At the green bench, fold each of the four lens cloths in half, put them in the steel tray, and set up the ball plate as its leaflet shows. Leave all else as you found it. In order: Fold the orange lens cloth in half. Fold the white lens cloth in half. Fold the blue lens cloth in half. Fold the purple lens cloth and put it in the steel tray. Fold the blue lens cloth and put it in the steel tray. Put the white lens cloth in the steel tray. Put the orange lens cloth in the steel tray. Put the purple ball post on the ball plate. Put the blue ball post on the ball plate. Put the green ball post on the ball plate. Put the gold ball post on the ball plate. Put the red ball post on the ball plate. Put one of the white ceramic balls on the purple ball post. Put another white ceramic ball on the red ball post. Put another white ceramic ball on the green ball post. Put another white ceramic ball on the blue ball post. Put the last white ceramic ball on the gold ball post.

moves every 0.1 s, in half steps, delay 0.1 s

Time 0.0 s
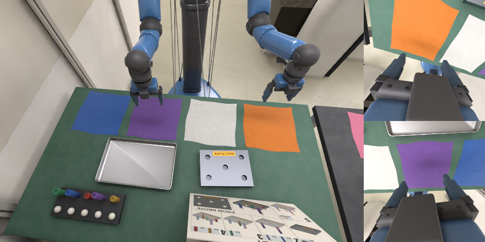C561 R459666367500600500400500497094e461631444 L595666370500600500400500497094e579630445

hold
B501503499
B502512497
L502500500 B505525493
B508537490
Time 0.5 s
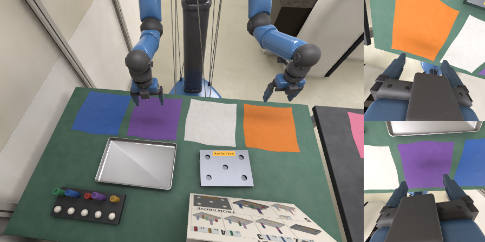C561 R461666367501600500400501499094e465631443 L597666369501600500400501498094e584630444

B510546487
B511554485
B513559483
B514561483
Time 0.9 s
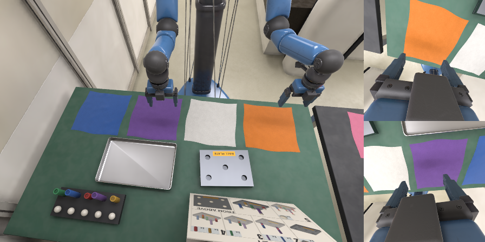C561 R480666365500600500400500503094e485631441 L616666361500600500400500503094e604630436

B514561483
B513559483
B512555484
B510548486
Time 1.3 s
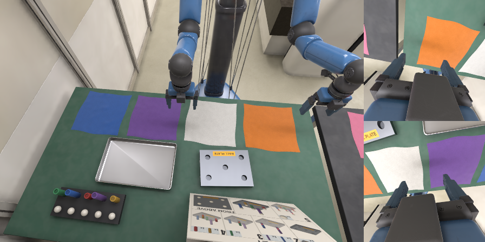C561 R498666361500600500400500508094e508631437 L634666350500600500400500508094e626630426

B508540489
B506529491
B504518495
R490500504
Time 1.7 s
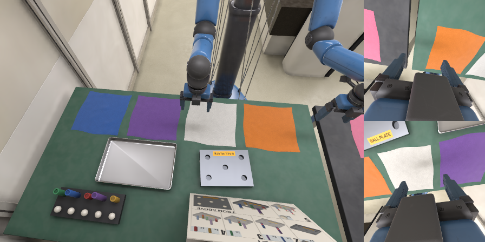C561 R509666359499600500401499511094e520631435 L644667344499600500401499511094e638630421

hold
hold
hold
hold
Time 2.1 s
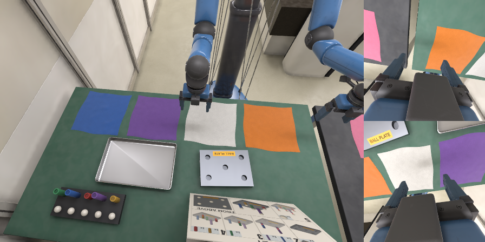C561 R507666360500600500401500511094e519631435 L642666345500600500401500511094e637630421

hold
hold
hold
hold
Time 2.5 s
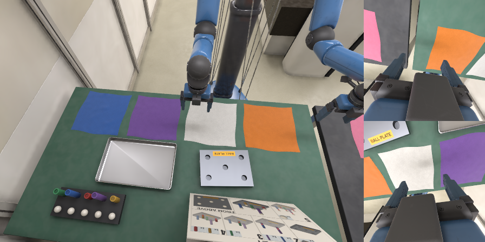C561 R509666359500600500401500511094e520631435 L644666344500600500401500511094e638630421

hold
R511500502500496500500 L496498503500504500500
R527500502500490500496 L497500505500510500496
R541500501500484500500 L495502507500516500500
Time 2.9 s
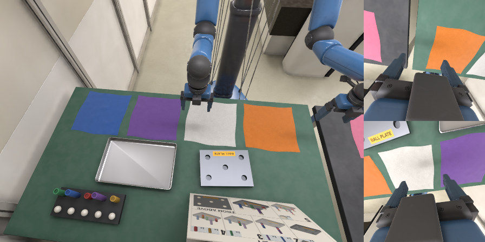C561 R510666360500600500400500507094e521632435 L642666345500600500401500514094e637630421

R551500502500480500492 L493502507500520500492
R563502502500474500500 L489502510500526500500
R569504501500470500487 L486504512500530500487
R569506503500468500500 L484506515500532500500
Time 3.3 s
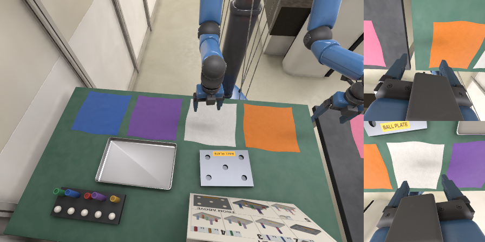C561 R524667360500600500401500488081e526632436 L640667347500600500406500533081e636632423

R569506503500468500496 L486506512500532500496
R567508501500468498500 L488508512500532500500
R565510501500468498496 L488512512500532500496
R561514502500468500500 L487514510500532500500
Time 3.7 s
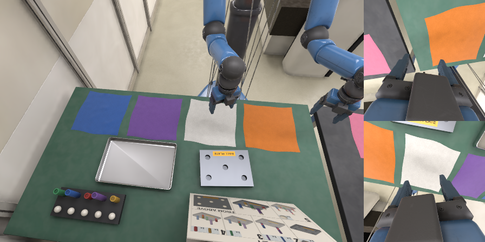C561 R539669360500600500407500464073e531632436 L637669350500600500417500555073e635633426

R557516503500468500496 L487514510500532500496
R555516503500468500500 L487514510500532500500
R553516503500468498496 L487516510500532500496
R551518502500468498500 L487518510500532500500
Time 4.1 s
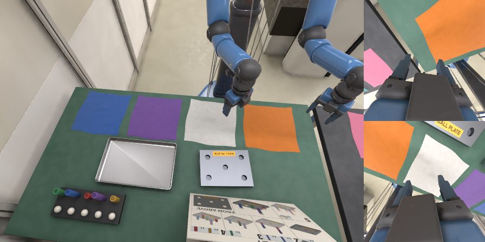C561 R551672361500600500418500442065e536632437 L635673352500600500433500574065e634635429

R549520502498468500496 L489520510500532500496
R545522503498468500500 L489522508500532500500
R543524503500468500496 L489524508500532500496
R541524501500468500500 L489526508500532500500
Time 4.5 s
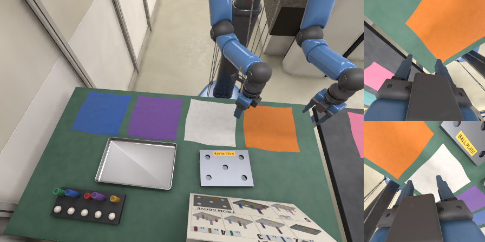C561 R561677361500600500435500424057e540632437 L632678353500600500453500588057e633636431

R537526502500468500496 L489526508500532500496
R535528504500468498500 L489528508500532500500
R533530503500468498496 L489530510500532500496
R529532503500466500500 L489530508500532500500
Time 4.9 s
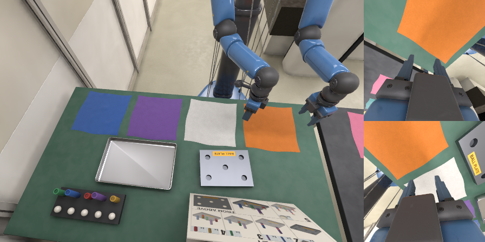C561 R569684362500600500456500410049e543631437 L630684355500600500476500597049e633637434

R527532504500468500496 L491530506500532500496
R525534504500468500500 L491534506500532500500
R523536502500468500497 L491536508500532500497
R521542503498474500500 L491544508500528500500
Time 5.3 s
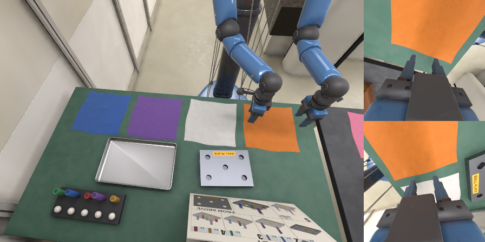C561 R575692363500600500480500402042e545630436 L628691357500600500501500600042e632638436

R519550503498480498500 L491550506498520500500
R513556504500488498500 L492554503498510500500
R509554503 L494554503
R504544501 L496544503
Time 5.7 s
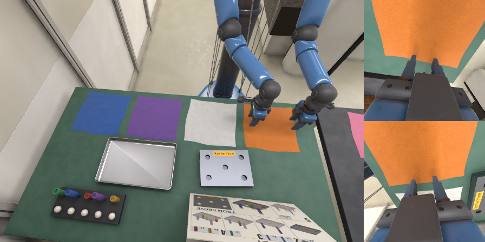C561 R578703363500600500490500401042e547629435 L626703358500600500511500599042e632638437

R502530500 L498530500500500500500
R502514500 L498514500
hold
hold
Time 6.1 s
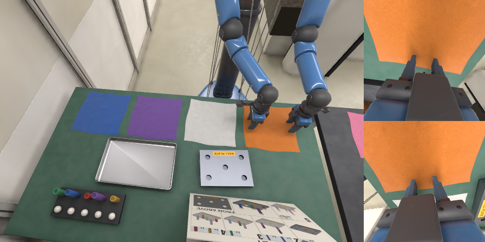C561 R578708363500600500490500401042e547628434 L626708358500600500511500599042e631638437

hold
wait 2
L502500500
hold
hold
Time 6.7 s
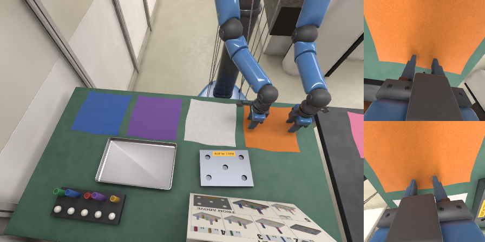C561 R578708363501600500489500401042e547629434 L626708358500600500511500599042e632638437

L500498500
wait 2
R500502500 L500502500
R500508500 L500504500
R500512500 L500506500
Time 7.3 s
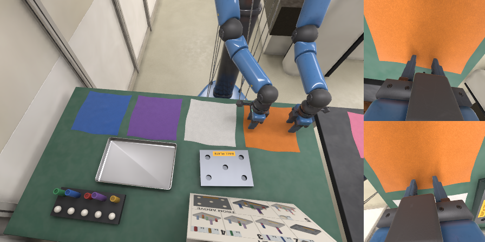C561 R578708363500600500489500401042e547628434 L626708358500600500511500599042e632638437

R500512500 L500506500
R500512500 L500504500
R500512500 L500504500
hold
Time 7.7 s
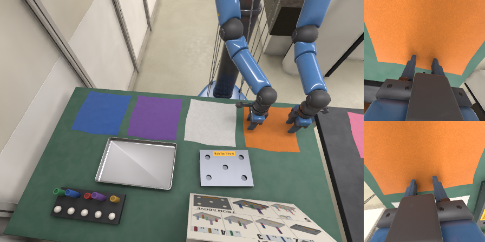C561 R578710363500600500489500401042e548627433 L626709358500600500511500599042e631638436

R500508500 L500502500
R500506500 L500504498
R500504500
L500502500
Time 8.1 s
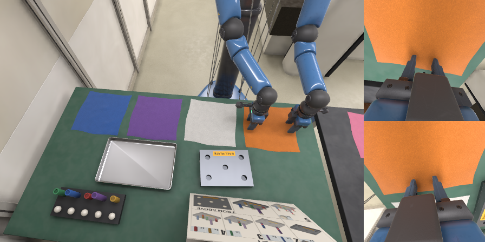C561 R578710363500600500489500401042e548628433 L626710358500600500511500599042e631638436

L500502500
L500502500
hold
L500502500
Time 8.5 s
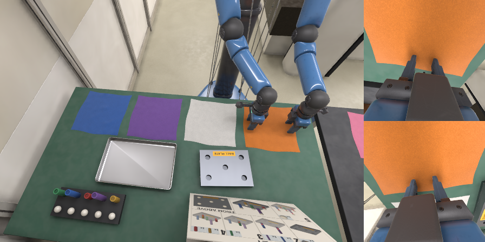C561 R578710363500600500489500401042e548628433 L626710358500600500511500599042e631638436

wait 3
L500502500
L500504498
hold
L500504500
R500504500
R500504500500500500494 L500504500500500502494
hold
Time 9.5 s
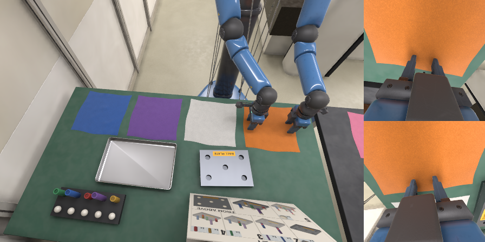C561 R578710363500600500489500401042e548628433 L626710358500600500511500599042e632638436

L500504500500500500500
hold
hold
R500506500
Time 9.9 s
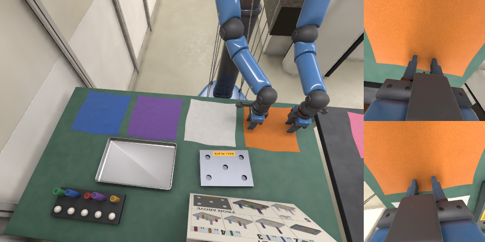C561 R578710363500600500489500401037e548628433 L626710358500600500511500599037e631638436

R500506500500500500494 L500506498500500500494
R500504500
R500504498500500500494 L500504498500500500494
hold
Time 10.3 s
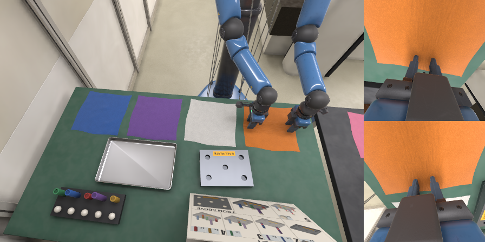C561 R578710363500600500489500401026e548627433 L626710358500600500511500599026e631638436

R500506498500500500495 L500504500500500500495
hold
R498506500500500500494 L500506500500500500494
hold
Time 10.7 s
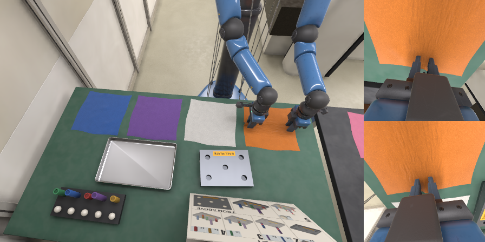C561 R578710363500600500489500401017e548627433 L626710358500600500511500599016e631638436

R498504500500500500494 L500504500500500502494
hold
R498506500500500500496 L502506500500500500497
hold
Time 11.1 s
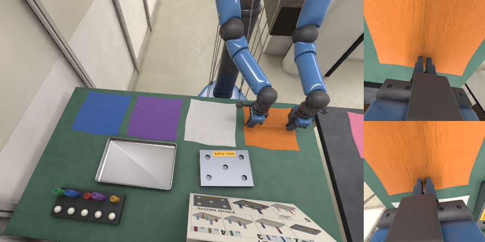C561 R579710363500600500489500401007e548628433 L626710358500600500511500599006e632638436

L500504500500500500497
hold
L500506498500500500508
hold
L500504498
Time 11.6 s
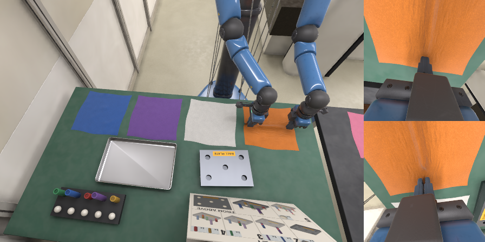C561 R579710363500600500489500401007e548628433 L626710358500600500511500599000e632638436

hold
R498504500
L500506500500500500497
hold
R498506500 L500504500
hold
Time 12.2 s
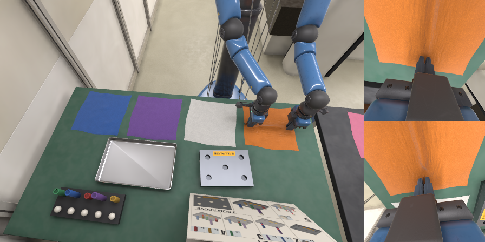C561 R579710363500600500489500401006e548628433 L626710358500600499511501599006e631638436

L500506500502500500510
L500506498500500500508
hold
L500504500
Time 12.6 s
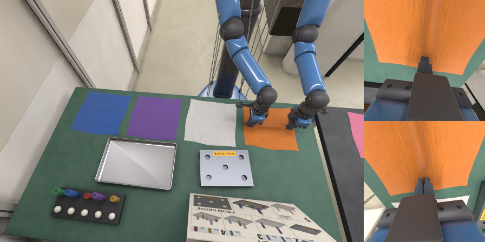C561 R579710363500600499489500401006e548628433 L626710358500600499511501599007e631638436

hold
R498504502 L502506500500500500497
hold
L500504498500500500508
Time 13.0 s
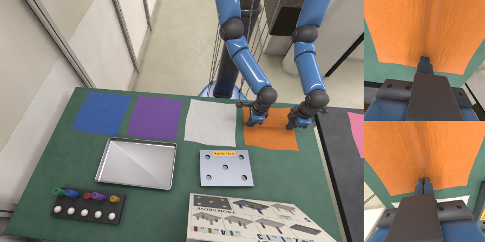C561 R578710363500600499489499401006e548628433 L626710358500600499511500599000e632638436

R498506500
hold
hold
R498506500500500500495 L500506500502500500495
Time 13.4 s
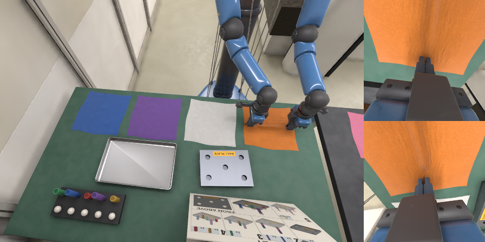C561 R579710363500600500489500401006e548628433 L626710358500600499511501599006e631638436

hold
hold
hold
hold
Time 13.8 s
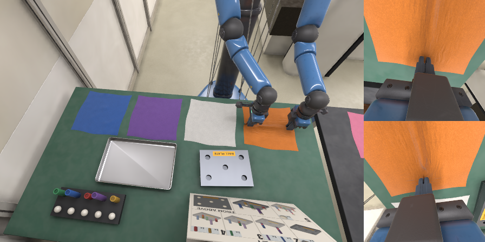C561 R579710363500600499489499401002e548628433 L626710358501600500511500599000e631638436

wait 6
R498508500
hold
hold
L500496500
L500490500500500502540
L498492500500500502540
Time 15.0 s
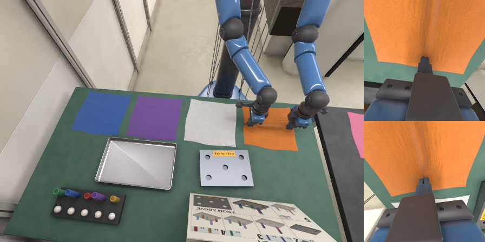C561 R579710363500600499489500401002e548628433 L626709358500600500511500599000e632638436

L496496503500500502540
L496498501500500500540
L498500500500500500532
L498504500
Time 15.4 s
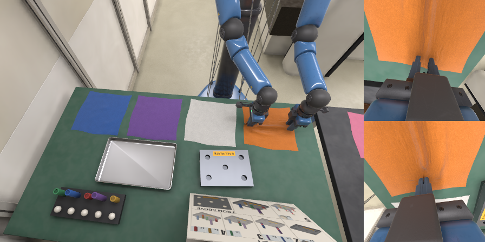C561 R579710363500600499489499401002e548628433 L625709358500600500511500599036e631638437

L500508498
L500508498
L500506498
hold
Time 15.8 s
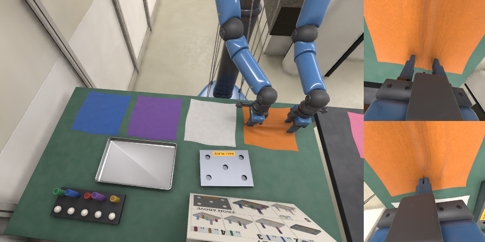C561 R579710363500600500489500401002e548628433 L625710358499600500511500599047e631638437

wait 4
L500502498
L498502498
hold
L500502498
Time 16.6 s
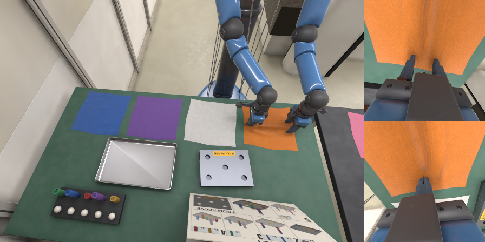C561 R579710363500600499489499401002e548628433 L625710358499600500511500599047e631638437

hold
hold
L500506498
L500508498
hold
L500510498
hold
L500508498
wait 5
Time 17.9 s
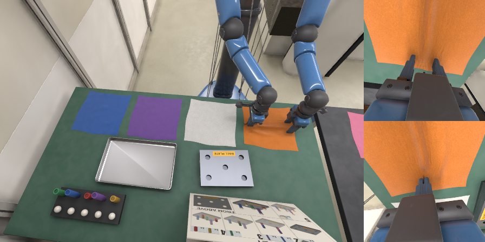C561 R579710363500600499489499401002e548628433 L625710358500600500511500599047e631638436

L500508498500500500493
hold
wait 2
L500508500500500502493
hold
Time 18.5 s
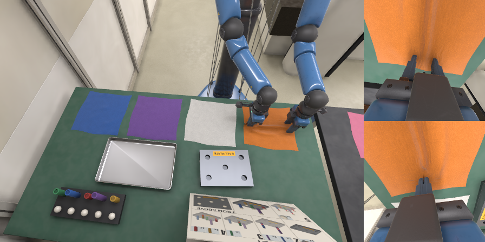C561 R579710363500600499489499401002e548628433 L625710358500600500511500599035e631638436

L500508500500500500494
hold
L500508498500500500493
hold
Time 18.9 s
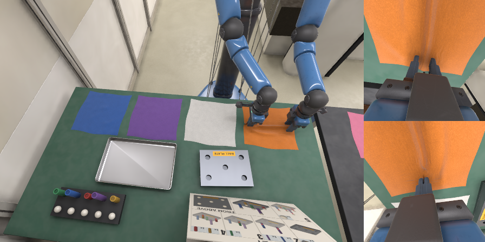C561 R579710363500600499489499401002e548628433 L625710358500600500511500599024e631638437

L500508498500500502493
hold
L500508500500500500493
hold
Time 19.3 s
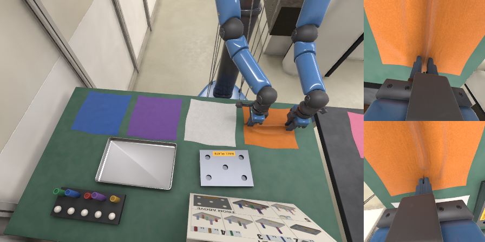C561 R579710363500600499489499401002e548628433 L625710358500600500511500599012e631638437

L500508500500500500497
hold
L500510500500500502497
hold
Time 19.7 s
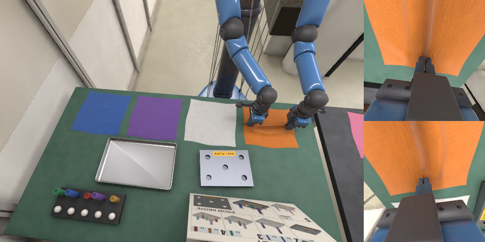C561 R579710363500600499489499401002e548628433 L625710358500600499510501599003e631638437

L500508500
hold
hold
L500510500
hold
hold
L500508500
hold
hold
L500510500
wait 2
L500508500
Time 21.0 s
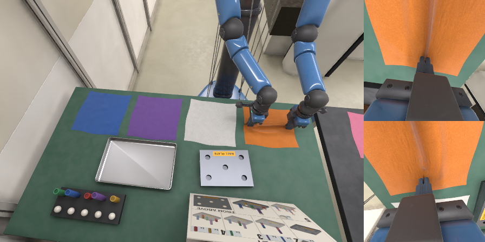C561 R579710363500600499489499401002e548628433 L625710358499600499510501599002e631638437

hold
hold
L500510500
hold
hold
hold
L500508500
hold
hold
L500510500
hold
hold
L500508500
hold
hold
L500510500
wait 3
L500508500
hold
hold
L500510500
hold
hold
L500508500
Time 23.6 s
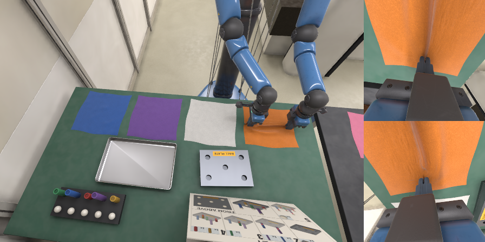C561 R579710363500600499489499401002e548628433 L625710358499600499510501599002e631638437

hold
L500510500
hold
hold
L500508500
hold
hold
L500510500
hold
hold
hold
L500508500
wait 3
R498500500 L500502500
R498492500 L500494500
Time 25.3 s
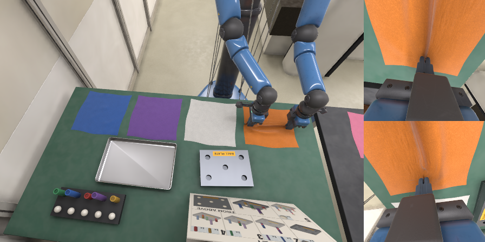C561 R578710363500600499489499401002e548628433 L625710358499600500510500599002e631638437

R500480498 L502482498502500500500
R500470500 L502470498
R498460500502500502500 L500460498
R498454498 L499454496500502498500
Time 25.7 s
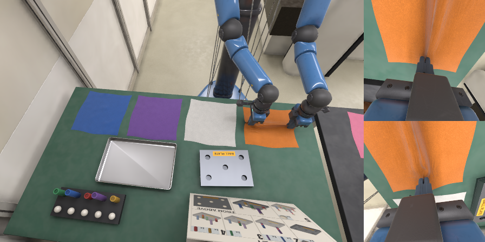C561 R578704363500600500489500401002e547629435 L625704358500600500510500599002e631638437

R499452492498500500500 L501454492498502498500
R498456488494500501500 L500454488494500501500
R497458482492502501500 L499456482492500501500
R496458476490502502500 L498458476490500502500
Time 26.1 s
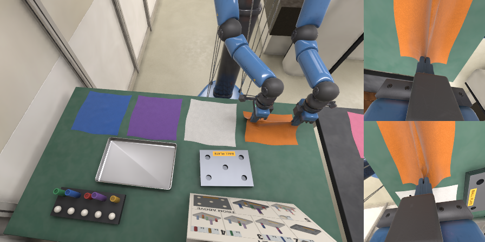C561 R578694360500600497489497401002e547630436 L625694355500600496511504599002e631638437

R495460472490500502500 L497460472490500502500
R497462468490500502500 L497462470490500500500
R496464464490500502500 L496466466490500500500
R496468464490500502500 L496470464492500501500
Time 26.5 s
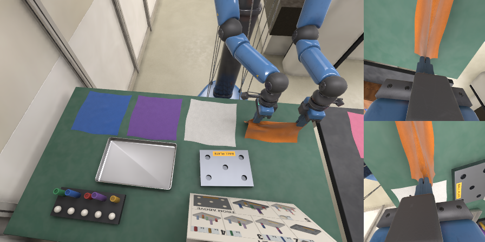C561 R577685353499599489489489401002e547628433 L624686348499599489511511599002e631637434

R497474468492500501500 L496474466492500501500
R497480472494500501500 L497480472494500501500
R496484478494500501500 L499484480496500501500
R498490486 L500488486496500501500
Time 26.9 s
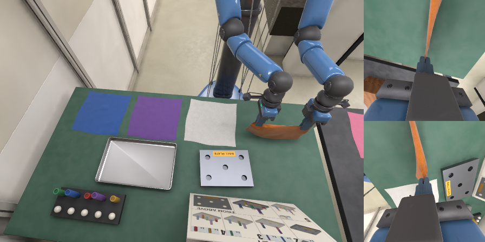C561 R577681347498599484489484402002e548626430 L624681342498599484511516598002e631635430

R499494494 L499494494
hold
hold
hold
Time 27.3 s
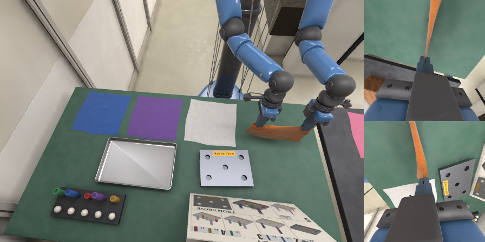C561 R576680346498599484489483402002e548626430 L623680341498599483511517598002e631635429

hold
hold
hold
L500498502
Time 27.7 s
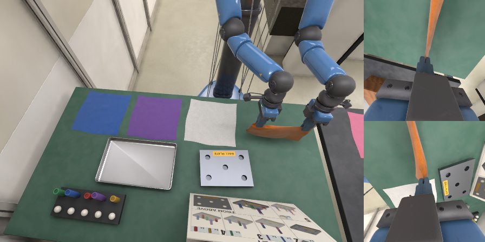C561 R576680346498599484489483402002e548626430 L623680341498599483511517598002e631635429

hold
L500500502
hold
hold
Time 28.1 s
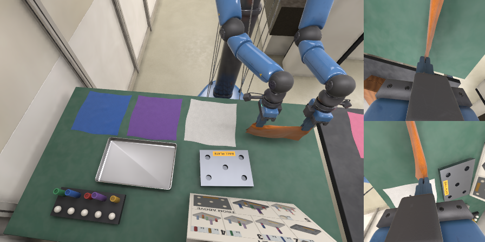C561 R576680346498599484489483402002e548626430 L623680341498599483511517598002e631635430

hold
hold
hold
hold
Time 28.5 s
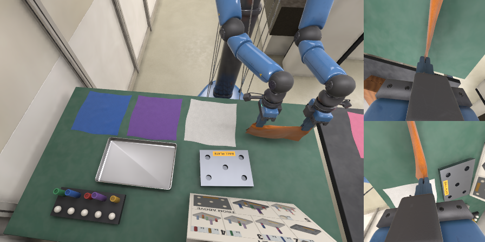C561 R576680346498599484489483402002e548626430 L623680341498599483511517598002e631635430

hold
hold
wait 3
R499502504498500500500 L501502506498500498500
R500504510496500501500 L502504512496500499500
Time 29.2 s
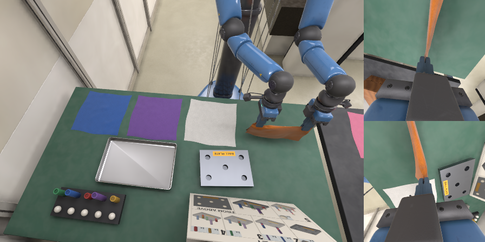C561 R576680346498599483489483402002e547626430 L623681342498598483511517598002e631635430

R501506518492500501500 L503506518494500501500
R502510524490500502500 L504508522492500501500
R503514530490498502500 L503514530490500500500
R502516534488498502500 L504516534488498500500
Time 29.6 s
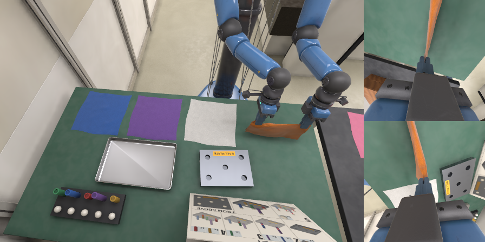C561 R577683351497597477490477403002e546631438 L624683346498597477511523597002e631639438

R504518534486500502500 L504518534488498502500
R504520534486500502500 L505520534486500502500
R503522532488500500500 L505522532486502500500
R503524532488500500500 L503522532488500500500
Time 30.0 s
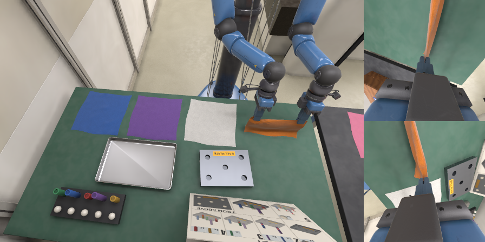C561 R578687359497594467490467406002e543637449 L625687354497594467511533594002e633643452

R501524530488500502500 L503524530488500502500
R503524530486500502500 L503524530486500502500
R503524528486500502500 L505524530488500500500
R503526528488500502500 L505526530488500500500
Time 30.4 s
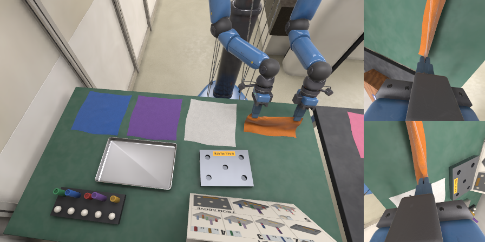C561 R578693365495591458491458410002e540640459 L626693360496591459510541590002e634644464

R503528528490500502500 L503528528488500502500
R503528528490500502500 L503528528488500502500
R500528526488500500500 L504528526490500500500
R502528526488500500500 L504528526490500500500
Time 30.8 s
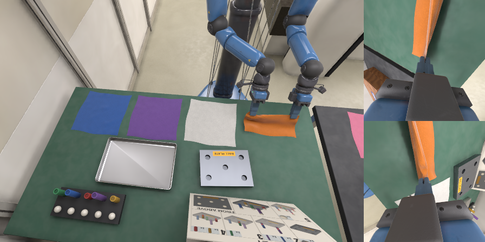C561 R579699371495587451491450414002e537643466 L626699366495587451510549587002e634644475

R503530528490500502500 L503530528490500502500
R503528528492500501500 L503528528490500502500
R502524524492500501500 L504524524492500499500
R501520518494500501500 L503520520494500499500
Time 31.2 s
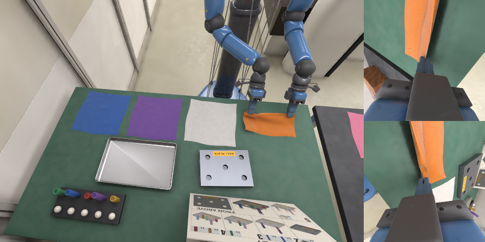C561 R580705377494583445492444417002e534644472 L627705372494583445510555583002e635643483

R500516514496500501500 L502516514496500501500
R500512510496500501500 L502510510496500501500
L501504504
L500502502
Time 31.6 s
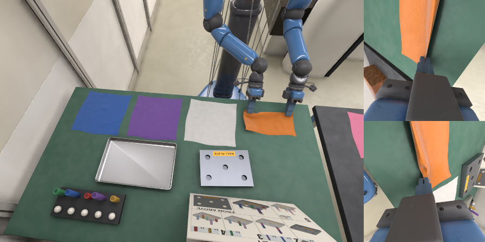C561 R580707379494582442492442419002e533644473 L627707374494582443509558581002e635643486

hold
R500500500
R500498500
R500494500 L500494500
R500488500502502500500 L500488498502500500500
R498482500504502499500 L500480498504500499500
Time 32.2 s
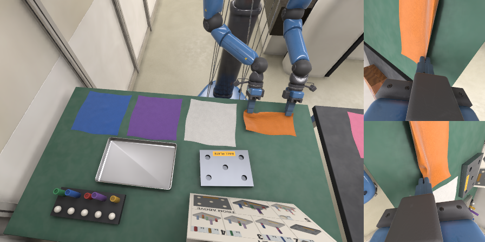C561 R580707379494582443492442419002e533644473 L627707374494582443510557581002e635643486

R500476498504500499500 L502474498504498499500
R500470498506500499500 L502470498506498501500
R500464498508500499500 L500464498508500501500
R500462500510500500500 L500462498510500498500
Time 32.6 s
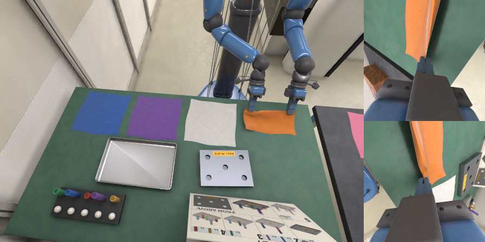C561 R580701379495584446491446416002e534644473 L627701374494584447509554584002e635643484

R501466504512502500500 L500466502512500498500
R500486512506502499500 L502486512506500499500
R502506522498500500500 L504506522498500500500
R503518528492500501500 L503518528492500501500
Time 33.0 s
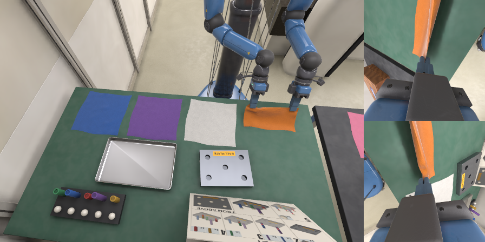C561 R580696380495587451490451414002e533644473 L627696375495587451509549587002e635643485

R503522528490500502500 L503522528490500502500
R500528524492500501500 L504528524492500501500
R501532518494500501500 L503532518494500501500
R502532512496500501500 L502530512494500501500
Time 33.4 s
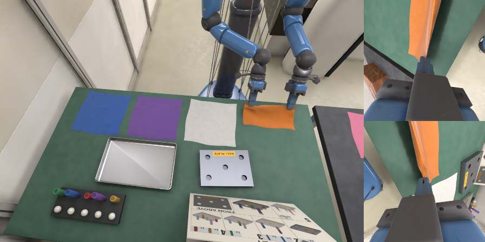C561 R580701386494584446491445417002e531644477 L628701381494584446509554583002e635642492

R501526506496500501500 L501526508
R501520504 L501520504498500498500
R500514502498500500500 L500514502498500498500
R498506502498500500500
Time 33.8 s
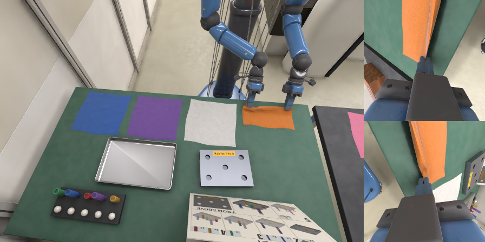C561 R581707388493582444491443418002e530644478 L628707382494582444509557582002e635641493

hold
hold
hold
R500498498500500500524 L500498500500498500524
R500496500 L500496500
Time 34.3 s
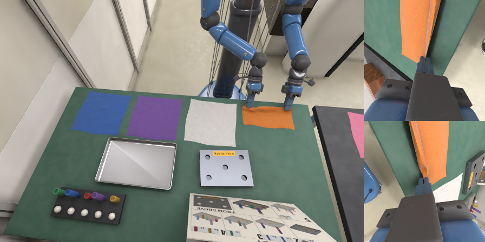C561 R581707388494582443491443418002e530644478 L628707382494582444509557582002e635641494

R500492502 L500494502
R501490504 L501490504
R501488506 L501488506
R502484510 L502484510
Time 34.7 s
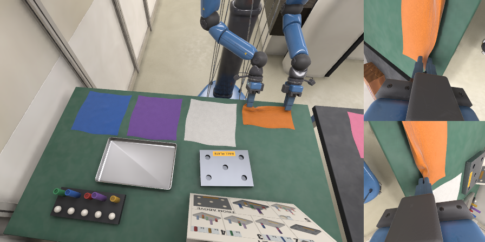C561 R581706388494582443491443418002e530644478 L628706383494582444508557582026e635641495

R500478514 L502476514
R501474518 L501474518
R500482512 L500484512
R501494504 L501494504
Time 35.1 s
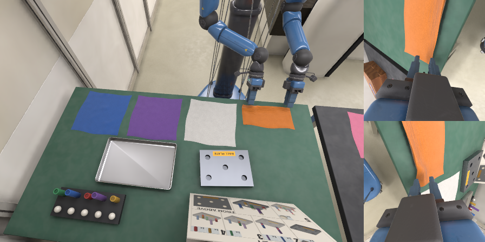C561 R581701391494582443491443418026e528644480 L628701386494582443508557582026e635640498

hold
hold
hold
hold
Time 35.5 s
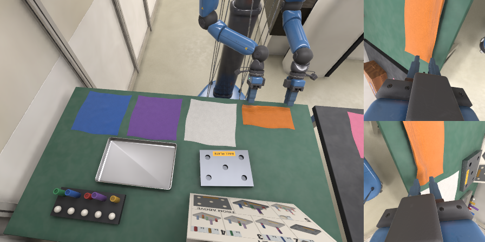C561 R581701391494582443491443418026e528644480 L628701386494582444508557582026e635640498

R489494498502500500503 L489496496502502500503
R478490491506500499507 L476490492504502499507
R465486485508500499500 L465484483508500499500
R455482483512500498515 L454482479512500500515
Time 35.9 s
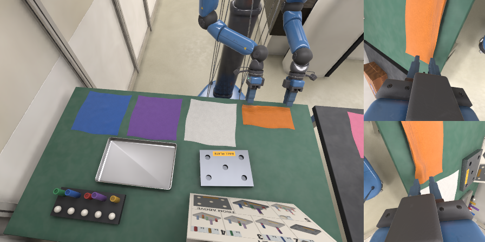C561 R578699390494584446491445417027e527644481 L625699385494584445509555583030e637641495

R440480479516500497500 L439478474514500500500
R427480475518500499503 L426480472518502497503
R421488474518500499500 L421488472520502497500
R419496475518502497500 L419496475518502499500
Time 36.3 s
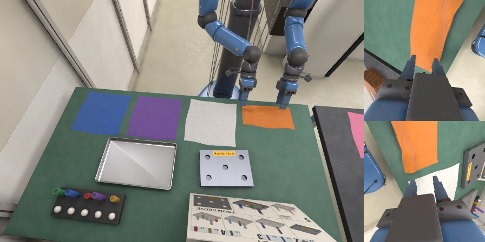C561 R564695385496590456490456411044e527644480 L611695379495589456510545589044e637644479

R415500477518502499500 L417500475518502499500
R416502479516502499500 L417500477518502499500
R416504481516502499500 L416502479516502497500
R416504481514502500500 L416504481516502497500
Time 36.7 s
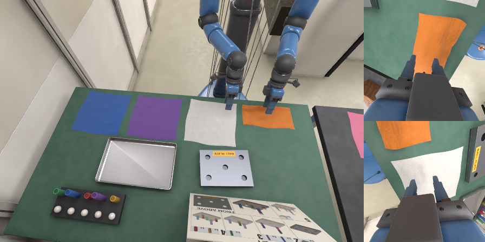C561 R545696380497595468488468406044e528644476 L593695374496595468512532594044e630644462

R416504481514502498500 L418504481516502499500
R416506483516504497500 L418504481516502499500
R416506483518504499500 L416506481516504499500
R416508481518502499500 L416508483518504499500
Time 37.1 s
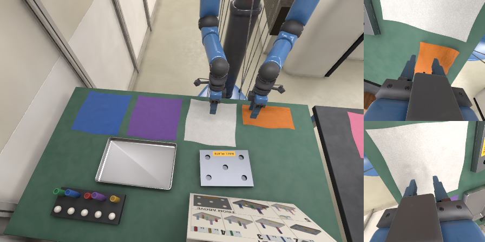C561 R527697376498598480486480403044e527643466 L574697369498598480514520597044e618640446

R416514483520502499500 L418512483522502498500
R423520486522502498500 L424518484522502496500
R444534491518502499500 L445532489516502497500
R469544495510500500500 L469544495510500500500
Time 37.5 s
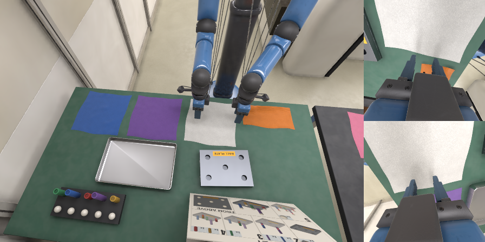C561 R509701373500600495485495401044e522640454 L557700366500600495516505599044e604630431

R486540498506500501500 L486542498506500501500
R494528501 L494530501504500499500
R498514500 L498514500
R500504502500500500500 L500504500
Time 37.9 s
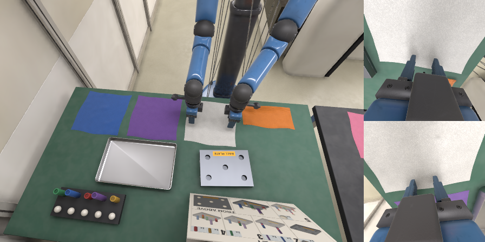C561 R506709373500600500485500401044e521639450 L554708365500600500516500599044e600625426

hold
hold
R500500500 L500500500
R500504500 L500504500
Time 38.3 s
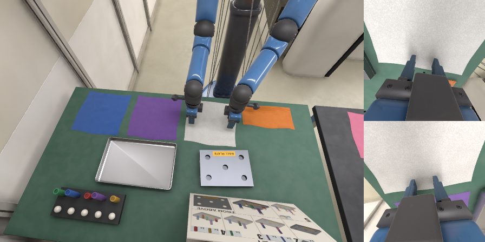C561 R506709373500600500485500401044e521639450 L554709365500600500516500599044e600625426

R500508500 L500508500
R500508500 L500512502
R500508500 L500512502
R500510502 L500510500
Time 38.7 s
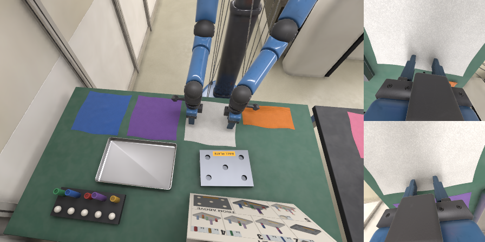C561 R506710372500600500485500401044e521638450 L554710365500600500516500599044e599625425

R500508500
R500508500
hold
hold
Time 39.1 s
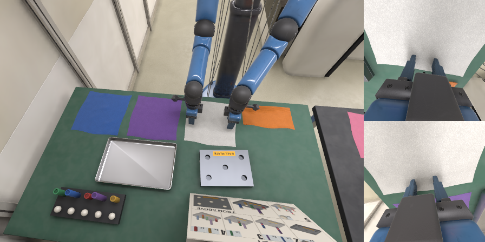C561 R506710373500600500485500401044e521638450 L554710365500600500516500599044e599624424

L500508500
hold
R500508500500500498492 L500508500500500500490
L500508500500500502490
L500508500500500502490
hold
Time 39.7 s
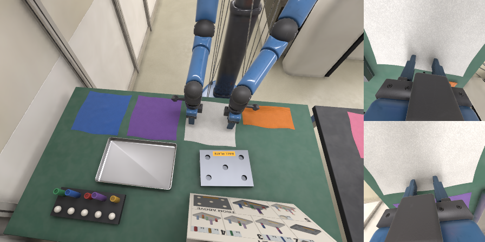C561 R506710373500600500485500401044e521638450 L554710365500600500516500599044e599624424

hold
hold
R500508500500500500492 L500508500500500500493
hold
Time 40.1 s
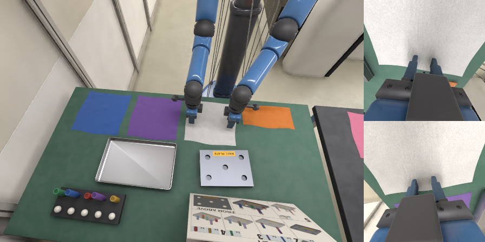C561 R506710373500600500484500401031e521639450 L554710365500600500516500599030e599624425

R500508498500500500491 L502510500500500500492
hold
R500510498500500498492 L502508500500500500492
hold
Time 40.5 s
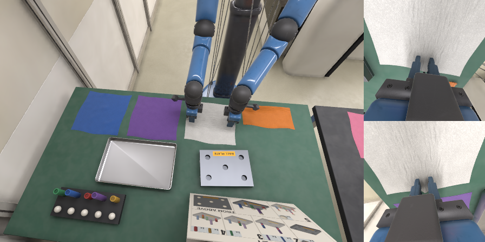C561 R506710373500600500484500401016e521638450 L553710365500600500516500599016e599624425

R500508498500500500492 L502510500500500500493
hold
L502510500
hold
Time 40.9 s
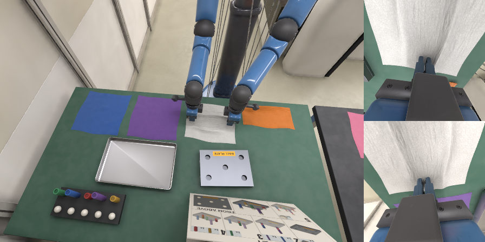C561 R506710373500600500484500401009e521639450 L553710365500600499516501599008e599625425

hold
hold
R498510498
hold
hold
hold
R498508498
hold
hold
R498510498
hold
hold
hold
R498508498
hold
hold
R498510498
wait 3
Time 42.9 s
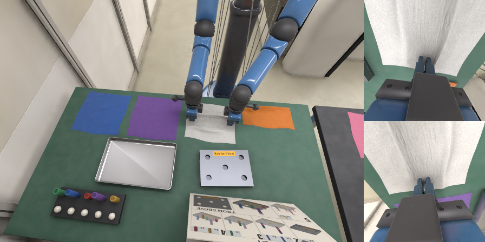C561 R506710373500600500485500401009e521638450 L553710365500600499516501599007e599624425

R498508498
hold
R498510498
hold
hold
hold
R498508498 L502512500
hold
L502510500
R498510498
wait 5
R498508498
hold
hold
R498510498
hold
hold
hold
hold
R498508498
hold
hold
R498510498
hold
hold
hold
hold
L502512500
hold
hold
R498506498 L502510500
L502508500
R498504498 L502506500
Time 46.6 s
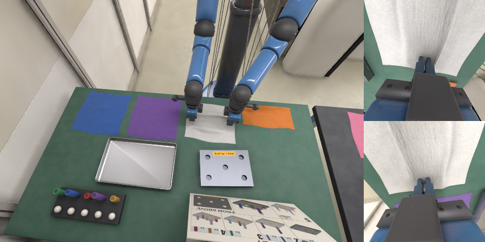C561 R506710373500600500485500401009e521639450 L553710365500600500516501599007e599625425

R498502498 L502504500
R498498498 L504500499500500500495
R498492498 L504494499
R500484500500500500495 L502486500
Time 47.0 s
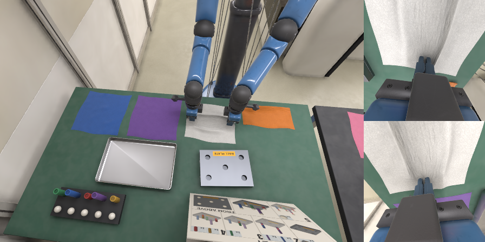C561 R506710372500600500485500401005e521639450 L554710365500600500516500599006e600625426

R500478498 L500478500
R499472496 L502472498
R499466494 L501466496502498500500
R498460490500498500500 L501462492
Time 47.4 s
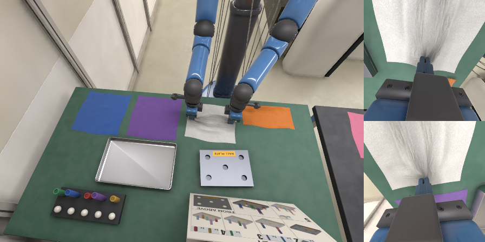C561 R506705372500600500485500401002e521639450 L554705365499600500516500599002e601626426

R498456486498498502500 L500458488500498500500
R499456480494498503500 L499456484494498499500
R498458476492498501500 L499458480490498500500
R497460472490498502500 L498460476490498502500
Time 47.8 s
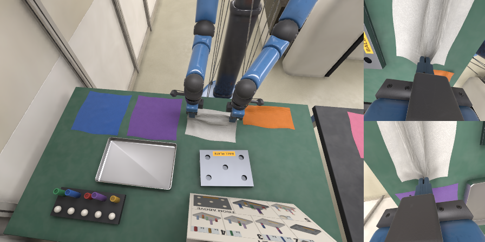C561 R506695368499600497486497401002e521638448 L553695362500600497514503599002e602627427

R497460468490498502500 L499462470490498502500
R496464464490498502500 L498464466490498500500
R496468460490498502500 L496468464490498500500
R494474462490498502500 L496474466492498501500
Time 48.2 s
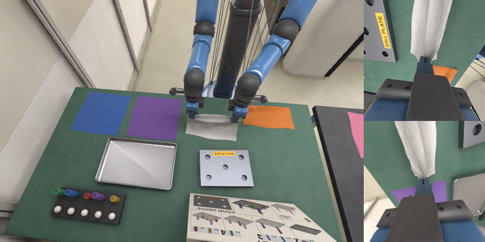C561 R505687361499599490488490401002e520636444 L553687355499599490512510599002e601625425

R495478466492498501500 L497478470492498501500
R497482472494500501500 L498482476
R498486478494500501500 L499486480494500501500
R497490484 L499490484
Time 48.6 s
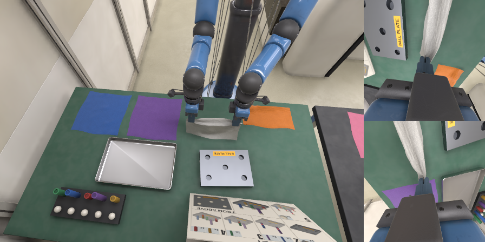C561 R504682354498599485489484402002e519634441 L552683348498599485511515598002e600623422

R498492488 L500492488
R499496494498500500500 L501496494498500498500
hold
hold
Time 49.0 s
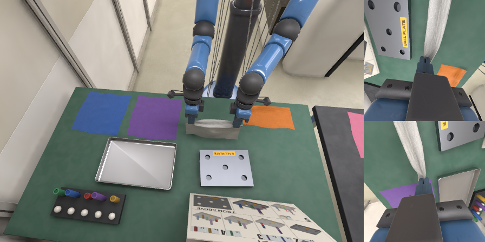C561 R504681351498598483489483402002e519634440 L552682346498599483511517598002e600623422

R500498500500500500500 L500498500
hold
hold
hold
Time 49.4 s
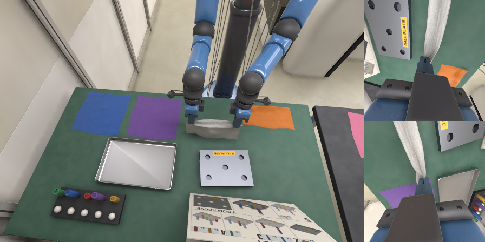C561 R504681351498598483489483402002e519634439 L552681346498598483511517598002e600622421

hold
hold
hold
hold
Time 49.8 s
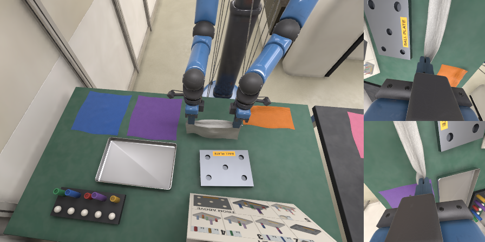C561 R504681351498598483489483402002e519634439 L552681346498599483511517598002e600622421

hold
hold
hold
hold
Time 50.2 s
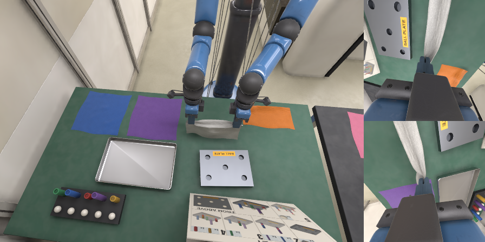C561 R504681351498598483489483402002e519634439 L552681346498599483511517598002e600622421

hold
hold
hold
hold
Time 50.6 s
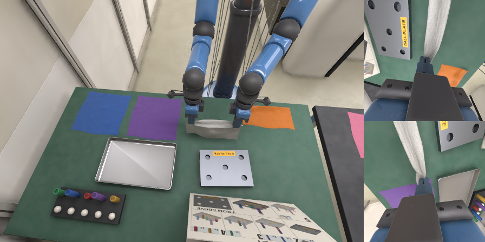C561 R504681351498598483489483402002e519634439 L552681346498599483511517598002e600622421

hold
hold
hold
hold
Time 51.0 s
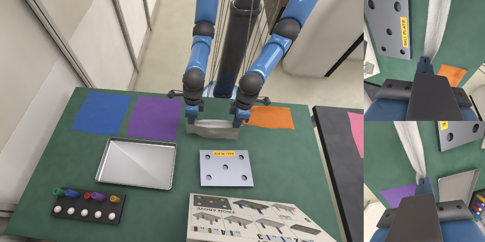C561 R504681351498598483489483402002e519634439 L552681346498599483511517598002e600622421

hold
R499502506498500500500 L501500506498498500500
R502502514496500501500 L500502512
R503504520494500501500 L501504520494500501500
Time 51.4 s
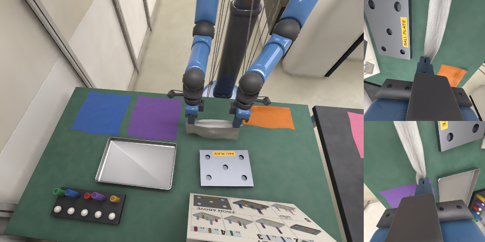C561 R504681352498598482489482402002e519635442 L552682347498598482510518598002e600624423

R504506524492500501500 L500504526492500501500
R505508532492500501500 L501506532490500502500
R506508538490500502500 L502506536490500500500
R504510538488500502500 L504508538490500500500
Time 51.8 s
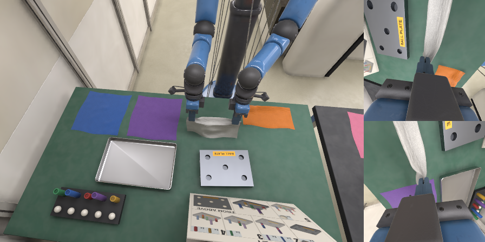C561 R505683358497597476489476403002e521639451 L552683353497597476510524597002e603630431

R504510538490500502500 L504510538490500502500
R504510538490500502500 L504512538490500502500
R504512538490500500500 L502512538490500502500
R504514536488500500500 L504514538488500502500
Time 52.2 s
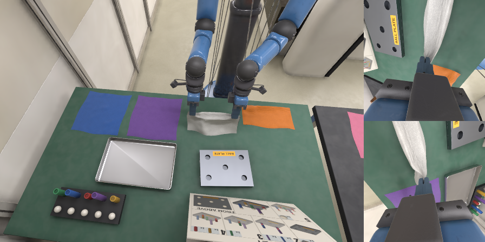C561 R506685366496595468490468406002e523643464 L553685361497595469510531594002e608636441

R504516536488500502500 L504518536488500502500
R504520534488500502500 L504520534486500500500
R503522532486500502500 L503522532486500500500
R503524532486500502500 L503524530488500502500
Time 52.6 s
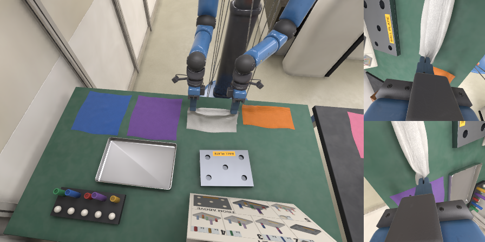C561 R507689374495592460490460409002e526644477 L554689369496591460510541591002e614640450

R503524530488500502500 L503524530488500502500
R503526528488500500500 L505526530488500502500
R503528528488500500500 L503528528488500502500
R502528526488500502500 L502528526490500502500
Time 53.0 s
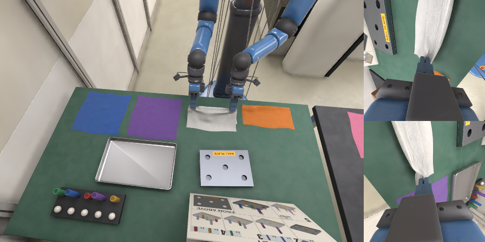C561 R507695381495587451490451413002e528644488 L555695375494587451509549587002e619642457

R504530526490500502500 L504530526490500500500
R504532524492500501500 L502532524492500499500
R502532524494500501500 L502532524494500501500
R501528520494500501500 L501528520494500501500
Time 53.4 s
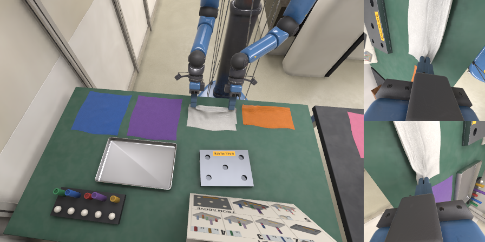C561 R508702386494584445491445417002e530643496 L555702381494584446509555583002e622643461

R503524516 L503526516496500501500
R502518512498500500500 L502518510
R501512508 L501512508498500500500
R500506502 L501506504
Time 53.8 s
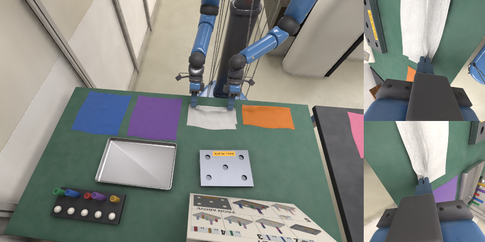C561 R508707389494582443491443418002e531643499 L555707384494582444508557582002e623643462

R500502500
L500500500
hold
hold
R500494500 L500494500502500500500
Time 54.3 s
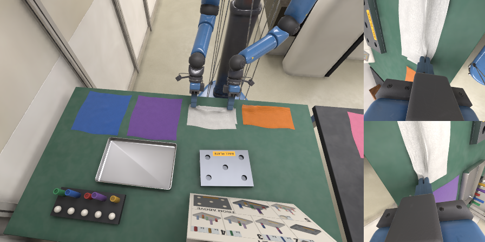C561 R508707390494582443491443418002e531643499 L555707384494582443508557582002e623644462

R500490500502500500500 L500488500504500499500
R500484500504500499500 L502484500504500499500
R500478498506500499500 L502480498506500499500
R500472498508500499500 L500472498508500499500
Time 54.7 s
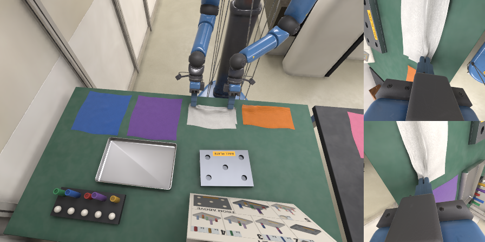C561 R508704389494584446491445417002e531643498 L556704384494584446509554584002e623643462

R500466498510500498500 L499468496510500498500
R501466496512498498500 L499466496512500498500
R501468496512498498500 L499466494512500498500
R499472494510500500500 L501472494510500498500
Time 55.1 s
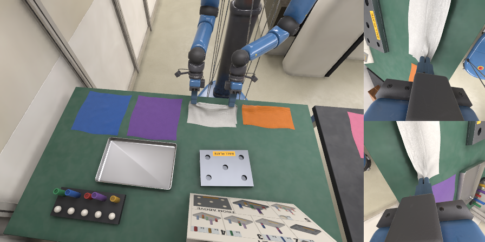C561 R508697389496588453491452413002e530643494 L555697383495588453509547588002e621643460

R499476496508500501500 L499478496508500499500
R499482496506500499500 L499482496506500499500
R500488498506500499500 L500486498504500499500
L500494500
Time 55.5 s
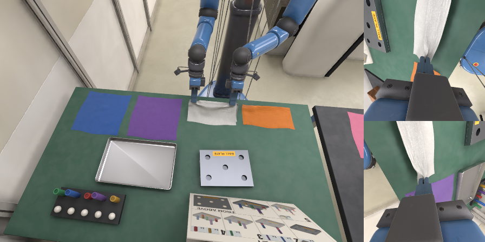C561 R508693388496590458491457410002e529644491 L555693383496590458510543590002e620643458

L500498500502500500500
hold
hold
R500500502496500501500 L500502502494500501500
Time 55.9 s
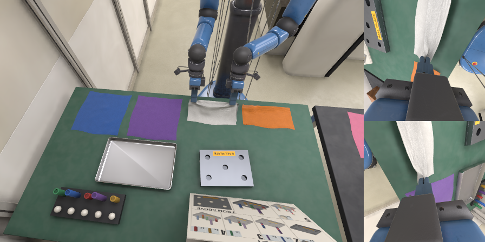C561 R508693388496591458491458410002e529644490 L555692383496591458510542590002e619642458

R501500506490500500500 L501502506490500502500
R501502508484502501500 L502504510484500503500
R502506512480502503500 L502506512480500501500
R502510514474500504500 L500510514474500502500
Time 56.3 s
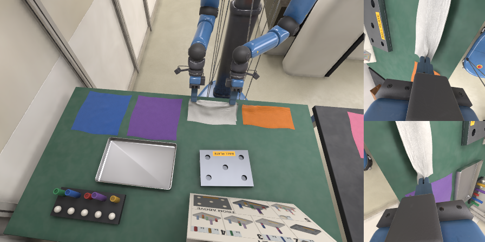C561 R508693389494586449491448415002e531643497 L555694384495586449509552585002e623643462

R502512514470500503500 L500512514470500503500
R503516516472500503500 L501516516470502505500
R503518516474500502500 L501518516474502504500
R503522516478500502500 L503522516480500503500
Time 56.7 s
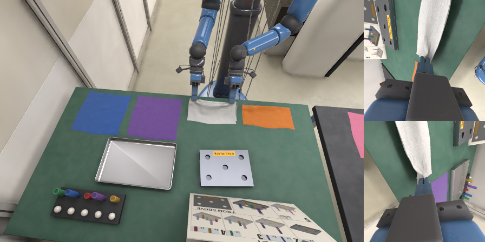C561 R509697393493573432492432428002e534640508 L555697388492573432508569572002e629644467

R503524516482500503500 L503524516482500501500
R500526514484502503500 L502526514484500501500
R500528512486500500500 L502528512488500502500
R501524508490500500500 L501526508492500501500
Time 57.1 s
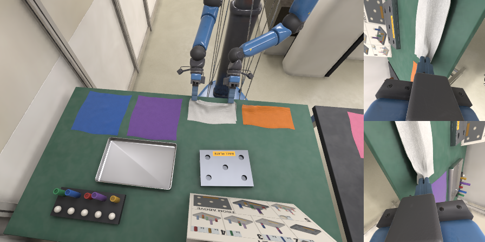C561 R509703396492564423493423437002e537638512 L556703391491564424507577563002e631644468

R501520506 L501522506494500501500
R501516506498500500500 L501514504
R501512504498500500500 L500506502
hold
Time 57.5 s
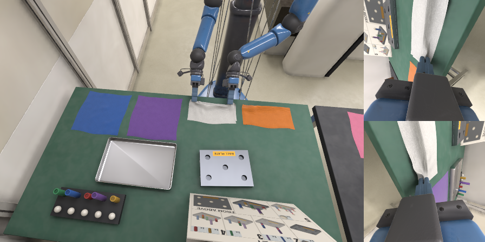C561 R509706397491562422493421439002e537638513 L556706392491562422507579561002e631644468

hold
L500500500
hold
R500500500500500500524 L500500500500500500524
R500496500504498501500 L500498502504498499500
R500494500510498500500 L500496502510498498500
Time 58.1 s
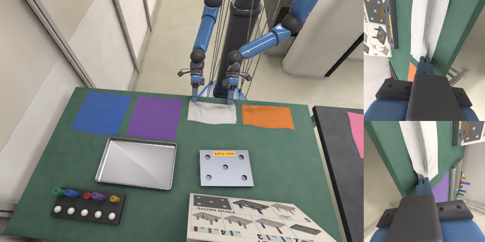C561 R510707397492562422493422438002e537638513 L556706392491562422507578562002e630644468

R502494502516500499500 L501494504516500497500
R501492506518500499500 L501492506518500497500
R500488510520500499500 L502488512520500499500
R501486516522500496500 L503484516522500498500
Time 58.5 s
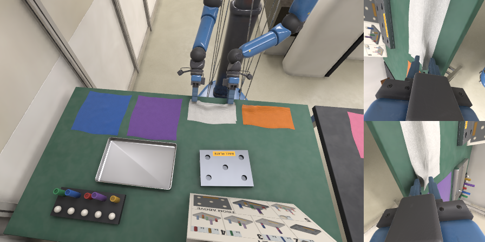C561 R510705398492571430493430429026e536639512 L556705393493571430508570571026e630644468

R503482520524500496500 L503482520524500496500
R503478518526500498500 L501478520526500496500
R502472512528500497500 L500472512528500497500
R499470506526500498500 L501470506526500498500
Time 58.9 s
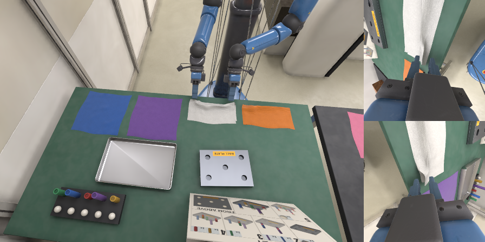C561 R510700402494583444492444417026e535640510 L557700397494583445509556583026e629644467

R500480502516500499500 L500482502516500497500
R500494500506500499500 L500494500
R500500502
hold
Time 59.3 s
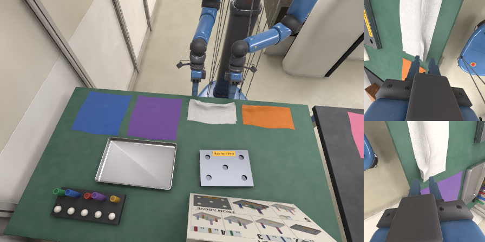C561 R510697402495588453491453412026e534640507 L557697397495588453510547588026e628644466

hold
hold
B500499500
B501494500
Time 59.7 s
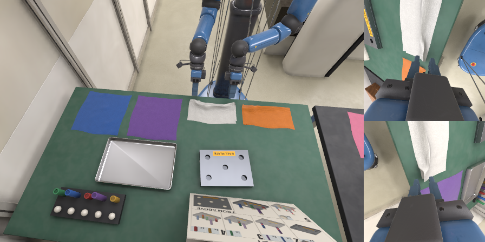C561 R510697402495588453491453412026e533640507 L557697397495588453510547588026e628644466

B502488499
B504481499
L494500501500500500500 B505475499
B505468499
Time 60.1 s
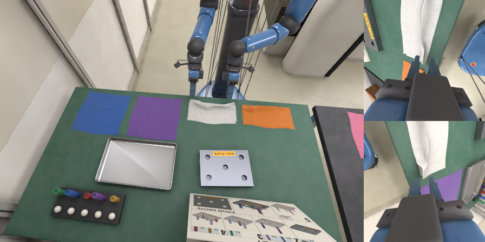C561 R504697402494588453491453412026e526640507 L551697397495588453510547588026e620644465

B506463498
B507459498
L498500500 B508455497
B509450497
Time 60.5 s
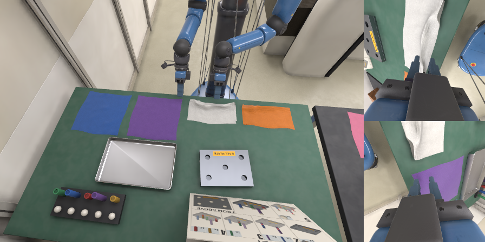C561 R486697401494588453490453412026e508640506 L533697396495588453510547588026e602644464

B510446497
B510443498
B510441497
B510439497
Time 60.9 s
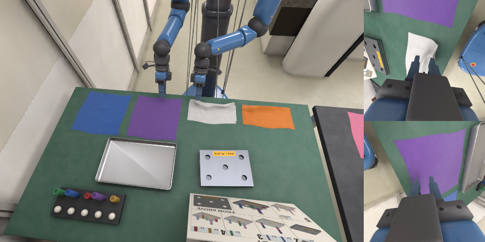C561 R461697401494588453490453413026e482640505 L507697395494588453511547588026e576644462

B511438497
B511438497
B511438497
B510438497
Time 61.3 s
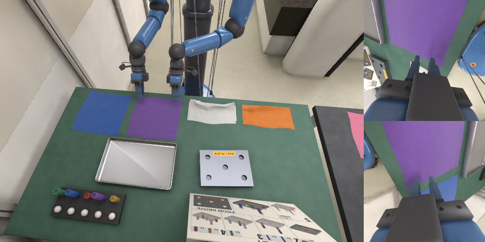C561 R432697400494588453489453413026e455640504 L478697394494588453512547587026e548644461

B510439497
B510442497
B510445497
B509448497
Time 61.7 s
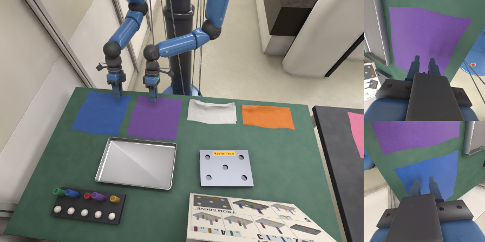C561 R404697400493588453488453413026e428640504 L450697393494588453513547587026e521644459

B508452497
B508456498
B507461498
B506466498
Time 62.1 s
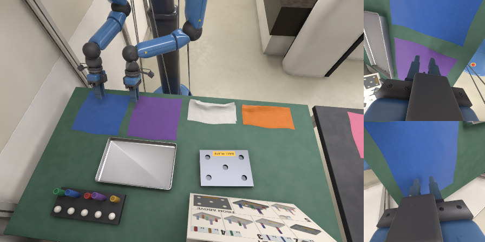C561 R382697400493588453487453413026e408640504 L428697393493588453513547587026e501644458

B505473499
B504478499
B502484499
B501490500
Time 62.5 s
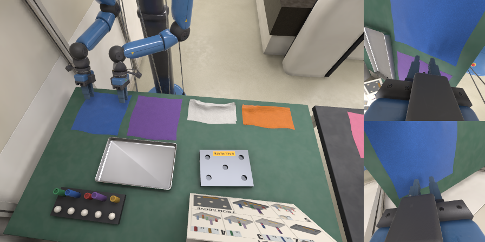C561 R370697400493588453487453413026e398640504 L416697393493588453514547587026e490644458

hold
hold
hold
hold
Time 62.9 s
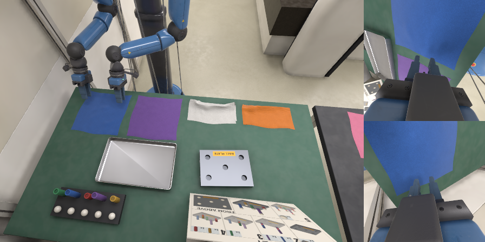C561 R369697400493588453487453413026e397640504 L415697393493588453514547587026e490644458

hold
hold
hold
R500498500 L500498500
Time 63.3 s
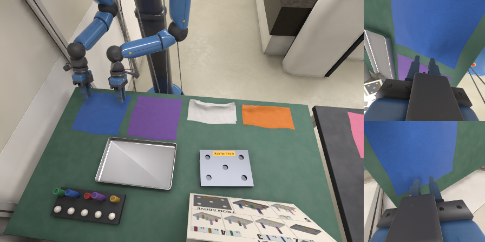C561 R369697400493588453487453413026e397640504 L415697393493588453514547587026e490644458

Re500514500 Le500514500
Re500526502 Le500526500
Re500532502 Le500534500
Re500534500 Le498534498
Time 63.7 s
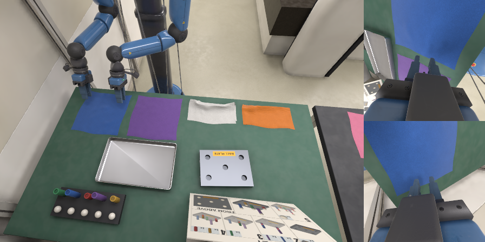C561 R369697400493588453487453413026e397645504 L415697393493588453513547587026e490649458

Re500536498 Le498536498
Re500536498 Le496536499
Re500532498 Le496532499
R500500500e500526498 L500500500e496524499
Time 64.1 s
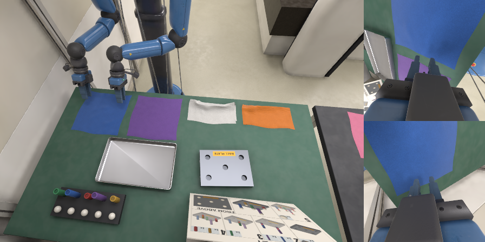C561 R369697400493588453487453413026e397653503 L415697393493588453514547587026e489656458

Re500518498 Le498516498
L500500500
hold
hold
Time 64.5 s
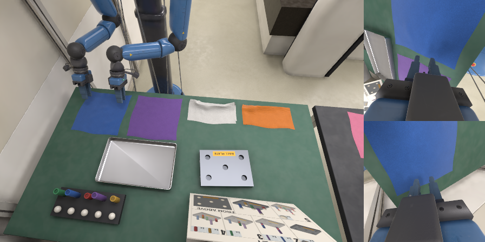C561 R369697400493588453487453413026e397655503 L415697393493588453514547587026e489658458

hold
R499500496504500499500 L497502497504500499500
R496502493510500498505 L494502491510500498505
R493504487516500497500 L491502486516500499500
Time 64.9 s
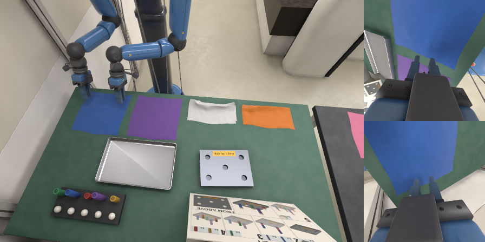C561 R368697399493590456487456411026e396656500 L415697392493590456514544589026e487658456

R492508481522500497511 L488506482522500497511
R491512477528500496500 L487512478525500495500
R489516476532500495509 L484516475530500496515
R489520476532500495500 L482520475534500495500
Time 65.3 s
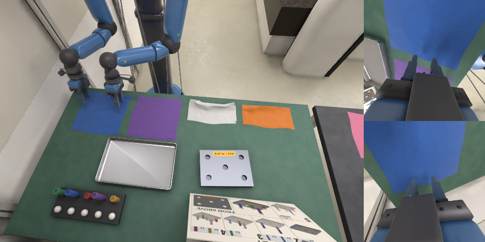C561 R366700395496597475486474404042e391658485 L412700388496597474515526595042e478656449

R491522477531502493500 L485522479532500495500
R492526481527502494500 L488526482528500496500
R493528485522500497500 L491530486522500497500
R496528489516498499500 L494530491516500499500
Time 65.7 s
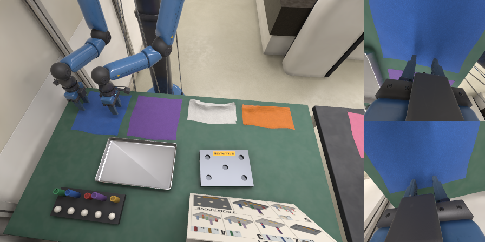C561 R364706390499600495484495401042e387658469 L409706383499600496515504599042e469652438

R496526493510500498503 L497526495510500498503
R500516498 L500514498
R500504500500500500500 L500504500
hold
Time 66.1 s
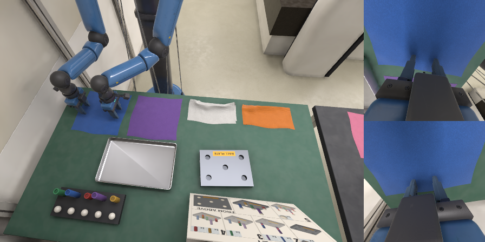C561 R364709389500600500484500401042e386658466 L408709382500600500515500599045e467650436

hold
hold
hold
hold
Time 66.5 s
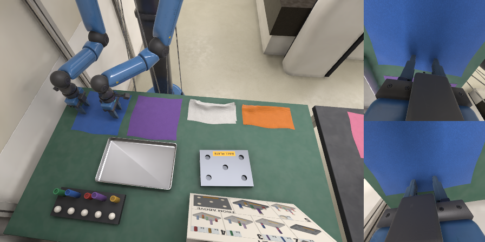C561 R364709389500600500484500401045e386658466 L408709382500600500515500599045e467650436

hold
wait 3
R500504502 L500504500
R500508502 L500506500
R500510500 L500506500
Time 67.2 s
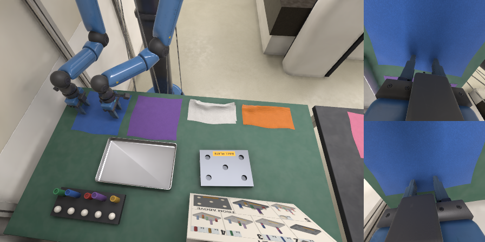C561 R364710389500600500484500401045e386658466 L408710382500600500515500599045e467650436

R500510500
R500510500500500500497 L500504500500500500497
R500508500500500500496
R500506500500500500509 L500506500
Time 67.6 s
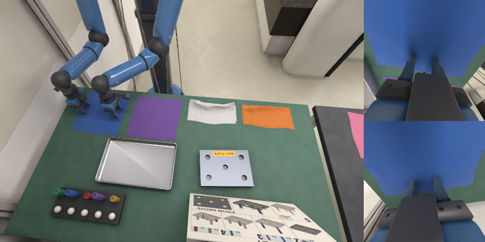C561 R364710389500600500484500401045e386658466 L408710382500600500515500599045e467650436

L500506500500500500496
R500504498
L500506498500500500503
R500506500
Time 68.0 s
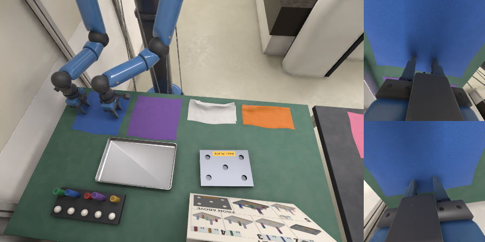C561 R364710389500600500484500401044e386658466 L408710383500600500515500599041e467650436

R500506500500500498492 L500506500500500500495
L500504500
R500506500500500500500 L500506500
L500506500500500500492
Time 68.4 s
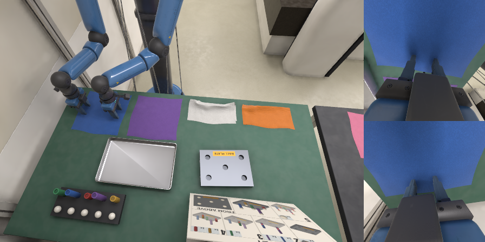C561 R364710389500600500484500401042e386658466 L408710382500600500515500599043e467650436

hold
R500508498
R500508498500500500492 L500506500500500500492
hold
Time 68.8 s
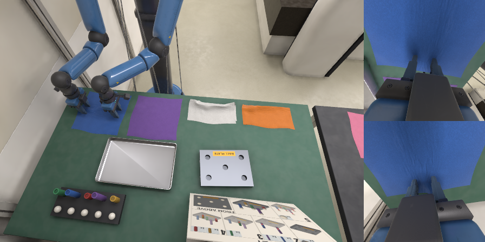C561 R364710390500600500484500401030e386658466 L408710383500600500515500599031e467650436

R500506498500500498492 L500506498500500500492
hold
R500506498500500500492 L500508498500500500492
hold
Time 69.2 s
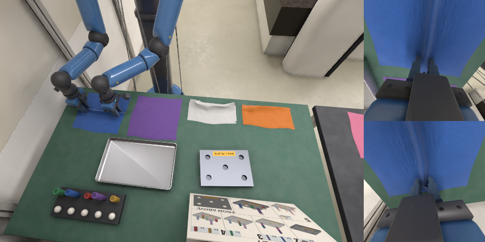C561 R364710390500600500484500401016e386658466 L408710382500600500515500599016e467650436

R500508498500500500492 L500506500500500500492
R500508498500500500493 L500506500500500500493
R500508500500500500495 L502506500500500500495
hold
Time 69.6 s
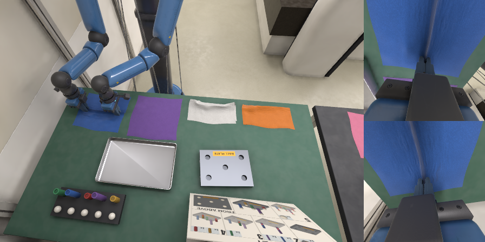C561 R364710389500600500484500401006e386658466 L408710382500600500515500599005e467650436

L500508500
hold
hold
R500506500 L500506500
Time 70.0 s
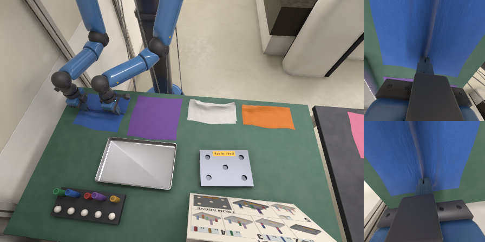C561 R364710389499600500485500401002e386658466 L408710382500600499515501599002e467650436

hold
hold
R500508500
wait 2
R500502500 L500502500
R500494500 L502494500502500500500
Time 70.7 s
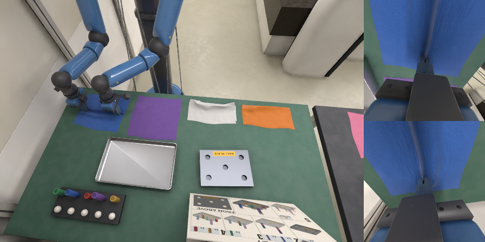C561 R364710389500600500485500401002e386658466 L408710382500600499515501599002e467650436

R498484498 L502484498
R498474498 L500474498
R499468496500498500500 L500468498500498500500
R499462494 L501462496
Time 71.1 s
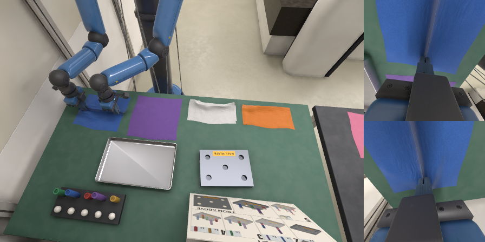C561 R364705389500600500485500401002e385658465 L408705382500600500515500599002e467650436

R500456490500498500500 L500456492500498500500
R499452484498498500500 L499452488
R497452478496498499500 L498452480496498499500
R496454472492498500500 L499456474492498500500
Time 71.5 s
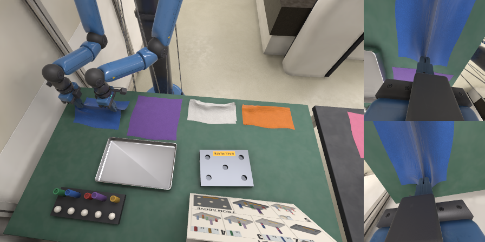C561 R364695385500600498487498401002e384657461 L408695379500600499514501599002e466649434

R495458466492498502500 L498460470490498502500
R496462460492498502500 L496462464490498502500
R495466456492498502500 L498466460492498500500
R494470454490500502500 L497470456492498500500
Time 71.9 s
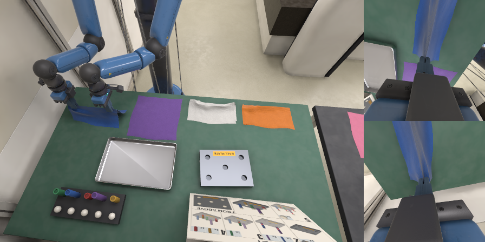C561 R363687377500600492488492401002e383655454 L407687371499600492512508599002e463647430

R494474452490500502500 L496476454492498500500
R494478452492498502500 L494478454492498502500
R495482456494498501500 L495480458494498501500
R496484460494498499500 L498484464494500499500
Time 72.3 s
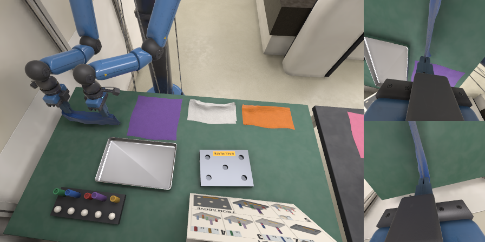C561 R361682367499599486489486402002e381653447 L406682361498599487511513599002e461643425

R497488466 L499490467494500499500
R496492472496500501500 L499494474
R498494480 L498494482498498500500
R499496488498500500500 L499494488
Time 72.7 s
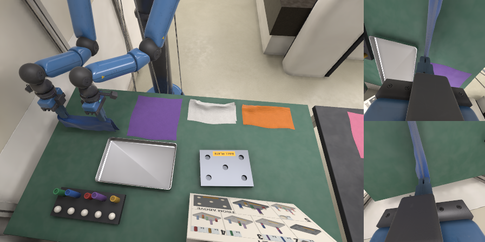C561 R361680360499599484490484402002e380651442 L405680355498599484510516598002e459641422

R499498494498500500500 L501498494498500500500
hold
hold
hold
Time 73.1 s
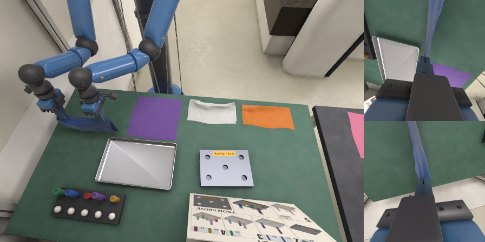C561 R361680359499599483490483402002e380651442 L405680354498599483510517598002e459641422

hold
hold
hold
hold
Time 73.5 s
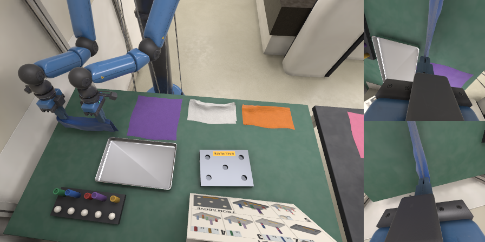C561 R361680359499599483490483402002e380651442 L405680355498599483510517598002e459641422

hold
hold
hold
hold
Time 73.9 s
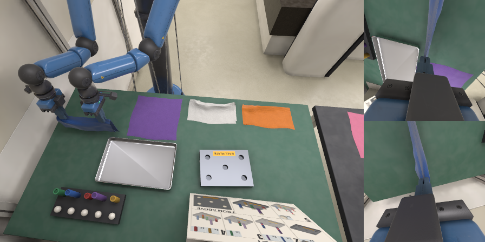C561 R361680359499599483490483402002e380651442 L405680355498599483510517598002e459641422

hold
hold
hold
R501500504498500500500 L501500506498500498500
R504504509494500501500 L502504512494500499500
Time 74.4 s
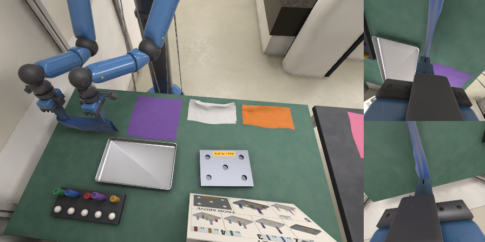C561 R361680359499598483490483402002e380651442 L405680355498599483510517598002e459641422

R506508517493500504500 L504506518492500502500
R507508525491500504500 L505506523490500502500
R508508529488500502500 L506508529488500501500
R509510535486500501500 L505512534486500501500
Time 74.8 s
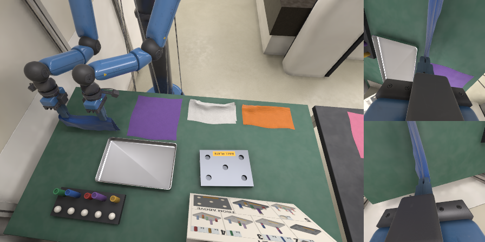C561 R362681363497597476490476403002e382654451 L406681359497597477510523597002e462646429

R510512537484500501500 L506512538484500501500
R510512537484500501500 L508510537484500501500
R509510535486500501500 L509510535484500501500
R507510535486500503500 L510512537486500501500
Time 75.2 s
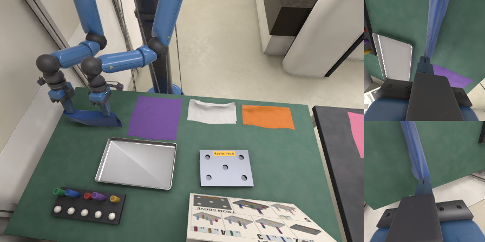C561 R364684371496594465490465407002e386658465 L408684367496594465510535593002e469651439

R507514535486500503500 L507514535486500501500
R507516535486500501500 L507516533486500501500
R507520533486500501500 L507518533488500501500
R507522531486500501500 L507520533488500502500
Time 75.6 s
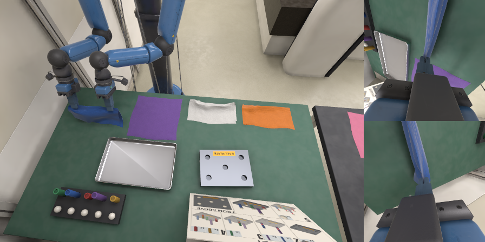C561 R366687379495590456491455411002e390659480 L409687374496589455509545589002e475655447

R507522531486500501500 L509524531488500502500
R507524531488500502500 L506526529488500501500
R506528529490500502500 L506528529488500501500
R505528525490500500500 L506528527490500502500
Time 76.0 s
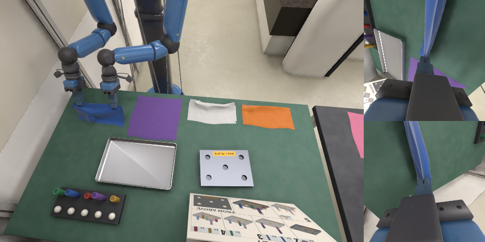C561 R367692386494585448492447416002e394657493 L411692381495585447509553584002e482657453

R505530523490500500500 L505530525492500502500
R503532524490500502500 L503532524492500500500
R503534524492500502500 L503534522492500500500
R503534522494500501500 L502534520494500501500
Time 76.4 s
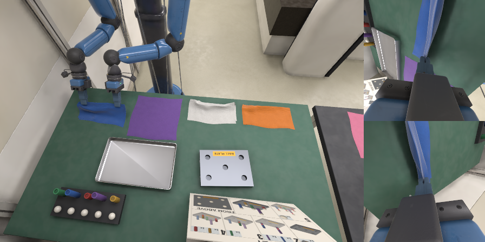C561 R368699391493581441492441420002e397655502 L412699387494581442509558581002e487658457

R501532516496500501500 L503530516496500501500
R501526512 L502526512496500501500
R502520508498500500500 L500520508
R501514506 L499514506
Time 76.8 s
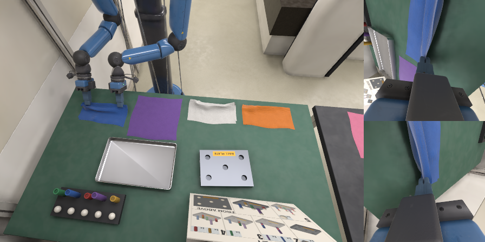C561 R368706395493579439492439421002e399654506 L412706390494579439508561579002e489658459

R500506502
hold
hold
L500500500498500500500
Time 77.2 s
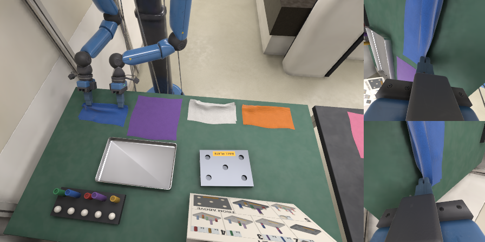C561 R369707395493579439492439421002e399654506 L412707391494579439508561579002e489658459

hold
R500498500500500498524 L502498500500500500524
R500496500 L502496500
R498492502 L500494500
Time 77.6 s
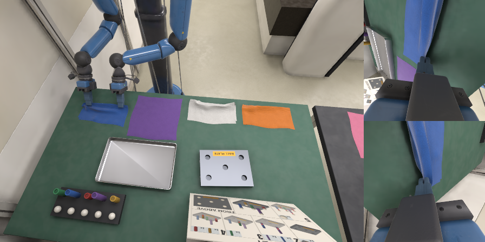C561 R369707395494579439492439422002e399654506 L412707390494579439508562578002e489658459

R501490504502500500500 L501492504502500500500
R502488508504500499500 L500488508504500499500
R501484512508500498500 L501484514506502499500
R502482518510500498500 L501480516510500500500
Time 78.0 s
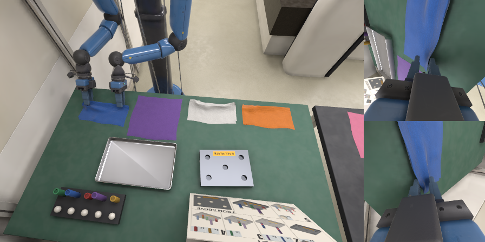C561 R369704397494581442491441420026e399654506 L412704392494580441509559580026e489658459

R502476520512500499500 L502476518512500499500
R501472516514500499500 L501472514514500499500
R501470506516500499500 L502470508516500499500
R500476500514500499500 L500476502514500497500
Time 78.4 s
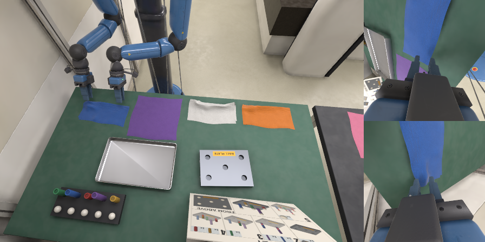C561 R369698400495587450491450414026e398654504 L413698395494586450509550586026e488658458

L500488498508500498500
hold
hold
R500498502 L500500502
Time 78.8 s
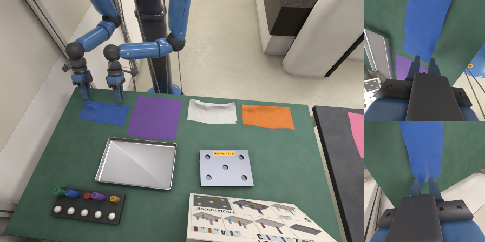C561 R369697400495588453491453412026e397655503 L413697395495588453509547588026e487658457

hold
R502500500 L502500500
R511498496502500500500 L511498496502500500500
R525496493506500499505 L525496493504500499505
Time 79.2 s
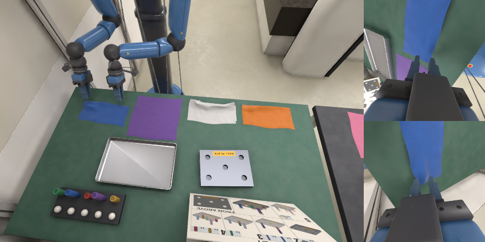C561 R370697400495588453491453412026e397655503 L414697395495588453510547588026e487658457

R540494487508498498500 L540494487508500498500
R552492485510498498510 L554494483510500500510
R568492482512500498500 L567494480512498499500
R579494477514500499505 L579494477514500497507
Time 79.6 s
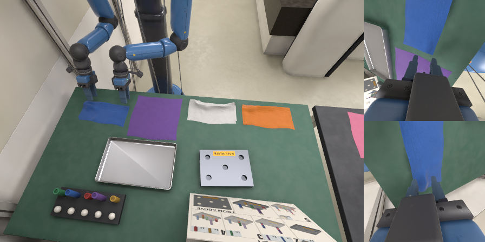C561 R381695396496592460491460409036e391657498 L425696391496592460509540591036e492659459

R583496476516500499500 L582496474516500497500
R583498476518500496503 L584498474516500499503
R582498474518500496500 L584500474516500499500
R583500476516500499500 L582502474516500497500
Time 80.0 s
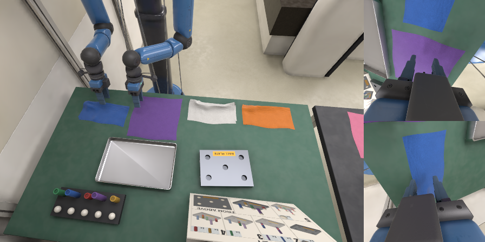C561 R399695391497596472490472405044e388659484 L444695386496596472510529595044e496659462

R583504476516500499500 L582504474516500497500
R582506474516500497500 L582504474514500497500
R582508474516500497500 L584508474514500497500
R581512477516502497500 L584514474516502497500
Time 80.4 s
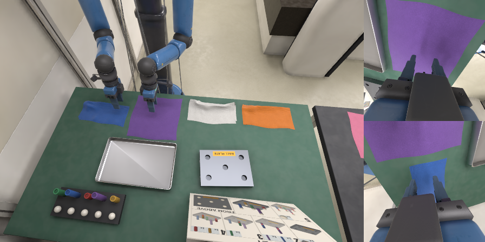C561 R418696385498599483489483402044e393658468 L462696380498599483511517598044e495659460

R579518477518502496500 L581520475518502496500
R575524478520502496500 L575524476518502496500
R556536484516500497500 L555536482516500497500
R533544491512500498500 L532544489512500498500
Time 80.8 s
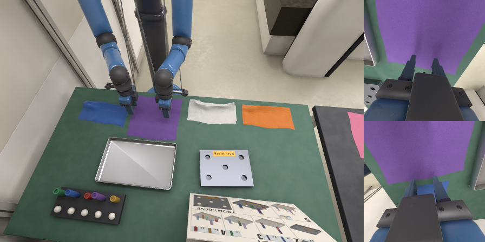C561 R434702381500600497488497401044e400655455 L478702375499600496512504599044e494658454

R516540497 L516540497506500499500
R506528499502500500500 L506528499502500500500
R502514502 L500514502
R500504502 L500504500
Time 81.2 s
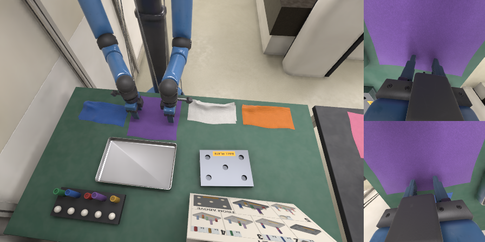C561 R436709380500600500488500401044e402654452 L480709374499600500513500599044e494658453

hold
hold
hold
R500504500 L500502502
R500510500 L500506502
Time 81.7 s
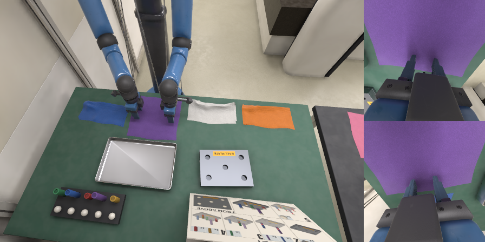C561 R436709380500600500488500401044e401654453 L480709374500600499513501599044e494658453

R500512500 L500506500
R500512500 L500504500
R500512500
R500510500 L500504500
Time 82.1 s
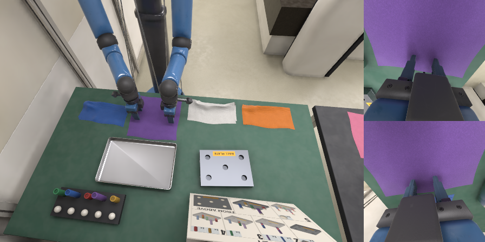C561 R436710380500600500488500401044e402654452 L480710375500600499513501599044e494658453

R500508500 L500506498502500500500
hold
hold
hold
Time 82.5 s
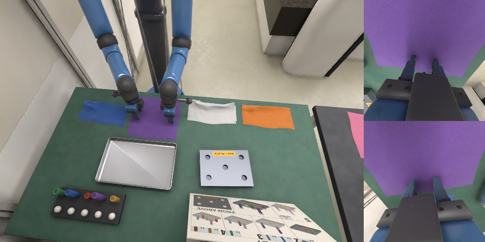C561 R436710380500600500488500401044e402654452 L480710375500600500513500599044e494658453

hold
R500508500500500498492 L500506498500500500492
hold
R500506500500500500492
R500508500
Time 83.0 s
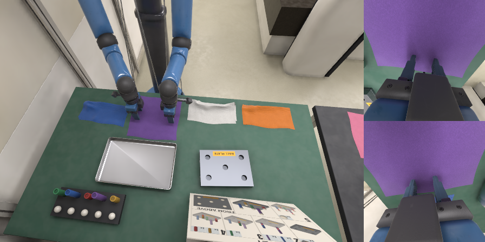C561 R436710380500600500488500401038e401654452 L480710375500600500513500599037e494658453

hold
hold
R500508500500500500491 L500506500500500500491
hold
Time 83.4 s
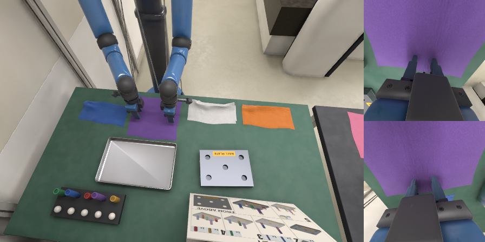C561 R436710381500600500488500401029e402654452 L480710375500600500513500599029e494658453

R500508498500500500492 L500506498500500500492
hold
R498508498500500498492 L500508498500500500492
hold
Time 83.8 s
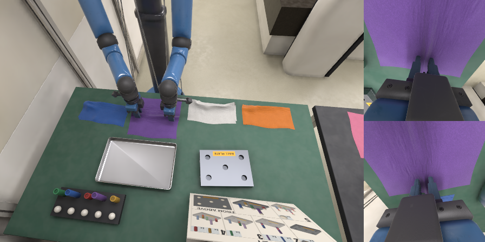C561 R436710380501600500488500401015e401654452 L480710375500600500513500599015e494658453

R498510498500500500492 L500506500500500500494
hold
L502508500500500500495
hold
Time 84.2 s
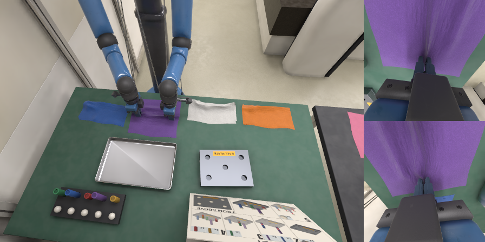C561 R436710380501600500488500401006e401654452 L480710375500600499513501599002e494658453

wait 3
R498508500
L502506500
R498510498
hold
L502508498
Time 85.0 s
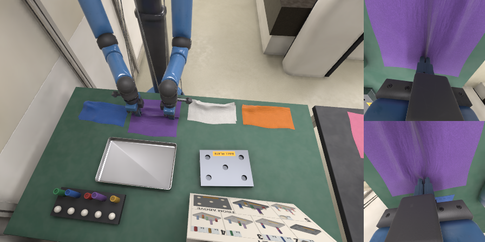C561 R436710380501600500488500401006e401654452 L480710375500600499513501599002e494658453

R498508498
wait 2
R498510498
hold
L502506500
hold
R498508498 L502508498
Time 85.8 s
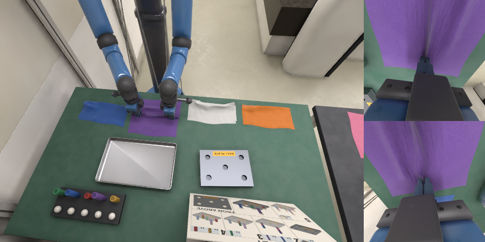C561 R436710380501600500488500401006e401654452 L480710375500600499513501599002e494658453

hold
hold
R498510498
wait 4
R498508498
L502506500
hold
R498510500 L502508498
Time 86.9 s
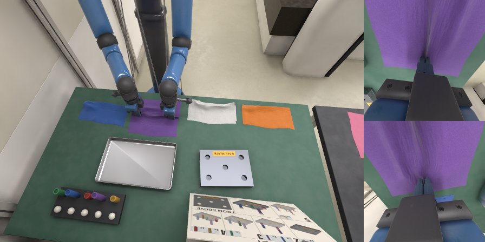C561 R436710380501600500488500401006e401654452 L480710375500600499513501599002e494658453

hold
hold
R498508498
hold
R498510498 L502506500
hold
hold
R498508498 L502508498
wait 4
R498510500
hold
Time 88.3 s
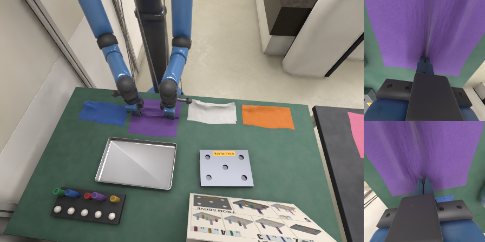C561 R436710381501600500488500401006e401654452 L480710375500600499513501599002e494658453

L502506500
R498508498
L502508498
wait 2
R498510498
hold
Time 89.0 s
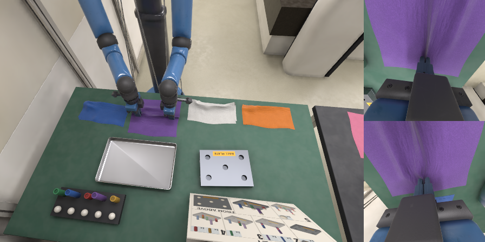C561 R436710380501600500488500401006e401654452 L480710375500600499513501599002e494658453

hold
R498508498 L502506500
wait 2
R498504500 L502502498
R498500500 L502498498
R498500498500500500495
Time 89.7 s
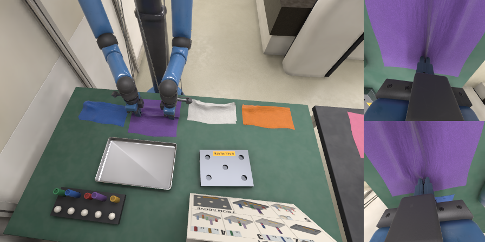C561 R436710380501600500488500401005e401654453 L480710375500600499513500599002e494658453

hold
hold
L500500502
hold
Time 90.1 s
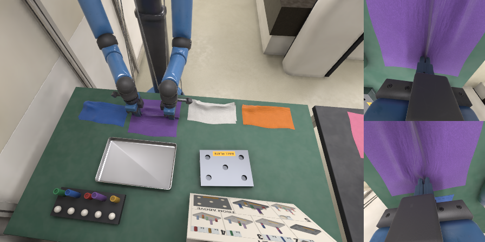C561 R436710380501600500488500401003e401654453 L480710374500600499513501599002e494658453

hold
hold
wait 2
R500494502 L500494500
R500486500 L500486500
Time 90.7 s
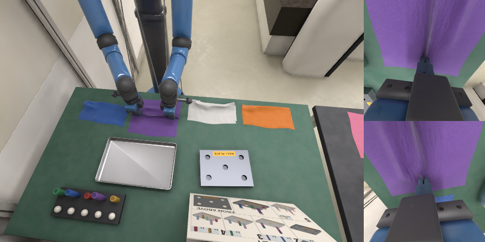C561 R436710380501600500488500401002e401654453 L480710375500600499513501599002e494658453

R500480498 L500478500
R500474498500500502500 L500472498500498500500
R501466496 L499466496
R501458494 L499460494
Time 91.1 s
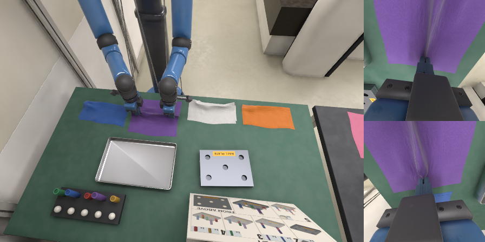C561 R436705380500600500488500401002e402654452 L480705374500600499512501599002e494658452

R499452488 L500454490
R500448482496500501500 L499450484498498500500
R499448474492498502500 L497450476494498501500
R497454468490498502500 L496454470492500502500
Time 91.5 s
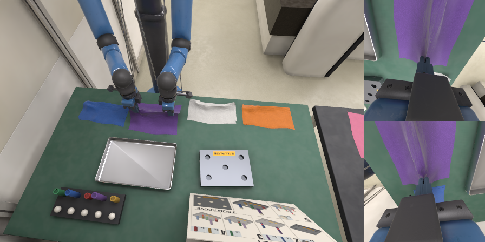C561 R436694377500600498488498401002e403653448 L480694371500600498511502599002e493658447

R495458458490500502500 L496458462490500502500
R494464454490500502500 L497462456490498500500
R494468450490498502500 L496466452490498500500
R494472450492498500500 L494472450492500502500
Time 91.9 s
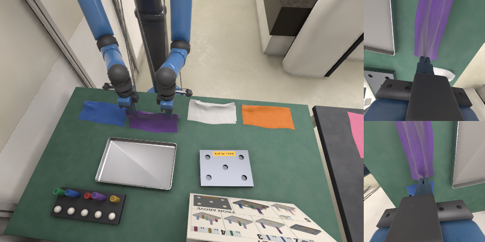C561 R435686367498600491489490401002e405650442 L479685362499600491510510599002e492656440

R496476452492500500500 L494478454492500502500
R497482458492500502500 L498482460492500500500
R497486466494500501500 L497486466494500499500
R496488472496500501500 L498490472496498501500
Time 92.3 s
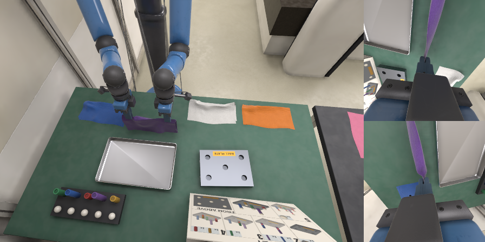C561 R434681357498599485490485402002e406647436 L478681353498599485511515598002e491654433

R497492478496500501500 L497494478496498501500
R499496484 L499494484
hold
R500498498
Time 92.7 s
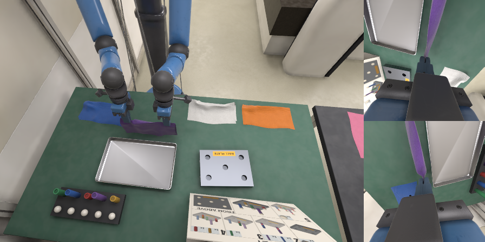C561 R433680353497599483490483402002e407645434 L477679348498599483510517598002e490653430

hold
hold
L500500500
hold
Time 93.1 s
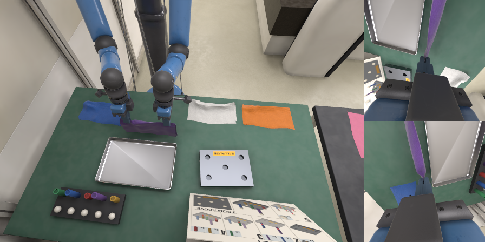C561 R433679353498599483490483402002e407645434 L477679348498599483510517598002e490653431

hold
hold
hold
hold
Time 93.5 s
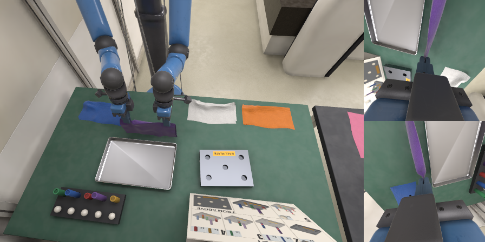C561 R433679353498599483490483402002e407645434 L477679348498599483510517598002e490653431

hold
hold
hold
hold
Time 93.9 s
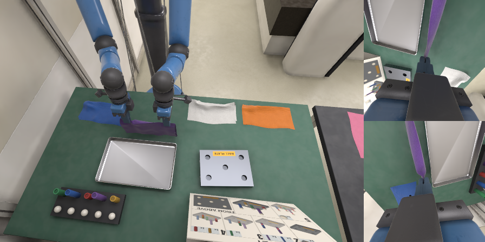C561 R433679353498599483490483402002e407645434 L477679348498599483510517598002e490653431

hold
hold
hold
hold
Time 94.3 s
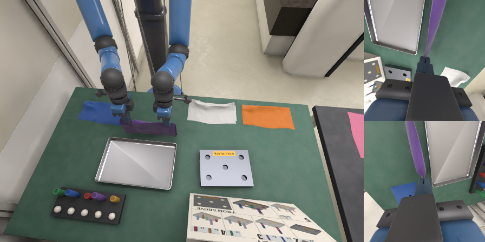C561 R433679353498599483490483402002e407645434 L477679348498599483510517598002e490653431

hold
hold
R500500502 L500500502
R501502506496500499500 L499502506498500500500
R500504510494500499500 L500504510494500501500
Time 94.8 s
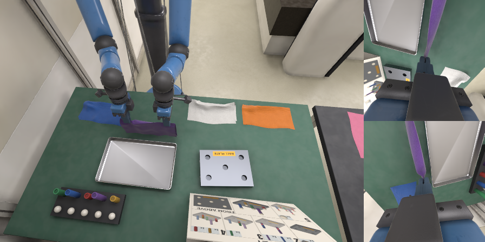C561 R433680353498598482490482402002e406646435 L477680349498598483510517598002e491653431

R502508518492500502500 L499506516492500500500
R503508522490498500500 L501508522490502500500
R502510528488498501500 L502512528488502501500
R503512534486500501500 L503514534486500501500
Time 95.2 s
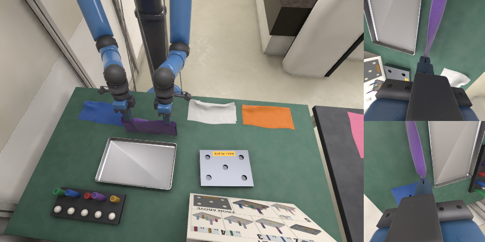C561 R434682358498597475491475404002e405650442 L478682353498597475510525596002e492656440

R504512538484500501500 L502512536484500503500
R502510536484500501500 L502510536484500503500
R504512536484500501500 L504510538484500501500
R504512536486500501500 L504510536484500501500
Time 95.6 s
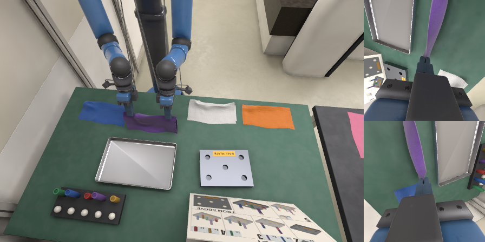C561 R435684366497593463491463407002e401655455 L478684361496593464510536593002e495659456

R504514536486500501500 L503514534486500501500
R503516534486500501500 L505516534488500501500
R503518532486500501500 L505518534486500501500
R504520530488500502500 L503522532486500503500
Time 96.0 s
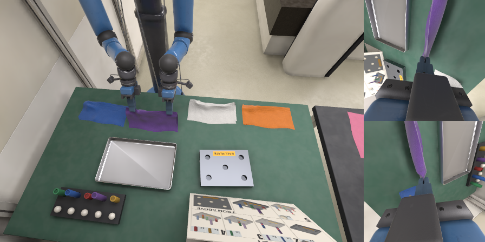C561 R435688373496589454491454412002e397658466 L479688369495589454509546588002e498658471

R504524530488500502500 L502524530488500502500
R502526530488500501500 L502524530488500501500
R502526528490500500500 L502526528490500500500
R503528526490500500500 L504528528490500502500
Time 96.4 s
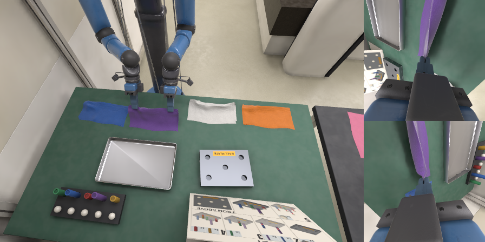C561 R436693380495584446492446416002e392659474 L480693375494584447509554584002e501656484

R503530524490500500500 L503532526490500502500
R503532524492500502500 L503532524492500500500
R503534522494500501500 L503532522494500499500
R502534520494500499500 L502534520494500501500
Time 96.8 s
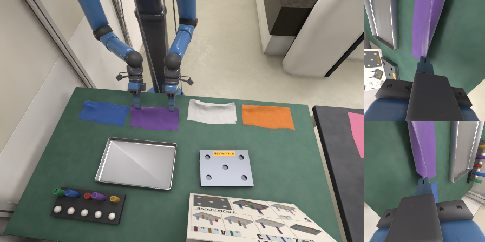C561 R437701385494581441492441420002e388659480 L480700381494581441508559580002e504653492

R501530516 L501532516494500501500
R501526512496500501500 L501526512
R500520508 L502518508498500500500
R501514506 L501514506
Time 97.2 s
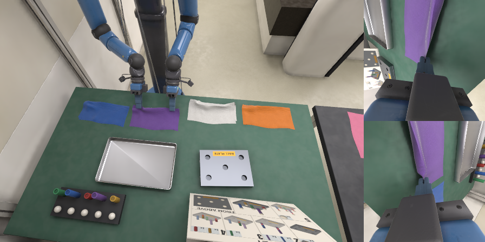C561 R437706388494579439492438422002e385659482 L481706383494579439508561579002e505651496

R500506502
hold
L500500500
hold
L500498500
R500492500 L500492500
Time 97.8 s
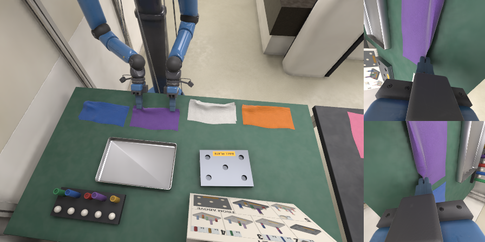C561 R437707388494579439492439422002e385659482 L481707384493579439508561579002e505651496

R500486502502500500500 L500486500502500500500
R500478502504500499500 L500478500504500499500
R500470500506500499500 L500470500506500499500
R500462498508500500500 L500462498508500498500
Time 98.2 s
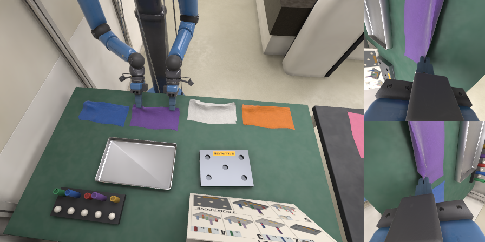C561 R437704389494580440492440420002e386659482 L481704384494580441508560580002e505652496

R499456496508500500500 L499456496508500498500
R498448492510500500500 L499448494510500500500
R500442490510500500500 L498442490512500499500
R499440484510500500500 L497440484510500498500
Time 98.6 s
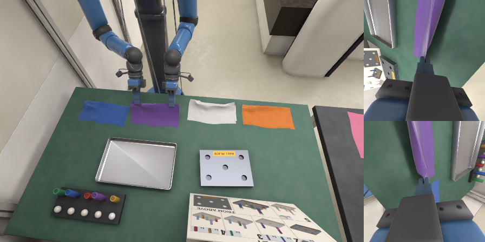C561 R437693387495584446492446416002e389659478 L480693383494584447509554584002e503654490

R495440478508500498500 L495442478508500498500
R494444473506500499500 L494444473506500499500
R493448469506502501500 L495446468506500499500
R492452463506502501500 L492452463508500500500
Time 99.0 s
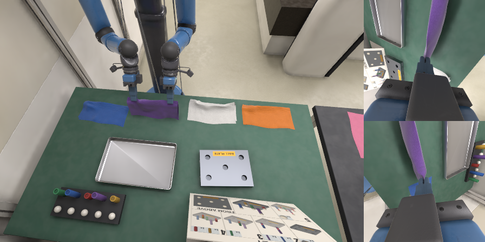C561 R436680382495587451491451413002e395658470 L479680378495587451509549587002e500657477

R491456457506500501500 L490458455508500500500
R489470449506500499500 L489470447
R488482441 L488482441502500500500
R487488437 L487490439
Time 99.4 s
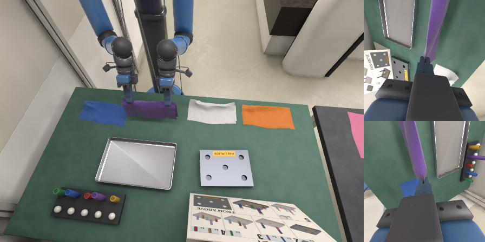C561 R434672372496589455490455411002e401656458 L477672367495589455509545589002e495659460

R487490437498500500500 L487492437498500500500
R487492439496500501500 L487492439
R487494439496500501500 L487492437496500501500
R487494437 L487494437
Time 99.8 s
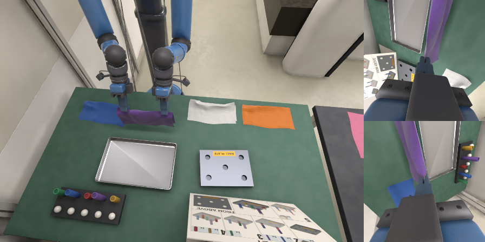C561 R431671358495589454491454412002e403653449 L474671353495589455509546588002e492657447

R487494437498500500500 L485496438
R485496438496500501500 L485496438498500498500
R487496437 L487496437
R487496437 L487496439496500501500
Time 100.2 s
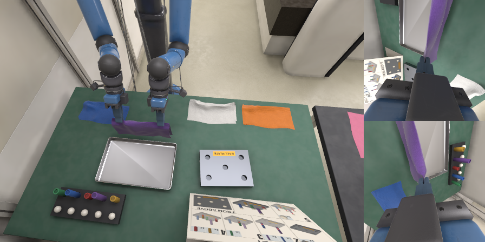C561 R428670344495588453491452412002e404649439 L471670339496588453510547588002e489654435

R487494437498500498500 L487496439
R487496437496500499500 L487496437
R487496437496500501500 L487496437498500500500
R487496437 L487496437496500501500
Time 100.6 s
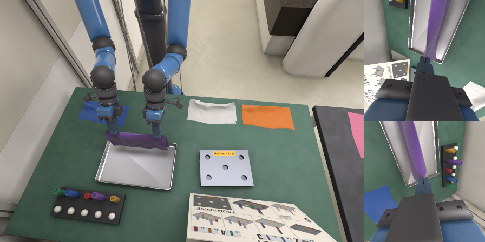C561 R425669330495587451491451413002e405643429 L468669325495588452509548587002e487650423

R487496439498500500500 L487496437
R487498439496500501500 L487498437
R489500437 L487498439496500501500
R489502437496500501500 L489502439
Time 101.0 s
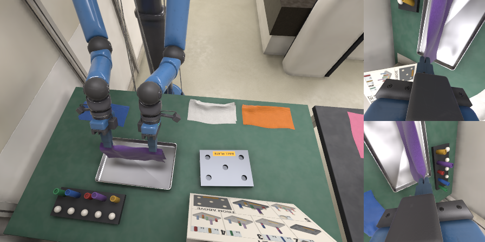C561 R422669316495586450491450414002e405635419 L465669311495587451509550586002e485644413

R489504439496500499500 L489506439496500501500
R491508447496500499500 L490508445496500499500
R492508453 L492510453
R494508462498500500500 L492508463496500501500
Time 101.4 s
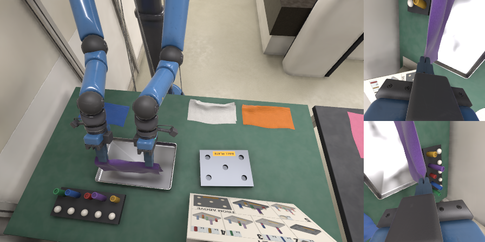C561 R420671303495585448491448415002e405626410 L463671298495586448509552585002e483637404

R496506470498500500500 L494506471
R495506478 L497504478
R497502484498500500500 L499502484
R498500492 L498500492
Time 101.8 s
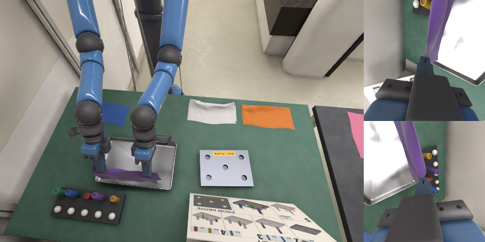C561 R418672297495585447491447416002e405620406 L462672292495585447509553584002e482633400

hold
hold
hold
hold
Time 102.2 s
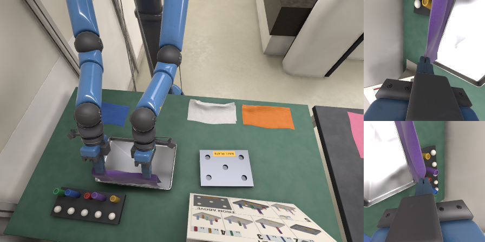C561 R418672296494584447491447416002e405620405 L462673291495585447509553584002e482633400

hold
R502500500 L500500500
hold
R502498502
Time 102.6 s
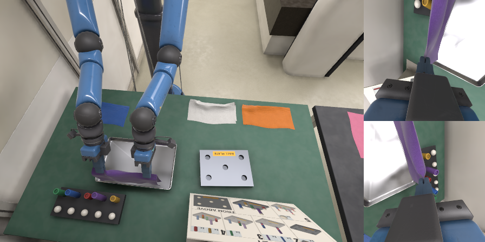C561 R418673296494585447491447416002e405620405 L462673291495585447509553584002e482633400

hold
hold
hold
hold
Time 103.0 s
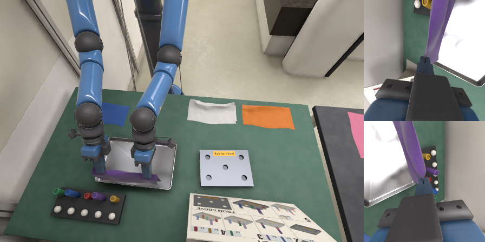C561 R419672296494585447491447416002e405620405 L462673291495585447509553584002e482633400

hold
hold
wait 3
R499504504 L501504504
R500510508 L502510510
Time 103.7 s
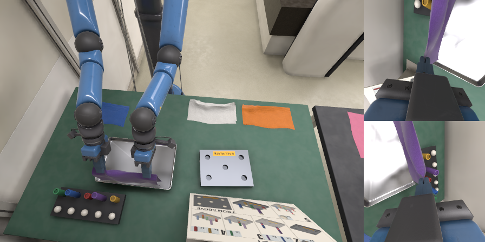C561 R419673296494585447491447416002e405621406 L462673292495585447509553584002e482633400

R501518514 L503516514
R501522516500498500500 L502520518
R502528518 L502526520
R503536522 L503534522
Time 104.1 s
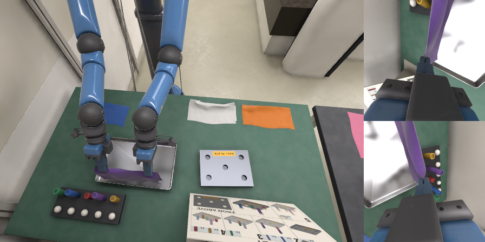C561 R419678300495585447492447416002e405625409 L462678295495585447509553584002e483637404

R503534526 L503534524
R502528530 L502530530
R504520536 L504520536
R504516540 L505514542
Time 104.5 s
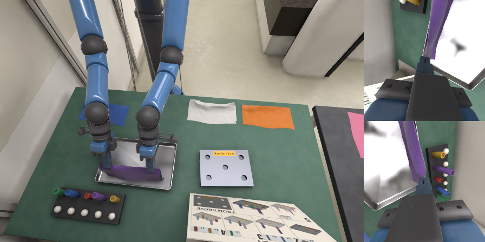C561 R420684306495585447492447416002e404632415 L463684302495585447509553584002e484642410

R503516542 L505516542498500500500
R502518540 L504520540
R504522538498500500500 L504524536498500500500
R503526534 L503526534
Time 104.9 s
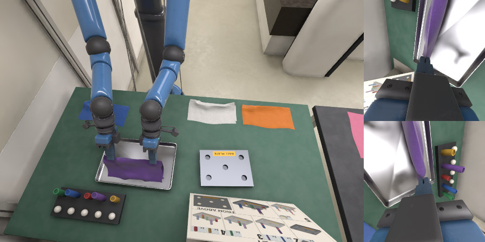C561 R420688315495584446492446416002e403639424 L464689310494584446509554584002e486648419

R503530532498500500500 L503528534498500500500
R502530530498500500500 L503530532
R504532530496500501500 L502532530498500500500
R504534528 L501532526
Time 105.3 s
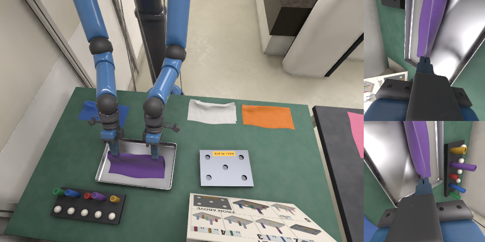C561 R421695322495583445492445417002e402644431 L465695317494583445509555583002e487652427

R503536526 L503536524498500500500
R503534522 L503536522
R502534518 L502534518
R501528512 L501528514
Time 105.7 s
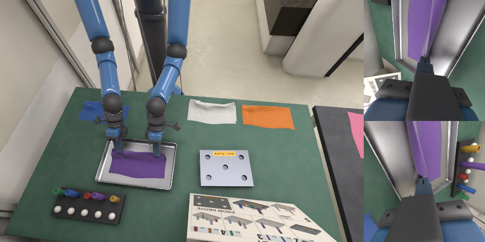C561 R422703327494583444492444417002e402647436 L465703322494583444508556582002e488654432

R500522510 L500520510
R502514508 L501514506
R501506504 L501508504
hold
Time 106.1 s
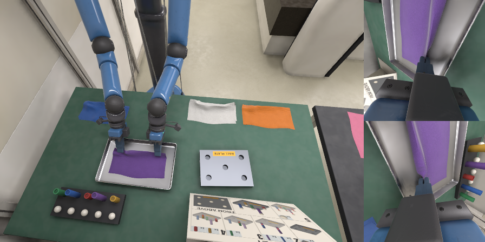C561 R422707328494583444492444417002e402648437 L465706323494583444508556582002e489654434

hold
hold
hold
hold
R500496500500502498524 L500496500500500498524
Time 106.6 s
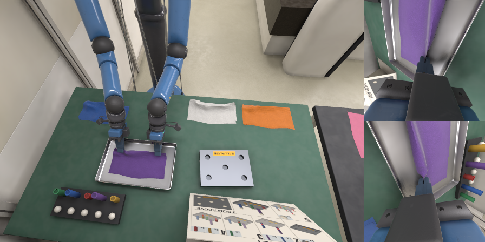C561 R422707328494583445492444417002e402648437 L465707324494583444508556582002e489654434

R500494500 L500492500
R500492502 L500490502502500500500
R501490504504500501500 L501490506504500499500
R500486508 L502486508504500499500
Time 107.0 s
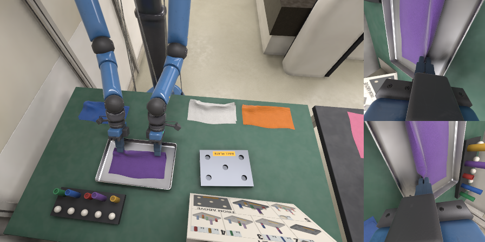C561 R422705328495583445491445417002e402648437 L465705324495583445509555583020e488654434

R501480512504500499500 L501482512504500501500
R501476516506500499500 L501476514506498501500
R501470514508500498500 L501470514508500498500
R502468512510500500500 L500466510510500498500
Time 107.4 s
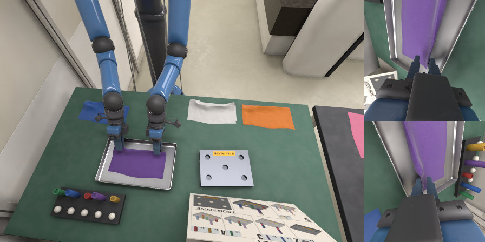C561 R422701331495586448491448415026e402648438 L466701326495586449508552585026e489654434

R501468506510500500500 L502468508510500500500
R500480502 L501480504
hold
hold
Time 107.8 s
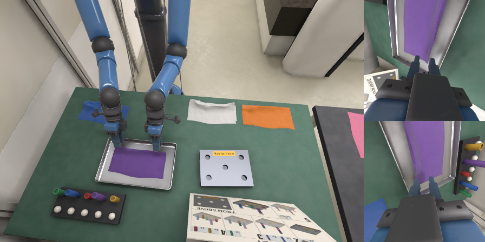C561 R422695332495588453491453412026e402648436 L466695328495588453509547588026e488654432

R492496510502500500500 L493494508502500500500
R484492520504500499505 L483492518504500499504
R476488530506500499500 L476490530506500499500
R468486540508500500509 L468488540510500498509
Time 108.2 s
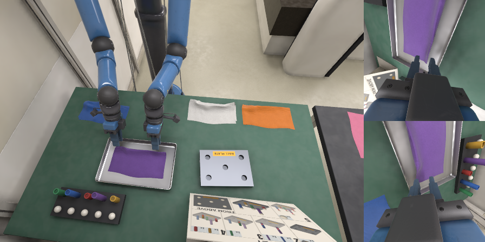C561 R420694335496589455490455411026e400649439 L464694330496589455509545589026e487654433

R456486552512500499500 L457484550512500499500
R449486560514500499508 L449486558514500499512
R446488563514500499500 L446488563514500499500
R446492563516500499503 L446490563514500499504
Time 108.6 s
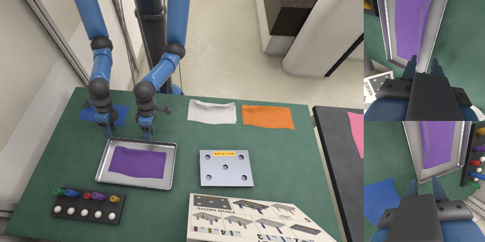C561 R410691347496593463490463408041e395653446 L454691342497593463509537592040e485654436

R446496563516500499500 L446494563516500499500
R446498563516500499500 L446498563516500499500
R444502563516500499500 L445502561514500499500
R443506561514500499500 L446506563514500499500
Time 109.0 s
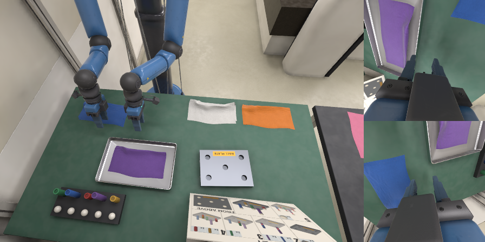C561 R398690361498597474490474404044e391655453 L442690356498596474510526596044e481655438

R446510563514500499500 L446510563516500499500
R446512563514500499500 L446512563516500499500
R445516561514500499500 L445514561514500499500
R445518561514500499500 L445518559514500499500
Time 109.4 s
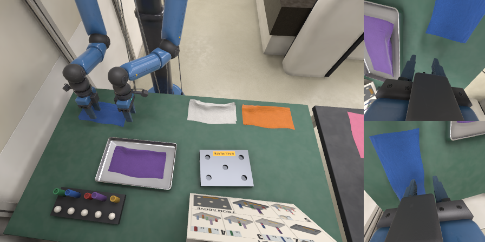C561 R386693374499599484490484402044e388657461 L430693369499599484510516598044e478654440

R447522560516500499500 L447522558516500499500
R448524556514500499500 L449524558514500499500
R455524548512502499500 L454522551512500499500
R464520540510502500500 L462518541510502500500
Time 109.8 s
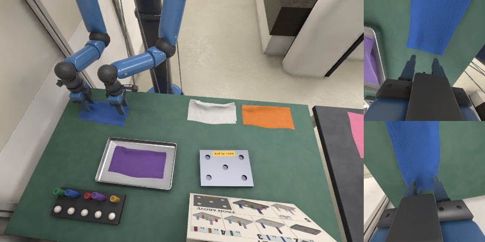C561 R374698387500600495490495401044e387658467 L418698382500600495510505599044e473653440

R472516531508500500500 L474514530508502500500
R482510520 L482512520
R492504510502500502500 L490506510502500502500
hold
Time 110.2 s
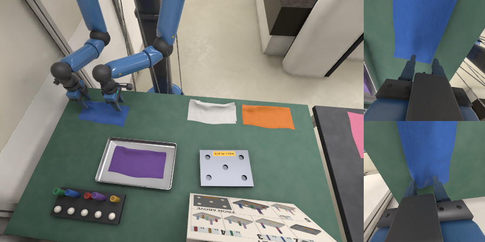C561 R369701393500600499490499401044e387658469 L412701388501600500511500599044e472653441

R500500500 L502500500
hold
hold
hold
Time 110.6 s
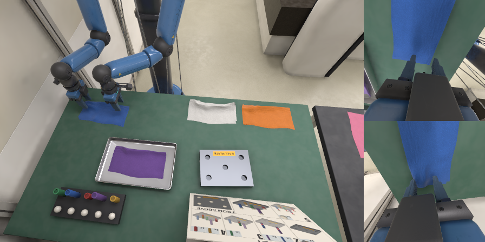C561 R369701393500600500489500401044e387658469 L412701388500600500510500599044e472653441

R500504502 L500504502
R501510504 L498510502
R504518507500502500500 L498518502500502500500
R504522509 L499522504
R504522507500502500500 L499524504500502500500
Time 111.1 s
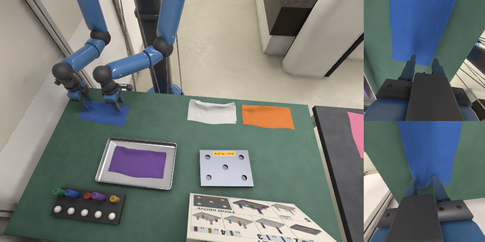C561 R369704394500600500489500401044e388658471 L412704389500600500511500599044e472653441

R502522508500504500500 L499522504500504500500
R502518508 L499518504
R501512506 L498512502
R502506502
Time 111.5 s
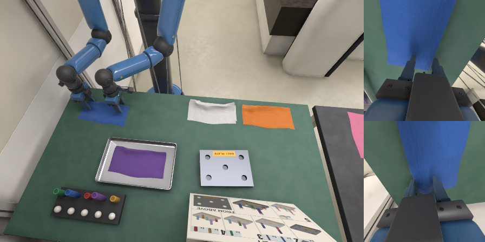C561 R369708396500600500487500401044e388659473 L412708390500600500513500599044e472653442

L500500500
R500500500
L500500500
hold
R500504500 L500504500
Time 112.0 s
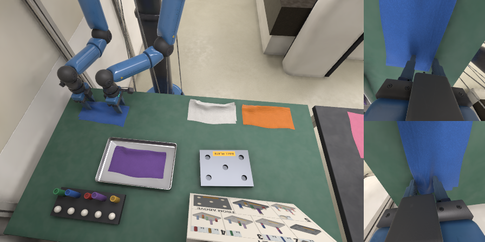C561 R370709396500600500487500401044e388659473 L412709390500600500513500599044e472653442

R500508500 L500508500
R500512500 L500510500
R500512500 L500508500
L500508502
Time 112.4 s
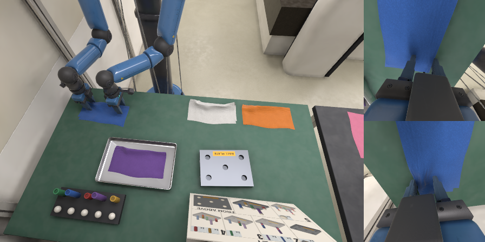C561 R370710396500600500487500401043e388659473 L412710389500600500513500599044e472653442

L500508500
R500506500
hold
hold
R500504500
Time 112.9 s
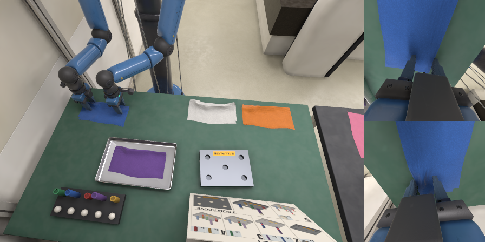C561 R370710396500600500487500401043e388659473 L412710389500600500513500599044e472653442

hold
R500506500502500500492 L500506500502502500492
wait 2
R500504500
L500508502
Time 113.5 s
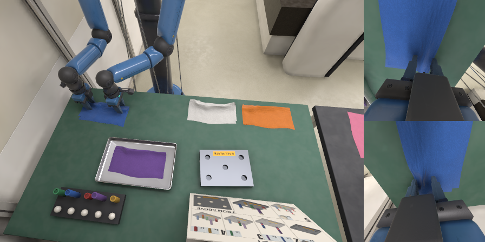C561 R370710396500600500487500401036e388659473 L412710389500600500514500599037e472653441

R500506500
R500506502500500498492 L500506502500500500492
hold
R500506500502500500492 L502508500502500500492
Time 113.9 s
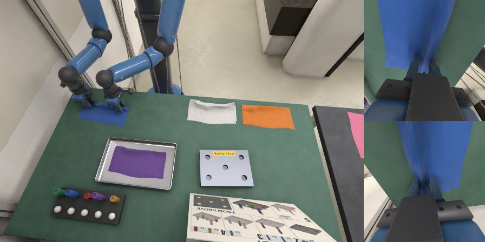C561 R370710396500600499487499401028e388659474 L412710390500600499514501599029e472653442

hold
R500508498500502500493 L502508500500498500492
hold
R500506500502500500492 L500508500502500500494
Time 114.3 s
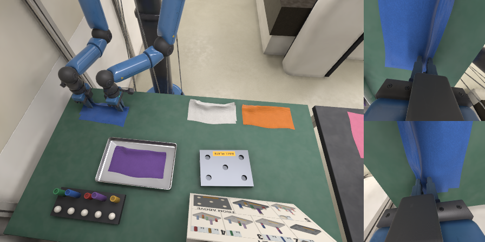C561 R370710396500600499486499401015e388659473 L412710390500600499513501599015e472653442

hold
R500506500500500500497
hold
R500506500502500500494 L502508498500500500495
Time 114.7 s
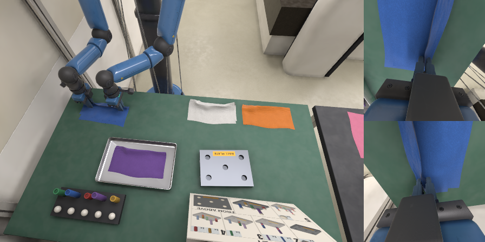C561 R370710396500600499486499401012e388659474 L412710390500600500513500599008e472653441

L502506498
hold
R500508500 L502508498
hold
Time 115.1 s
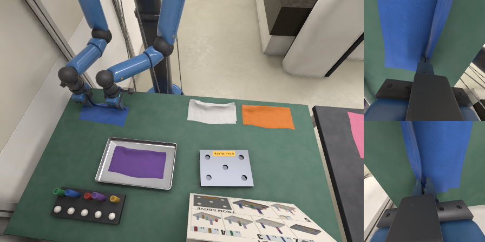C561 R370710396500600500486500401011e388659473 L412710390500600500513500599002e472653441

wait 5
R500502500 L502504498
R500500500 L502500498
R500500500
hold
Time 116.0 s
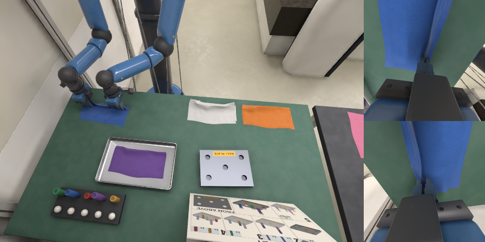C561 R370710396500600501486501401010e388659473 L412710390500600500513500599002e472653442

R500500500 L500498500
hold
hold
hold
R500496500498498500500 L500496500498500500500
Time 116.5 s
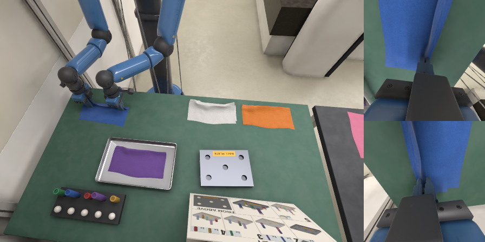C561 R370710396500600501486501401010e388659473 L412710389500600500513500599002e472653441

R500488500 L500488500
R500482498496500499500 L498480500496500501500
R499476496494500499500 L498474498494500501500
R499468494492500502500 L499470496494500499500
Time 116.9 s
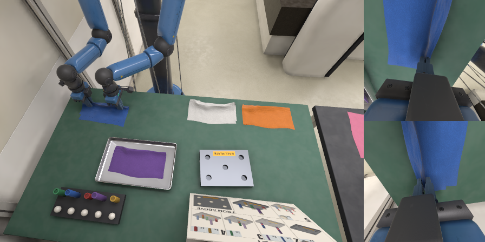C561 R370706395500600497487497401010e388659474 L412706389499600497513503599002e473654442

R498462492492498502500 L499464494492498500500
R498456490492498500500 L498456492490498502500
R499452488490498500500 L500450490490498502500
R501450485488498502500 L501450487488498501500
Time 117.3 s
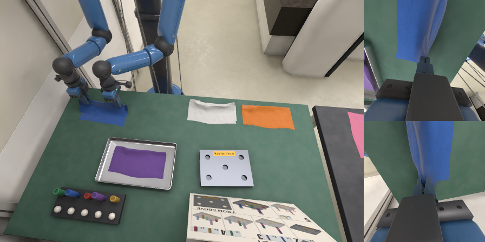C561 R369697393500600490488490401010e388659474 L411696388499600490512510599002e473654443

R502450481488498502500 L503450485488500501500
R505452476488500501500 L506452480488500501500
R509454476488500501500 L509454476488498501500
R513456473488500501500 L511456473488500502500
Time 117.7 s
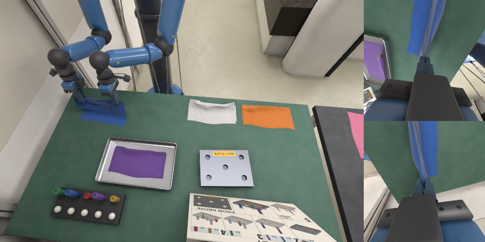C561 R370686389498598481489481402010e388659472 L413686383498598481511519598002e472654443

R516458470488500501500 L515458472488500502500
R520458467488498502500 L518460470488498501500
R520460467488498502500 L520460467490498500500
R520464467490500500500 L522464467490500500500
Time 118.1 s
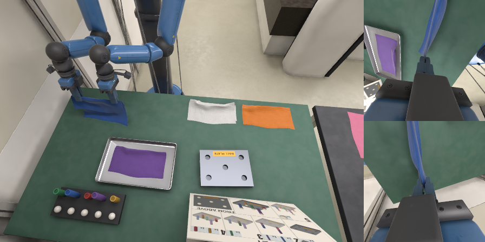C561 R374677382497596472490472404010e387658467 L416677377497596473510527596002e472653441

R521466465490500500500 L522466467490500500500
R522472467490500500500 L520472469490500500500
R518476470492500500500 L518476472492500502500
R515480476494500501500 L517482476494500501500
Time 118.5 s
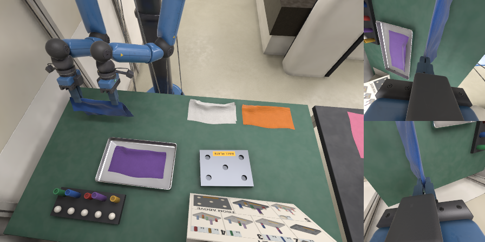C561 R379670374497594466490466407010e387657462 L421670370496594466510534593002e473653439

R512484481494498501500 L514484481494498499500
R511488485 L509488486494498499500
R506492491496500501500 L506492491
R503496495 L503496495
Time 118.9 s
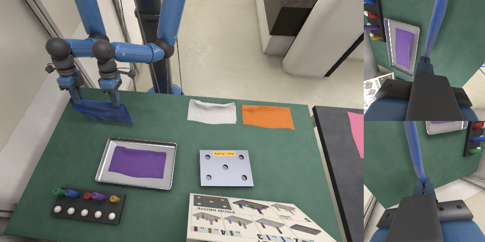C561 R381668371496593462491462408010e388657460 L423668366497593463509537592002e473653438

hold
hold
hold
hold
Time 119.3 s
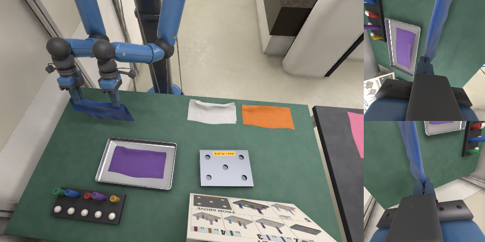C561 R381667371496592462491462408010e388657460 L423667366497593463509537592002e473653438

hold
hold
hold
hold
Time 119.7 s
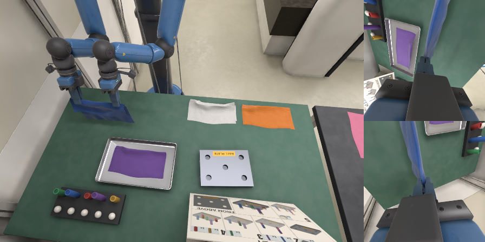C561 R381667371496592462491462408010e388657460 L423668366497593463509537592002e473653438

hold
hold
hold
hold
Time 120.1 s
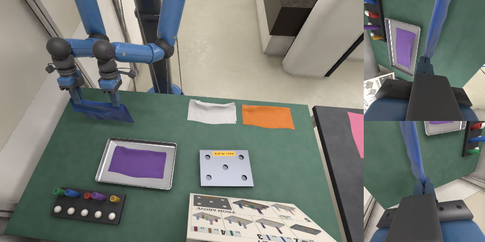C561 R381667371496592462491462408010e388657460 L423668366497593463509537592002e473653438

hold
hold
hold
hold
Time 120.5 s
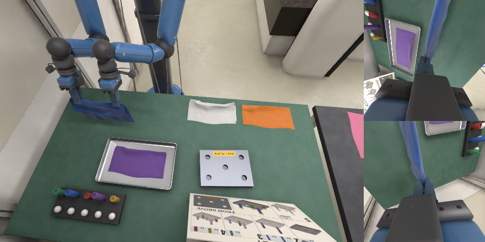C561 R381667371496592462491462408010e388657460 L423668366497593463509537592002e473653438

hold
B502503502
B509512506
B517523510
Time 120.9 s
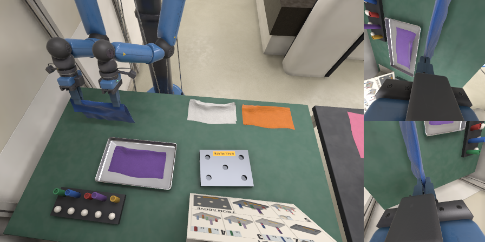C561 R383667369497592462491462408010e390657457 L425667365497593462509538592002e475653437

B523530514
L512504489 B525532515
B522529514
B515519509
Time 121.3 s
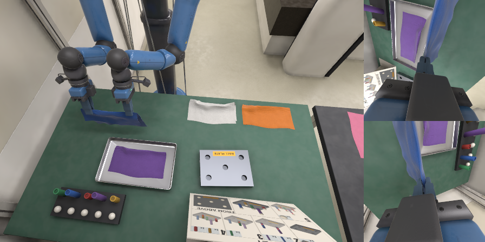C561 R402668353498593462496462407010e403657443 L444668350498593463505537593002e489653426

R491496509500500498500
hold
hold
hold
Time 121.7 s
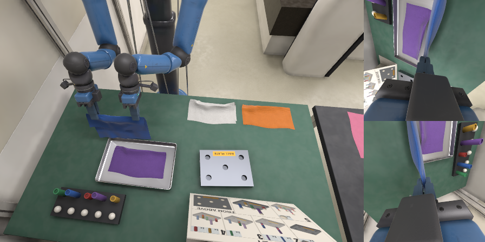C561 R402667353499593462496462408010e404657441 L444667351499593462504538593002e491653425

hold
R511502490
hold
hold
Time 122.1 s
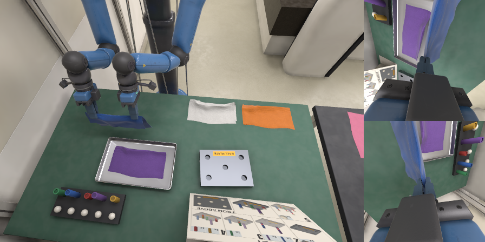C561 R403668351498593463496463407010e404657441 L446668349499593463504537593002e491653425

hold
hold
hold
hold
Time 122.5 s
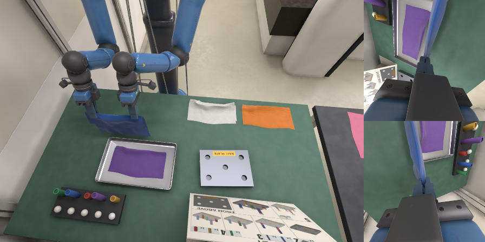C561 R402667352499593462496462408010e404657441 L445667350499593462504538593002e491653425

hold
hold
hold
hold
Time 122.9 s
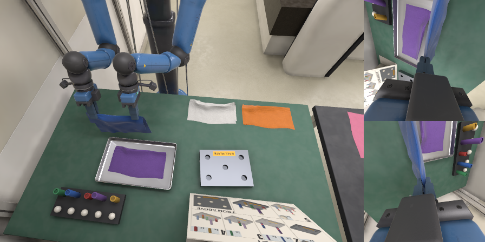C561 R403667352499593462496462407010e404657441 L445668350499593463504537593002e491653425

hold
hold
hold
hold
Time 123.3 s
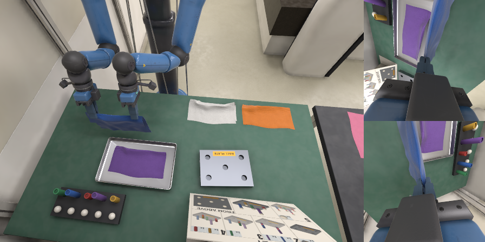C561 R403667352499593462496462407010e404657441 L445667350499593463504537593002e491653425

hold
hold
hold
hold
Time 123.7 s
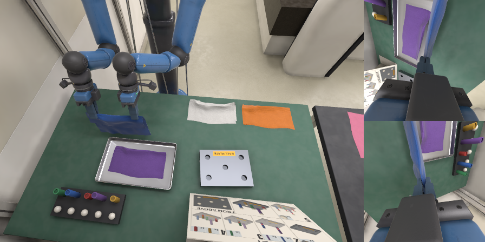C561 R403667352499593462496462407010e404657441 L445667350499593463504537593002e491653425

hold
hold
hold
hold
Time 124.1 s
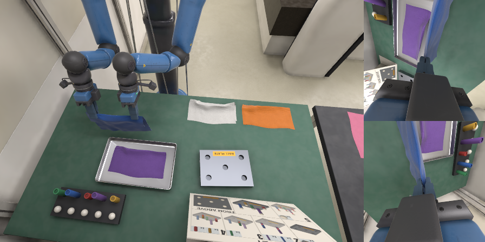C561 R403667352499593462496462407010e404657441 L445668350499593463504537593002e491653425

hold
hold
hold
hold
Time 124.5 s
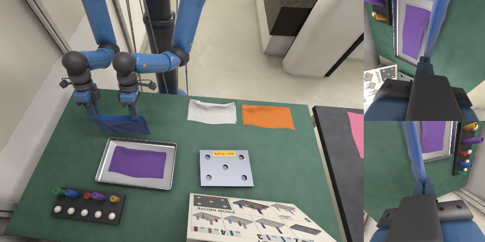C561 R403667352499593462496462407010e404657441 L445667350499593463504537593002e491653425

hold
hold
hold
hold
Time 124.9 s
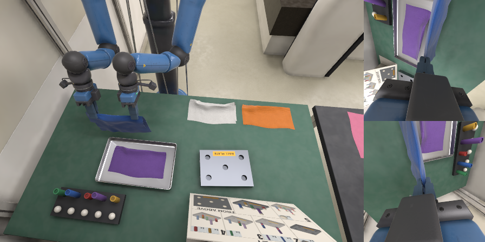C561 R403667352499593462496462407010e404657441 L445667350499593463504537593002e491653425

hold
hold
hold
hold
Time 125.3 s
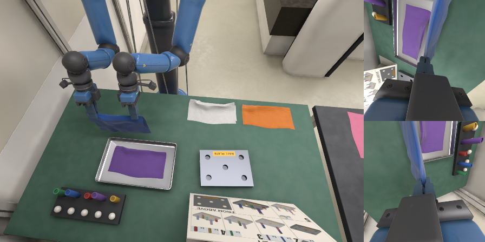C561 R403667352499593462496462407010e404657441 L445667350499593463504537593002e491653425

hold
hold
hold
hold
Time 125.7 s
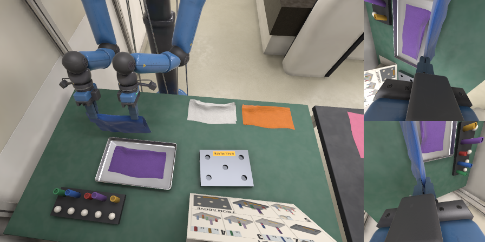C561 R403667352499593462496462407010e404657441 L445667350499593463504537593002e491653425

hold
hold
hold
hold
hold
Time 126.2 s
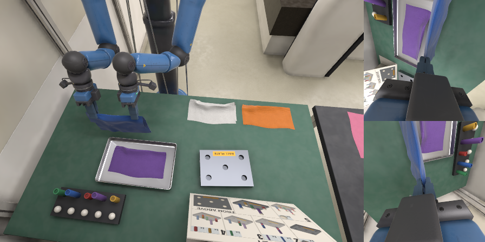C561 R403667352499593462496462407010e404657441 L445667350499593463504537593002e491653425

hold
R503500493 L503500493
R504500487 L504500485
R507498479 L507498477
R510498470 L510498470
R513500464 L512500462498500500500
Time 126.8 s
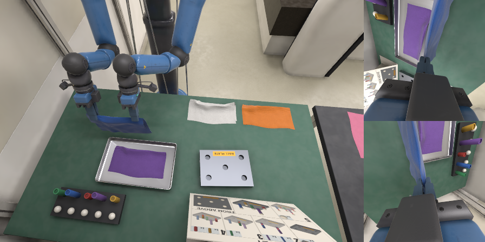C561 R404667348499593462496462407010e405656437 L446667346499593463504537593002e490652422

R514500457498502500500 L515500455
R513498455 L515498453498502500500
R515498455 L513498455
R515498455498500500500 L513500455
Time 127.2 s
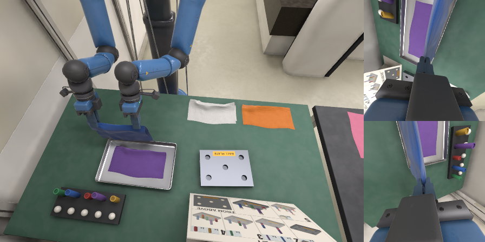C561 R407667339498592462495462408010e406653429 L449668336498592462505538592002e490650417

R513498455 L515500453
R514498457498502500500 L515498453498500500500
R516498457 L513498453
R515500455 L515500453498502500500
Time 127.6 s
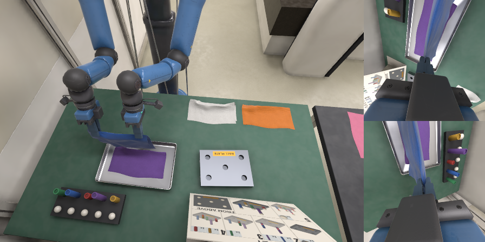C561 R410667329498592461494461408010e407650422 L452668326498592461505539592002e490647410

R513500455498500500500 L515500453
R513498455 L513498455498502500500
R513498455498502498500 L513498455
R515498455496502499500 L513498453498500500500
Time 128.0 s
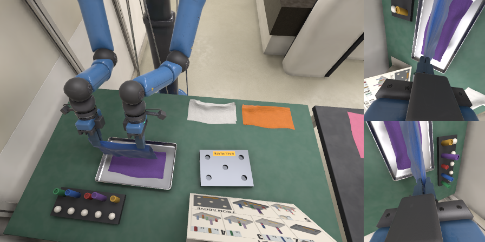C561 R413667319497592460494460408010e409646414 L456668316497592461507540592002e490644404

R515500455 L515500453496500501500
R514500457498502500500 L515500453
R514498457 L513500453498502500500
R513498455498502500500 L513498453498502500500
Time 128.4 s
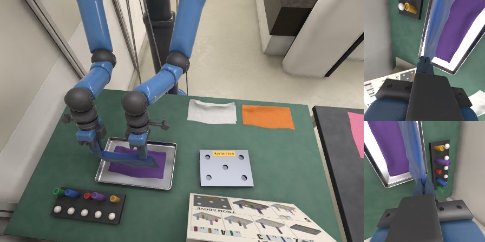C561 R416667309497591459493459409010e410641407 L459668305497591459507541591002e490639398

R511500454496502501500 L513500453496502501500
R511502454496502501500 L511502454496504501500
R510506458496504501500 L508506458496504501500
R506522473496502501500 L504520473
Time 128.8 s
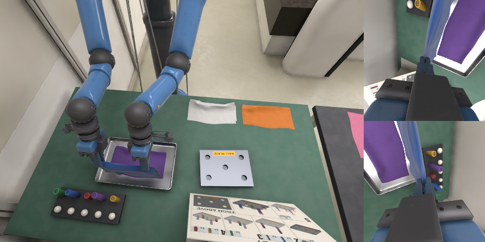C561 R419668299496590457491457410010e412636400 L461668295496590457509543590002e491635392

R501538492 L503538491
R500540514502500500500 L502540512502500500500
R503534530506500499500 L503532530504500499500
R504524540508500499500 L502524542508500499500
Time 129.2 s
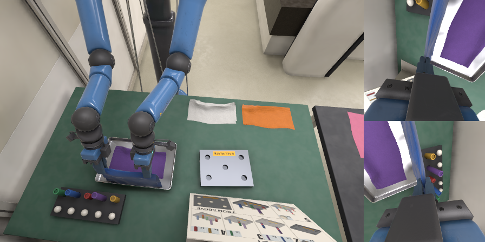C561 R419676298496590458491457410010e412638402 L462676294496591458509542590002e492637394

R505520548510500498500 L505520548510500498500
R506516550512500498500 L506518550512500498500
R506518550514500498500 L505516548512500498500
R505520548514500500500 L505518546512500498500
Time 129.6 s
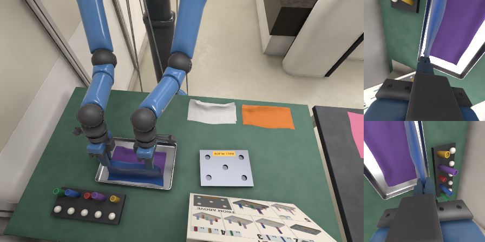C561 R421680308497593465490464407010e412642407 L463680304497594465510535593002e493641399

R505524546514500500500 L503524546514500500500
R505526544514500498500 L503528546514500500500
R504530542514500498500 L505530544514500498500
R504534538514500498500 L504534538516500498500
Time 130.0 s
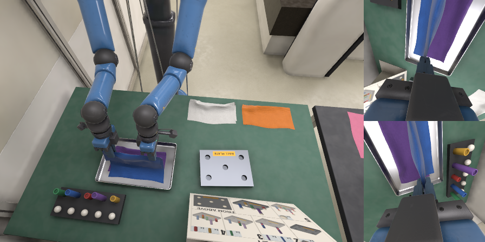C561 R422686318498597475490475404010e412644411 L464686314497597475510526596002e494644403

R504538536516500500500 L503538534516500498500
R503542530516500500500 L503542530516500498500
R502542526516500498500 L504542528516500500500
R501544522516500498500 L503544522516500500500
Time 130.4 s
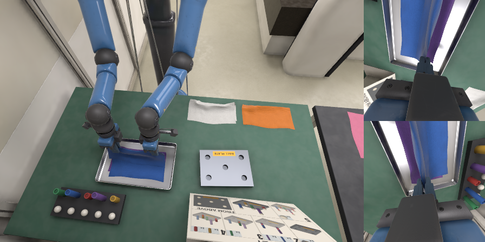C561 R422695326498599486490486401010e412645413 L464695321499599486510514599002e494644404

R503544518514500498500 L503546520516500498500
R502540514512500498500 L500540514512500498500
R502532510510500498500 L502532510510500500500
R501524506508500499500 L501522506508500501500
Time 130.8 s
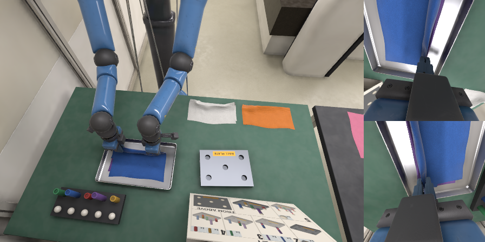C561 R423704329500600497490497401010e412644410 L465704325500600497510503599002e494643401

R501516504 L501516504504500499500
R500508502502500500500
L500504502
hold
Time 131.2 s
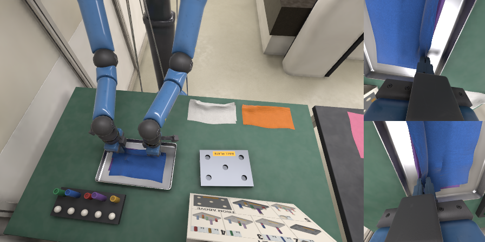C561 R423707330500600500490500401010e412643409 L465707326500600500510500599002e493642401

hold
hold
hold
L502500500
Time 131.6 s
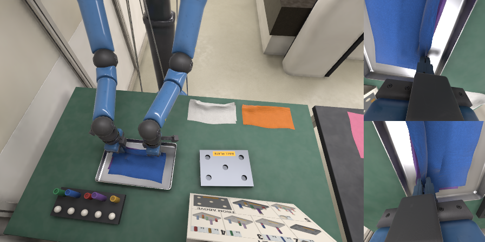C561 R423707330500600500490500401010e412643409 L465707326500600500510500599002e493642401

R500500500
R500500498 L502500498
hold
hold
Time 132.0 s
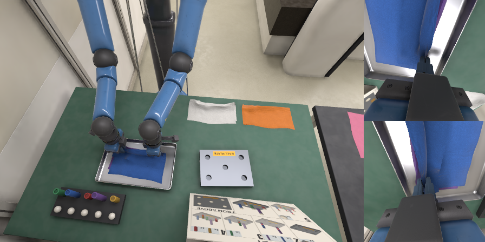C561 R423707330500600500490500401010e412643409 L465707326500600500510500599002e493642400

hold
hold
R500502498 L500502498502500500500
R499506496500500502500 L499506494
R499508494 L501506492
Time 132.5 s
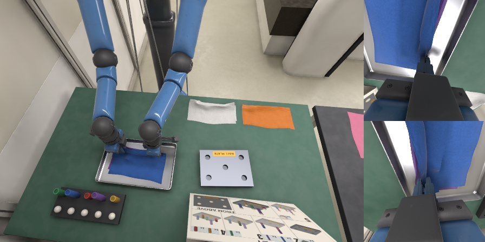C561 R423708329500600500490500401010e412642408 L465708325500600500510500599002e493641399

R501506492 L501506494
L501504496
hold
L500500500
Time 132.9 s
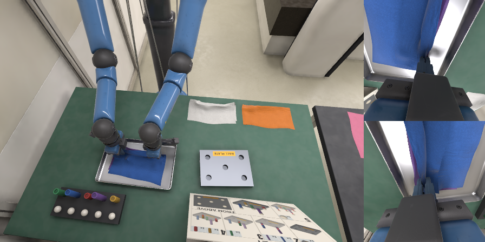C561 R423708328500600500490500401010e412642407 L465709324500600500510500599002e493640398

R500502500
hold
L500502500
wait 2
L500502500
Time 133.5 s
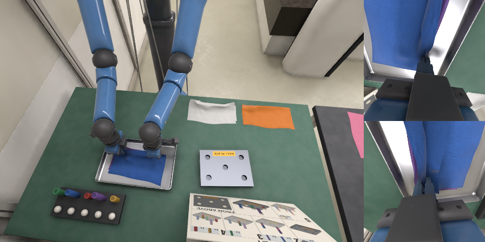C561 R423708328500600500490500401010e412641407 L465709324500600500510500599002e493641398

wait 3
R500502500500500500510 L500502500500500500507
R499502496500500500509 L499502496
R499502492500500500518 L499502494500500500514
R498502488 L501502492
R498502488500500500520 L500502490500500500507
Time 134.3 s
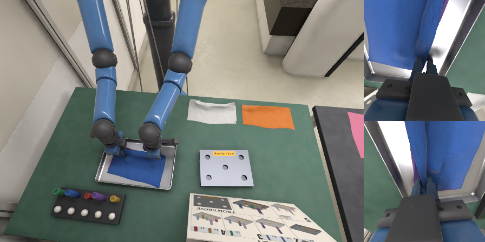C561 R423709327500600500490500401025e412640406 L465709323500600500510500599016e493640397

R498500488 L498500490
R498500488500500500509 L499500492502500500507
R498502490 L499502492
R498500490500500500509 L501502492500500500507
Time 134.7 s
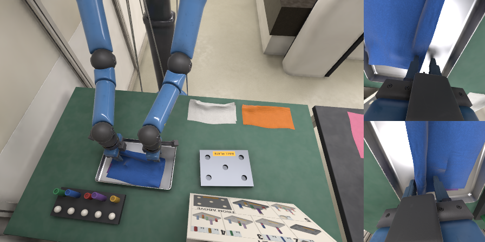C561 R422709325500600500490500401046e412638403 L465709321500600501510499599030e492638395

R500502490 L501502492
R500502490500500500509 L499500492500500500507
R498504490 L499502492
R498504488500500500509 L499502492500500500507
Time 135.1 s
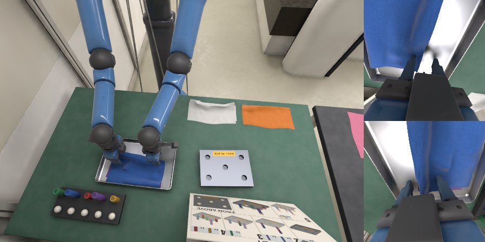C561 R422709323499600500490500401064e412636401 L465709320500600500510500599043e492636393

R498504490 L499502492
R498502490500500500509 L499502492500500500506
R498502490 L499502492
R498502490 L499504492
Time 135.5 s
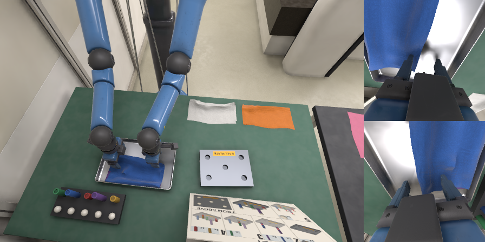C561 R422709320499600499490499401082e412634398 L465709318500600500510500599056e491635392

R499502494
L500502498
hold
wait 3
R500504502502500500497 L501502504502500500495
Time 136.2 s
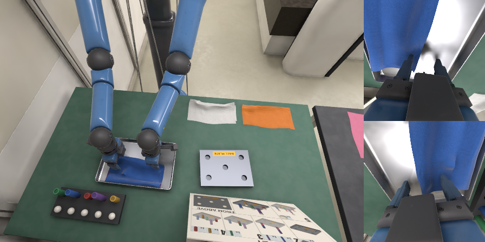C561 R422709319499600499490499401082e413633397 L465709317500600500510500599056e491634391

R501504506 L501502508
R502504512502500500494 L502502512500500500490
R502504514 L502502514
R502504514502500500495 L502502514502500500488
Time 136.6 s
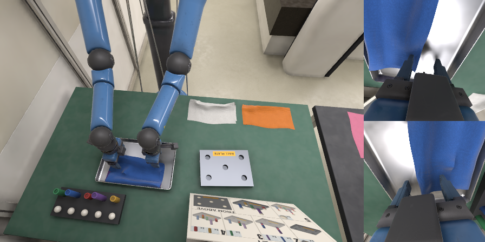C561 R422709321499600499490499401076e412635399 L465709319500600500510500599047e492637393

R500502514 L500502514
R500504512502500500497 L500502514502500500495
R502504512 L502502512
R502504514502500500496 L502502512500500500495
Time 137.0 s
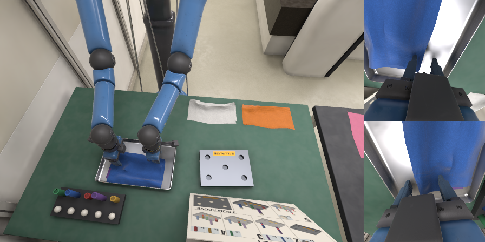C561 R422709323499600499490499401069e412637402 L465709322501600500510500599038e492639396

R502504514 L502502514
R500504514502500500497 L502502514500500500495
R500504512 L502502514
R500504512502500500496 L500502514502500500495
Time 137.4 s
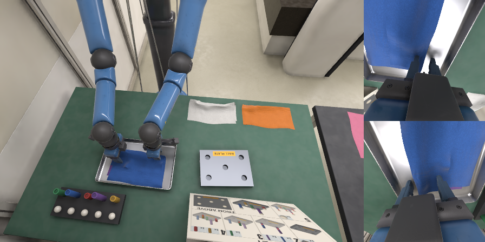C561 R422709326499600499490499401063e412639404 L465709325500600500510500599028e493641399

R502506512 L500502512
R502506514502500500497 L502504512502500500495
R502504514 L502504512
R500504512 L502504512
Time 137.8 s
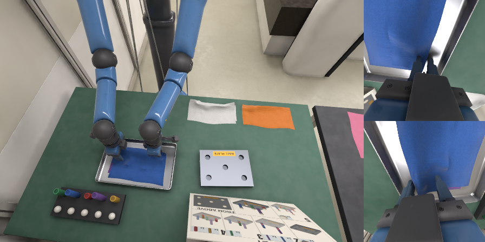C561 R423709328499600499490499401056e412641407 L466709327501600500510500599018e494643401

hold
hold
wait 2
R500498502 L500498500
R500492502 L500490500
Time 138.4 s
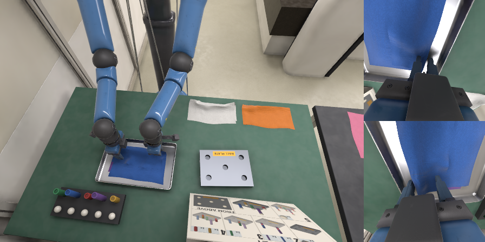C561 R423709329499600500490500400056e412642407 L466709328501600500510500599018e494643402

R500482500 L500482498500500502500
R500474498500502498495 L497474496498500502509
R501478492 L496478486
R500484486500500500491 L494484473500502500515
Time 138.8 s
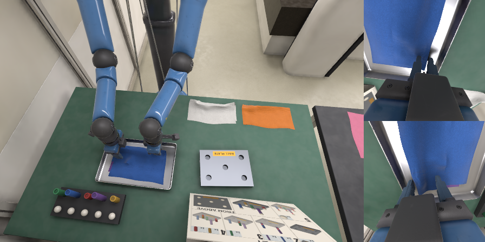C561 R423705328500600500489500401056e412641407 L465705327500600500510500599018e494643401

R497492480 L492492463
R497498478502500500486 L490498459500500500509
R497500478 L490500459
R497502480500502500500 L492502463500502500500
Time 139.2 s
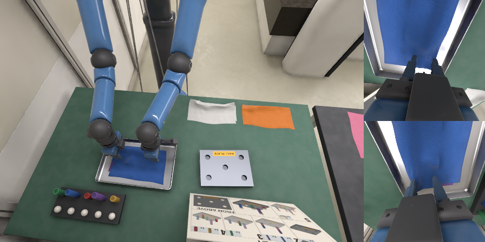C561 R422704324500600501489501401042e412638402 L464704319500600500511500599042e491635392

R500510488498504500500 L494510475
R501520496498504500500 L496518488500504500500
R500520498500504500500 L497520496498504500500
R500514498 L498514500498504500500
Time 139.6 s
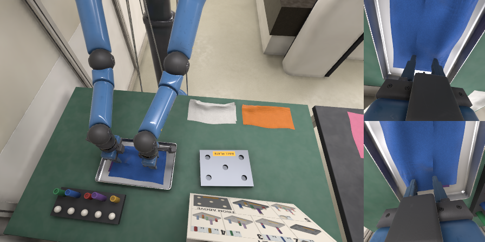C561 R422707322500600500487500401042e412635399 L462707314500600501513499599042e489630387

R500508500 L500508500
L500502500
hold
hold
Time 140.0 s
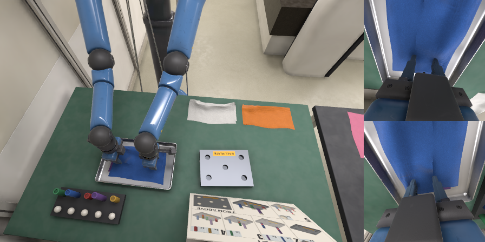C561 R422708321500600501486501401042e412635399 L462708314500600500514500599042e489630387

hold
R501502506 L500502502
R501506508 L501504504
R501510506 L501506504
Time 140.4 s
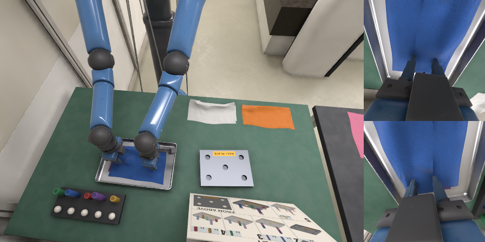C561 R422709322500600501486501401042e412636400 L462709314500600500514500599042e489630387

R501510504 L500506502
R501510504 L500508500
hold
hold
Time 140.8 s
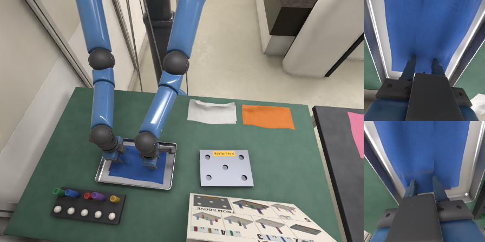C561 R422709322500600500486500401042e412636400 L462709315500600500514500599042e489630387

hold
L500508502
hold
hold
R500508502500500498493 L500508502502500500492
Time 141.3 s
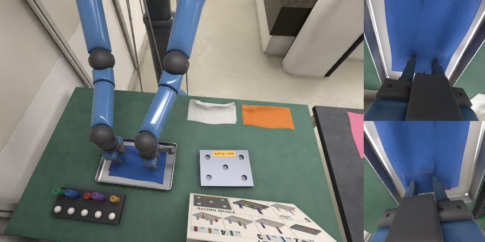C561 R422709322500600500486500401042e412636400 L462709315500600500514500599042e489630387

hold
R500510502
R500510502502500500500
hold
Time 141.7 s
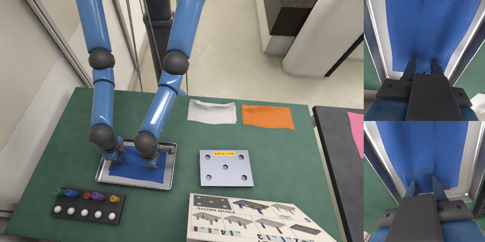C561 R422709322500600500486500401035e412636400 L462709315500600500514500599035e489630387

R500508502 L502510500
R500508502500500500492 L502510500500500500493
L500508502
R498508500502502500492 L500508502500500500492
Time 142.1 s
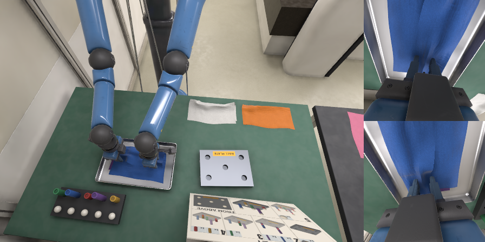C561 R422709323500600500486500401028e412636400 L462709315500600500514500599028e489630387

hold
R500508498500500498493 L502508500502500502492
hold
R498508500500500500494 L500510502500500500494
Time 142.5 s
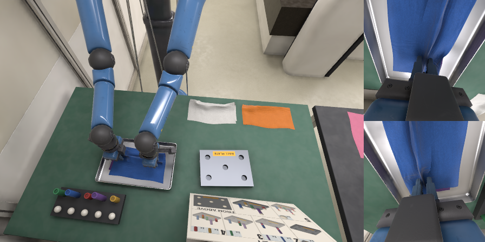C561 R422709322500600500486500401014e412636400 L462709315499600500514500599014e489630387

hold
L500508502502500500495
R500508500500500500495 L502508502502500500495
hold
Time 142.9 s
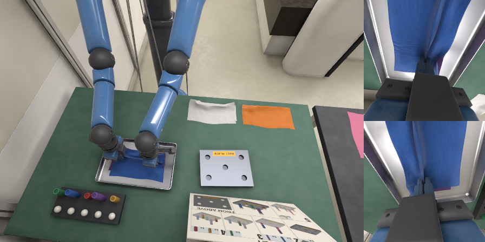C561 R422709323500600500486500401002e412636400 L462709315500600500514500599003e489630387

hold
hold
hold
R498508500
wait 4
R498506500
hold
hold
R500508500
hold
hold
R498506500
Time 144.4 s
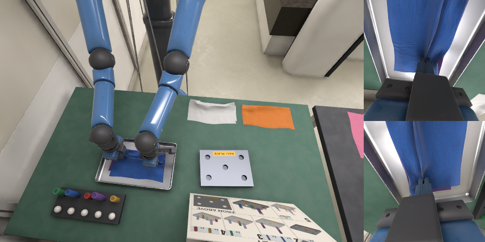C561 R422709323500600500486500401002e412636400 L462709315499600500514501599003e489630387

hold
R498508500
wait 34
R498502500 L500504502
R498498500 L500502502
L502500500
hold
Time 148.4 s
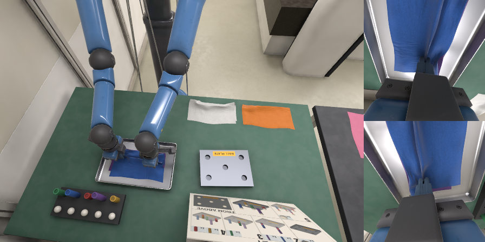C561 R422709323500600500486500401002e412637401 L462709315500600500514500599003e489631388

hold
hold
hold
hold
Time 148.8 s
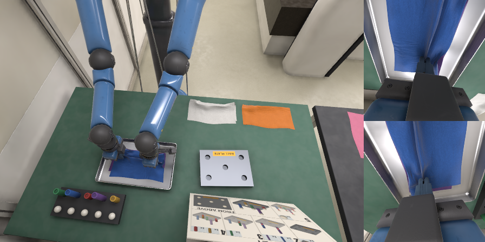C561 R422709323500600500486500401002e412636401 L462709315500600500514500599003e489631387

R500494500 L500496502
R500486502498500500500 L501488504496498501500
R501478504494500501500 L501478504494498501500
R501472506492500501500 L501472506492500501500
R501464504490500502500 L501464506490500502500
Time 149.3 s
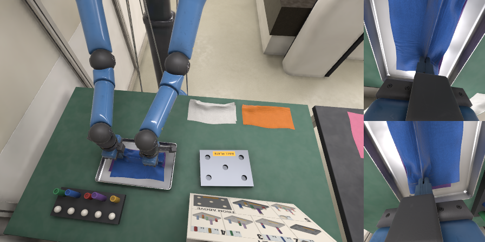C561 R422705323500600497486497401002e412639404 L462705315499600497514503599003e491635392

R500458502488500502500 L501458506488500500500
R500450500486500502500 L500448502486500500500
R502444500484500502500 L500444500486500502500
R501440496484498502500 L500440498484498502500
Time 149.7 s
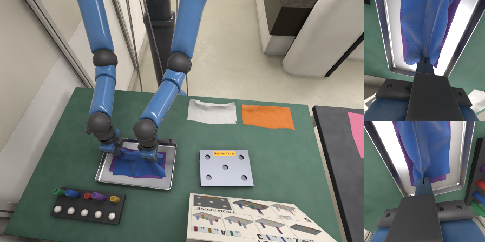C561 R422695323498599487486487402002e412644410 L463695316498599487514513598003e493641399

R501440492482498503500 L499440494482498503500
R500442486480498503500 L498442488480500503500
R499442482480500503500 L500442486480500501500
R501442478480500503500 L500442484480498501500
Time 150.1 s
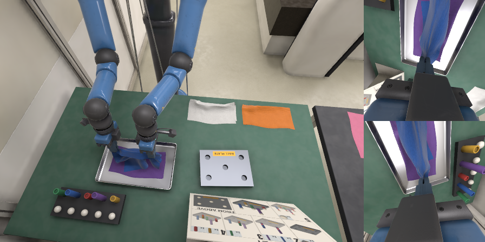C561 R422682321497596473488473405002e412645413 L462682314496596473512527595003e493644403

R499442478480498503500 L501440482480498503500
R499440482480498503500 L502440486480498503500
R500438488480498503500 L500440490480498503500
R501438494482498503500 L501440496482498501500
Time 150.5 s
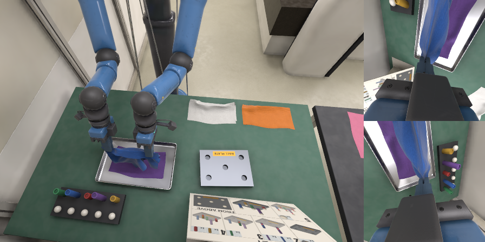C561 R422669316495591459489459410002e413646413 L463669311495591459510542590003e494645404

R502440498484500502500 L502438500486498500500
R502440502486500502500 L501438506486500502500
R503442504486498500500 L501442508484500502500
R504454512484498500500 L505454519484498500500
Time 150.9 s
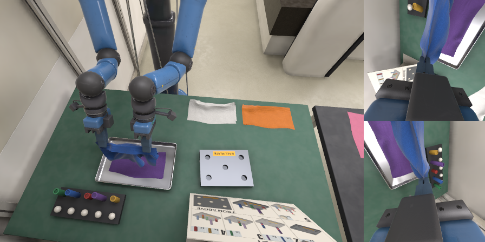C561 R423655316494586449490448415002e413646414 L463655311494585448509552585003e493645406

R504468524484498502500 L505466534484498500500
R506482538488500502500 L507482547488500502500
R506492552492500501500 L507494556494500501500
R507498558 L507500558496500501500
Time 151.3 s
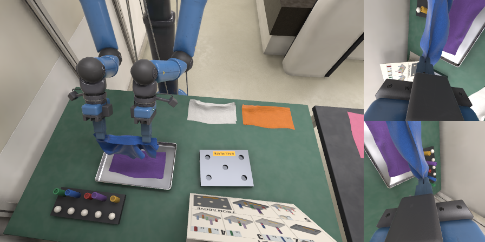C561 R424649322494580440492440421002e413650422 L464649319494580440508561579003e495650414

R507500558496500501500 L507500558496500501500
R507502558 L507502556
R507502558498500500500 L506502554498500500500
R506500552498500500500 L506500550
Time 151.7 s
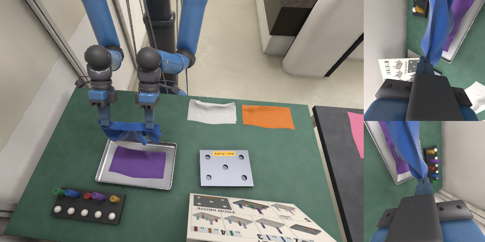C561 R425649335494578438492437422002e412654433 L466649332493578438508562578003e499654424

R505500546498500500500 L505500544498500500500
R504500538 L504500536
R505500530 L503500530
R503500522500500500500 L503500522
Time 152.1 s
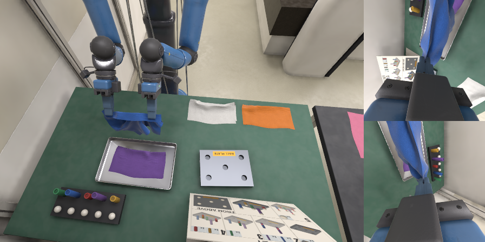C561 R426649345493577437492436423002e411656440 L467649341493577437508564577003e501656431

R500500516498500500500 L502500514498500500500
L499500508
R500500502
L500500500
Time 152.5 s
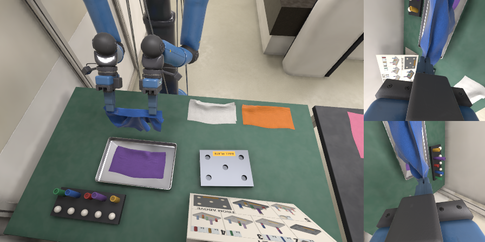C561 R427649348493577436492436424002e411657442 L467649344493577436507564576003e502657433

hold
hold
hold
hold
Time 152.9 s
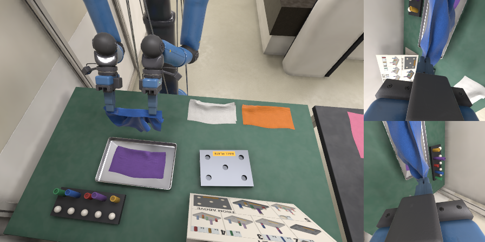C561 R427649348493577436492436424002e411657442 L467649344493577436507564576003e502657433

hold
hold
hold
hold
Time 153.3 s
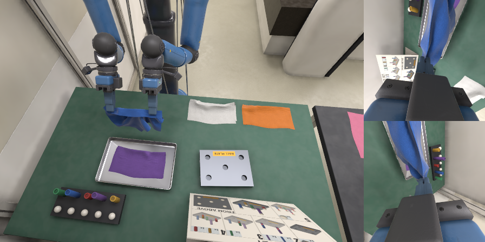C561 R427649348493577436492436424002e411657442 L467649344493577436507564576003e502657433

hold
hold
hold
hold
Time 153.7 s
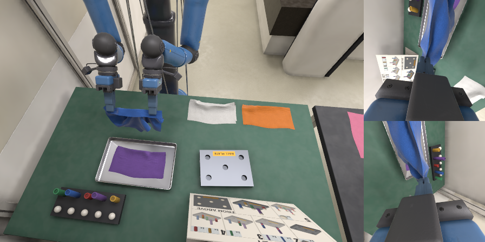C561 R427649348493577436492436424002e411657442 L467649344493577436507564576003e502657433

hold
hold
hold
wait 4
R501506506502500500500 L501506506502500500500
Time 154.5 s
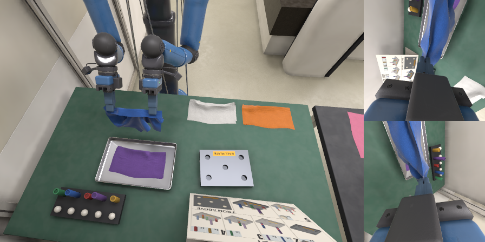C561 R427649348493577436492436424002e411657442 L467649344493577436507564576003e502657433

R502514514504500499500 L502514512504500499500
R503520520506500499500 L503520518506500499500
R504528526508500499500 L504528524508500499500
R503536532510500498500 L505536532510500498500
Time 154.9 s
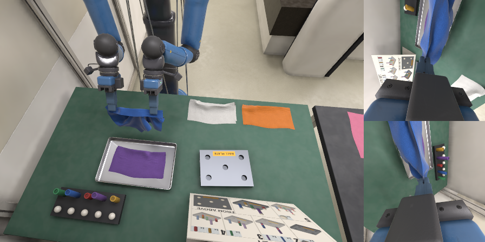C561 R427654352494580440492439421002e410657445 L467654347494579440508561579003e504657436

R504542538512500498500 L504542538514500498500
R504544542514500498500 L504544540516500498500
R504544542516500500500 L504544542516500498500
R504544542518500499500 L504544542516500498500
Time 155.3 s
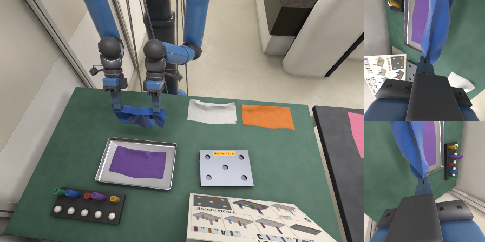C561 R428663360495585448491448415002e408658452 L468663356495586449509552585003e507658442

R504546542518500497500 L504544542518500499500
R504546540518500497500 L504546540518500499500
R504546538518498499500 L504546538518500497500
R504546538518500499500 L504546538518500497500
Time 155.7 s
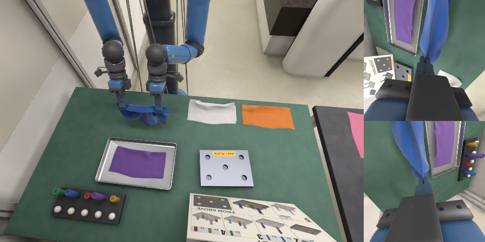C561 R429673369496592460491460409002e406659457 L469674365496592460509540591003e510659446

R504548538520500497500 L506548538518500499500
R504548536520500497500 L504548536518500499500
R503548534518500497500 L503548534520500497500
R503550534518500497500 L504550536520500497500
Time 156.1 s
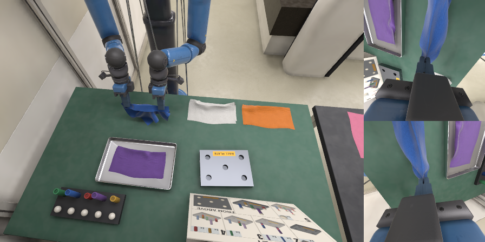C561 R430684377498596473490473404002e404659461 L470684373498596474510526596003e512659450

R503550534518500499500 L503550534518500499500
R503550534520500499500 L503548534518500499500
R503548534520500497500 L505548534518500499500
R503550530518500497500 L505550530520500499500
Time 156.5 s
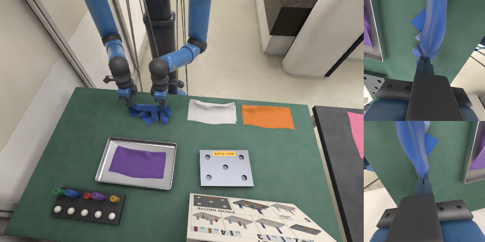C561 R430695385499599488490488401002e403659464 L471695380499599487510513599003e514659452

R504550526518500497500 L502550526518500497500
R503544518514500500500 L501544518514500498500
R502538512510500498500 L502538512510500500500
R501528506506500499500 L501528506506500499500
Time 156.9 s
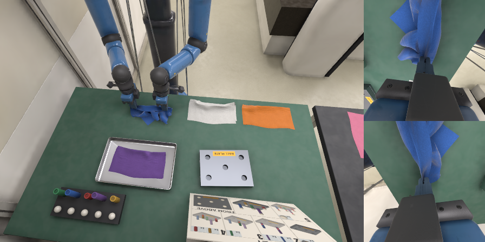C561 R431706389500600499490499401002e403659464 L472706385500600499510501599003e514659452

R501520504504500499500 L501520504504500499500
R500510502 L500510502
hold
hold
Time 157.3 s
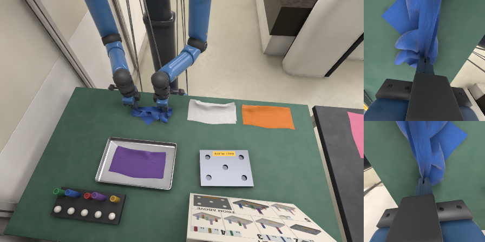C561 R431708389500600500490500401002e403659464 L472708385500600500510500599003e514659452

hold
hold
R498500498
hold
hold
hold
L500500500500500500512
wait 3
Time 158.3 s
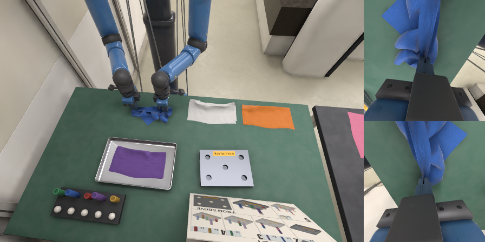C561 R431708389500600500490500401002e403659464 L472708385500600500510500599003e514659452

hold
hold
hold
L500496500
L500492498
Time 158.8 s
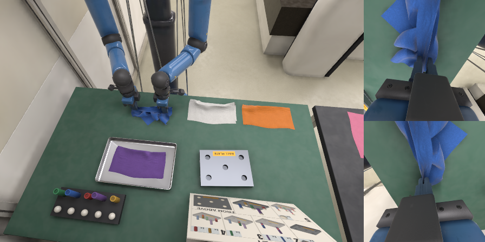C561 R431708389500600500490500401002e403659464 L472708385500600500510500599015e514659452

L500492498
L500494500
hold
hold
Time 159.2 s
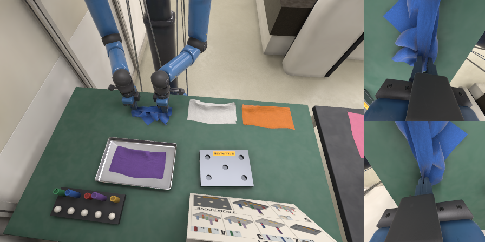C561 R431708389500600500490500401002e403659464 L472707385500600500510500599015e514659452

hold
L500502500500500500485
hold
L500502500
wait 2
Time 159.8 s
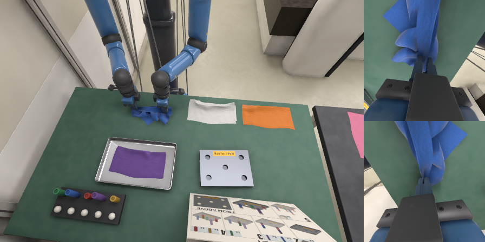C561 R431708389500600500490500401002e403659464 L472707385500600500510500599003e514659452

hold
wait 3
R500494500498500500500 L500494500498500500500
R500486498496500501500 L498486498496500501500
R500478498492500501500 L497478496492500499500
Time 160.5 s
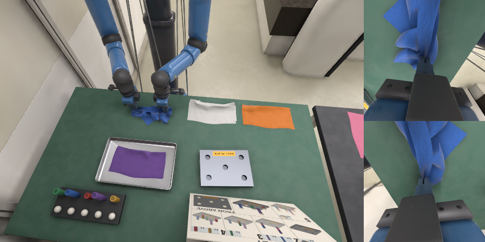C561 R431707389500600499490499401002e403659464 L472706385500600499510501599002e514659452

R499472496490500502500 L499472496490500500500
R499464494488500502500 L501466494488500502500
R499456492486500502500 L499460492484500502500
R498448488484500502500 L498452488482500501500
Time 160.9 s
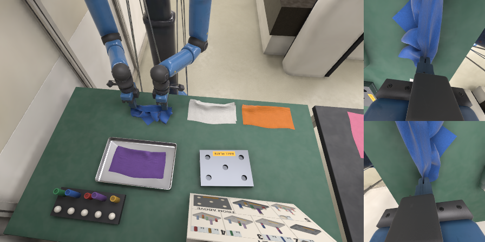C561 R431700388499600491490491401002e402659466 L471700384499600491510509599002e515659454

R498442484480500503500 L498444484480502501500
R499440480478500503500 L497442480478502503500
R498442476478500501500 L498442476478500503500
R498444472478500501500 L498444472478500501500
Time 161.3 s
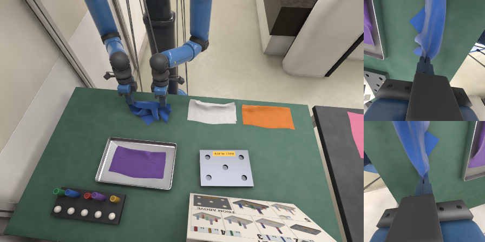C561 R430688384497597476490476403002e402658467 L471688380497597476510524596002e516658455

R497444466478500503500 L495444466478500501500
R496446462478500503500 L494446462478500503500
R496448460478500501500 L496448460478500503500
R496450460480500501500 L498450460480500501500
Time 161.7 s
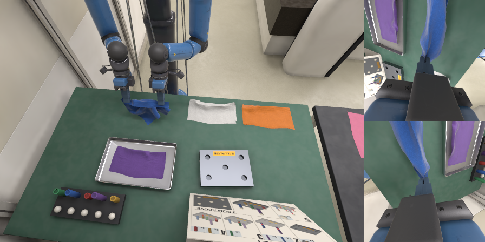C561 R430676376496592460491460409002e403659464 L470675372496592460510540591002e514659452

R496450458480500503500 L496450460480500501500
R496452458482500503500 L496450458482500501500
R496454458486500502500 L495452456486500502500
R495454454490500502500 L495456454490500502500
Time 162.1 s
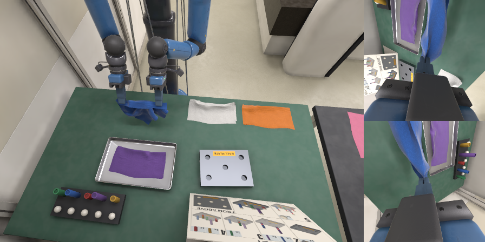C561 R429665367495585448491448415002e406659458 L469664363495585448509552585002e510659447

R495458452490500502500 L495458454490500502500
R497464456490500502500 L495464456490498502500
R496468462492500501500 L496470462492500499500
R497474470494500499500 L495474468492500499500
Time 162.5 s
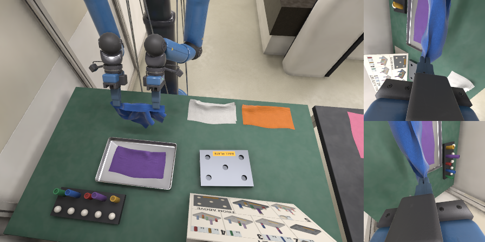C561 R428656357494581442492442419002e409658449 L468656353494581442509558581002e505658439

R498480474494500499500 L496478474494500501500
R497486480494500501500 L499484480496500501500
R498490486 L500490486496500501500
R499494494498500500500
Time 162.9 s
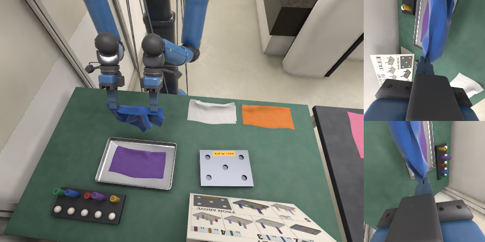C561 R427652352494579439492439421002e410657445 L467652348494579439509561579002e503657435

hold
hold
hold
hold
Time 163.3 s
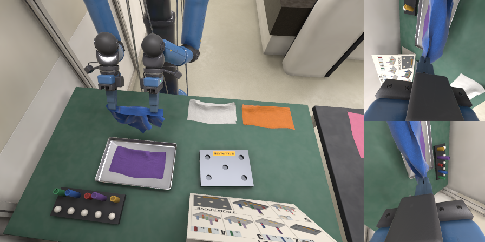C561 R427652352494579439492438422002e410657445 L467652348494578438508562578002e503657435

hold
hold
hold
hold
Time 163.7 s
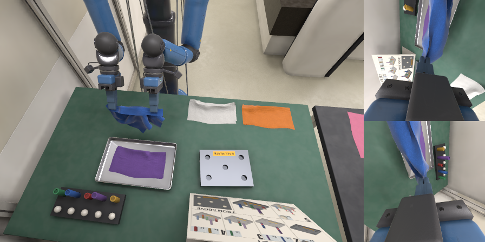C561 R427652352494579439492438422002e410657445 L467652348494579438508562578002e503657435

hold
hold
hold
hold
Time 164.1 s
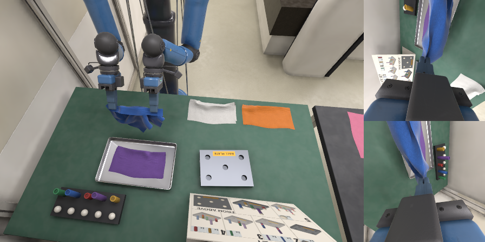C561 R427652352494579439492438422002e410657445 L467652348494579438509562578002e503657435

hold
hold
R500500498496500501500 L500498500496500501500
R502498498490500502500 L500498498490500502500
R502498498484500502500 L500498498484500502500
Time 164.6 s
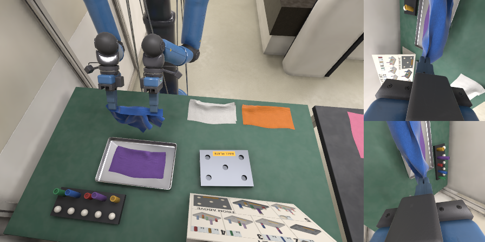C561 R427652351493577437492437423002e410658446 L467651347494577437508564577002e504658437

R500498498480500501500 L500500498480500503500
R500498498476500502500 L499498496476500502500
R499498496470500503500 L499496494470500503500
R499498494468500503500 L499498496468500505500
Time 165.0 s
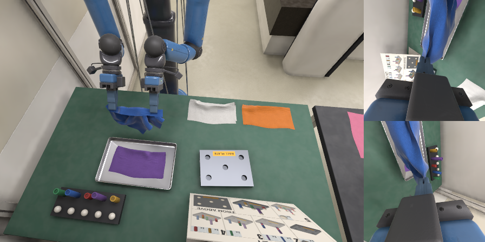C561 R427652351492566426493425434002e406659456 L467651346493566425507575566002e509659446

R499496496468500503500 L499498496468500505500
R499496496468500503500 L499496496470500503500
R499496496470500503500 L499496496470500503500
R500496498474500504500 L500498498472500502500
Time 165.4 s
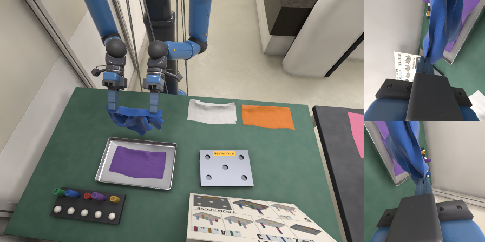C561 R427651350491547412495411454002e401658467 L467651345491547412505588547002e516658455

R500498498478500503500 L500498498478500503500
R500498498482500501500 L500498498484500502500
R500500500488500500500 L500500498488500502500
hold
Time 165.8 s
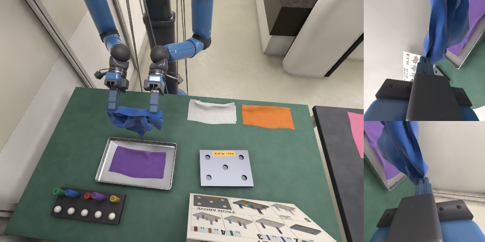C561 R427651349490532406496405468002e399658472 L467651345490533406503594533002e520658459

hold
R500498500
hold
hold
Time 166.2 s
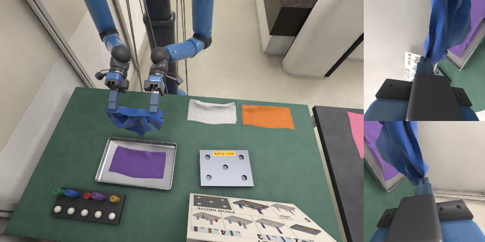C561 R427650349490531406496405469002e399658472 L467650345490531406503595531002e520658459

hold
R500500500
hold
R500498500499500504500 L500500502500500502500
R500494502499500508500 L501502504499500506500
R501488506500500512500 L501506506500500512500
R501482508500500516500 L499510506500500516500
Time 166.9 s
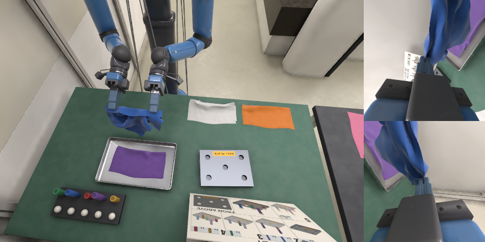C561 R427650349489531405500405469002e398658472 L467651345489531405500595531002e521658461

R504480510501498522500 L497512509499500522500
R505476509500498526500 L498514510500498526500
R505474509499500531500 L496516513500498528500
R505474509501500530500 L494516513501500530500
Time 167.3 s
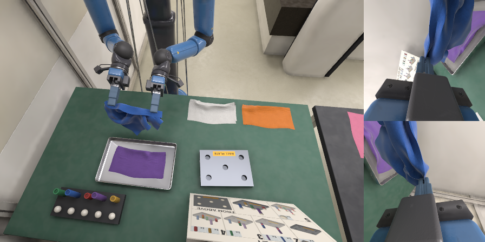C561 R428645351484529405517407469002e398658470 L466654347485529405483593531002e524657464

R508474511501500530500 L494516513501500532500
R510476511501500532500 L494514511499500533500
R510478511501498532500 L494514511499500531500
R509478509501498530500 L494514511501500530500
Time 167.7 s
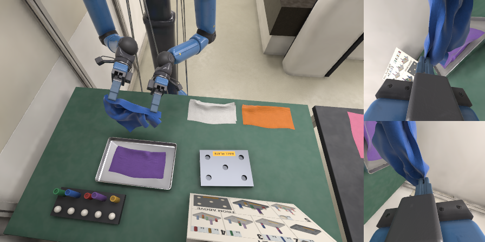C561 R430640354478525406540414468002e399658467 L465657350478524405461586531002e527656468

R509478509501500530500 L492512511503500530500
R511480508501500530500 L490512512503500530500
R513482508503500530500 L490512512503500530500
R513482508503500530500 L490512512503500532500
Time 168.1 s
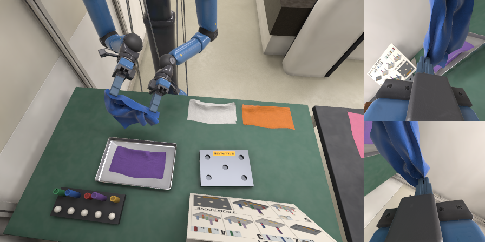C561 R432635356474520406559426468002e400659465 L463660353474520406442575532002e529655470

R515482508503500532500 L488512512503500532500
R517484507503500532500 L484512513503500530500
R517484507503500530500 L481510511503500530500
R519484507503500530500 L481510511503500532500
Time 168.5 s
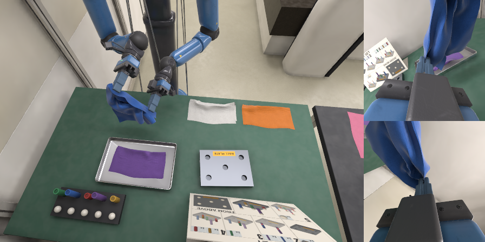C561 R436631358469515406575442466002e403659462 L460663355470515406426558534002e531654470

R519486507502500528500 L483508511505500530500
R517490505504500524500 L485506508504500526500
R513492504503500520500 L487506506501500520500
R509494503500500514500 L490504504500500514500
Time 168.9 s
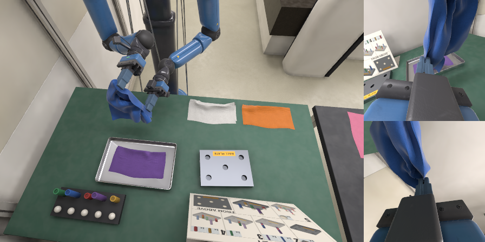C561 R439629359467511406584459465002e405659460 L456665357467511406416541535002e532654469

R506496501501500508500 L494502503501500508500
hold
hold
hold
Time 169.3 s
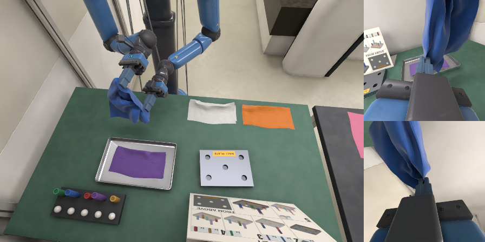C561 R441628359466510406586464465002e406659459 L455665358466510406414537535002e532654469

hold
L500498500500500500527
hold
hold
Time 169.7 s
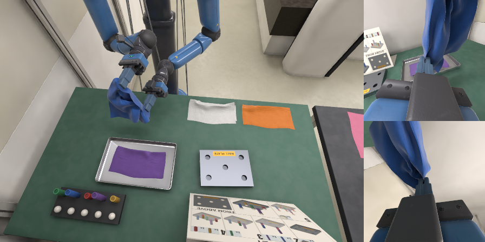C561 R440628359466510406586464465002e406659459 L455665358466510406414537535008e532654469

L500500500
hold
hold
hold
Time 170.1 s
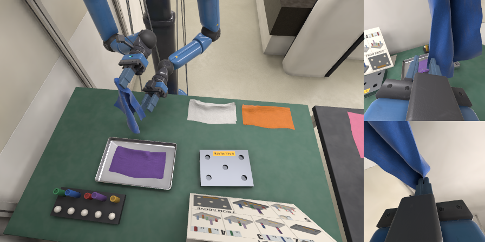C561 R440628359466510406586464465002e406659459 L455665358466510406414537535029e532654469

hold
hold
hold
hold
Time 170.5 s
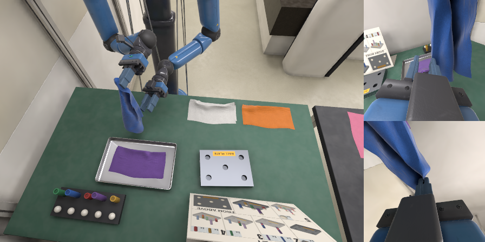C561 R440628359466510406586464465002e406659459 L455665358466510406414537535029e532654469

hold
hold
hold
hold
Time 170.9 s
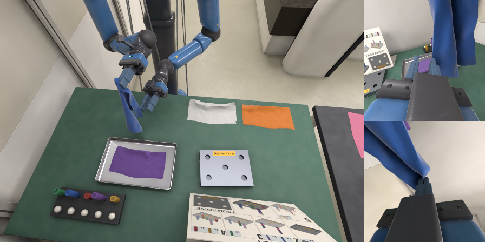C561 R440628359466510406586464465002e406659459 L455665358466510406414537535029e532654469

hold
hold
hold
hold
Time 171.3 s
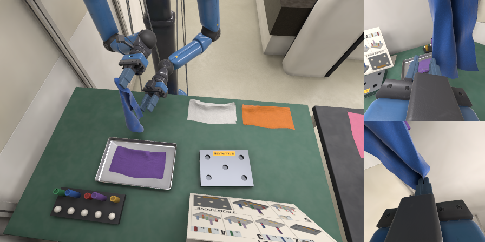C561 R440628359466510406586464465002e406659459 L455665358466510406414537535029e532654469

hold
hold
hold
hold
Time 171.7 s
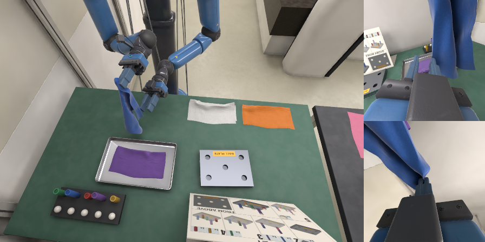C561 R440628359466510406586464465002e406659459 L455665358466510406414537535029e532654469

hold
hold
hold
hold
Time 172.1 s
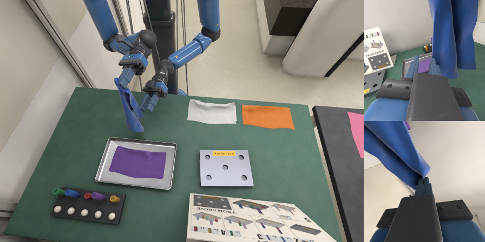C561 R440628359466510406586464465002e406659459 L455665358466510406414537535029e532654469

hold
hold
hold
hold
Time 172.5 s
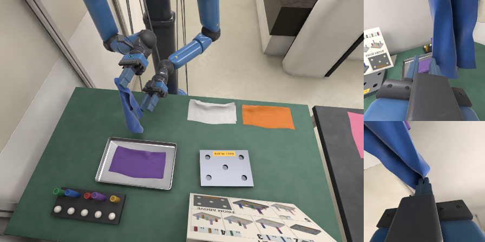C561 R440628359466510406586464465002e406659459 L455665358466510406414537535029e532654469

hold
hold
hold
hold
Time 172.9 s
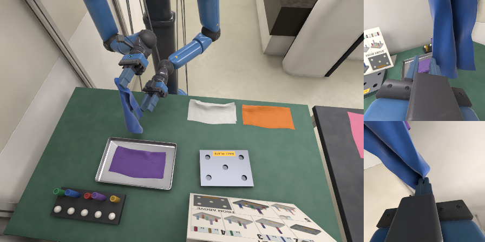C561 R440628359466510406586464465002e406659459 L455665358466510406414537535029e532654469

hold
hold
hold
hold
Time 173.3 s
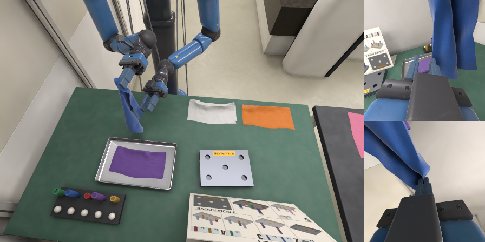C561 R440628359466510406586464465002e406659459 L455665358466510406414537535029e532654469

hold
hold
hold
hold
L502500502502504500500
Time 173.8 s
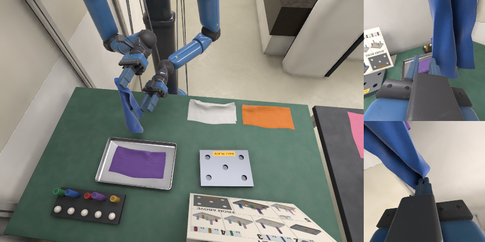C561 R440628359466510406586464465002e406659459 L455665358466510406414537535029e532654469

L505502505504510499503
L505502509506514499500
L505502509506516499505
L507504507508516499500
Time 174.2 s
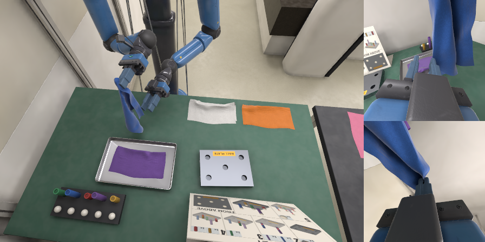C561 R440628359466510406586464465002e406659459 L457666359458514410418536544033e532653474

L505502505506514499500
L503498506504512501500
L505502505506510499500
L505500505506512499500
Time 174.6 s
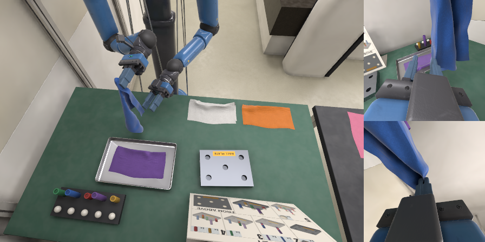C561 R440628359466510406586464465002e406659459 L458666360450518415422533553034e530652478

L505500505506514499500
L503500506506516499500
L503500504506518499500
L503500504506522501500
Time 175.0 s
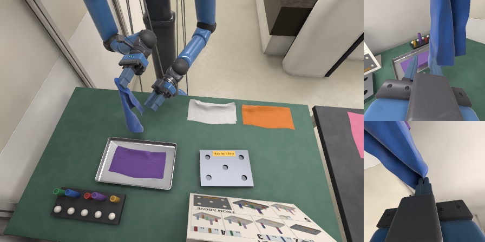C561 R440628359466510406586464465002e406659459 L459666361441522423429531563034e525652480

L503500504508526501500
L505500503512530498500
L506498501512532498500
L506498501512530498500
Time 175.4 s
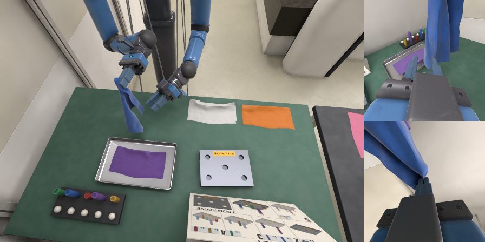C561 R440628359466510406586464465002e406659459 L460666362426527439445526579034e516655476

L506498499512530498500
L506498497514532498500
L507498495514532500500
L507496495512530498500
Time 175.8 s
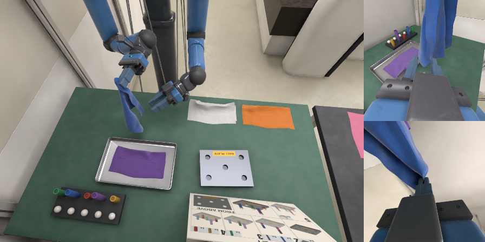C561 R440628359466510406586464465002e406659459 L462666361414533461465518592034e512658463

L505496495510526498500
L503496495510520498500
L501498496508514499500
L501498496504510499500
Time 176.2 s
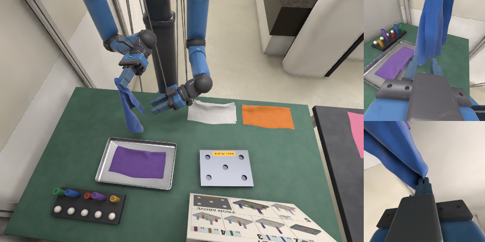C561 R440628359466510406586464465002e406659459 L463665360409536477480512597034e512659452

L500498498502506500500
hold
hold
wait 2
L499500504500500500503
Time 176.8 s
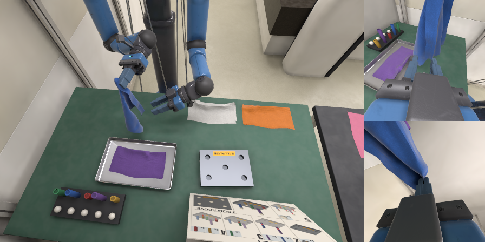C561 R440628359466510406586464465002e406659459 L463665360409536480483511598034e512659450

L497502509500500500505
L494504515
L491504520500500500508
L485506523
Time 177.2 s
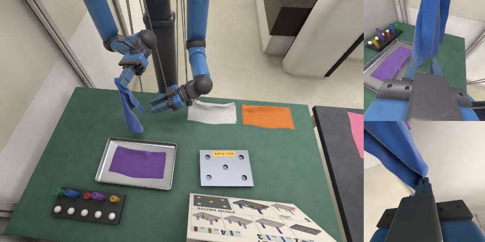C561 R440628359466510406586464465002e406659459 L461666363409536480483511598043e512659453

L481508521
L476510516
L471510509
L470512501
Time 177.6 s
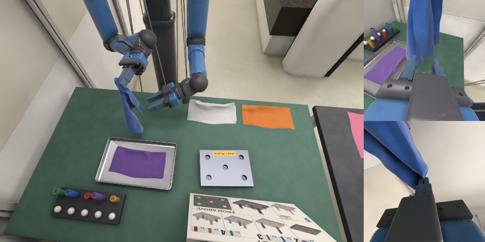C561 R440628359466510406586464465002e406659459 L456668366409536480483511598042e512658457

L469512499
L475508496
L479506495
L485504494
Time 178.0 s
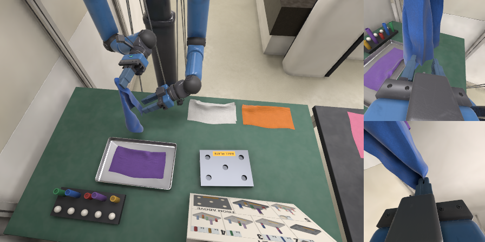C561 R440628359466510406586464465002e406659459 L450670365409536480483511598042e513659456

L489504496
hold
hold
hold
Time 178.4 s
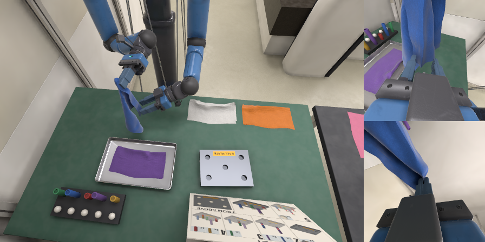C561 R440628359466510406586464465002e406659459 L449670365409536480483511598042e513659455

hold
hold
L500500500500500500487
hold
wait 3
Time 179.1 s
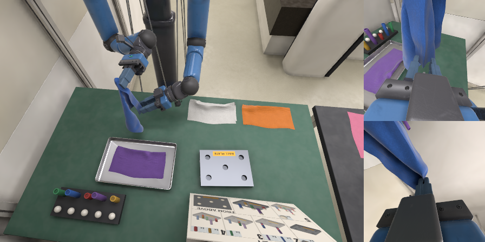C561 R440628359466510406586464465002e406659459 L449671365409536480483511598029e513659455

hold
L500498500500500500485
hold
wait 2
L500500500500500500493
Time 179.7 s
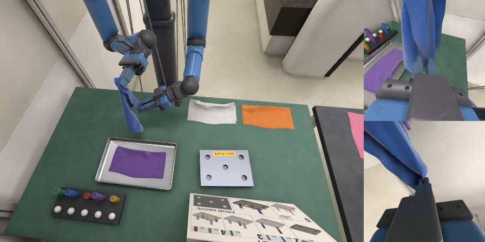C561 R440628359466510406586464465002e406659459 L449670364409536480483511598014e513659455

L500500500500500500493
L500500500500500500495
hold
hold
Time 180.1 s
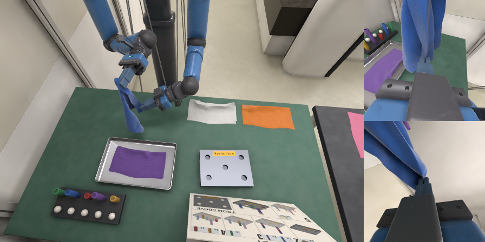C561 R440628359466510406586464465002e406659459 L449670364409536480483511598002e513659455

hold
hold
hold
hold
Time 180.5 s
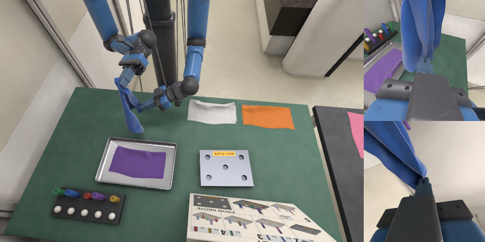C561 R440628359466510406586464465002e406659459 L449670364409536480483511598002e513659455

hold
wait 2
R498500500500500498500 L502498500498496498500
R496500501499502496500 L506496499493494495500
R496502503501502492500 L510496496491490493500
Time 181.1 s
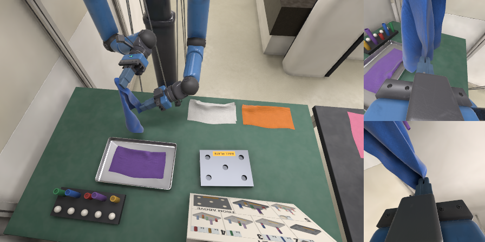C561 R440628359466510407586463465002e406659459 L449670364410537478481512597002e513658456

R494502503502504490500 L513494494489486492500
R492502501502504486500 L515492494486482488500
R492504499503506483500 L519490491483480484500
R490506502503506481500 L519490491481478485500
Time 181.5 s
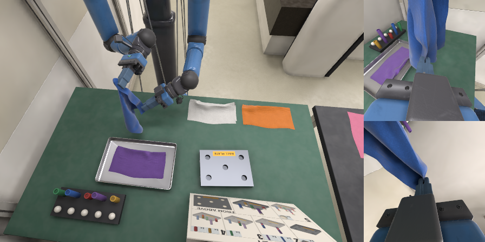C561 R439629359464515408581455462002e406659459 L452669363416541464472523593002e514658463

R490506502503506481500 L519490489482478487500
R490508500503506483500 L519488489482478487500
R490508500503506483500 L519486489481478485500
R490508500503506481500 L517486489483478484500
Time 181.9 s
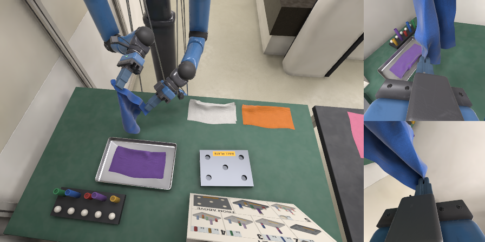C561 R437630359463522410572446457002e407659458 L457667360428544445461540583002e517656470

R492508499503506481500 L517486489483478484500
R492510499503508481500 L517486489481480485500
R490510500501508482500 L517484489482480487500
R490510500503506483500 L515484490482478487500
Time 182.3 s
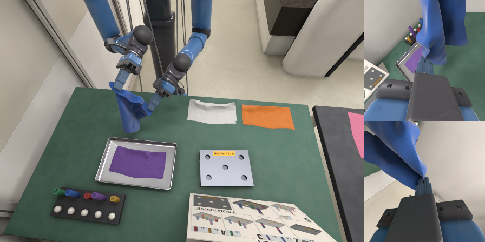C561 R435633359462529412561437452002e408659457 L460663358443543429454555570002e521655473

R492510499503506483500 L513484490481478485500
R491512497503506481500 L511484490485482482500
R490512498505506479500 L511484490489486481500
R491514497508504474500 L509486491499494478500
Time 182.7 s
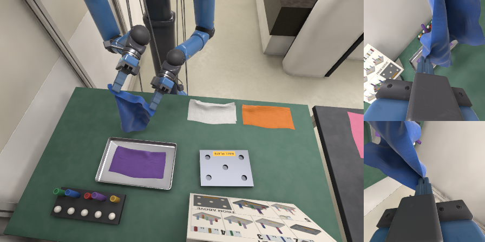C561 R432635359462537415550431448002e409659456 L463660356460540418453568556002e525655472

R493516497512504472500 L507488491508500472500
R493518495514506472500 L507488493512504470500
R491518493514506472500 L507488491514506470500
R491518491512506472500 L506488489514506472500
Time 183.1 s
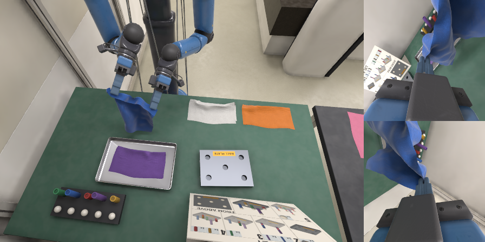C561 R431639358468551420533427440002e410658453 L465657354468551420468573560002e520657463

R493520491512506472500 L504486489514504472500
R493522491514504472500 L505486491512504472500
R493522491514504472500 L506486489512506472500
R492522489512506472500 L506484487514506472500
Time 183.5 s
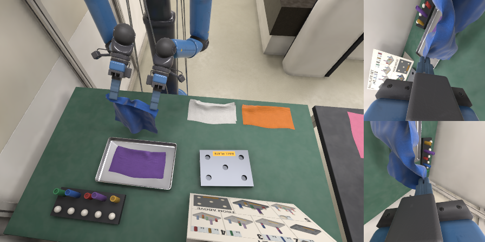C561 R429644356478565427514428432002e411658450 L466654352478564427486572568002e513659451

R494522489512506474500 L504484487514504472500
R494520489510504476500 L502486490510504474500
R495516491509502478500 L503488491509504480500
R497512494506502485500 L501488494508502485500
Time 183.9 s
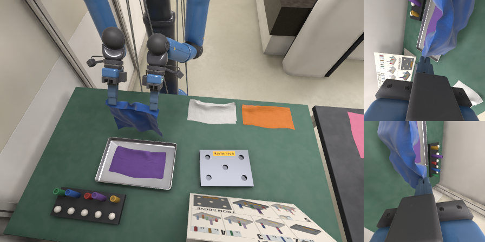C561 R428648353489574434498433426002e410658447 L467651349489574433503567574002e506658440

R499506496505502491500 L501492496504502489500
R500502498503502495500
hold
hold
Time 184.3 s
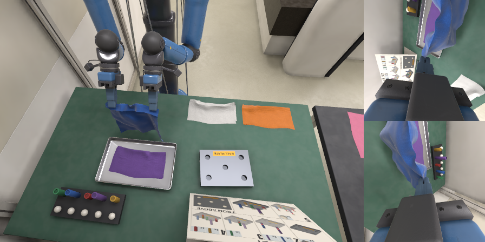C561 R427650352493577436493436424002e410657446 L467650348493576436508565576002e504657437

hold
hold
L500498500
hold
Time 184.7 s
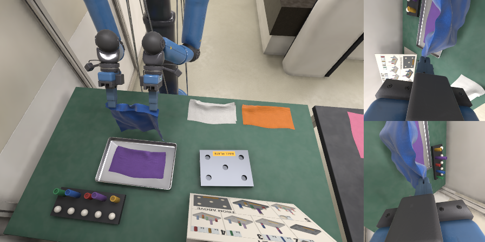C561 R427650352493577436493436424002e410658446 L467650348493576436508565576002e504657437

hold
hold
hold
hold
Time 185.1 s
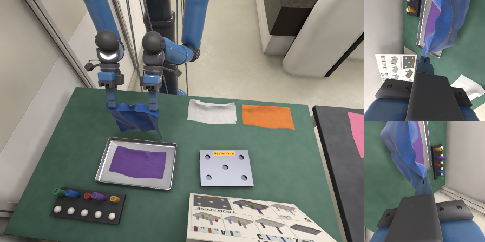C561 R427650352493577436493436424002e410658446 L467650348493576436508565576002e504657437

hold
hold
hold
hold
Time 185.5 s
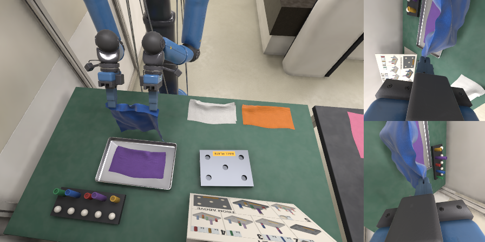C561 R427650352493577436493436424002e410658446 L467650348493576436508565576002e504657437

hold
R498508502 L502506502
R494516503 L504514501
R493522507500500498500 L507522505502500498500
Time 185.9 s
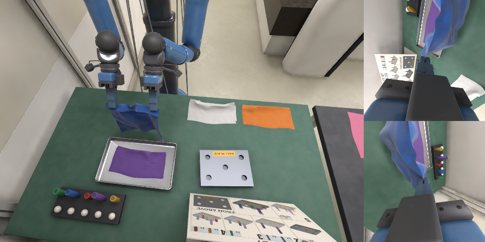C561 R427652353493577436493436424002e409658448 L467651349493576436508565576002e505658438

R494526511 L507526509
R498530525 L507528521
R502528536502500500500 L505526536504500499500
R503520546504500499500 L505520546
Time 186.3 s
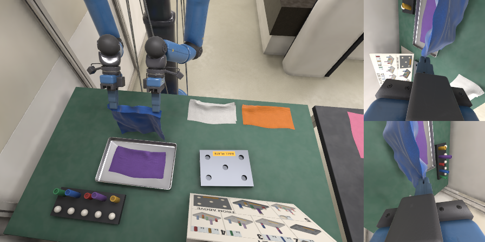C561 R426658357494577436492436423002e406659456 L469657353494578437508563577002e508659444

R504514550506500499500 L506516550504500499500
R506514550506500499500 L506514552506500499500
R506516550504500499500 L506516550
R505518548504500499500 L505516548504500499500
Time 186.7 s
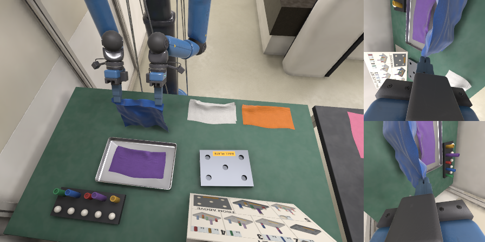C561 R427661369494579439492439421002e402659465 L470661364494579439508561579002e514659452

R505518548504500499500 L505518548
R505520548504500499500 L505520548504500499500
R505520548504500499500 L505522548504500499500
R505522548504500499500 L505522548504500499500
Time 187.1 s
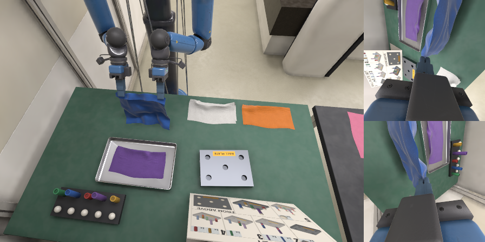C561 R428666379494581441492441420002e397657474 L471665375495581441508559580002e522658460

R505526546504500499500 L503526546506502499500
R505528544504500499500 L505528544
R504530542504500499500 L504530542504500501500
R504532540506500499500 L504532542506500501500
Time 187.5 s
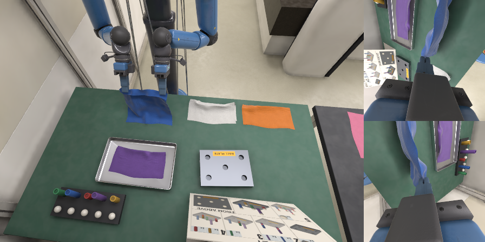C561 R429672389494582443491443418002e389655481 L472671385495583444509556582002e530655465

R504534540506500499500 L504534540506500499500
R504536538506500499500 L504536538506500499500
R504540536508500499500 L504538536508500499500
R503542534508500499500 L503540534508500499500
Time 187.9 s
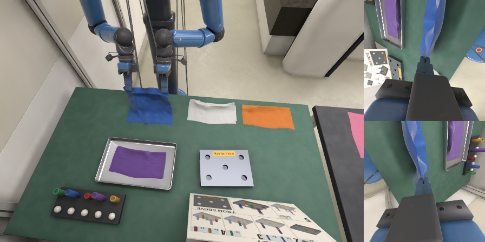C561 R430680397495585448491447416002e382652485 L473679393495585448509552585002e538653468

R503542530508500499500 L503542532508500501500
R504544528508500499500 L505546530508500501500
R504544526508500499500 L504546526508500499500
R502548524508500499500 L502546524508500499500
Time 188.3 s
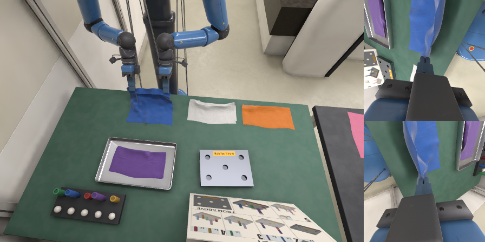C561 R431690404495588452491452413002e377650487 L474689400496588453509547588002e543651469

R501548522510500498500 L501548522508500499500
R503548520510498498500 L503548520510500498500
R502548516510498498500 L503548518510500500500
R502544514508500499500 L502542512508500501500
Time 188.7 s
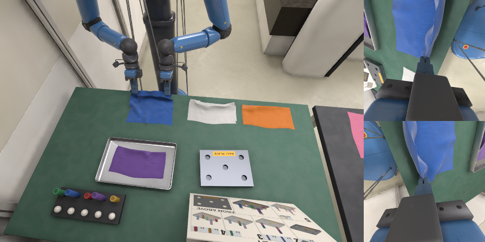C561 R431701408496591459491459409002e376649488 L475700404496591459509541591002e545650469

R502534510506500499500 L500536510508500499500
R501526506506500499500 L499526506506500499500
R501518504504500499500 L501518504
R500510502 L500510502502502500500
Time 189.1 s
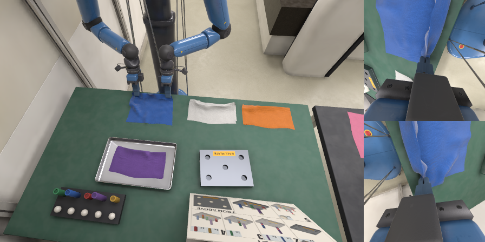C561 R432707410497593462490462408002e376650488 L475706405497593462509538592002e545650469

L500502502
hold
hold
R500494500500500502528 L500498498500498500528
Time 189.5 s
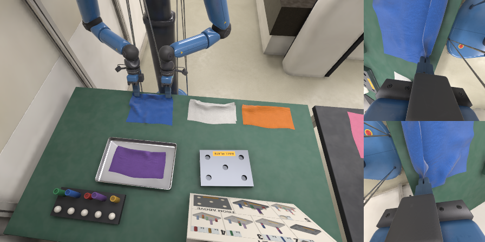C561 R432707410497593462490462408002e376650488 L475707406497593463510537592002e544650470

R500492502 L500498498498498502500
R500492502 L500496500
R501492504502500500500 L501492504500500500500
R501486508 L499486506502500500500
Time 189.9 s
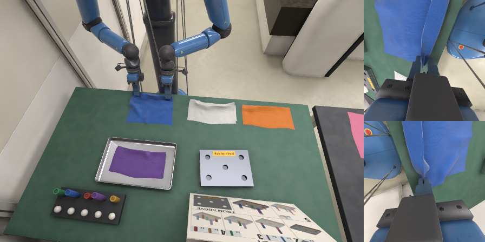C561 R432706410496593463491463408016e376650487 L475706406496593462509538592030e545650470

R501480508504500499500 L499482508504500499500
R501476508510500500500 L501476508508500499500
R501472506514502500508 L501470506514500498508
R499466496518502499500 L499466496520500497500
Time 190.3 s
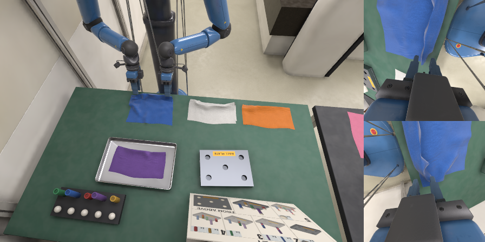C561 R432700412496595469490469406038e378651487 L475700407497595468509532594030e543651470

R498466486524500498506 L498466486524500498514
R498476472528500496500 L498476472528500498500
R496488458528500496500 L496488458528500496500
R495502452528500498500 L495502452528500496500
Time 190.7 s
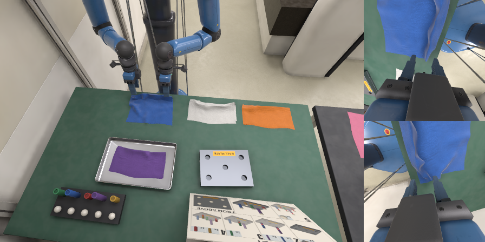C561 R431695406499599488490488401044e393656480 L474695402499599487510513599044e527656466

R495510452526500498500 L495510454526500498500
R497508470516500500500 L497508470516500500500
hold
hold
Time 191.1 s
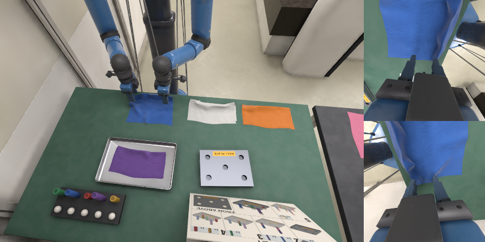C561 R431697399500600501490501401044e400658470 L473697395499600501510499599044e518658458

hold
hold
R501510492498500498470 L497510496500500498470
R502522486 L495520493
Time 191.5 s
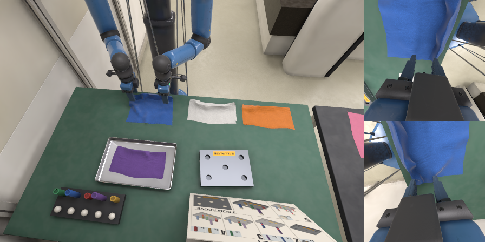C561 R431697399500600500490500401044e400658471 L473697395500600500510500599044e518658458

R502528488 L495528493
R502530490 L495530497
R503532493 L498532498
R504530497 L498530500
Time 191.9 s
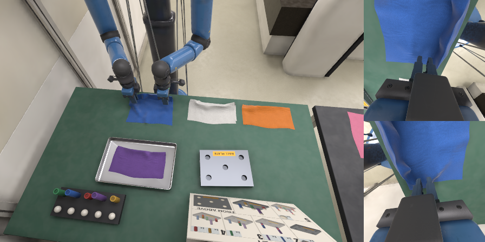C561 R431704397500600500490500401014e401658470 L472704394500600500510500599014e518658458

R502526500 L498526500
R500522500 L500520500
R498514502 L500514500
R500508502500500500514 L500508502500500500514
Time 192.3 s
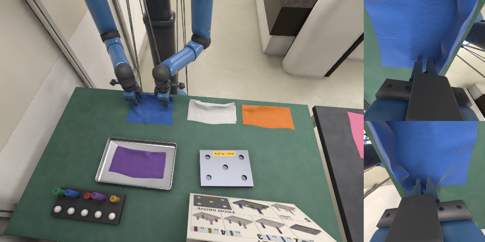C561 R431709397500600500490500401014e400658471 L472709394500600500510500599014e519658459

R501504504 L501504504
R501500506500500500528 L501500508500500500528
R501498508 L499498508
R501498506 L499498506
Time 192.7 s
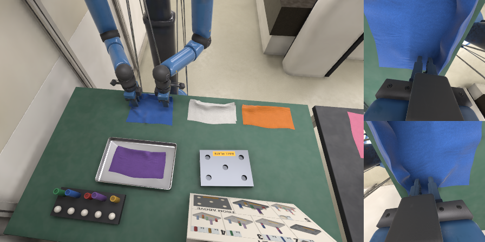C561 R432709398500600500490500401037e400658471 L472709396500600500510500599025e519658459

L501500504
R500500502
hold
R500500500
hold
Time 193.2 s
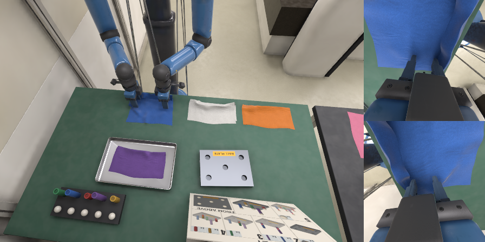C561 R432709399500600500490500401042e400658472 L472709396500600500510500599042e520658460

hold
R500500500 L500502500
R500504500 L500504500
R500506500 L500504500
L500504500
R500502500 L500504500
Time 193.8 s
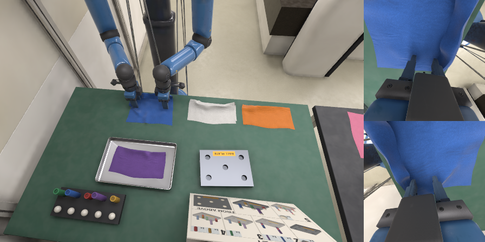C561 R432710399500600500490500401042e400658472 L472710396500600500510500599042e520658460

R500504500 L500504500
R500504500
R500506500 L500506500
hold
hold
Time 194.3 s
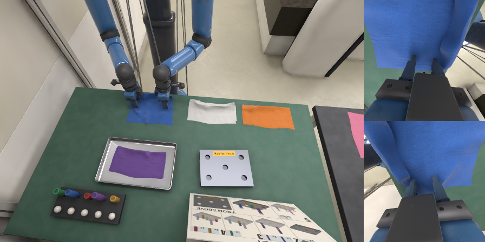C561 R432710399500600500490500401042e400658472 L472710396501600500510499599042e520658459

hold
L500504500
R500506500500500500492 L500504500498498500492
hold
R500504500 L500506500
hold
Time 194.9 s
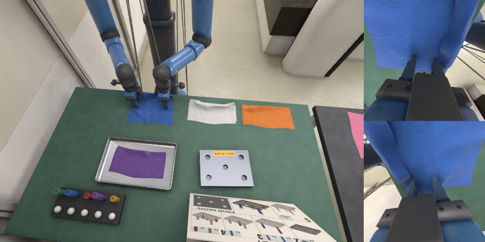C561 R432710399500600500490500401042e400658471 L472710396501600500509500600035e520658460

R500506500 L500504498
hold
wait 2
R500506500500500500493 L500506498500500500493
hold
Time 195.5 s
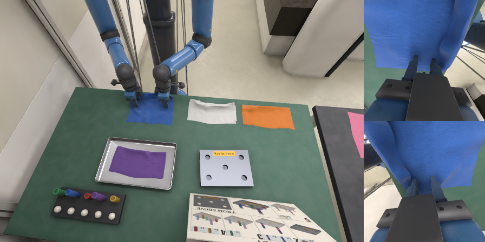C561 R432710399500600500490500401029e400658471 L472710396501600500509500600034e520658459

R500508498
L500504498498500500504
hold
R500506498
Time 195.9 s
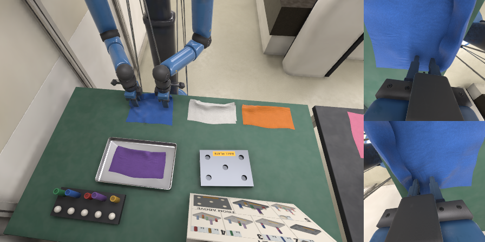C561 R432710399500600500490500401029e400658471 L472710396501600500509500600028e520658460

R500506498500500500492 L502506498500500500492
hold
hold
hold
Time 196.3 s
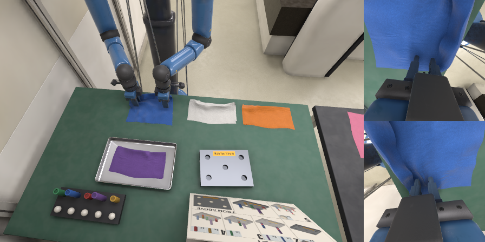C561 R432710399500600500490500401022e400658471 L472710396501600500509499600029e520658459

L500504498
R500508500
R500508498500500500491 L500506498498500500493
hold
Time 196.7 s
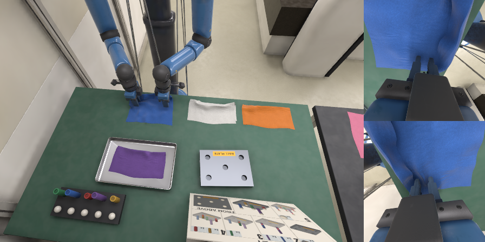C561 R432710399500600500490500401015e400658471 L472710396501600500509500600014e520658460

hold
R500506498 L501504496
R500506498500500500494 L501504496500500500494
L500506498
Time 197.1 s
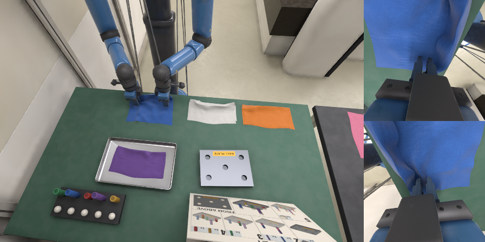C561 R432710399500600500490500401008e400658471 L472710396501600500509500600006e520658460

R500508500
hold
R500506500 L500504498498500500495
L500506498
hold
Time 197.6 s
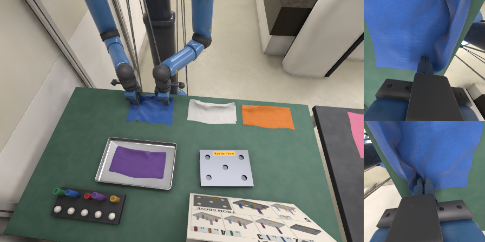C561 R432710399500600500490500401008e400658471 L472710396501600500509500600000e520658460

hold
hold
hold
L500504498
hold
hold
L500506498
R500504500
hold
R500506500500500500495
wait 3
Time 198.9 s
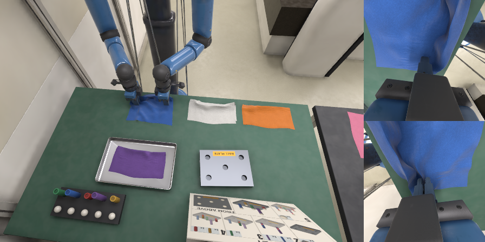C561 R432710399500600499490499401002e400658472 L472710396501600500509500600000e520658460

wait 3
L500504498
hold
hold
L500504500500500502510
L501504504500500502509
L501504506500500500516
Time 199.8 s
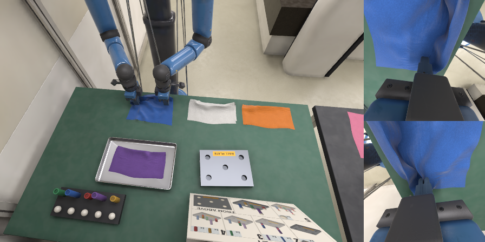C561 R432710399500600500490500401002e400658472 L472710397500600500509500600000e520658460

L502504510
L502504512500500500515
L502504510
L502504510500500500508
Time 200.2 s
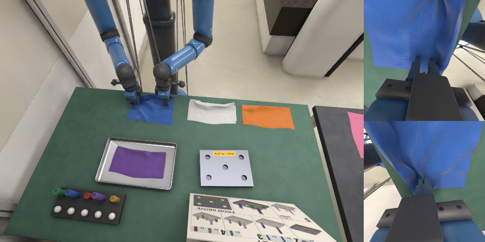C561 R432710399500600500490500401002e400658472 L472710398500600500509500600024e521657461

L502504510
L502504510500500500509
L502504510
L502504510500500500508
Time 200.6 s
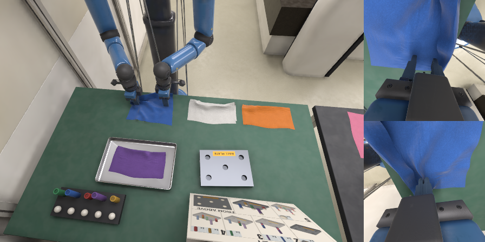C561 R432710399500600500490500401002e400658472 L473710400500600499509500600040e523657462

L502504510
L501504508
hold
L500504502
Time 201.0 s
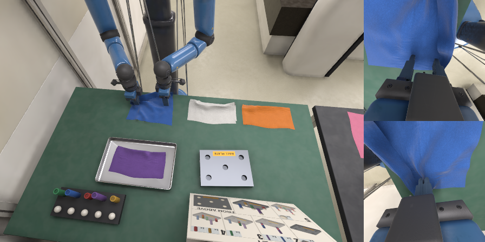C561 R432710399500600500490500401002e400658472 L473710402501600500510500600048e523657463

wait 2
L500494500
L502490500502502502496
L500494490
L499498478500500500492
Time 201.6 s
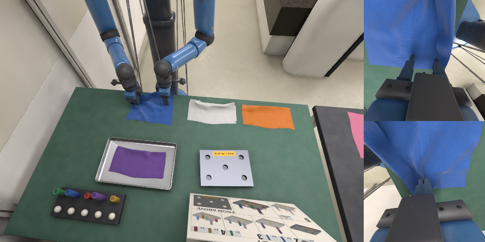C561 R432710399500600500490500401002e400658472 L473709401500600501510500599044e523657463

L498500472
L498502474
L498502484
L499504494
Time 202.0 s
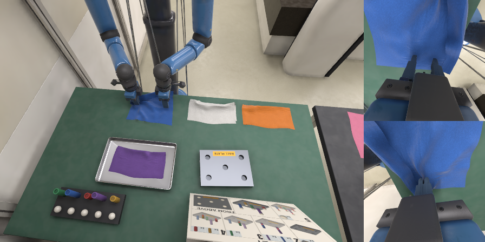C561 R432710399500600500490500401002e400658472 L473709396500600500510500599040e520658460

hold
hold
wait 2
L498500500
hold
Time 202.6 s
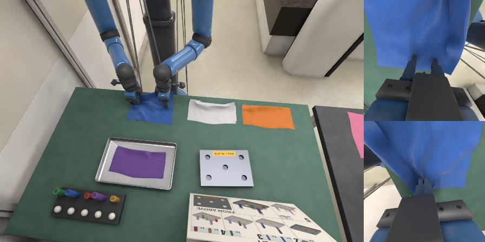C561 R432710399500600500490500401002e400658472 L472709396500600500510500599040e520658460

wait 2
L500502500
L498506502
L500506502
L500504500
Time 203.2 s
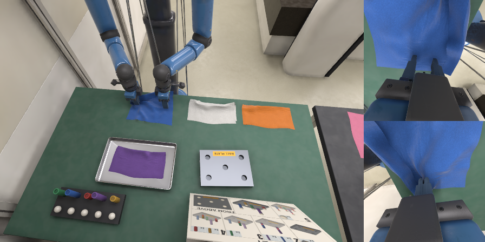C561 R432710399500600500490500401002e400658472 L472710397500600500510500599040e520658460

L500504500
L500506500
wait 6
L500508500500500500492
hold
L500506500
hold
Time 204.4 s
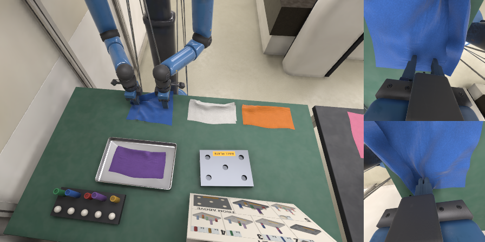C561 R432710399500600499490499401002e400658472 L472710397500600500510500599036e520658460

hold
hold
L500506500500500500493
hold
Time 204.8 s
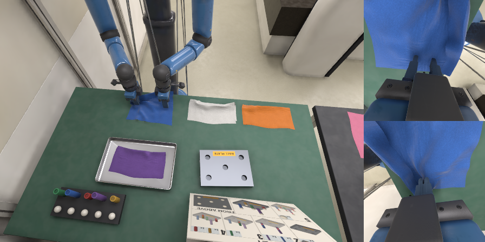C561 R432710399500600500490499401002e400658472 L472710397500600500510500599027e520658460

hold
hold
L500506498500500500492
hold
hold
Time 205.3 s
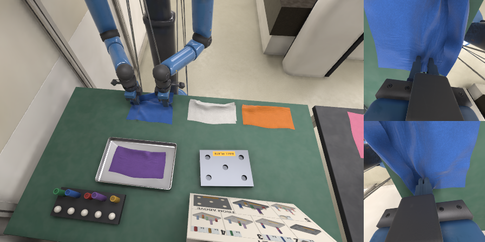C561 R432710399500600499490499401002e400658472 L472710397500600500510500599020e520658460

hold
L502508500500502500493
L502506500
hold
hold
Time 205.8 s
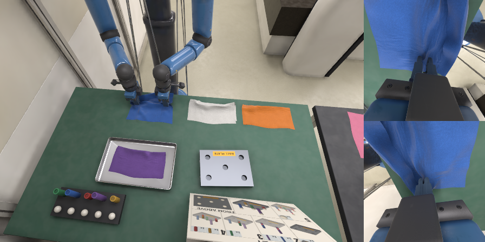C561 R432710399500600500490500401002e400658472 L472710397500600500511500599014e520658460

L500508500502500500494
hold
L502506500
hold
hold
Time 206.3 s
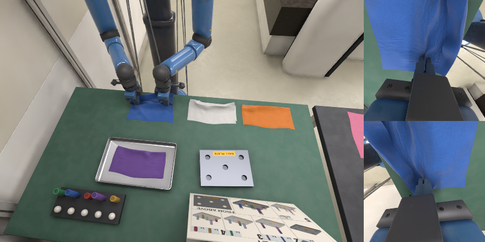C561 R432710399500600499490499401002e400658472 L472710397500600500511500599007e520658460

hold
hold
L500508500
hold
hold
L502506500
hold
hold
hold
hold
hold
L500508500
hold
hold
L502506500
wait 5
L500508500500498500500
hold
hold
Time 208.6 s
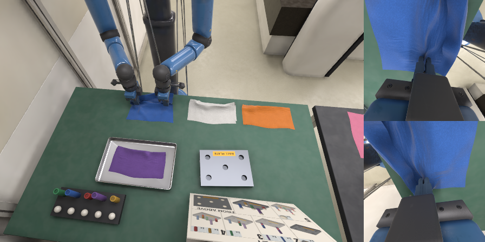C561 R432710399500600499490499401002e400658472 L472710396500600500510500599007e520658460

L502506500
hold
hold
hold
hold
L500508500
hold
hold
L502506500
hold
hold
hold
hold
L500508500
hold
hold
L502506500
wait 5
L500508500
hold
hold
L502506500
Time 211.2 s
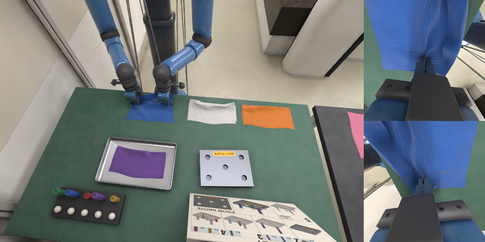C561 R432710399500600500490499401002e400658472 L472710396500600500510500599007e520658460

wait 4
R500502500 L500502500
R500498500 L500498500
L500498500500500500495
hold
hold
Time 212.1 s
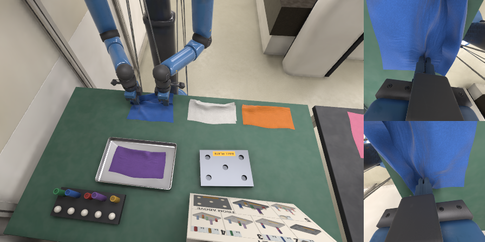C561 R432710399500600500490500401002e400658472 L472710396500600500510500599006e520658460

hold
hold
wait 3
R498500500
R498500502
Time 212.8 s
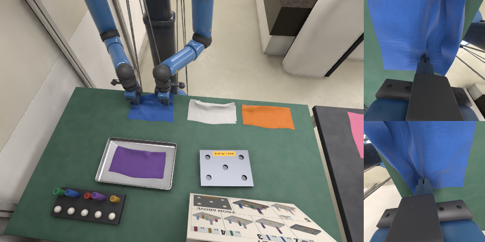C561 R432710399500600500490500401002e400658472 L472710397500600500510500599002e520658460

hold
hold
hold
R500494500498500500500 L502494500498500500500
R500486500496500499500 L502486500496500501500
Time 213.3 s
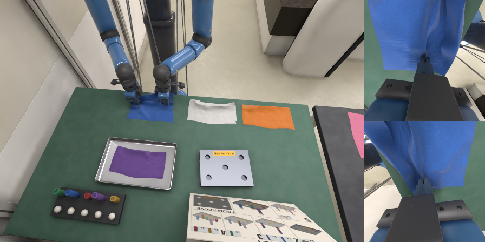C561 R432710399500600500490500401002e399658472 L472710396500600500510500599002e520658460

R500478498496500499500 L500480498496500501500
R500474498494500501500 L499474496494500501500
R499466496490500502500 L499466494490500502500
R499458494488500502500 L501458492488500502500
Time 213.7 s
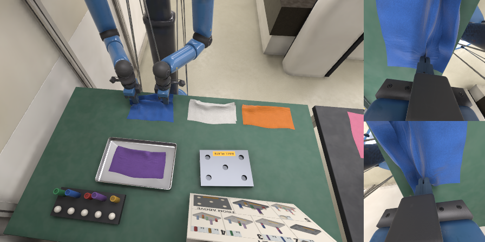C561 R432705398500600495490495401002e398658474 L472705396499600496510504599002e521657461

R498452490488500502500 L500452488486500500500
R498446486484500502500 L500446484484500500500
R497444482482500501500 L497446478482500503500
R498448476482500501500 L496448472482500503500
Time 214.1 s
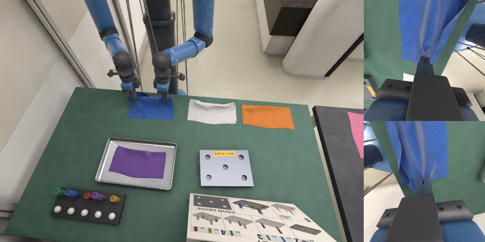C561 R431694396499599484490484402002e398657474 L472694393498599484510516598002e522657461

R497452470482500503500 L495450468482500501500
R496452464482500503500 L496452462482500501500
R496454458484500502500 L495456456484500502500
R495460456484500502500 L497460454484500502500
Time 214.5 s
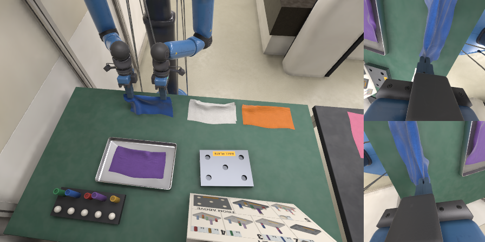C561 R431683389497596471490471405002e399658471 L471683385497596471510529595002e519658458

R495464454484500502500 L497462452484500500500
R495466454484500500500 L495466452484500500500
R495470456486500500500 L495470454486500502500
R496476460488502502500 L496476460488500502500
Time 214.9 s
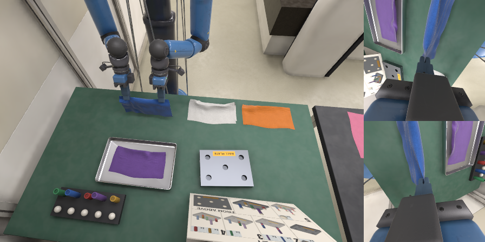C561 R430675379497592460491460409002e402659466 L470675375496592461510540591002e515659453

R497480466490500502500 L495482466490500500500
R498486474494500501500 L496486472492500501500
R497490480494500501500 L499488478494500501500
R498492486 L500492486496500501500
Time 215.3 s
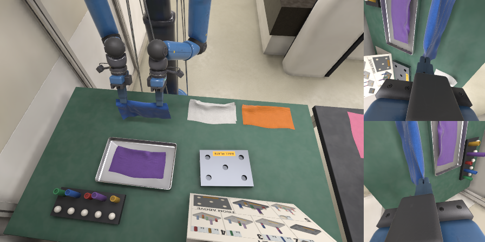C561 R429671372496589455491454412002e404659462 L469671368495589455509546588002e513659450

R499496494498500500500 L499496494
hold
R500500500 L500500500
hold
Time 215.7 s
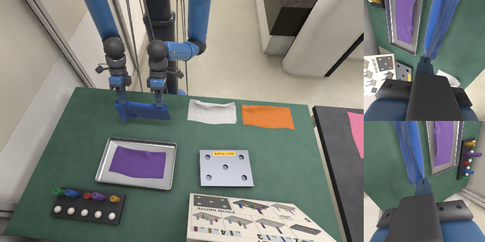C561 R429670370495588453491453412002e404659461 L469670366495588454509547588002e512659450

hold
hold
hold
hold
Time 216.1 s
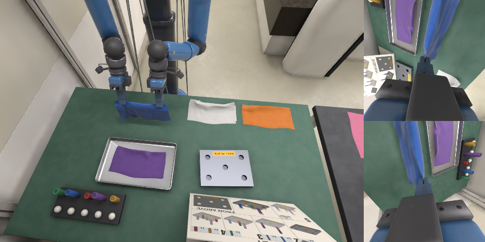C561 R429670370495588453491453412002e404659461 L469670366495588454509547588002e512659450

hold
hold
hold
hold
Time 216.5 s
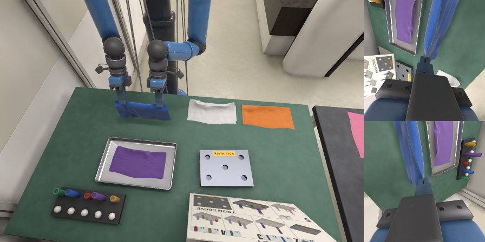C561 R429670370495588453491453412002e404659461 L469670366495588454509547588002e512659450

hold
hold
hold
hold
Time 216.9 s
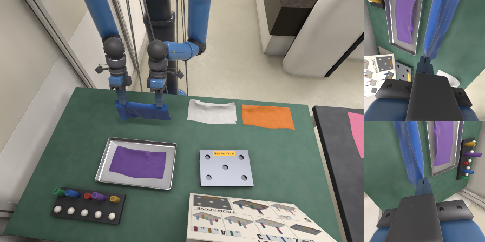C561 R429670370495588453491453412002e404659461 L469670366495588454509547588002e512659450

hold
hold
R499498496 L499498494
R498498490 L498498488
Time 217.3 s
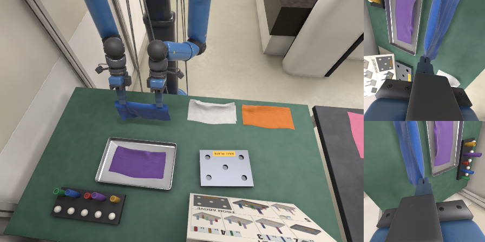C561 R429670370495588453491453412002e404659461 L469670366495588454509547588002e512659449

R499498482 L499498482
R498496476 L499498478
R497496470 L497496470
R496496464 L495496464
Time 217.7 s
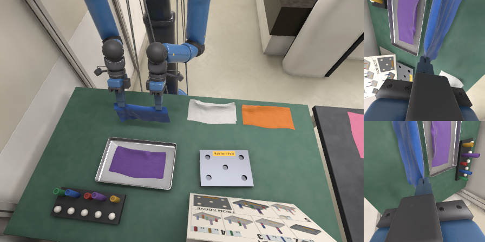C561 R428670365495588453491453412002e406659456 L469670361495588454509547588002e509659445

R496496458 L496496458
R495496452 L495494454
R494496450 L495494452
R495496452 L494496450
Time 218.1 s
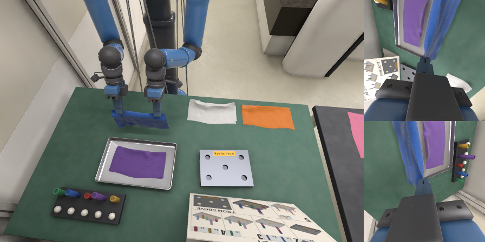C561 R427669355495588453491453412002e409658448 L468669351495589454509546588002e505658437

R497496452 L494498450
R497498452 L495498452
R495498452 L495496452
R495498452 L495496452
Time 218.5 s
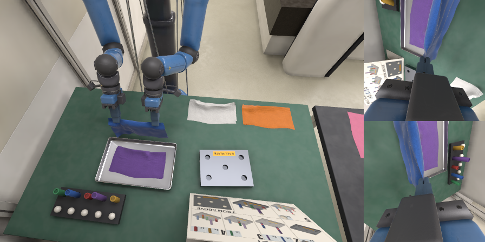C561 R426669344495588453491453412002e410656439 L466669340495589454509546588002e501656429

R494498450 L495498452
R494498450 L495498452498500498500
R497498452 L495498452
R495498452 L497500452
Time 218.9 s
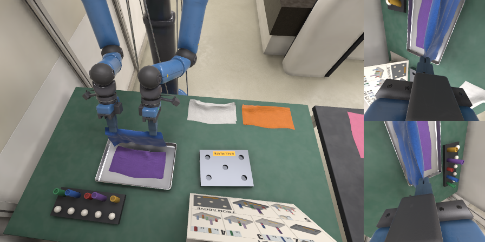C561 R425669333495588454491453412002e412653430 L465668329496588453510547588002e498653421

R495498452 L496498450
R495498452 L495498452
R495500452 L495500452
R495500452 L495500452
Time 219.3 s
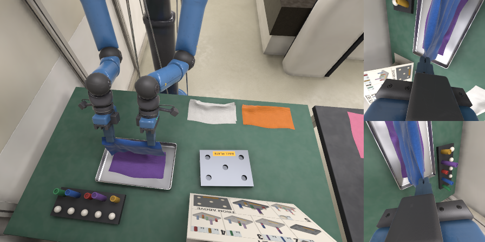C561 R424669322495588453491453412002e412650421 L464669318496588453509547588002e496649413

R495500452 L495500452
R495502452 L495502452
R497502452 L495502452
R497502452 L495502452
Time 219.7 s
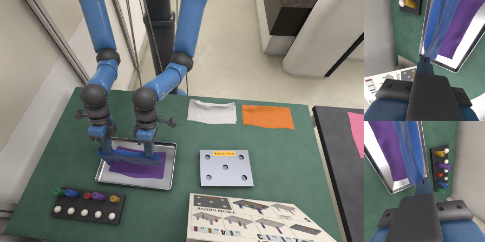C561 R423669311495588454491453412002e413645413 L463669307496588453510547588002e494645404

R495504452 L495504452
R495508454 L495508454
R496516458 L496516458
R497524466 L497524466
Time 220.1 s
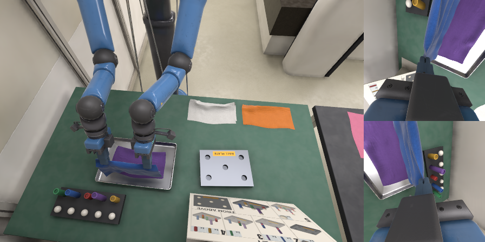C561 R422672301495588454491453412002e413640405 L462672297496588453510547588002e492639397

R497534480 L499534480
R499542494 L499542494
R502540512 L502540512
R504536528498500500500 L502536528498500500500
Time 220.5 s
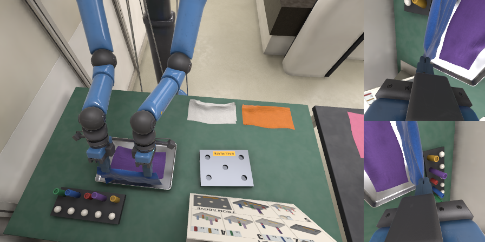C561 R421680299495588453491453412002e413640405 L462680295496588453509547588002e492639397

R504526540496500501500 L504526540496500501500
R505516544494500501500 L505516544494500501500
R505516546494500501500 L505516546494500501500
R505520544494500501500 L505520544494500501500
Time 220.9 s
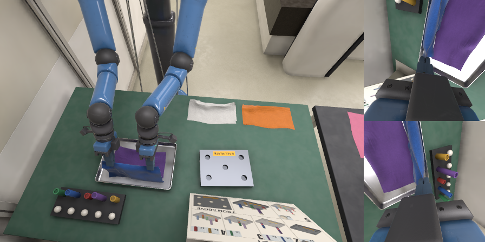C561 R422685308495587450491450414002e412647415 L463685304495586450509550586002e495646407

R504524542494500501500 L504524542496500501500
R504526540 L504526540496500501500
R504530536496500501500 L504530536496500501500
R503532534 L503534534496500501500
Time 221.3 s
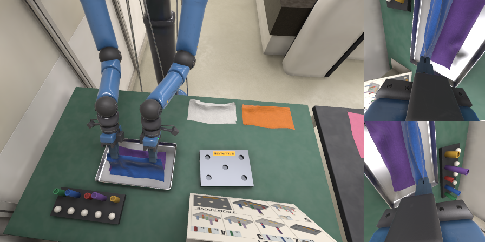C561 R423691317494585447491447416002e411652426 L464691313495585447509553584002e498652417

R503536534498500500500 L503536534
R503536530498500500500 L503536532498500500500
R504536524498500500500 L504536524498500500500
R503532518498500498500 L503532518498500500500
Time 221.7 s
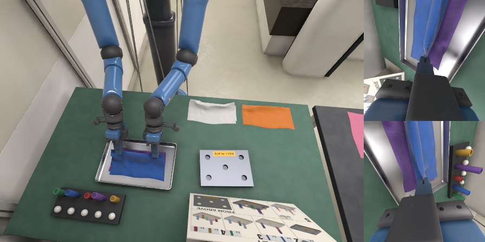C561 R424699324494584446492446417002e410655433 L464699319494584446509555583002e501654424

R502528514498500498500 L502528514498500500500
R502522512498500500500 L500524510
R501516508 L499518508
R501512504 L501510506
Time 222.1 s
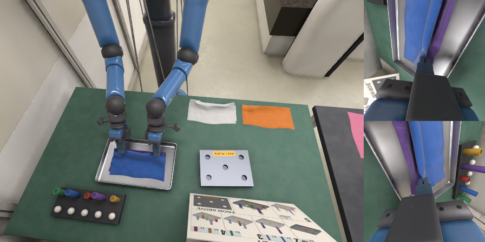C561 R424704326494583445491444417002e410656437 L464704322494583445509555583002e502655427

R500508502 L500504502498500500500
L500502500
hold
hold
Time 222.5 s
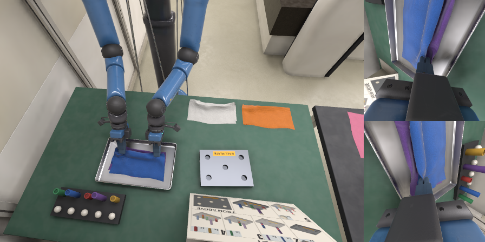C561 R424705326495583445491444417002e410656437 L465705322494583444509556582002e502655427

R498494502 L500494500
R500490502 L500490500
R500486500 L500486502502500500500
R500480500 L500480502
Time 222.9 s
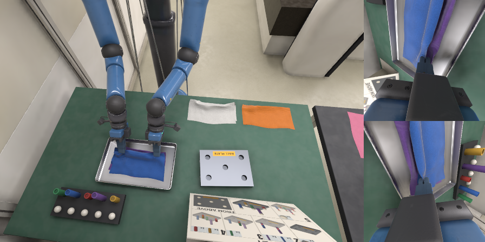C561 R424703326494583445491444417002e410656437 L465704322494583445509556583002e502655427

R500474500502500500500 L500474500502500500500
R500474502 L500474500504500499500
R499476506506500499500 L501476506506500499500
R500480512508500499500 L502480512508500499500
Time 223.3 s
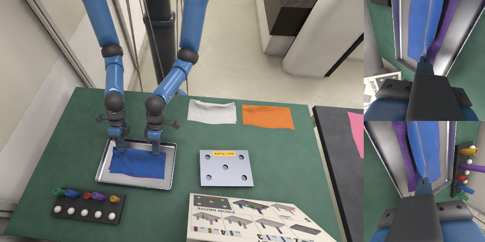C561 R424698327495585447491447416002e410655436 L465698323495585447509553584002e501655426

R503490520510502500500 L501492520510500498500
R504504526512500500500 L502504526512500498500
R503518522512500498500 L503518522512500498500
R500526514512500498500 L502526514512500498500
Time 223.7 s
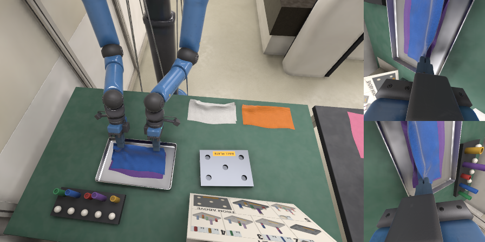C561 R425699332495589454491454412002e410655436 L465699327496589454509546588002e501655426

R499526506510500498500 L501524506510500498500
R500520502506500499500 L500520502506500501500
R500514500504500499500 L500516502504500501500
R500510502 L500512502
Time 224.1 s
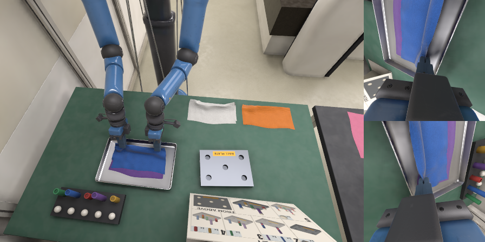C561 R425703332496591459490459409002e410655435 L465704328496591459509541591002e501655425

R500506502
hold
hold
hold
R500498500500500502524
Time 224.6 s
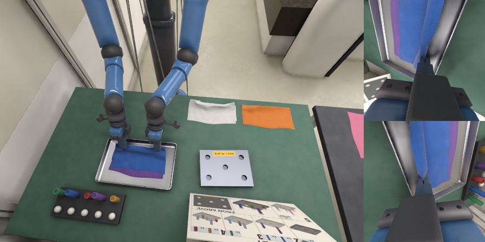C561 R425704333496591459490459409002e410655435 L465704328496591460509541591002e501655425

R500496500502500502500
R500490502504500499500
R501486504508500499500
R501480504512500498500
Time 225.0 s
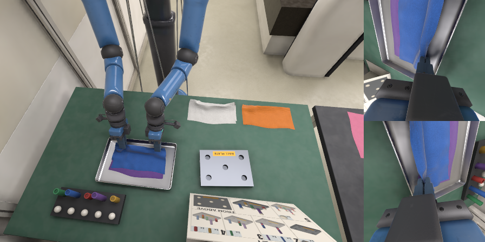C561 R425703333496593462490462408022e411655433 L465704328496591460509541591002e501655425

R501476504514500498500
R500476500516500500500
R499478496516500500500
R500486498510500498500
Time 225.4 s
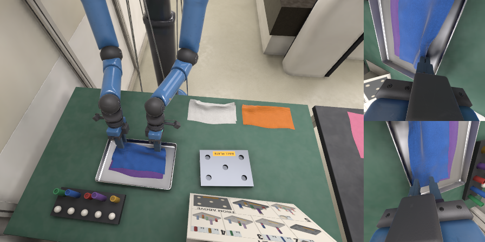C561 R425698333497596473490473404026e411652427 L465704328496591460509541591002e501655425

R500494500
hold
hold
R500498500502500500500 L500496498502500500500
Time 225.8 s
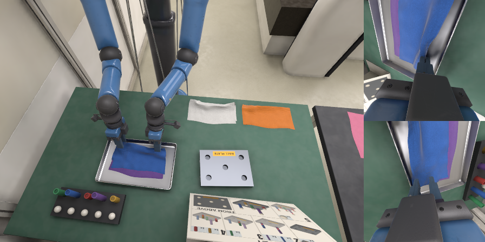C561 R425697333497597474490474404026e411652426 L465704328496591460509541591002e501655425

R502498500502500500505 L499490496
R502496498504500499500 L499486492502500500500
R502494498506500499510 L498482488
R502492498508500499500 L498476486504500499500
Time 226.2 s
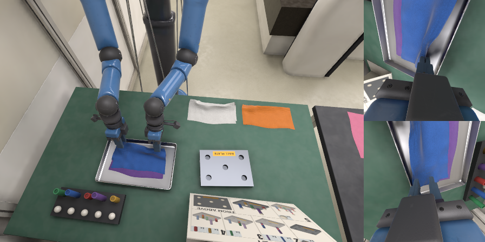C561 R425696333498597477490477403028e412651424 L465701327496592461510539591002e500654422

R502492500508500499514 L498472484
R502492498508500499500 L500470484504500499500
R502492498510500500505 L500472484504500499500
R502492498510500500500 L497470482504500499500
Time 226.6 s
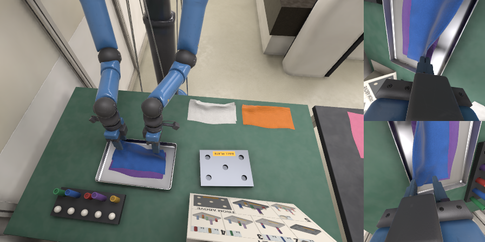C561 R425694332498599484490484402047e412649419 L465695323496593463510537592002e498652417

R502490498508500499503 L498472484
R502492498508500499500 L498474486502500500500
R502492498506500499500 L498478490502500500500
R502496500504500499500 L499484492502500500500
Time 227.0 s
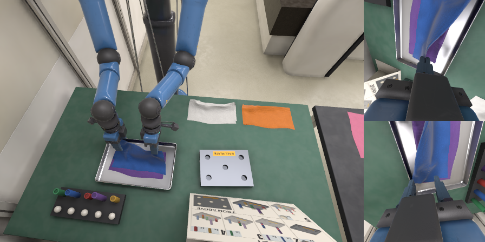C561 R426693332499599490490490401050e413647415 L464690320496594465510535593002e497650413

R502496500 L499490494
R502496500502500500500 L499494496
R500498500502500500503
hold
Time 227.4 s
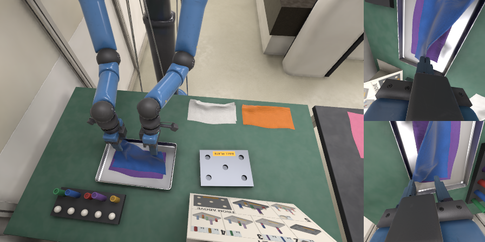C561 R426692331499600492490491401050e413646414 L464688319497594466510534593002e496649411

hold
hold
hold
hold
R494498503498500500500 L498494500
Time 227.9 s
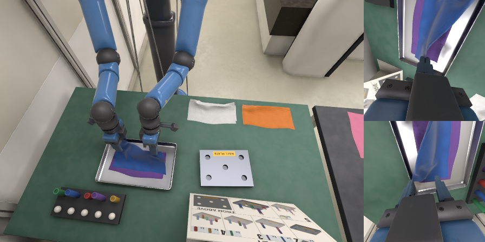C561 R426692331499600492490492401053e413646414 L464688319497594466510534593002e496649411

R488494504 L496486501498500500500
R482490503498500500500 L492478503496500501500
R477486506 L488476504494500501500
R471484509496500501500 L484468502492500499500
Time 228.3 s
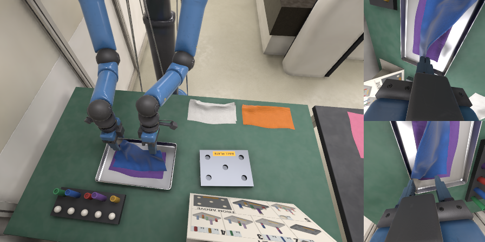C561 R422690332499599490490490401053e411647416 L462684319496593463510537592002e496649412

R465484511 L483462505490500500500
R458482515496500501500 L481454507488500502500
R454478517494500501500 L479450507488500502500
R455480521494500501500 L477448508488500502500
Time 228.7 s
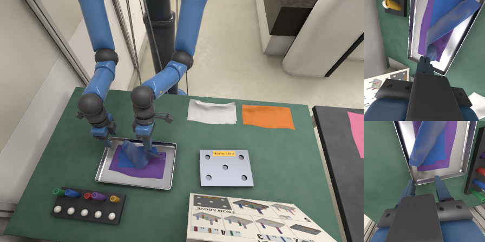C561 R413686335498599486490486401053e408649420 L458675320496589455510545589002e494650414

R455482523496500501500 L477446510486500502500
R455486523496500501500 L477448512486500502500
R457488525496500501500 L477448512488500502500
R458492527496500501500 L479448509488500500500
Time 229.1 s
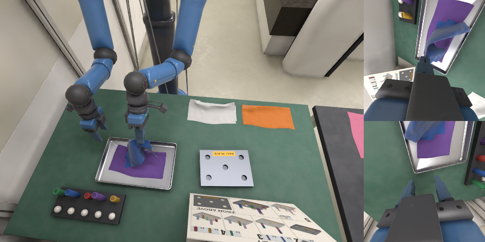C561 R404683340498599483490483402053e405652426 L453663323494584447509553584002e492650415

R458492529 L479446509486500500500
R460494532498500500500 L481446511488500502500
R463494534 L484446513488500502500
R463494538498500500500 L482446515488500502500
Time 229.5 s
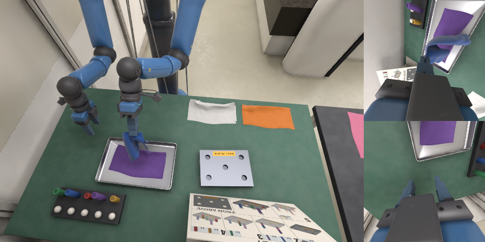C561 R395682347498598481490481402053e402654432 L449651325494579439508561579002e490649416

R464494540 L480448515488500502500
R466496542 L481452519488500502500
R469496545498500500500 L477458522486500500500
R473498549 L472472529488500500500
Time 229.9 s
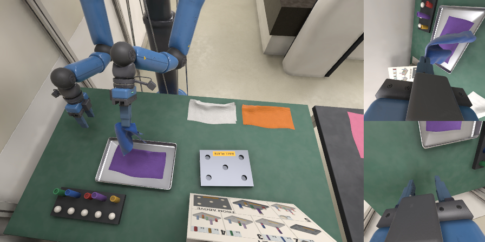C561 R387681357498598479490479403053e401656440 L444641329493573432508569572002e487649418

R479500548 L469486537490500502500
R484502543502500502500 L468496543494500501500
R488504538 L469502545496500501500
R491506536502500500500 L471504545
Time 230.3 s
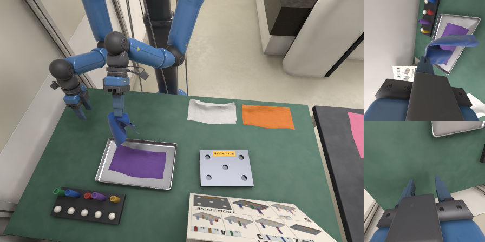C561 R383681366498598480490480403053e402658448 L437639338493569428507573568002e485651423

R493506533 L471504547498500500500
R494506529502500500500 L473506549
R496506529504500499500 L478508552498500500500
R498504525 L484512553
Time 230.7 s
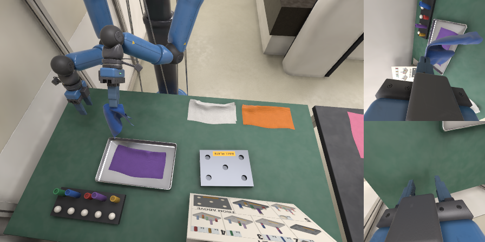C561 R382683373499598481490481402053e403658454 L432641349493568427507574567002e485652429

R499506522 L490518550
R500506516 L495526543502500500500
R502504512 L498538539504500499500
R502504510 L500546536504500499500
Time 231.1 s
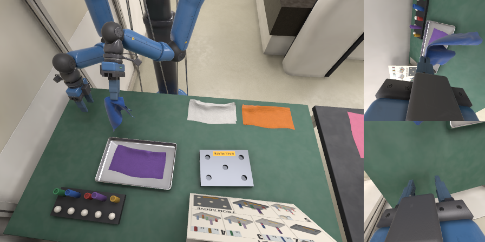C561 R382684377499598482490482402053e404659457 L430647359493569427507573568002e489654435

R503506508502500500500 L505546532504500499500
R509506505504500501500 L522538527506500499500
R519504505504500501500 L540528520506500501500
R525504504504500499500 L549524515504500501500
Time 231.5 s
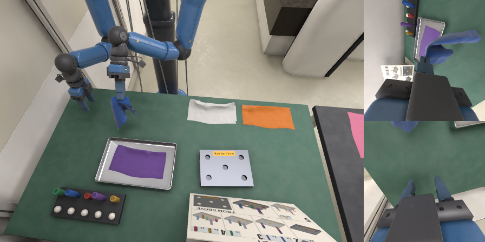C561 R384685378498599484490484402053e404659459 L434655365493571430507570571002e496657440

R527504502504500499500 L552522512504500499500
R529506502504500499500 L552522512
R529508502504500499500 L550522510502500500500
R531508501 L550524510504500499500
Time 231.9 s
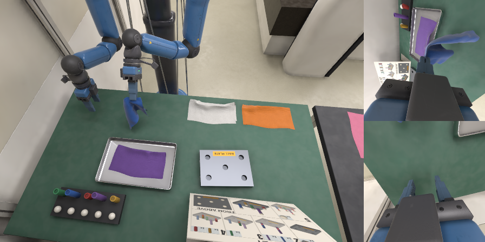C561 R390686379498599487490487401053e405659459 L446660368493573432507569572002e507659446

R533508501502500500500 L550524509
R535508501504500499500 L548526509502500500500
R538508500 L548530509504500499500
R540506498504500497500 L548534507
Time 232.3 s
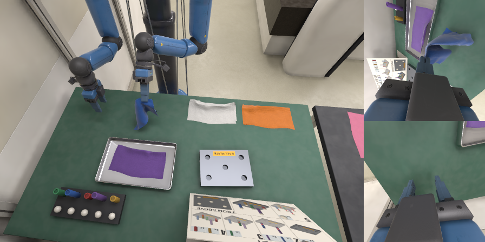C561 R398688379498599489490489401053e405659459 L457666370493575434508566574002e516659453

R540506500 L544536507502500500500
R542506498502500500500 L540538508502500500500
R544506497502500500500 L539540506504500499500
R544506497504500499500 L537542506
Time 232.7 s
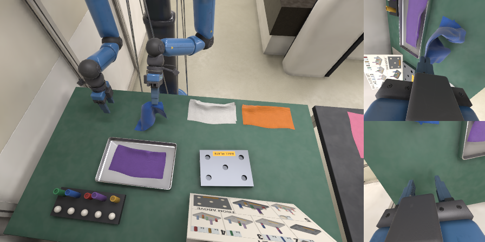C561 R407690378499600491490491401053e405659458 L466675371493576436508565576002e524657461

R544508499 L533544507504500499500
R546508499502500500500 L533546505
R548508499504500497500 L531546505504500499500
R548508499 L530548508506500499500
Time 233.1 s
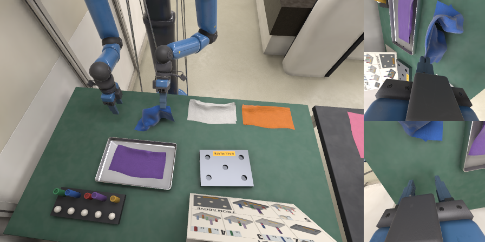C561 R418692378499600494489494401053e405659456 L473685372493578438508563577002e528655468

R546508499504500499500 L526550508
R546510497 L521552507504500499500
R544510497504498499500 L519552505506500499500
R538510500 L513548504
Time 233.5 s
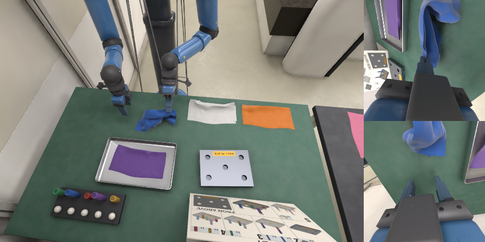C561 R428694378499600497490497401053e407658453 L478696374494580441508560580002e529654473

R532508499504500497500 L509542505504500499500
R526506498 L507536505
R520506499502500500500 L507528503502500500500
R514506500502500500500 L505520503502500500500
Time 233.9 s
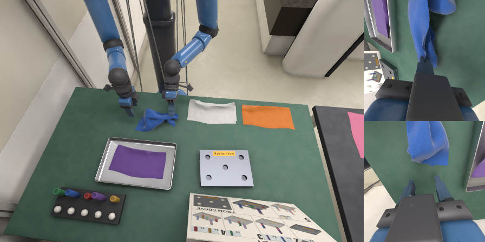C561 R434696377500600499490499401053e408658451 L480705374494581442509558581002e529654474

R510502500 L503516504
hold
R502500500
hold
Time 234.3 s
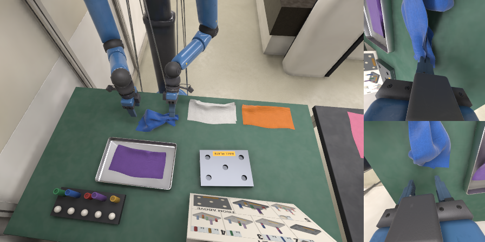C561 R435696377500600499490499401053e408658450 L480707375494582443509557581002e529654474

hold
R501500494502502500497
R502500488 L500500500
R505500479500502500500
R506502473500504500500
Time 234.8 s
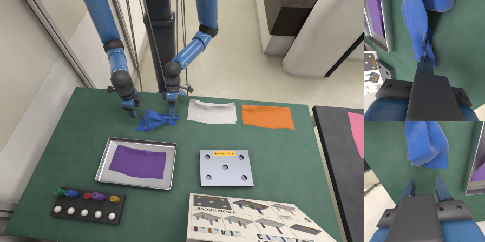C561 R436696375500600500489500401050e409658447 L480707375494582443509557581002e529654474

R509504464500506500495
R510506460500508500488
R514510459500510500500
R515516463500512500500
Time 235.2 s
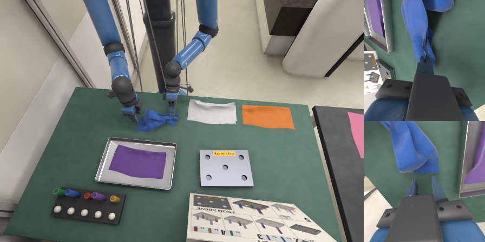C561 R438698366500600500482500402038e412656440 L480707375494582443509557581002e529654474

R514528476500510500500
R512536486500506500500
R509534493500504500500
R505528495
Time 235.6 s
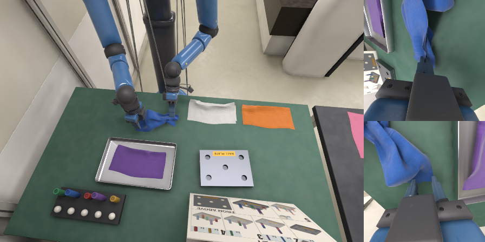C561 R441705362500600501477501403038e413655436 L480707375494582443509557581002e529654474

R504522499498502500500
R502516500
hold
R500502500
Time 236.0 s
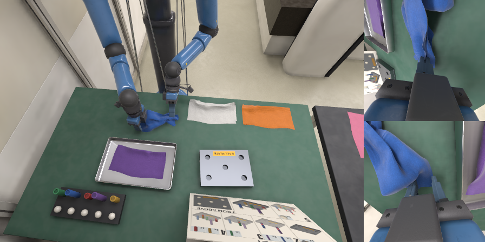C561 R441709362500600500476500403038e414655437 L480707375494582443509557581002e529654474

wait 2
R500500500
R500504500
R500510500
R500512500
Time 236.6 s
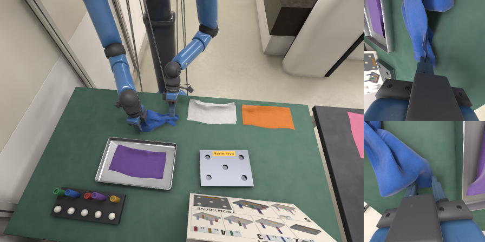C561 R441709362500600500476500403038e413655437 L480707375494582443509557581002e529654474

R500512500
hold
hold
R500508500
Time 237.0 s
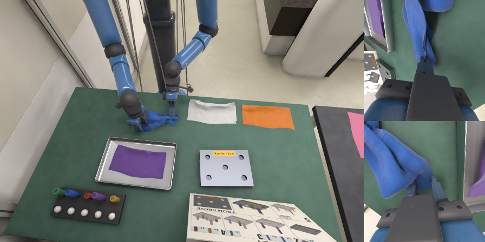C561 R441710362500600500476500403038e414655436 L480707375494582443509558581002e529654474

hold
hold
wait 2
R500506500500500500493
hold
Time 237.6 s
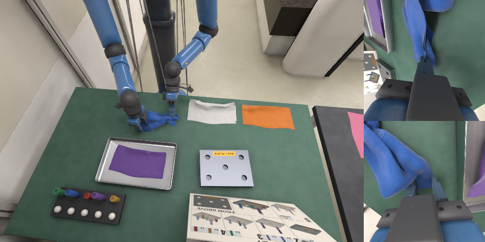C561 R441710362500600501476501403038e414655436 L480707375494582443509557581002e529654474

R500508500
hold
R500508500498500500493
R500506500
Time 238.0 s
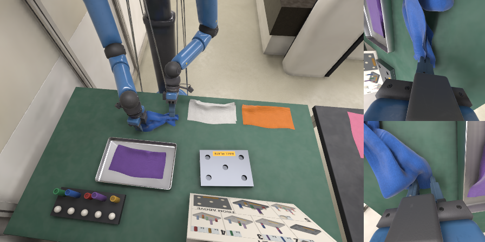C561 R442710362500600501476501403026e414655436 L480707375494582443509558581002e529654474

R498506498500500500493
hold
R500506498498500500493
hold
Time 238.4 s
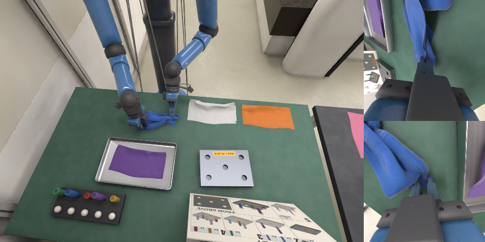C561 R442710362500600501476501403013e414655436 L480707375494582443509557581002e529654474

R498506500500500500495
hold
R500508500
hold
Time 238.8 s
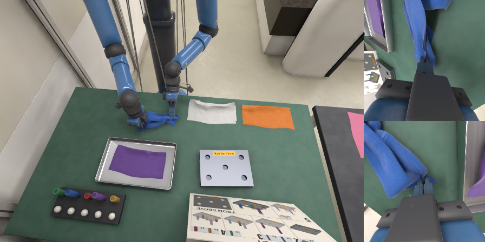C561 R442710362500600501476501403006e414655436 L480707375494582443509557581002e529654474

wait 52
R500500500
hold
R500502500500500500495
R498500500
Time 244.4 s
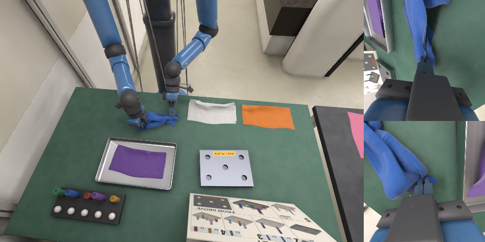C561 R442710362500600501476501403006e414655436 L480707375494582443509557581002e529654474

hold
hold
hold
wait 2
R500492502498500500500 L498496500502500500500
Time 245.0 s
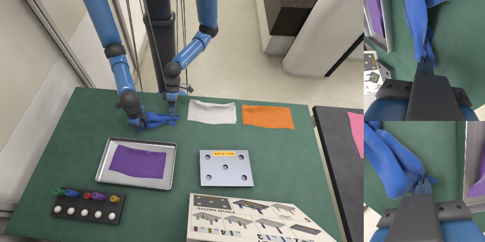C561 R441710362500600501477501403002e414655436 L480707375494582443509557581002e529654474

R501484504494500501500 L498492502504500499500
R499472506492500501500 L498488502504498499500
R499464508492498501500 L496484503504498499500
R498456512490498504500 L495480505506500499500
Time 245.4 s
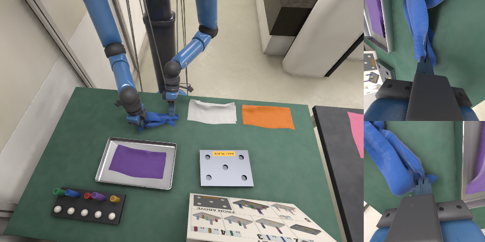C561 R441706363499600496477496403002e413656440 L480705375495583445508555583002e529654473

R498448514488498504500 L495478505508500501500
R498444516486496502500 L495474505508500501500
R497444519486496502500 L495474505508500499500
R497446521488496502500 L493474505508500499500
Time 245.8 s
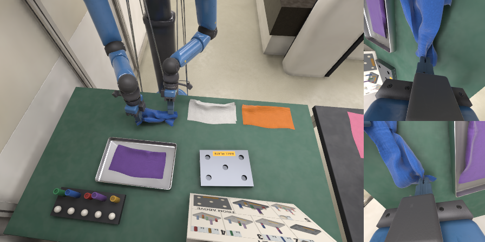C561 R441694366498599487479486403002e411657446 L479700376495586450508551586002e527655471

R497448521488494502500 L493474507506500499500
R496448525488494504500 L493472505506500499500
R496448525486494504500 L493474505506500499500
R496450527486494502500 L493474507506500499500
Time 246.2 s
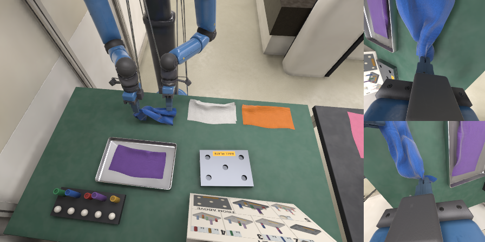C561 R440682371496597477483477404002e409658451 L477694377495589454509546588002e526656468

R496452529488494502500 L493474507504500499500
R496460527490494502500 L493476505504500499500
R497468523492494501500 L495480505504500499500
R497476517494496501500 L494486503504500499500
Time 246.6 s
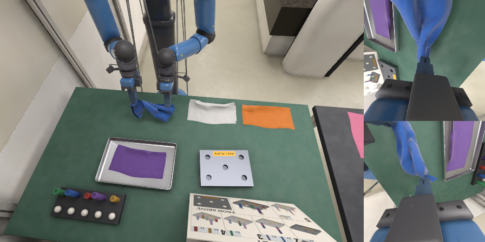C561 R439672377497595468488468406002e407659455 L476688379496590457509543590002e524656466

R498482510496498501500 L496490501
R499492506
R500498502
hold
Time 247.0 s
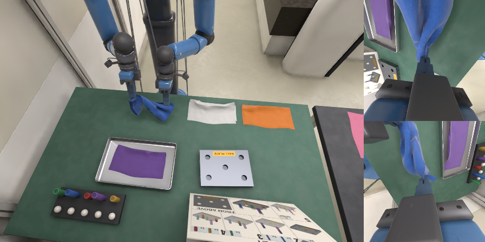C561 R439669380497594466490466407002e407659457 L475687379496591458509542590002e524657465

hold
hold
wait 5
R500494500 L500496500
R500482500e500482500 L500482500e500482500
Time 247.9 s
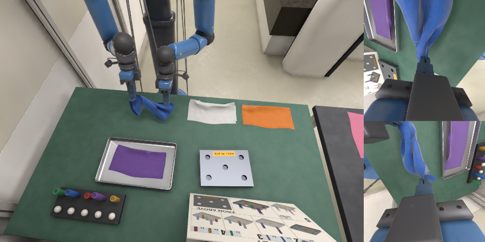C561 R439669380497594466490466407002e407659456 L475687379496591458509542590002e524657465

R500466500e498464502 L500466500e500464500
R500454500e500456500 L500454502e500456500
R500448502e503458495 L500448502e498458498
R500450502e502458498 L500450500e497460496
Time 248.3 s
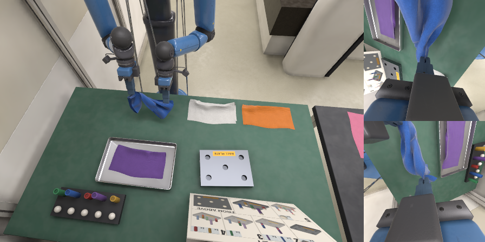C561 R439661379497594466490466407002e407650456 L475678379496591458509542590002e524648465

R500458500e500460500 L500458500e498460498
R500466498e499460504 L500466500e500460502
R500478500e495464509 L500478500e503464504
hold
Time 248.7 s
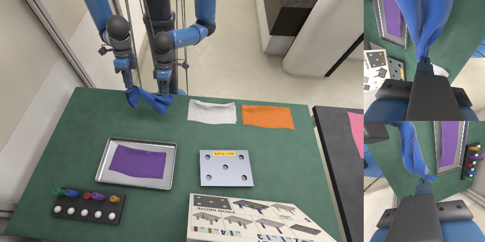C561 R439652379497594466490466407002e407641456 L475669379496591458509542590002e524640465

R500500500498500500500
hold
hold
R500498500
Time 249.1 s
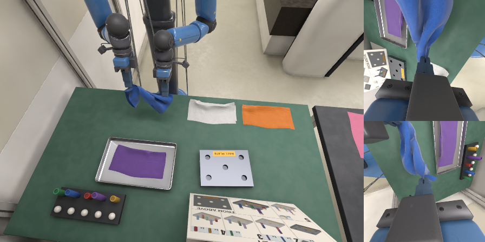C561 R439652379497594465490465407002e407641457 L475669379496591458509542590002e524639465

hold
R496498503 L498500500
R488494504498500500500 L496500501
R481492505496500501500 L494500499
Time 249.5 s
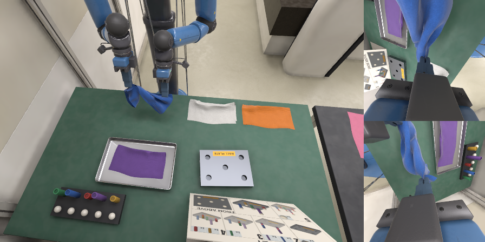C561 R438651380496594465490465407002e406641457 L475669379496591458509542590002e524639465

R471490509494500501500 L494502499
R467488509494500501500 L491504497
R465486509492500503500 L490502498
R469486509492500503500 L491502497
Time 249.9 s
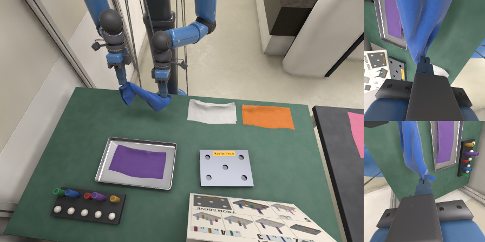C561 R431649382496592461490460409002e403641463 L473670379496591458509542590002e523640463

R475490506494500501500 L494502499
R484494504 L496500499
hold
hold
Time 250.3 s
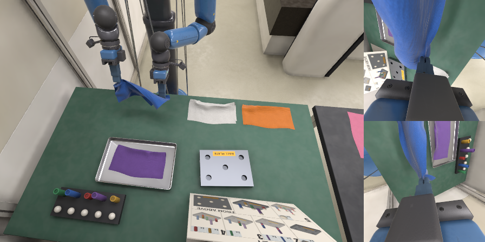C561 R427648383495591458491458410002e402641466 L472670378496591458509542590002e523640462

hold
hold
hold
R498498500
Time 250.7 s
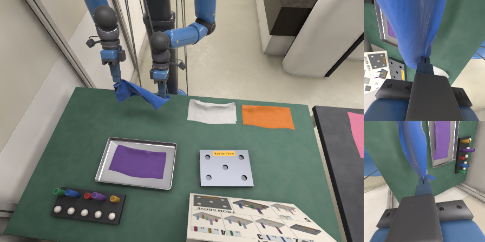C561 R428648383495591458491458410002e402641466 L472670378496591458509542590002e523640462

hold
hold
R500500500
hold
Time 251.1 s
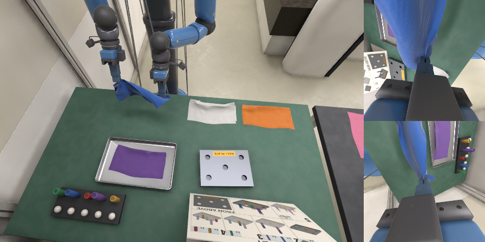C561 R427648383495591458490458410002e402641466 L472670378496591458509542590002e523640462

hold
hold
hold
hold
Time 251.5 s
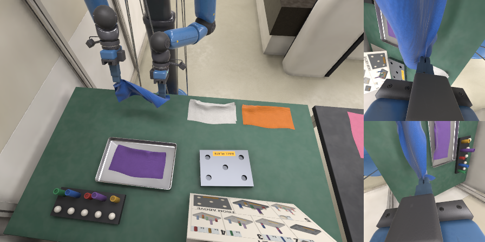C561 R427648383495591458490458410002e402641466 L472670378496591458509542590002e523640462

hold
hold
hold
hold
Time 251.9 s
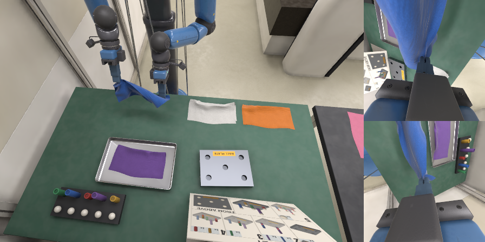C561 R427648383495591458490458410002e402641466 L472670378496591458509542590002e523640462

hold
hold
hold
hold
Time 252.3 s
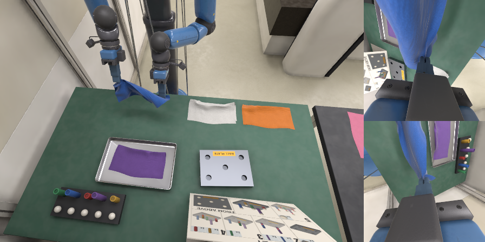C561 R427648383495591458490458410002e402641466 L472670378496591458509542590002e523640462

hold
R492500501 L492500501502500500500
R482500503 L484502504504500501500
R472500502 L475504506506500499500
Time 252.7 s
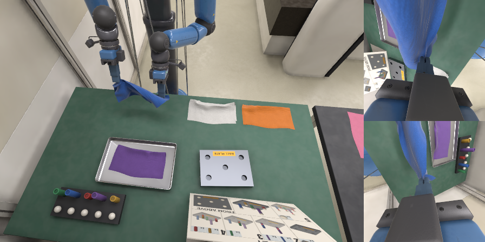C561 R426648383495591458490458410002e402641467 L470670379495591459509541591002e522640461

R464502505502500500500 L464504505508502499500
R453506509 L455506507510502498500
R445506511502500500500 L449510510514500498500
R443508511502500502500 L447512510514500500500
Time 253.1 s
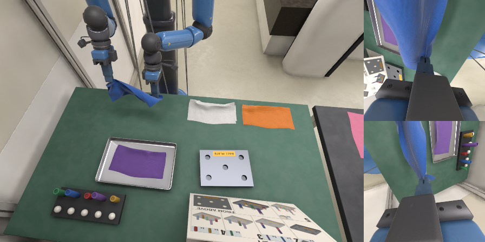C561 R416649385496591460490460409002e402640472 L461672380497594466510534593002e517641454

R445508511502500502500 L447512510514500500500
R448510514 L449514512514500500500
R446510516502500500500 L450514516514500498500
R446512520 L452518519514500498500
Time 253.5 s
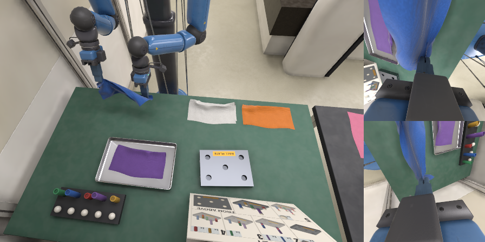C561 R404651387496592461491461408002e404639478 L449675383497597476510524596002e509641447

R450514520502500502500 L454520519514500500500
R460524514504500501500 L464530514516500500500
R470532503506500501500 L472540504518500497500
R482540489508500501500 L484546488518500497500
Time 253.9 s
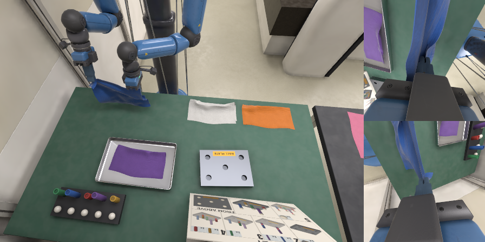C561 R395657390496593464491464407002e408639481 L441681386499599487511513599002e502640442

R490542473510502500500 L494548475514500500500
R495542464512502498500 L496546464510500500500
R496538462512500498500 L498542460510500498500
R496536460512500500500 L498538460508500499500
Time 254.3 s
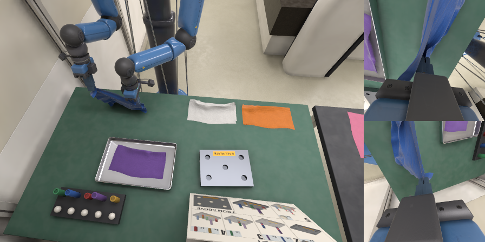C561 R393666383497596472490472404002e407640472 L439691379499600497511503599002e497639436

R496534460514500500500 L500538458506500499500
R494534462514500498500 L500538458
R494534462512500498500 L498538458
R496534460512500498500 L498536458
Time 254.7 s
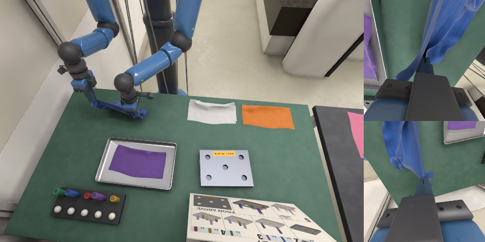C561 R392674375498598483490483402002e405641460 L438699370500600500511500599002e493637429

R496534460514500500500 L498532462500500500500
R496534460514500500500 L499526468
R496536460512500498500 L500520472
R496536462512500498500 L501514478
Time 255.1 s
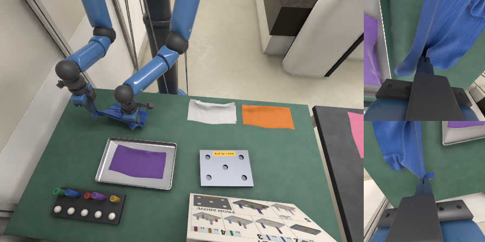C561 R391682365499600493490493401002e403640447 L437705363500600500511500599002e489634422

R496536462512500498500 L500510484
R496536462510500498500 L498506488
R496536462510500500500 L499504494
R496536462512500500500 L500502498
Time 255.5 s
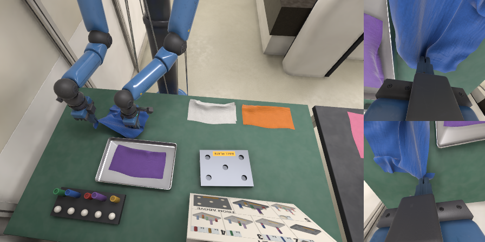C561 R390691357500600502490502401002e401638435 L437707360500600500511500599002e488633420

R498536460512500498500 L500500498
R498536460512500498500
R496536462512500498500 L500500498
R496536460512500498500
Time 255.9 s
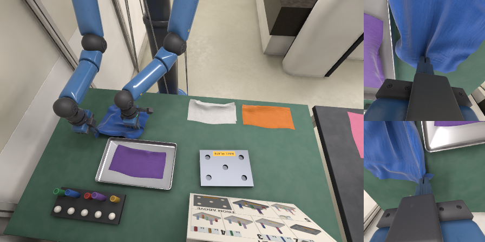C561 R390699348501599512490512401002e399632420 L437707360500600500511500599002e487633420

R496534460510500500500
R496530464508500501500
R498524472506500499500
R497518480504500499500
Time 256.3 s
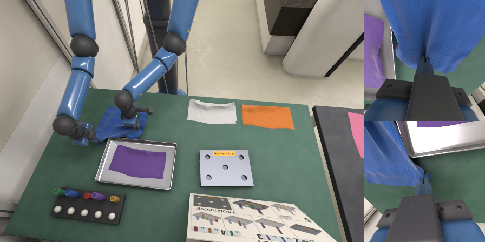C561 R389706340502598519490519402002e398622404 L437707359500600500511500599002e487633420

R498512486504500499500
hold
R498500498
R498500500
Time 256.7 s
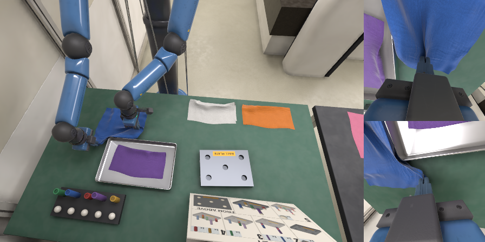C561 R389708339502598521490521403002e397617398 L437707359499600500511500599002e487633420

hold
R500500500500500500522
hold
hold
hold
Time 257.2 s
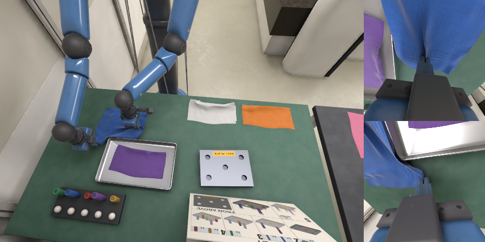C561 R389708338502598521490521403014e397617398 L437707360500600500511500599002e487633420

hold
hold
R500498500
R500492498
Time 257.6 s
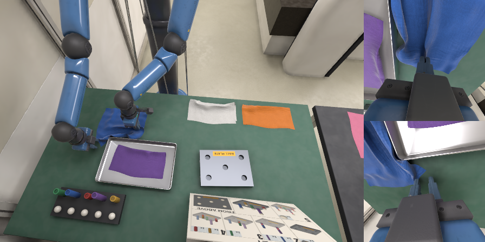C561 R389708338502598521490521403024e397616398 L437707360500600500511500599002e487633420

R499486496498500500506
R501478496496500501500
R502470498492500501513
R501468508490500502500
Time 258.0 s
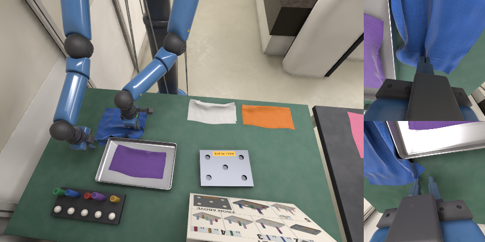C561 R389703337502598518490518402030e397621403 L437707359500600500511500599002e487633420

R503468518488500502512
R507474529488500500500
R510484541488500500500
R509494547490500502500
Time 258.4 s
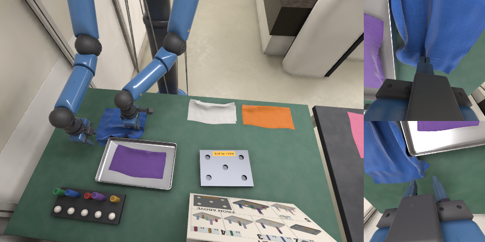C561 R390697343501600508490508401042e399630417 L437707360500600500511500599002e487633420

R509502547492500501500
R509508545494500501500
R511512543494500501500
R507514535494500501500
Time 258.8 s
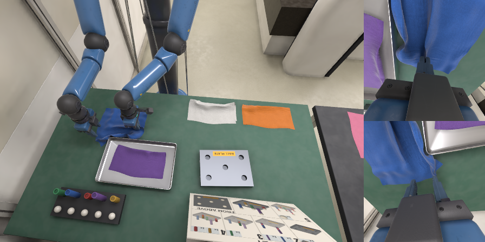C561 R392699353500600503490503401042e401636431 L437707360500600500511500599002e487633420

R504516528
R503514522498500500500
R504510516
R503504506498500500500
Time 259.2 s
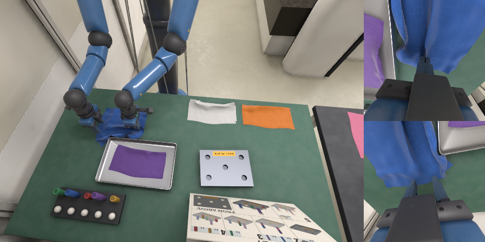C561 R393702358500600500490500401042e402638437 L437707360500600500511500599002e487633420

R500500502
hold
R500500500
R500502500
R502512502
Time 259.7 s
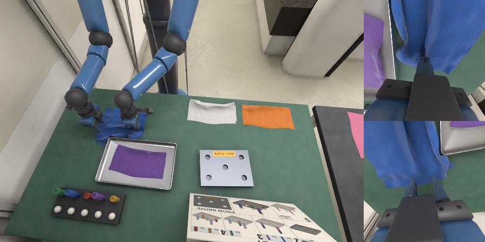C561 R393702358499600500490500401042e402638438 L437707360500600500511500599002e487633420

R503524506500500498500
R503530508
R503528506
R503516504
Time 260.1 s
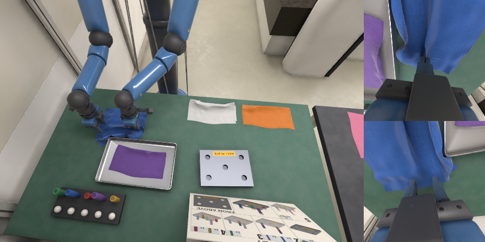C561 R393707359500600500490500401042e402639438 L437707360500600500511500599002e487633420

R502504502
hold
hold
hold
R500504500
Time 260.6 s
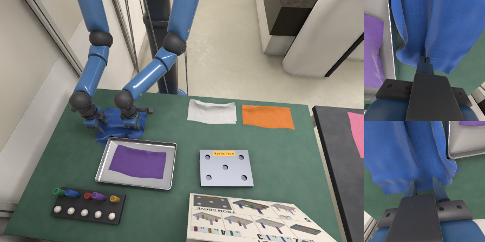C561 R394709360500600500490500401042e402639439 L437707360500600500511500599002e487633420

R500506500
R500506500
R500506500
hold
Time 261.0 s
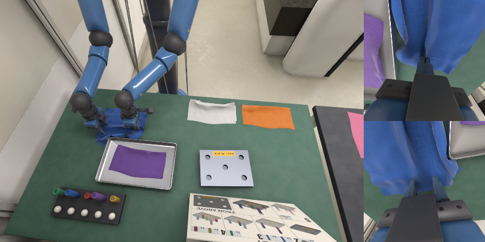C561 R394710360500600500490500401042e402639438 L437707360500600500511500599002e487633420

R500502500
R500502500
R500504500
hold
hold
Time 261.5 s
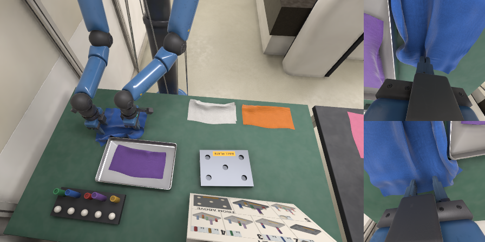C561 R394710360500600500490500401042e402638438 L437707360500600500511500599002e487633420

hold
R500506500500500500493
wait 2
R500504500500500498504
R500504500500500498490
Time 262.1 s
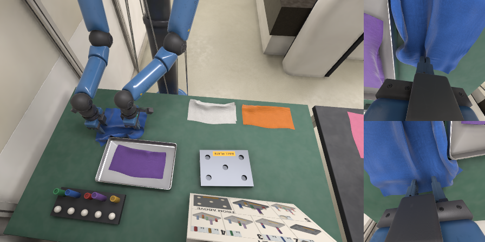C561 R394710360500600500490500401036e402638438 L437707360500600500511500599002e487633420

hold
R500506502
hold
R500504500
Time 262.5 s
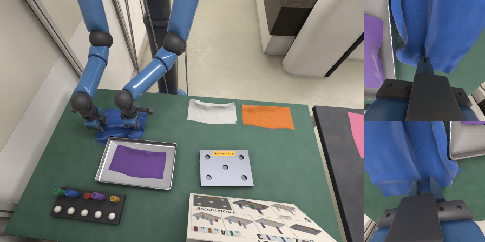C561 R394710360500600500490500401028e402639438 L437707360500600500511500599002e487633420

hold
R500506500500500500493
hold
R500504502500500500492
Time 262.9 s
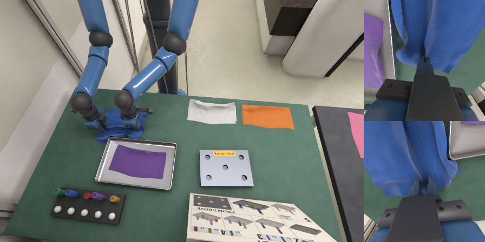C561 R394710360500600500490500401021e402638438 L437707360500600500511500599002e487633420

hold
R500506500
hold
R500508500502500500494
R500506500
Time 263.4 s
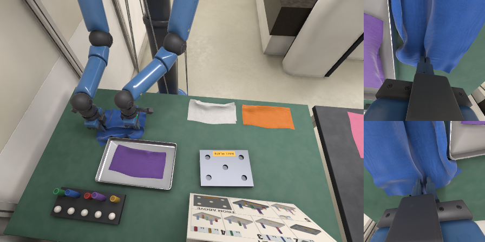C561 R394710359500600500490500401007e402638438 L437707360500600500511500599002e487633420

R500506502500500498495
R500508502
hold
hold
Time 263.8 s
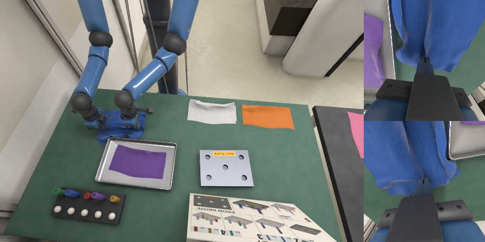C561 R394710359501600500490500401002e402638438 L437707360500600500511500599002e487633420

hold
R500510502
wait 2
R500500500
R500500502
hold
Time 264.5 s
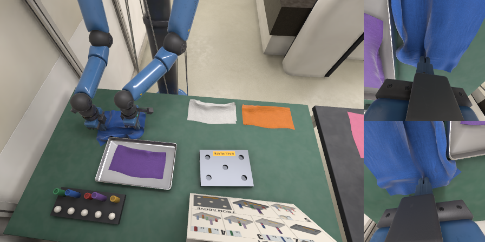C561 R394710359501600500490500401002e402639438 L437707359500600500511500599002e487633420

hold
hold
hold
hold
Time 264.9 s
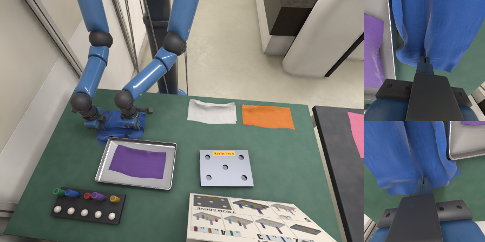C561 R394710360501600500490500401002e402639438 L437707360500600500511500599002e487633420

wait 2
R501492504 L500494502
R501484506498500502500 L502486502498500500500
R501474508494500503500 L502478502494498501500
R504464510494500501500 L502470502492498499500
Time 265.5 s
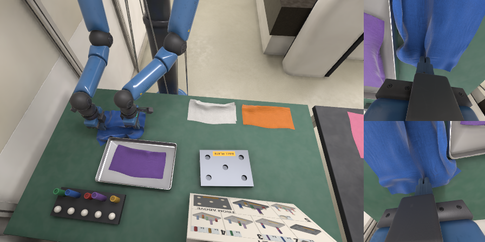C561 R394708360500600499490499401002e403639441 L437705360499600499511501599002e489634421

R506454511492500501500 L504462501492500499500
R506446511490500502500 L506456501492500501500
R507444509490500502500 L509452503490500502500
R509444509488500502500 L510448502488500500500
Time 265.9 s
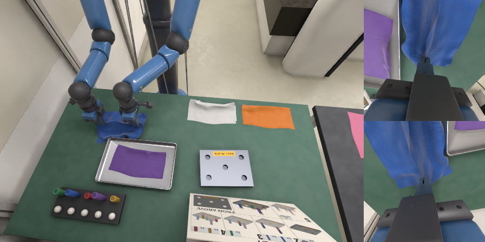C561 R395697363499600492490492401002e404640448 L438696360499600492510508599002e492636426

R513444506488500502500 L512448502488500500500
R515446506488500500500 L514448500488500502500
R519446503488500500500 L518448499488500500500
R522446501486500502500 L522448497486500500500
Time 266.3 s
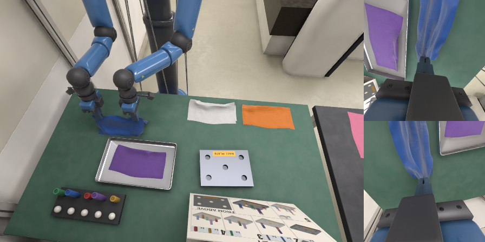C561 R398685364498598483490482402002e404641453 L441685360498598483510517598002e495638430

R528450498486500502500 L530450495484500500500
R535456493484500500500 L535454493484500502500
R541460488484500500500 L543462489484500502500
R547466487486500502500 L547468487486500500500
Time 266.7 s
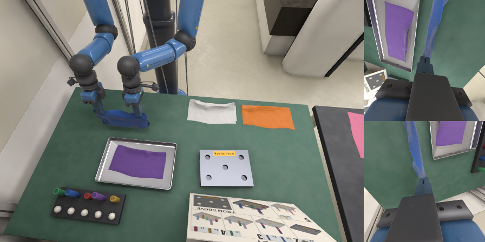C561 R405674363497596471490471405002e405641456 L448674359497596471510529595002e500639435

R550474484486500502500 L550474482486500500500
R552480482486500500500 L552478480486500500500
R551486476486500500500 L551486474486500502500
R548492470486500500500 L546492469486500502500
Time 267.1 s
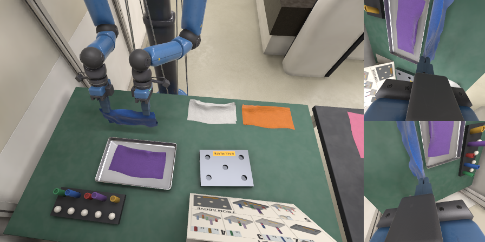C561 R416669359495592462490461408002e406641456 L459669355496592461510539592002e506640440

R538496468490500502500 L538496468488498500500
R527498467492500501500 L528498469492498499500
R518500473 L518500475496500501500
R511500482496498501500 L511500482496500501500
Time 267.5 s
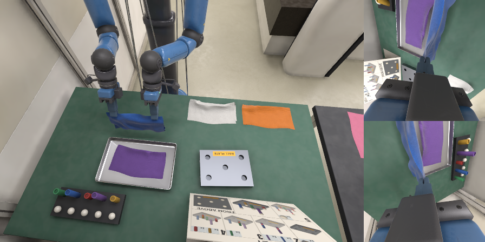C561 R424668352494589455491455411002e407641451 L467668348496589455509545589002e507641440

R505498491 L507498491
R502498500498500500500
hold
hold
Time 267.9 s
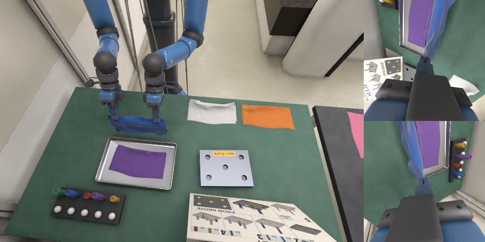C561 R425668351494588454491453412002e407641451 L468668346496588454509547588002e507641440

hold
hold
hold
R500500500
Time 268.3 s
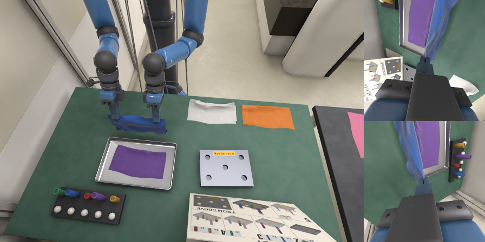C561 R425668351494588454491453412002e407641451 L468668346495588454509547588002e507641440

hold
hold
hold
hold
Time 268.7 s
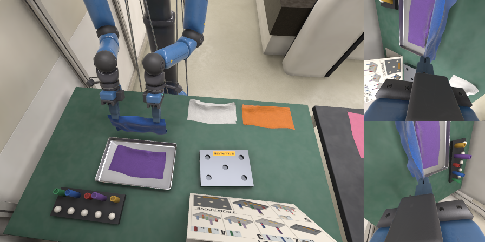C561 R425668351494588454491453412002e407641451 L468668346495588454509547588002e507641440

hold
hold
hold
hold
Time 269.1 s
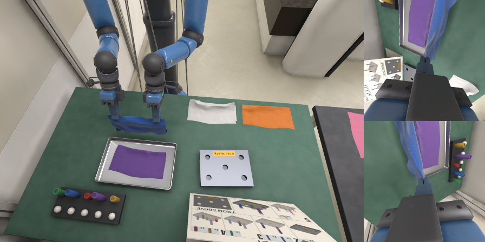C561 R425668350494588454491453412002e407641451 L468668346495588454509547588002e507641440

hold
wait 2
R500500498 L500500498
R499500492 L499500492
R498500486 L498500484
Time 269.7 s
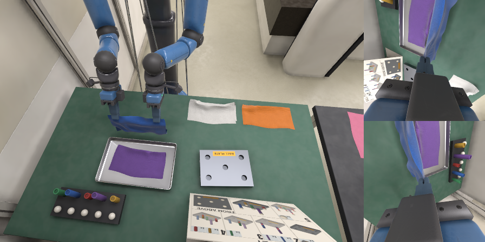C561 R425668350494588454491453412002e407641450 L468668346496588454509547588002e507641440

R496498476 L496500476
R495498466498500498500 L495500468498502500500
R493500457 L495500456
R492500451498500500500 L494500450498500500500
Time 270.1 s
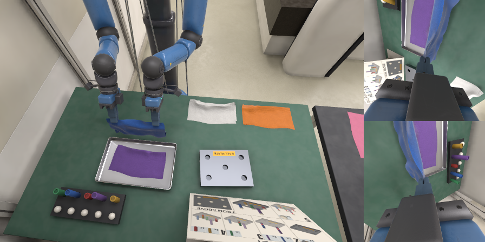C561 R424668344495588453491453412002e408640445 L467668340495588453509547588002e504640434

R492500449498500500500 L494500448
R492500449 L494500448496500501500
R494500450496500501500 L494500448
R494498450 L492500451
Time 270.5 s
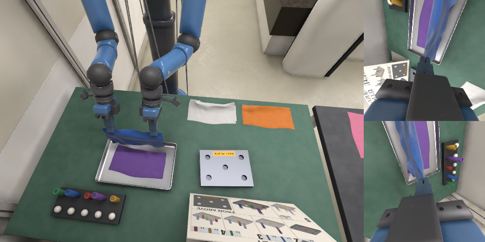C561 R422668333495588452491452413002e410638435 L466668328495587452509549587002e501637426

R494498450 L494500450498500500500
R494500448498500498500 L494500448496500501500
R494502448496500499500 L494502448
R494502448496500501500 L494502448496500501500
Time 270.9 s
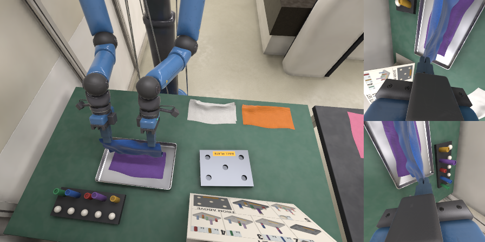C561 R421669321495587450491450414002e410635426 L464669317495587450509550586002e498634417

R496504450 L494502448
R496504450498500500500 L494504450
R494506450496500501500 L496506450498500500500
R494510450 L496510450496500501500
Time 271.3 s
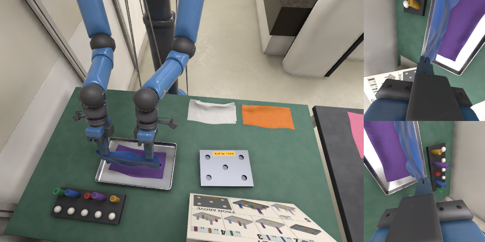C561 R420670310495586449491449415002e411630417 L463670305494586449509551585002e495629408

R495518454 L495518454
R496526460498500500500 L494526462
R498536476 L497534478498500500500
R499542496 L499542496
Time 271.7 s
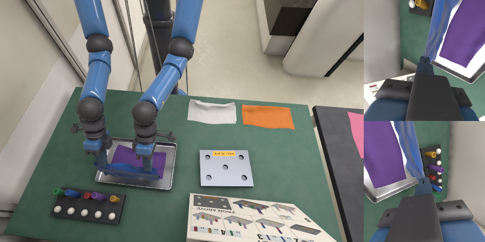C561 R419675300495585448491448415002e411626410 L462675296494585448509552585002e494625401

R501540518 L502540516
R503534534 L503534534
R505524544 L505524544
R506518550 L506518550
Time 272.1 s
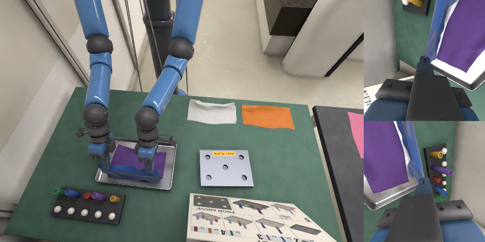C561 R419684304495585448491447415002e411629416 L462683300494585448509553584002e495629407

R506518550498500500500 L505520548498500500500
R505524544 L505524546
R504528542498500500500 L504528542498500498500
R504532540496500501500 L504532538498500498500
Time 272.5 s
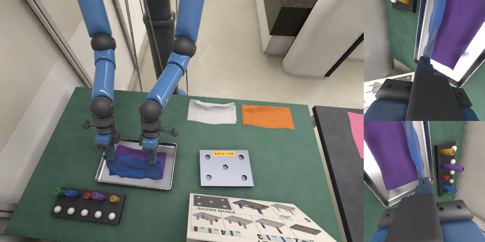C561 R420688315494584447491446416002e410634426 L464688310494584446509554584002e498634416

R504536536 L504536538498500500500
R505538534 L504538536496500501500
R505540532498500498500 L503540530
R502540528 L504542526
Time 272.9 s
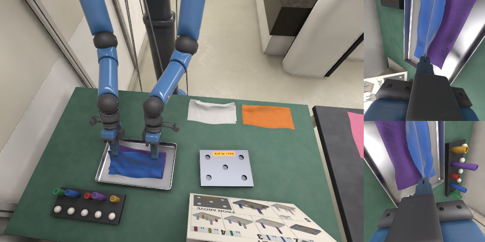C561 R421696323494583445491445417002e410637434 L464696318495583445509556583002e500637424

R501538522 L503538522
R502534516 L501532518
R502524510 L500524512
R501516508 L501518508
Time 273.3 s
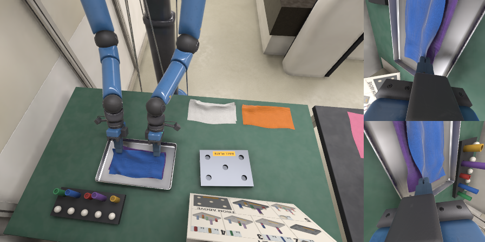C561 R422704327495583445491444417002e409638436 L465704323495583444509556583002e501637426

R501508504 L501508504
L500502502
hold
hold
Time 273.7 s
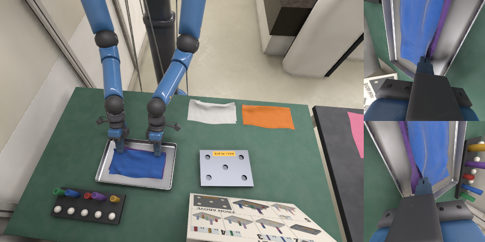C561 R422706328495583445491445417002e410638436 L465706323495583444509556583002e501638426

R500500500500500500524 L500500500500500500524
hold
L500498500
hold
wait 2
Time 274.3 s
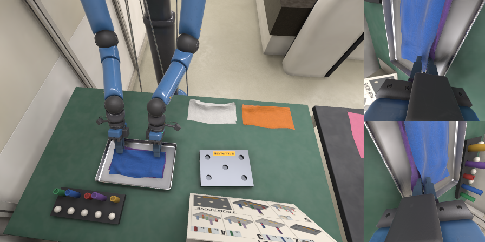C561 R422706328495583445491444417025e410638436 L465706323495583444509556583026e501638426

R498500502
R499492504 L500492502502500502500
R501484506502498502500 L503484506504500501500
R502476512506498501500 L504476512506500499500
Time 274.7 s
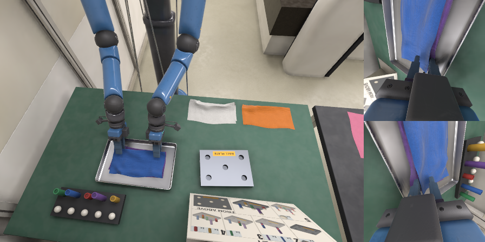C561 R422705328495583445491445417026e409638437 L465705324494584445508555583026e502638427

R503470518508500501500 L503470518508500499500
R502464516508500499500 L500464516508500499500
R502462512510500498500 L502464512510500498500
R500462510510500498500 L502464510510500498500
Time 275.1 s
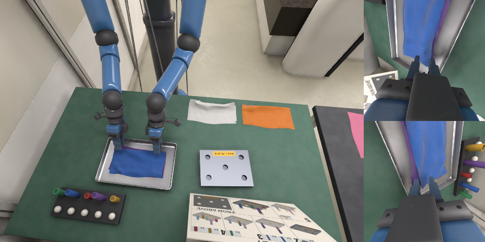C561 R422698331495586450492450414026e409639439 L466698327495587450509550586026e502638428

R499464508510500498500 L501464508510500498500
R502464510510500500500 L502464510510500498500
R502464514510500500500 L502464514508500501500
R503466518508500499500 L503464518508500501500
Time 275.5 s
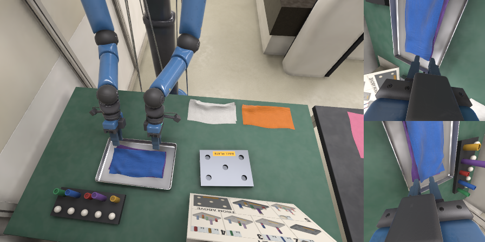C561 R422690334495590457492456410026e409638438 L466690329495590457509543590026e502638427

R501468520508502499500 L503466520508500499500
R501474518508500499500 L500474516508500499500
R502482512506500499500 L500484512506500499500
R501490504 L501490506
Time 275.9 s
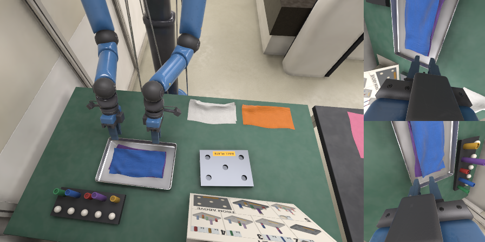C561 R423684338496592462491462408026e409638438 L466683333496592462509538592026e502638427

hold
R500500500 L500500500
hold
hold
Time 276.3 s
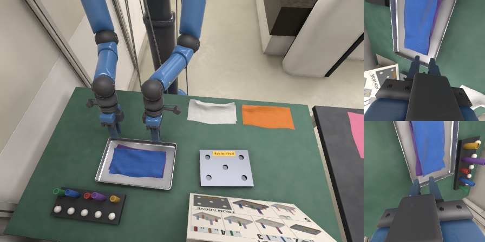C561 R423683338496593463491462408026e409638438 L466683333496593463509538592026e502638428

B499503500
B496509500
B494516500
B491522500
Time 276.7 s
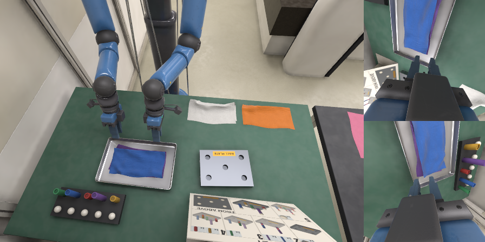C561 R425683339496593463491462408026e413638439 L469683334496593463510538592026e506638429

B489527499
B487532499
B486537500
B484540500
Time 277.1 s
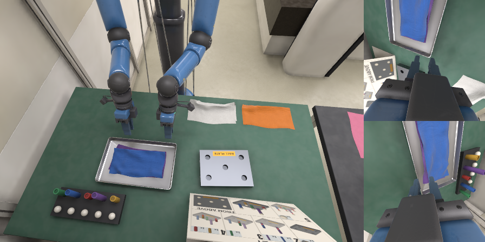C561 R440683343496593463491462408026e427638443 L484683338496593462510538592026e520638433

B482543499
B481546499
B481548499
B481548499
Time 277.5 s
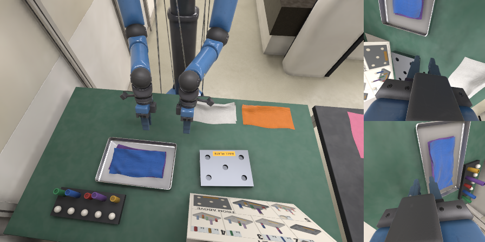C561 R461683349496593463490462408026e448638449 L504683344496593462510538592026e541638439

B481548500
B481548500
B482546499
B483543499
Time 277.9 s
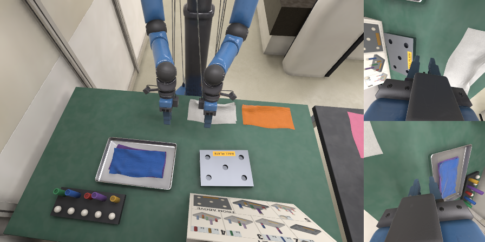C561 R483683355496593463490462408026e470638455 L526683351495593462510538592026e562638445

B484540500
B485537500
B487532499
B489527499
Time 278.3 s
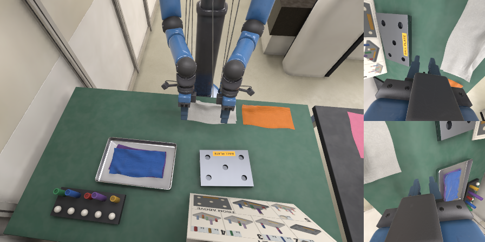C561 R500683361496593462490462408026e487638460 L543683356495593462510538592026e579638449

B491521500
B494516500
B496509500
hold
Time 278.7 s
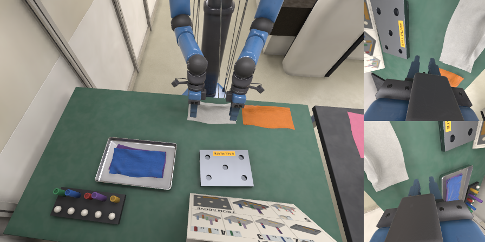C561 R507683363495593462490462408026e494638463 L551683358495593462510538592026e587638452

hold
hold
hold
hold
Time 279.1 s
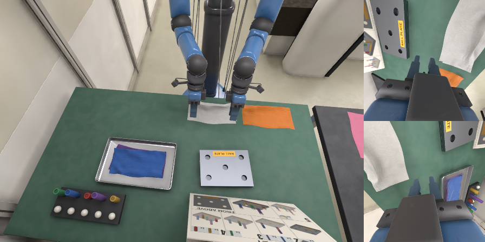C561 R506683363496593463490462408026e494638463 L550683358496593462510538592026e587638452

hold
R504500510502500500500 L504500512502500500500
R502502522506500499503 L505502521506500499504
R501504534510500498500 L505504534510500498500
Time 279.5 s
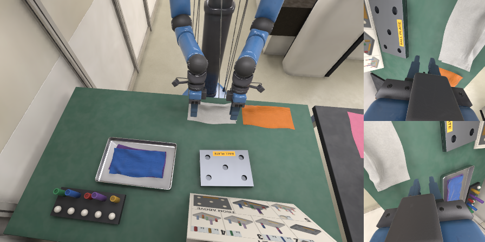C561 R507683365496593464490464407026e494639464 L551683360496593464510536593026e587638453

R505506544512500498507 L509508545514498498507
R507512554516498499500 L513512557516498499500
R508516563520498499505 L515516565520500499504
R509520567522500498500 L513520569522500496500
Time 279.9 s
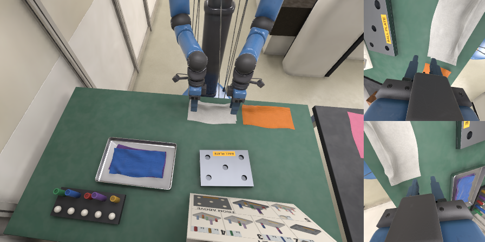C561 R508686376497597476490476403037e493640468 L554686372497597476510524597037e589639457

R507524568522500498503 L511524567522500496504
R506528564520500497500 L511528565520498499500
R506532562520500497500 L508532562520498499500
R504532552518500497500 L506532552518500497500
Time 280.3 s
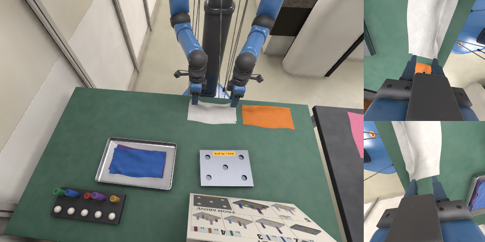C561 R510692391499600491490491401040e493640474 L556692386499600491509509599041e592640463

R505528542514500498503 L507530541514500498503
R503522530510500500500 L505522530510500500500
R501516520508500501500 L503514520508500501500
R502508510 L502508510
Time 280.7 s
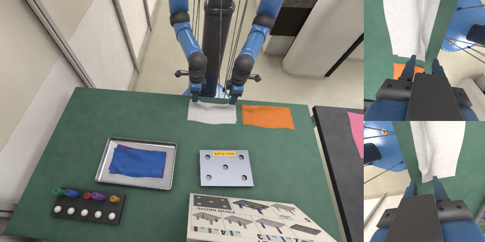C561 R511697398499600499490499401043e492641476 L557697393499600500510500600044e593641465

hold
hold
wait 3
L498498500
hold
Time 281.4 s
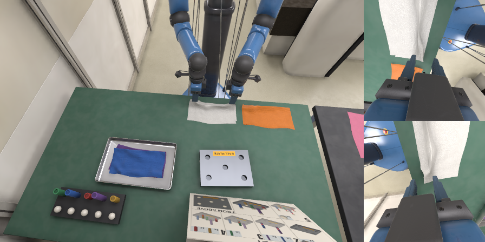C561 R511697398500600500490500401043e492641476 L557697394499600500510500600044e593641465

hold
hold
R496506501 L500508500
R494514501500500498497 L502516500500500498496
R492524503 L502522498
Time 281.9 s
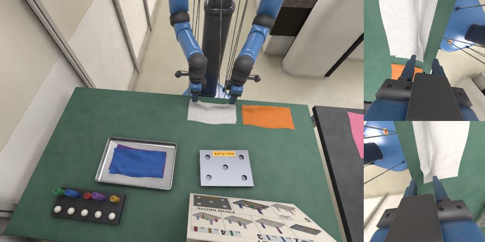C561 R510698398500600500490500401043e492641476 L557698394500600500510500600044e593641465

R494530501 L502528498500502500495
R496532501 L502532500
R498530500 L500532500
R500524500 L500524500
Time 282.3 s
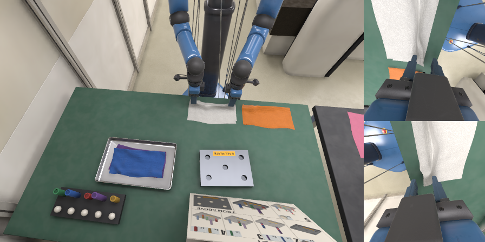C561 R509705398500600500490500401040e492641476 L557705393500600500510500599039e592641464

R500518500 L500516500
R500510500500498500497 L500508500
hold
hold
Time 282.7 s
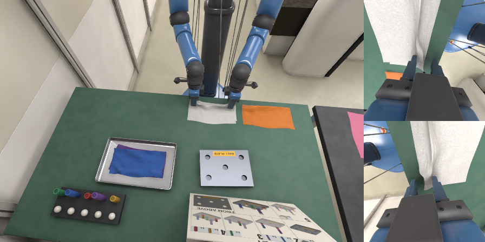C561 R509708398500600500491500400040e492641476 L557708393500600500510500599039e592641464

L500500500500500500489
R500498500500500500491
hold
hold
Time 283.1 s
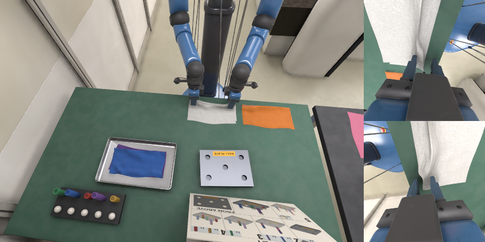C561 R509708398500600500491500400028e492641476 L557708393500600500510500599039e592641464

hold
hold
R500500502500502500490 L500498502500500500491
hold
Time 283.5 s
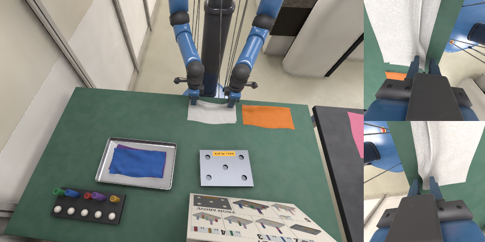C561 R509708398500600500491500400022e492641476 L557708393500600500510500599021e592641464

L500500500
R500500500500498500491 L500500500500500500491
hold
hold
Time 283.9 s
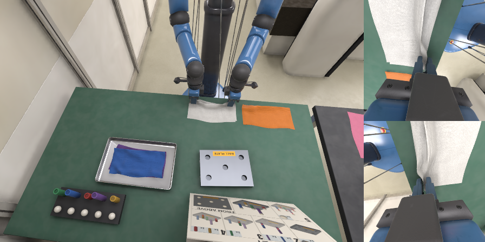C561 R509708399500600500491500400009e492641476 L557708393500600500510500599010e592641464

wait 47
R500498500500500500495 L500500500500500500495
L500500500500500500495
L500500500500500500495
hold
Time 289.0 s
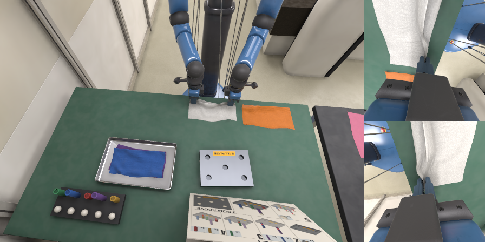C561 R509708399500600500491500400005e492641476 L557708393500600500510500599002e592641464

hold
hold
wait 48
R500492498498502500500 L502492498498500500500
R501484494496502501500 L501482496
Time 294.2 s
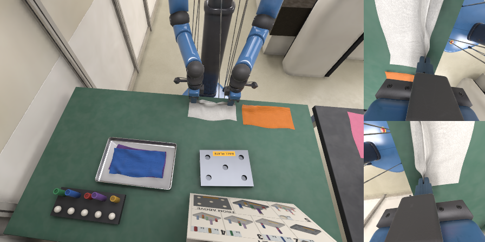C561 R509707398500600499490500400002e492641476 L557707393500600500510500599002e593641464

R501474492496500501500 L501472492496500499500
R502464488494500501500 L500464488492498499500
R501454484490500502500 L502456486490498502500
R503448481488500502500 L503450483488500502500
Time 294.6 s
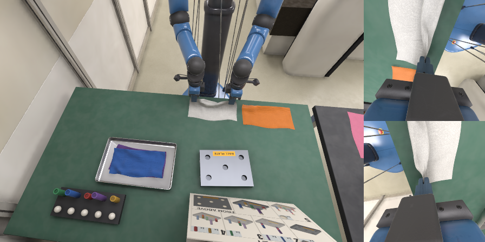C561 R509700395500600494490494401002e492641477 L557700391500600495510505599002e593641465

R503446479486500502500 L503446479486500500500
R504446477484500503500 L505444479484500501500
R504446477482500501500 L504446477482500503500
R504446475482500501500 L502446475482500503500
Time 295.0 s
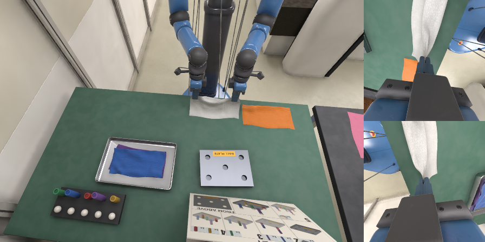C561 R510688391498598482490482402002e492641478 L558688386498598482509518598002e594641467

R501446471480500503500 L499446472480500501500
R497446468478500504500 L499448470478500502500
R497448466478500502500 L497450466478500502500
R496452464478500502500 L496452464478500502500
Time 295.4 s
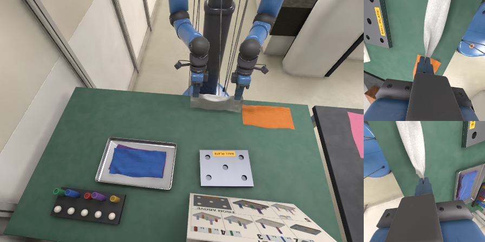C561 R510676384497594467491467406002e492641478 L558676379497594467509533594002e594641468

R497458466478500502500 L497458466480500501500
R497466470482500501500 L497466472482500501500
R498476478488500502500 L496474478486500502500
R499482484490500502500 L497482484490500502500
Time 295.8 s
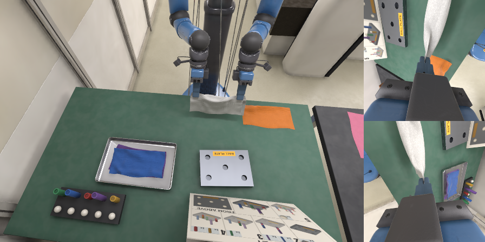C561 R509669377496589455491455411002e492641477 L557668373496589455509545589002e594641467

R499490492 L500490490
hold
hold
hold
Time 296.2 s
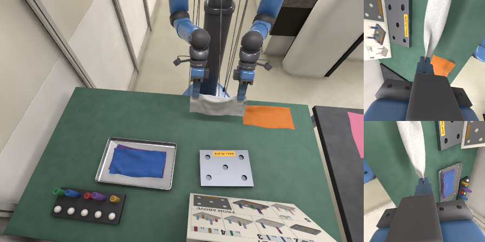C561 R509667376495588453491453412002e492641477 L557667371496588453509547588002e594641467

hold
hold
B501497500
B504490500
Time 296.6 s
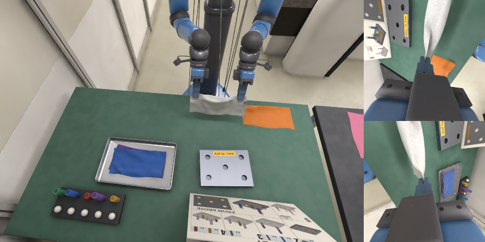C561 R509667376495588453491453412002e492641477 L557667371496588453509547588002e593641467

B508480500
B511470500
B514462500
B517455500
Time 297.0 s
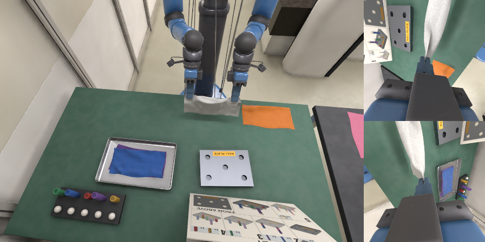C561 R497667373495588453491453412002e479641474 L545667368495588453508547588002e581641464

B520449500
L498500500 B522444501
B523440501
R500500500 B523438501
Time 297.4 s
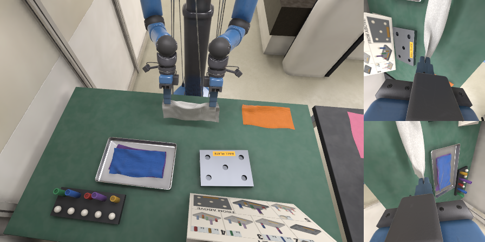C561 R472667366495588453491453412002e454641467 L520667362496588453508547588002e556641457

B523438500
B523440500
B522442500
B520446501
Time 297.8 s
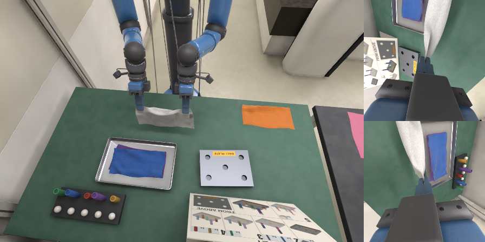C561 R443668359496588453491453412002e426641460 L491667354496588453509547588002e528641450

B518451501
B516458500
B513466500
B510475500
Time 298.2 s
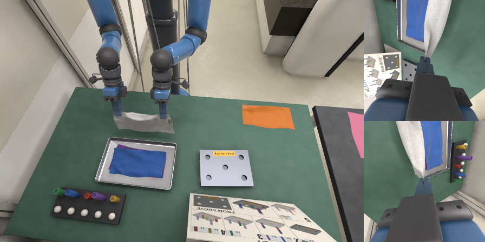C561 R423668354496588453491453412002e406641454 L471667349496588453508547588002e508641444

B506484500
B503493500
hold
hold
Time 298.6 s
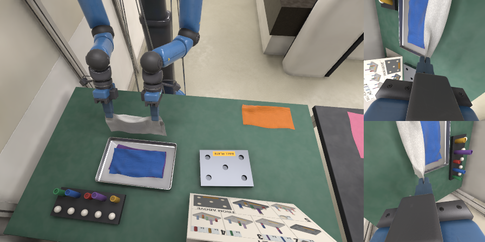C561 R419668352496588453491453412002e402641453 L467667348496588453508547588002e504641443

hold
hold
hold
B500500500
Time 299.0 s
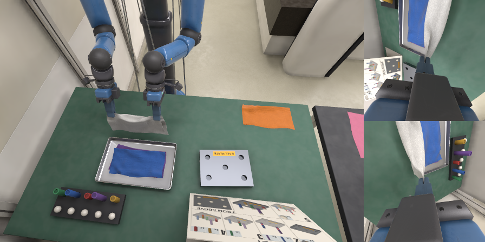C561 R420667352495588453492453412002e402641453 L468667348496588453508547588002e504641443

hold
hold
hold
hold
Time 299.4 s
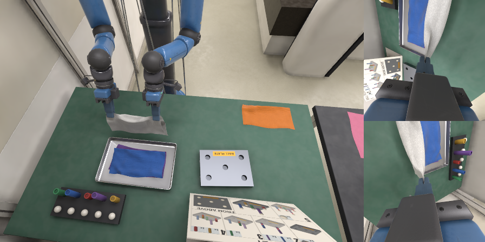C561 R420667352495588453492453412002e402641453 L468667348496588453508547588002e504641443

hold
R497500492 L497500492
R498500484 L498498484
R498498474 L498498474
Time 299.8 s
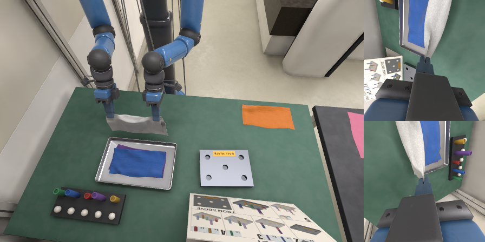C561 R420667351496588453491453412002e403641452 L467667346496588453508547588002e503641442

R499498466498500500500 L499498466498500500500
R497498458 L497500458
R495500452498500500500 L496498452498500500500
R494498448 L494498448498500500500
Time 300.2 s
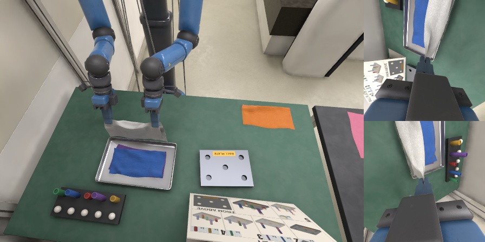C561 R419667342495588452492452413002e404640444 L467667337496588452508548587002e501640435

R494498448498500500500 L494498446498500500500
R494498448498500500500 L494498448
R496498448498500500500 L496498450498500500500
R496498448 L496498448496500501500
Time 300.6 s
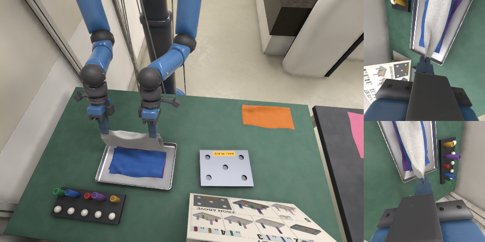C561 R418667330495587451492451413002e405637434 L466667326496587451508549587002e497637426

R496500450498500500500 L496498448
R494500448496500501500 L496500448496500501500
R494500448496500501500 L494502448
R496502448 L494502448
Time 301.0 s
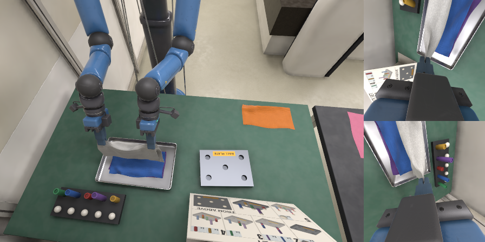C561 R417667319495586450492449414002e406634425 L465667314495586449508551586002e495634417

R496504448496500499500 L496504450498500500500
R494508450 L496508450496500501500
R495510452498500500500 L496510450496500501500
R497518456498500500500 L497516454
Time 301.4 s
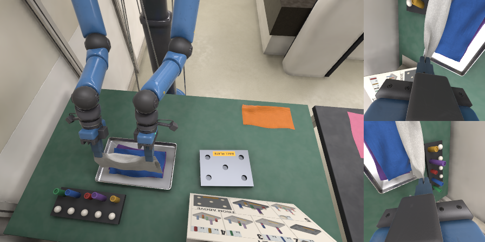C561 R415669307495585448492448415002e407629416 L464669302495585448508552585002e493630408

R498526460 L496526462498500500500
R498536476498500500500 L496536476
R499542494 L499544494
R501542516 L502540516
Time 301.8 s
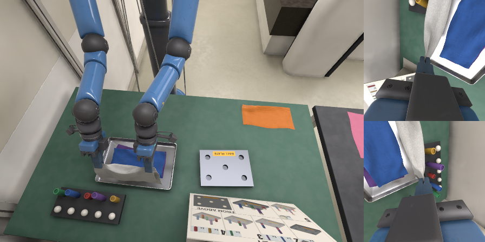C561 R415677301495585447492447415002e407626412 L463677297495585447508553585002e492627404

R503534534 L503534534
R505524546 L505524544
R506518550 L506518550
R505520548498500500500 L504520550498500500500
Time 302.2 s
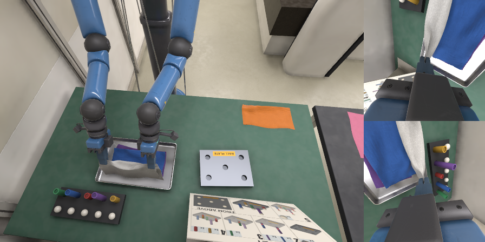C561 R416683310495585447492447416002e406631420 L464683305495585447508553584002e494632412

R503524546 L503526546
R503530542498500500500 L503530542498500500500
R504532538 L504532538
R504534536498500500500 L504534536498500500500
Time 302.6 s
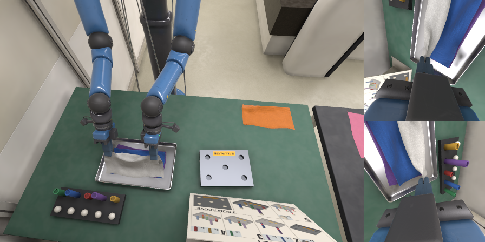C561 R417690319495584446492446416002e406636430 L465690315495584446508554584002e496636421

R503538534496500501500 L503536534496500501500
R503542532 L503540532
R503542530 L502542528
R503538522 L501538522
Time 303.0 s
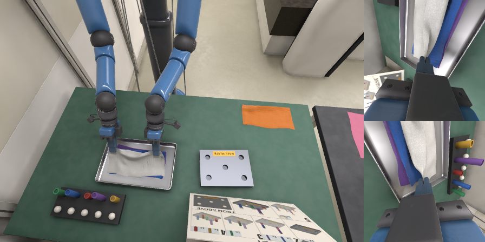C561 R417699326495583445492444417002e405638436 L465698322495583444507556583002e498638428

R502532516 L502532516
R502524510 L502526512
R499518508 L501518508
R501508504 L501508504
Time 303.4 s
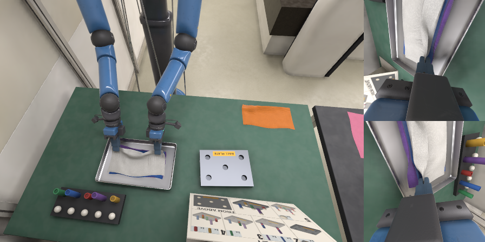C561 R418704329495583445492444417002e405638438 L466704324495583444507556583002e499638429

hold
hold
hold
R498500502496500501500 L500500500496500501500
R498500502490500500500 L500500500490500500500
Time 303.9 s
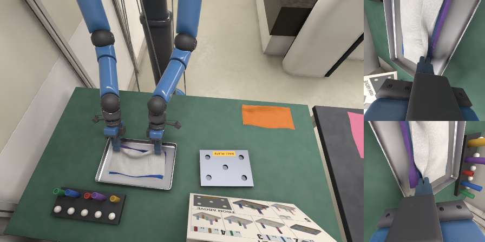C561 R418705329495583444492444418002e405638439 L466704324495583444507556582002e499639430

R498500502484500501500 L502500502484500501500
R498498502480500501500 L503500504480502501500
R499498504480500503500 L503500506480502501500
R498498502480500503500 L503500504480500503500
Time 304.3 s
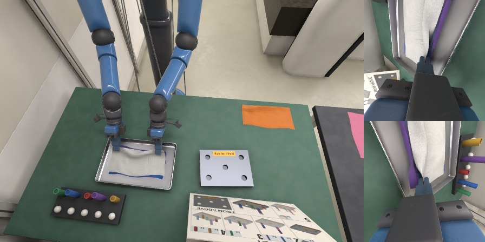C561 R417705330494575435492434425002e404640444 L466705325494575434508566575002e501640435

R496500503478500501500 L504500501478500503500
R496500503478500501500 L504502501480500501500
R498500502484500502500 L502500502484500501500
R500500500490500502500 L502498502488500502500
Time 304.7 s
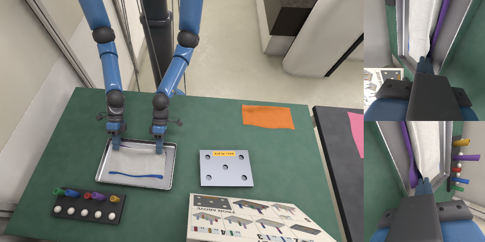C561 R417705330493564424494424436002e403640448 L467705325493565424507576564002e502640439

R500500500494500501500 L502500502494500501500
hold
hold
hold
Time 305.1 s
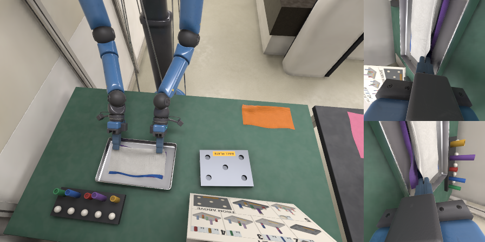C561 R417705330492562422494421439002e403640449 L467705325492561421506579561002e503641440

R500498502500500498515 L500498500500500500515
L500498502
R498498502500500500500
R500498502 L500498502
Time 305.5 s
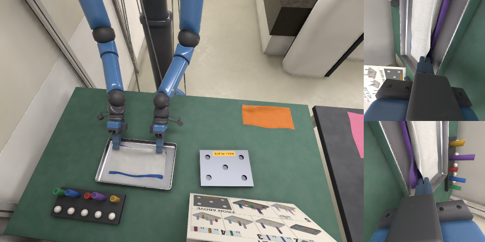C561 R417705330493562421494421439002e403640449 L467705326492561421506579561009e503641440

R501494504 L500494502
R501490506 L501490506502498500500
R502488512502500500500 L500488512
R502484516504500499500 L501484518504500499500
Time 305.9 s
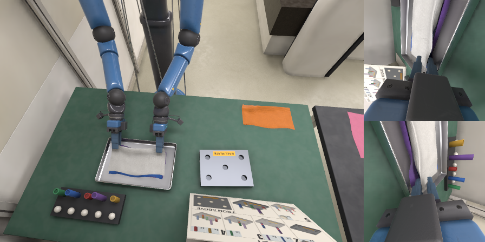C561 R417703332493562422494422438017e402641451 L467703327493562422506578562017e503641441

R501480522506500499500 L501480522506500501500
R502476526508500499500 L502476524508500501500
R502474524512500500500 L504474524512500498500
R501472520516500499500 L503472522514500498500
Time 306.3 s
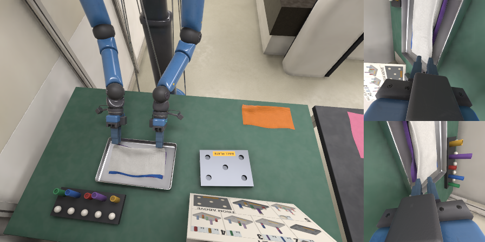C561 R417698337493567426493426433017e401641456 L468698332493567426506574567017e505641446

R501472518518500497500 L501472518518500497500
R501472518520500497500 L501472518522500499500
R501470518522500499500 L501470518522500499500
R503468518524500498500 L503470518522500499500
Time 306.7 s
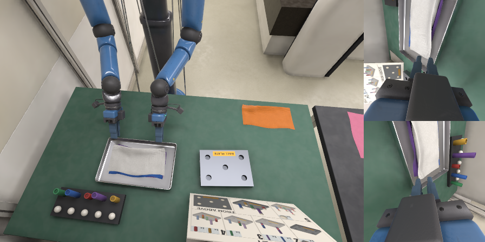C561 R418692341494577437492437423017e401641456 L468692336494578437507563577017e505641446

R503468518524500498500 L503468518522500499500
R502470516522500499500 L501468516522500497500
R502474512518500499500 L500474512520500497500
R499478508516500498500 L501478508516500499500
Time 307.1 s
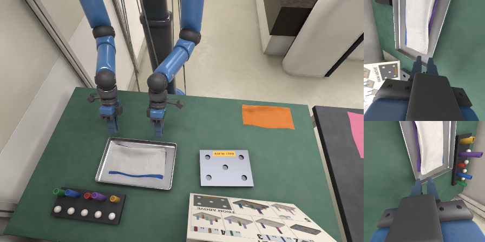C561 R418685345496587450492450414017e402641451 L468685340496587450508550586017e504641442

R499482506512500498500 L501482506512500500500
R501486504508500499500 L501488506508500499500
L500492502504500499500
hold
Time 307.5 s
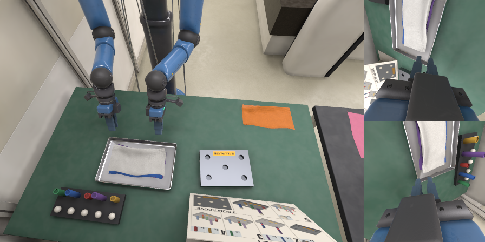C561 R418682346497590456491456411017e403640449 L469682341496590456508544589017e503640439

hold
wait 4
L502500500
hold
hold
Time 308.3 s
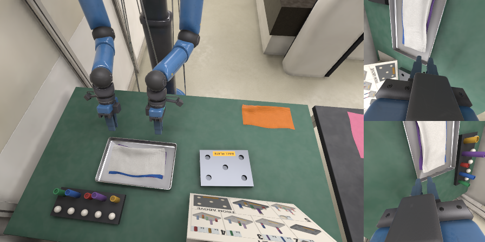C561 R418682346497590456491456411017e403640449 L469682341496590456508544589017e503640439

hold
B500501500
B499504500
L500500502 B497509500
R502498502 L502500502 B496514500
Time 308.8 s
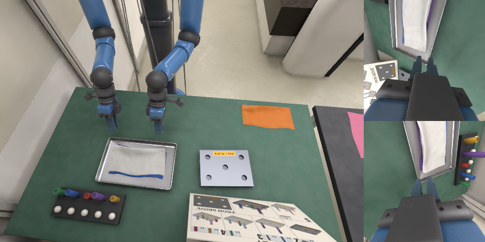C561 R419682346497590456491456411017e405640449 L470682341496590456508544589017e504640440

B495518500
R504498501500500502500 L504500501500500500500 B494522500
B493527501
B492531501
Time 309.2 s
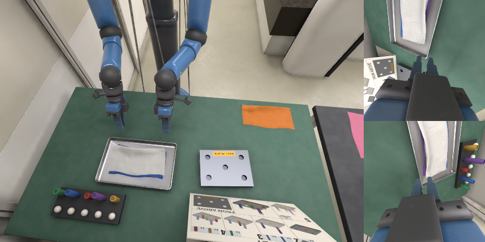C561 R430682348496590456491456411017e414640451 L480682343496590456508544589017e514640441

L502498500 B490534500
B489537500
B489541500
B488544500
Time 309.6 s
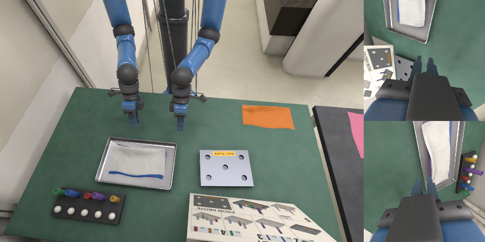C561 R446682350496590456492456411017e431640453 L497682346496590456508544589017e531640444

B487546500
B487548501
B487550501
B486551501
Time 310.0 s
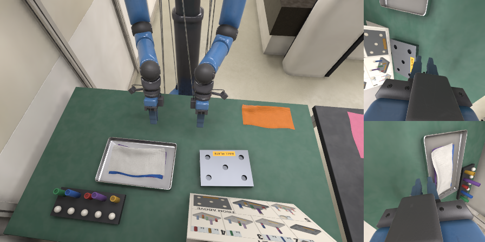C561 R468682354496590456492456411017e453640457 L519682349496590456508544589017e553640448

B485552500
B485553500
B485554501
B485553501
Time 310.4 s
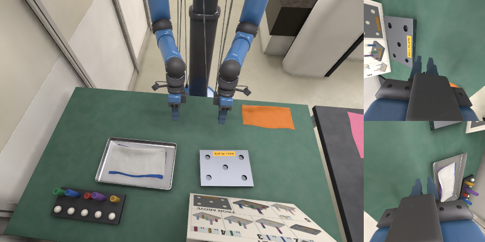C561 R493682358496590456492456411017e477640461 L543682354496590456508544589017e577640452

B486552500
R500500500 B486551500
B486550501
B486549501
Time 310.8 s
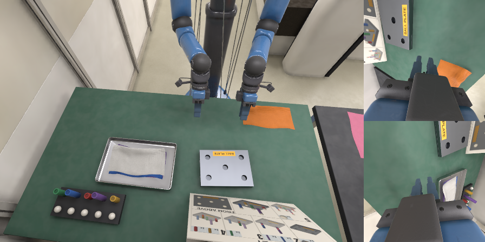C561 R516682362496590456492456411017e500640465 L567682358496590456508544590017e600640456

B487547500
B488544500
L500500500 B489541501
B490538501
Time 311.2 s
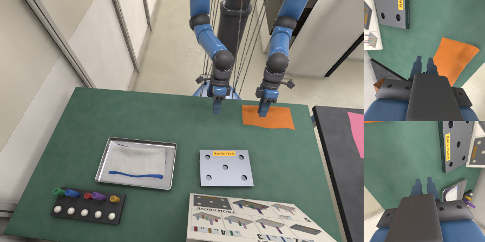C561 R537682366496590456492456411017e521640469 L588682361496590456508544589017e620640460

B491534500
B492530500
B492527500
B493523500
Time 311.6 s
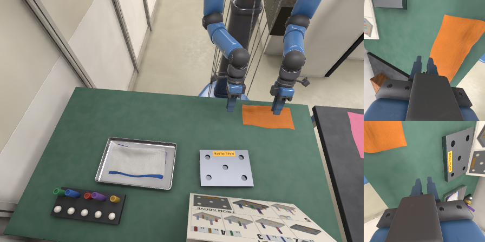C561 R551682368496590456492456411017e535640471 L602682364496590456508544590017e635640462

B495518500
B496514500
B497510500
B499505500
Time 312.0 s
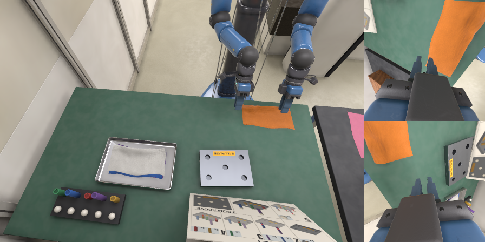C561 R558682370496590456492456411017e542640472 L609682365496590456508544590017e642640464

hold
hold
hold
hold
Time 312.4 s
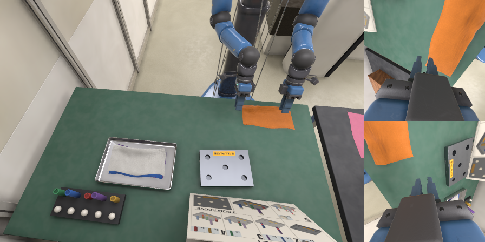C561 R558682369497590456492456411017e542640472 L608682365496590456508544590017e642640464

hold
hold
R509500507504500499500 L507500507504500499500
R518502513508500499504 L514502514506500499504
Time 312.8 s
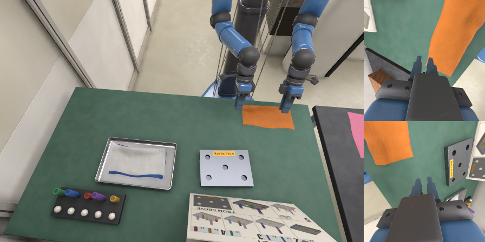C561 R559682370497590457492457410017e542640472 L609682366496590457508543590017e642640464

R527506520510500501500 L521506521510500499500
R536508527514500500509 L528508528514500500509
R546514536520500497500 L538514537520500499500
R553518543522500497509 L543520544524500498505
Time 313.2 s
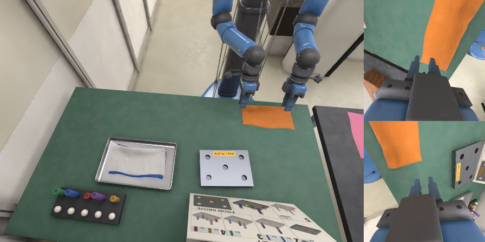C561 R566684376497594467492467406026e544640470 L615684372497594467508533594026e643641466

R555524546524500498500 L543524546524500498500
R551528547526500498504 L541528546524500498504
R547534546526500498500 L537534547526500496500
R543538544524500496503 L533538546524500496503
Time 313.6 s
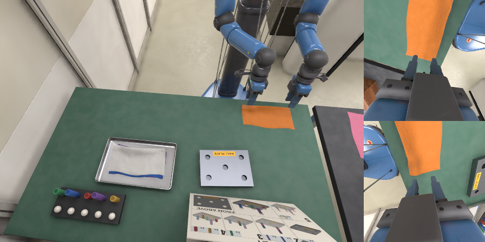C561 R578691386498599485491485401035e547639467 L625691382498599485509515599036e645641468

R534536537520500497500 L528536538520500497500
R525532531516500498500 L523532531516500498500
R517524522512500498500 L515526522512500498500
R513518516508500499500 L509518517508500499500
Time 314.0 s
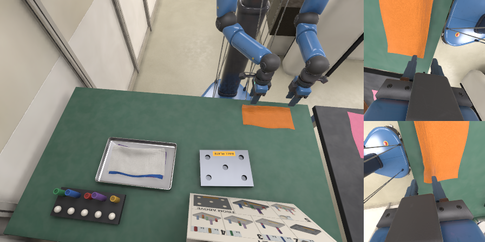C561 R584698393500600498491498400038e548639466 L630698389500600498509502600039e645641469

R505510509504500499500 L505508507504500499500
R502502502502500500500 L502502502502500500500
hold
hold
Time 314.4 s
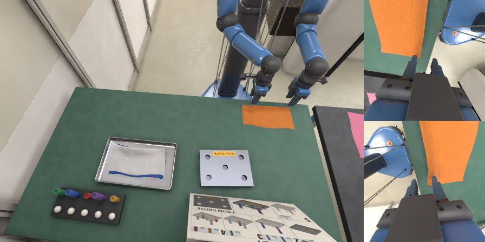C561 R585699394500600500491500400038e549639465 L630699390500600500509500600039e645641468

R497502494500500500505 L493502495500500500505
R494506487500500500512 L488508488500500500512
R493512481 L483516480
R493520477500500500515 L480522477500500502515
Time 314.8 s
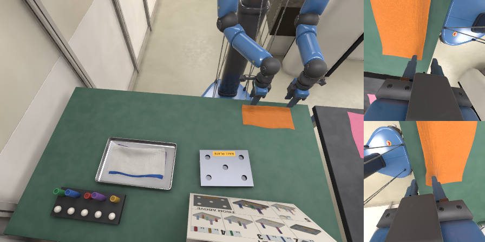C561 R584700391500600500491500400042e549638463 L628701388500600500509500600050e644641466

R493530481 L483530482
R496534488 L490532489
R497530496 L495526495
R498522500 L500518500
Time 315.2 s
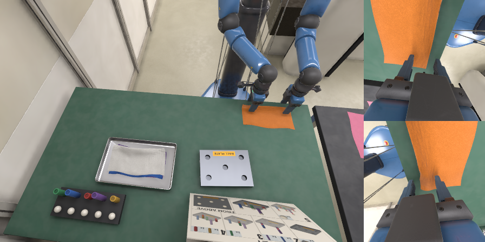C561 R583707388500600500491500400053e550637460 L625708384499600500509500600054e643640462

L500508502
R500502500
hold
hold
R500500500
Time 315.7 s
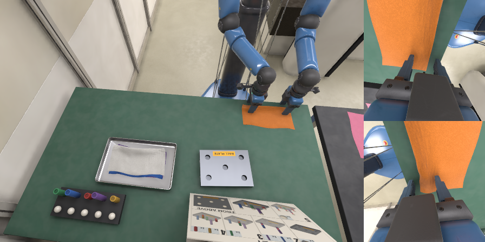C561 R583709389500600500491500400053e550637460 L625709385499600500509500600054e644640462

R500504502 L500504500
R500506502 L500508502
L500508500
L500504500
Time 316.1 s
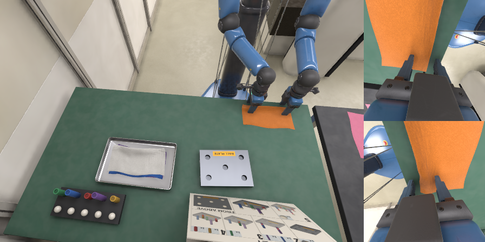C561 R583710389500600500491500400053e550637460 L626710385499600500509500600054e643640462

L500502500
R500502498 L500504500
R499502494 L499504496
R501502492 L499502492
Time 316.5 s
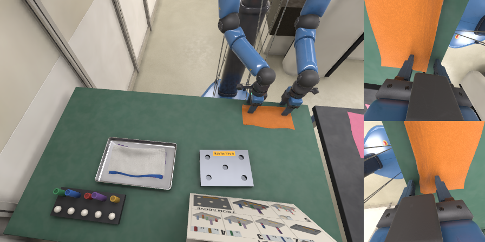C561 R583710388500600500491500400053e550637460 L625710384499600500509500600053e643640462

R501502490 L500502488
R498500488 L500504488
R498502488 L498504488
R499502490 L499502490
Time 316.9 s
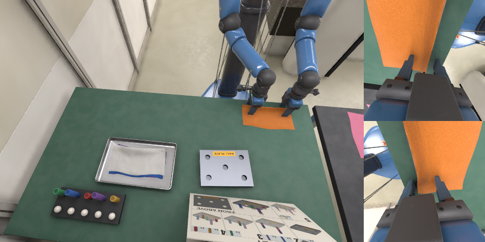C561 R583710386500600500491500400053e551636458 L625710382499600500509500600053e643640459

R499502490 L499502490
R498504488 L500502488
R500504488 L500502486
R499502490 L498502488
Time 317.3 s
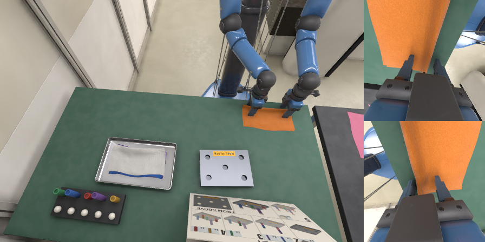C561 R582710384500600500491500400053e551636456 L625710380499600500509500600053e643639457

R499502494 L499502492
hold
hold
hold
R500498500 L500498500
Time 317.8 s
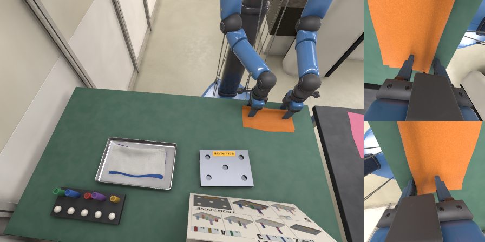C561 R582710383500600500491500400053e552635455 L625710379499600500509500600054e642639456

R502492500500500498497 L500492500500500500497
R502486502 L500486500
R501482506500500500484 L501482504500500498484
R501480510 L501484510
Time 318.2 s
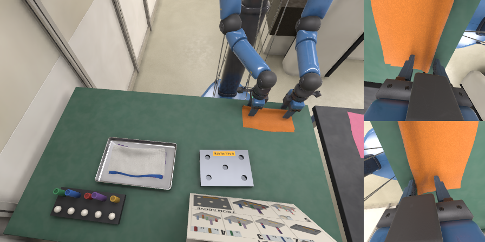C561 R582708383500600500491500400037e551636456 L625708379500600500509500600038e643640457

R500484514500500500495 L500486514500500500494
R500490514 L502490512
R501494510 L501496510
R501498506
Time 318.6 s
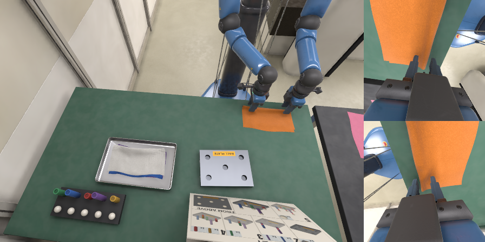C561 R583705386500600500491500400032e550637459 L625705382500600500509500600032e643640460

hold
hold
L500498500
R500500500 L500500500
R500506500 L500506502
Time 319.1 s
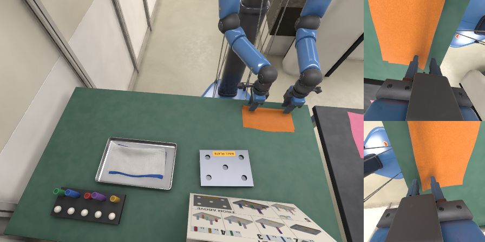C561 R583705386500600500491500400032e550637459 L625706382500600500509500600032e643640460

R500514500 L500512502
R500518500502498500500 L500516500502500500500
R500518500 L500516500
R500510500500500500500 L500510500
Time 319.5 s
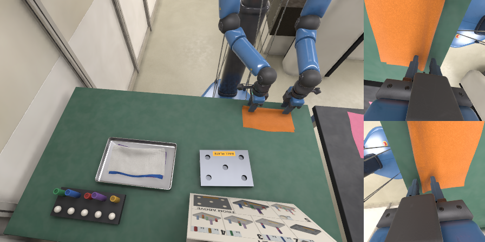C561 R583708386501600501492501400032e551637458 L625708382500600501509499600032e643640459

R500504502
hold
hold
hold
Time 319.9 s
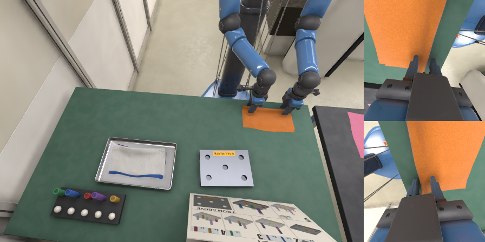C561 R583709387500600500492501400032e551637458 L625709382500600501509499600032e643640459

hold
R500502500 L500502500
R500504500 L500504500
R500504500 L500504500
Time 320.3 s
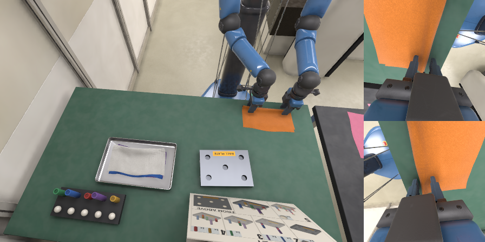C561 R583710387500600500492501400032e551637458 L625710382500600501509499600032e643640459

R500502500
R500502500
L500502500
R500502502500500500493 L500502500500500500494
L500500502
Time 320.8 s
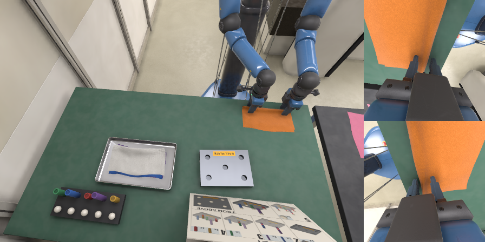C561 R583710387500600500492500400033e551637458 L625710382500600500509500600032e643640459

L500502502
hold
hold
R498502502
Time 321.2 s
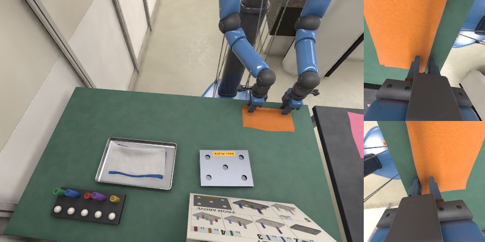C561 R583710386500600500492500400026e551637458 L625710382500600500509500600026e643640459

R498502502500500500494 L500504502500500500494
hold
R501504504502500500497 L501502504500500500497
hold
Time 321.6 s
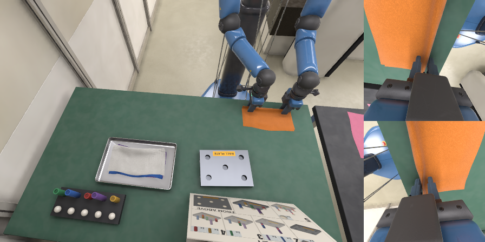C561 R583710387500600500492500400017e551637458 L625710382500600500509500600017e643640460

hold
L500504502
R500504502500500500495 L500504502502500500496
R501506504
L501502504
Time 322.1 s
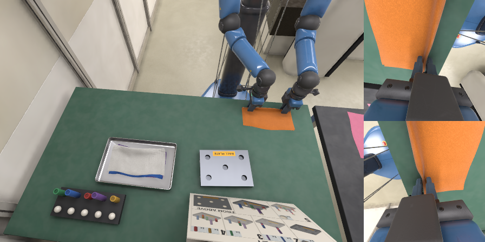C561 R583710387500600500492500400013e551637459 L625710383500600500509500600013e643640460

R498504502502500500500
R498504502502500500495 L500504502500500502495
R501506504
L500504502502500500500
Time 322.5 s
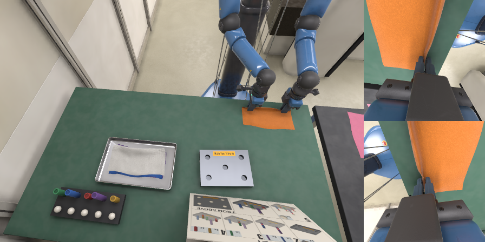C561 R583710387500600500492500400007e551637459 L625710383500600500509500600007e643640460

R500504500
L500502500500500500495
R500502502 L500504502
hold
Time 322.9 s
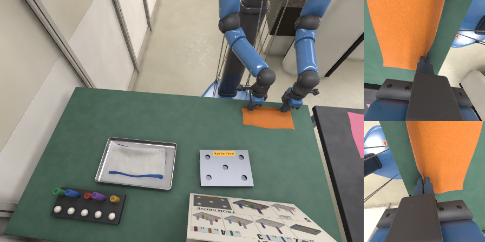C561 R583710387500600500492500400007e550637459 L626710383500600500509500600002e643640460

R500504500500500500495
L500502502
hold
L500504500
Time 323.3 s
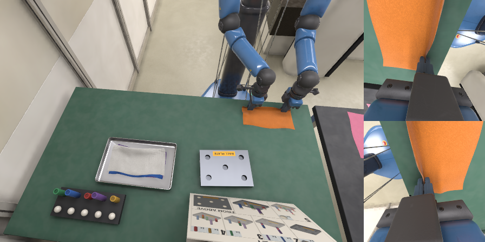C561 R583710388500600500492500400004e550637459 L626710384500600500509500600002e643640461

L500504500502500500500
hold
hold
L500502500
hold
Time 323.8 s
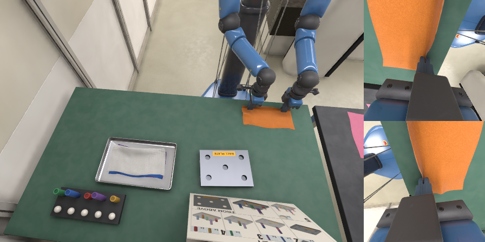C561 R583710388500600500492500400002e550637459 L626710384500600500509500600002e643640460

hold
hold
R500500498 L500500500
R500496498 L500496500
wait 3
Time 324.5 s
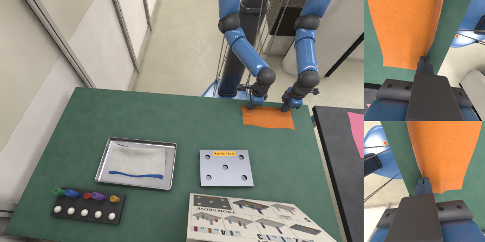C561 R583710388500600500492500400002e550637459 L626710383500600501509499600002e643640460

R500498500 L500498500
hold
hold
hold
R500492498 L500492498498500500500
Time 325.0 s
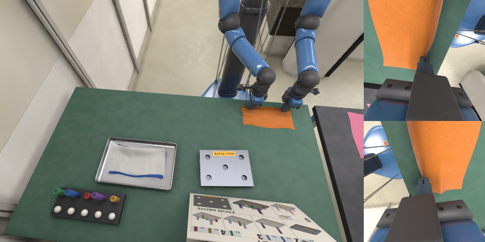C561 R583710388500600500492500400002e550637459 L626710383500600501509499600002e643640460

R500482498498500500500 L500482498
R499472496496500501500 L499474496496500501500
R497464494494500501500 L497464494494500501500
R495454491492502501500 L497454492492500501500
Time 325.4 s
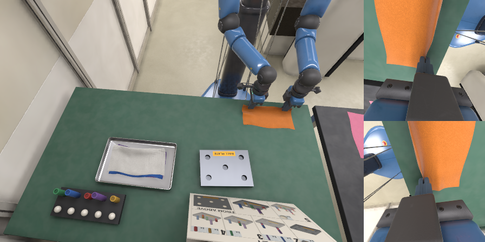C561 R583705387500600498492498400002e550637461 L625705383500600498509502600002e643640462

R493448491490502501500 L495448491490500501500
R488446490488500500500 L490446489486500502500
R484446488486500500500 L486446490484500500500
R480446487484500502500 L482446489484500500500
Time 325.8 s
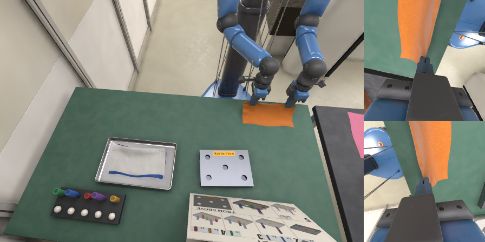C561 R581694384500599489491490401002e548638464 L624694380499599489509511599002e644641465

R478446487484500502500 L478446487486500502500
R476448487484500502500 L476448487486500502500
R472450486484500502500 L474450486484500500500
R469452484482500503500 L472452486480500501500
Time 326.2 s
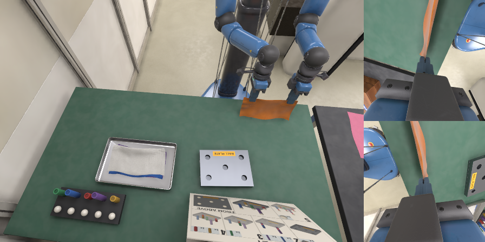C561 R575682382498597477491477403002e546639468 L619682378498597478509523597002e643641466

R467452485480500503500 L470452486478500503500
R466454487478500501500 L466452487480500503500
R464456487480500501500 L465454485480500501500
R466464487482500503500 L468462487482500501500
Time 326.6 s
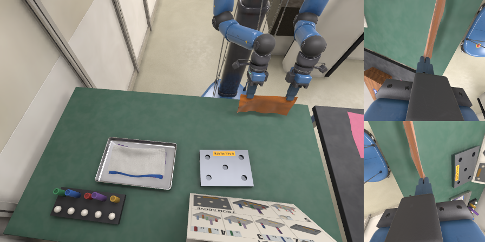C561 R568671378497593463492463407002e543640472 L612671375496593463508537592002e643641467

R470472488486500502500 L472472490486500502500
R477480493490500501500 L478478491490500501500
R485484494492502501500 L485486494494500501500
R491492497 L493494497496500501500
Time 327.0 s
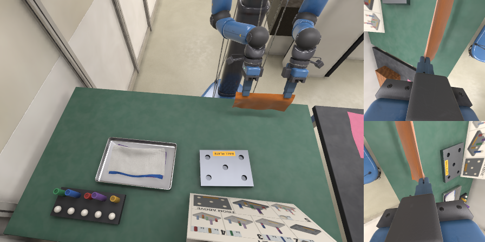C561 R562666376497589454492454411002e542641475 L606665372496589454508546588002e642641466

hold
hold
hold
hold
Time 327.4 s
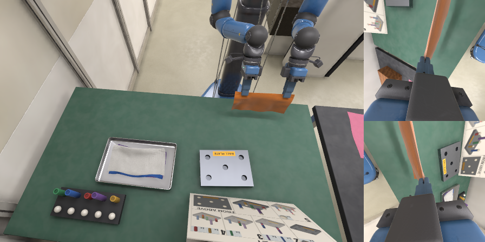C561 R562665376496588453492453412002e542641475 L605665372495588453508547588002e642641466

B500499500
B502495500
B504488500
B505480500
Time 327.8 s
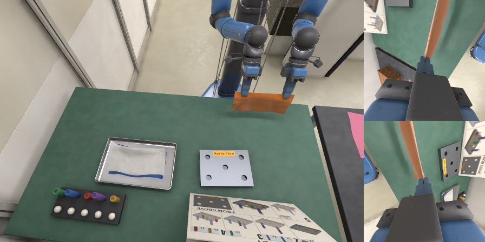C561 R561665376496588453492453412002e540641475 L604665372495588453508547588002e640641466

B507472500
L492498499 B510466500
R492500499 B512460500
B513454500
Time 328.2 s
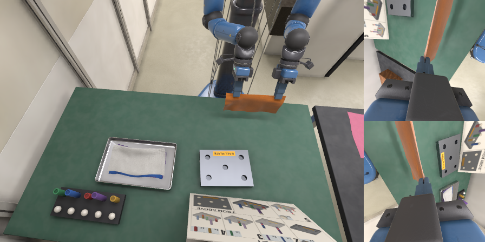C561 R547665373496588453492453412002e525641472 L591665370495588453508547588002e625641463

B514448501
B515445501
B516441501
B517437500
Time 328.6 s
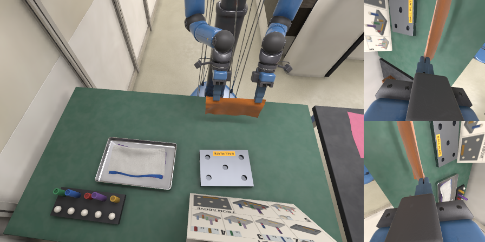C561 R524665369496588453492453412002e500641467 L568665365495588453507547588002e600641459

B518434500
B519433500
B519433501
B519433501
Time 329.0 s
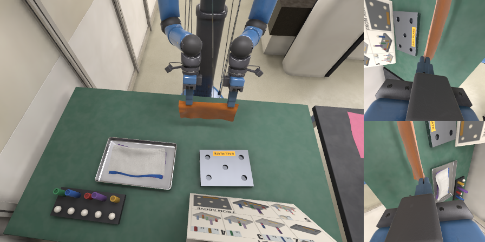C561 R494665364496588453492453412002e470641462 L537665360495588453508547588002e570641453

B518434500
B518435500
B517438501
B517441501
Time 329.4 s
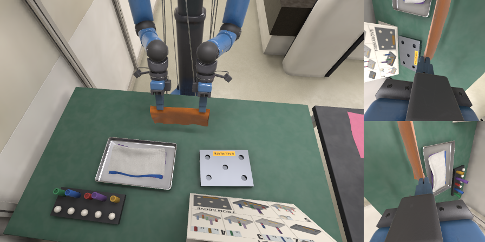C561 R464665358496588453492453412002e441641456 L508665354495588453507547588002e541641448

B515445500
B514450500
L504500501 B512455500
B511461500
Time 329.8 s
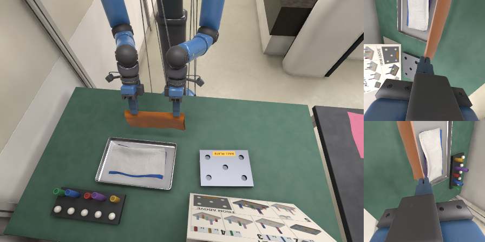C561 R440665353497588454492453412002e417641452 L483665350496588453507547588002e518641444

B509468500
B507475501
B505482500
B503489500
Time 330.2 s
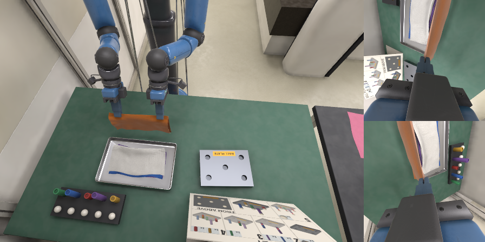C561 R426665351497588454492453412002e405641450 L470665347496588453507547588002e506641442

hold
hold
hold
hold
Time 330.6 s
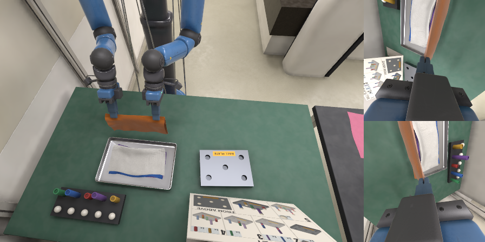C561 R425665351497588453492453412002e405641450 L468665347496588453507547588002e505641442

hold
hold
R495500493 L495500493
R496498484 L498498484
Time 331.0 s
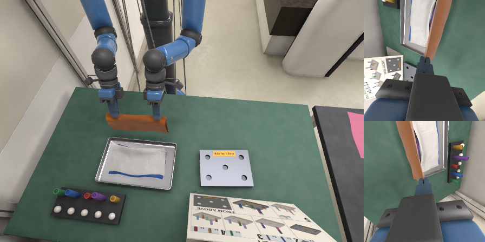C561 R425665351497588453492453412002e405641449 L468665347496588453507547588002e505641441

R496498474 L498498474
R495498466498500500500 L495498466498500500500
R492498459 L492498457
R489498451498500500500 L491498449
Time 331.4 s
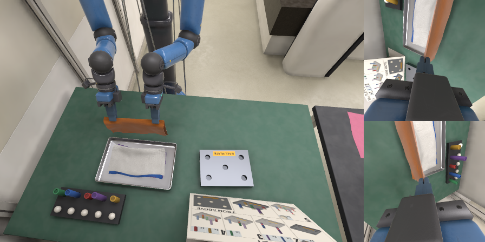C561 R424665344497588453492453412002e406640443 L467665341495588453507548588002e502640435

R488498447498500500500 L490498447498500498500
R490498447496500501500 L492498447
R490498447 L492498447
R493498449 L495498448496500501500
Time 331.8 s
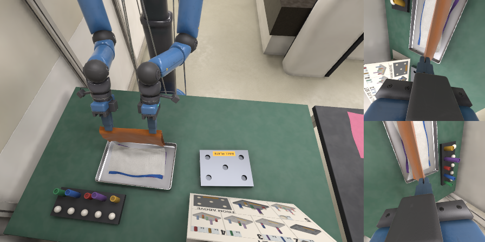C561 R421665333497587452492451413002e407638434 L465665329496588452507548587002e498637425

R495498448498500502500 L495498448
R495500448496500503500 L495500448
R492500447 L496500446498500500500
R492502447498500500500 L496502446496500499500
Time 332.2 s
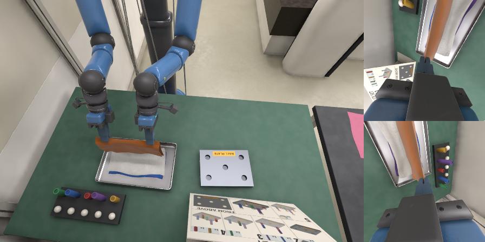C561 R420665321496587450493450414002e408634425 L464665317496587451507550587002e495634416

R495504448496500501500 L496504446
R495506448 L497508448498500500500
R495510448 L497510450498500500500
R495512450498502500500 L497512450496500501500
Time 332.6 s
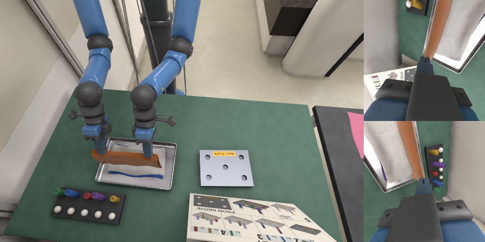C561 R419666309496586449493449414002e409630415 L463666305496586449508551586002e493629407

R495518452496502501500 L497516452
R495524454 L498524456
R497534464 L497534464
R497542478 L499542478
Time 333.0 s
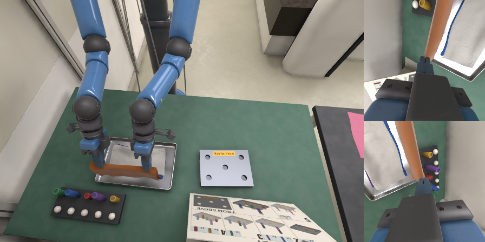C561 R418671298495585448493447415002e409625407 L462671295495585448508552585002e491624400

R500544502 L502544500
R501542522 L503542522498500500500
R504532540 L504534542
R503522550 L505522550
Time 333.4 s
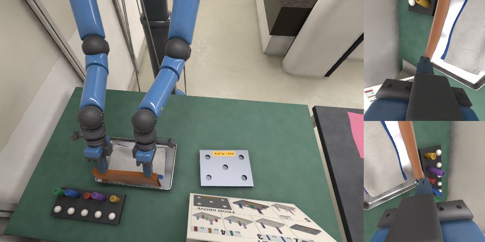C561 R418681299495585448493448415002e409627411 L462680296495585448508553585002e492627403

R503520552498500500500 L505518552
R505522550 L505522550498500500500
R505528546498500500500 L505528546
R502532542496500501500 L504532542496500499500
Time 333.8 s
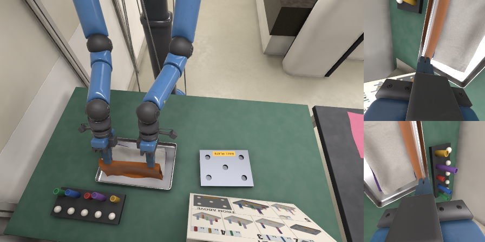C561 R419685310495584447493446416002e408633422 L463685307495584447507554584002e495633414

R501536538494500501500 L505536538494500499500
R503536536494500501500 L505538536494500501500
R503538534492500501500 L503538534492500501500
R503540532488500502500 L505540532488500500500
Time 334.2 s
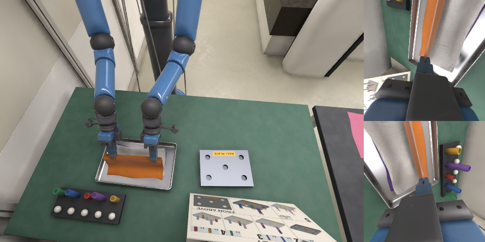C561 R420693319495582443493443418002e407637431 L464693315495582443507557582002e498636423

R502542528482500501500 L504542526482498501500
R501540522478500501500 L503540522478498501500
R500530516476500503500 L503530518476500501500
R500516512478500503500 L502518512478500503500
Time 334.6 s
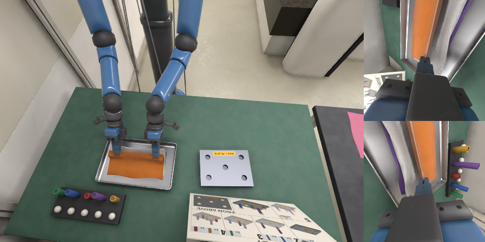C561 R420702324494573432494432427002e406639440 L464702320495573432507568573002e500639431

R499508508482500501500 L501506506482500503500
R500502502486500500500 L501502504486500500500
R500500500
L502500500498500500500
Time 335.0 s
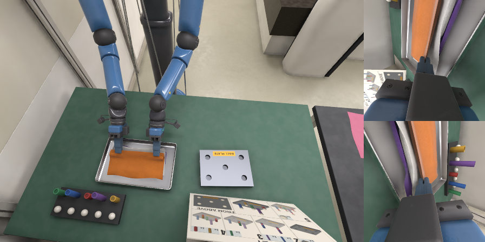C561 R421704326494565424494424436002e405640444 L464704322494565424506576564002e501640434

hold
hold
R500498500500500500515 L500496500500500500515
R498496500 L500494500
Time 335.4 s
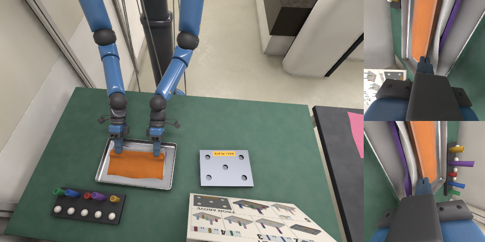C561 R421704325494565424494424436002e405640444 L464704322493564424506577564002e501640435

R498494502
L500496500
R500496502500502502500 L500494502
R501494504 L501494504
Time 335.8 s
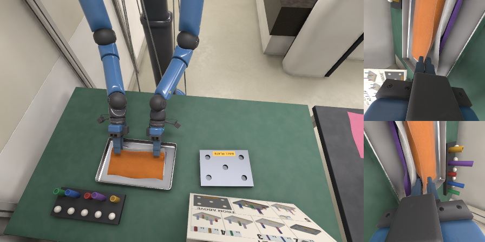C561 R420703326494565424494424436017e405640444 L464703322493564424506577564017e502640435

R501488508 L501488508502498500500
R502482514504500499500 L500482514504500499500
R503476522508500499500 L501478522508500499500
R504472526510500499500 L502474526510500501500
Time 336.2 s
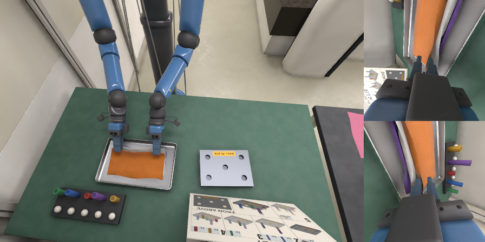C561 R421700328493566425494425434017e405640447 L465700324494566425506575566017e503640438

R502472526512500500500 L502470526512500500500
R501470524514500500500 L503470524514500498500
R501470520516500498500 L503468520516500498500
R501470520518500497500 L501468520518500499500
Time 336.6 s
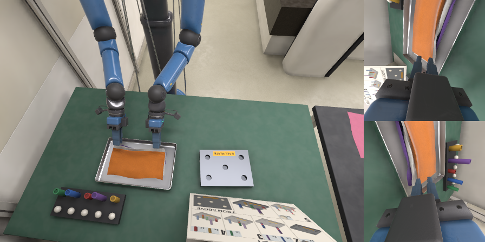C561 R421693334494573432494432427017e404641450 L465693330494573432506568573017e504641440

R503468520520500499500 L501470520520500499500
R503468520520500499500 L501468520520500497500
R503468518520500497500 L503466518520500497500
R501468518520500497500 L503468518520500499500
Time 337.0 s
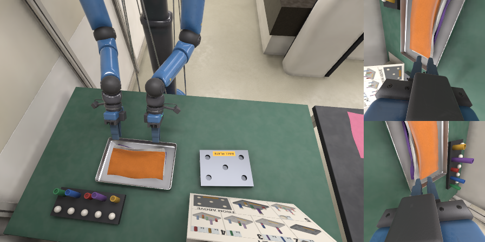C561 R422686338495582444493443418017e404641448 L465686334495582444507557582017e503640439

R502470514518500499500 L502472514518500499500
R502476512514500500500 L501476510514500498500
R501482508510500499500 L501482508510500499500
R501486506508500499500 L501488506508500499500
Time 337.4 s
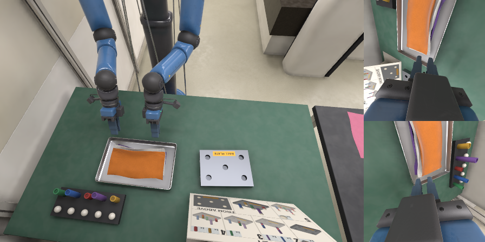C561 R422680341495589454493454412017e405640445 L466680337496589454508546588017e502640435

L501492504
hold
hold
hold
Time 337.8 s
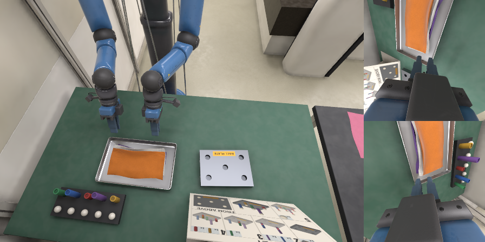C561 R422679342496590456492456410017e405640444 L466679338496590456508544590017e502640435

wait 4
R499496494500504498500 L507496505
R498494488499510496503 L514492512502498500504
R497490482499516492500 L521490519
R495488477499520490504 L528486524502500500508
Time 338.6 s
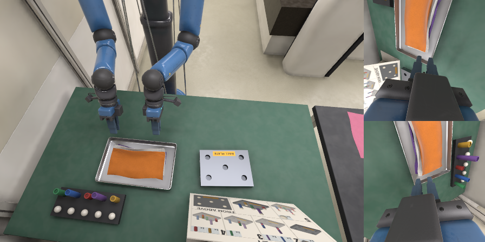C561 R422678340496590456487456411017e406639441 L468678339497590457507543590017e503640437

R494486471500524488500 L537484531504500499500
R493484467500528486506 L543482534504500499503
R493484465498530486500 L546482536506500499500
R493484463498532486500 L546482538506500499504
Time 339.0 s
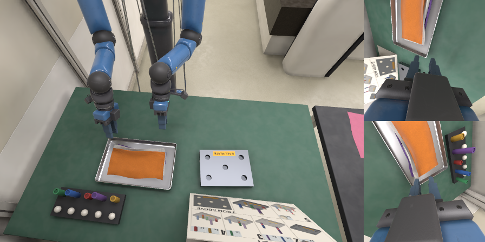C561 R420675333496590457466458416024e407638434 L476674346497591459507541591028e506641443

R493484463498532486500 L546482536504500499500
R493486465500530486504 L546484536504500499504
R493488465500530484500 L546484536506500499500
R493490465498530484500 L547486534506500499504
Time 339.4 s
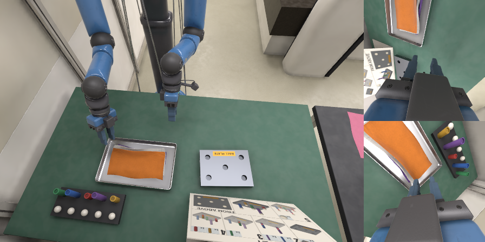C561 R419672325495590457442463427028e407635426 L486670355497593463508538592036e509641450

R493492465498530486500 L547488534504500499500
R493494467498530486504 L547488534504500499503
R493494467498530486500 L549488531506500499500
R493494467500530486500 L549490531506500499503
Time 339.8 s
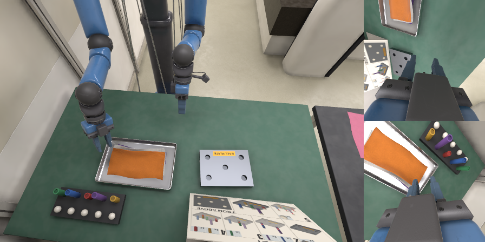C561 R417671317496590457423469444032e408632419 L497668362497594466508534594043e510641456

R493496467500530486500 L549490531
R493498467498530484500 L549490531504500497504
R493496467498530484500 L551490531506500497500
R493496467498532486504 L551492531506500499503
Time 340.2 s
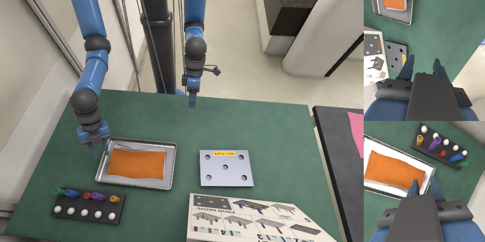C561 R416670309496590457409479464032e408628412 L508665369497595469508531595050e508641461

R495496466498530486500 L551492531
R495496466498530486505 L553492529504498499504
R495498468500530484500 L553494529506498499500
R494498469500530484504 L552494527506500499500
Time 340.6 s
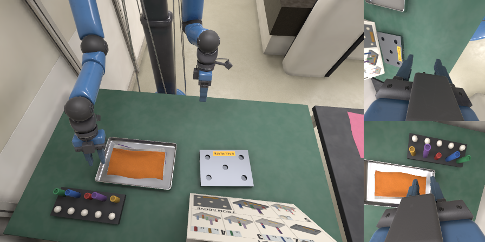C561 R415670302496590458402489486037e408623405 L519664375497596472507528596057e506640463

R494498473498526488500 L546496524
R497498478499522490500 L537496519504500497503
R498500484499516492500 L529498516
R496498488499510494500 L520498511502500500500
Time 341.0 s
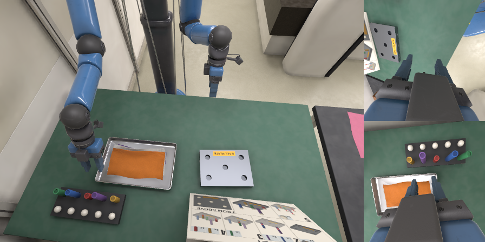C561 R414669296496591458400498505038e408619400 L529663380498597475508525597060e504640462

R499498494500506498500 L509500507
R500498498
L500500500
hold
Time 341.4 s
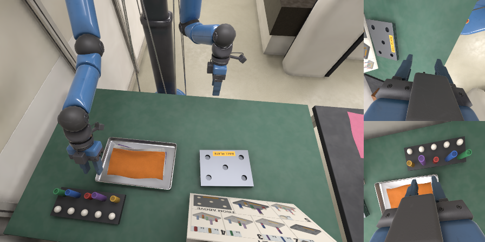C561 R413669295496591458400500509038e408619399 L531663381498597476508524597060e504640462

hold
R498500502 B500501501
R494500503 B500501502
R491498505 B501501503
R487498506500502500500 B501501505
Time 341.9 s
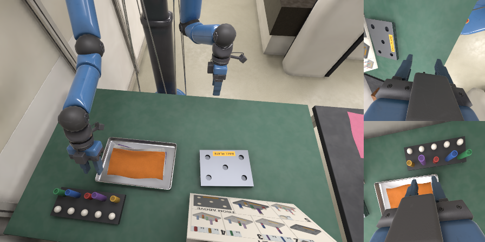C561 R413669295496591458400500509038e408619400 L531663382498597476508524597060e504640462

R481500507500504500500 B501501506
R477500507500504500500 B501501508
R473500511500504500500 B502501509
R471500514500504500500 B502502510
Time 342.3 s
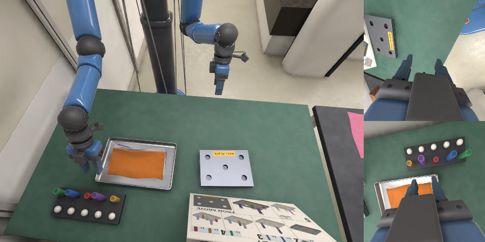C561 R413669295496591458400500509038e408621400 L534663383498597476505524597060e505640463

R467500512500504500500 B502502511
R465500512500506500500 B503502513
R461500516500506500500 B503502514
R457500518500506500500 B503502515
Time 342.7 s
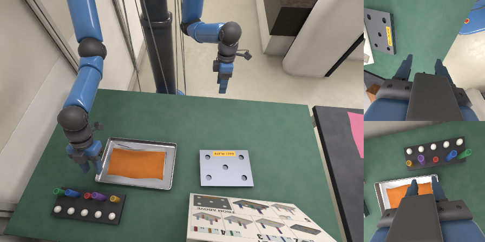C561 R413669295496591458400500509038e409623400 L538663385499597476501524597060e506640463

R453500518500506500500 B503503516
R451498519500508500500 B504503517
R449500521500508500500 B504503518
R449500522500508500500 B503503519
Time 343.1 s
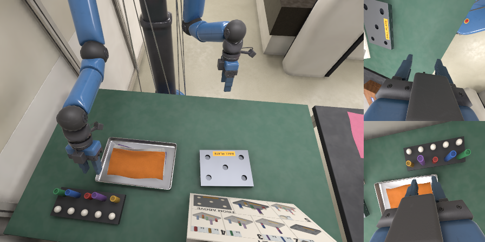C561 R413670295496590458400500509038e410626399 L544663387501597476496524597060e508640464

R444500521500508500500 B503503520
R442500524500508502500 B504503521
R440498525500508502500 B505504521
R437500524500510500500 B505504522
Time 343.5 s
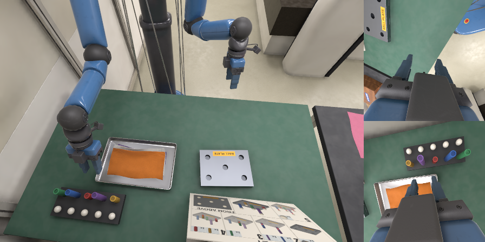C561 R412669296496590457400500509038e411629399 L551663391502597476490524596060e510640465

R437500523500510500500 B504504523
R436500526502510500500 B504504523
R434500527500510500500 B505504523
R433500528500510500500 B505504524
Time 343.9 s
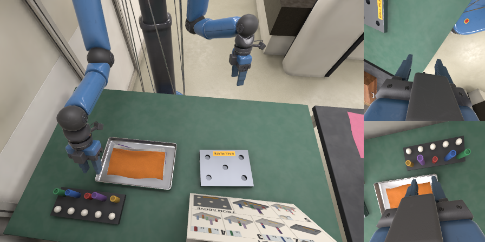C561 R412670296496591458400500510038e414632399 L558663396504597476484524596060e512640467

R430500528500510500500 B504504525
R432500527500510500500 B504504524
R433498528500510502500 B505504524
R432500529500510502500 B505504524
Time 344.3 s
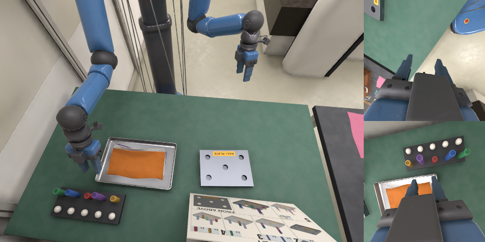C561 R412669296496590457400500510038e417634399 L565663402506597476476524594060e514640469

R432500528500510500500 B505504525
R431500526502510500500 B505504524
R433498526500510500500 B505504524
R434500527500510500500 B505504524
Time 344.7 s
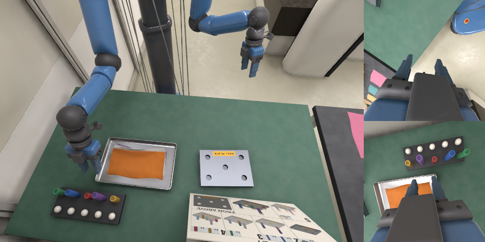C561 R412669296496590458400500510038e420636398 L572663407507597477469524592060e516640471

R435500528500510500500 B504504523
R436500527500510500500 B504503522
R439500527499510502500 B504503522
R439498524499508502500 B505504522
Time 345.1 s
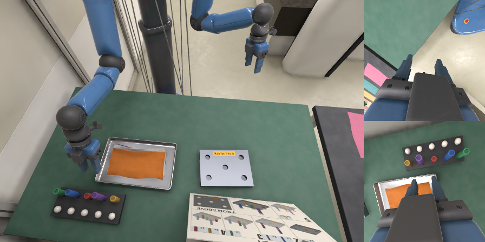C561 R411669296496590457401500510038e424637398 L578663414509597477463524590060e517640473

R442500522502508501500 B504504521
R445500522502508501500 B504503520
R446500522500508500500 B504503520
R448500522500508500500 B504503519
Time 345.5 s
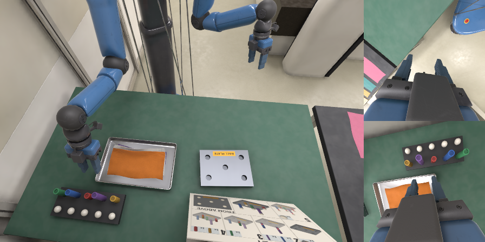C561 R411670296496591458400500510038e428638396 L583663419510597478457524587060e518640475

R450500520500508500500 B503503518
R453500519500508500500 B503503516
R457500518500506500500 B503503515
R461498517500506500500 B503502514
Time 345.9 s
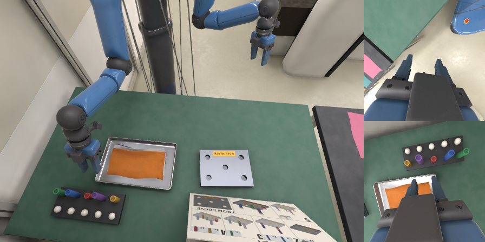C561 R411670296496591458401501510038e431638396 L587663425512597479453524585060e519640477

R464498514500506500500 B503502514
R465500512499506502500 B502502512
R470500511 B502502511
R474500511500504500500 B502501509
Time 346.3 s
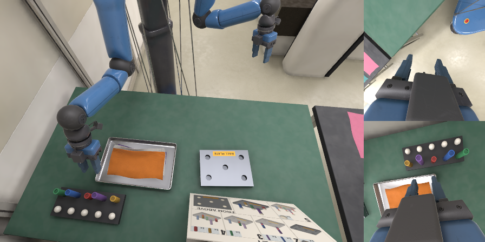C561 R411669296496590457401500510038e434639395 L589663428512597479450524583060e520640478

R477500508 B502501508
R480500507502502501500 B501501507
R485500506502502501500 B501501506
R488500505500502500500 B501501504
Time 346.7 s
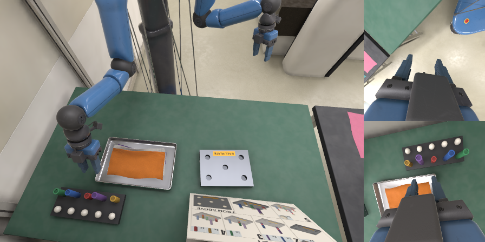C561 R412670296496591458400500510038e435639394 L591663431513597479448524582060e520640479

B501501502
R496500503
hold
hold
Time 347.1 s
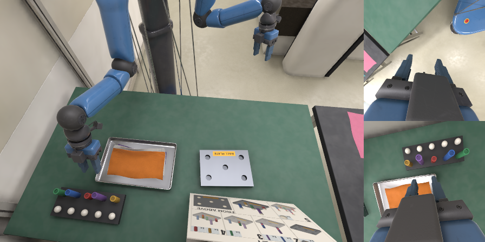C561 R411670296496591458400500510038e435639395 L591663431513597479448524582060e521640479

hold
L500502500
R500498500e499508497 L500508500e500508500
Re498514495 L500514500e500516500
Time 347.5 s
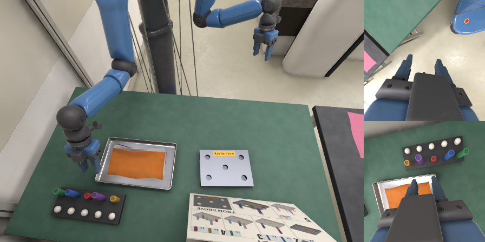C561 R411670296496591458400500510038e435639394 L591664431513597479448524582060e521641479

Re498520492 L500520500e500522500
Re498524492 L500524500e500526500
R500498500e497530489 L500530500e500532500
Re496534486 L500534500e500538500
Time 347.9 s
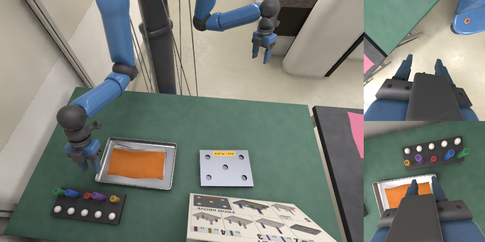C561 R411670296496591458400500510038e435645393 L591669431513597479448524582060e521647479

Re495536484 L500538500e500540500
Re495536484 L500540500e500540500
Re494534483 L500540500e500540500
Re495534481 L499538502e500540500
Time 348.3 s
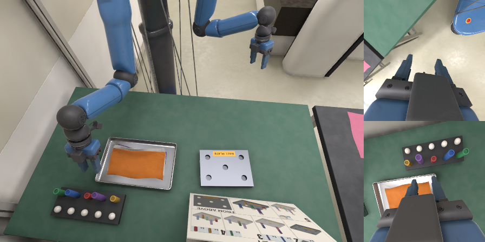C561 R411669296496591458400500510038e434653389 L591678431513597479448524582060e521655479

Re495534481 L499536502e500540500
Re494530483 L500534500e501536498
R500500500e495526484 L500530500e501532498
Re496522486 L500526500e500526500
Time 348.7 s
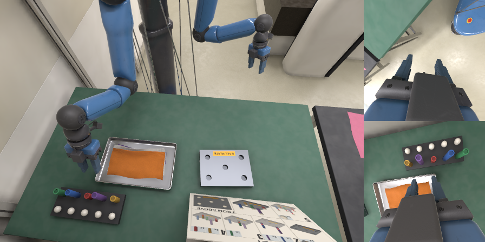C561 R411669296496591458400500510038e433659386 L591686431513597479448524582060e521663479

Re497516489 L500520500e500520500
R500502500 L500514500e500514500
L500508500
hold
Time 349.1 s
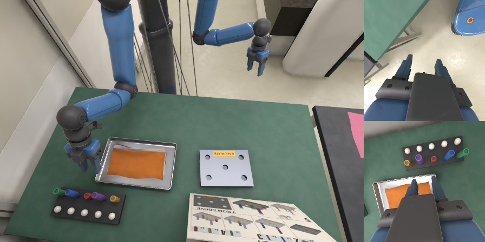C561 R411670296496591458400500510038e432662384 L591689431513597479448524582060e521667479

hold
hold
E497499
E479494
E449485
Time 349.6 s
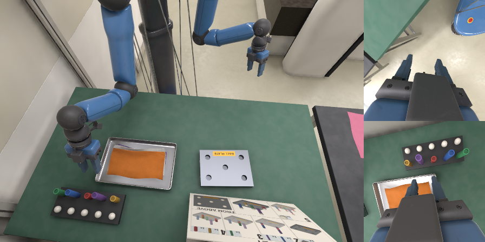C561 R411670296496591458400500510038e432662384 L591689431513597479448524582060e521667479

E416475
E394469
E390467
E405472
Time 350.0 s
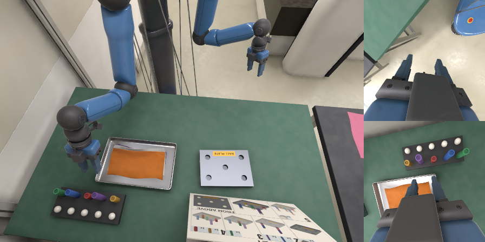C561 R411670296496591458400500510038e432662384 L591689431513597479448524582060e521667479

E437481
hold
hold
hold
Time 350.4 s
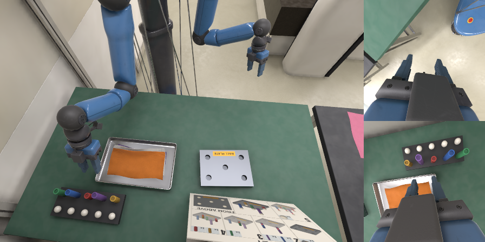C561 R411670296496591458400500510038e432662384 L591689431513597479448524582060e521667479

hold
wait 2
R501502494
R502508488
R502516482
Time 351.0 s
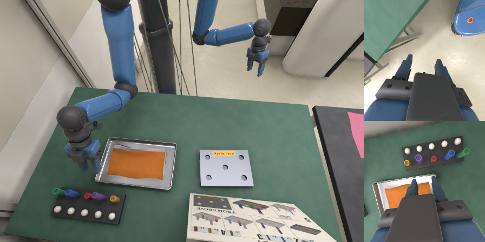C561 R411670295496591458400500510038e432662383 L591689431513597479448524582060e521667479

R503522475500500500497
R504528469500500500497
R504534467
R502538467500498500500
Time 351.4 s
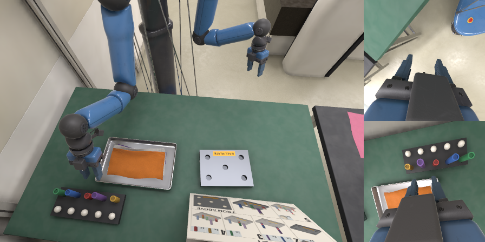C561 R412676289496591458400500510038e433661381 L591689431513597479448524582060e521667479

R502540471
R501536478
R500530482
R500522488
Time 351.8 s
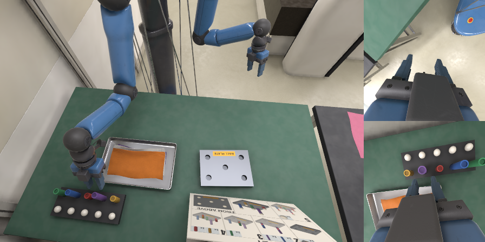C561 R412684283496591458400500509035e433660380 L591689431513597479448524582060e521667479

R499516494
R500508498
R500502498
hold
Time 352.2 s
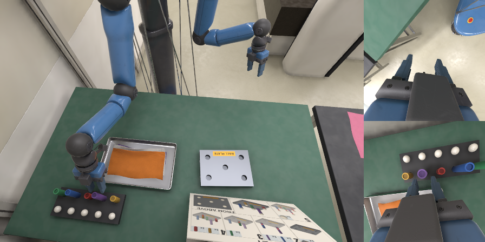C561 R412687282496591458400500509035e433660380 L591689431513597479448524582060e521667479

hold
R499504496
R499508490
R498514484
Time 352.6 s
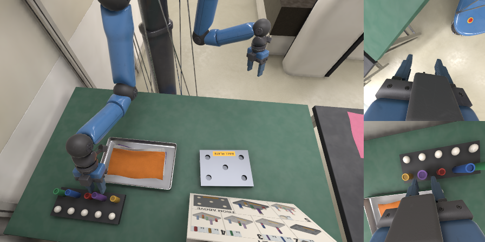C561 R412688281496591458400500509035e433660379 L591689431513597479448524582060e521667479

R497518480
R499522480
R499520480
R500514482
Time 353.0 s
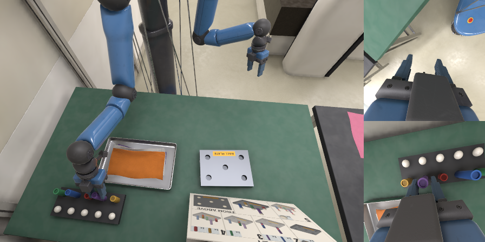C561 R412693276496591458400500509035e432659376 L591689431513597479448524582060e521667479

R498510488
R499506494
hold
hold
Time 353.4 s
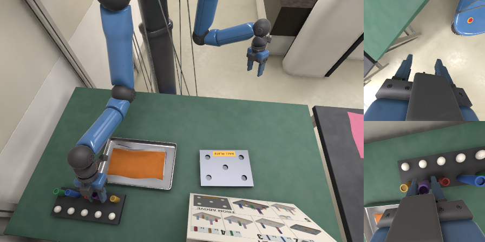C561 R412694275496591458400500509035e432658375 L591689431513597479448524582060e521667479

R500498502500500500465
hold
R500500500
hold
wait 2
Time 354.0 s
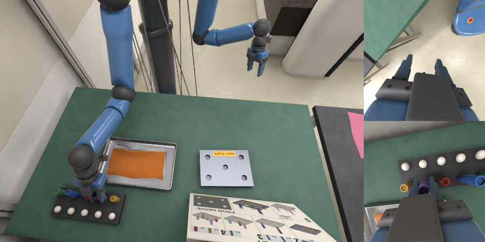C561 R412694275496591458400500509026e432658375 L591689431513597479448524582060e521667479

hold
hold
R500500500498500500510
R500500500498500500507
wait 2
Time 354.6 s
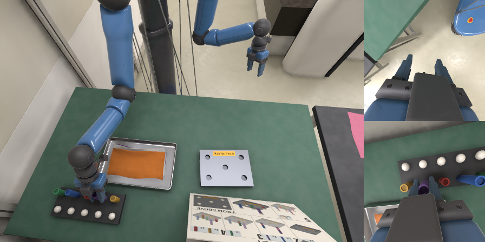C561 R412694275496590457400500509036e432659376 L591689431513597479448524582060e521667479

hold
hold
R500496502
R500488502
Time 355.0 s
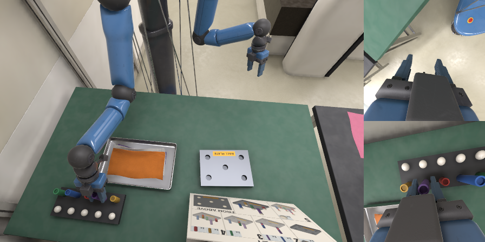C561 R412694275496590457400500509033e432659376 L591689431513597479448524582060e521667479

R500482502
R500480502
R500480502500502500500
R500480502
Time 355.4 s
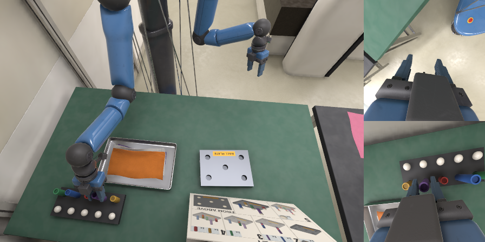C561 R412690275496590457400500510033e432658375 L591689431513597479448524582060e521667479

R500486502
R500494500
hold
R500500500500500500467
hold
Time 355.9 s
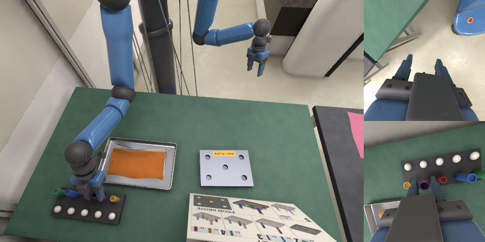C561 R412688275496590458400500510033e432658375 L591689431513597479448524582060e521667479

hold
hold
hold
hold
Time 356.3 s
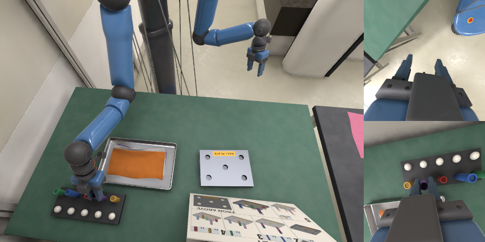C561 R412688275496590457400500510022e432658375 L591689431513597479448524582060e521667479

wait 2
R500490500500498500500
R500478500
R500464500
R500454502
R507446509
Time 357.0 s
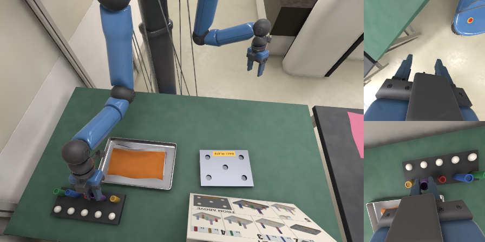C561 R412683275496590457400500509022e431657373 L591689431513597479448524582060e521667479

R517442520
R533442532
R548450542
R566470542502500500500
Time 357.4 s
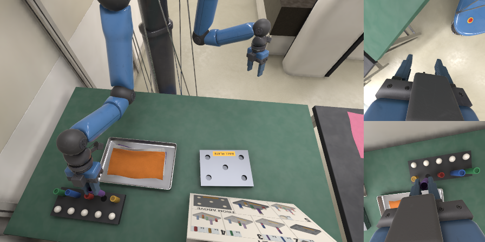C561 R417671280496590457400500509022e434658374 L591689431513597479448524582060e521667479

R579490534
R586498527
R589500520
R589500516
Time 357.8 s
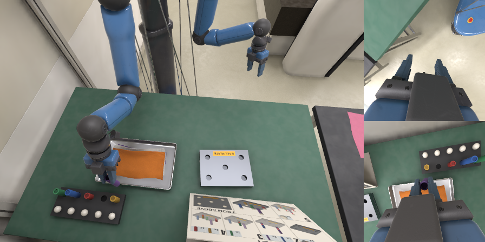C561 R435668288496591458400500509022e441660378 L591689431513597479448524582060e521667479

R589498514
R588498512
R588498510
R590498510
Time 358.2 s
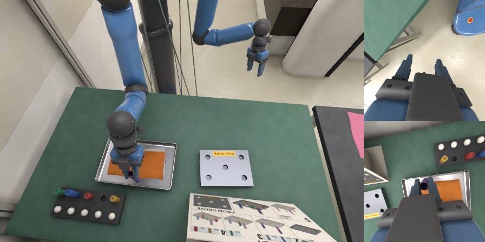C561 R454668290496591458400500509022e447661380 L591689431513597479448524582060e521667479

R590498510
R588500508
R590500506
R590498506
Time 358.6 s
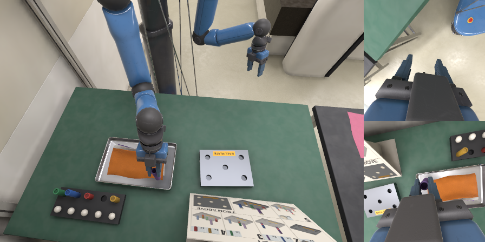C561 R474668292496591458400500509022e455659379 L591689431513597479448524582060e521667479

R588498506
R590500508
R590502506
R589502504
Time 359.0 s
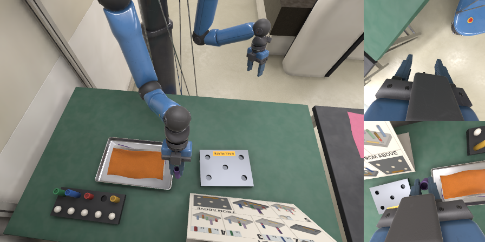C561 R494668294496591458400500509022e464657377 L591689431513597479448524582060e521667479

R589502504
R589504504
R589506504
R589506502
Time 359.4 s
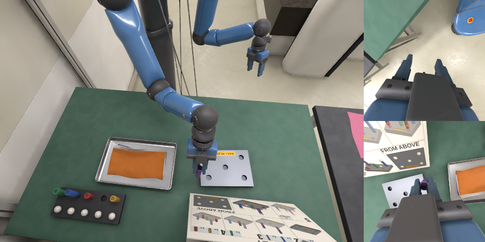C561 R514669294496591458400499509022e474652375 L591689431513597479448524582060e521667479

R589506502
R589506502
R589508502
R587508503
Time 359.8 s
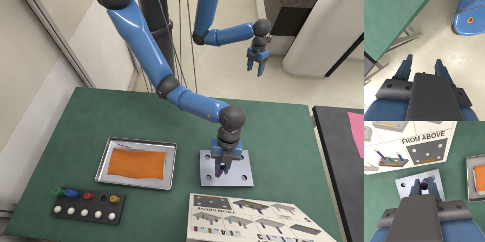C561 R534671295496591458400499509022e485645372 L591689431513597479448524582060e521667479

R587508501
R579510500
R567514501
R550518499
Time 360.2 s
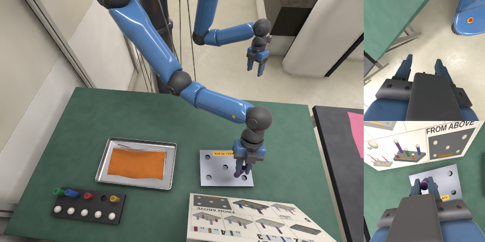C561 R552674295496591458400499509022e495635370 L591689431513597479448524582060e521667479

R534522499
R516522500
R504520501
R500512500
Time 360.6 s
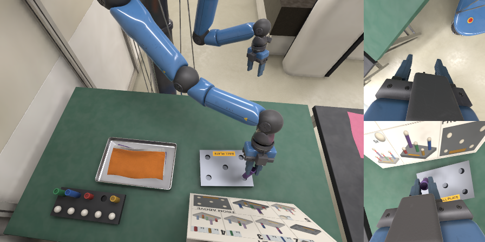C561 R558679295496591458400500509022e498631369 L591689431513597479448524582060e521667479

hold
hold
hold
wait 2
R498498500
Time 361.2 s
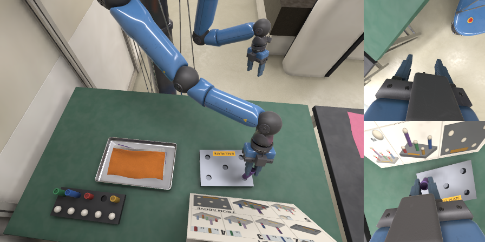C561 R558680295496591458400500509022e498631369 L591689431513597479448524582060e521667479

hold
R498498500
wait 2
R500500500
R500502500
R500506500498500500500
R500508502
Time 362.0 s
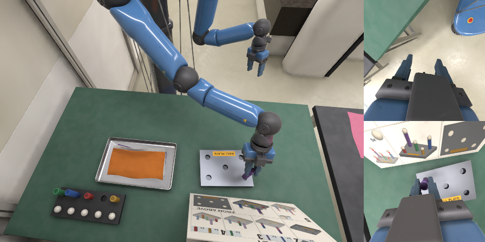C561 R558681295496591458400500509022e498632369 L591689431513597479448524582060e521667479

R502508502
R502506500
R502504500498500498500
R500504500
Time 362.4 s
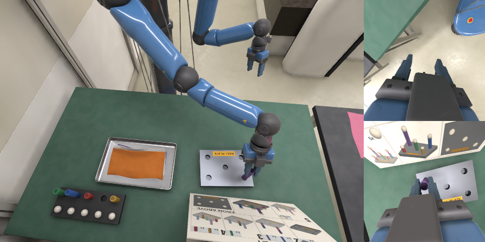C561 R559683295496590457400500509022e498632370 L591689431513597479448524582060e521667479

hold
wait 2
R500500502
hold
R498500502
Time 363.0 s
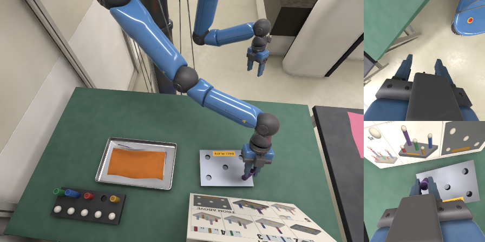C561 R559683295496590457400500509022e498632370 L591689431513597479448524582060e521667479

R498502500
R500502500
R500502500
R500504502
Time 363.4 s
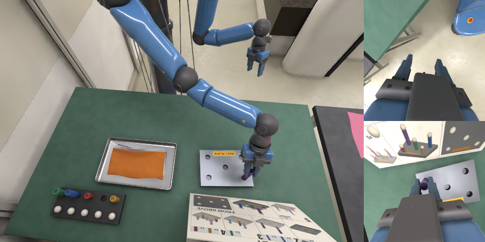C561 R559684295496590457400500509022e498633370 L591689431513597479448524582060e521667479

R500506502
R500504500
R500506500
R500506500
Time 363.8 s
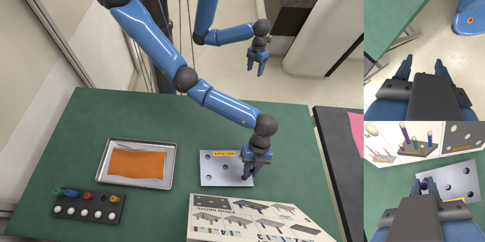C561 R559685295496590457400500509022e498633370 L591689431513597479448524582060e521667479

R500508500
R500508500
R500508500
R500506500
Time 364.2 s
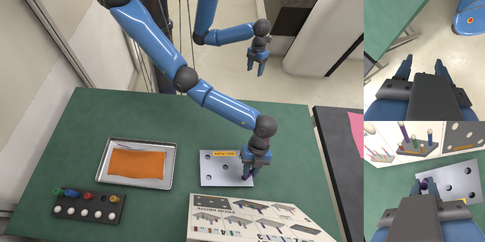C561 R559687295496590457400500509022e498632370 L591689431513597479448524582060e521667479

hold
R498506502
hold
R498510502
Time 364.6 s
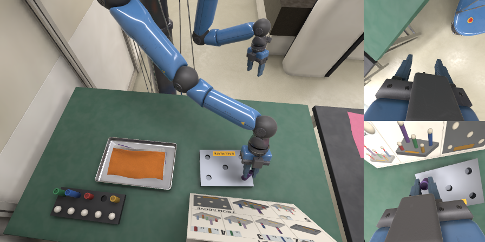C561 R559688295497590456400501509022e498633370 L591689431513597479448524582060e521667479

hold
R500512500
hold
R500500500
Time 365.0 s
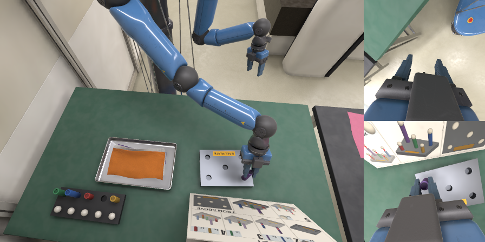C561 R559688295496590456400500509022e498632370 L591689431513597479448525582060e521667479

hold
hold
hold
hold
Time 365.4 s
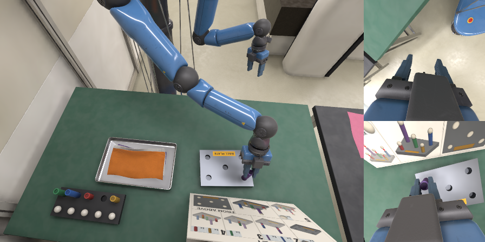C561 R559688295496590457400500509022e498632370 L591689431513597479448524582060e521667479

hold
R500502500
R500508500
R498514500
R498516500
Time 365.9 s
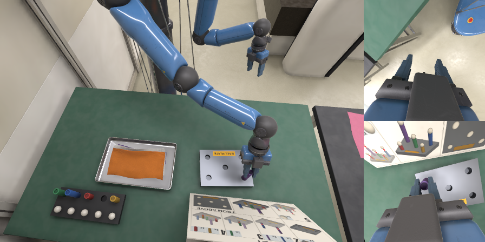C561 R559688295496590456400500509022e498632370 L591689431513597479448524582060e521667479

R498520500
hold
R498522500
hold
hold
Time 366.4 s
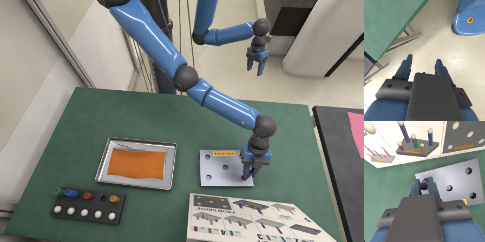C561 R559688295497589456400501509022e498632370 L591689431513597479448525582060e520667479

hold
R498524500
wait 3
R500508498502500500515
R498512500502500502500
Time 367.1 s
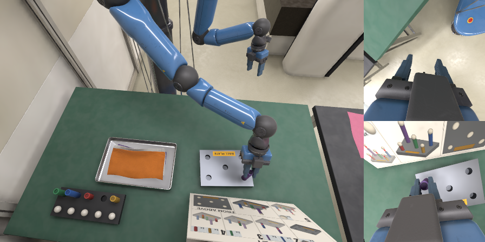C561 R559688295497589455400501509022e498632370 L591689431513597479448525582060e521667479

hold
R498512502
hold
hold
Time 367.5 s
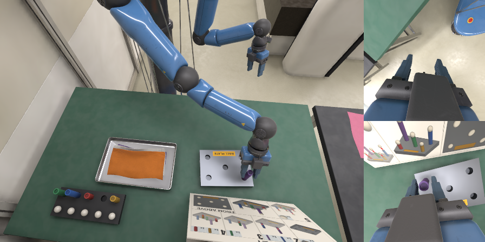C561 R559690295496590456400500509037e498632370 L591689431513597479448524582060e521667479

hold
hold
hold
hold
hold
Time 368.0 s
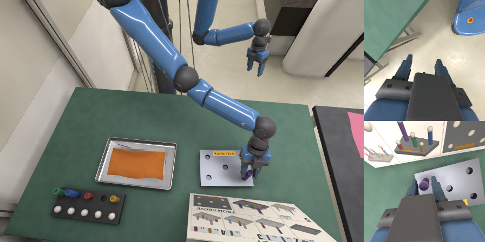C561 R559689295496590456400500509037e498632370 L591689431513597479448524582060e521667479

R499490506502500500500
R499478510
R500466512502500500500
R498458512502500500500
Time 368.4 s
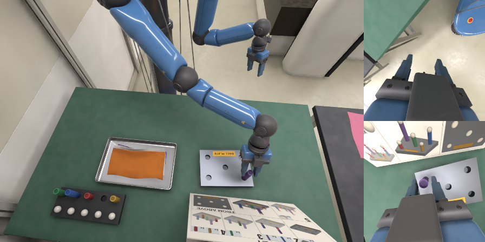C561 R559685297496590457400500509037e498633371 L591689431513597479448524582060e521667479

R485448512502500500500
R469446510
R440460506
R415474501
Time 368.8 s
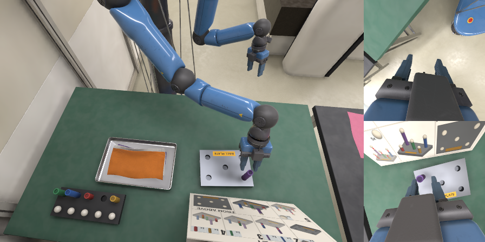C561 R552674299497591458400500509037e493639372 L591689431513597479448524582060e521667479

R403484499
R401490497
R400494495
R402496495
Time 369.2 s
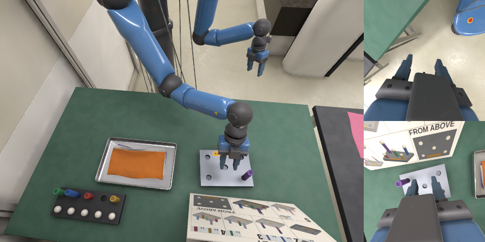C561 R530671298497591458400501509037e480649375 L591689431513597479448524582060e521667479

R402496495
R402496493
R402498493
R402500495
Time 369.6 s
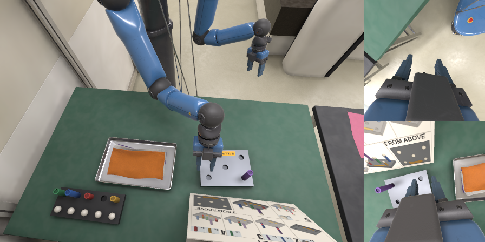C561 R509671297497591458400501509037e469655378 L591689431513597479448524582060e521667479

R402500495
R404500495
R404502495
R405502497
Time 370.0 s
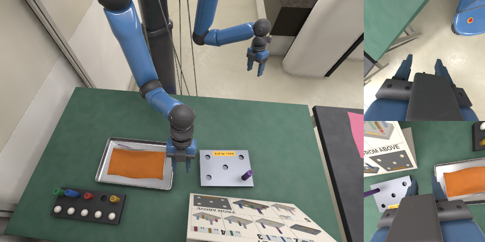C561 R488671296497591458400500509037e458660381 L591689431513597479448524582060e521667479

R403500497
R403500497
R404502495
R404502495
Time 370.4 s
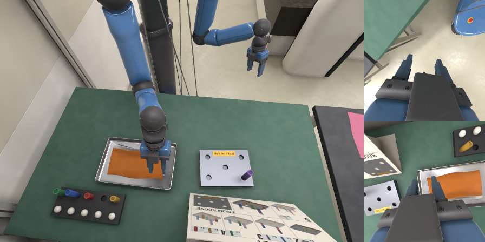C561 R466671295497591458400500509037e450662384 L591689431513597479448524582060e521667479

R404502495
R404502495
R404502495
R404502495
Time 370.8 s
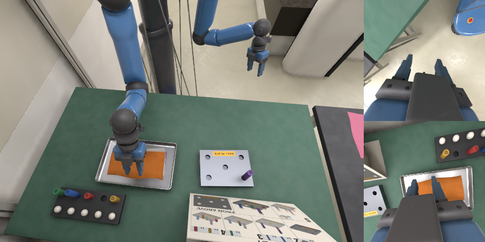C561 R445672294497591458400501509037e443663385 L591689431513597479448524582060e521667479

R404502493
R404502491
R404504491
R404504489
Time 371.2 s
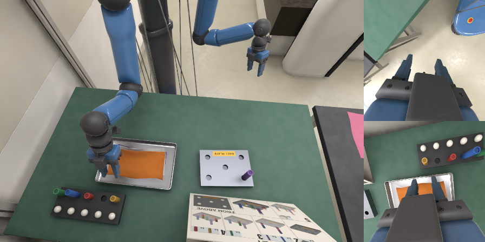C561 R424672292497591458400501509037e436662383 L591689431513597479448524582060e521667479

R405504486
R405504486
R405508484
R407512482
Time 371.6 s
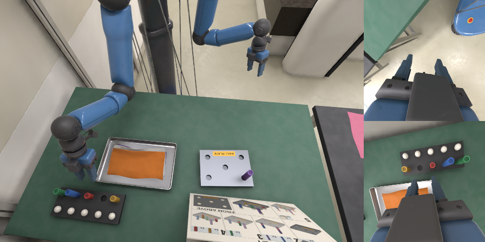C561 R403674289497591458400501509037e428659379 L591689431513597479448524582060e521667479

R410522478
R420532474
R444544471
R470552470
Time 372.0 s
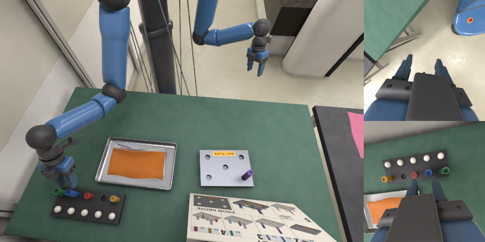C561 R385681283497591458400501509037e421656374 L591689431513597479448524582060e521667479

R489552475
R497544480
R502534486
R501524490
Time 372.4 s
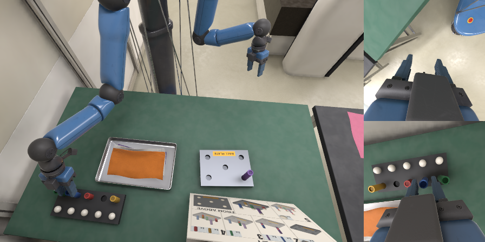C561 R384691279497591458400500509037e421655373 L591689431513597479448524582060e521667479

hold
R500502498
hold
hold
R503496504500500500493
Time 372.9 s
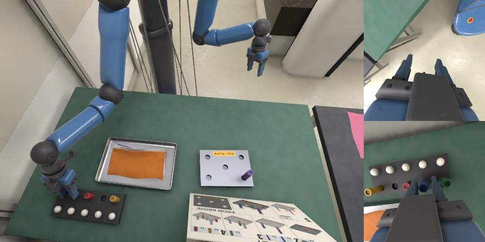C561 R384693278497591458400500509037e421655373 L591689431513597479448524582060e521667479

R503496506500500500463
R501496504
hold
hold
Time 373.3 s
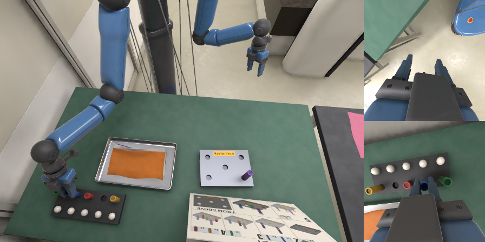C561 R384692278497591458400500509022e421655373 L591689431513597479448524582060e521667479

hold
hold
R500488502
R500476502
R500464500
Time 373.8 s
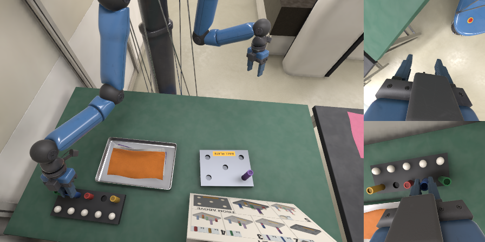C561 R384690279497591458400500509021e421655373 L591689431513597479448524582060e521667479

R502454502
R508446515
R518444530
R538452545
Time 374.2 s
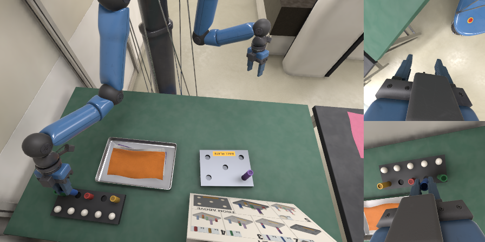C561 R386679282496591458400500509021e421655373 L591689431513597479448524582060e521667479

R557464553500500500500
R575480547
R589492534
R594500526
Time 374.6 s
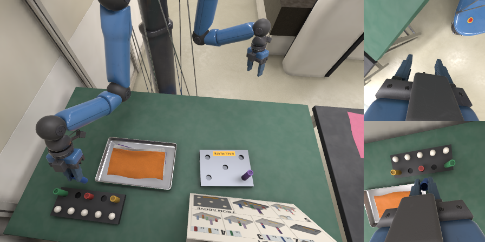C561 R401673291496591458400500509021e428660381 L591689431513597479448524582060e521667479

R595500520
R595500516
R595498516
R595498514
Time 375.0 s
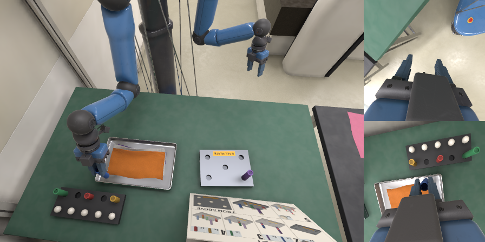C561 R422673295496591458400500509021e436663386 L591689431513597479448524582060e521667479

R596500509
R596500507
R596498505
R595498503
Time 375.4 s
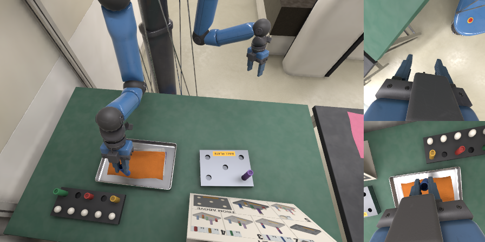C561 R444673297496591458400500509021e443664388 L591689431513597479448524582060e521667479

R595500503
R595500503
R595498501
R596500497
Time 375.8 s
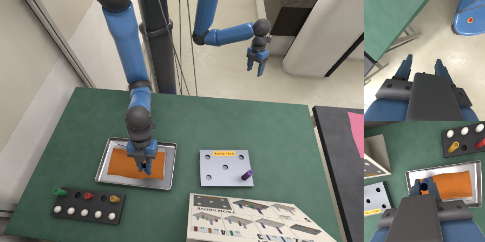C561 R465673298496591458400500509021e449663387 L591689431513597479448524582060e521667479

R596504497
R594508497
R594510496
R594512495
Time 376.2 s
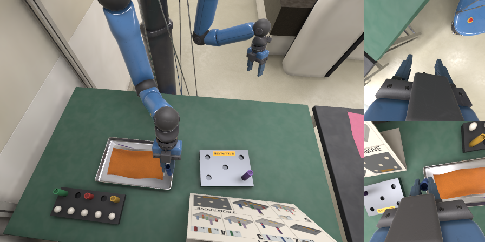C561 R486675297496591458400500509021e457661383 L591689431513597479448524582060e521667479

R594514495
R594516495
R592516496
R584514497
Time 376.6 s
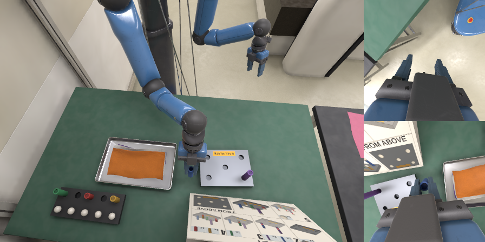C561 R507679296496591458400499509021e466657380 L591689431513597479448524582060e521667479

R572512498
R558514498
R544516498
R524518501
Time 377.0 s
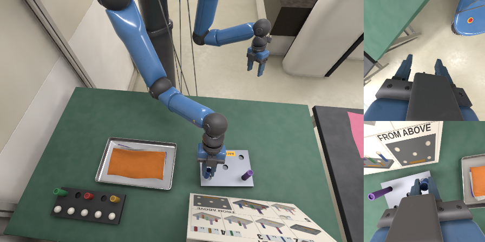C561 R520682295496591458400500509021e473654377 L591689431513597479448524582060e521667479

R506518501
R498514502
R498504500
hold
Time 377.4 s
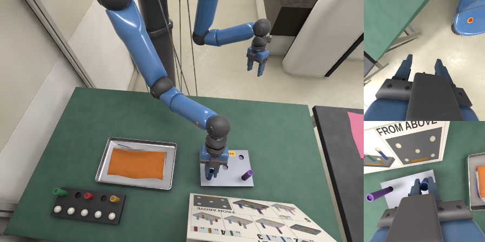C561 R521685295496591458400500509021e473654378 L591689431513597479448524582060e521667479

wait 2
R500500500
R500504498
R500506500
R500506500
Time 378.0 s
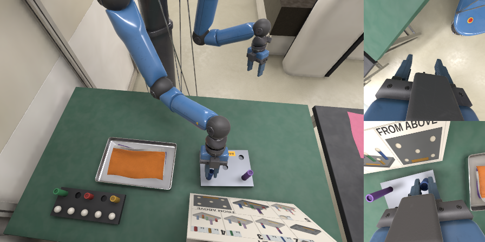C561 R521686295496591458400500509021e473654378 L591689431513597479448524582060e521667479

R500506500
R500506500
R500504502
R498504500
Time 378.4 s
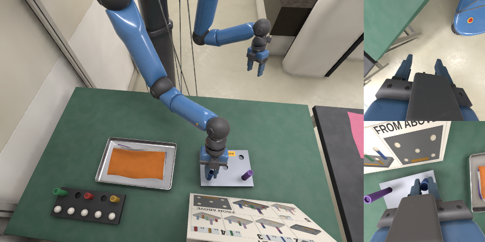C561 R521688295496591458400500509021e473654378 L591689431513597479448524582060e521667479

R498506500
R500508500
R500508500
R500508502
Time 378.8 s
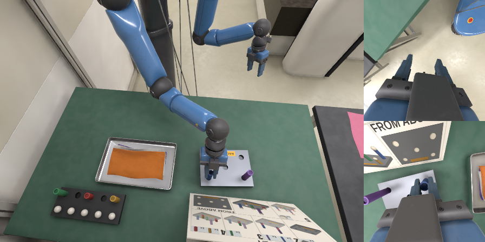C561 R521689295496591458400500509021e472654378 L591689431513597479448524582060e521667479

R500506502
R500506500
R500506500
R500504500
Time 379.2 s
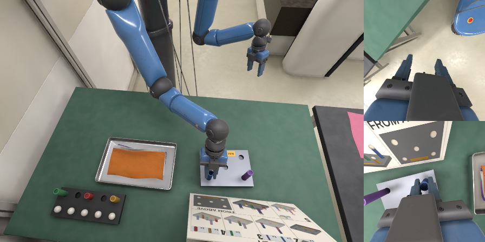C561 R521691295496591458400500509021e472654379 L591689431513597479448524582060e521667479

R500504502
R500506502
R500508500
R500512500
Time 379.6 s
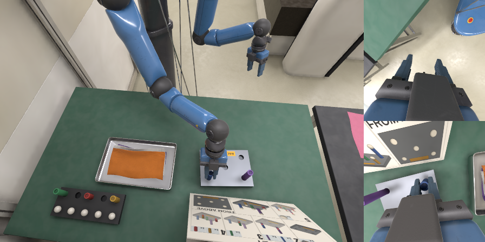C561 R521691295496590458400500509021e472654379 L591689431513597479448524582060e521667479

hold
R500500498500500500500
hold
R500502500
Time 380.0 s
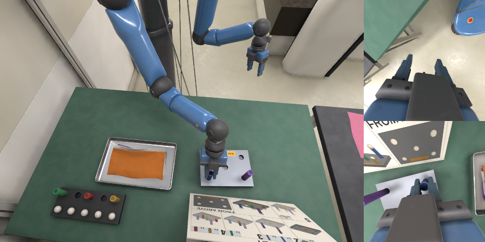C561 R521691295496590458400500509021e472654379 L591689431513597479448524582060e521667479

hold
hold
hold
R500502500502500500515
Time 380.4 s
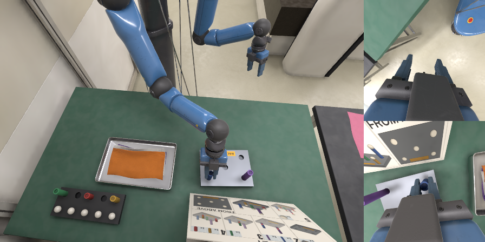C561 R521691295496590457400500509021e472655379 L591689431513597479448524582060e521667479

hold
hold
hold
hold
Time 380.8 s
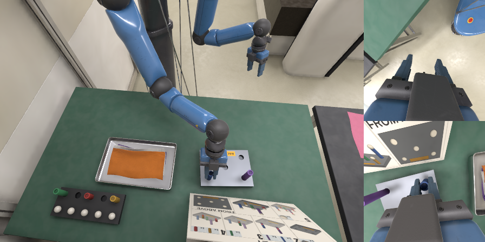C561 R521692295496591458400500509034e472655379 L591689431513597479448524582060e521667479

hold
hold
hold
hold
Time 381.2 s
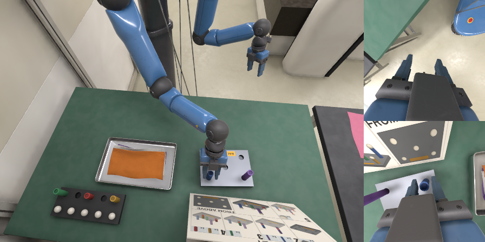C561 R521692295496591458400500509036e472655379 L591689431513597479448524582060e521667479

hold
R499490504
R499478510
R500468514
R498458514
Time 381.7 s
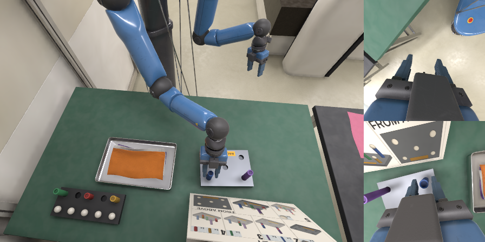C561 R521687297496591458400500509036e472655379 L591689431513597479448524582060e521667479

R485448512
R469444510
R442454506
R419466499
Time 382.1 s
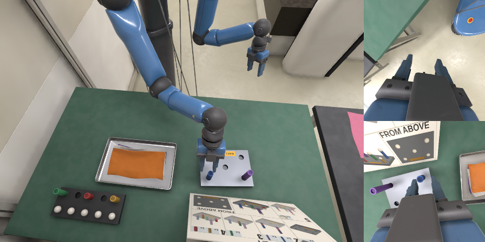C561 R514676299496591458400500509036e470656380 L591689431513597479448524582060e521667479

R406478494
R404488495
R406494494
R404496495
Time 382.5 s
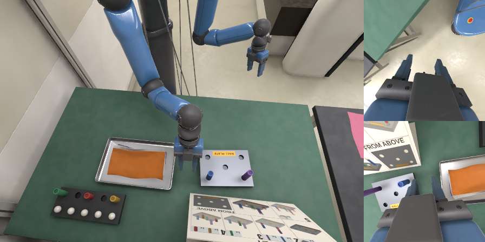C561 R493673298497591458400500509036e460660382 L591689431513597479448524582060e521667479

R405500497
R405502497
R405500497
R403500497
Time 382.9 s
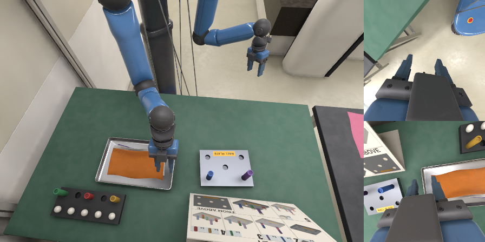C561 R472673297497591458400500509036e452662385 L591689431513597479448524582060e521667479

R403502497
R405500497
R407500498
R405500497
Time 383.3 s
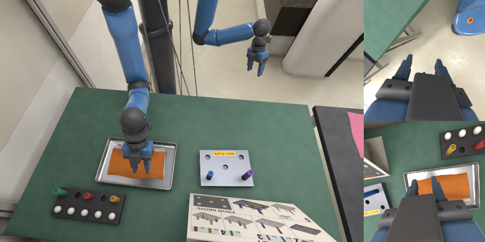C561 R451673296497591458400500509036e445663387 L591689431513597479448524582060e521667479

R405502497
R405502497
R404502495
R404502495
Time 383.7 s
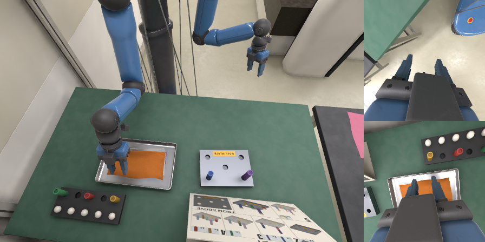C561 R430674295497591458400501509036e438663387 L591689431513597479448524582060e521667479

R404502495
R406502492
R406504492
R404504491
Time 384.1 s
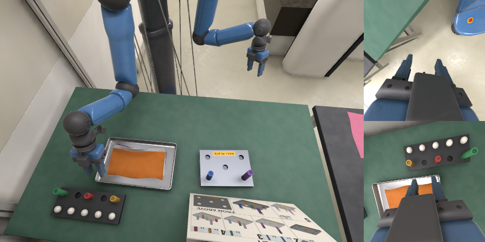C561 R409674294497591458400500509036e432662384 L591689431513597479448524582060e521667479

R406504488
R406504488
R407508486
R407514484
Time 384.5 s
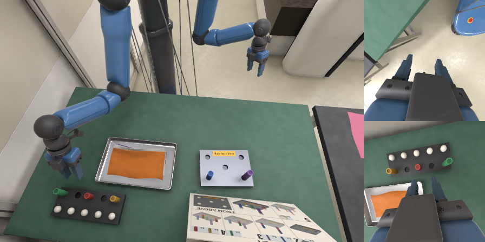C561 R388676291497591458400501509036e423658379 L591689431513597479448524582060e521667479

R413524479
R420536476
R446548473
R472554471
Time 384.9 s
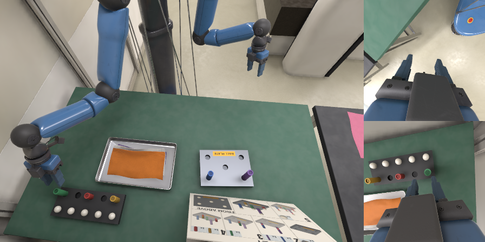C561 R371684286497591458400501509036e415654374 L591689431513597479448524582060e521667479

R489552475
R497544480
R502534486
R501524490
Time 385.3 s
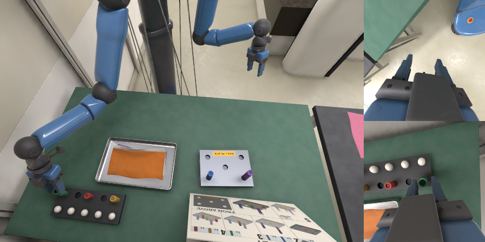C561 R370694281497591458400500509036e414653372 L591689431513597479448524582060e521667479

R501512494
hold
hold
hold
R500500502500500500464
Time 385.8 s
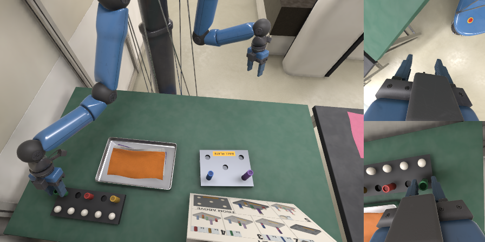C561 R370695280496591458400500509036e414653372 L591689431513597479448524582060e521667479

hold
hold
hold
hold
hold
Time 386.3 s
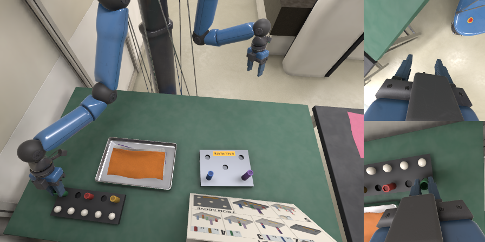C561 R370696280497591458400500509021e414653372 L591689431513597479448524582060e521667479

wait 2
R500488500
R500476500498500502500
R500462500
R501452504
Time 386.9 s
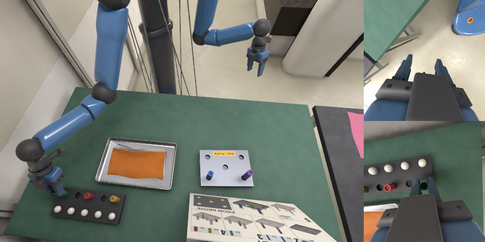C561 R370692280496590457400500509021e414653372 L591689431513597479448524582060e521667479

R506444517
R514442532
R533450548
R554460557
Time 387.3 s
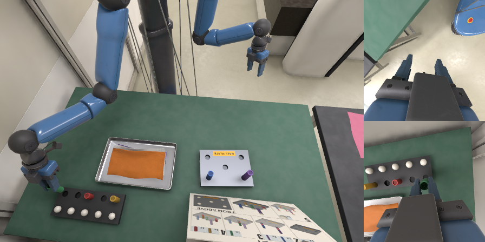C561 R372680285495590457400499509021e416655375 L591689431513597479448524582060e521667479

R575474548
R589486534
R598494523
R599496517
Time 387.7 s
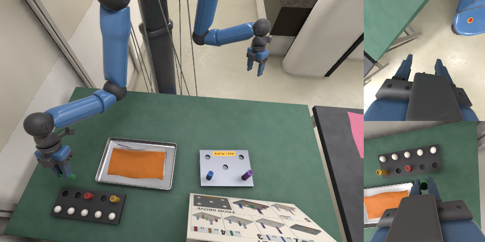C561 R389675295495590457400499509021e426661383 L591689431513597479448524582060e521667479

R598498511
R598498511
R598498509
R600498507
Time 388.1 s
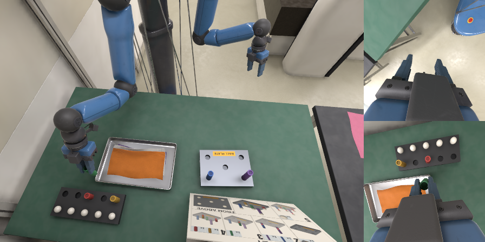C561 R411674297495590457400499509021e434664388 L591689431513597479448524582060e521667479

R600498507
R598498509
R598498509
R598500509
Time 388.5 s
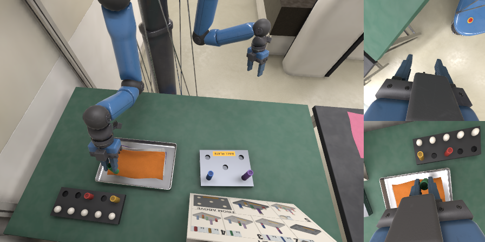C561 R432674299495590457400499509021e440665391 L591689431513597479448524582060e521667479

R596500511500500498500
R597500513
R597500515
R597500515
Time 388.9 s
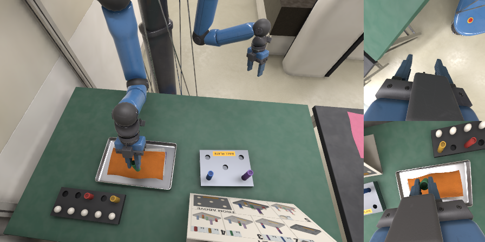C561 R454674302495590457400499510021e446665393 L591689431513597479448524582060e521667479

R597500515
R597500515
R597500515
R597502513
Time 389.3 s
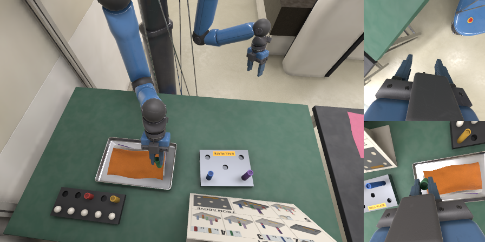C561 R476675305495590457400499510021e452664392 L591689431513597479448524582060e521667479

R598502511
R598502509
R598502507
R598506505
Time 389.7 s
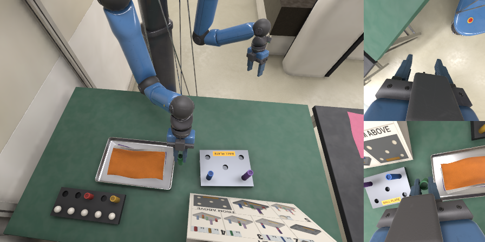C561 R497675308495590457400499510021e461662388 L591689431513597479448524582060e521667479

R597510503
R597514501
R597518499
R594520496
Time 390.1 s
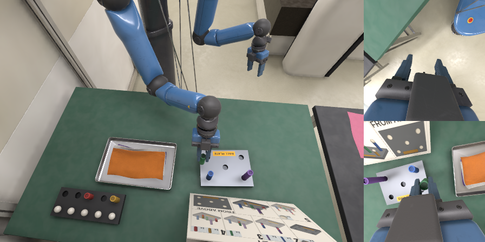C561 R519678308495590457400499510021e472657384 L591689431513597479448524582060e521667479

R584522493
R569522491
R551526491
R535530493
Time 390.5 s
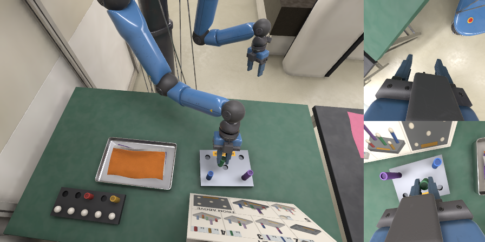C561 R536683306495590457400499509021e481651381 L591689431513597479448524582060e521667479

R518528496
R506522497
R500512500
hold
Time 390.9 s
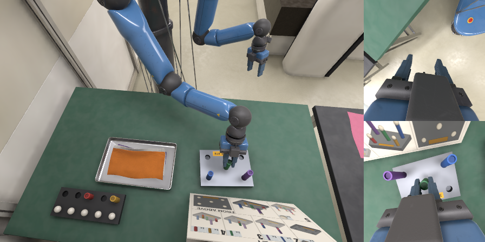C561 R540689305496590457400500509021e482651381 L591689431513597479448524582060e521667479

hold
R498500502
R498502502
R500502502502500500500
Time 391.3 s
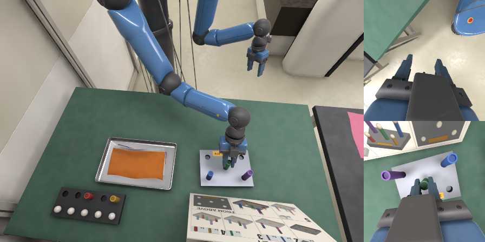C561 R540690306496590457400500509021e482651381 L591689431513597479448524582060e521667479

R501502504
hold
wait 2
R500500500
hold
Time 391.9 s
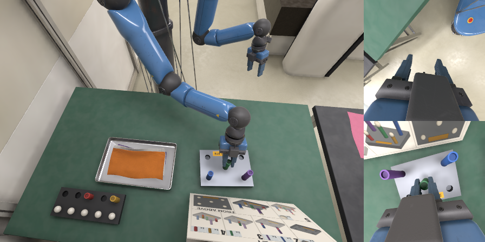C561 R540690306496591458400500509021e482651381 L591689431513597479448524582060e521667479

R498502500
R498504500
R500506500
R500506500
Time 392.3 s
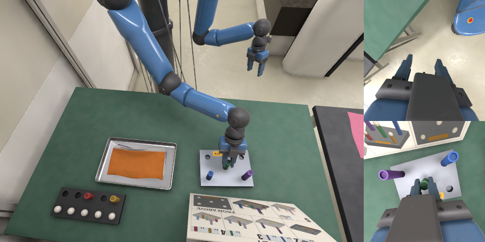C561 R540691306496591458400500509021e481651381 L591689431513597479448524582060e521667479

R500504500
R500506500
R498508500
R498510500
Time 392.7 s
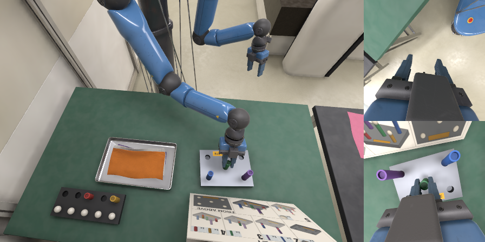C561 R540693306496591458400500509021e481651381 L591689431513597479448524582060e521667479

R500508502
R500506502
R500506500
R500506500
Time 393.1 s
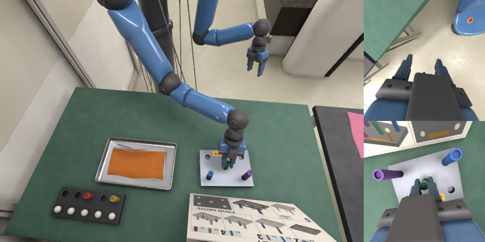C561 R540695306496591458400500509021e481652381 L591689431513597479448524582060e521667479

R500504500
R500506500
R500508500
R498512500
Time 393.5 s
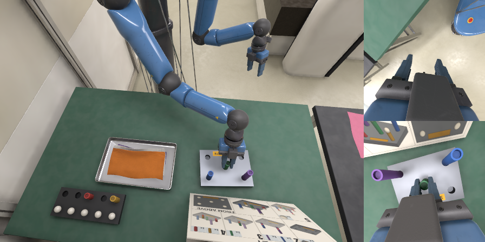C561 R540695306496590458400500509021e481651381 L591689431513597479448524582060e521667479

hold
R500500498
R500500500
hold
hold
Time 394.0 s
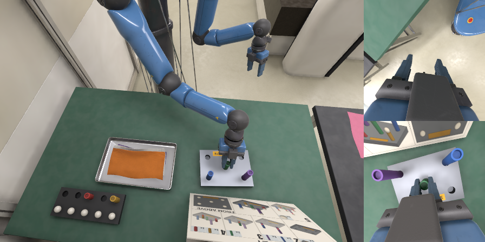C561 R540695306496591458400500509021e481651381 L591689431513597479448524582060e521667479

hold
hold
R500502500500500502515
hold
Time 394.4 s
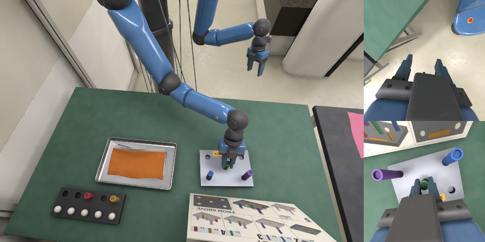C561 R540695306495591458400499509021e481651381 L591689431513597479448524582060e521667479

R498502500500500500500
hold
hold
R500498500
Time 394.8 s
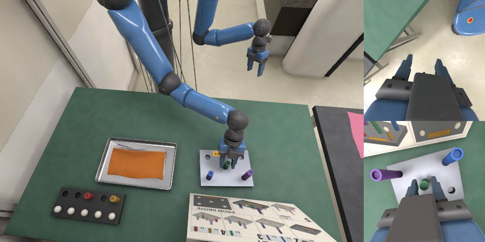C561 R540695306495591458400499509036e481652381 L591689431513597479448524582060e521667479

hold
hold
R500498502
R501490504
R499480508
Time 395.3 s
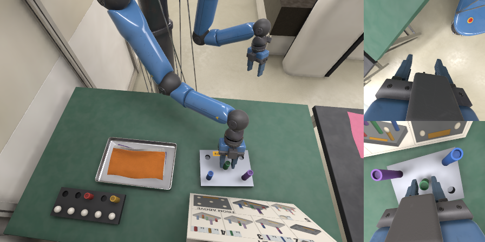C561 R540695306495591458400499509036e481652382 L591689431513597479448524582060e521667479

R500466512
R500456512
R493442511500500498500
R483436508
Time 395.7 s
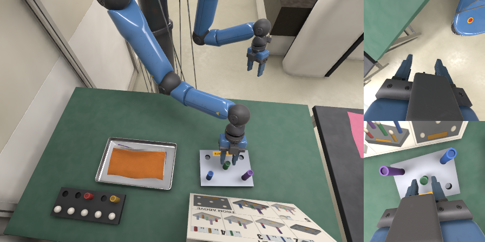C561 R540686309496591458400500509036e481652382 L591689431513597479448524582060e521667479

R455444498
R427458485
R414474473
R411484466
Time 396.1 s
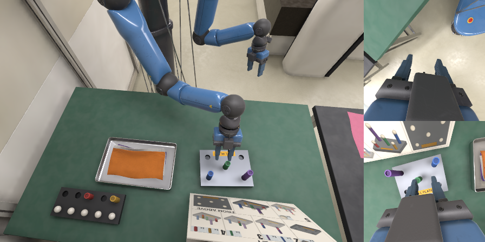C561 R528675307497591458400501509036e475655382 L591689431513597479448524582060e521667479

R410490464
R411492466
R409496468
R407496470
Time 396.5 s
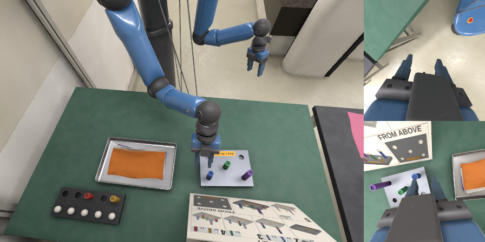C561 R508673300497591458400501509036e466657380 L591689431513597479448524582060e521667479

R406498474
R406500476
R405502480
R405502482
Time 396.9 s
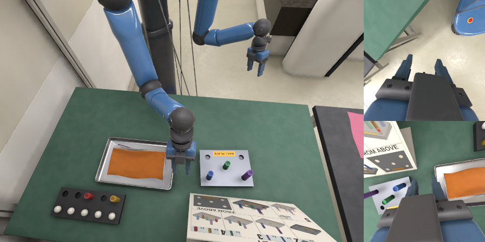C561 R487673294497591458400501509036e457660381 L591689431513597479448524582060e521667479

R405502484
R403504485500500502500
R405504484
R405506482
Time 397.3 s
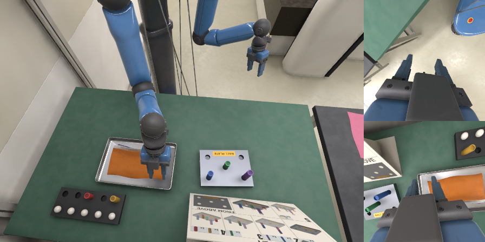C561 R466674290496591458400500509036e449661382 L591689431513597479448524582060e521667479

R405506480
R404508478
R408516476
R412524475
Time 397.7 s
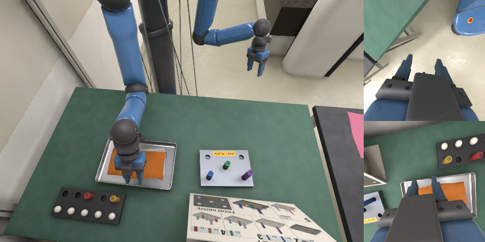C561 R445676286496591458400500509036e442661380 L591689431513597479448524582060e521667479

R418538475
R428550471
R450558470
R474558471
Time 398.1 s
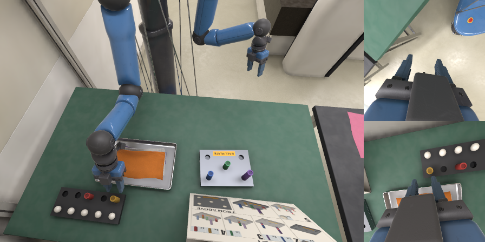C561 R428685280496591458400500509036e437660378 L591689431513597479448524582060e521667479

R491554475
R500546482
R500534486
R501522490
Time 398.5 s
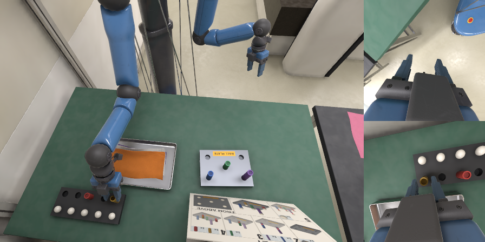C561 R426697275496591458400500509036e437660377 L591689431513597479448524582060e521667479

R499512494
hold
hold
hold
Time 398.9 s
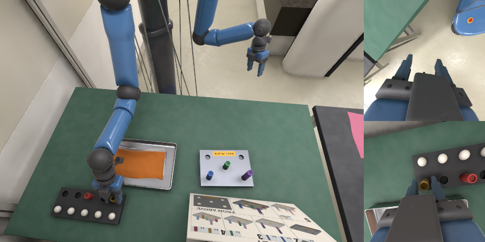C561 R426699274496591458400500509036e437659377 L591689431513597479448524582060e521667479

R500498502500500500464
hold
hold
hold
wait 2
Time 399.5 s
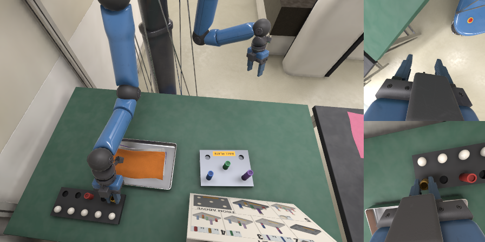C561 R426699274496591458400500509022e437659377 L591689431513597479448524582060e521667479

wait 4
R500490500
R500478500
R500462500
R502452502
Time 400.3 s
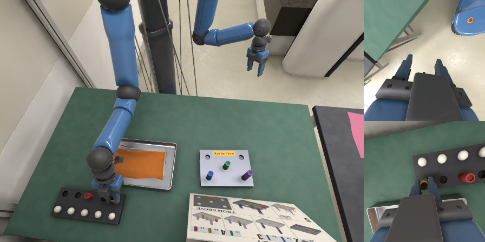C561 R426696274496591458400500509021e437659376 L591689431513597479448524582060e521667479

R508446515
R514444530
R529448551
R545456565
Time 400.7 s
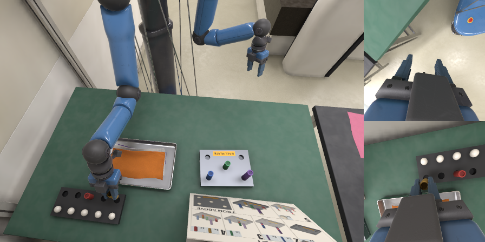C561 R428684278496591458400500509021e438660378 L591689431513597479448524582060e521667479

R561472564
R574484557
R583492549
R586496543
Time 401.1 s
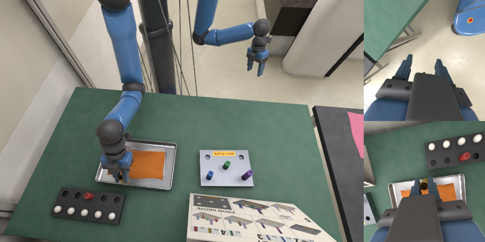C561 R442678292496591458400500509021e443664387 L591689431513597479448524582060e521667479

R588496541
R588496539
R588498539
R590500538
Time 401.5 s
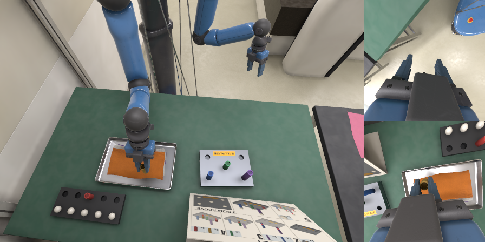C561 R462677301496591458400500509021e448665393 L591689431513597479448524582060e521667479

R590502538
R590504536
R589506534
R589506533
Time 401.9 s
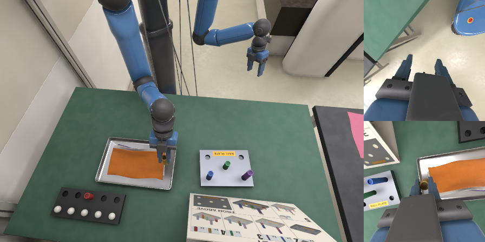C561 R482678309496591458400499509021e452665395 L591689431513597479448524582060e521667479

R591508530
R590510526
R592514522
R593518516
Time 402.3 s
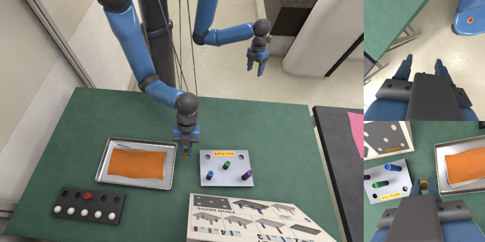C561 R502680315496591458400499509021e459663394 L591689431513597479448524582060e521667479

R582522509
R567528505
R549532504
R533532502
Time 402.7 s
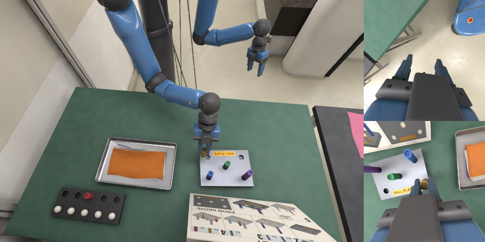C561 R519686317495591458400499509021e466661392 L591689431513597479448524582060e521667479

R516528500
R504524501
R498514500
R498504500
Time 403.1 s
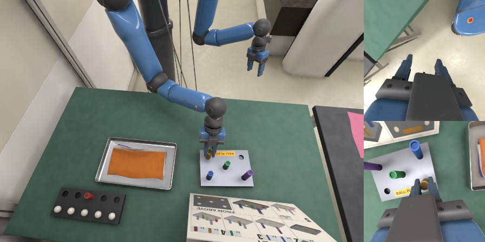C561 R522692317496591458400500509021e466661392 L591689431513597479448524582060e521667479

hold
hold
R500500500
R500502502
R498504502502500500500
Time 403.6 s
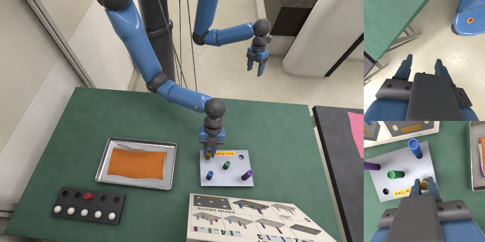C561 R522693317496591458400500509021e466661393 L591689431513597479448524582060e521667479

R498504502
hold
hold
hold
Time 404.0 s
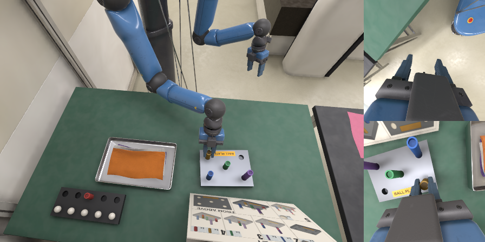C561 R521693318496591459400500509021e466662393 L591689431513597479448524582060e521667479

hold
R500500502
R500502502
R500504502
R500506500
R498506500
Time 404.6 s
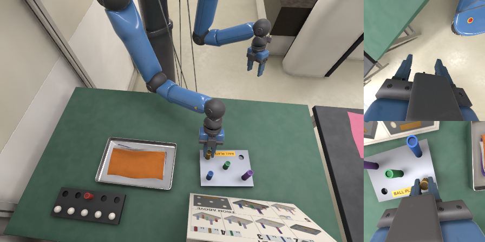C561 R522694318496591459400500509021e466662393 L591689431513597479448524582060e521667479

R498506500
R500506500
R500508500
R500508502
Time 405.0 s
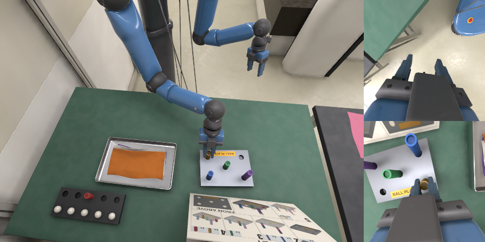C561 R521696318496591459400500509021e465662393 L591689431513597479448524582060e521667479

R500508502
R500506500
R500504500
R498504500
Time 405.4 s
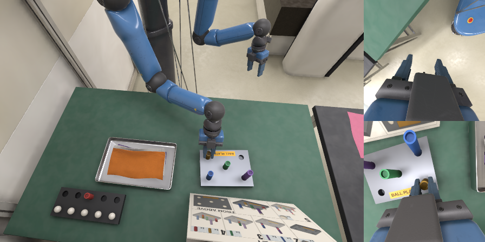C561 R522698318496591459400500509021e465662393 L591689431513597479448524582060e521667479

R498506500
R500506500
R500506500
R500510500
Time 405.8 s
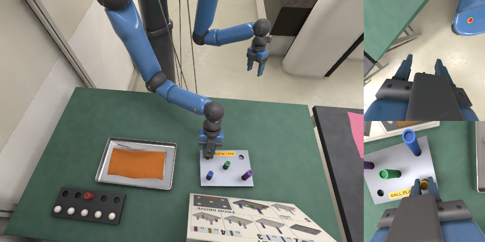C561 R521698318496591458400500509021e465662393 L591689431513597479448524582060e521667479

R500512500502500500500
hold
R500500498500500500500
R500500500502500500500
hold
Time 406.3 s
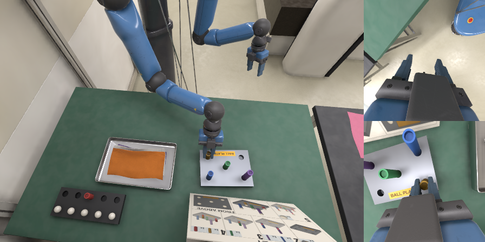C561 R521698318496591458400500509021e465662394 L591689431513597479448524582060e521667479

hold
hold
hold
R500502500500500500515
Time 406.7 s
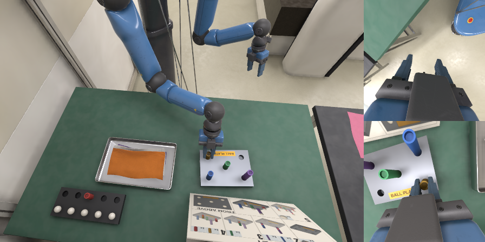C561 R521698318496591459400500509021e465662393 L591689431513597479448524582060e521667479

hold
hold
hold
hold
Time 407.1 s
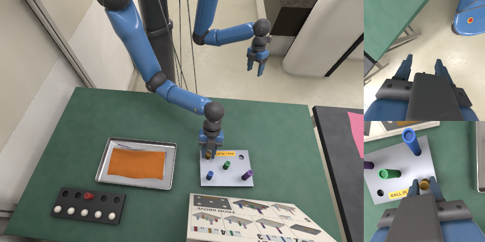C561 R521698318496591459400500509036e465662393 L591689431513597479448524582060e521667479

hold
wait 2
R501490504
R501478508
R500466512
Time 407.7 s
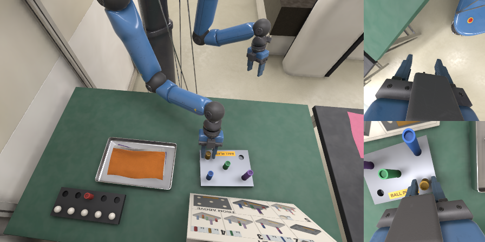C561 R522697318496591459400500509036e465662394 L591689431513597479448524582060e521667479

R500456512498500500500
R495444511
R487436506
R466440490
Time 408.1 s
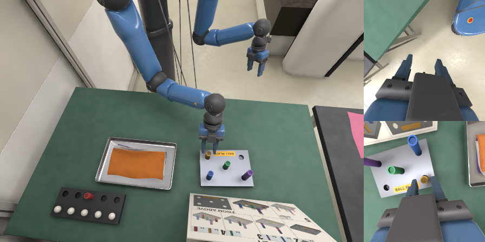C561 R521686321496591458400500509036e466662393 L591689431513597479448524582060e521667479

R446452471
R437468450
R437480436
R436488430
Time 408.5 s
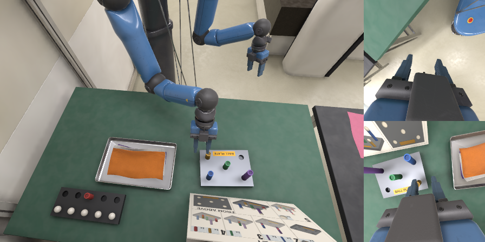C561 R509677313496591458400500509036e463661389 L591689431513597479448524582060e521667479

R434492432
R428494441
R421496450
R412498463
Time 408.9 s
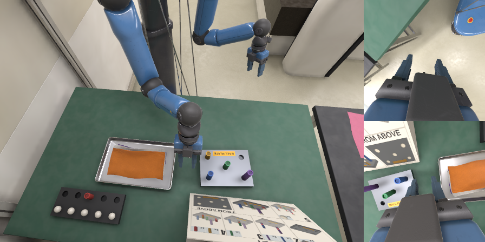C561 R494676299496591458400500509036e459660383 L591689431513597479448524582060e521667479

R408500476
R407500484
R408500488
R406500490
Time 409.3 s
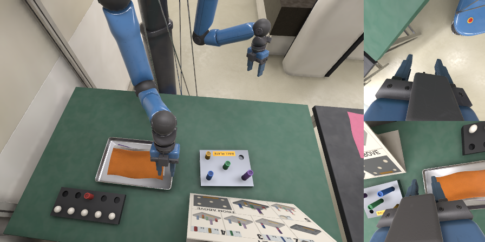C561 R474676294496591458400500509036e451662384 L591689431513597479448524582060e521667479

R406502492
R404502493
R404502493
R404502495
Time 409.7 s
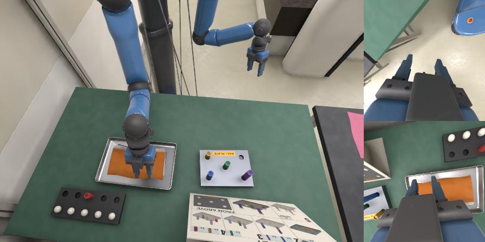C561 R453676292496591458400500509036e444663385 L591689431513597479448524582060e521667479

R406504494
R406504492
R406504490
R406504488
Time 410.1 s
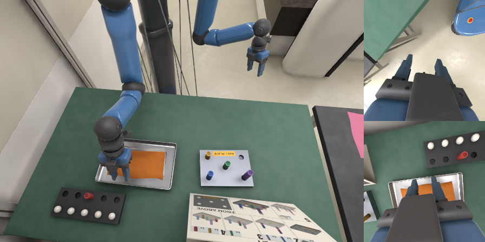C561 R432677290497591458400500509036e438662384 L591689431513597479448524582060e521667479

R407506486
R409516482
R413526479
R422540478
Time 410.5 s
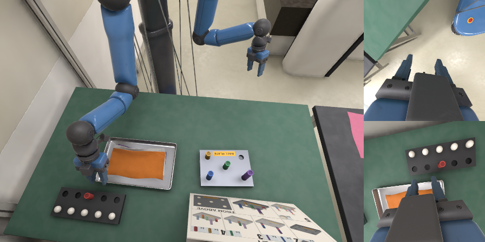C561 R411680287497591458400500509036e431661380 L591689431513597479448524582060e521667479

R432554477
R454560474
R476560475
R493554477
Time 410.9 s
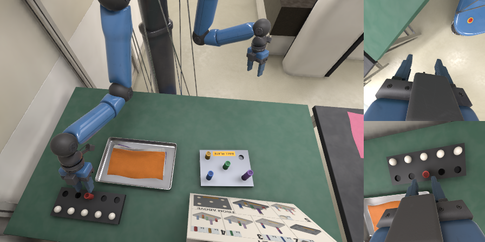C561 R399692281497591458400500509036e428659378 L591689431513597479448524582060e521667479

R500546482
R500532486
R501522490
R501512494
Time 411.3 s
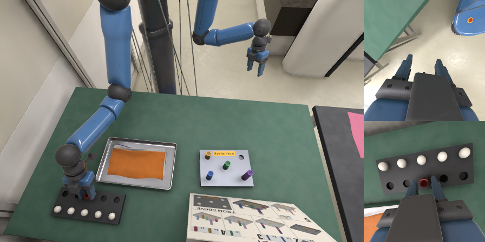C561 R398701277496591458400500509036e427658376 L591689431513597479448524582060e521667479

hold
R500498500
hold
R500498500500500500464
hold
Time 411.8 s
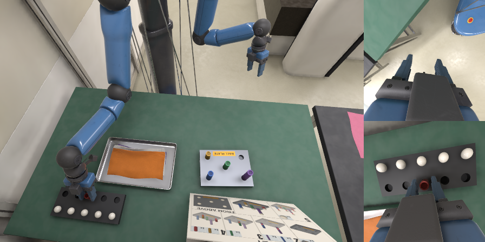C561 R398702277496591458400500509036e427658376 L591689431513597479448524582060e521667479

hold
hold
hold
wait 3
R500490500
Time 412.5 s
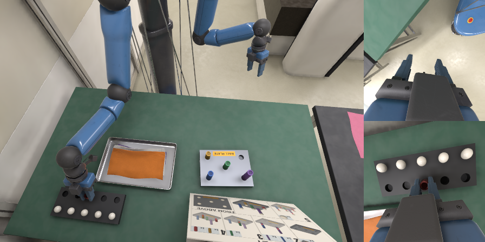C561 R398702277496591458400500509021e427658376 L591689431513597479448524582060e521667479

R500478500
R500464500
R501454504
R506444517
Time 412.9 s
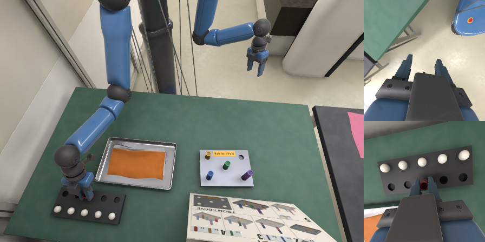C561 R398696277496591458400500509021e427658375 L591689431513597479448524582060e521667479

R516442532
R531448550
R547458562
R566472558
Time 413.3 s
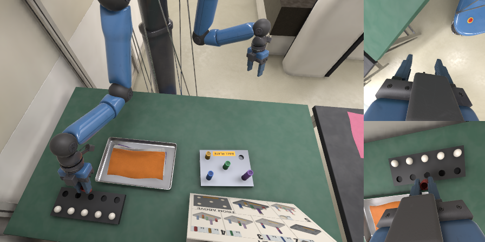C561 R403684285496591458400500509021e430661382 L591689431513597479448524582060e521667479

R583482547
R592490536
R594494528
R594494524
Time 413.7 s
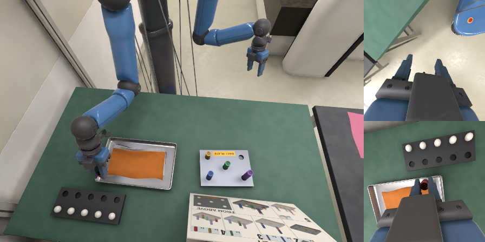C561 R421680295496591458400500509021e437664390 L591689431513597479448524582060e521667479

R596494522
R596496522
R596496522
R596498522
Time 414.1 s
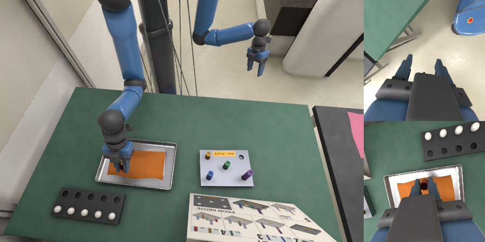C561 R442679300496591458400500509021e443665394 L591689431513597479448524582060e521667479

R596498522
R594498522
R594498524
R593498528
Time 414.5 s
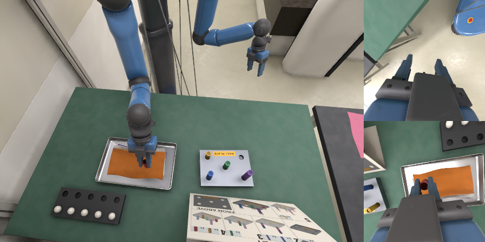C561 R463679305496591458400499509021e447666396 L591689431513597479448524582060e521667479

R591500532
R590500536
R588500541
R588500543
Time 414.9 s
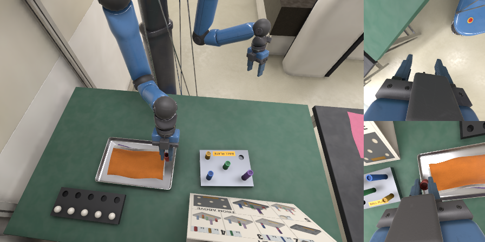C561 R483679312496591458400500509021e452665397 L591689431513597479448524582060e521667479

R588500541
R590500536
R591500532
R592498526
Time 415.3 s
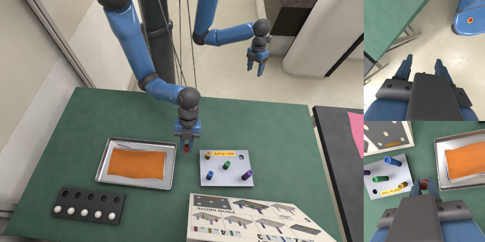C561 R503679321496591458400500509021e459664396 L591689431513597479448524582060e521667479

R595498518
R596502505
R598504495
R596508491
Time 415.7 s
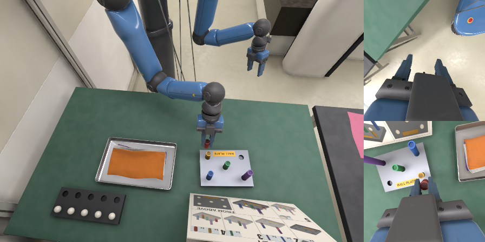C561 R524680324495591458400499509021e471659392 L591689431513597479448524582060e521667479

R595512487
R593520486
R591524486
R579530483
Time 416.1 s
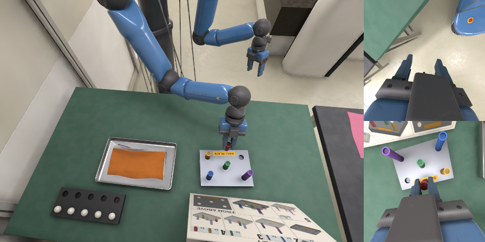C561 R545683321495591458400499509021e485651386 L591689431513597479448524582060e521667479

R562534484
R545536486
R529536490
R511532494
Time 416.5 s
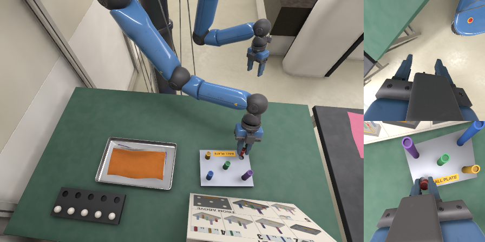C561 R558691318495591458400499509021e493645383 L591689431513597479448524582060e521667479

R502524498
R498514500
hold
hold
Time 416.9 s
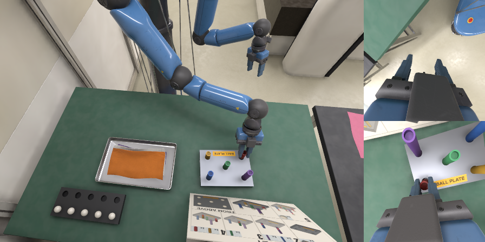C561 R559695318496591458400500509021e493645383 L591689431513597479448524582060e521667479

hold
R500502498
hold
R500502498
R500502498
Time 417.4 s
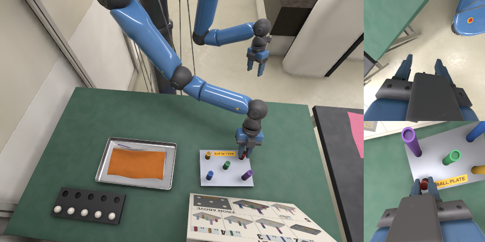C561 R559696317496591458400500509021e493645383 L591689431513597479448524582060e521667479

R498502498
hold
R500500500
hold
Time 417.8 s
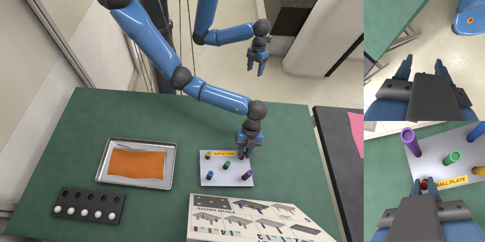C561 R559696317496591458400500509021e493645383 L591689431513597479448524582060e521667479

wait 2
R500502500
R500504500
R498504500
R498504502
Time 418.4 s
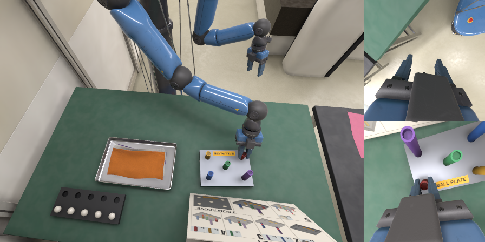C561 R559697317496591458400500509021e493645383 L591689431513597479448524582060e521667479

R500504502
R500506500
R500506500
R500508500
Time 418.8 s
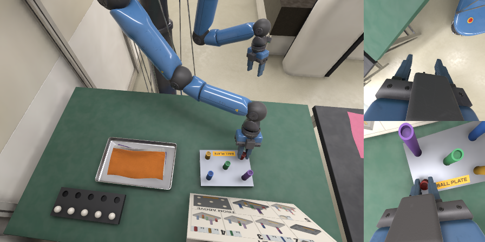C561 R559699317496591458400500509021e493645383 L591689431513597479448524582060e521667479

R500508500
R500508500
R500506500
R500504500
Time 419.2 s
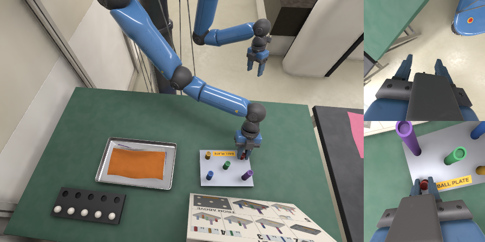C561 R559701317496591458400500509021e493645383 L591689431513597479448524582060e521667479

R500504500
R498506500
R498506502
R498510502
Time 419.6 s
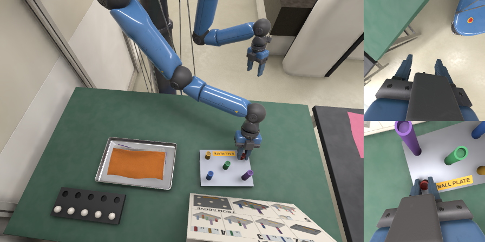C561 R559701317496591458400500509021e493645383 L591689431513597479448524582060e521667479

R498512500
R500500500
hold
R500500498500500500500
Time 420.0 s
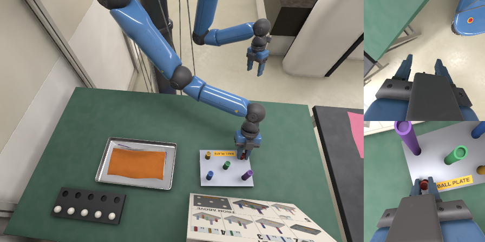C561 R559701317496591458400500509021e493645383 L591689431513597479448524582060e521667479

hold
hold
hold
R498500502500500500515
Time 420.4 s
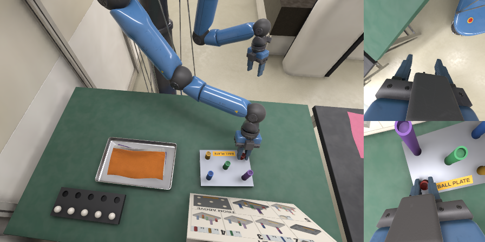C561 R559701317496591458400500509021e493645383 L591689431513597479448524582060e521667479

hold
hold
R500500500
hold
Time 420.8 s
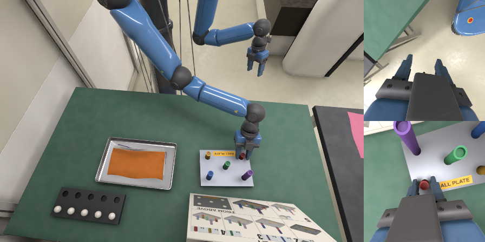C561 R559701317496591458400500509036e493645383 L591689431513597479448524582060e521667479

hold
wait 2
R501490504
R501478510
R502468514
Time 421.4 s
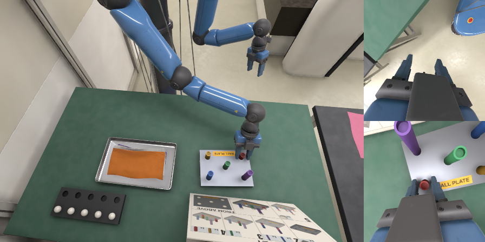C561 R559700318496591458400500509036e492645384 L591689431513597479448524582060e521667479

R500458514
R494444515
R482438515
R455444510
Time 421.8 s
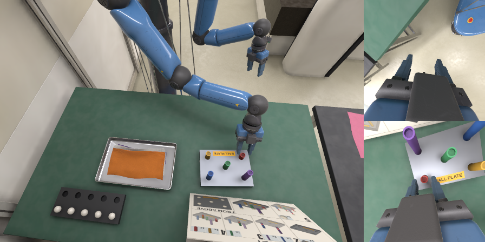C561 R558689321496591458400500509036e491647385 L591689431513597479448524582060e521667479

R430456503500500500503
R413472497
R406484492500500500505
R404490491
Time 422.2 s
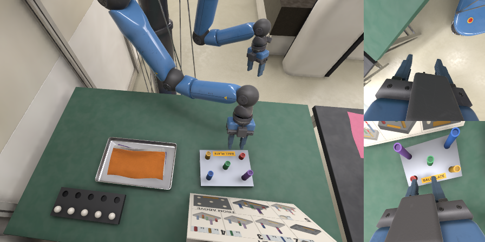C561 R543680321497591458400501509036e480655388 L591689431513597479448524582060e521667479

R404494489500500502506
R403498487
R405500484
R407500480
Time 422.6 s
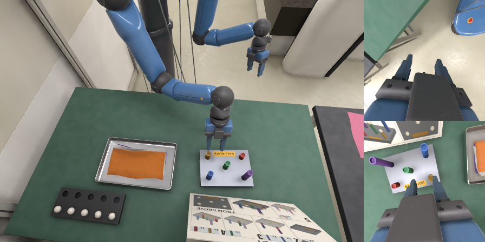C561 R521679319497591458400500508042e467661391 L591689431513597479448524582060e521667479

R406500478
R408500474
R409500470
R411500467
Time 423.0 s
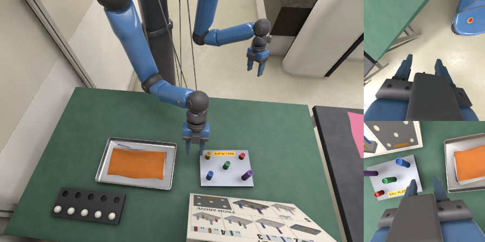C561 R501679313497591458400500508042e457664393 L591689431513597479448524582060e521667479

R411498466
R412500463
R414500461
R414500459
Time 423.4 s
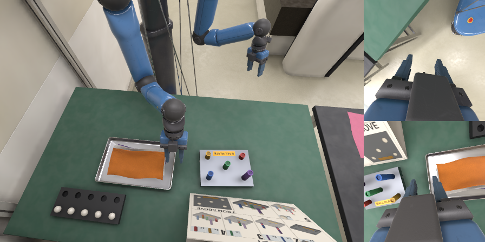C561 R481679306497591458400500508042e451664393 L591689431513597479448524582060e521667479

R416500459
R416502457
R415504455
R419506450502502500500
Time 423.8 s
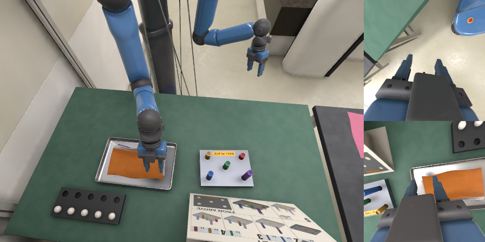C561 R462680296497591458400500508042e447664389 L591689431513597479448524582060e521667479

R421510450
R422512446
R426514443500500502500
R430516441504500501500
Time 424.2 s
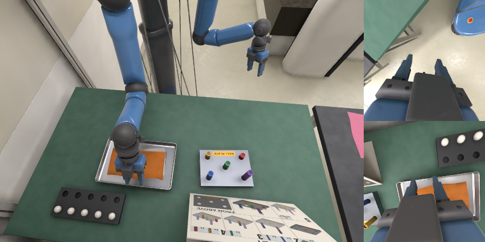C561 R445682284497591459400501509042e442661380 L591689431513597479448524582060e521667479

R432520441506500501500
R437526438508500499500
R443534439512500498500
R456538443514500500500
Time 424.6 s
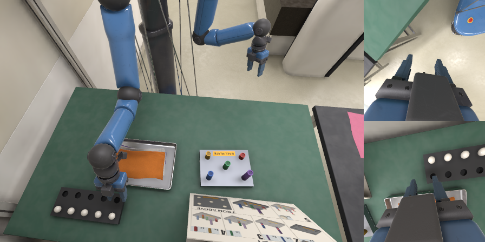C561 R430688271497594465400500509042e437654366 L591689431513597479448524582060e521667479

R471540451512500500500
R485540464510500499500
R495538474508500499500
R500530482
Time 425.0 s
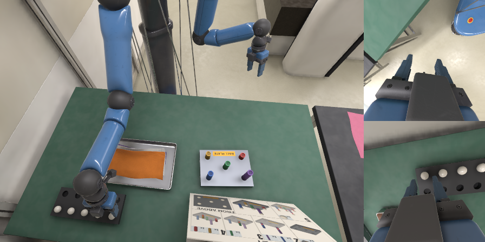C561 R424697261498597474400500509042e434645355 L591689431513597479448524582060e521667479

R501522490502500500500
hold
R500502500
hold
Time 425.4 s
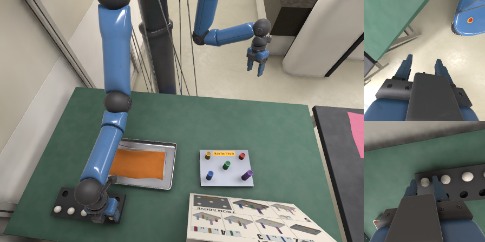C561 R424701259498597476400500509042e434644353 L591689431513597479448524582060e521667479

hold
R500504498500502502500
R499510496502502502500
R499512496
R499512496
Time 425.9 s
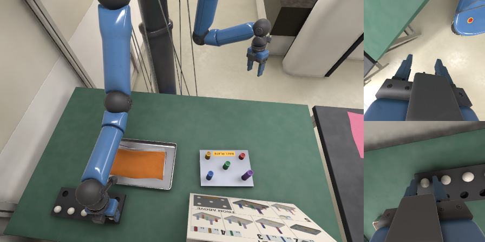C561 R424702259497597477400499509042e434643352 L591689431513597479448524582060e521667479

R500510498
R500506498
R500504500
hold
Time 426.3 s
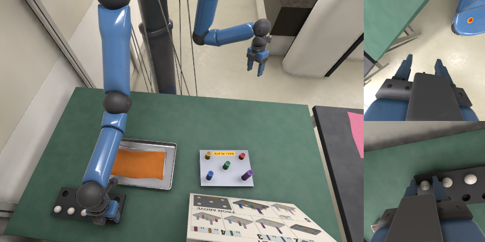C561 R424705258497597477400499509042e434642351 L591689431513597479448524582060e521667479

hold
R500500500500500500495
hold
R500498500
hold
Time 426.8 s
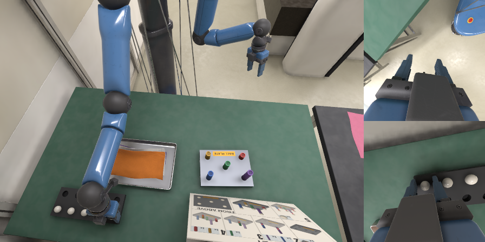C561 R424705258497597477400499509037e434642351 L591689431513597479448524582060e521667479

R500498500500500500496
hold
R500500500500500500495
hold
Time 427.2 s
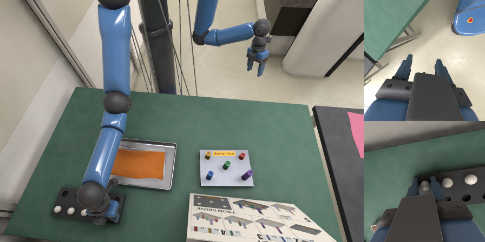C561 R424705258497597477400499509028e434642351 L591689431513597479448524582060e521667479

R500500500500500500495
hold
R500498500500500500495
hold
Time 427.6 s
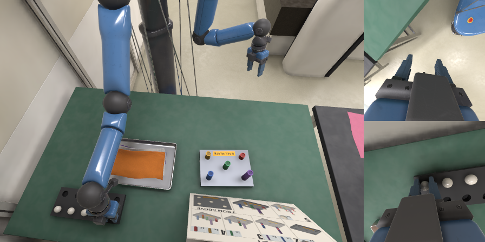C561 R424705258497597477400499509024e434642351 L591689431513597479448524582060e521667479

R500498500500500500495
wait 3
R500490502
R500478502498500498500
R503464506496500499500
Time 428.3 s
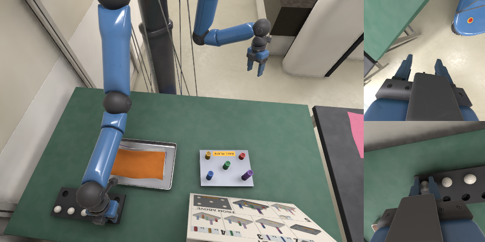C561 R424702258498597476400500509024e434643352 L591689431513597479448524582060e521667479

R506456511494500501500
R513448522490500501500
R521444536488500502500
R534440546488500502500
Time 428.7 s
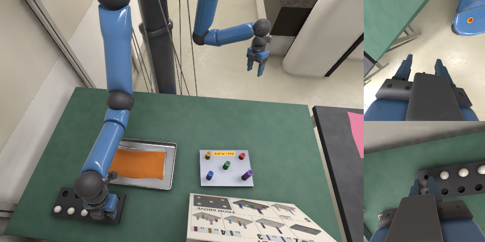C561 R427691263497595469400500509024e436649360 L591689431513597479448524582060e521667479

R546440554490498501500
R556446557490498501500
R564456558490500499500
R572466555492500499500
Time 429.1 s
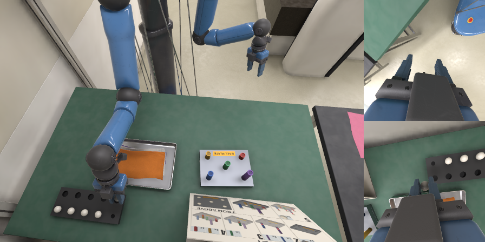C561 R439679275497592461400500509024e441657371 L591689431513597479448524582060e521667479

R577474550492500501500
R585482545
R590488540
R592490536
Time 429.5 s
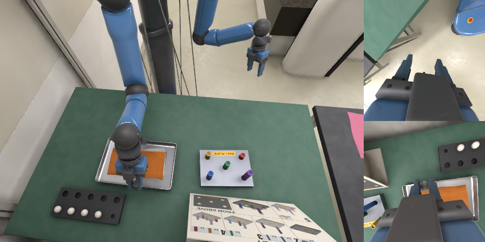C561 R457675285496590457400500509024e447660379 L591689431513597479448524582060e521667479

R593492532
R594494528
R594494526
R596494522
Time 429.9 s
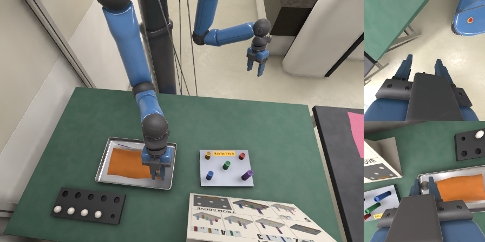C561 R477673292496590458400500509024e454660381 L591689431513597479448524582060e521667479

R597494519
R597496515
R596498511
R598500509
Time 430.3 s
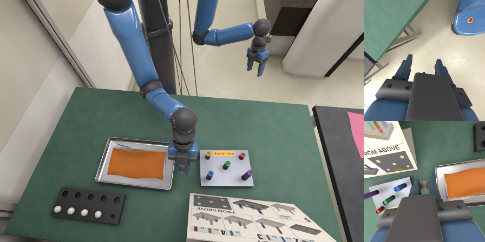C561 R499673295496591458400499509024e464658379 L591689431513597479448524582060e521667479

R598498507
R598498505
R597500503
R599500501
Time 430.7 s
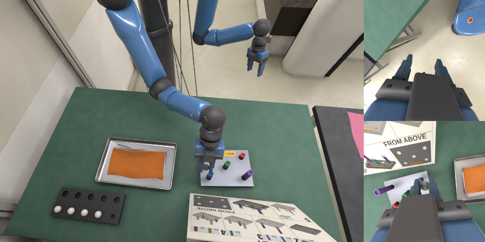C561 R521673296496591458400499509024e475652376 L591689431513597479448524582060e521667479

R599498499
R599498499
R596500497
R586504495
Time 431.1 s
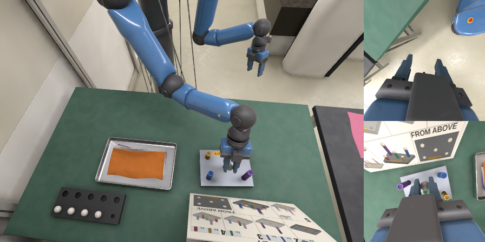C561 R543673296495591458400499509024e488642372 L591689431513597479448524582060e521667479

R574508494
R560514496
R546516496
R527518494
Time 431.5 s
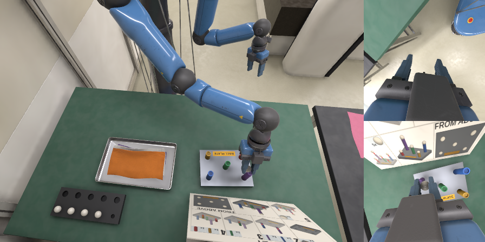C561 R556676295496591458400499509024e497633369 L591689431513597479448524582060e521667479

R513518494
R506512497
hold
hold
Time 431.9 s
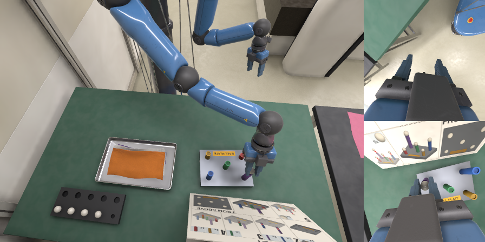C561 R558679294496590458400500509024e498631369 L591689431513597479448524582060e521667479

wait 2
R500502498
R501504496
R502506498
R500504500
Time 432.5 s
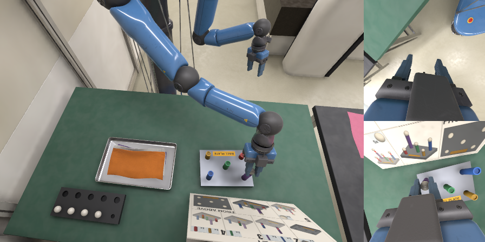C561 R559679294496590458400500509024e499630368 L591689431513597479448524582060e521667479

R498504500
R500502500
R500502500
hold
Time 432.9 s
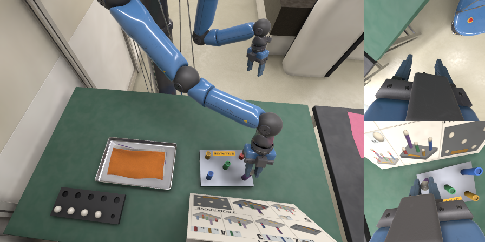C561 R559680294496591458400500509024e499630368 L591689431513597479448524582060e521667479

hold
R500498500500500500518
hold
hold
R498500502
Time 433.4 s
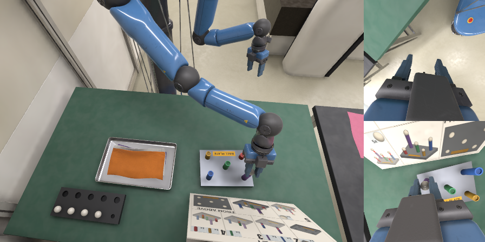C561 R559680294496591458400500509040e499630368 L591689431513597479448524582060e521667479

hold
R500500500
hold
hold
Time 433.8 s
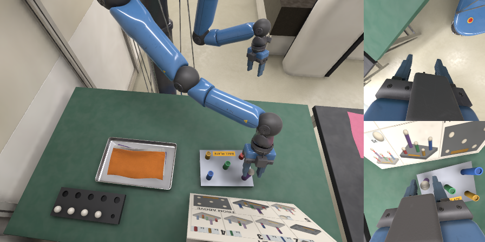C561 R559680294496591458400500509042e499630368 L591689431513597479448524582060e521667479

hold
R501490506
R499480510
R500468516
R496460519500500498500
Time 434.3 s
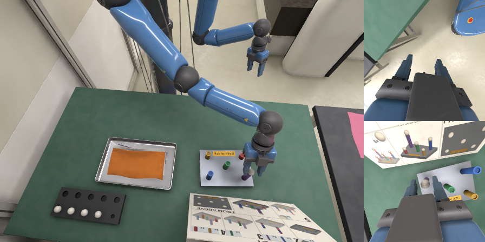C561 R559678295496591458400500509042e498632370 L591689431513597479448524582060e521667479

R480458519
R458464516
R431480509
R410496504
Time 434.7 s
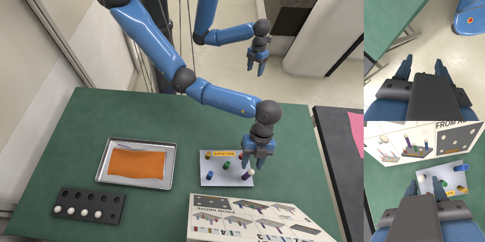C561 R553669299497590457400501509042e492639372 L591689431513597479448524582060e521667479

R401502499
R403504497
R403504497
R403504497
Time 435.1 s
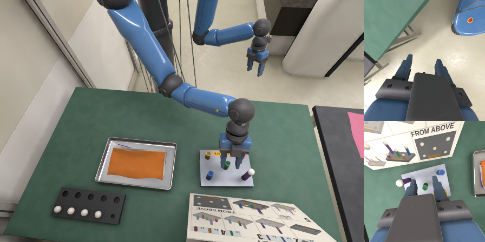C561 R531669299497590458400501509042e479650376 L591689431513597479448524582060e521667479

R405504497
R403506497
R402506495
R404504493
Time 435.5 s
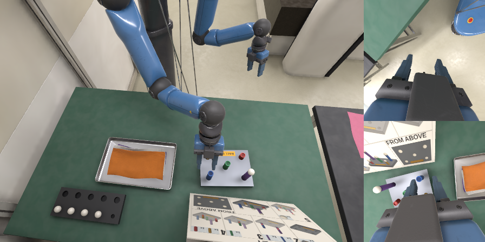C561 R510670298497591458400501509042e467656379 L591689431513597479448524582060e521667479

R404504493
R404506493
R406508490
R406508488
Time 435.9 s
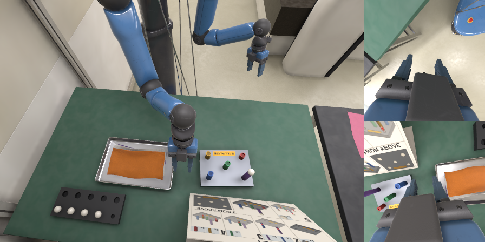C561 R489672296497591458400501509042e457660382 L591689431513597479448524582060e521667479

R403508487
R405508486
R407510484
R405510482
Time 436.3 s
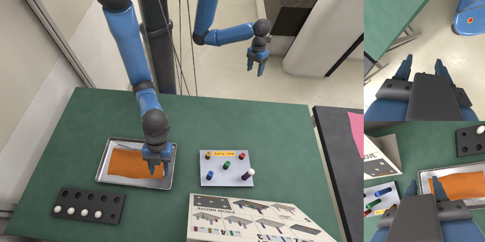C561 R468674293497591458400501509042e449662384 L591689431513597479448524582060e521667479

R407514482
R409516480502500502500
R408518478
R410520474
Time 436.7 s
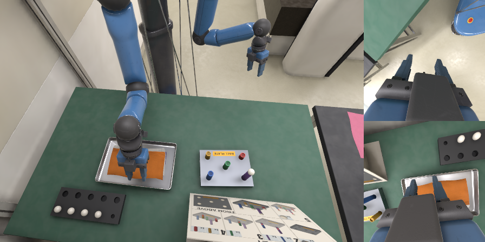C561 R447677289497591459400501508042e443662383 L591689431513597479448524582060e521667479

R411524471
R415526467500502500500
R420528460504502499500
R425532453506500501500
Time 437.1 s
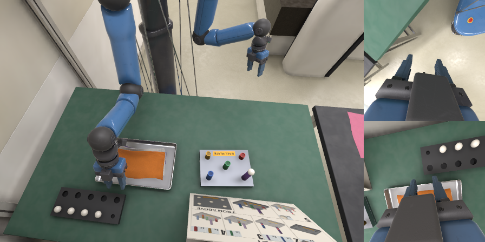C561 R428683282497591459400501509042e437660378 L591689431513597479448524582060e521667479

R432534444510500501500
R442536441514500498500
R454536444514500498500
R469538450512500500500
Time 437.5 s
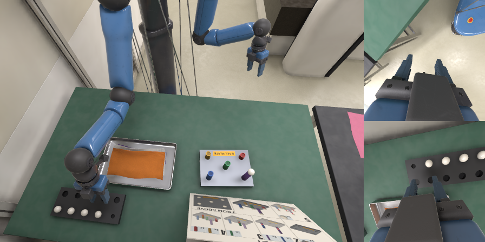C561 R414691270498595468400501509042e430651364 L591689431513597479448524582060e521667479

R485538460508500501500
R494536471506500501500
R500530482506500501500
R503522490504500499500
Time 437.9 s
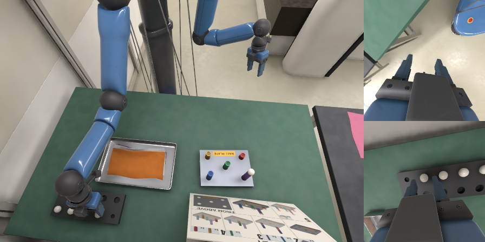C561 R410699262498597474400500509042e428644355 L591689431513597479448524582060e521667479

R501512496
hold
hold
hold
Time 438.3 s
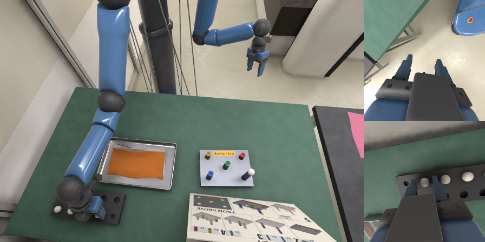C561 R410701261498597476400501509042e428643354 L591689431513597479448524582060e521667479

R502504498
R501510496500502502500
R499510496
R499508496
R500508498
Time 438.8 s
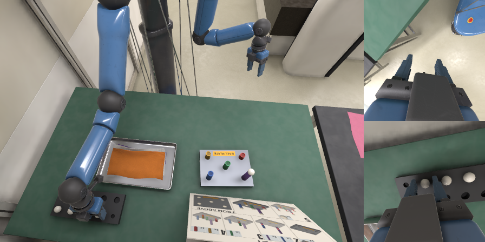C561 R410703260497597476400500510042e428642353 L591689431513597479448524582060e521667479

R500506498
R500504498
hold
hold
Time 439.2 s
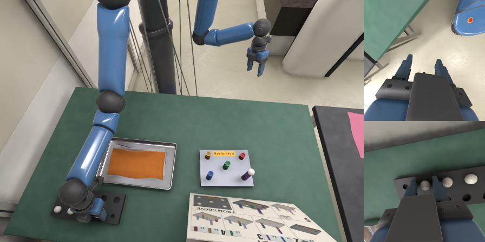C561 R410705260497597476400500510042e428642352 L591689431513597479448524582060e521667479

R500498500500500500495
hold
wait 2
R500500500500500500496
hold
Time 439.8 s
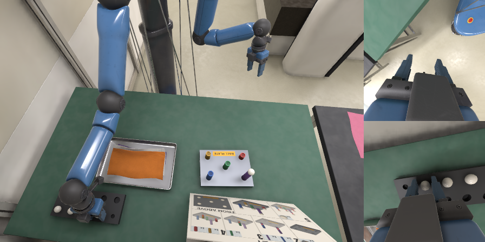C561 R410705260497597476400500510032e428642352 L591689431513597479448524582060e521667479

hold
R500498502500500500495
hold
R500500500500500500495
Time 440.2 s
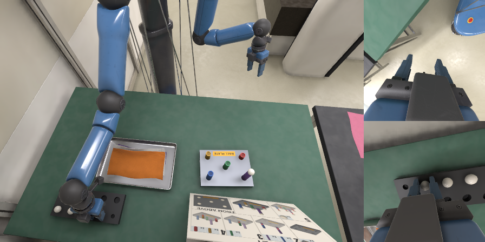C561 R410705260497597476400500510028e428642352 L591689431513597479448524582060e521667479

hold
R500500500500500500495
hold
R500500500500500500495
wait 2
R500490500
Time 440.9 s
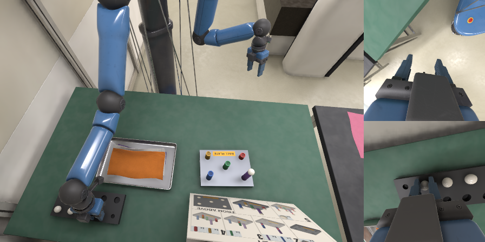C561 R410705260497597476400500510024e428642352 L591689431513597479448524582060e521667479

R500478502500498498500
R503464504498498498500
R505454509494500501500
R513448522490500501500
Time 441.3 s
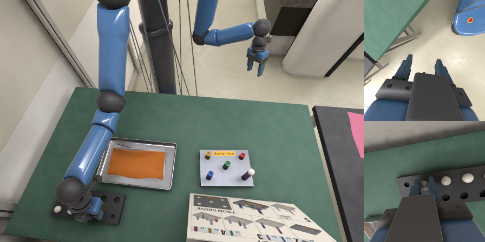C561 R411699260498597474400500509024e429644355 L591689431513597479448524582060e521667479

R521446536488500502500
R537448548490500499500
R552452556490500499500
R564460558490500501500
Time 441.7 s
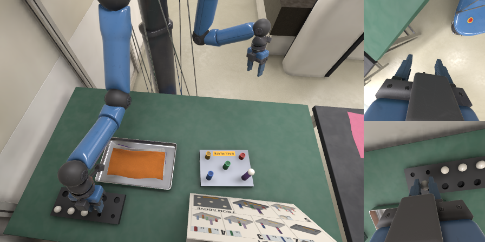C561 R417687269497594466400501509024e433654367 L591689431513597479448524582060e521667479

R570468557492500501500
R576476554492500501500
R580482552492500501500
R583488547
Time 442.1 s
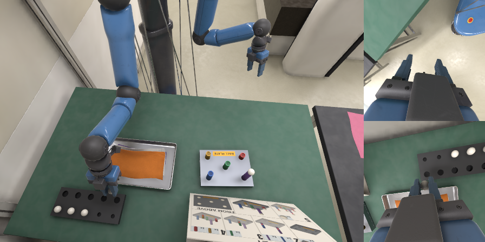C561 R432681281496591460400500509024e440661379 L591689431513597479448524582060e521667479

R585490545498498498500
R588494541
R590496536500500500500
R591496534
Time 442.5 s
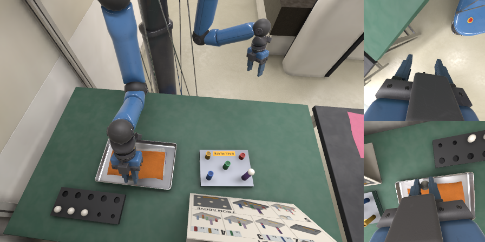C561 R451679291497591458400500509024e445663386 L591689431513597479448524582060e521667479

R591496534
R591494530
R591496528
R593496528
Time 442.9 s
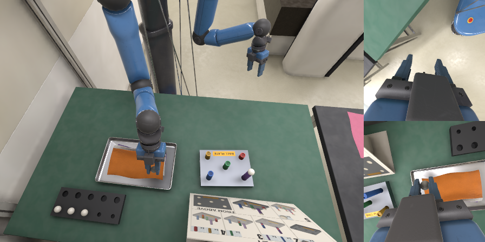C561 R471678298496591458400500509024e451663389 L591689431513597479448524582060e521667479

R593498528
R593498528
R593498528
R593498528
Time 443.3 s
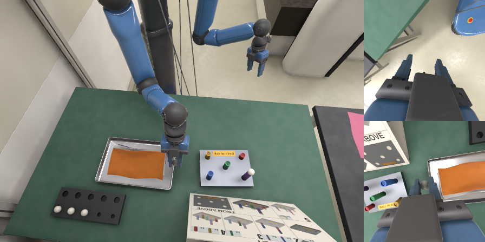C561 R492677304496591458400500509024e458662388 L591689431513597479448524582060e521667479

R591498530
R589500534
R588502539
R588502539
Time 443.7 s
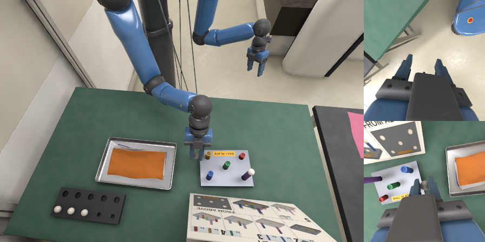C561 R512677311496591458400500509024e467660388 L591689431513597479448524582060e521667479

R590504536
R591506530
R592510522
R592516510
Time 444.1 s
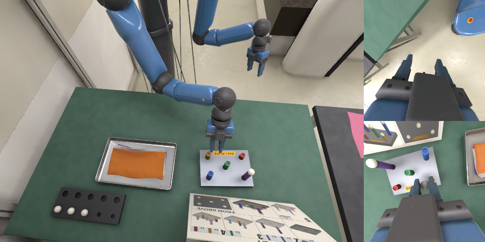C561 R532679319496591458400500509024e477656388 L591689431513597479448524582060e521667479

R591522498
R580528493
R566532493
R550534493
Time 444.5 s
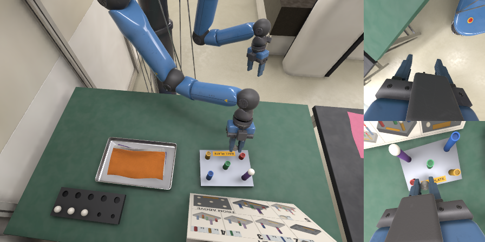C561 R551684319496591458400499509024e489649385 L591689431513597479448524582060e521667479

R535532493
R523526493
R513520494
R506510497
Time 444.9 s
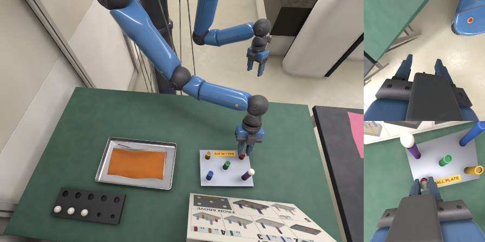C561 R558691317496591458400500509024e493645383 L591689431513597479448524582060e521667479

hold
hold
R498500500
R499504496
R501508494
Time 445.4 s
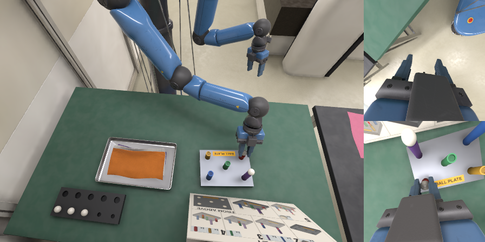C561 R559692317496591458400500509024e493645383 L591689431513597479448524582060e521667479

R499508496
R500508500
R500508500
R500504500
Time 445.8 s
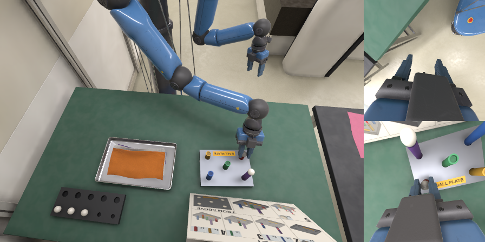C561 R559694316496591458400500509024e493645383 L591689431513597479448524582060e521667479

hold
hold
R498500500500500500518
hold
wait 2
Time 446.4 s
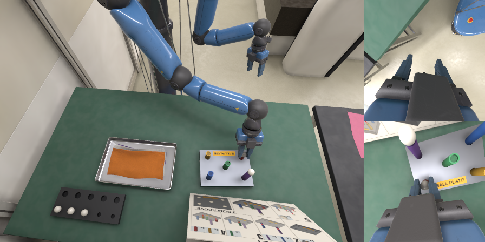C561 R559694316496591458400500509024e493645383 L591689431513597479448524582060e521667479

hold
hold
hold
hold
hold
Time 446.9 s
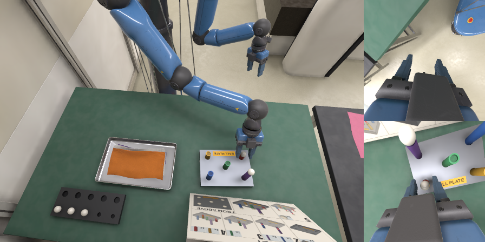C561 R559694316496591458400500509042e493645383 L591689431513597479448524582060e521667479

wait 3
R501490506
R501480510
R500470514
R496460519
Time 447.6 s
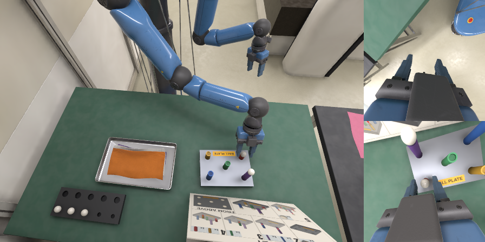C561 R559691318496591458400500509042e492645384 L591689431513597479448524582060e521667479

R482452519
R462452515
R435462509
R417472501
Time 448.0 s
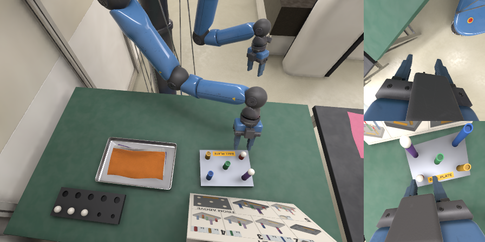C561 R551681321497591458400500508042e487650386 L591689431513597479448524582060e521667479

R408480494
R404486491
R404492489
R406496488
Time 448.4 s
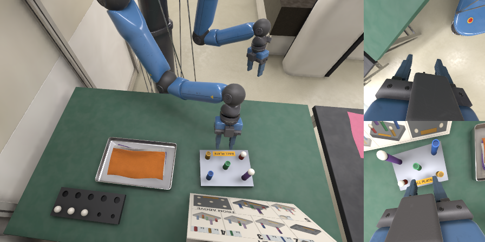C561 R530677320497591458400501508042e474657389 L591689431513597479448524582060e521667479

R407498484
R407500480
R408500476
R409500472
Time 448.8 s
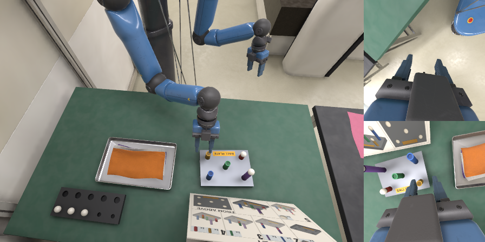C561 R510677316497591458400500508042e463662391 L591689431513597479448524582060e521667479

R411500467
R413500465
R412500463
R414500463
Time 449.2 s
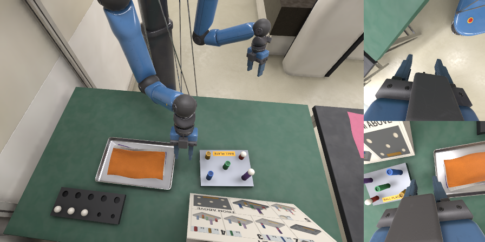C561 R490677308497591458400500508042e455664392 L591689431513597479448524582060e521667479

R413500465
R413500465
R413500467
R411500469
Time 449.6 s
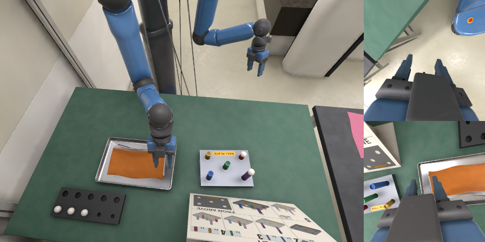C561 R471677300497591458400500509042e450664390 L591689431513597479448524582060e521667479

R409502472
R410504474
R408504476
R408506478502502500500
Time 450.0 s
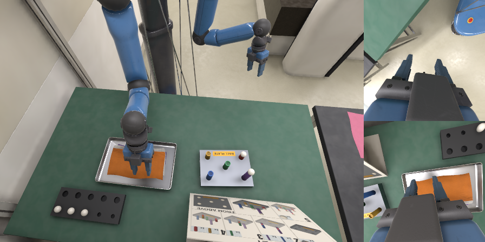C561 R451678294497591458400500508042e444664388 L591689431513597479448524582060e521667479

R409508480
R408508478
R410510476
R410512476500500502500
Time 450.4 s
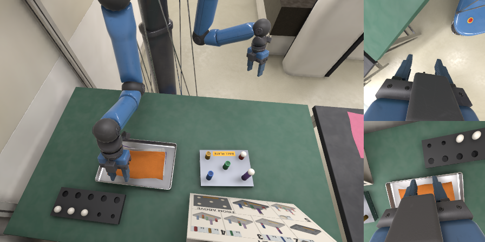C561 R430680290497591459400501509042e439663385 L591689431513597479448524582060e521667479

R411514471
R415516465502500500500
R420520458504500499500
R425524451506500501500
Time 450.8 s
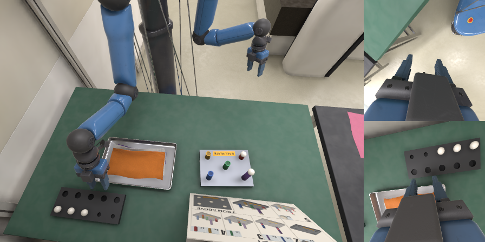C561 R412684282497592461400501509042e432659377 L591689431513597479448524582060e521667479

R434530446510500501500
R442536443512500500500
R456538445512500500500
R469540452512502498500
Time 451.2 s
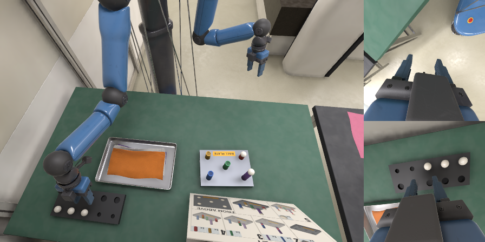C561 R399692270498595469400500508042e424650363 L591689431513597479448524582060e521667479

R485540464510502499500
R496536472508500501500
R502530482506500501500
R503522490
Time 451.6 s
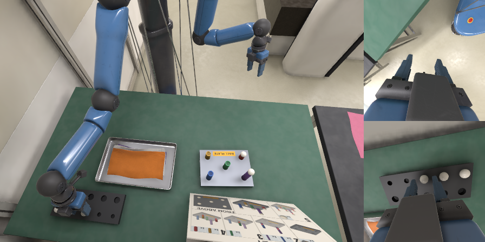C561 R396700263498597476400500509042e422642354 L591689431513597479448524582060e521667479

R501512496502500500500
hold
hold
hold
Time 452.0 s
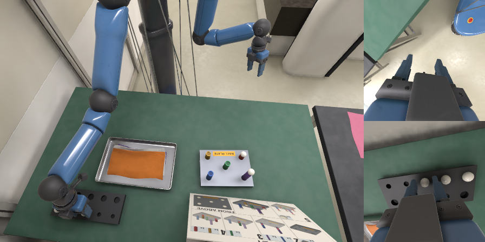C561 R396702263498597476400500509042e422641353 L591689431513597479448524582060e521667479

R500504498
R502508498498500500500
R502510498
R500510498
R499506496
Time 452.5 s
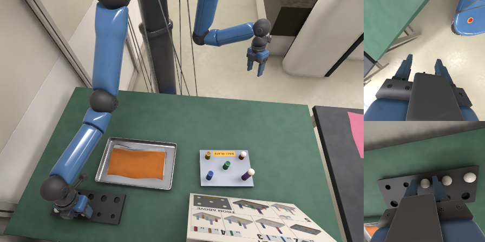C561 R397704262498597476400500509042e422640352 L591689431513597479448524582060e521667479

R500506498
hold
hold
R500498500500500500495
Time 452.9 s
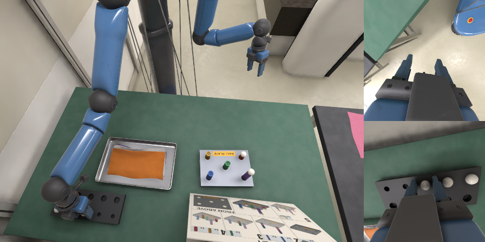C561 R397705262498597476400500509042e422640352 L591689431513597479448524582060e521667479

hold
hold
hold
R500500500500500500496
hold
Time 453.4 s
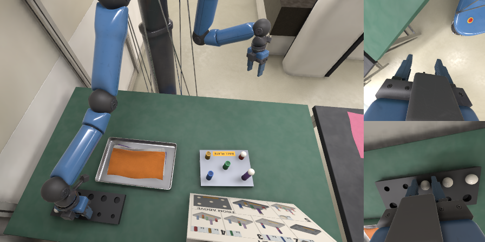C561 R397705262498597476400500509033e422640352 L591689431513597479448524582060e521667479

hold
R500498500500500500495
hold
R500500500500500500495
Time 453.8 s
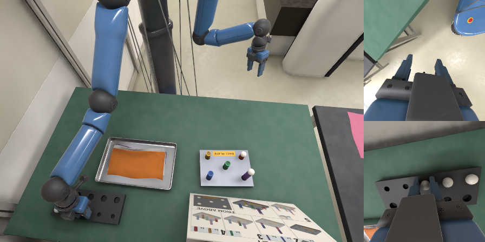C561 R397705262498597476400500509028e422640352 L591689431513597479448524582060e521667479

hold
R500500500500500500495
hold
R500500500500500500495
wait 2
R500490500
R500478502
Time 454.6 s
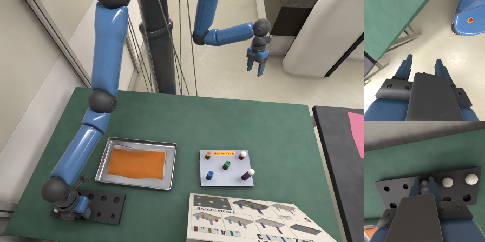C561 R396705262498597476400500509024e422640352 L591689431513597479448524582060e521667479

R501464504496500503500
R505456509494500501500
R513450522492498501500
R523446535488500502500
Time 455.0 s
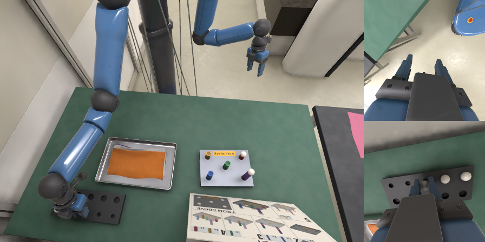C561 R397696263497596473400500509024e423645357 L591689431513597479448524582060e521667479

R540450545488500502500
R557454551490500499500
R571462551492500499500
R579472548494500501500
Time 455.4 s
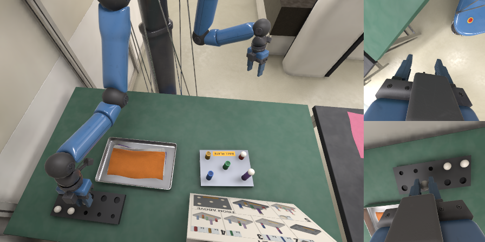C561 R407685273497593464400500509024e430655369 L591689431513597479448524582060e521667479

R583478545494500501500
R584482543492500499500
R588486541494498499500
R588488539496498501500
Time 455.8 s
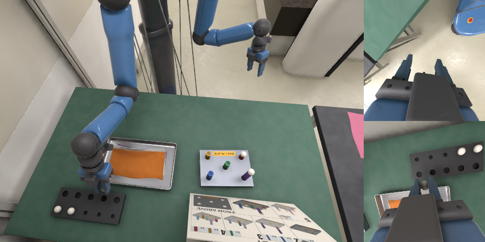C561 R425681283496591459400500509024e438661380 L591689431513597479448524582060e521667479

R587490535
R589492534
R591494532
R591494530
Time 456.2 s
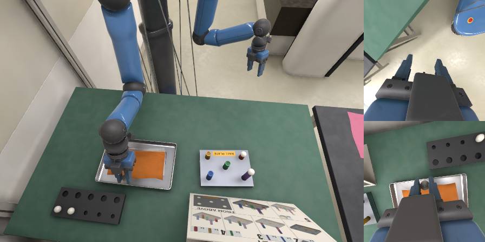C561 R445679291496590458400499509024e444663387 L591689431513597479448524582060e521667479

R591494530
R591494528
R592496526
R594496526
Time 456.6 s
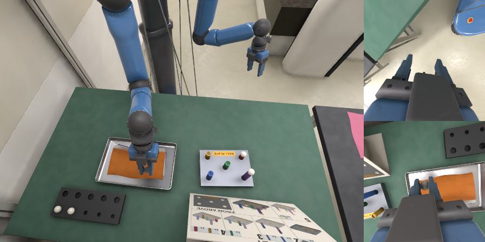C561 R465677297496591458400499509024e449664389 L591689431513597479448524582060e521667479

R594496524
R594496522
R593498520
R593498518
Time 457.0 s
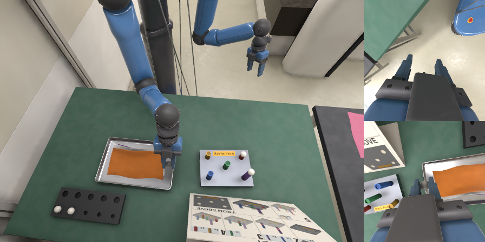C561 R486677302496591458400499509024e456663388 L591689431513597479448524582060e521667479

R593498516
R595500516
R595500516
R595500514
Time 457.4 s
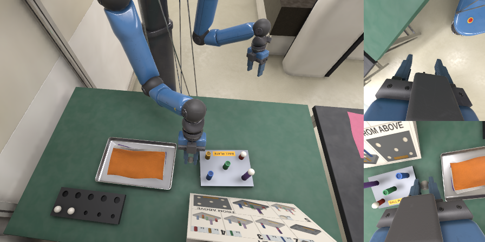C561 R507677306495591458400499509024e466659386 L591689431513597479448524582060e521667479

R594502510
R593504504
R583512499
R570522497
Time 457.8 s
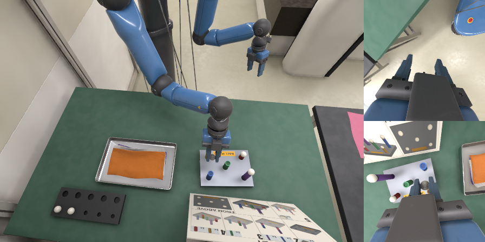C561 R528678308495591458400499509024e477654382 L591689431513597479448524582060e521667479

R554528495
R538528495500500498500
R524524497
R514520498
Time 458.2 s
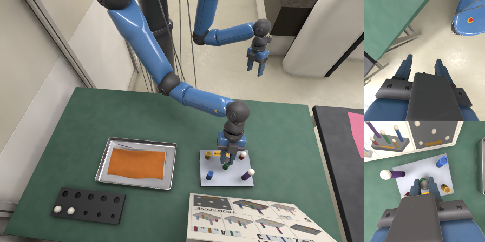C561 R539684307496591458400500509024e482651381 L591689431513597479448524582060e521667479

R506510497
hold
hold
hold
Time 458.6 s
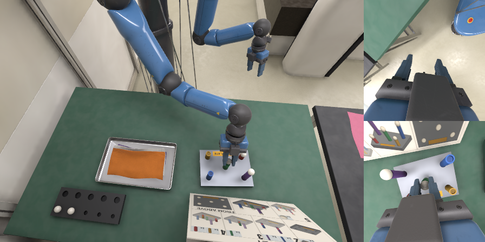C561 R540686306496591458400500509024e482651381 L591689431513597479448524582060e521667479

R500500498
R501504496
R501504496
R500504498
R500504498
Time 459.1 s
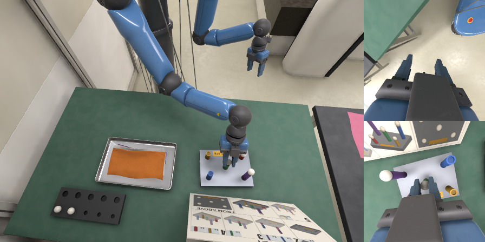C561 R540687305496591458400500509024e482650380 L591689431513597479448524582060e521667479

R500504500
R500502500
hold
hold
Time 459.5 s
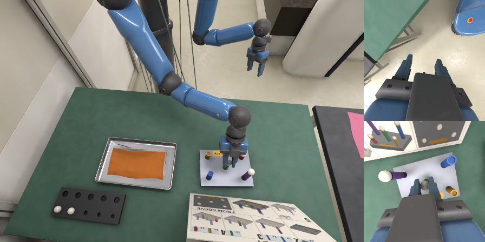C561 R540688305496591458400500509024e482650380 L591689431513597479448524582060e521667479

hold
R498500502500500500518
hold
hold
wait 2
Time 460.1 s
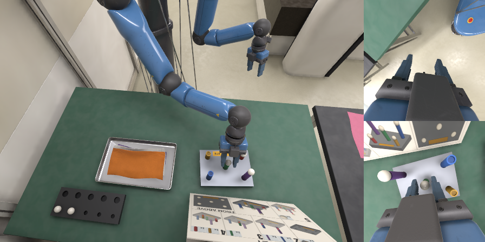C561 R540688305496591458400500509042e482651380 L591689431513597479448524582060e521667479

hold
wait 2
R501490504
R501478508
R502468514
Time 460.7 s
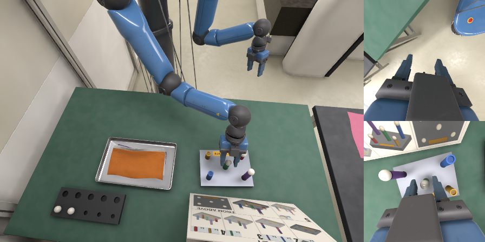C561 R540685306496591458400500509042e482651381 L591689431513597479448524582060e521667479

R496460519
R480456519
R460460515
R433472509
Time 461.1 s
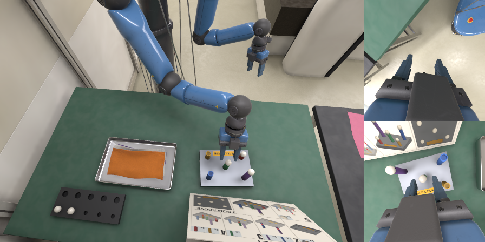C561 R536677310497590458400500509042e480652382 L591689431513597479448524582060e521667479

R411486502
R403494497
R404496495
R406498492
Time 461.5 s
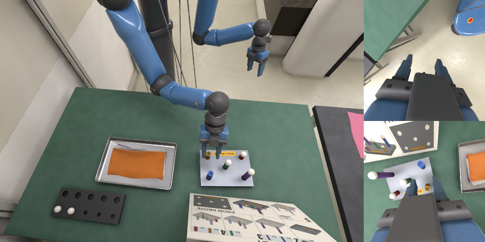C561 R516674310497591458400500508042e469659386 L591689431513597479448524582060e521667479

R406500490
R405502486
R407502482
R408502478
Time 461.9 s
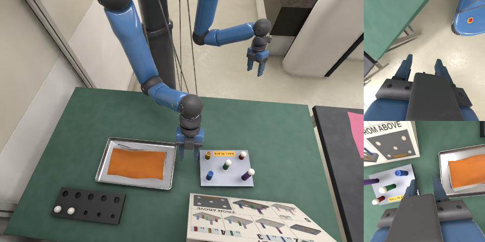C561 R495675307497591458400500508042e458662389 L591689431513597479448524582060e521667479

R408502476
R407502472
R409504472
R409504472
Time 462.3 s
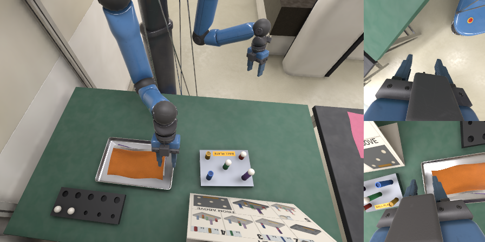C561 R474675301497591458400500508042e451664389 L591689431513597479448524582060e521667479

R410504474
R408504474
R408506476
R409506480
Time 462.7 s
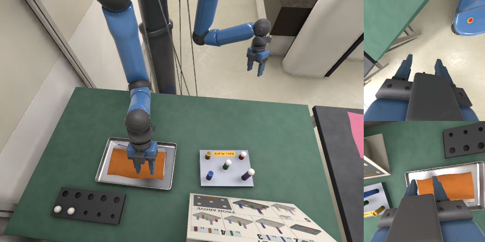C561 R454676295497591458400500508042e445664388 L591689431513597479448524582060e521667479

R407504482
R407504484502502502500
R407506486
R405508486
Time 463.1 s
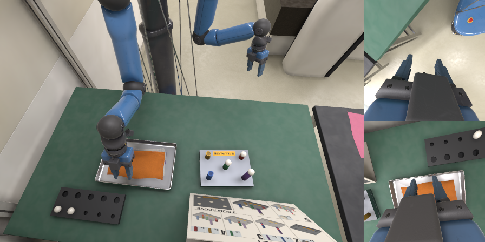C561 R434678292496591459400500509042e440663386 L591689431513597479448524582060e521667479

R405510486500500500500
R407510484
R409510482
R408512478
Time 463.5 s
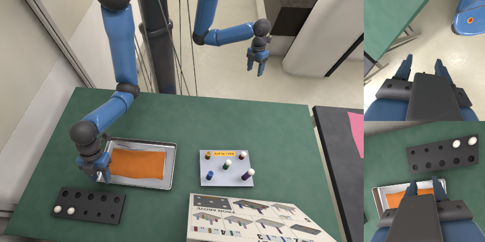C561 R413680288497591459400500509042e433661382 L591689431513597479448524582060e521667479

R410516474502500502500
R415520467504500501500
R422524460506500499500
R429530451508500499500
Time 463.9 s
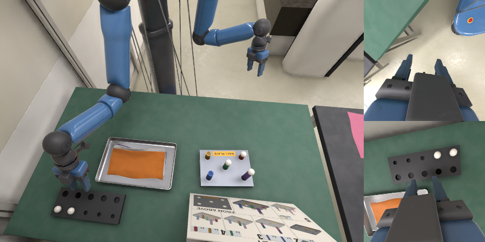C561 R394685281497592462400500509042e424656373 L591689431513597479448524582060e521667479

R440536443510502501500
R456538445512502500500
R469540450510500501500
R485540460508500501500
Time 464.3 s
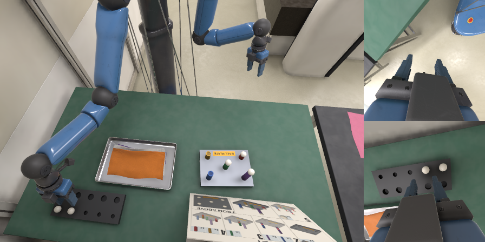C561 R383694269497595470400500509042e417645360 L591689431513597479448524582060e521667479

R496536472508500499500
R502530482506500499500
R500522488
R501512496
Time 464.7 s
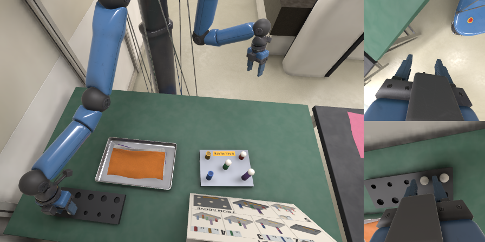C561 R382701264498597474400500509042e415639353 L591689431513597479448524582060e521667479

hold
hold
hold
R500504498502500500500
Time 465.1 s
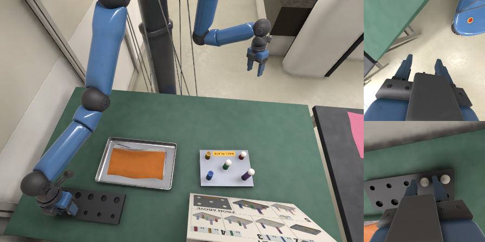C561 R382701264498597474400500509042e415639353 L591689431513597479448524582060e521667479

R499510496
R501512496
R501512496
R499508496
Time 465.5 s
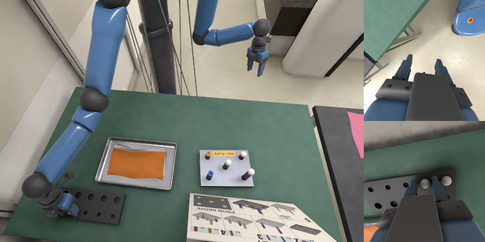C561 R383704263498597475400500509042e415637351 L591689431513597479448524582060e521667479

R500506498
R500504500
hold
hold
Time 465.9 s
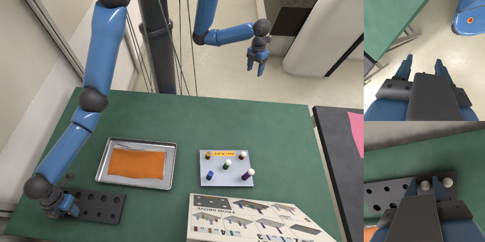C561 R383705263498597475400500509042e415636351 L591689431513597479448524582060e521667479

R500500500500500502495
hold
hold
hold
R500498500500500498495
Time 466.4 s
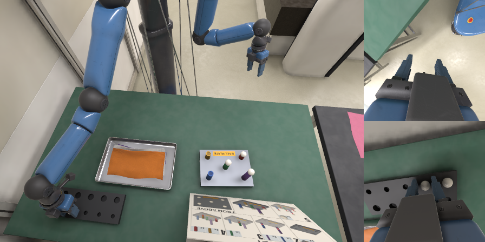C561 R383705263497597475400499509037e415636351 L591689431513597479448524582060e521667479

hold
R498500500500500500495
hold
R500498500500500500495
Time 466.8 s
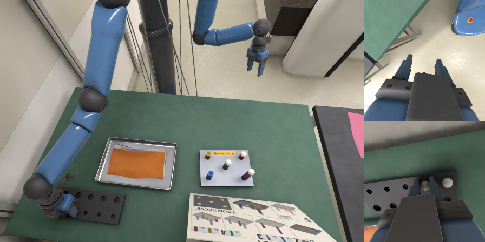C561 R382705263498597475400500509027e414636351 L591689431513597479448524582060e521667479

hold
R500498500500500500495
hold
R500500502500500500495
hold
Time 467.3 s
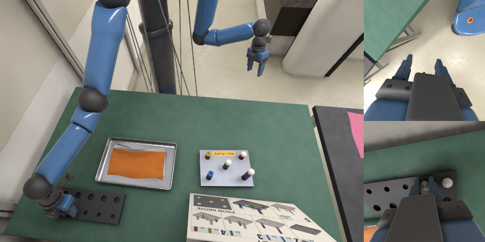C561 R382705263498597475400500509024e415636351 L591689431513597479448524582060e521667479

hold
hold
R500488500
R500476500
R503466504496500501500
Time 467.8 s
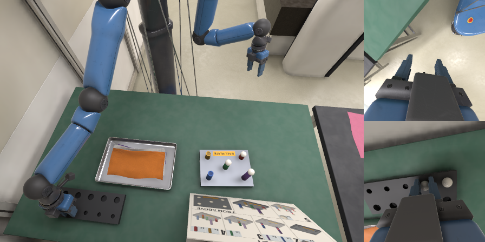C561 R382703263498597475400500509024e415637351 L591689431513597479448524582060e521667479

R505456509492500501500
R513448522490500501500
R525446533490500501500
R544450543490500501500
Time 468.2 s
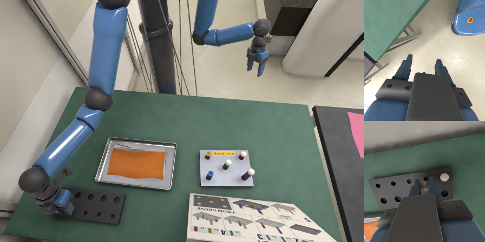C561 R384693267497595469400499509024e418646359 L591689431513597479448524582060e521667479

R565456548492500499500
R579466546492500499500
R586474539492500501500
R590480536494500501500
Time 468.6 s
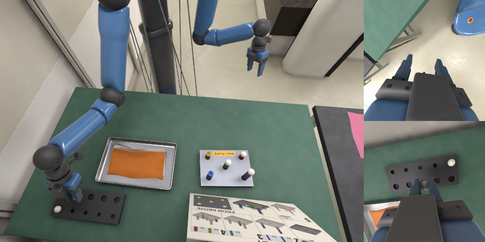C561 R399684276496593462400499509024e427656372 L591689431513597479448524582060e521667479

R589482535494500499500
R591484530
R593486528496500501500
R594486526
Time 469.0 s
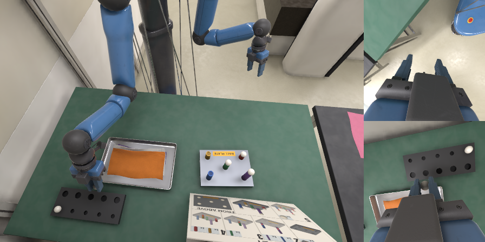C561 R418680284496591459400500510024e436661380 L591689431513597479448524582060e521667479

R594486524
R594488524500498498500
R594490522
R595490520
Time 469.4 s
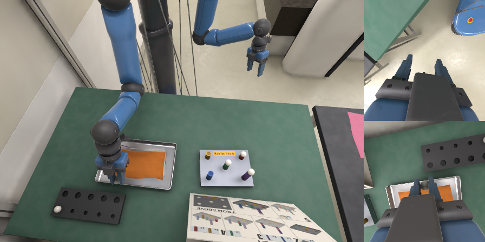C561 R439677289496590457400500509024e442663385 L591689431513597479448524582060e521667479

R595490518
R595492516
R595492514
R597494513
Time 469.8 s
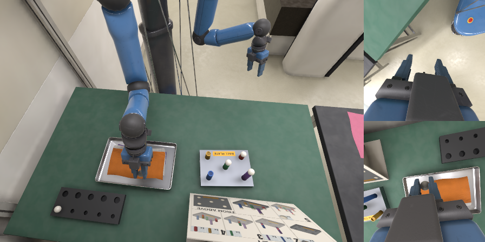C561 R460675293496590458400500509024e449663385 L591689431513597479448524582060e521667479

R596496511
R596498509
R596498507
R598498505
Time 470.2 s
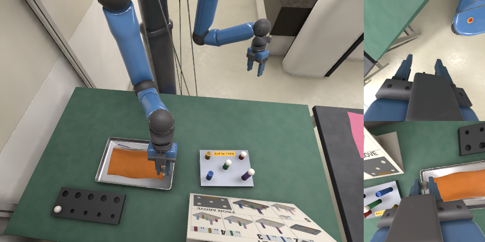C561 R482675295495590457400499509024e457661383 L591689431513597479448524582060e521667479

R597502503
R597502501
R595502499
R584508497
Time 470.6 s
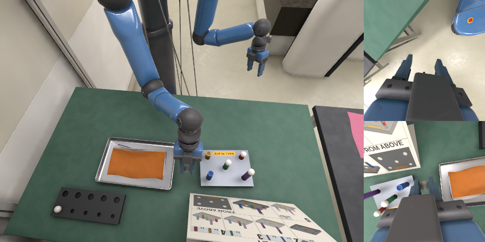C561 R503675296495590458400499509024e466657379 L591689431513597479448524582060e521667479

R572514496
R556520497
R542524496
R528522496
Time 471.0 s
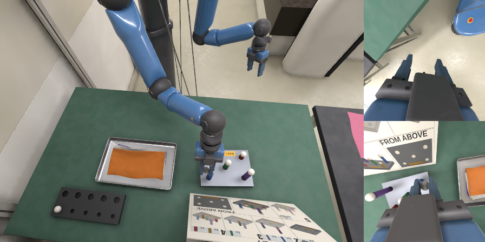C561 R518679295495590458400499509024e473653377 L591689431513597479448524582060e521667479

R516518496
R506512497
hold
hold
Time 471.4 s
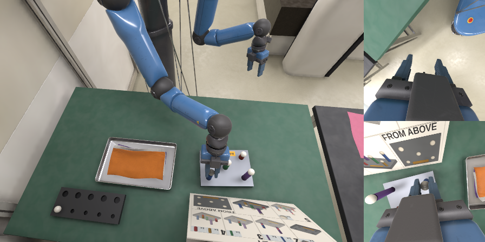C561 R521683294496590458400500509024e474653377 L591689431513597479448524582060e521667479

hold
hold
R500502502
R500504502
R500504500
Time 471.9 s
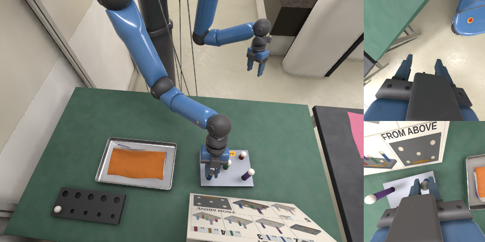C561 R521683294496590458400500509024e474653377 L591689431513597479448524582060e521667479

R500504500
hold
R498502500
hold
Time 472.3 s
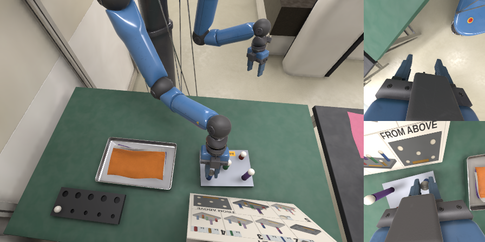C561 R521684294496590457400500509024e473653377 L591689431513597479448524582060e521667479

R500500500
hold
hold
R500500502500500500518
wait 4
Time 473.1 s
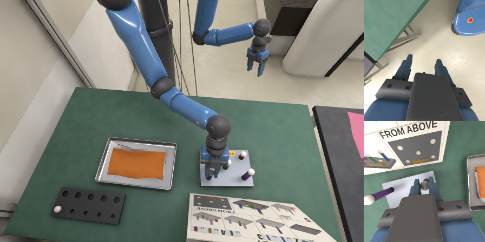C561 R521684294496590458400500509032e473653377 L591689431513597479448524582060e521667479

hold
hold
hold
R501490504
R499478510
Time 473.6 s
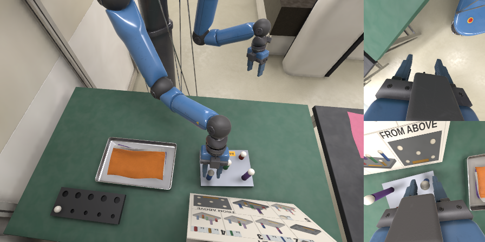C561 R521684294496590458400500509042e473653377 L591689431513597479448524582060e521667479

R500466514
R496460519502500500500
R480458519
R458462516
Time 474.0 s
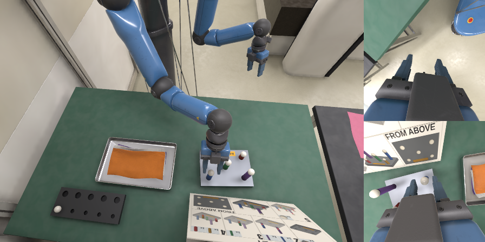C561 R521676298496591458400500509042e473654378 L591689431513597479448524582060e521667479

R430478507
R411492502
R401498497
R400498495
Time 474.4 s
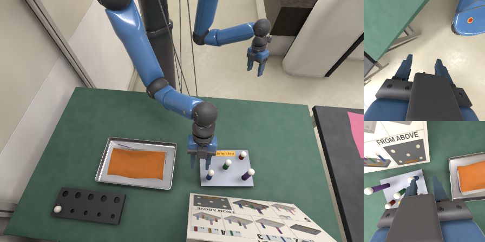C561 R504672299496591458400500509042e464658381 L591689431513597479448524582060e521667479

R402500495
R404502495
R404504495
R402504493
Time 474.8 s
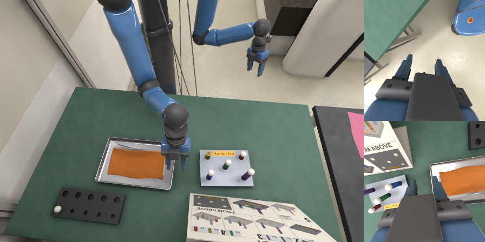C561 R483672298497591458400500509042e455661384 L591689431513597479448524582060e521667479

R404506491
R404508489
R404510489
R404512489
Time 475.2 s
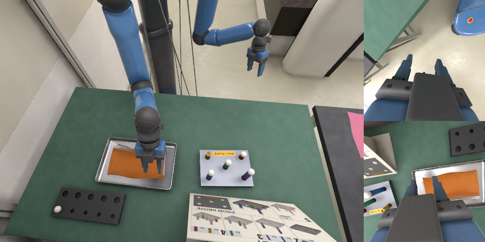C561 R461674296497591458400500509042e447663386 L591689431513597479448524582060e521667479

R406512488
R406510488
R404508489
R404508489
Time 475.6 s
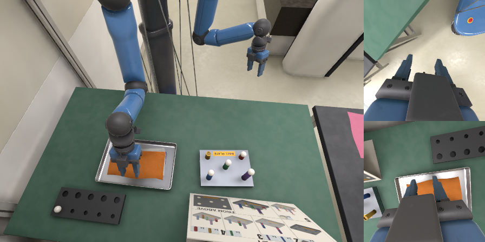C561 R440676293497591458400500509042e441663387 L591689431513597479448524582060e521667479

R404508491
R404508491
R404508491
R404508491
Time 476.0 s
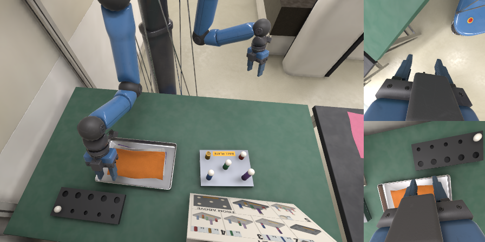C561 R419678291497591458400500509042e434662384 L591689431513597479448524582060e521667479

R406508490502500502500
R406510488
R405512482
R407514480500502500500
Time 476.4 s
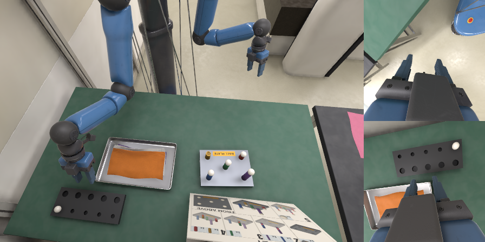C561 R398681288496591459400500509042e426659379 L591689431513597479448524582060e521667479

R412518473502502500500
R415524465504500499500
R423530454506500501500
R436536444508500501500
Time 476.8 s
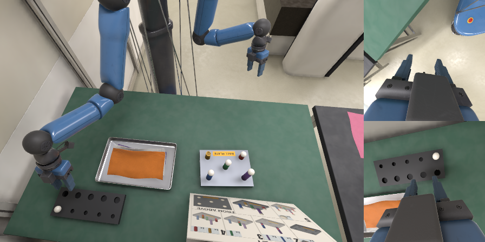C561 R378686282497592461400501509042e416652370 L591689431513597479448524582060e521667479

R454538444508500501500
R467540450508500501500
R483540460508502499500
R494538471506502499500
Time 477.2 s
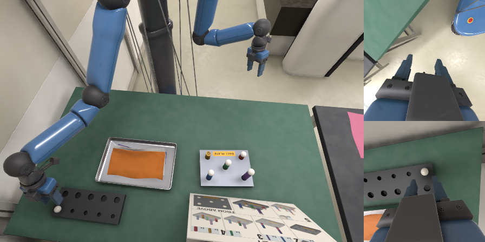C561 R368694270497595468400500509042e409640357 L591689431513597479448524582060e521667479

R502532482504500501500
R502522488
R501510494502500500500
hold
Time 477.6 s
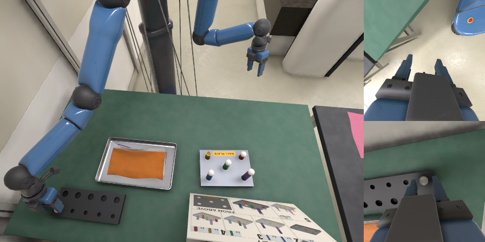C561 R368701266497596471400500509042e408635353 L591689431513597479448524582060e521667479

hold
hold
R502506498
R503510494498498500500
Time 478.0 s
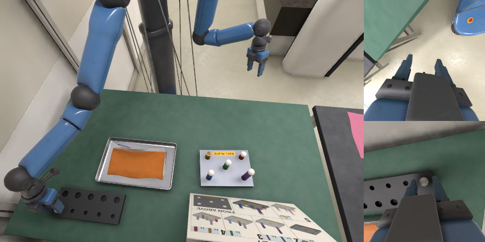C561 R368701266497596471400500509042e408635353 L591689431513597479448524582060e521667479

R501512494
R501512496
R501510496
R501506496
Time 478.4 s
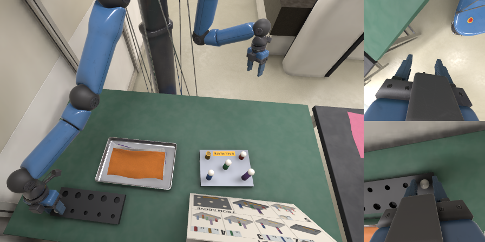C561 R369704265498596470400500509042e407633352 L591689431513597479448524582060e521667479

R500502498
R500500500
R500500502500500500495
hold
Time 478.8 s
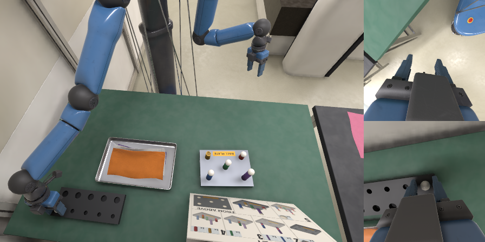C561 R369705265498595470400500508042e407633351 L591689431513597479448524582060e521667479

hold
hold
R500500500500500502496
hold
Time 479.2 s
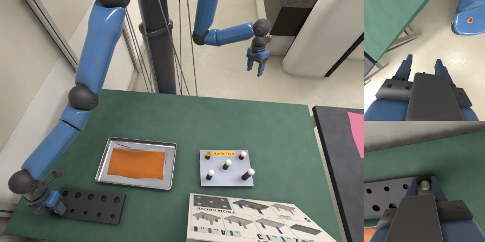C561 R369705265497596470400500509032e407633351 L591689431513597479448524582060e521667479

hold
R500498500500500500495
hold
R500500500500500500495
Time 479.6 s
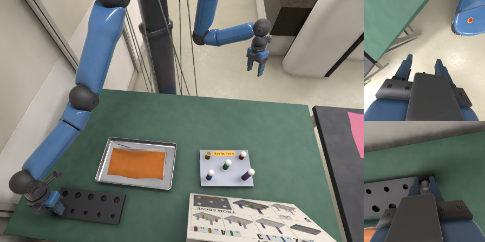C561 R369705265497596471400499508027e408633351 L591689431513597479448524582060e521667479

R500500500
R500500500500500500495
hold
R500500500500500500495
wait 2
R500490500500502498500
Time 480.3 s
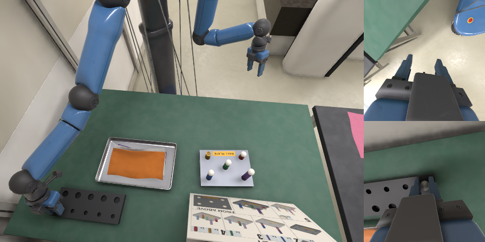C561 R369705265497596471400499508024e407633351 L591689431513597479448524582060e521667479

R500478500
R501464504498500498500
R505456509494500499500
R513450522490502501500
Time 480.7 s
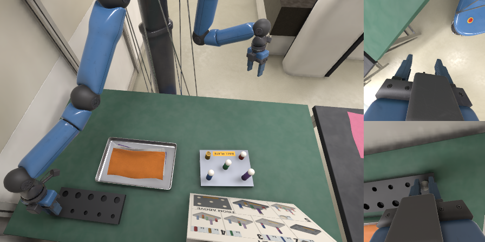C561 R369698265498595468400501509024e409637354 L591689431513597479448524582060e521667479

R523446533490500501500
R544452541492500501500
R564458542494500501500
R578468540496500499500
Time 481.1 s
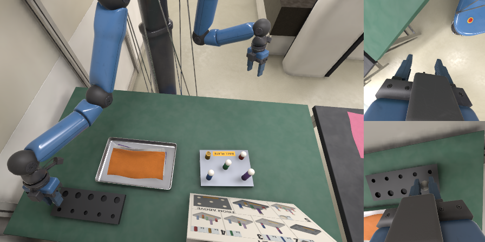C561 R378687274496592462400500510024e416649365 L591689431513597479448524582060e521667479

R584474537496500499500
R587480535496500501500
R589484533
R591488530498498500500
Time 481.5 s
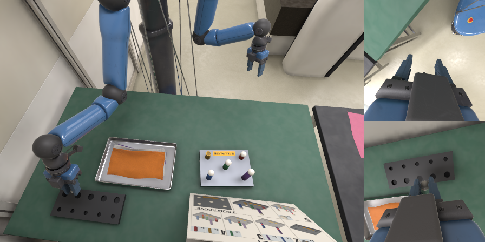C561 R397682282496591459401500510024e426657375 L591689431513597479448524582060e521667479

R591492532496498499500
R591496532498500498500
R589496533
R587496533
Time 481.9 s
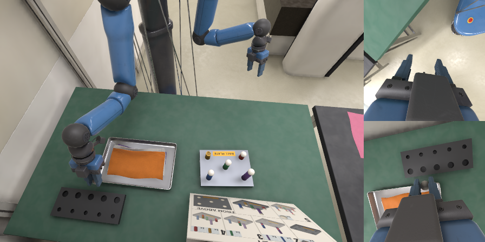C561 R417680289496591458400500510024e434662384 L591689431513597479448524582060e521667479

R589498533
R589498533
R589498531
R591498530
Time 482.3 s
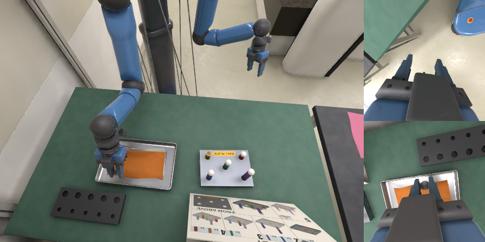C561 R436680296496591458400500510024e441665391 L591689431513597479448524582060e521667479

R591498530
R591498528
R589498529
R589498529
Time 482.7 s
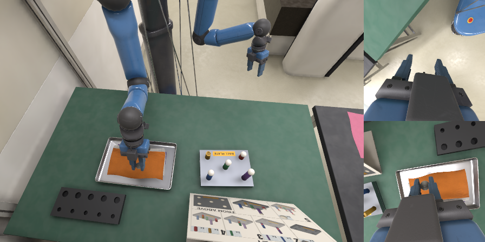C561 R456680302496591458400500510024e445666395 L591689431513597479448524582060e521667479

R591498528
R591500530
R589500531
R589500531
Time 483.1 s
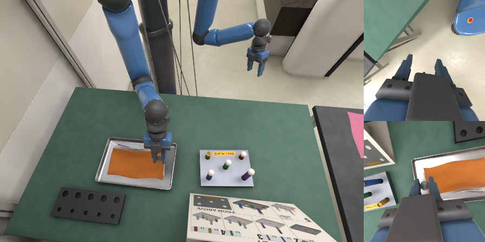C561 R476680309496591458400500510024e449666397 L591689431513597479448524582060e521667479

R589502531
R591502528
R590502526
R591504520
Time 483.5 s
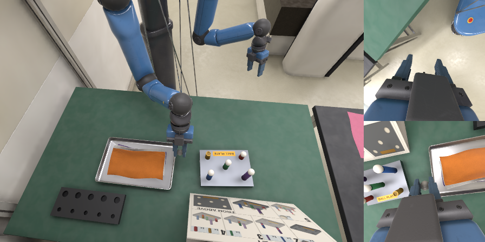C561 R496680315496591458400500510024e456665396 L591689431513597479448524582060e521667479

R592508512
R584512507
R571516503
R556520499
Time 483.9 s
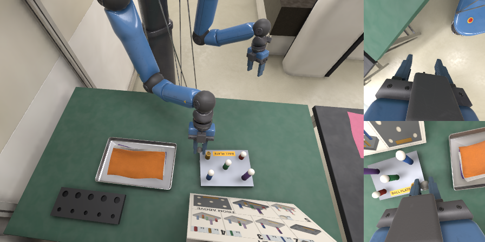C561 R515683317496591458400500510024e464662392 L591689431513597479448524582060e521667479

R542522498
R526522497
R514520496
hold
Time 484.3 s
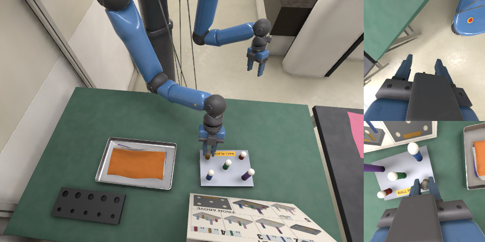C561 R521688316496591458400500510024e467661391 L591689431513597479448524582060e521667479

R502502500
hold
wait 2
R499502504
R497506506
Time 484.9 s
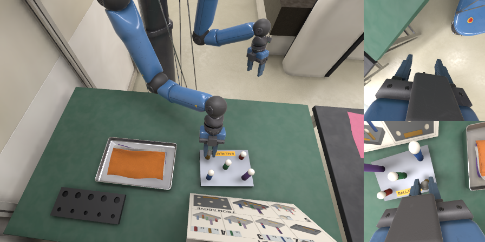C561 R522688317496591458400501510024e467661391 L591689431513597479448524582060e521667479

R499508504
R500508502
R500508502
R498508500
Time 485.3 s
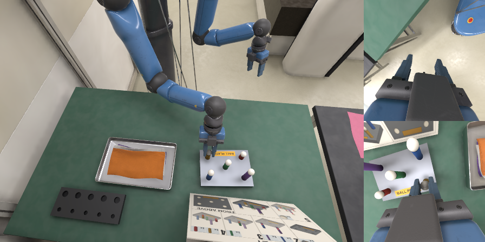C561 R521690317496591458400501510024e466661392 L591689431513597479448524582060e521667479

hold
R500502500
hold
hold
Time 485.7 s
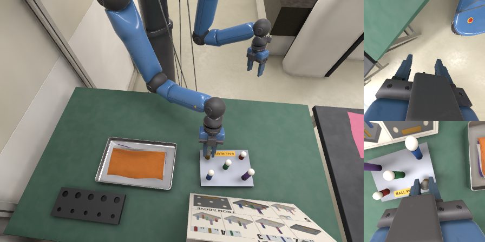C561 R521691317496591458400501510024e466661392 L591689431513597479448524582060e521667479

R500498500500500500518
hold
hold
hold
hold
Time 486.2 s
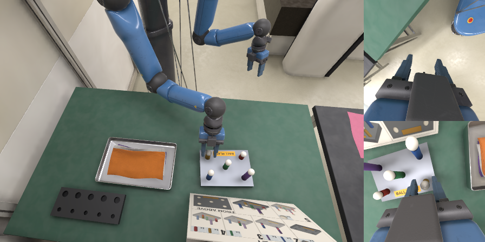C561 R521691317496591458400501510042e466661392 L591689431513597479448524582060e521667479

hold
R501492504
R501484508
R500476512500498500500
R500470516498498500504
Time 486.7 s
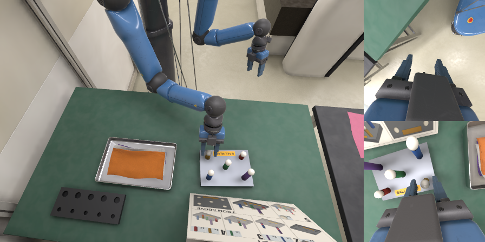C561 R522689318497591458400501509042e466661393 L591689431513597479448524582060e521667479

R499464524
R501460534496500503511
R500462546494500503500
R496468559494500501519
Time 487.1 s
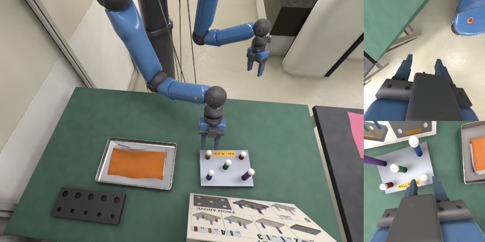C561 R522681325496590456400500509050e466662395 L591689431513597479448524582060e521667479

R493476566494500501500
R491482568494500501508
R487486570494500501500
R487490568494500501505
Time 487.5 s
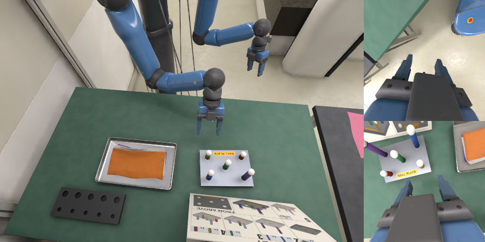C561 R520675339496587451400500508069e462665403 L591689431513597479448524582060e521667479

R486494560496502501500
R487496552496502501504
R490498544
R491500536498498500500
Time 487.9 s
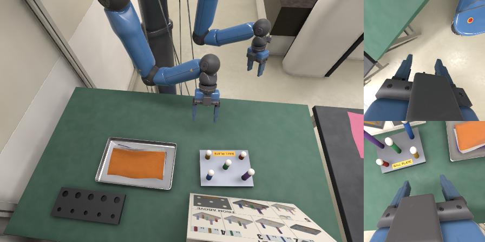C561 R517674352495585448400500509078e456666408 L591689431513597479448524582060e521667479

R494500527
R494502519498500500500
hold
hold
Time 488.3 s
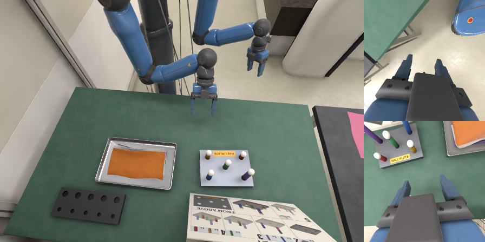C561 R516674357496584447400500509078e454667410 L591689431513597479448524582060e521667479

hold
hold
hold
hold
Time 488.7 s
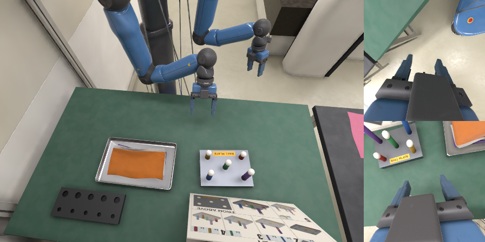C561 R516674357496584447400500509078e454667410 L591689431513597479448524582060e521667479

hold
hold
hold
hold
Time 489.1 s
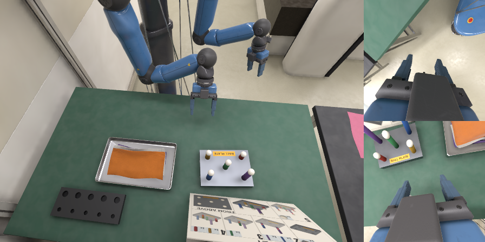C561 R516674357496584447400500509078e454667410 L591689431513597479448524582060e521667479

done
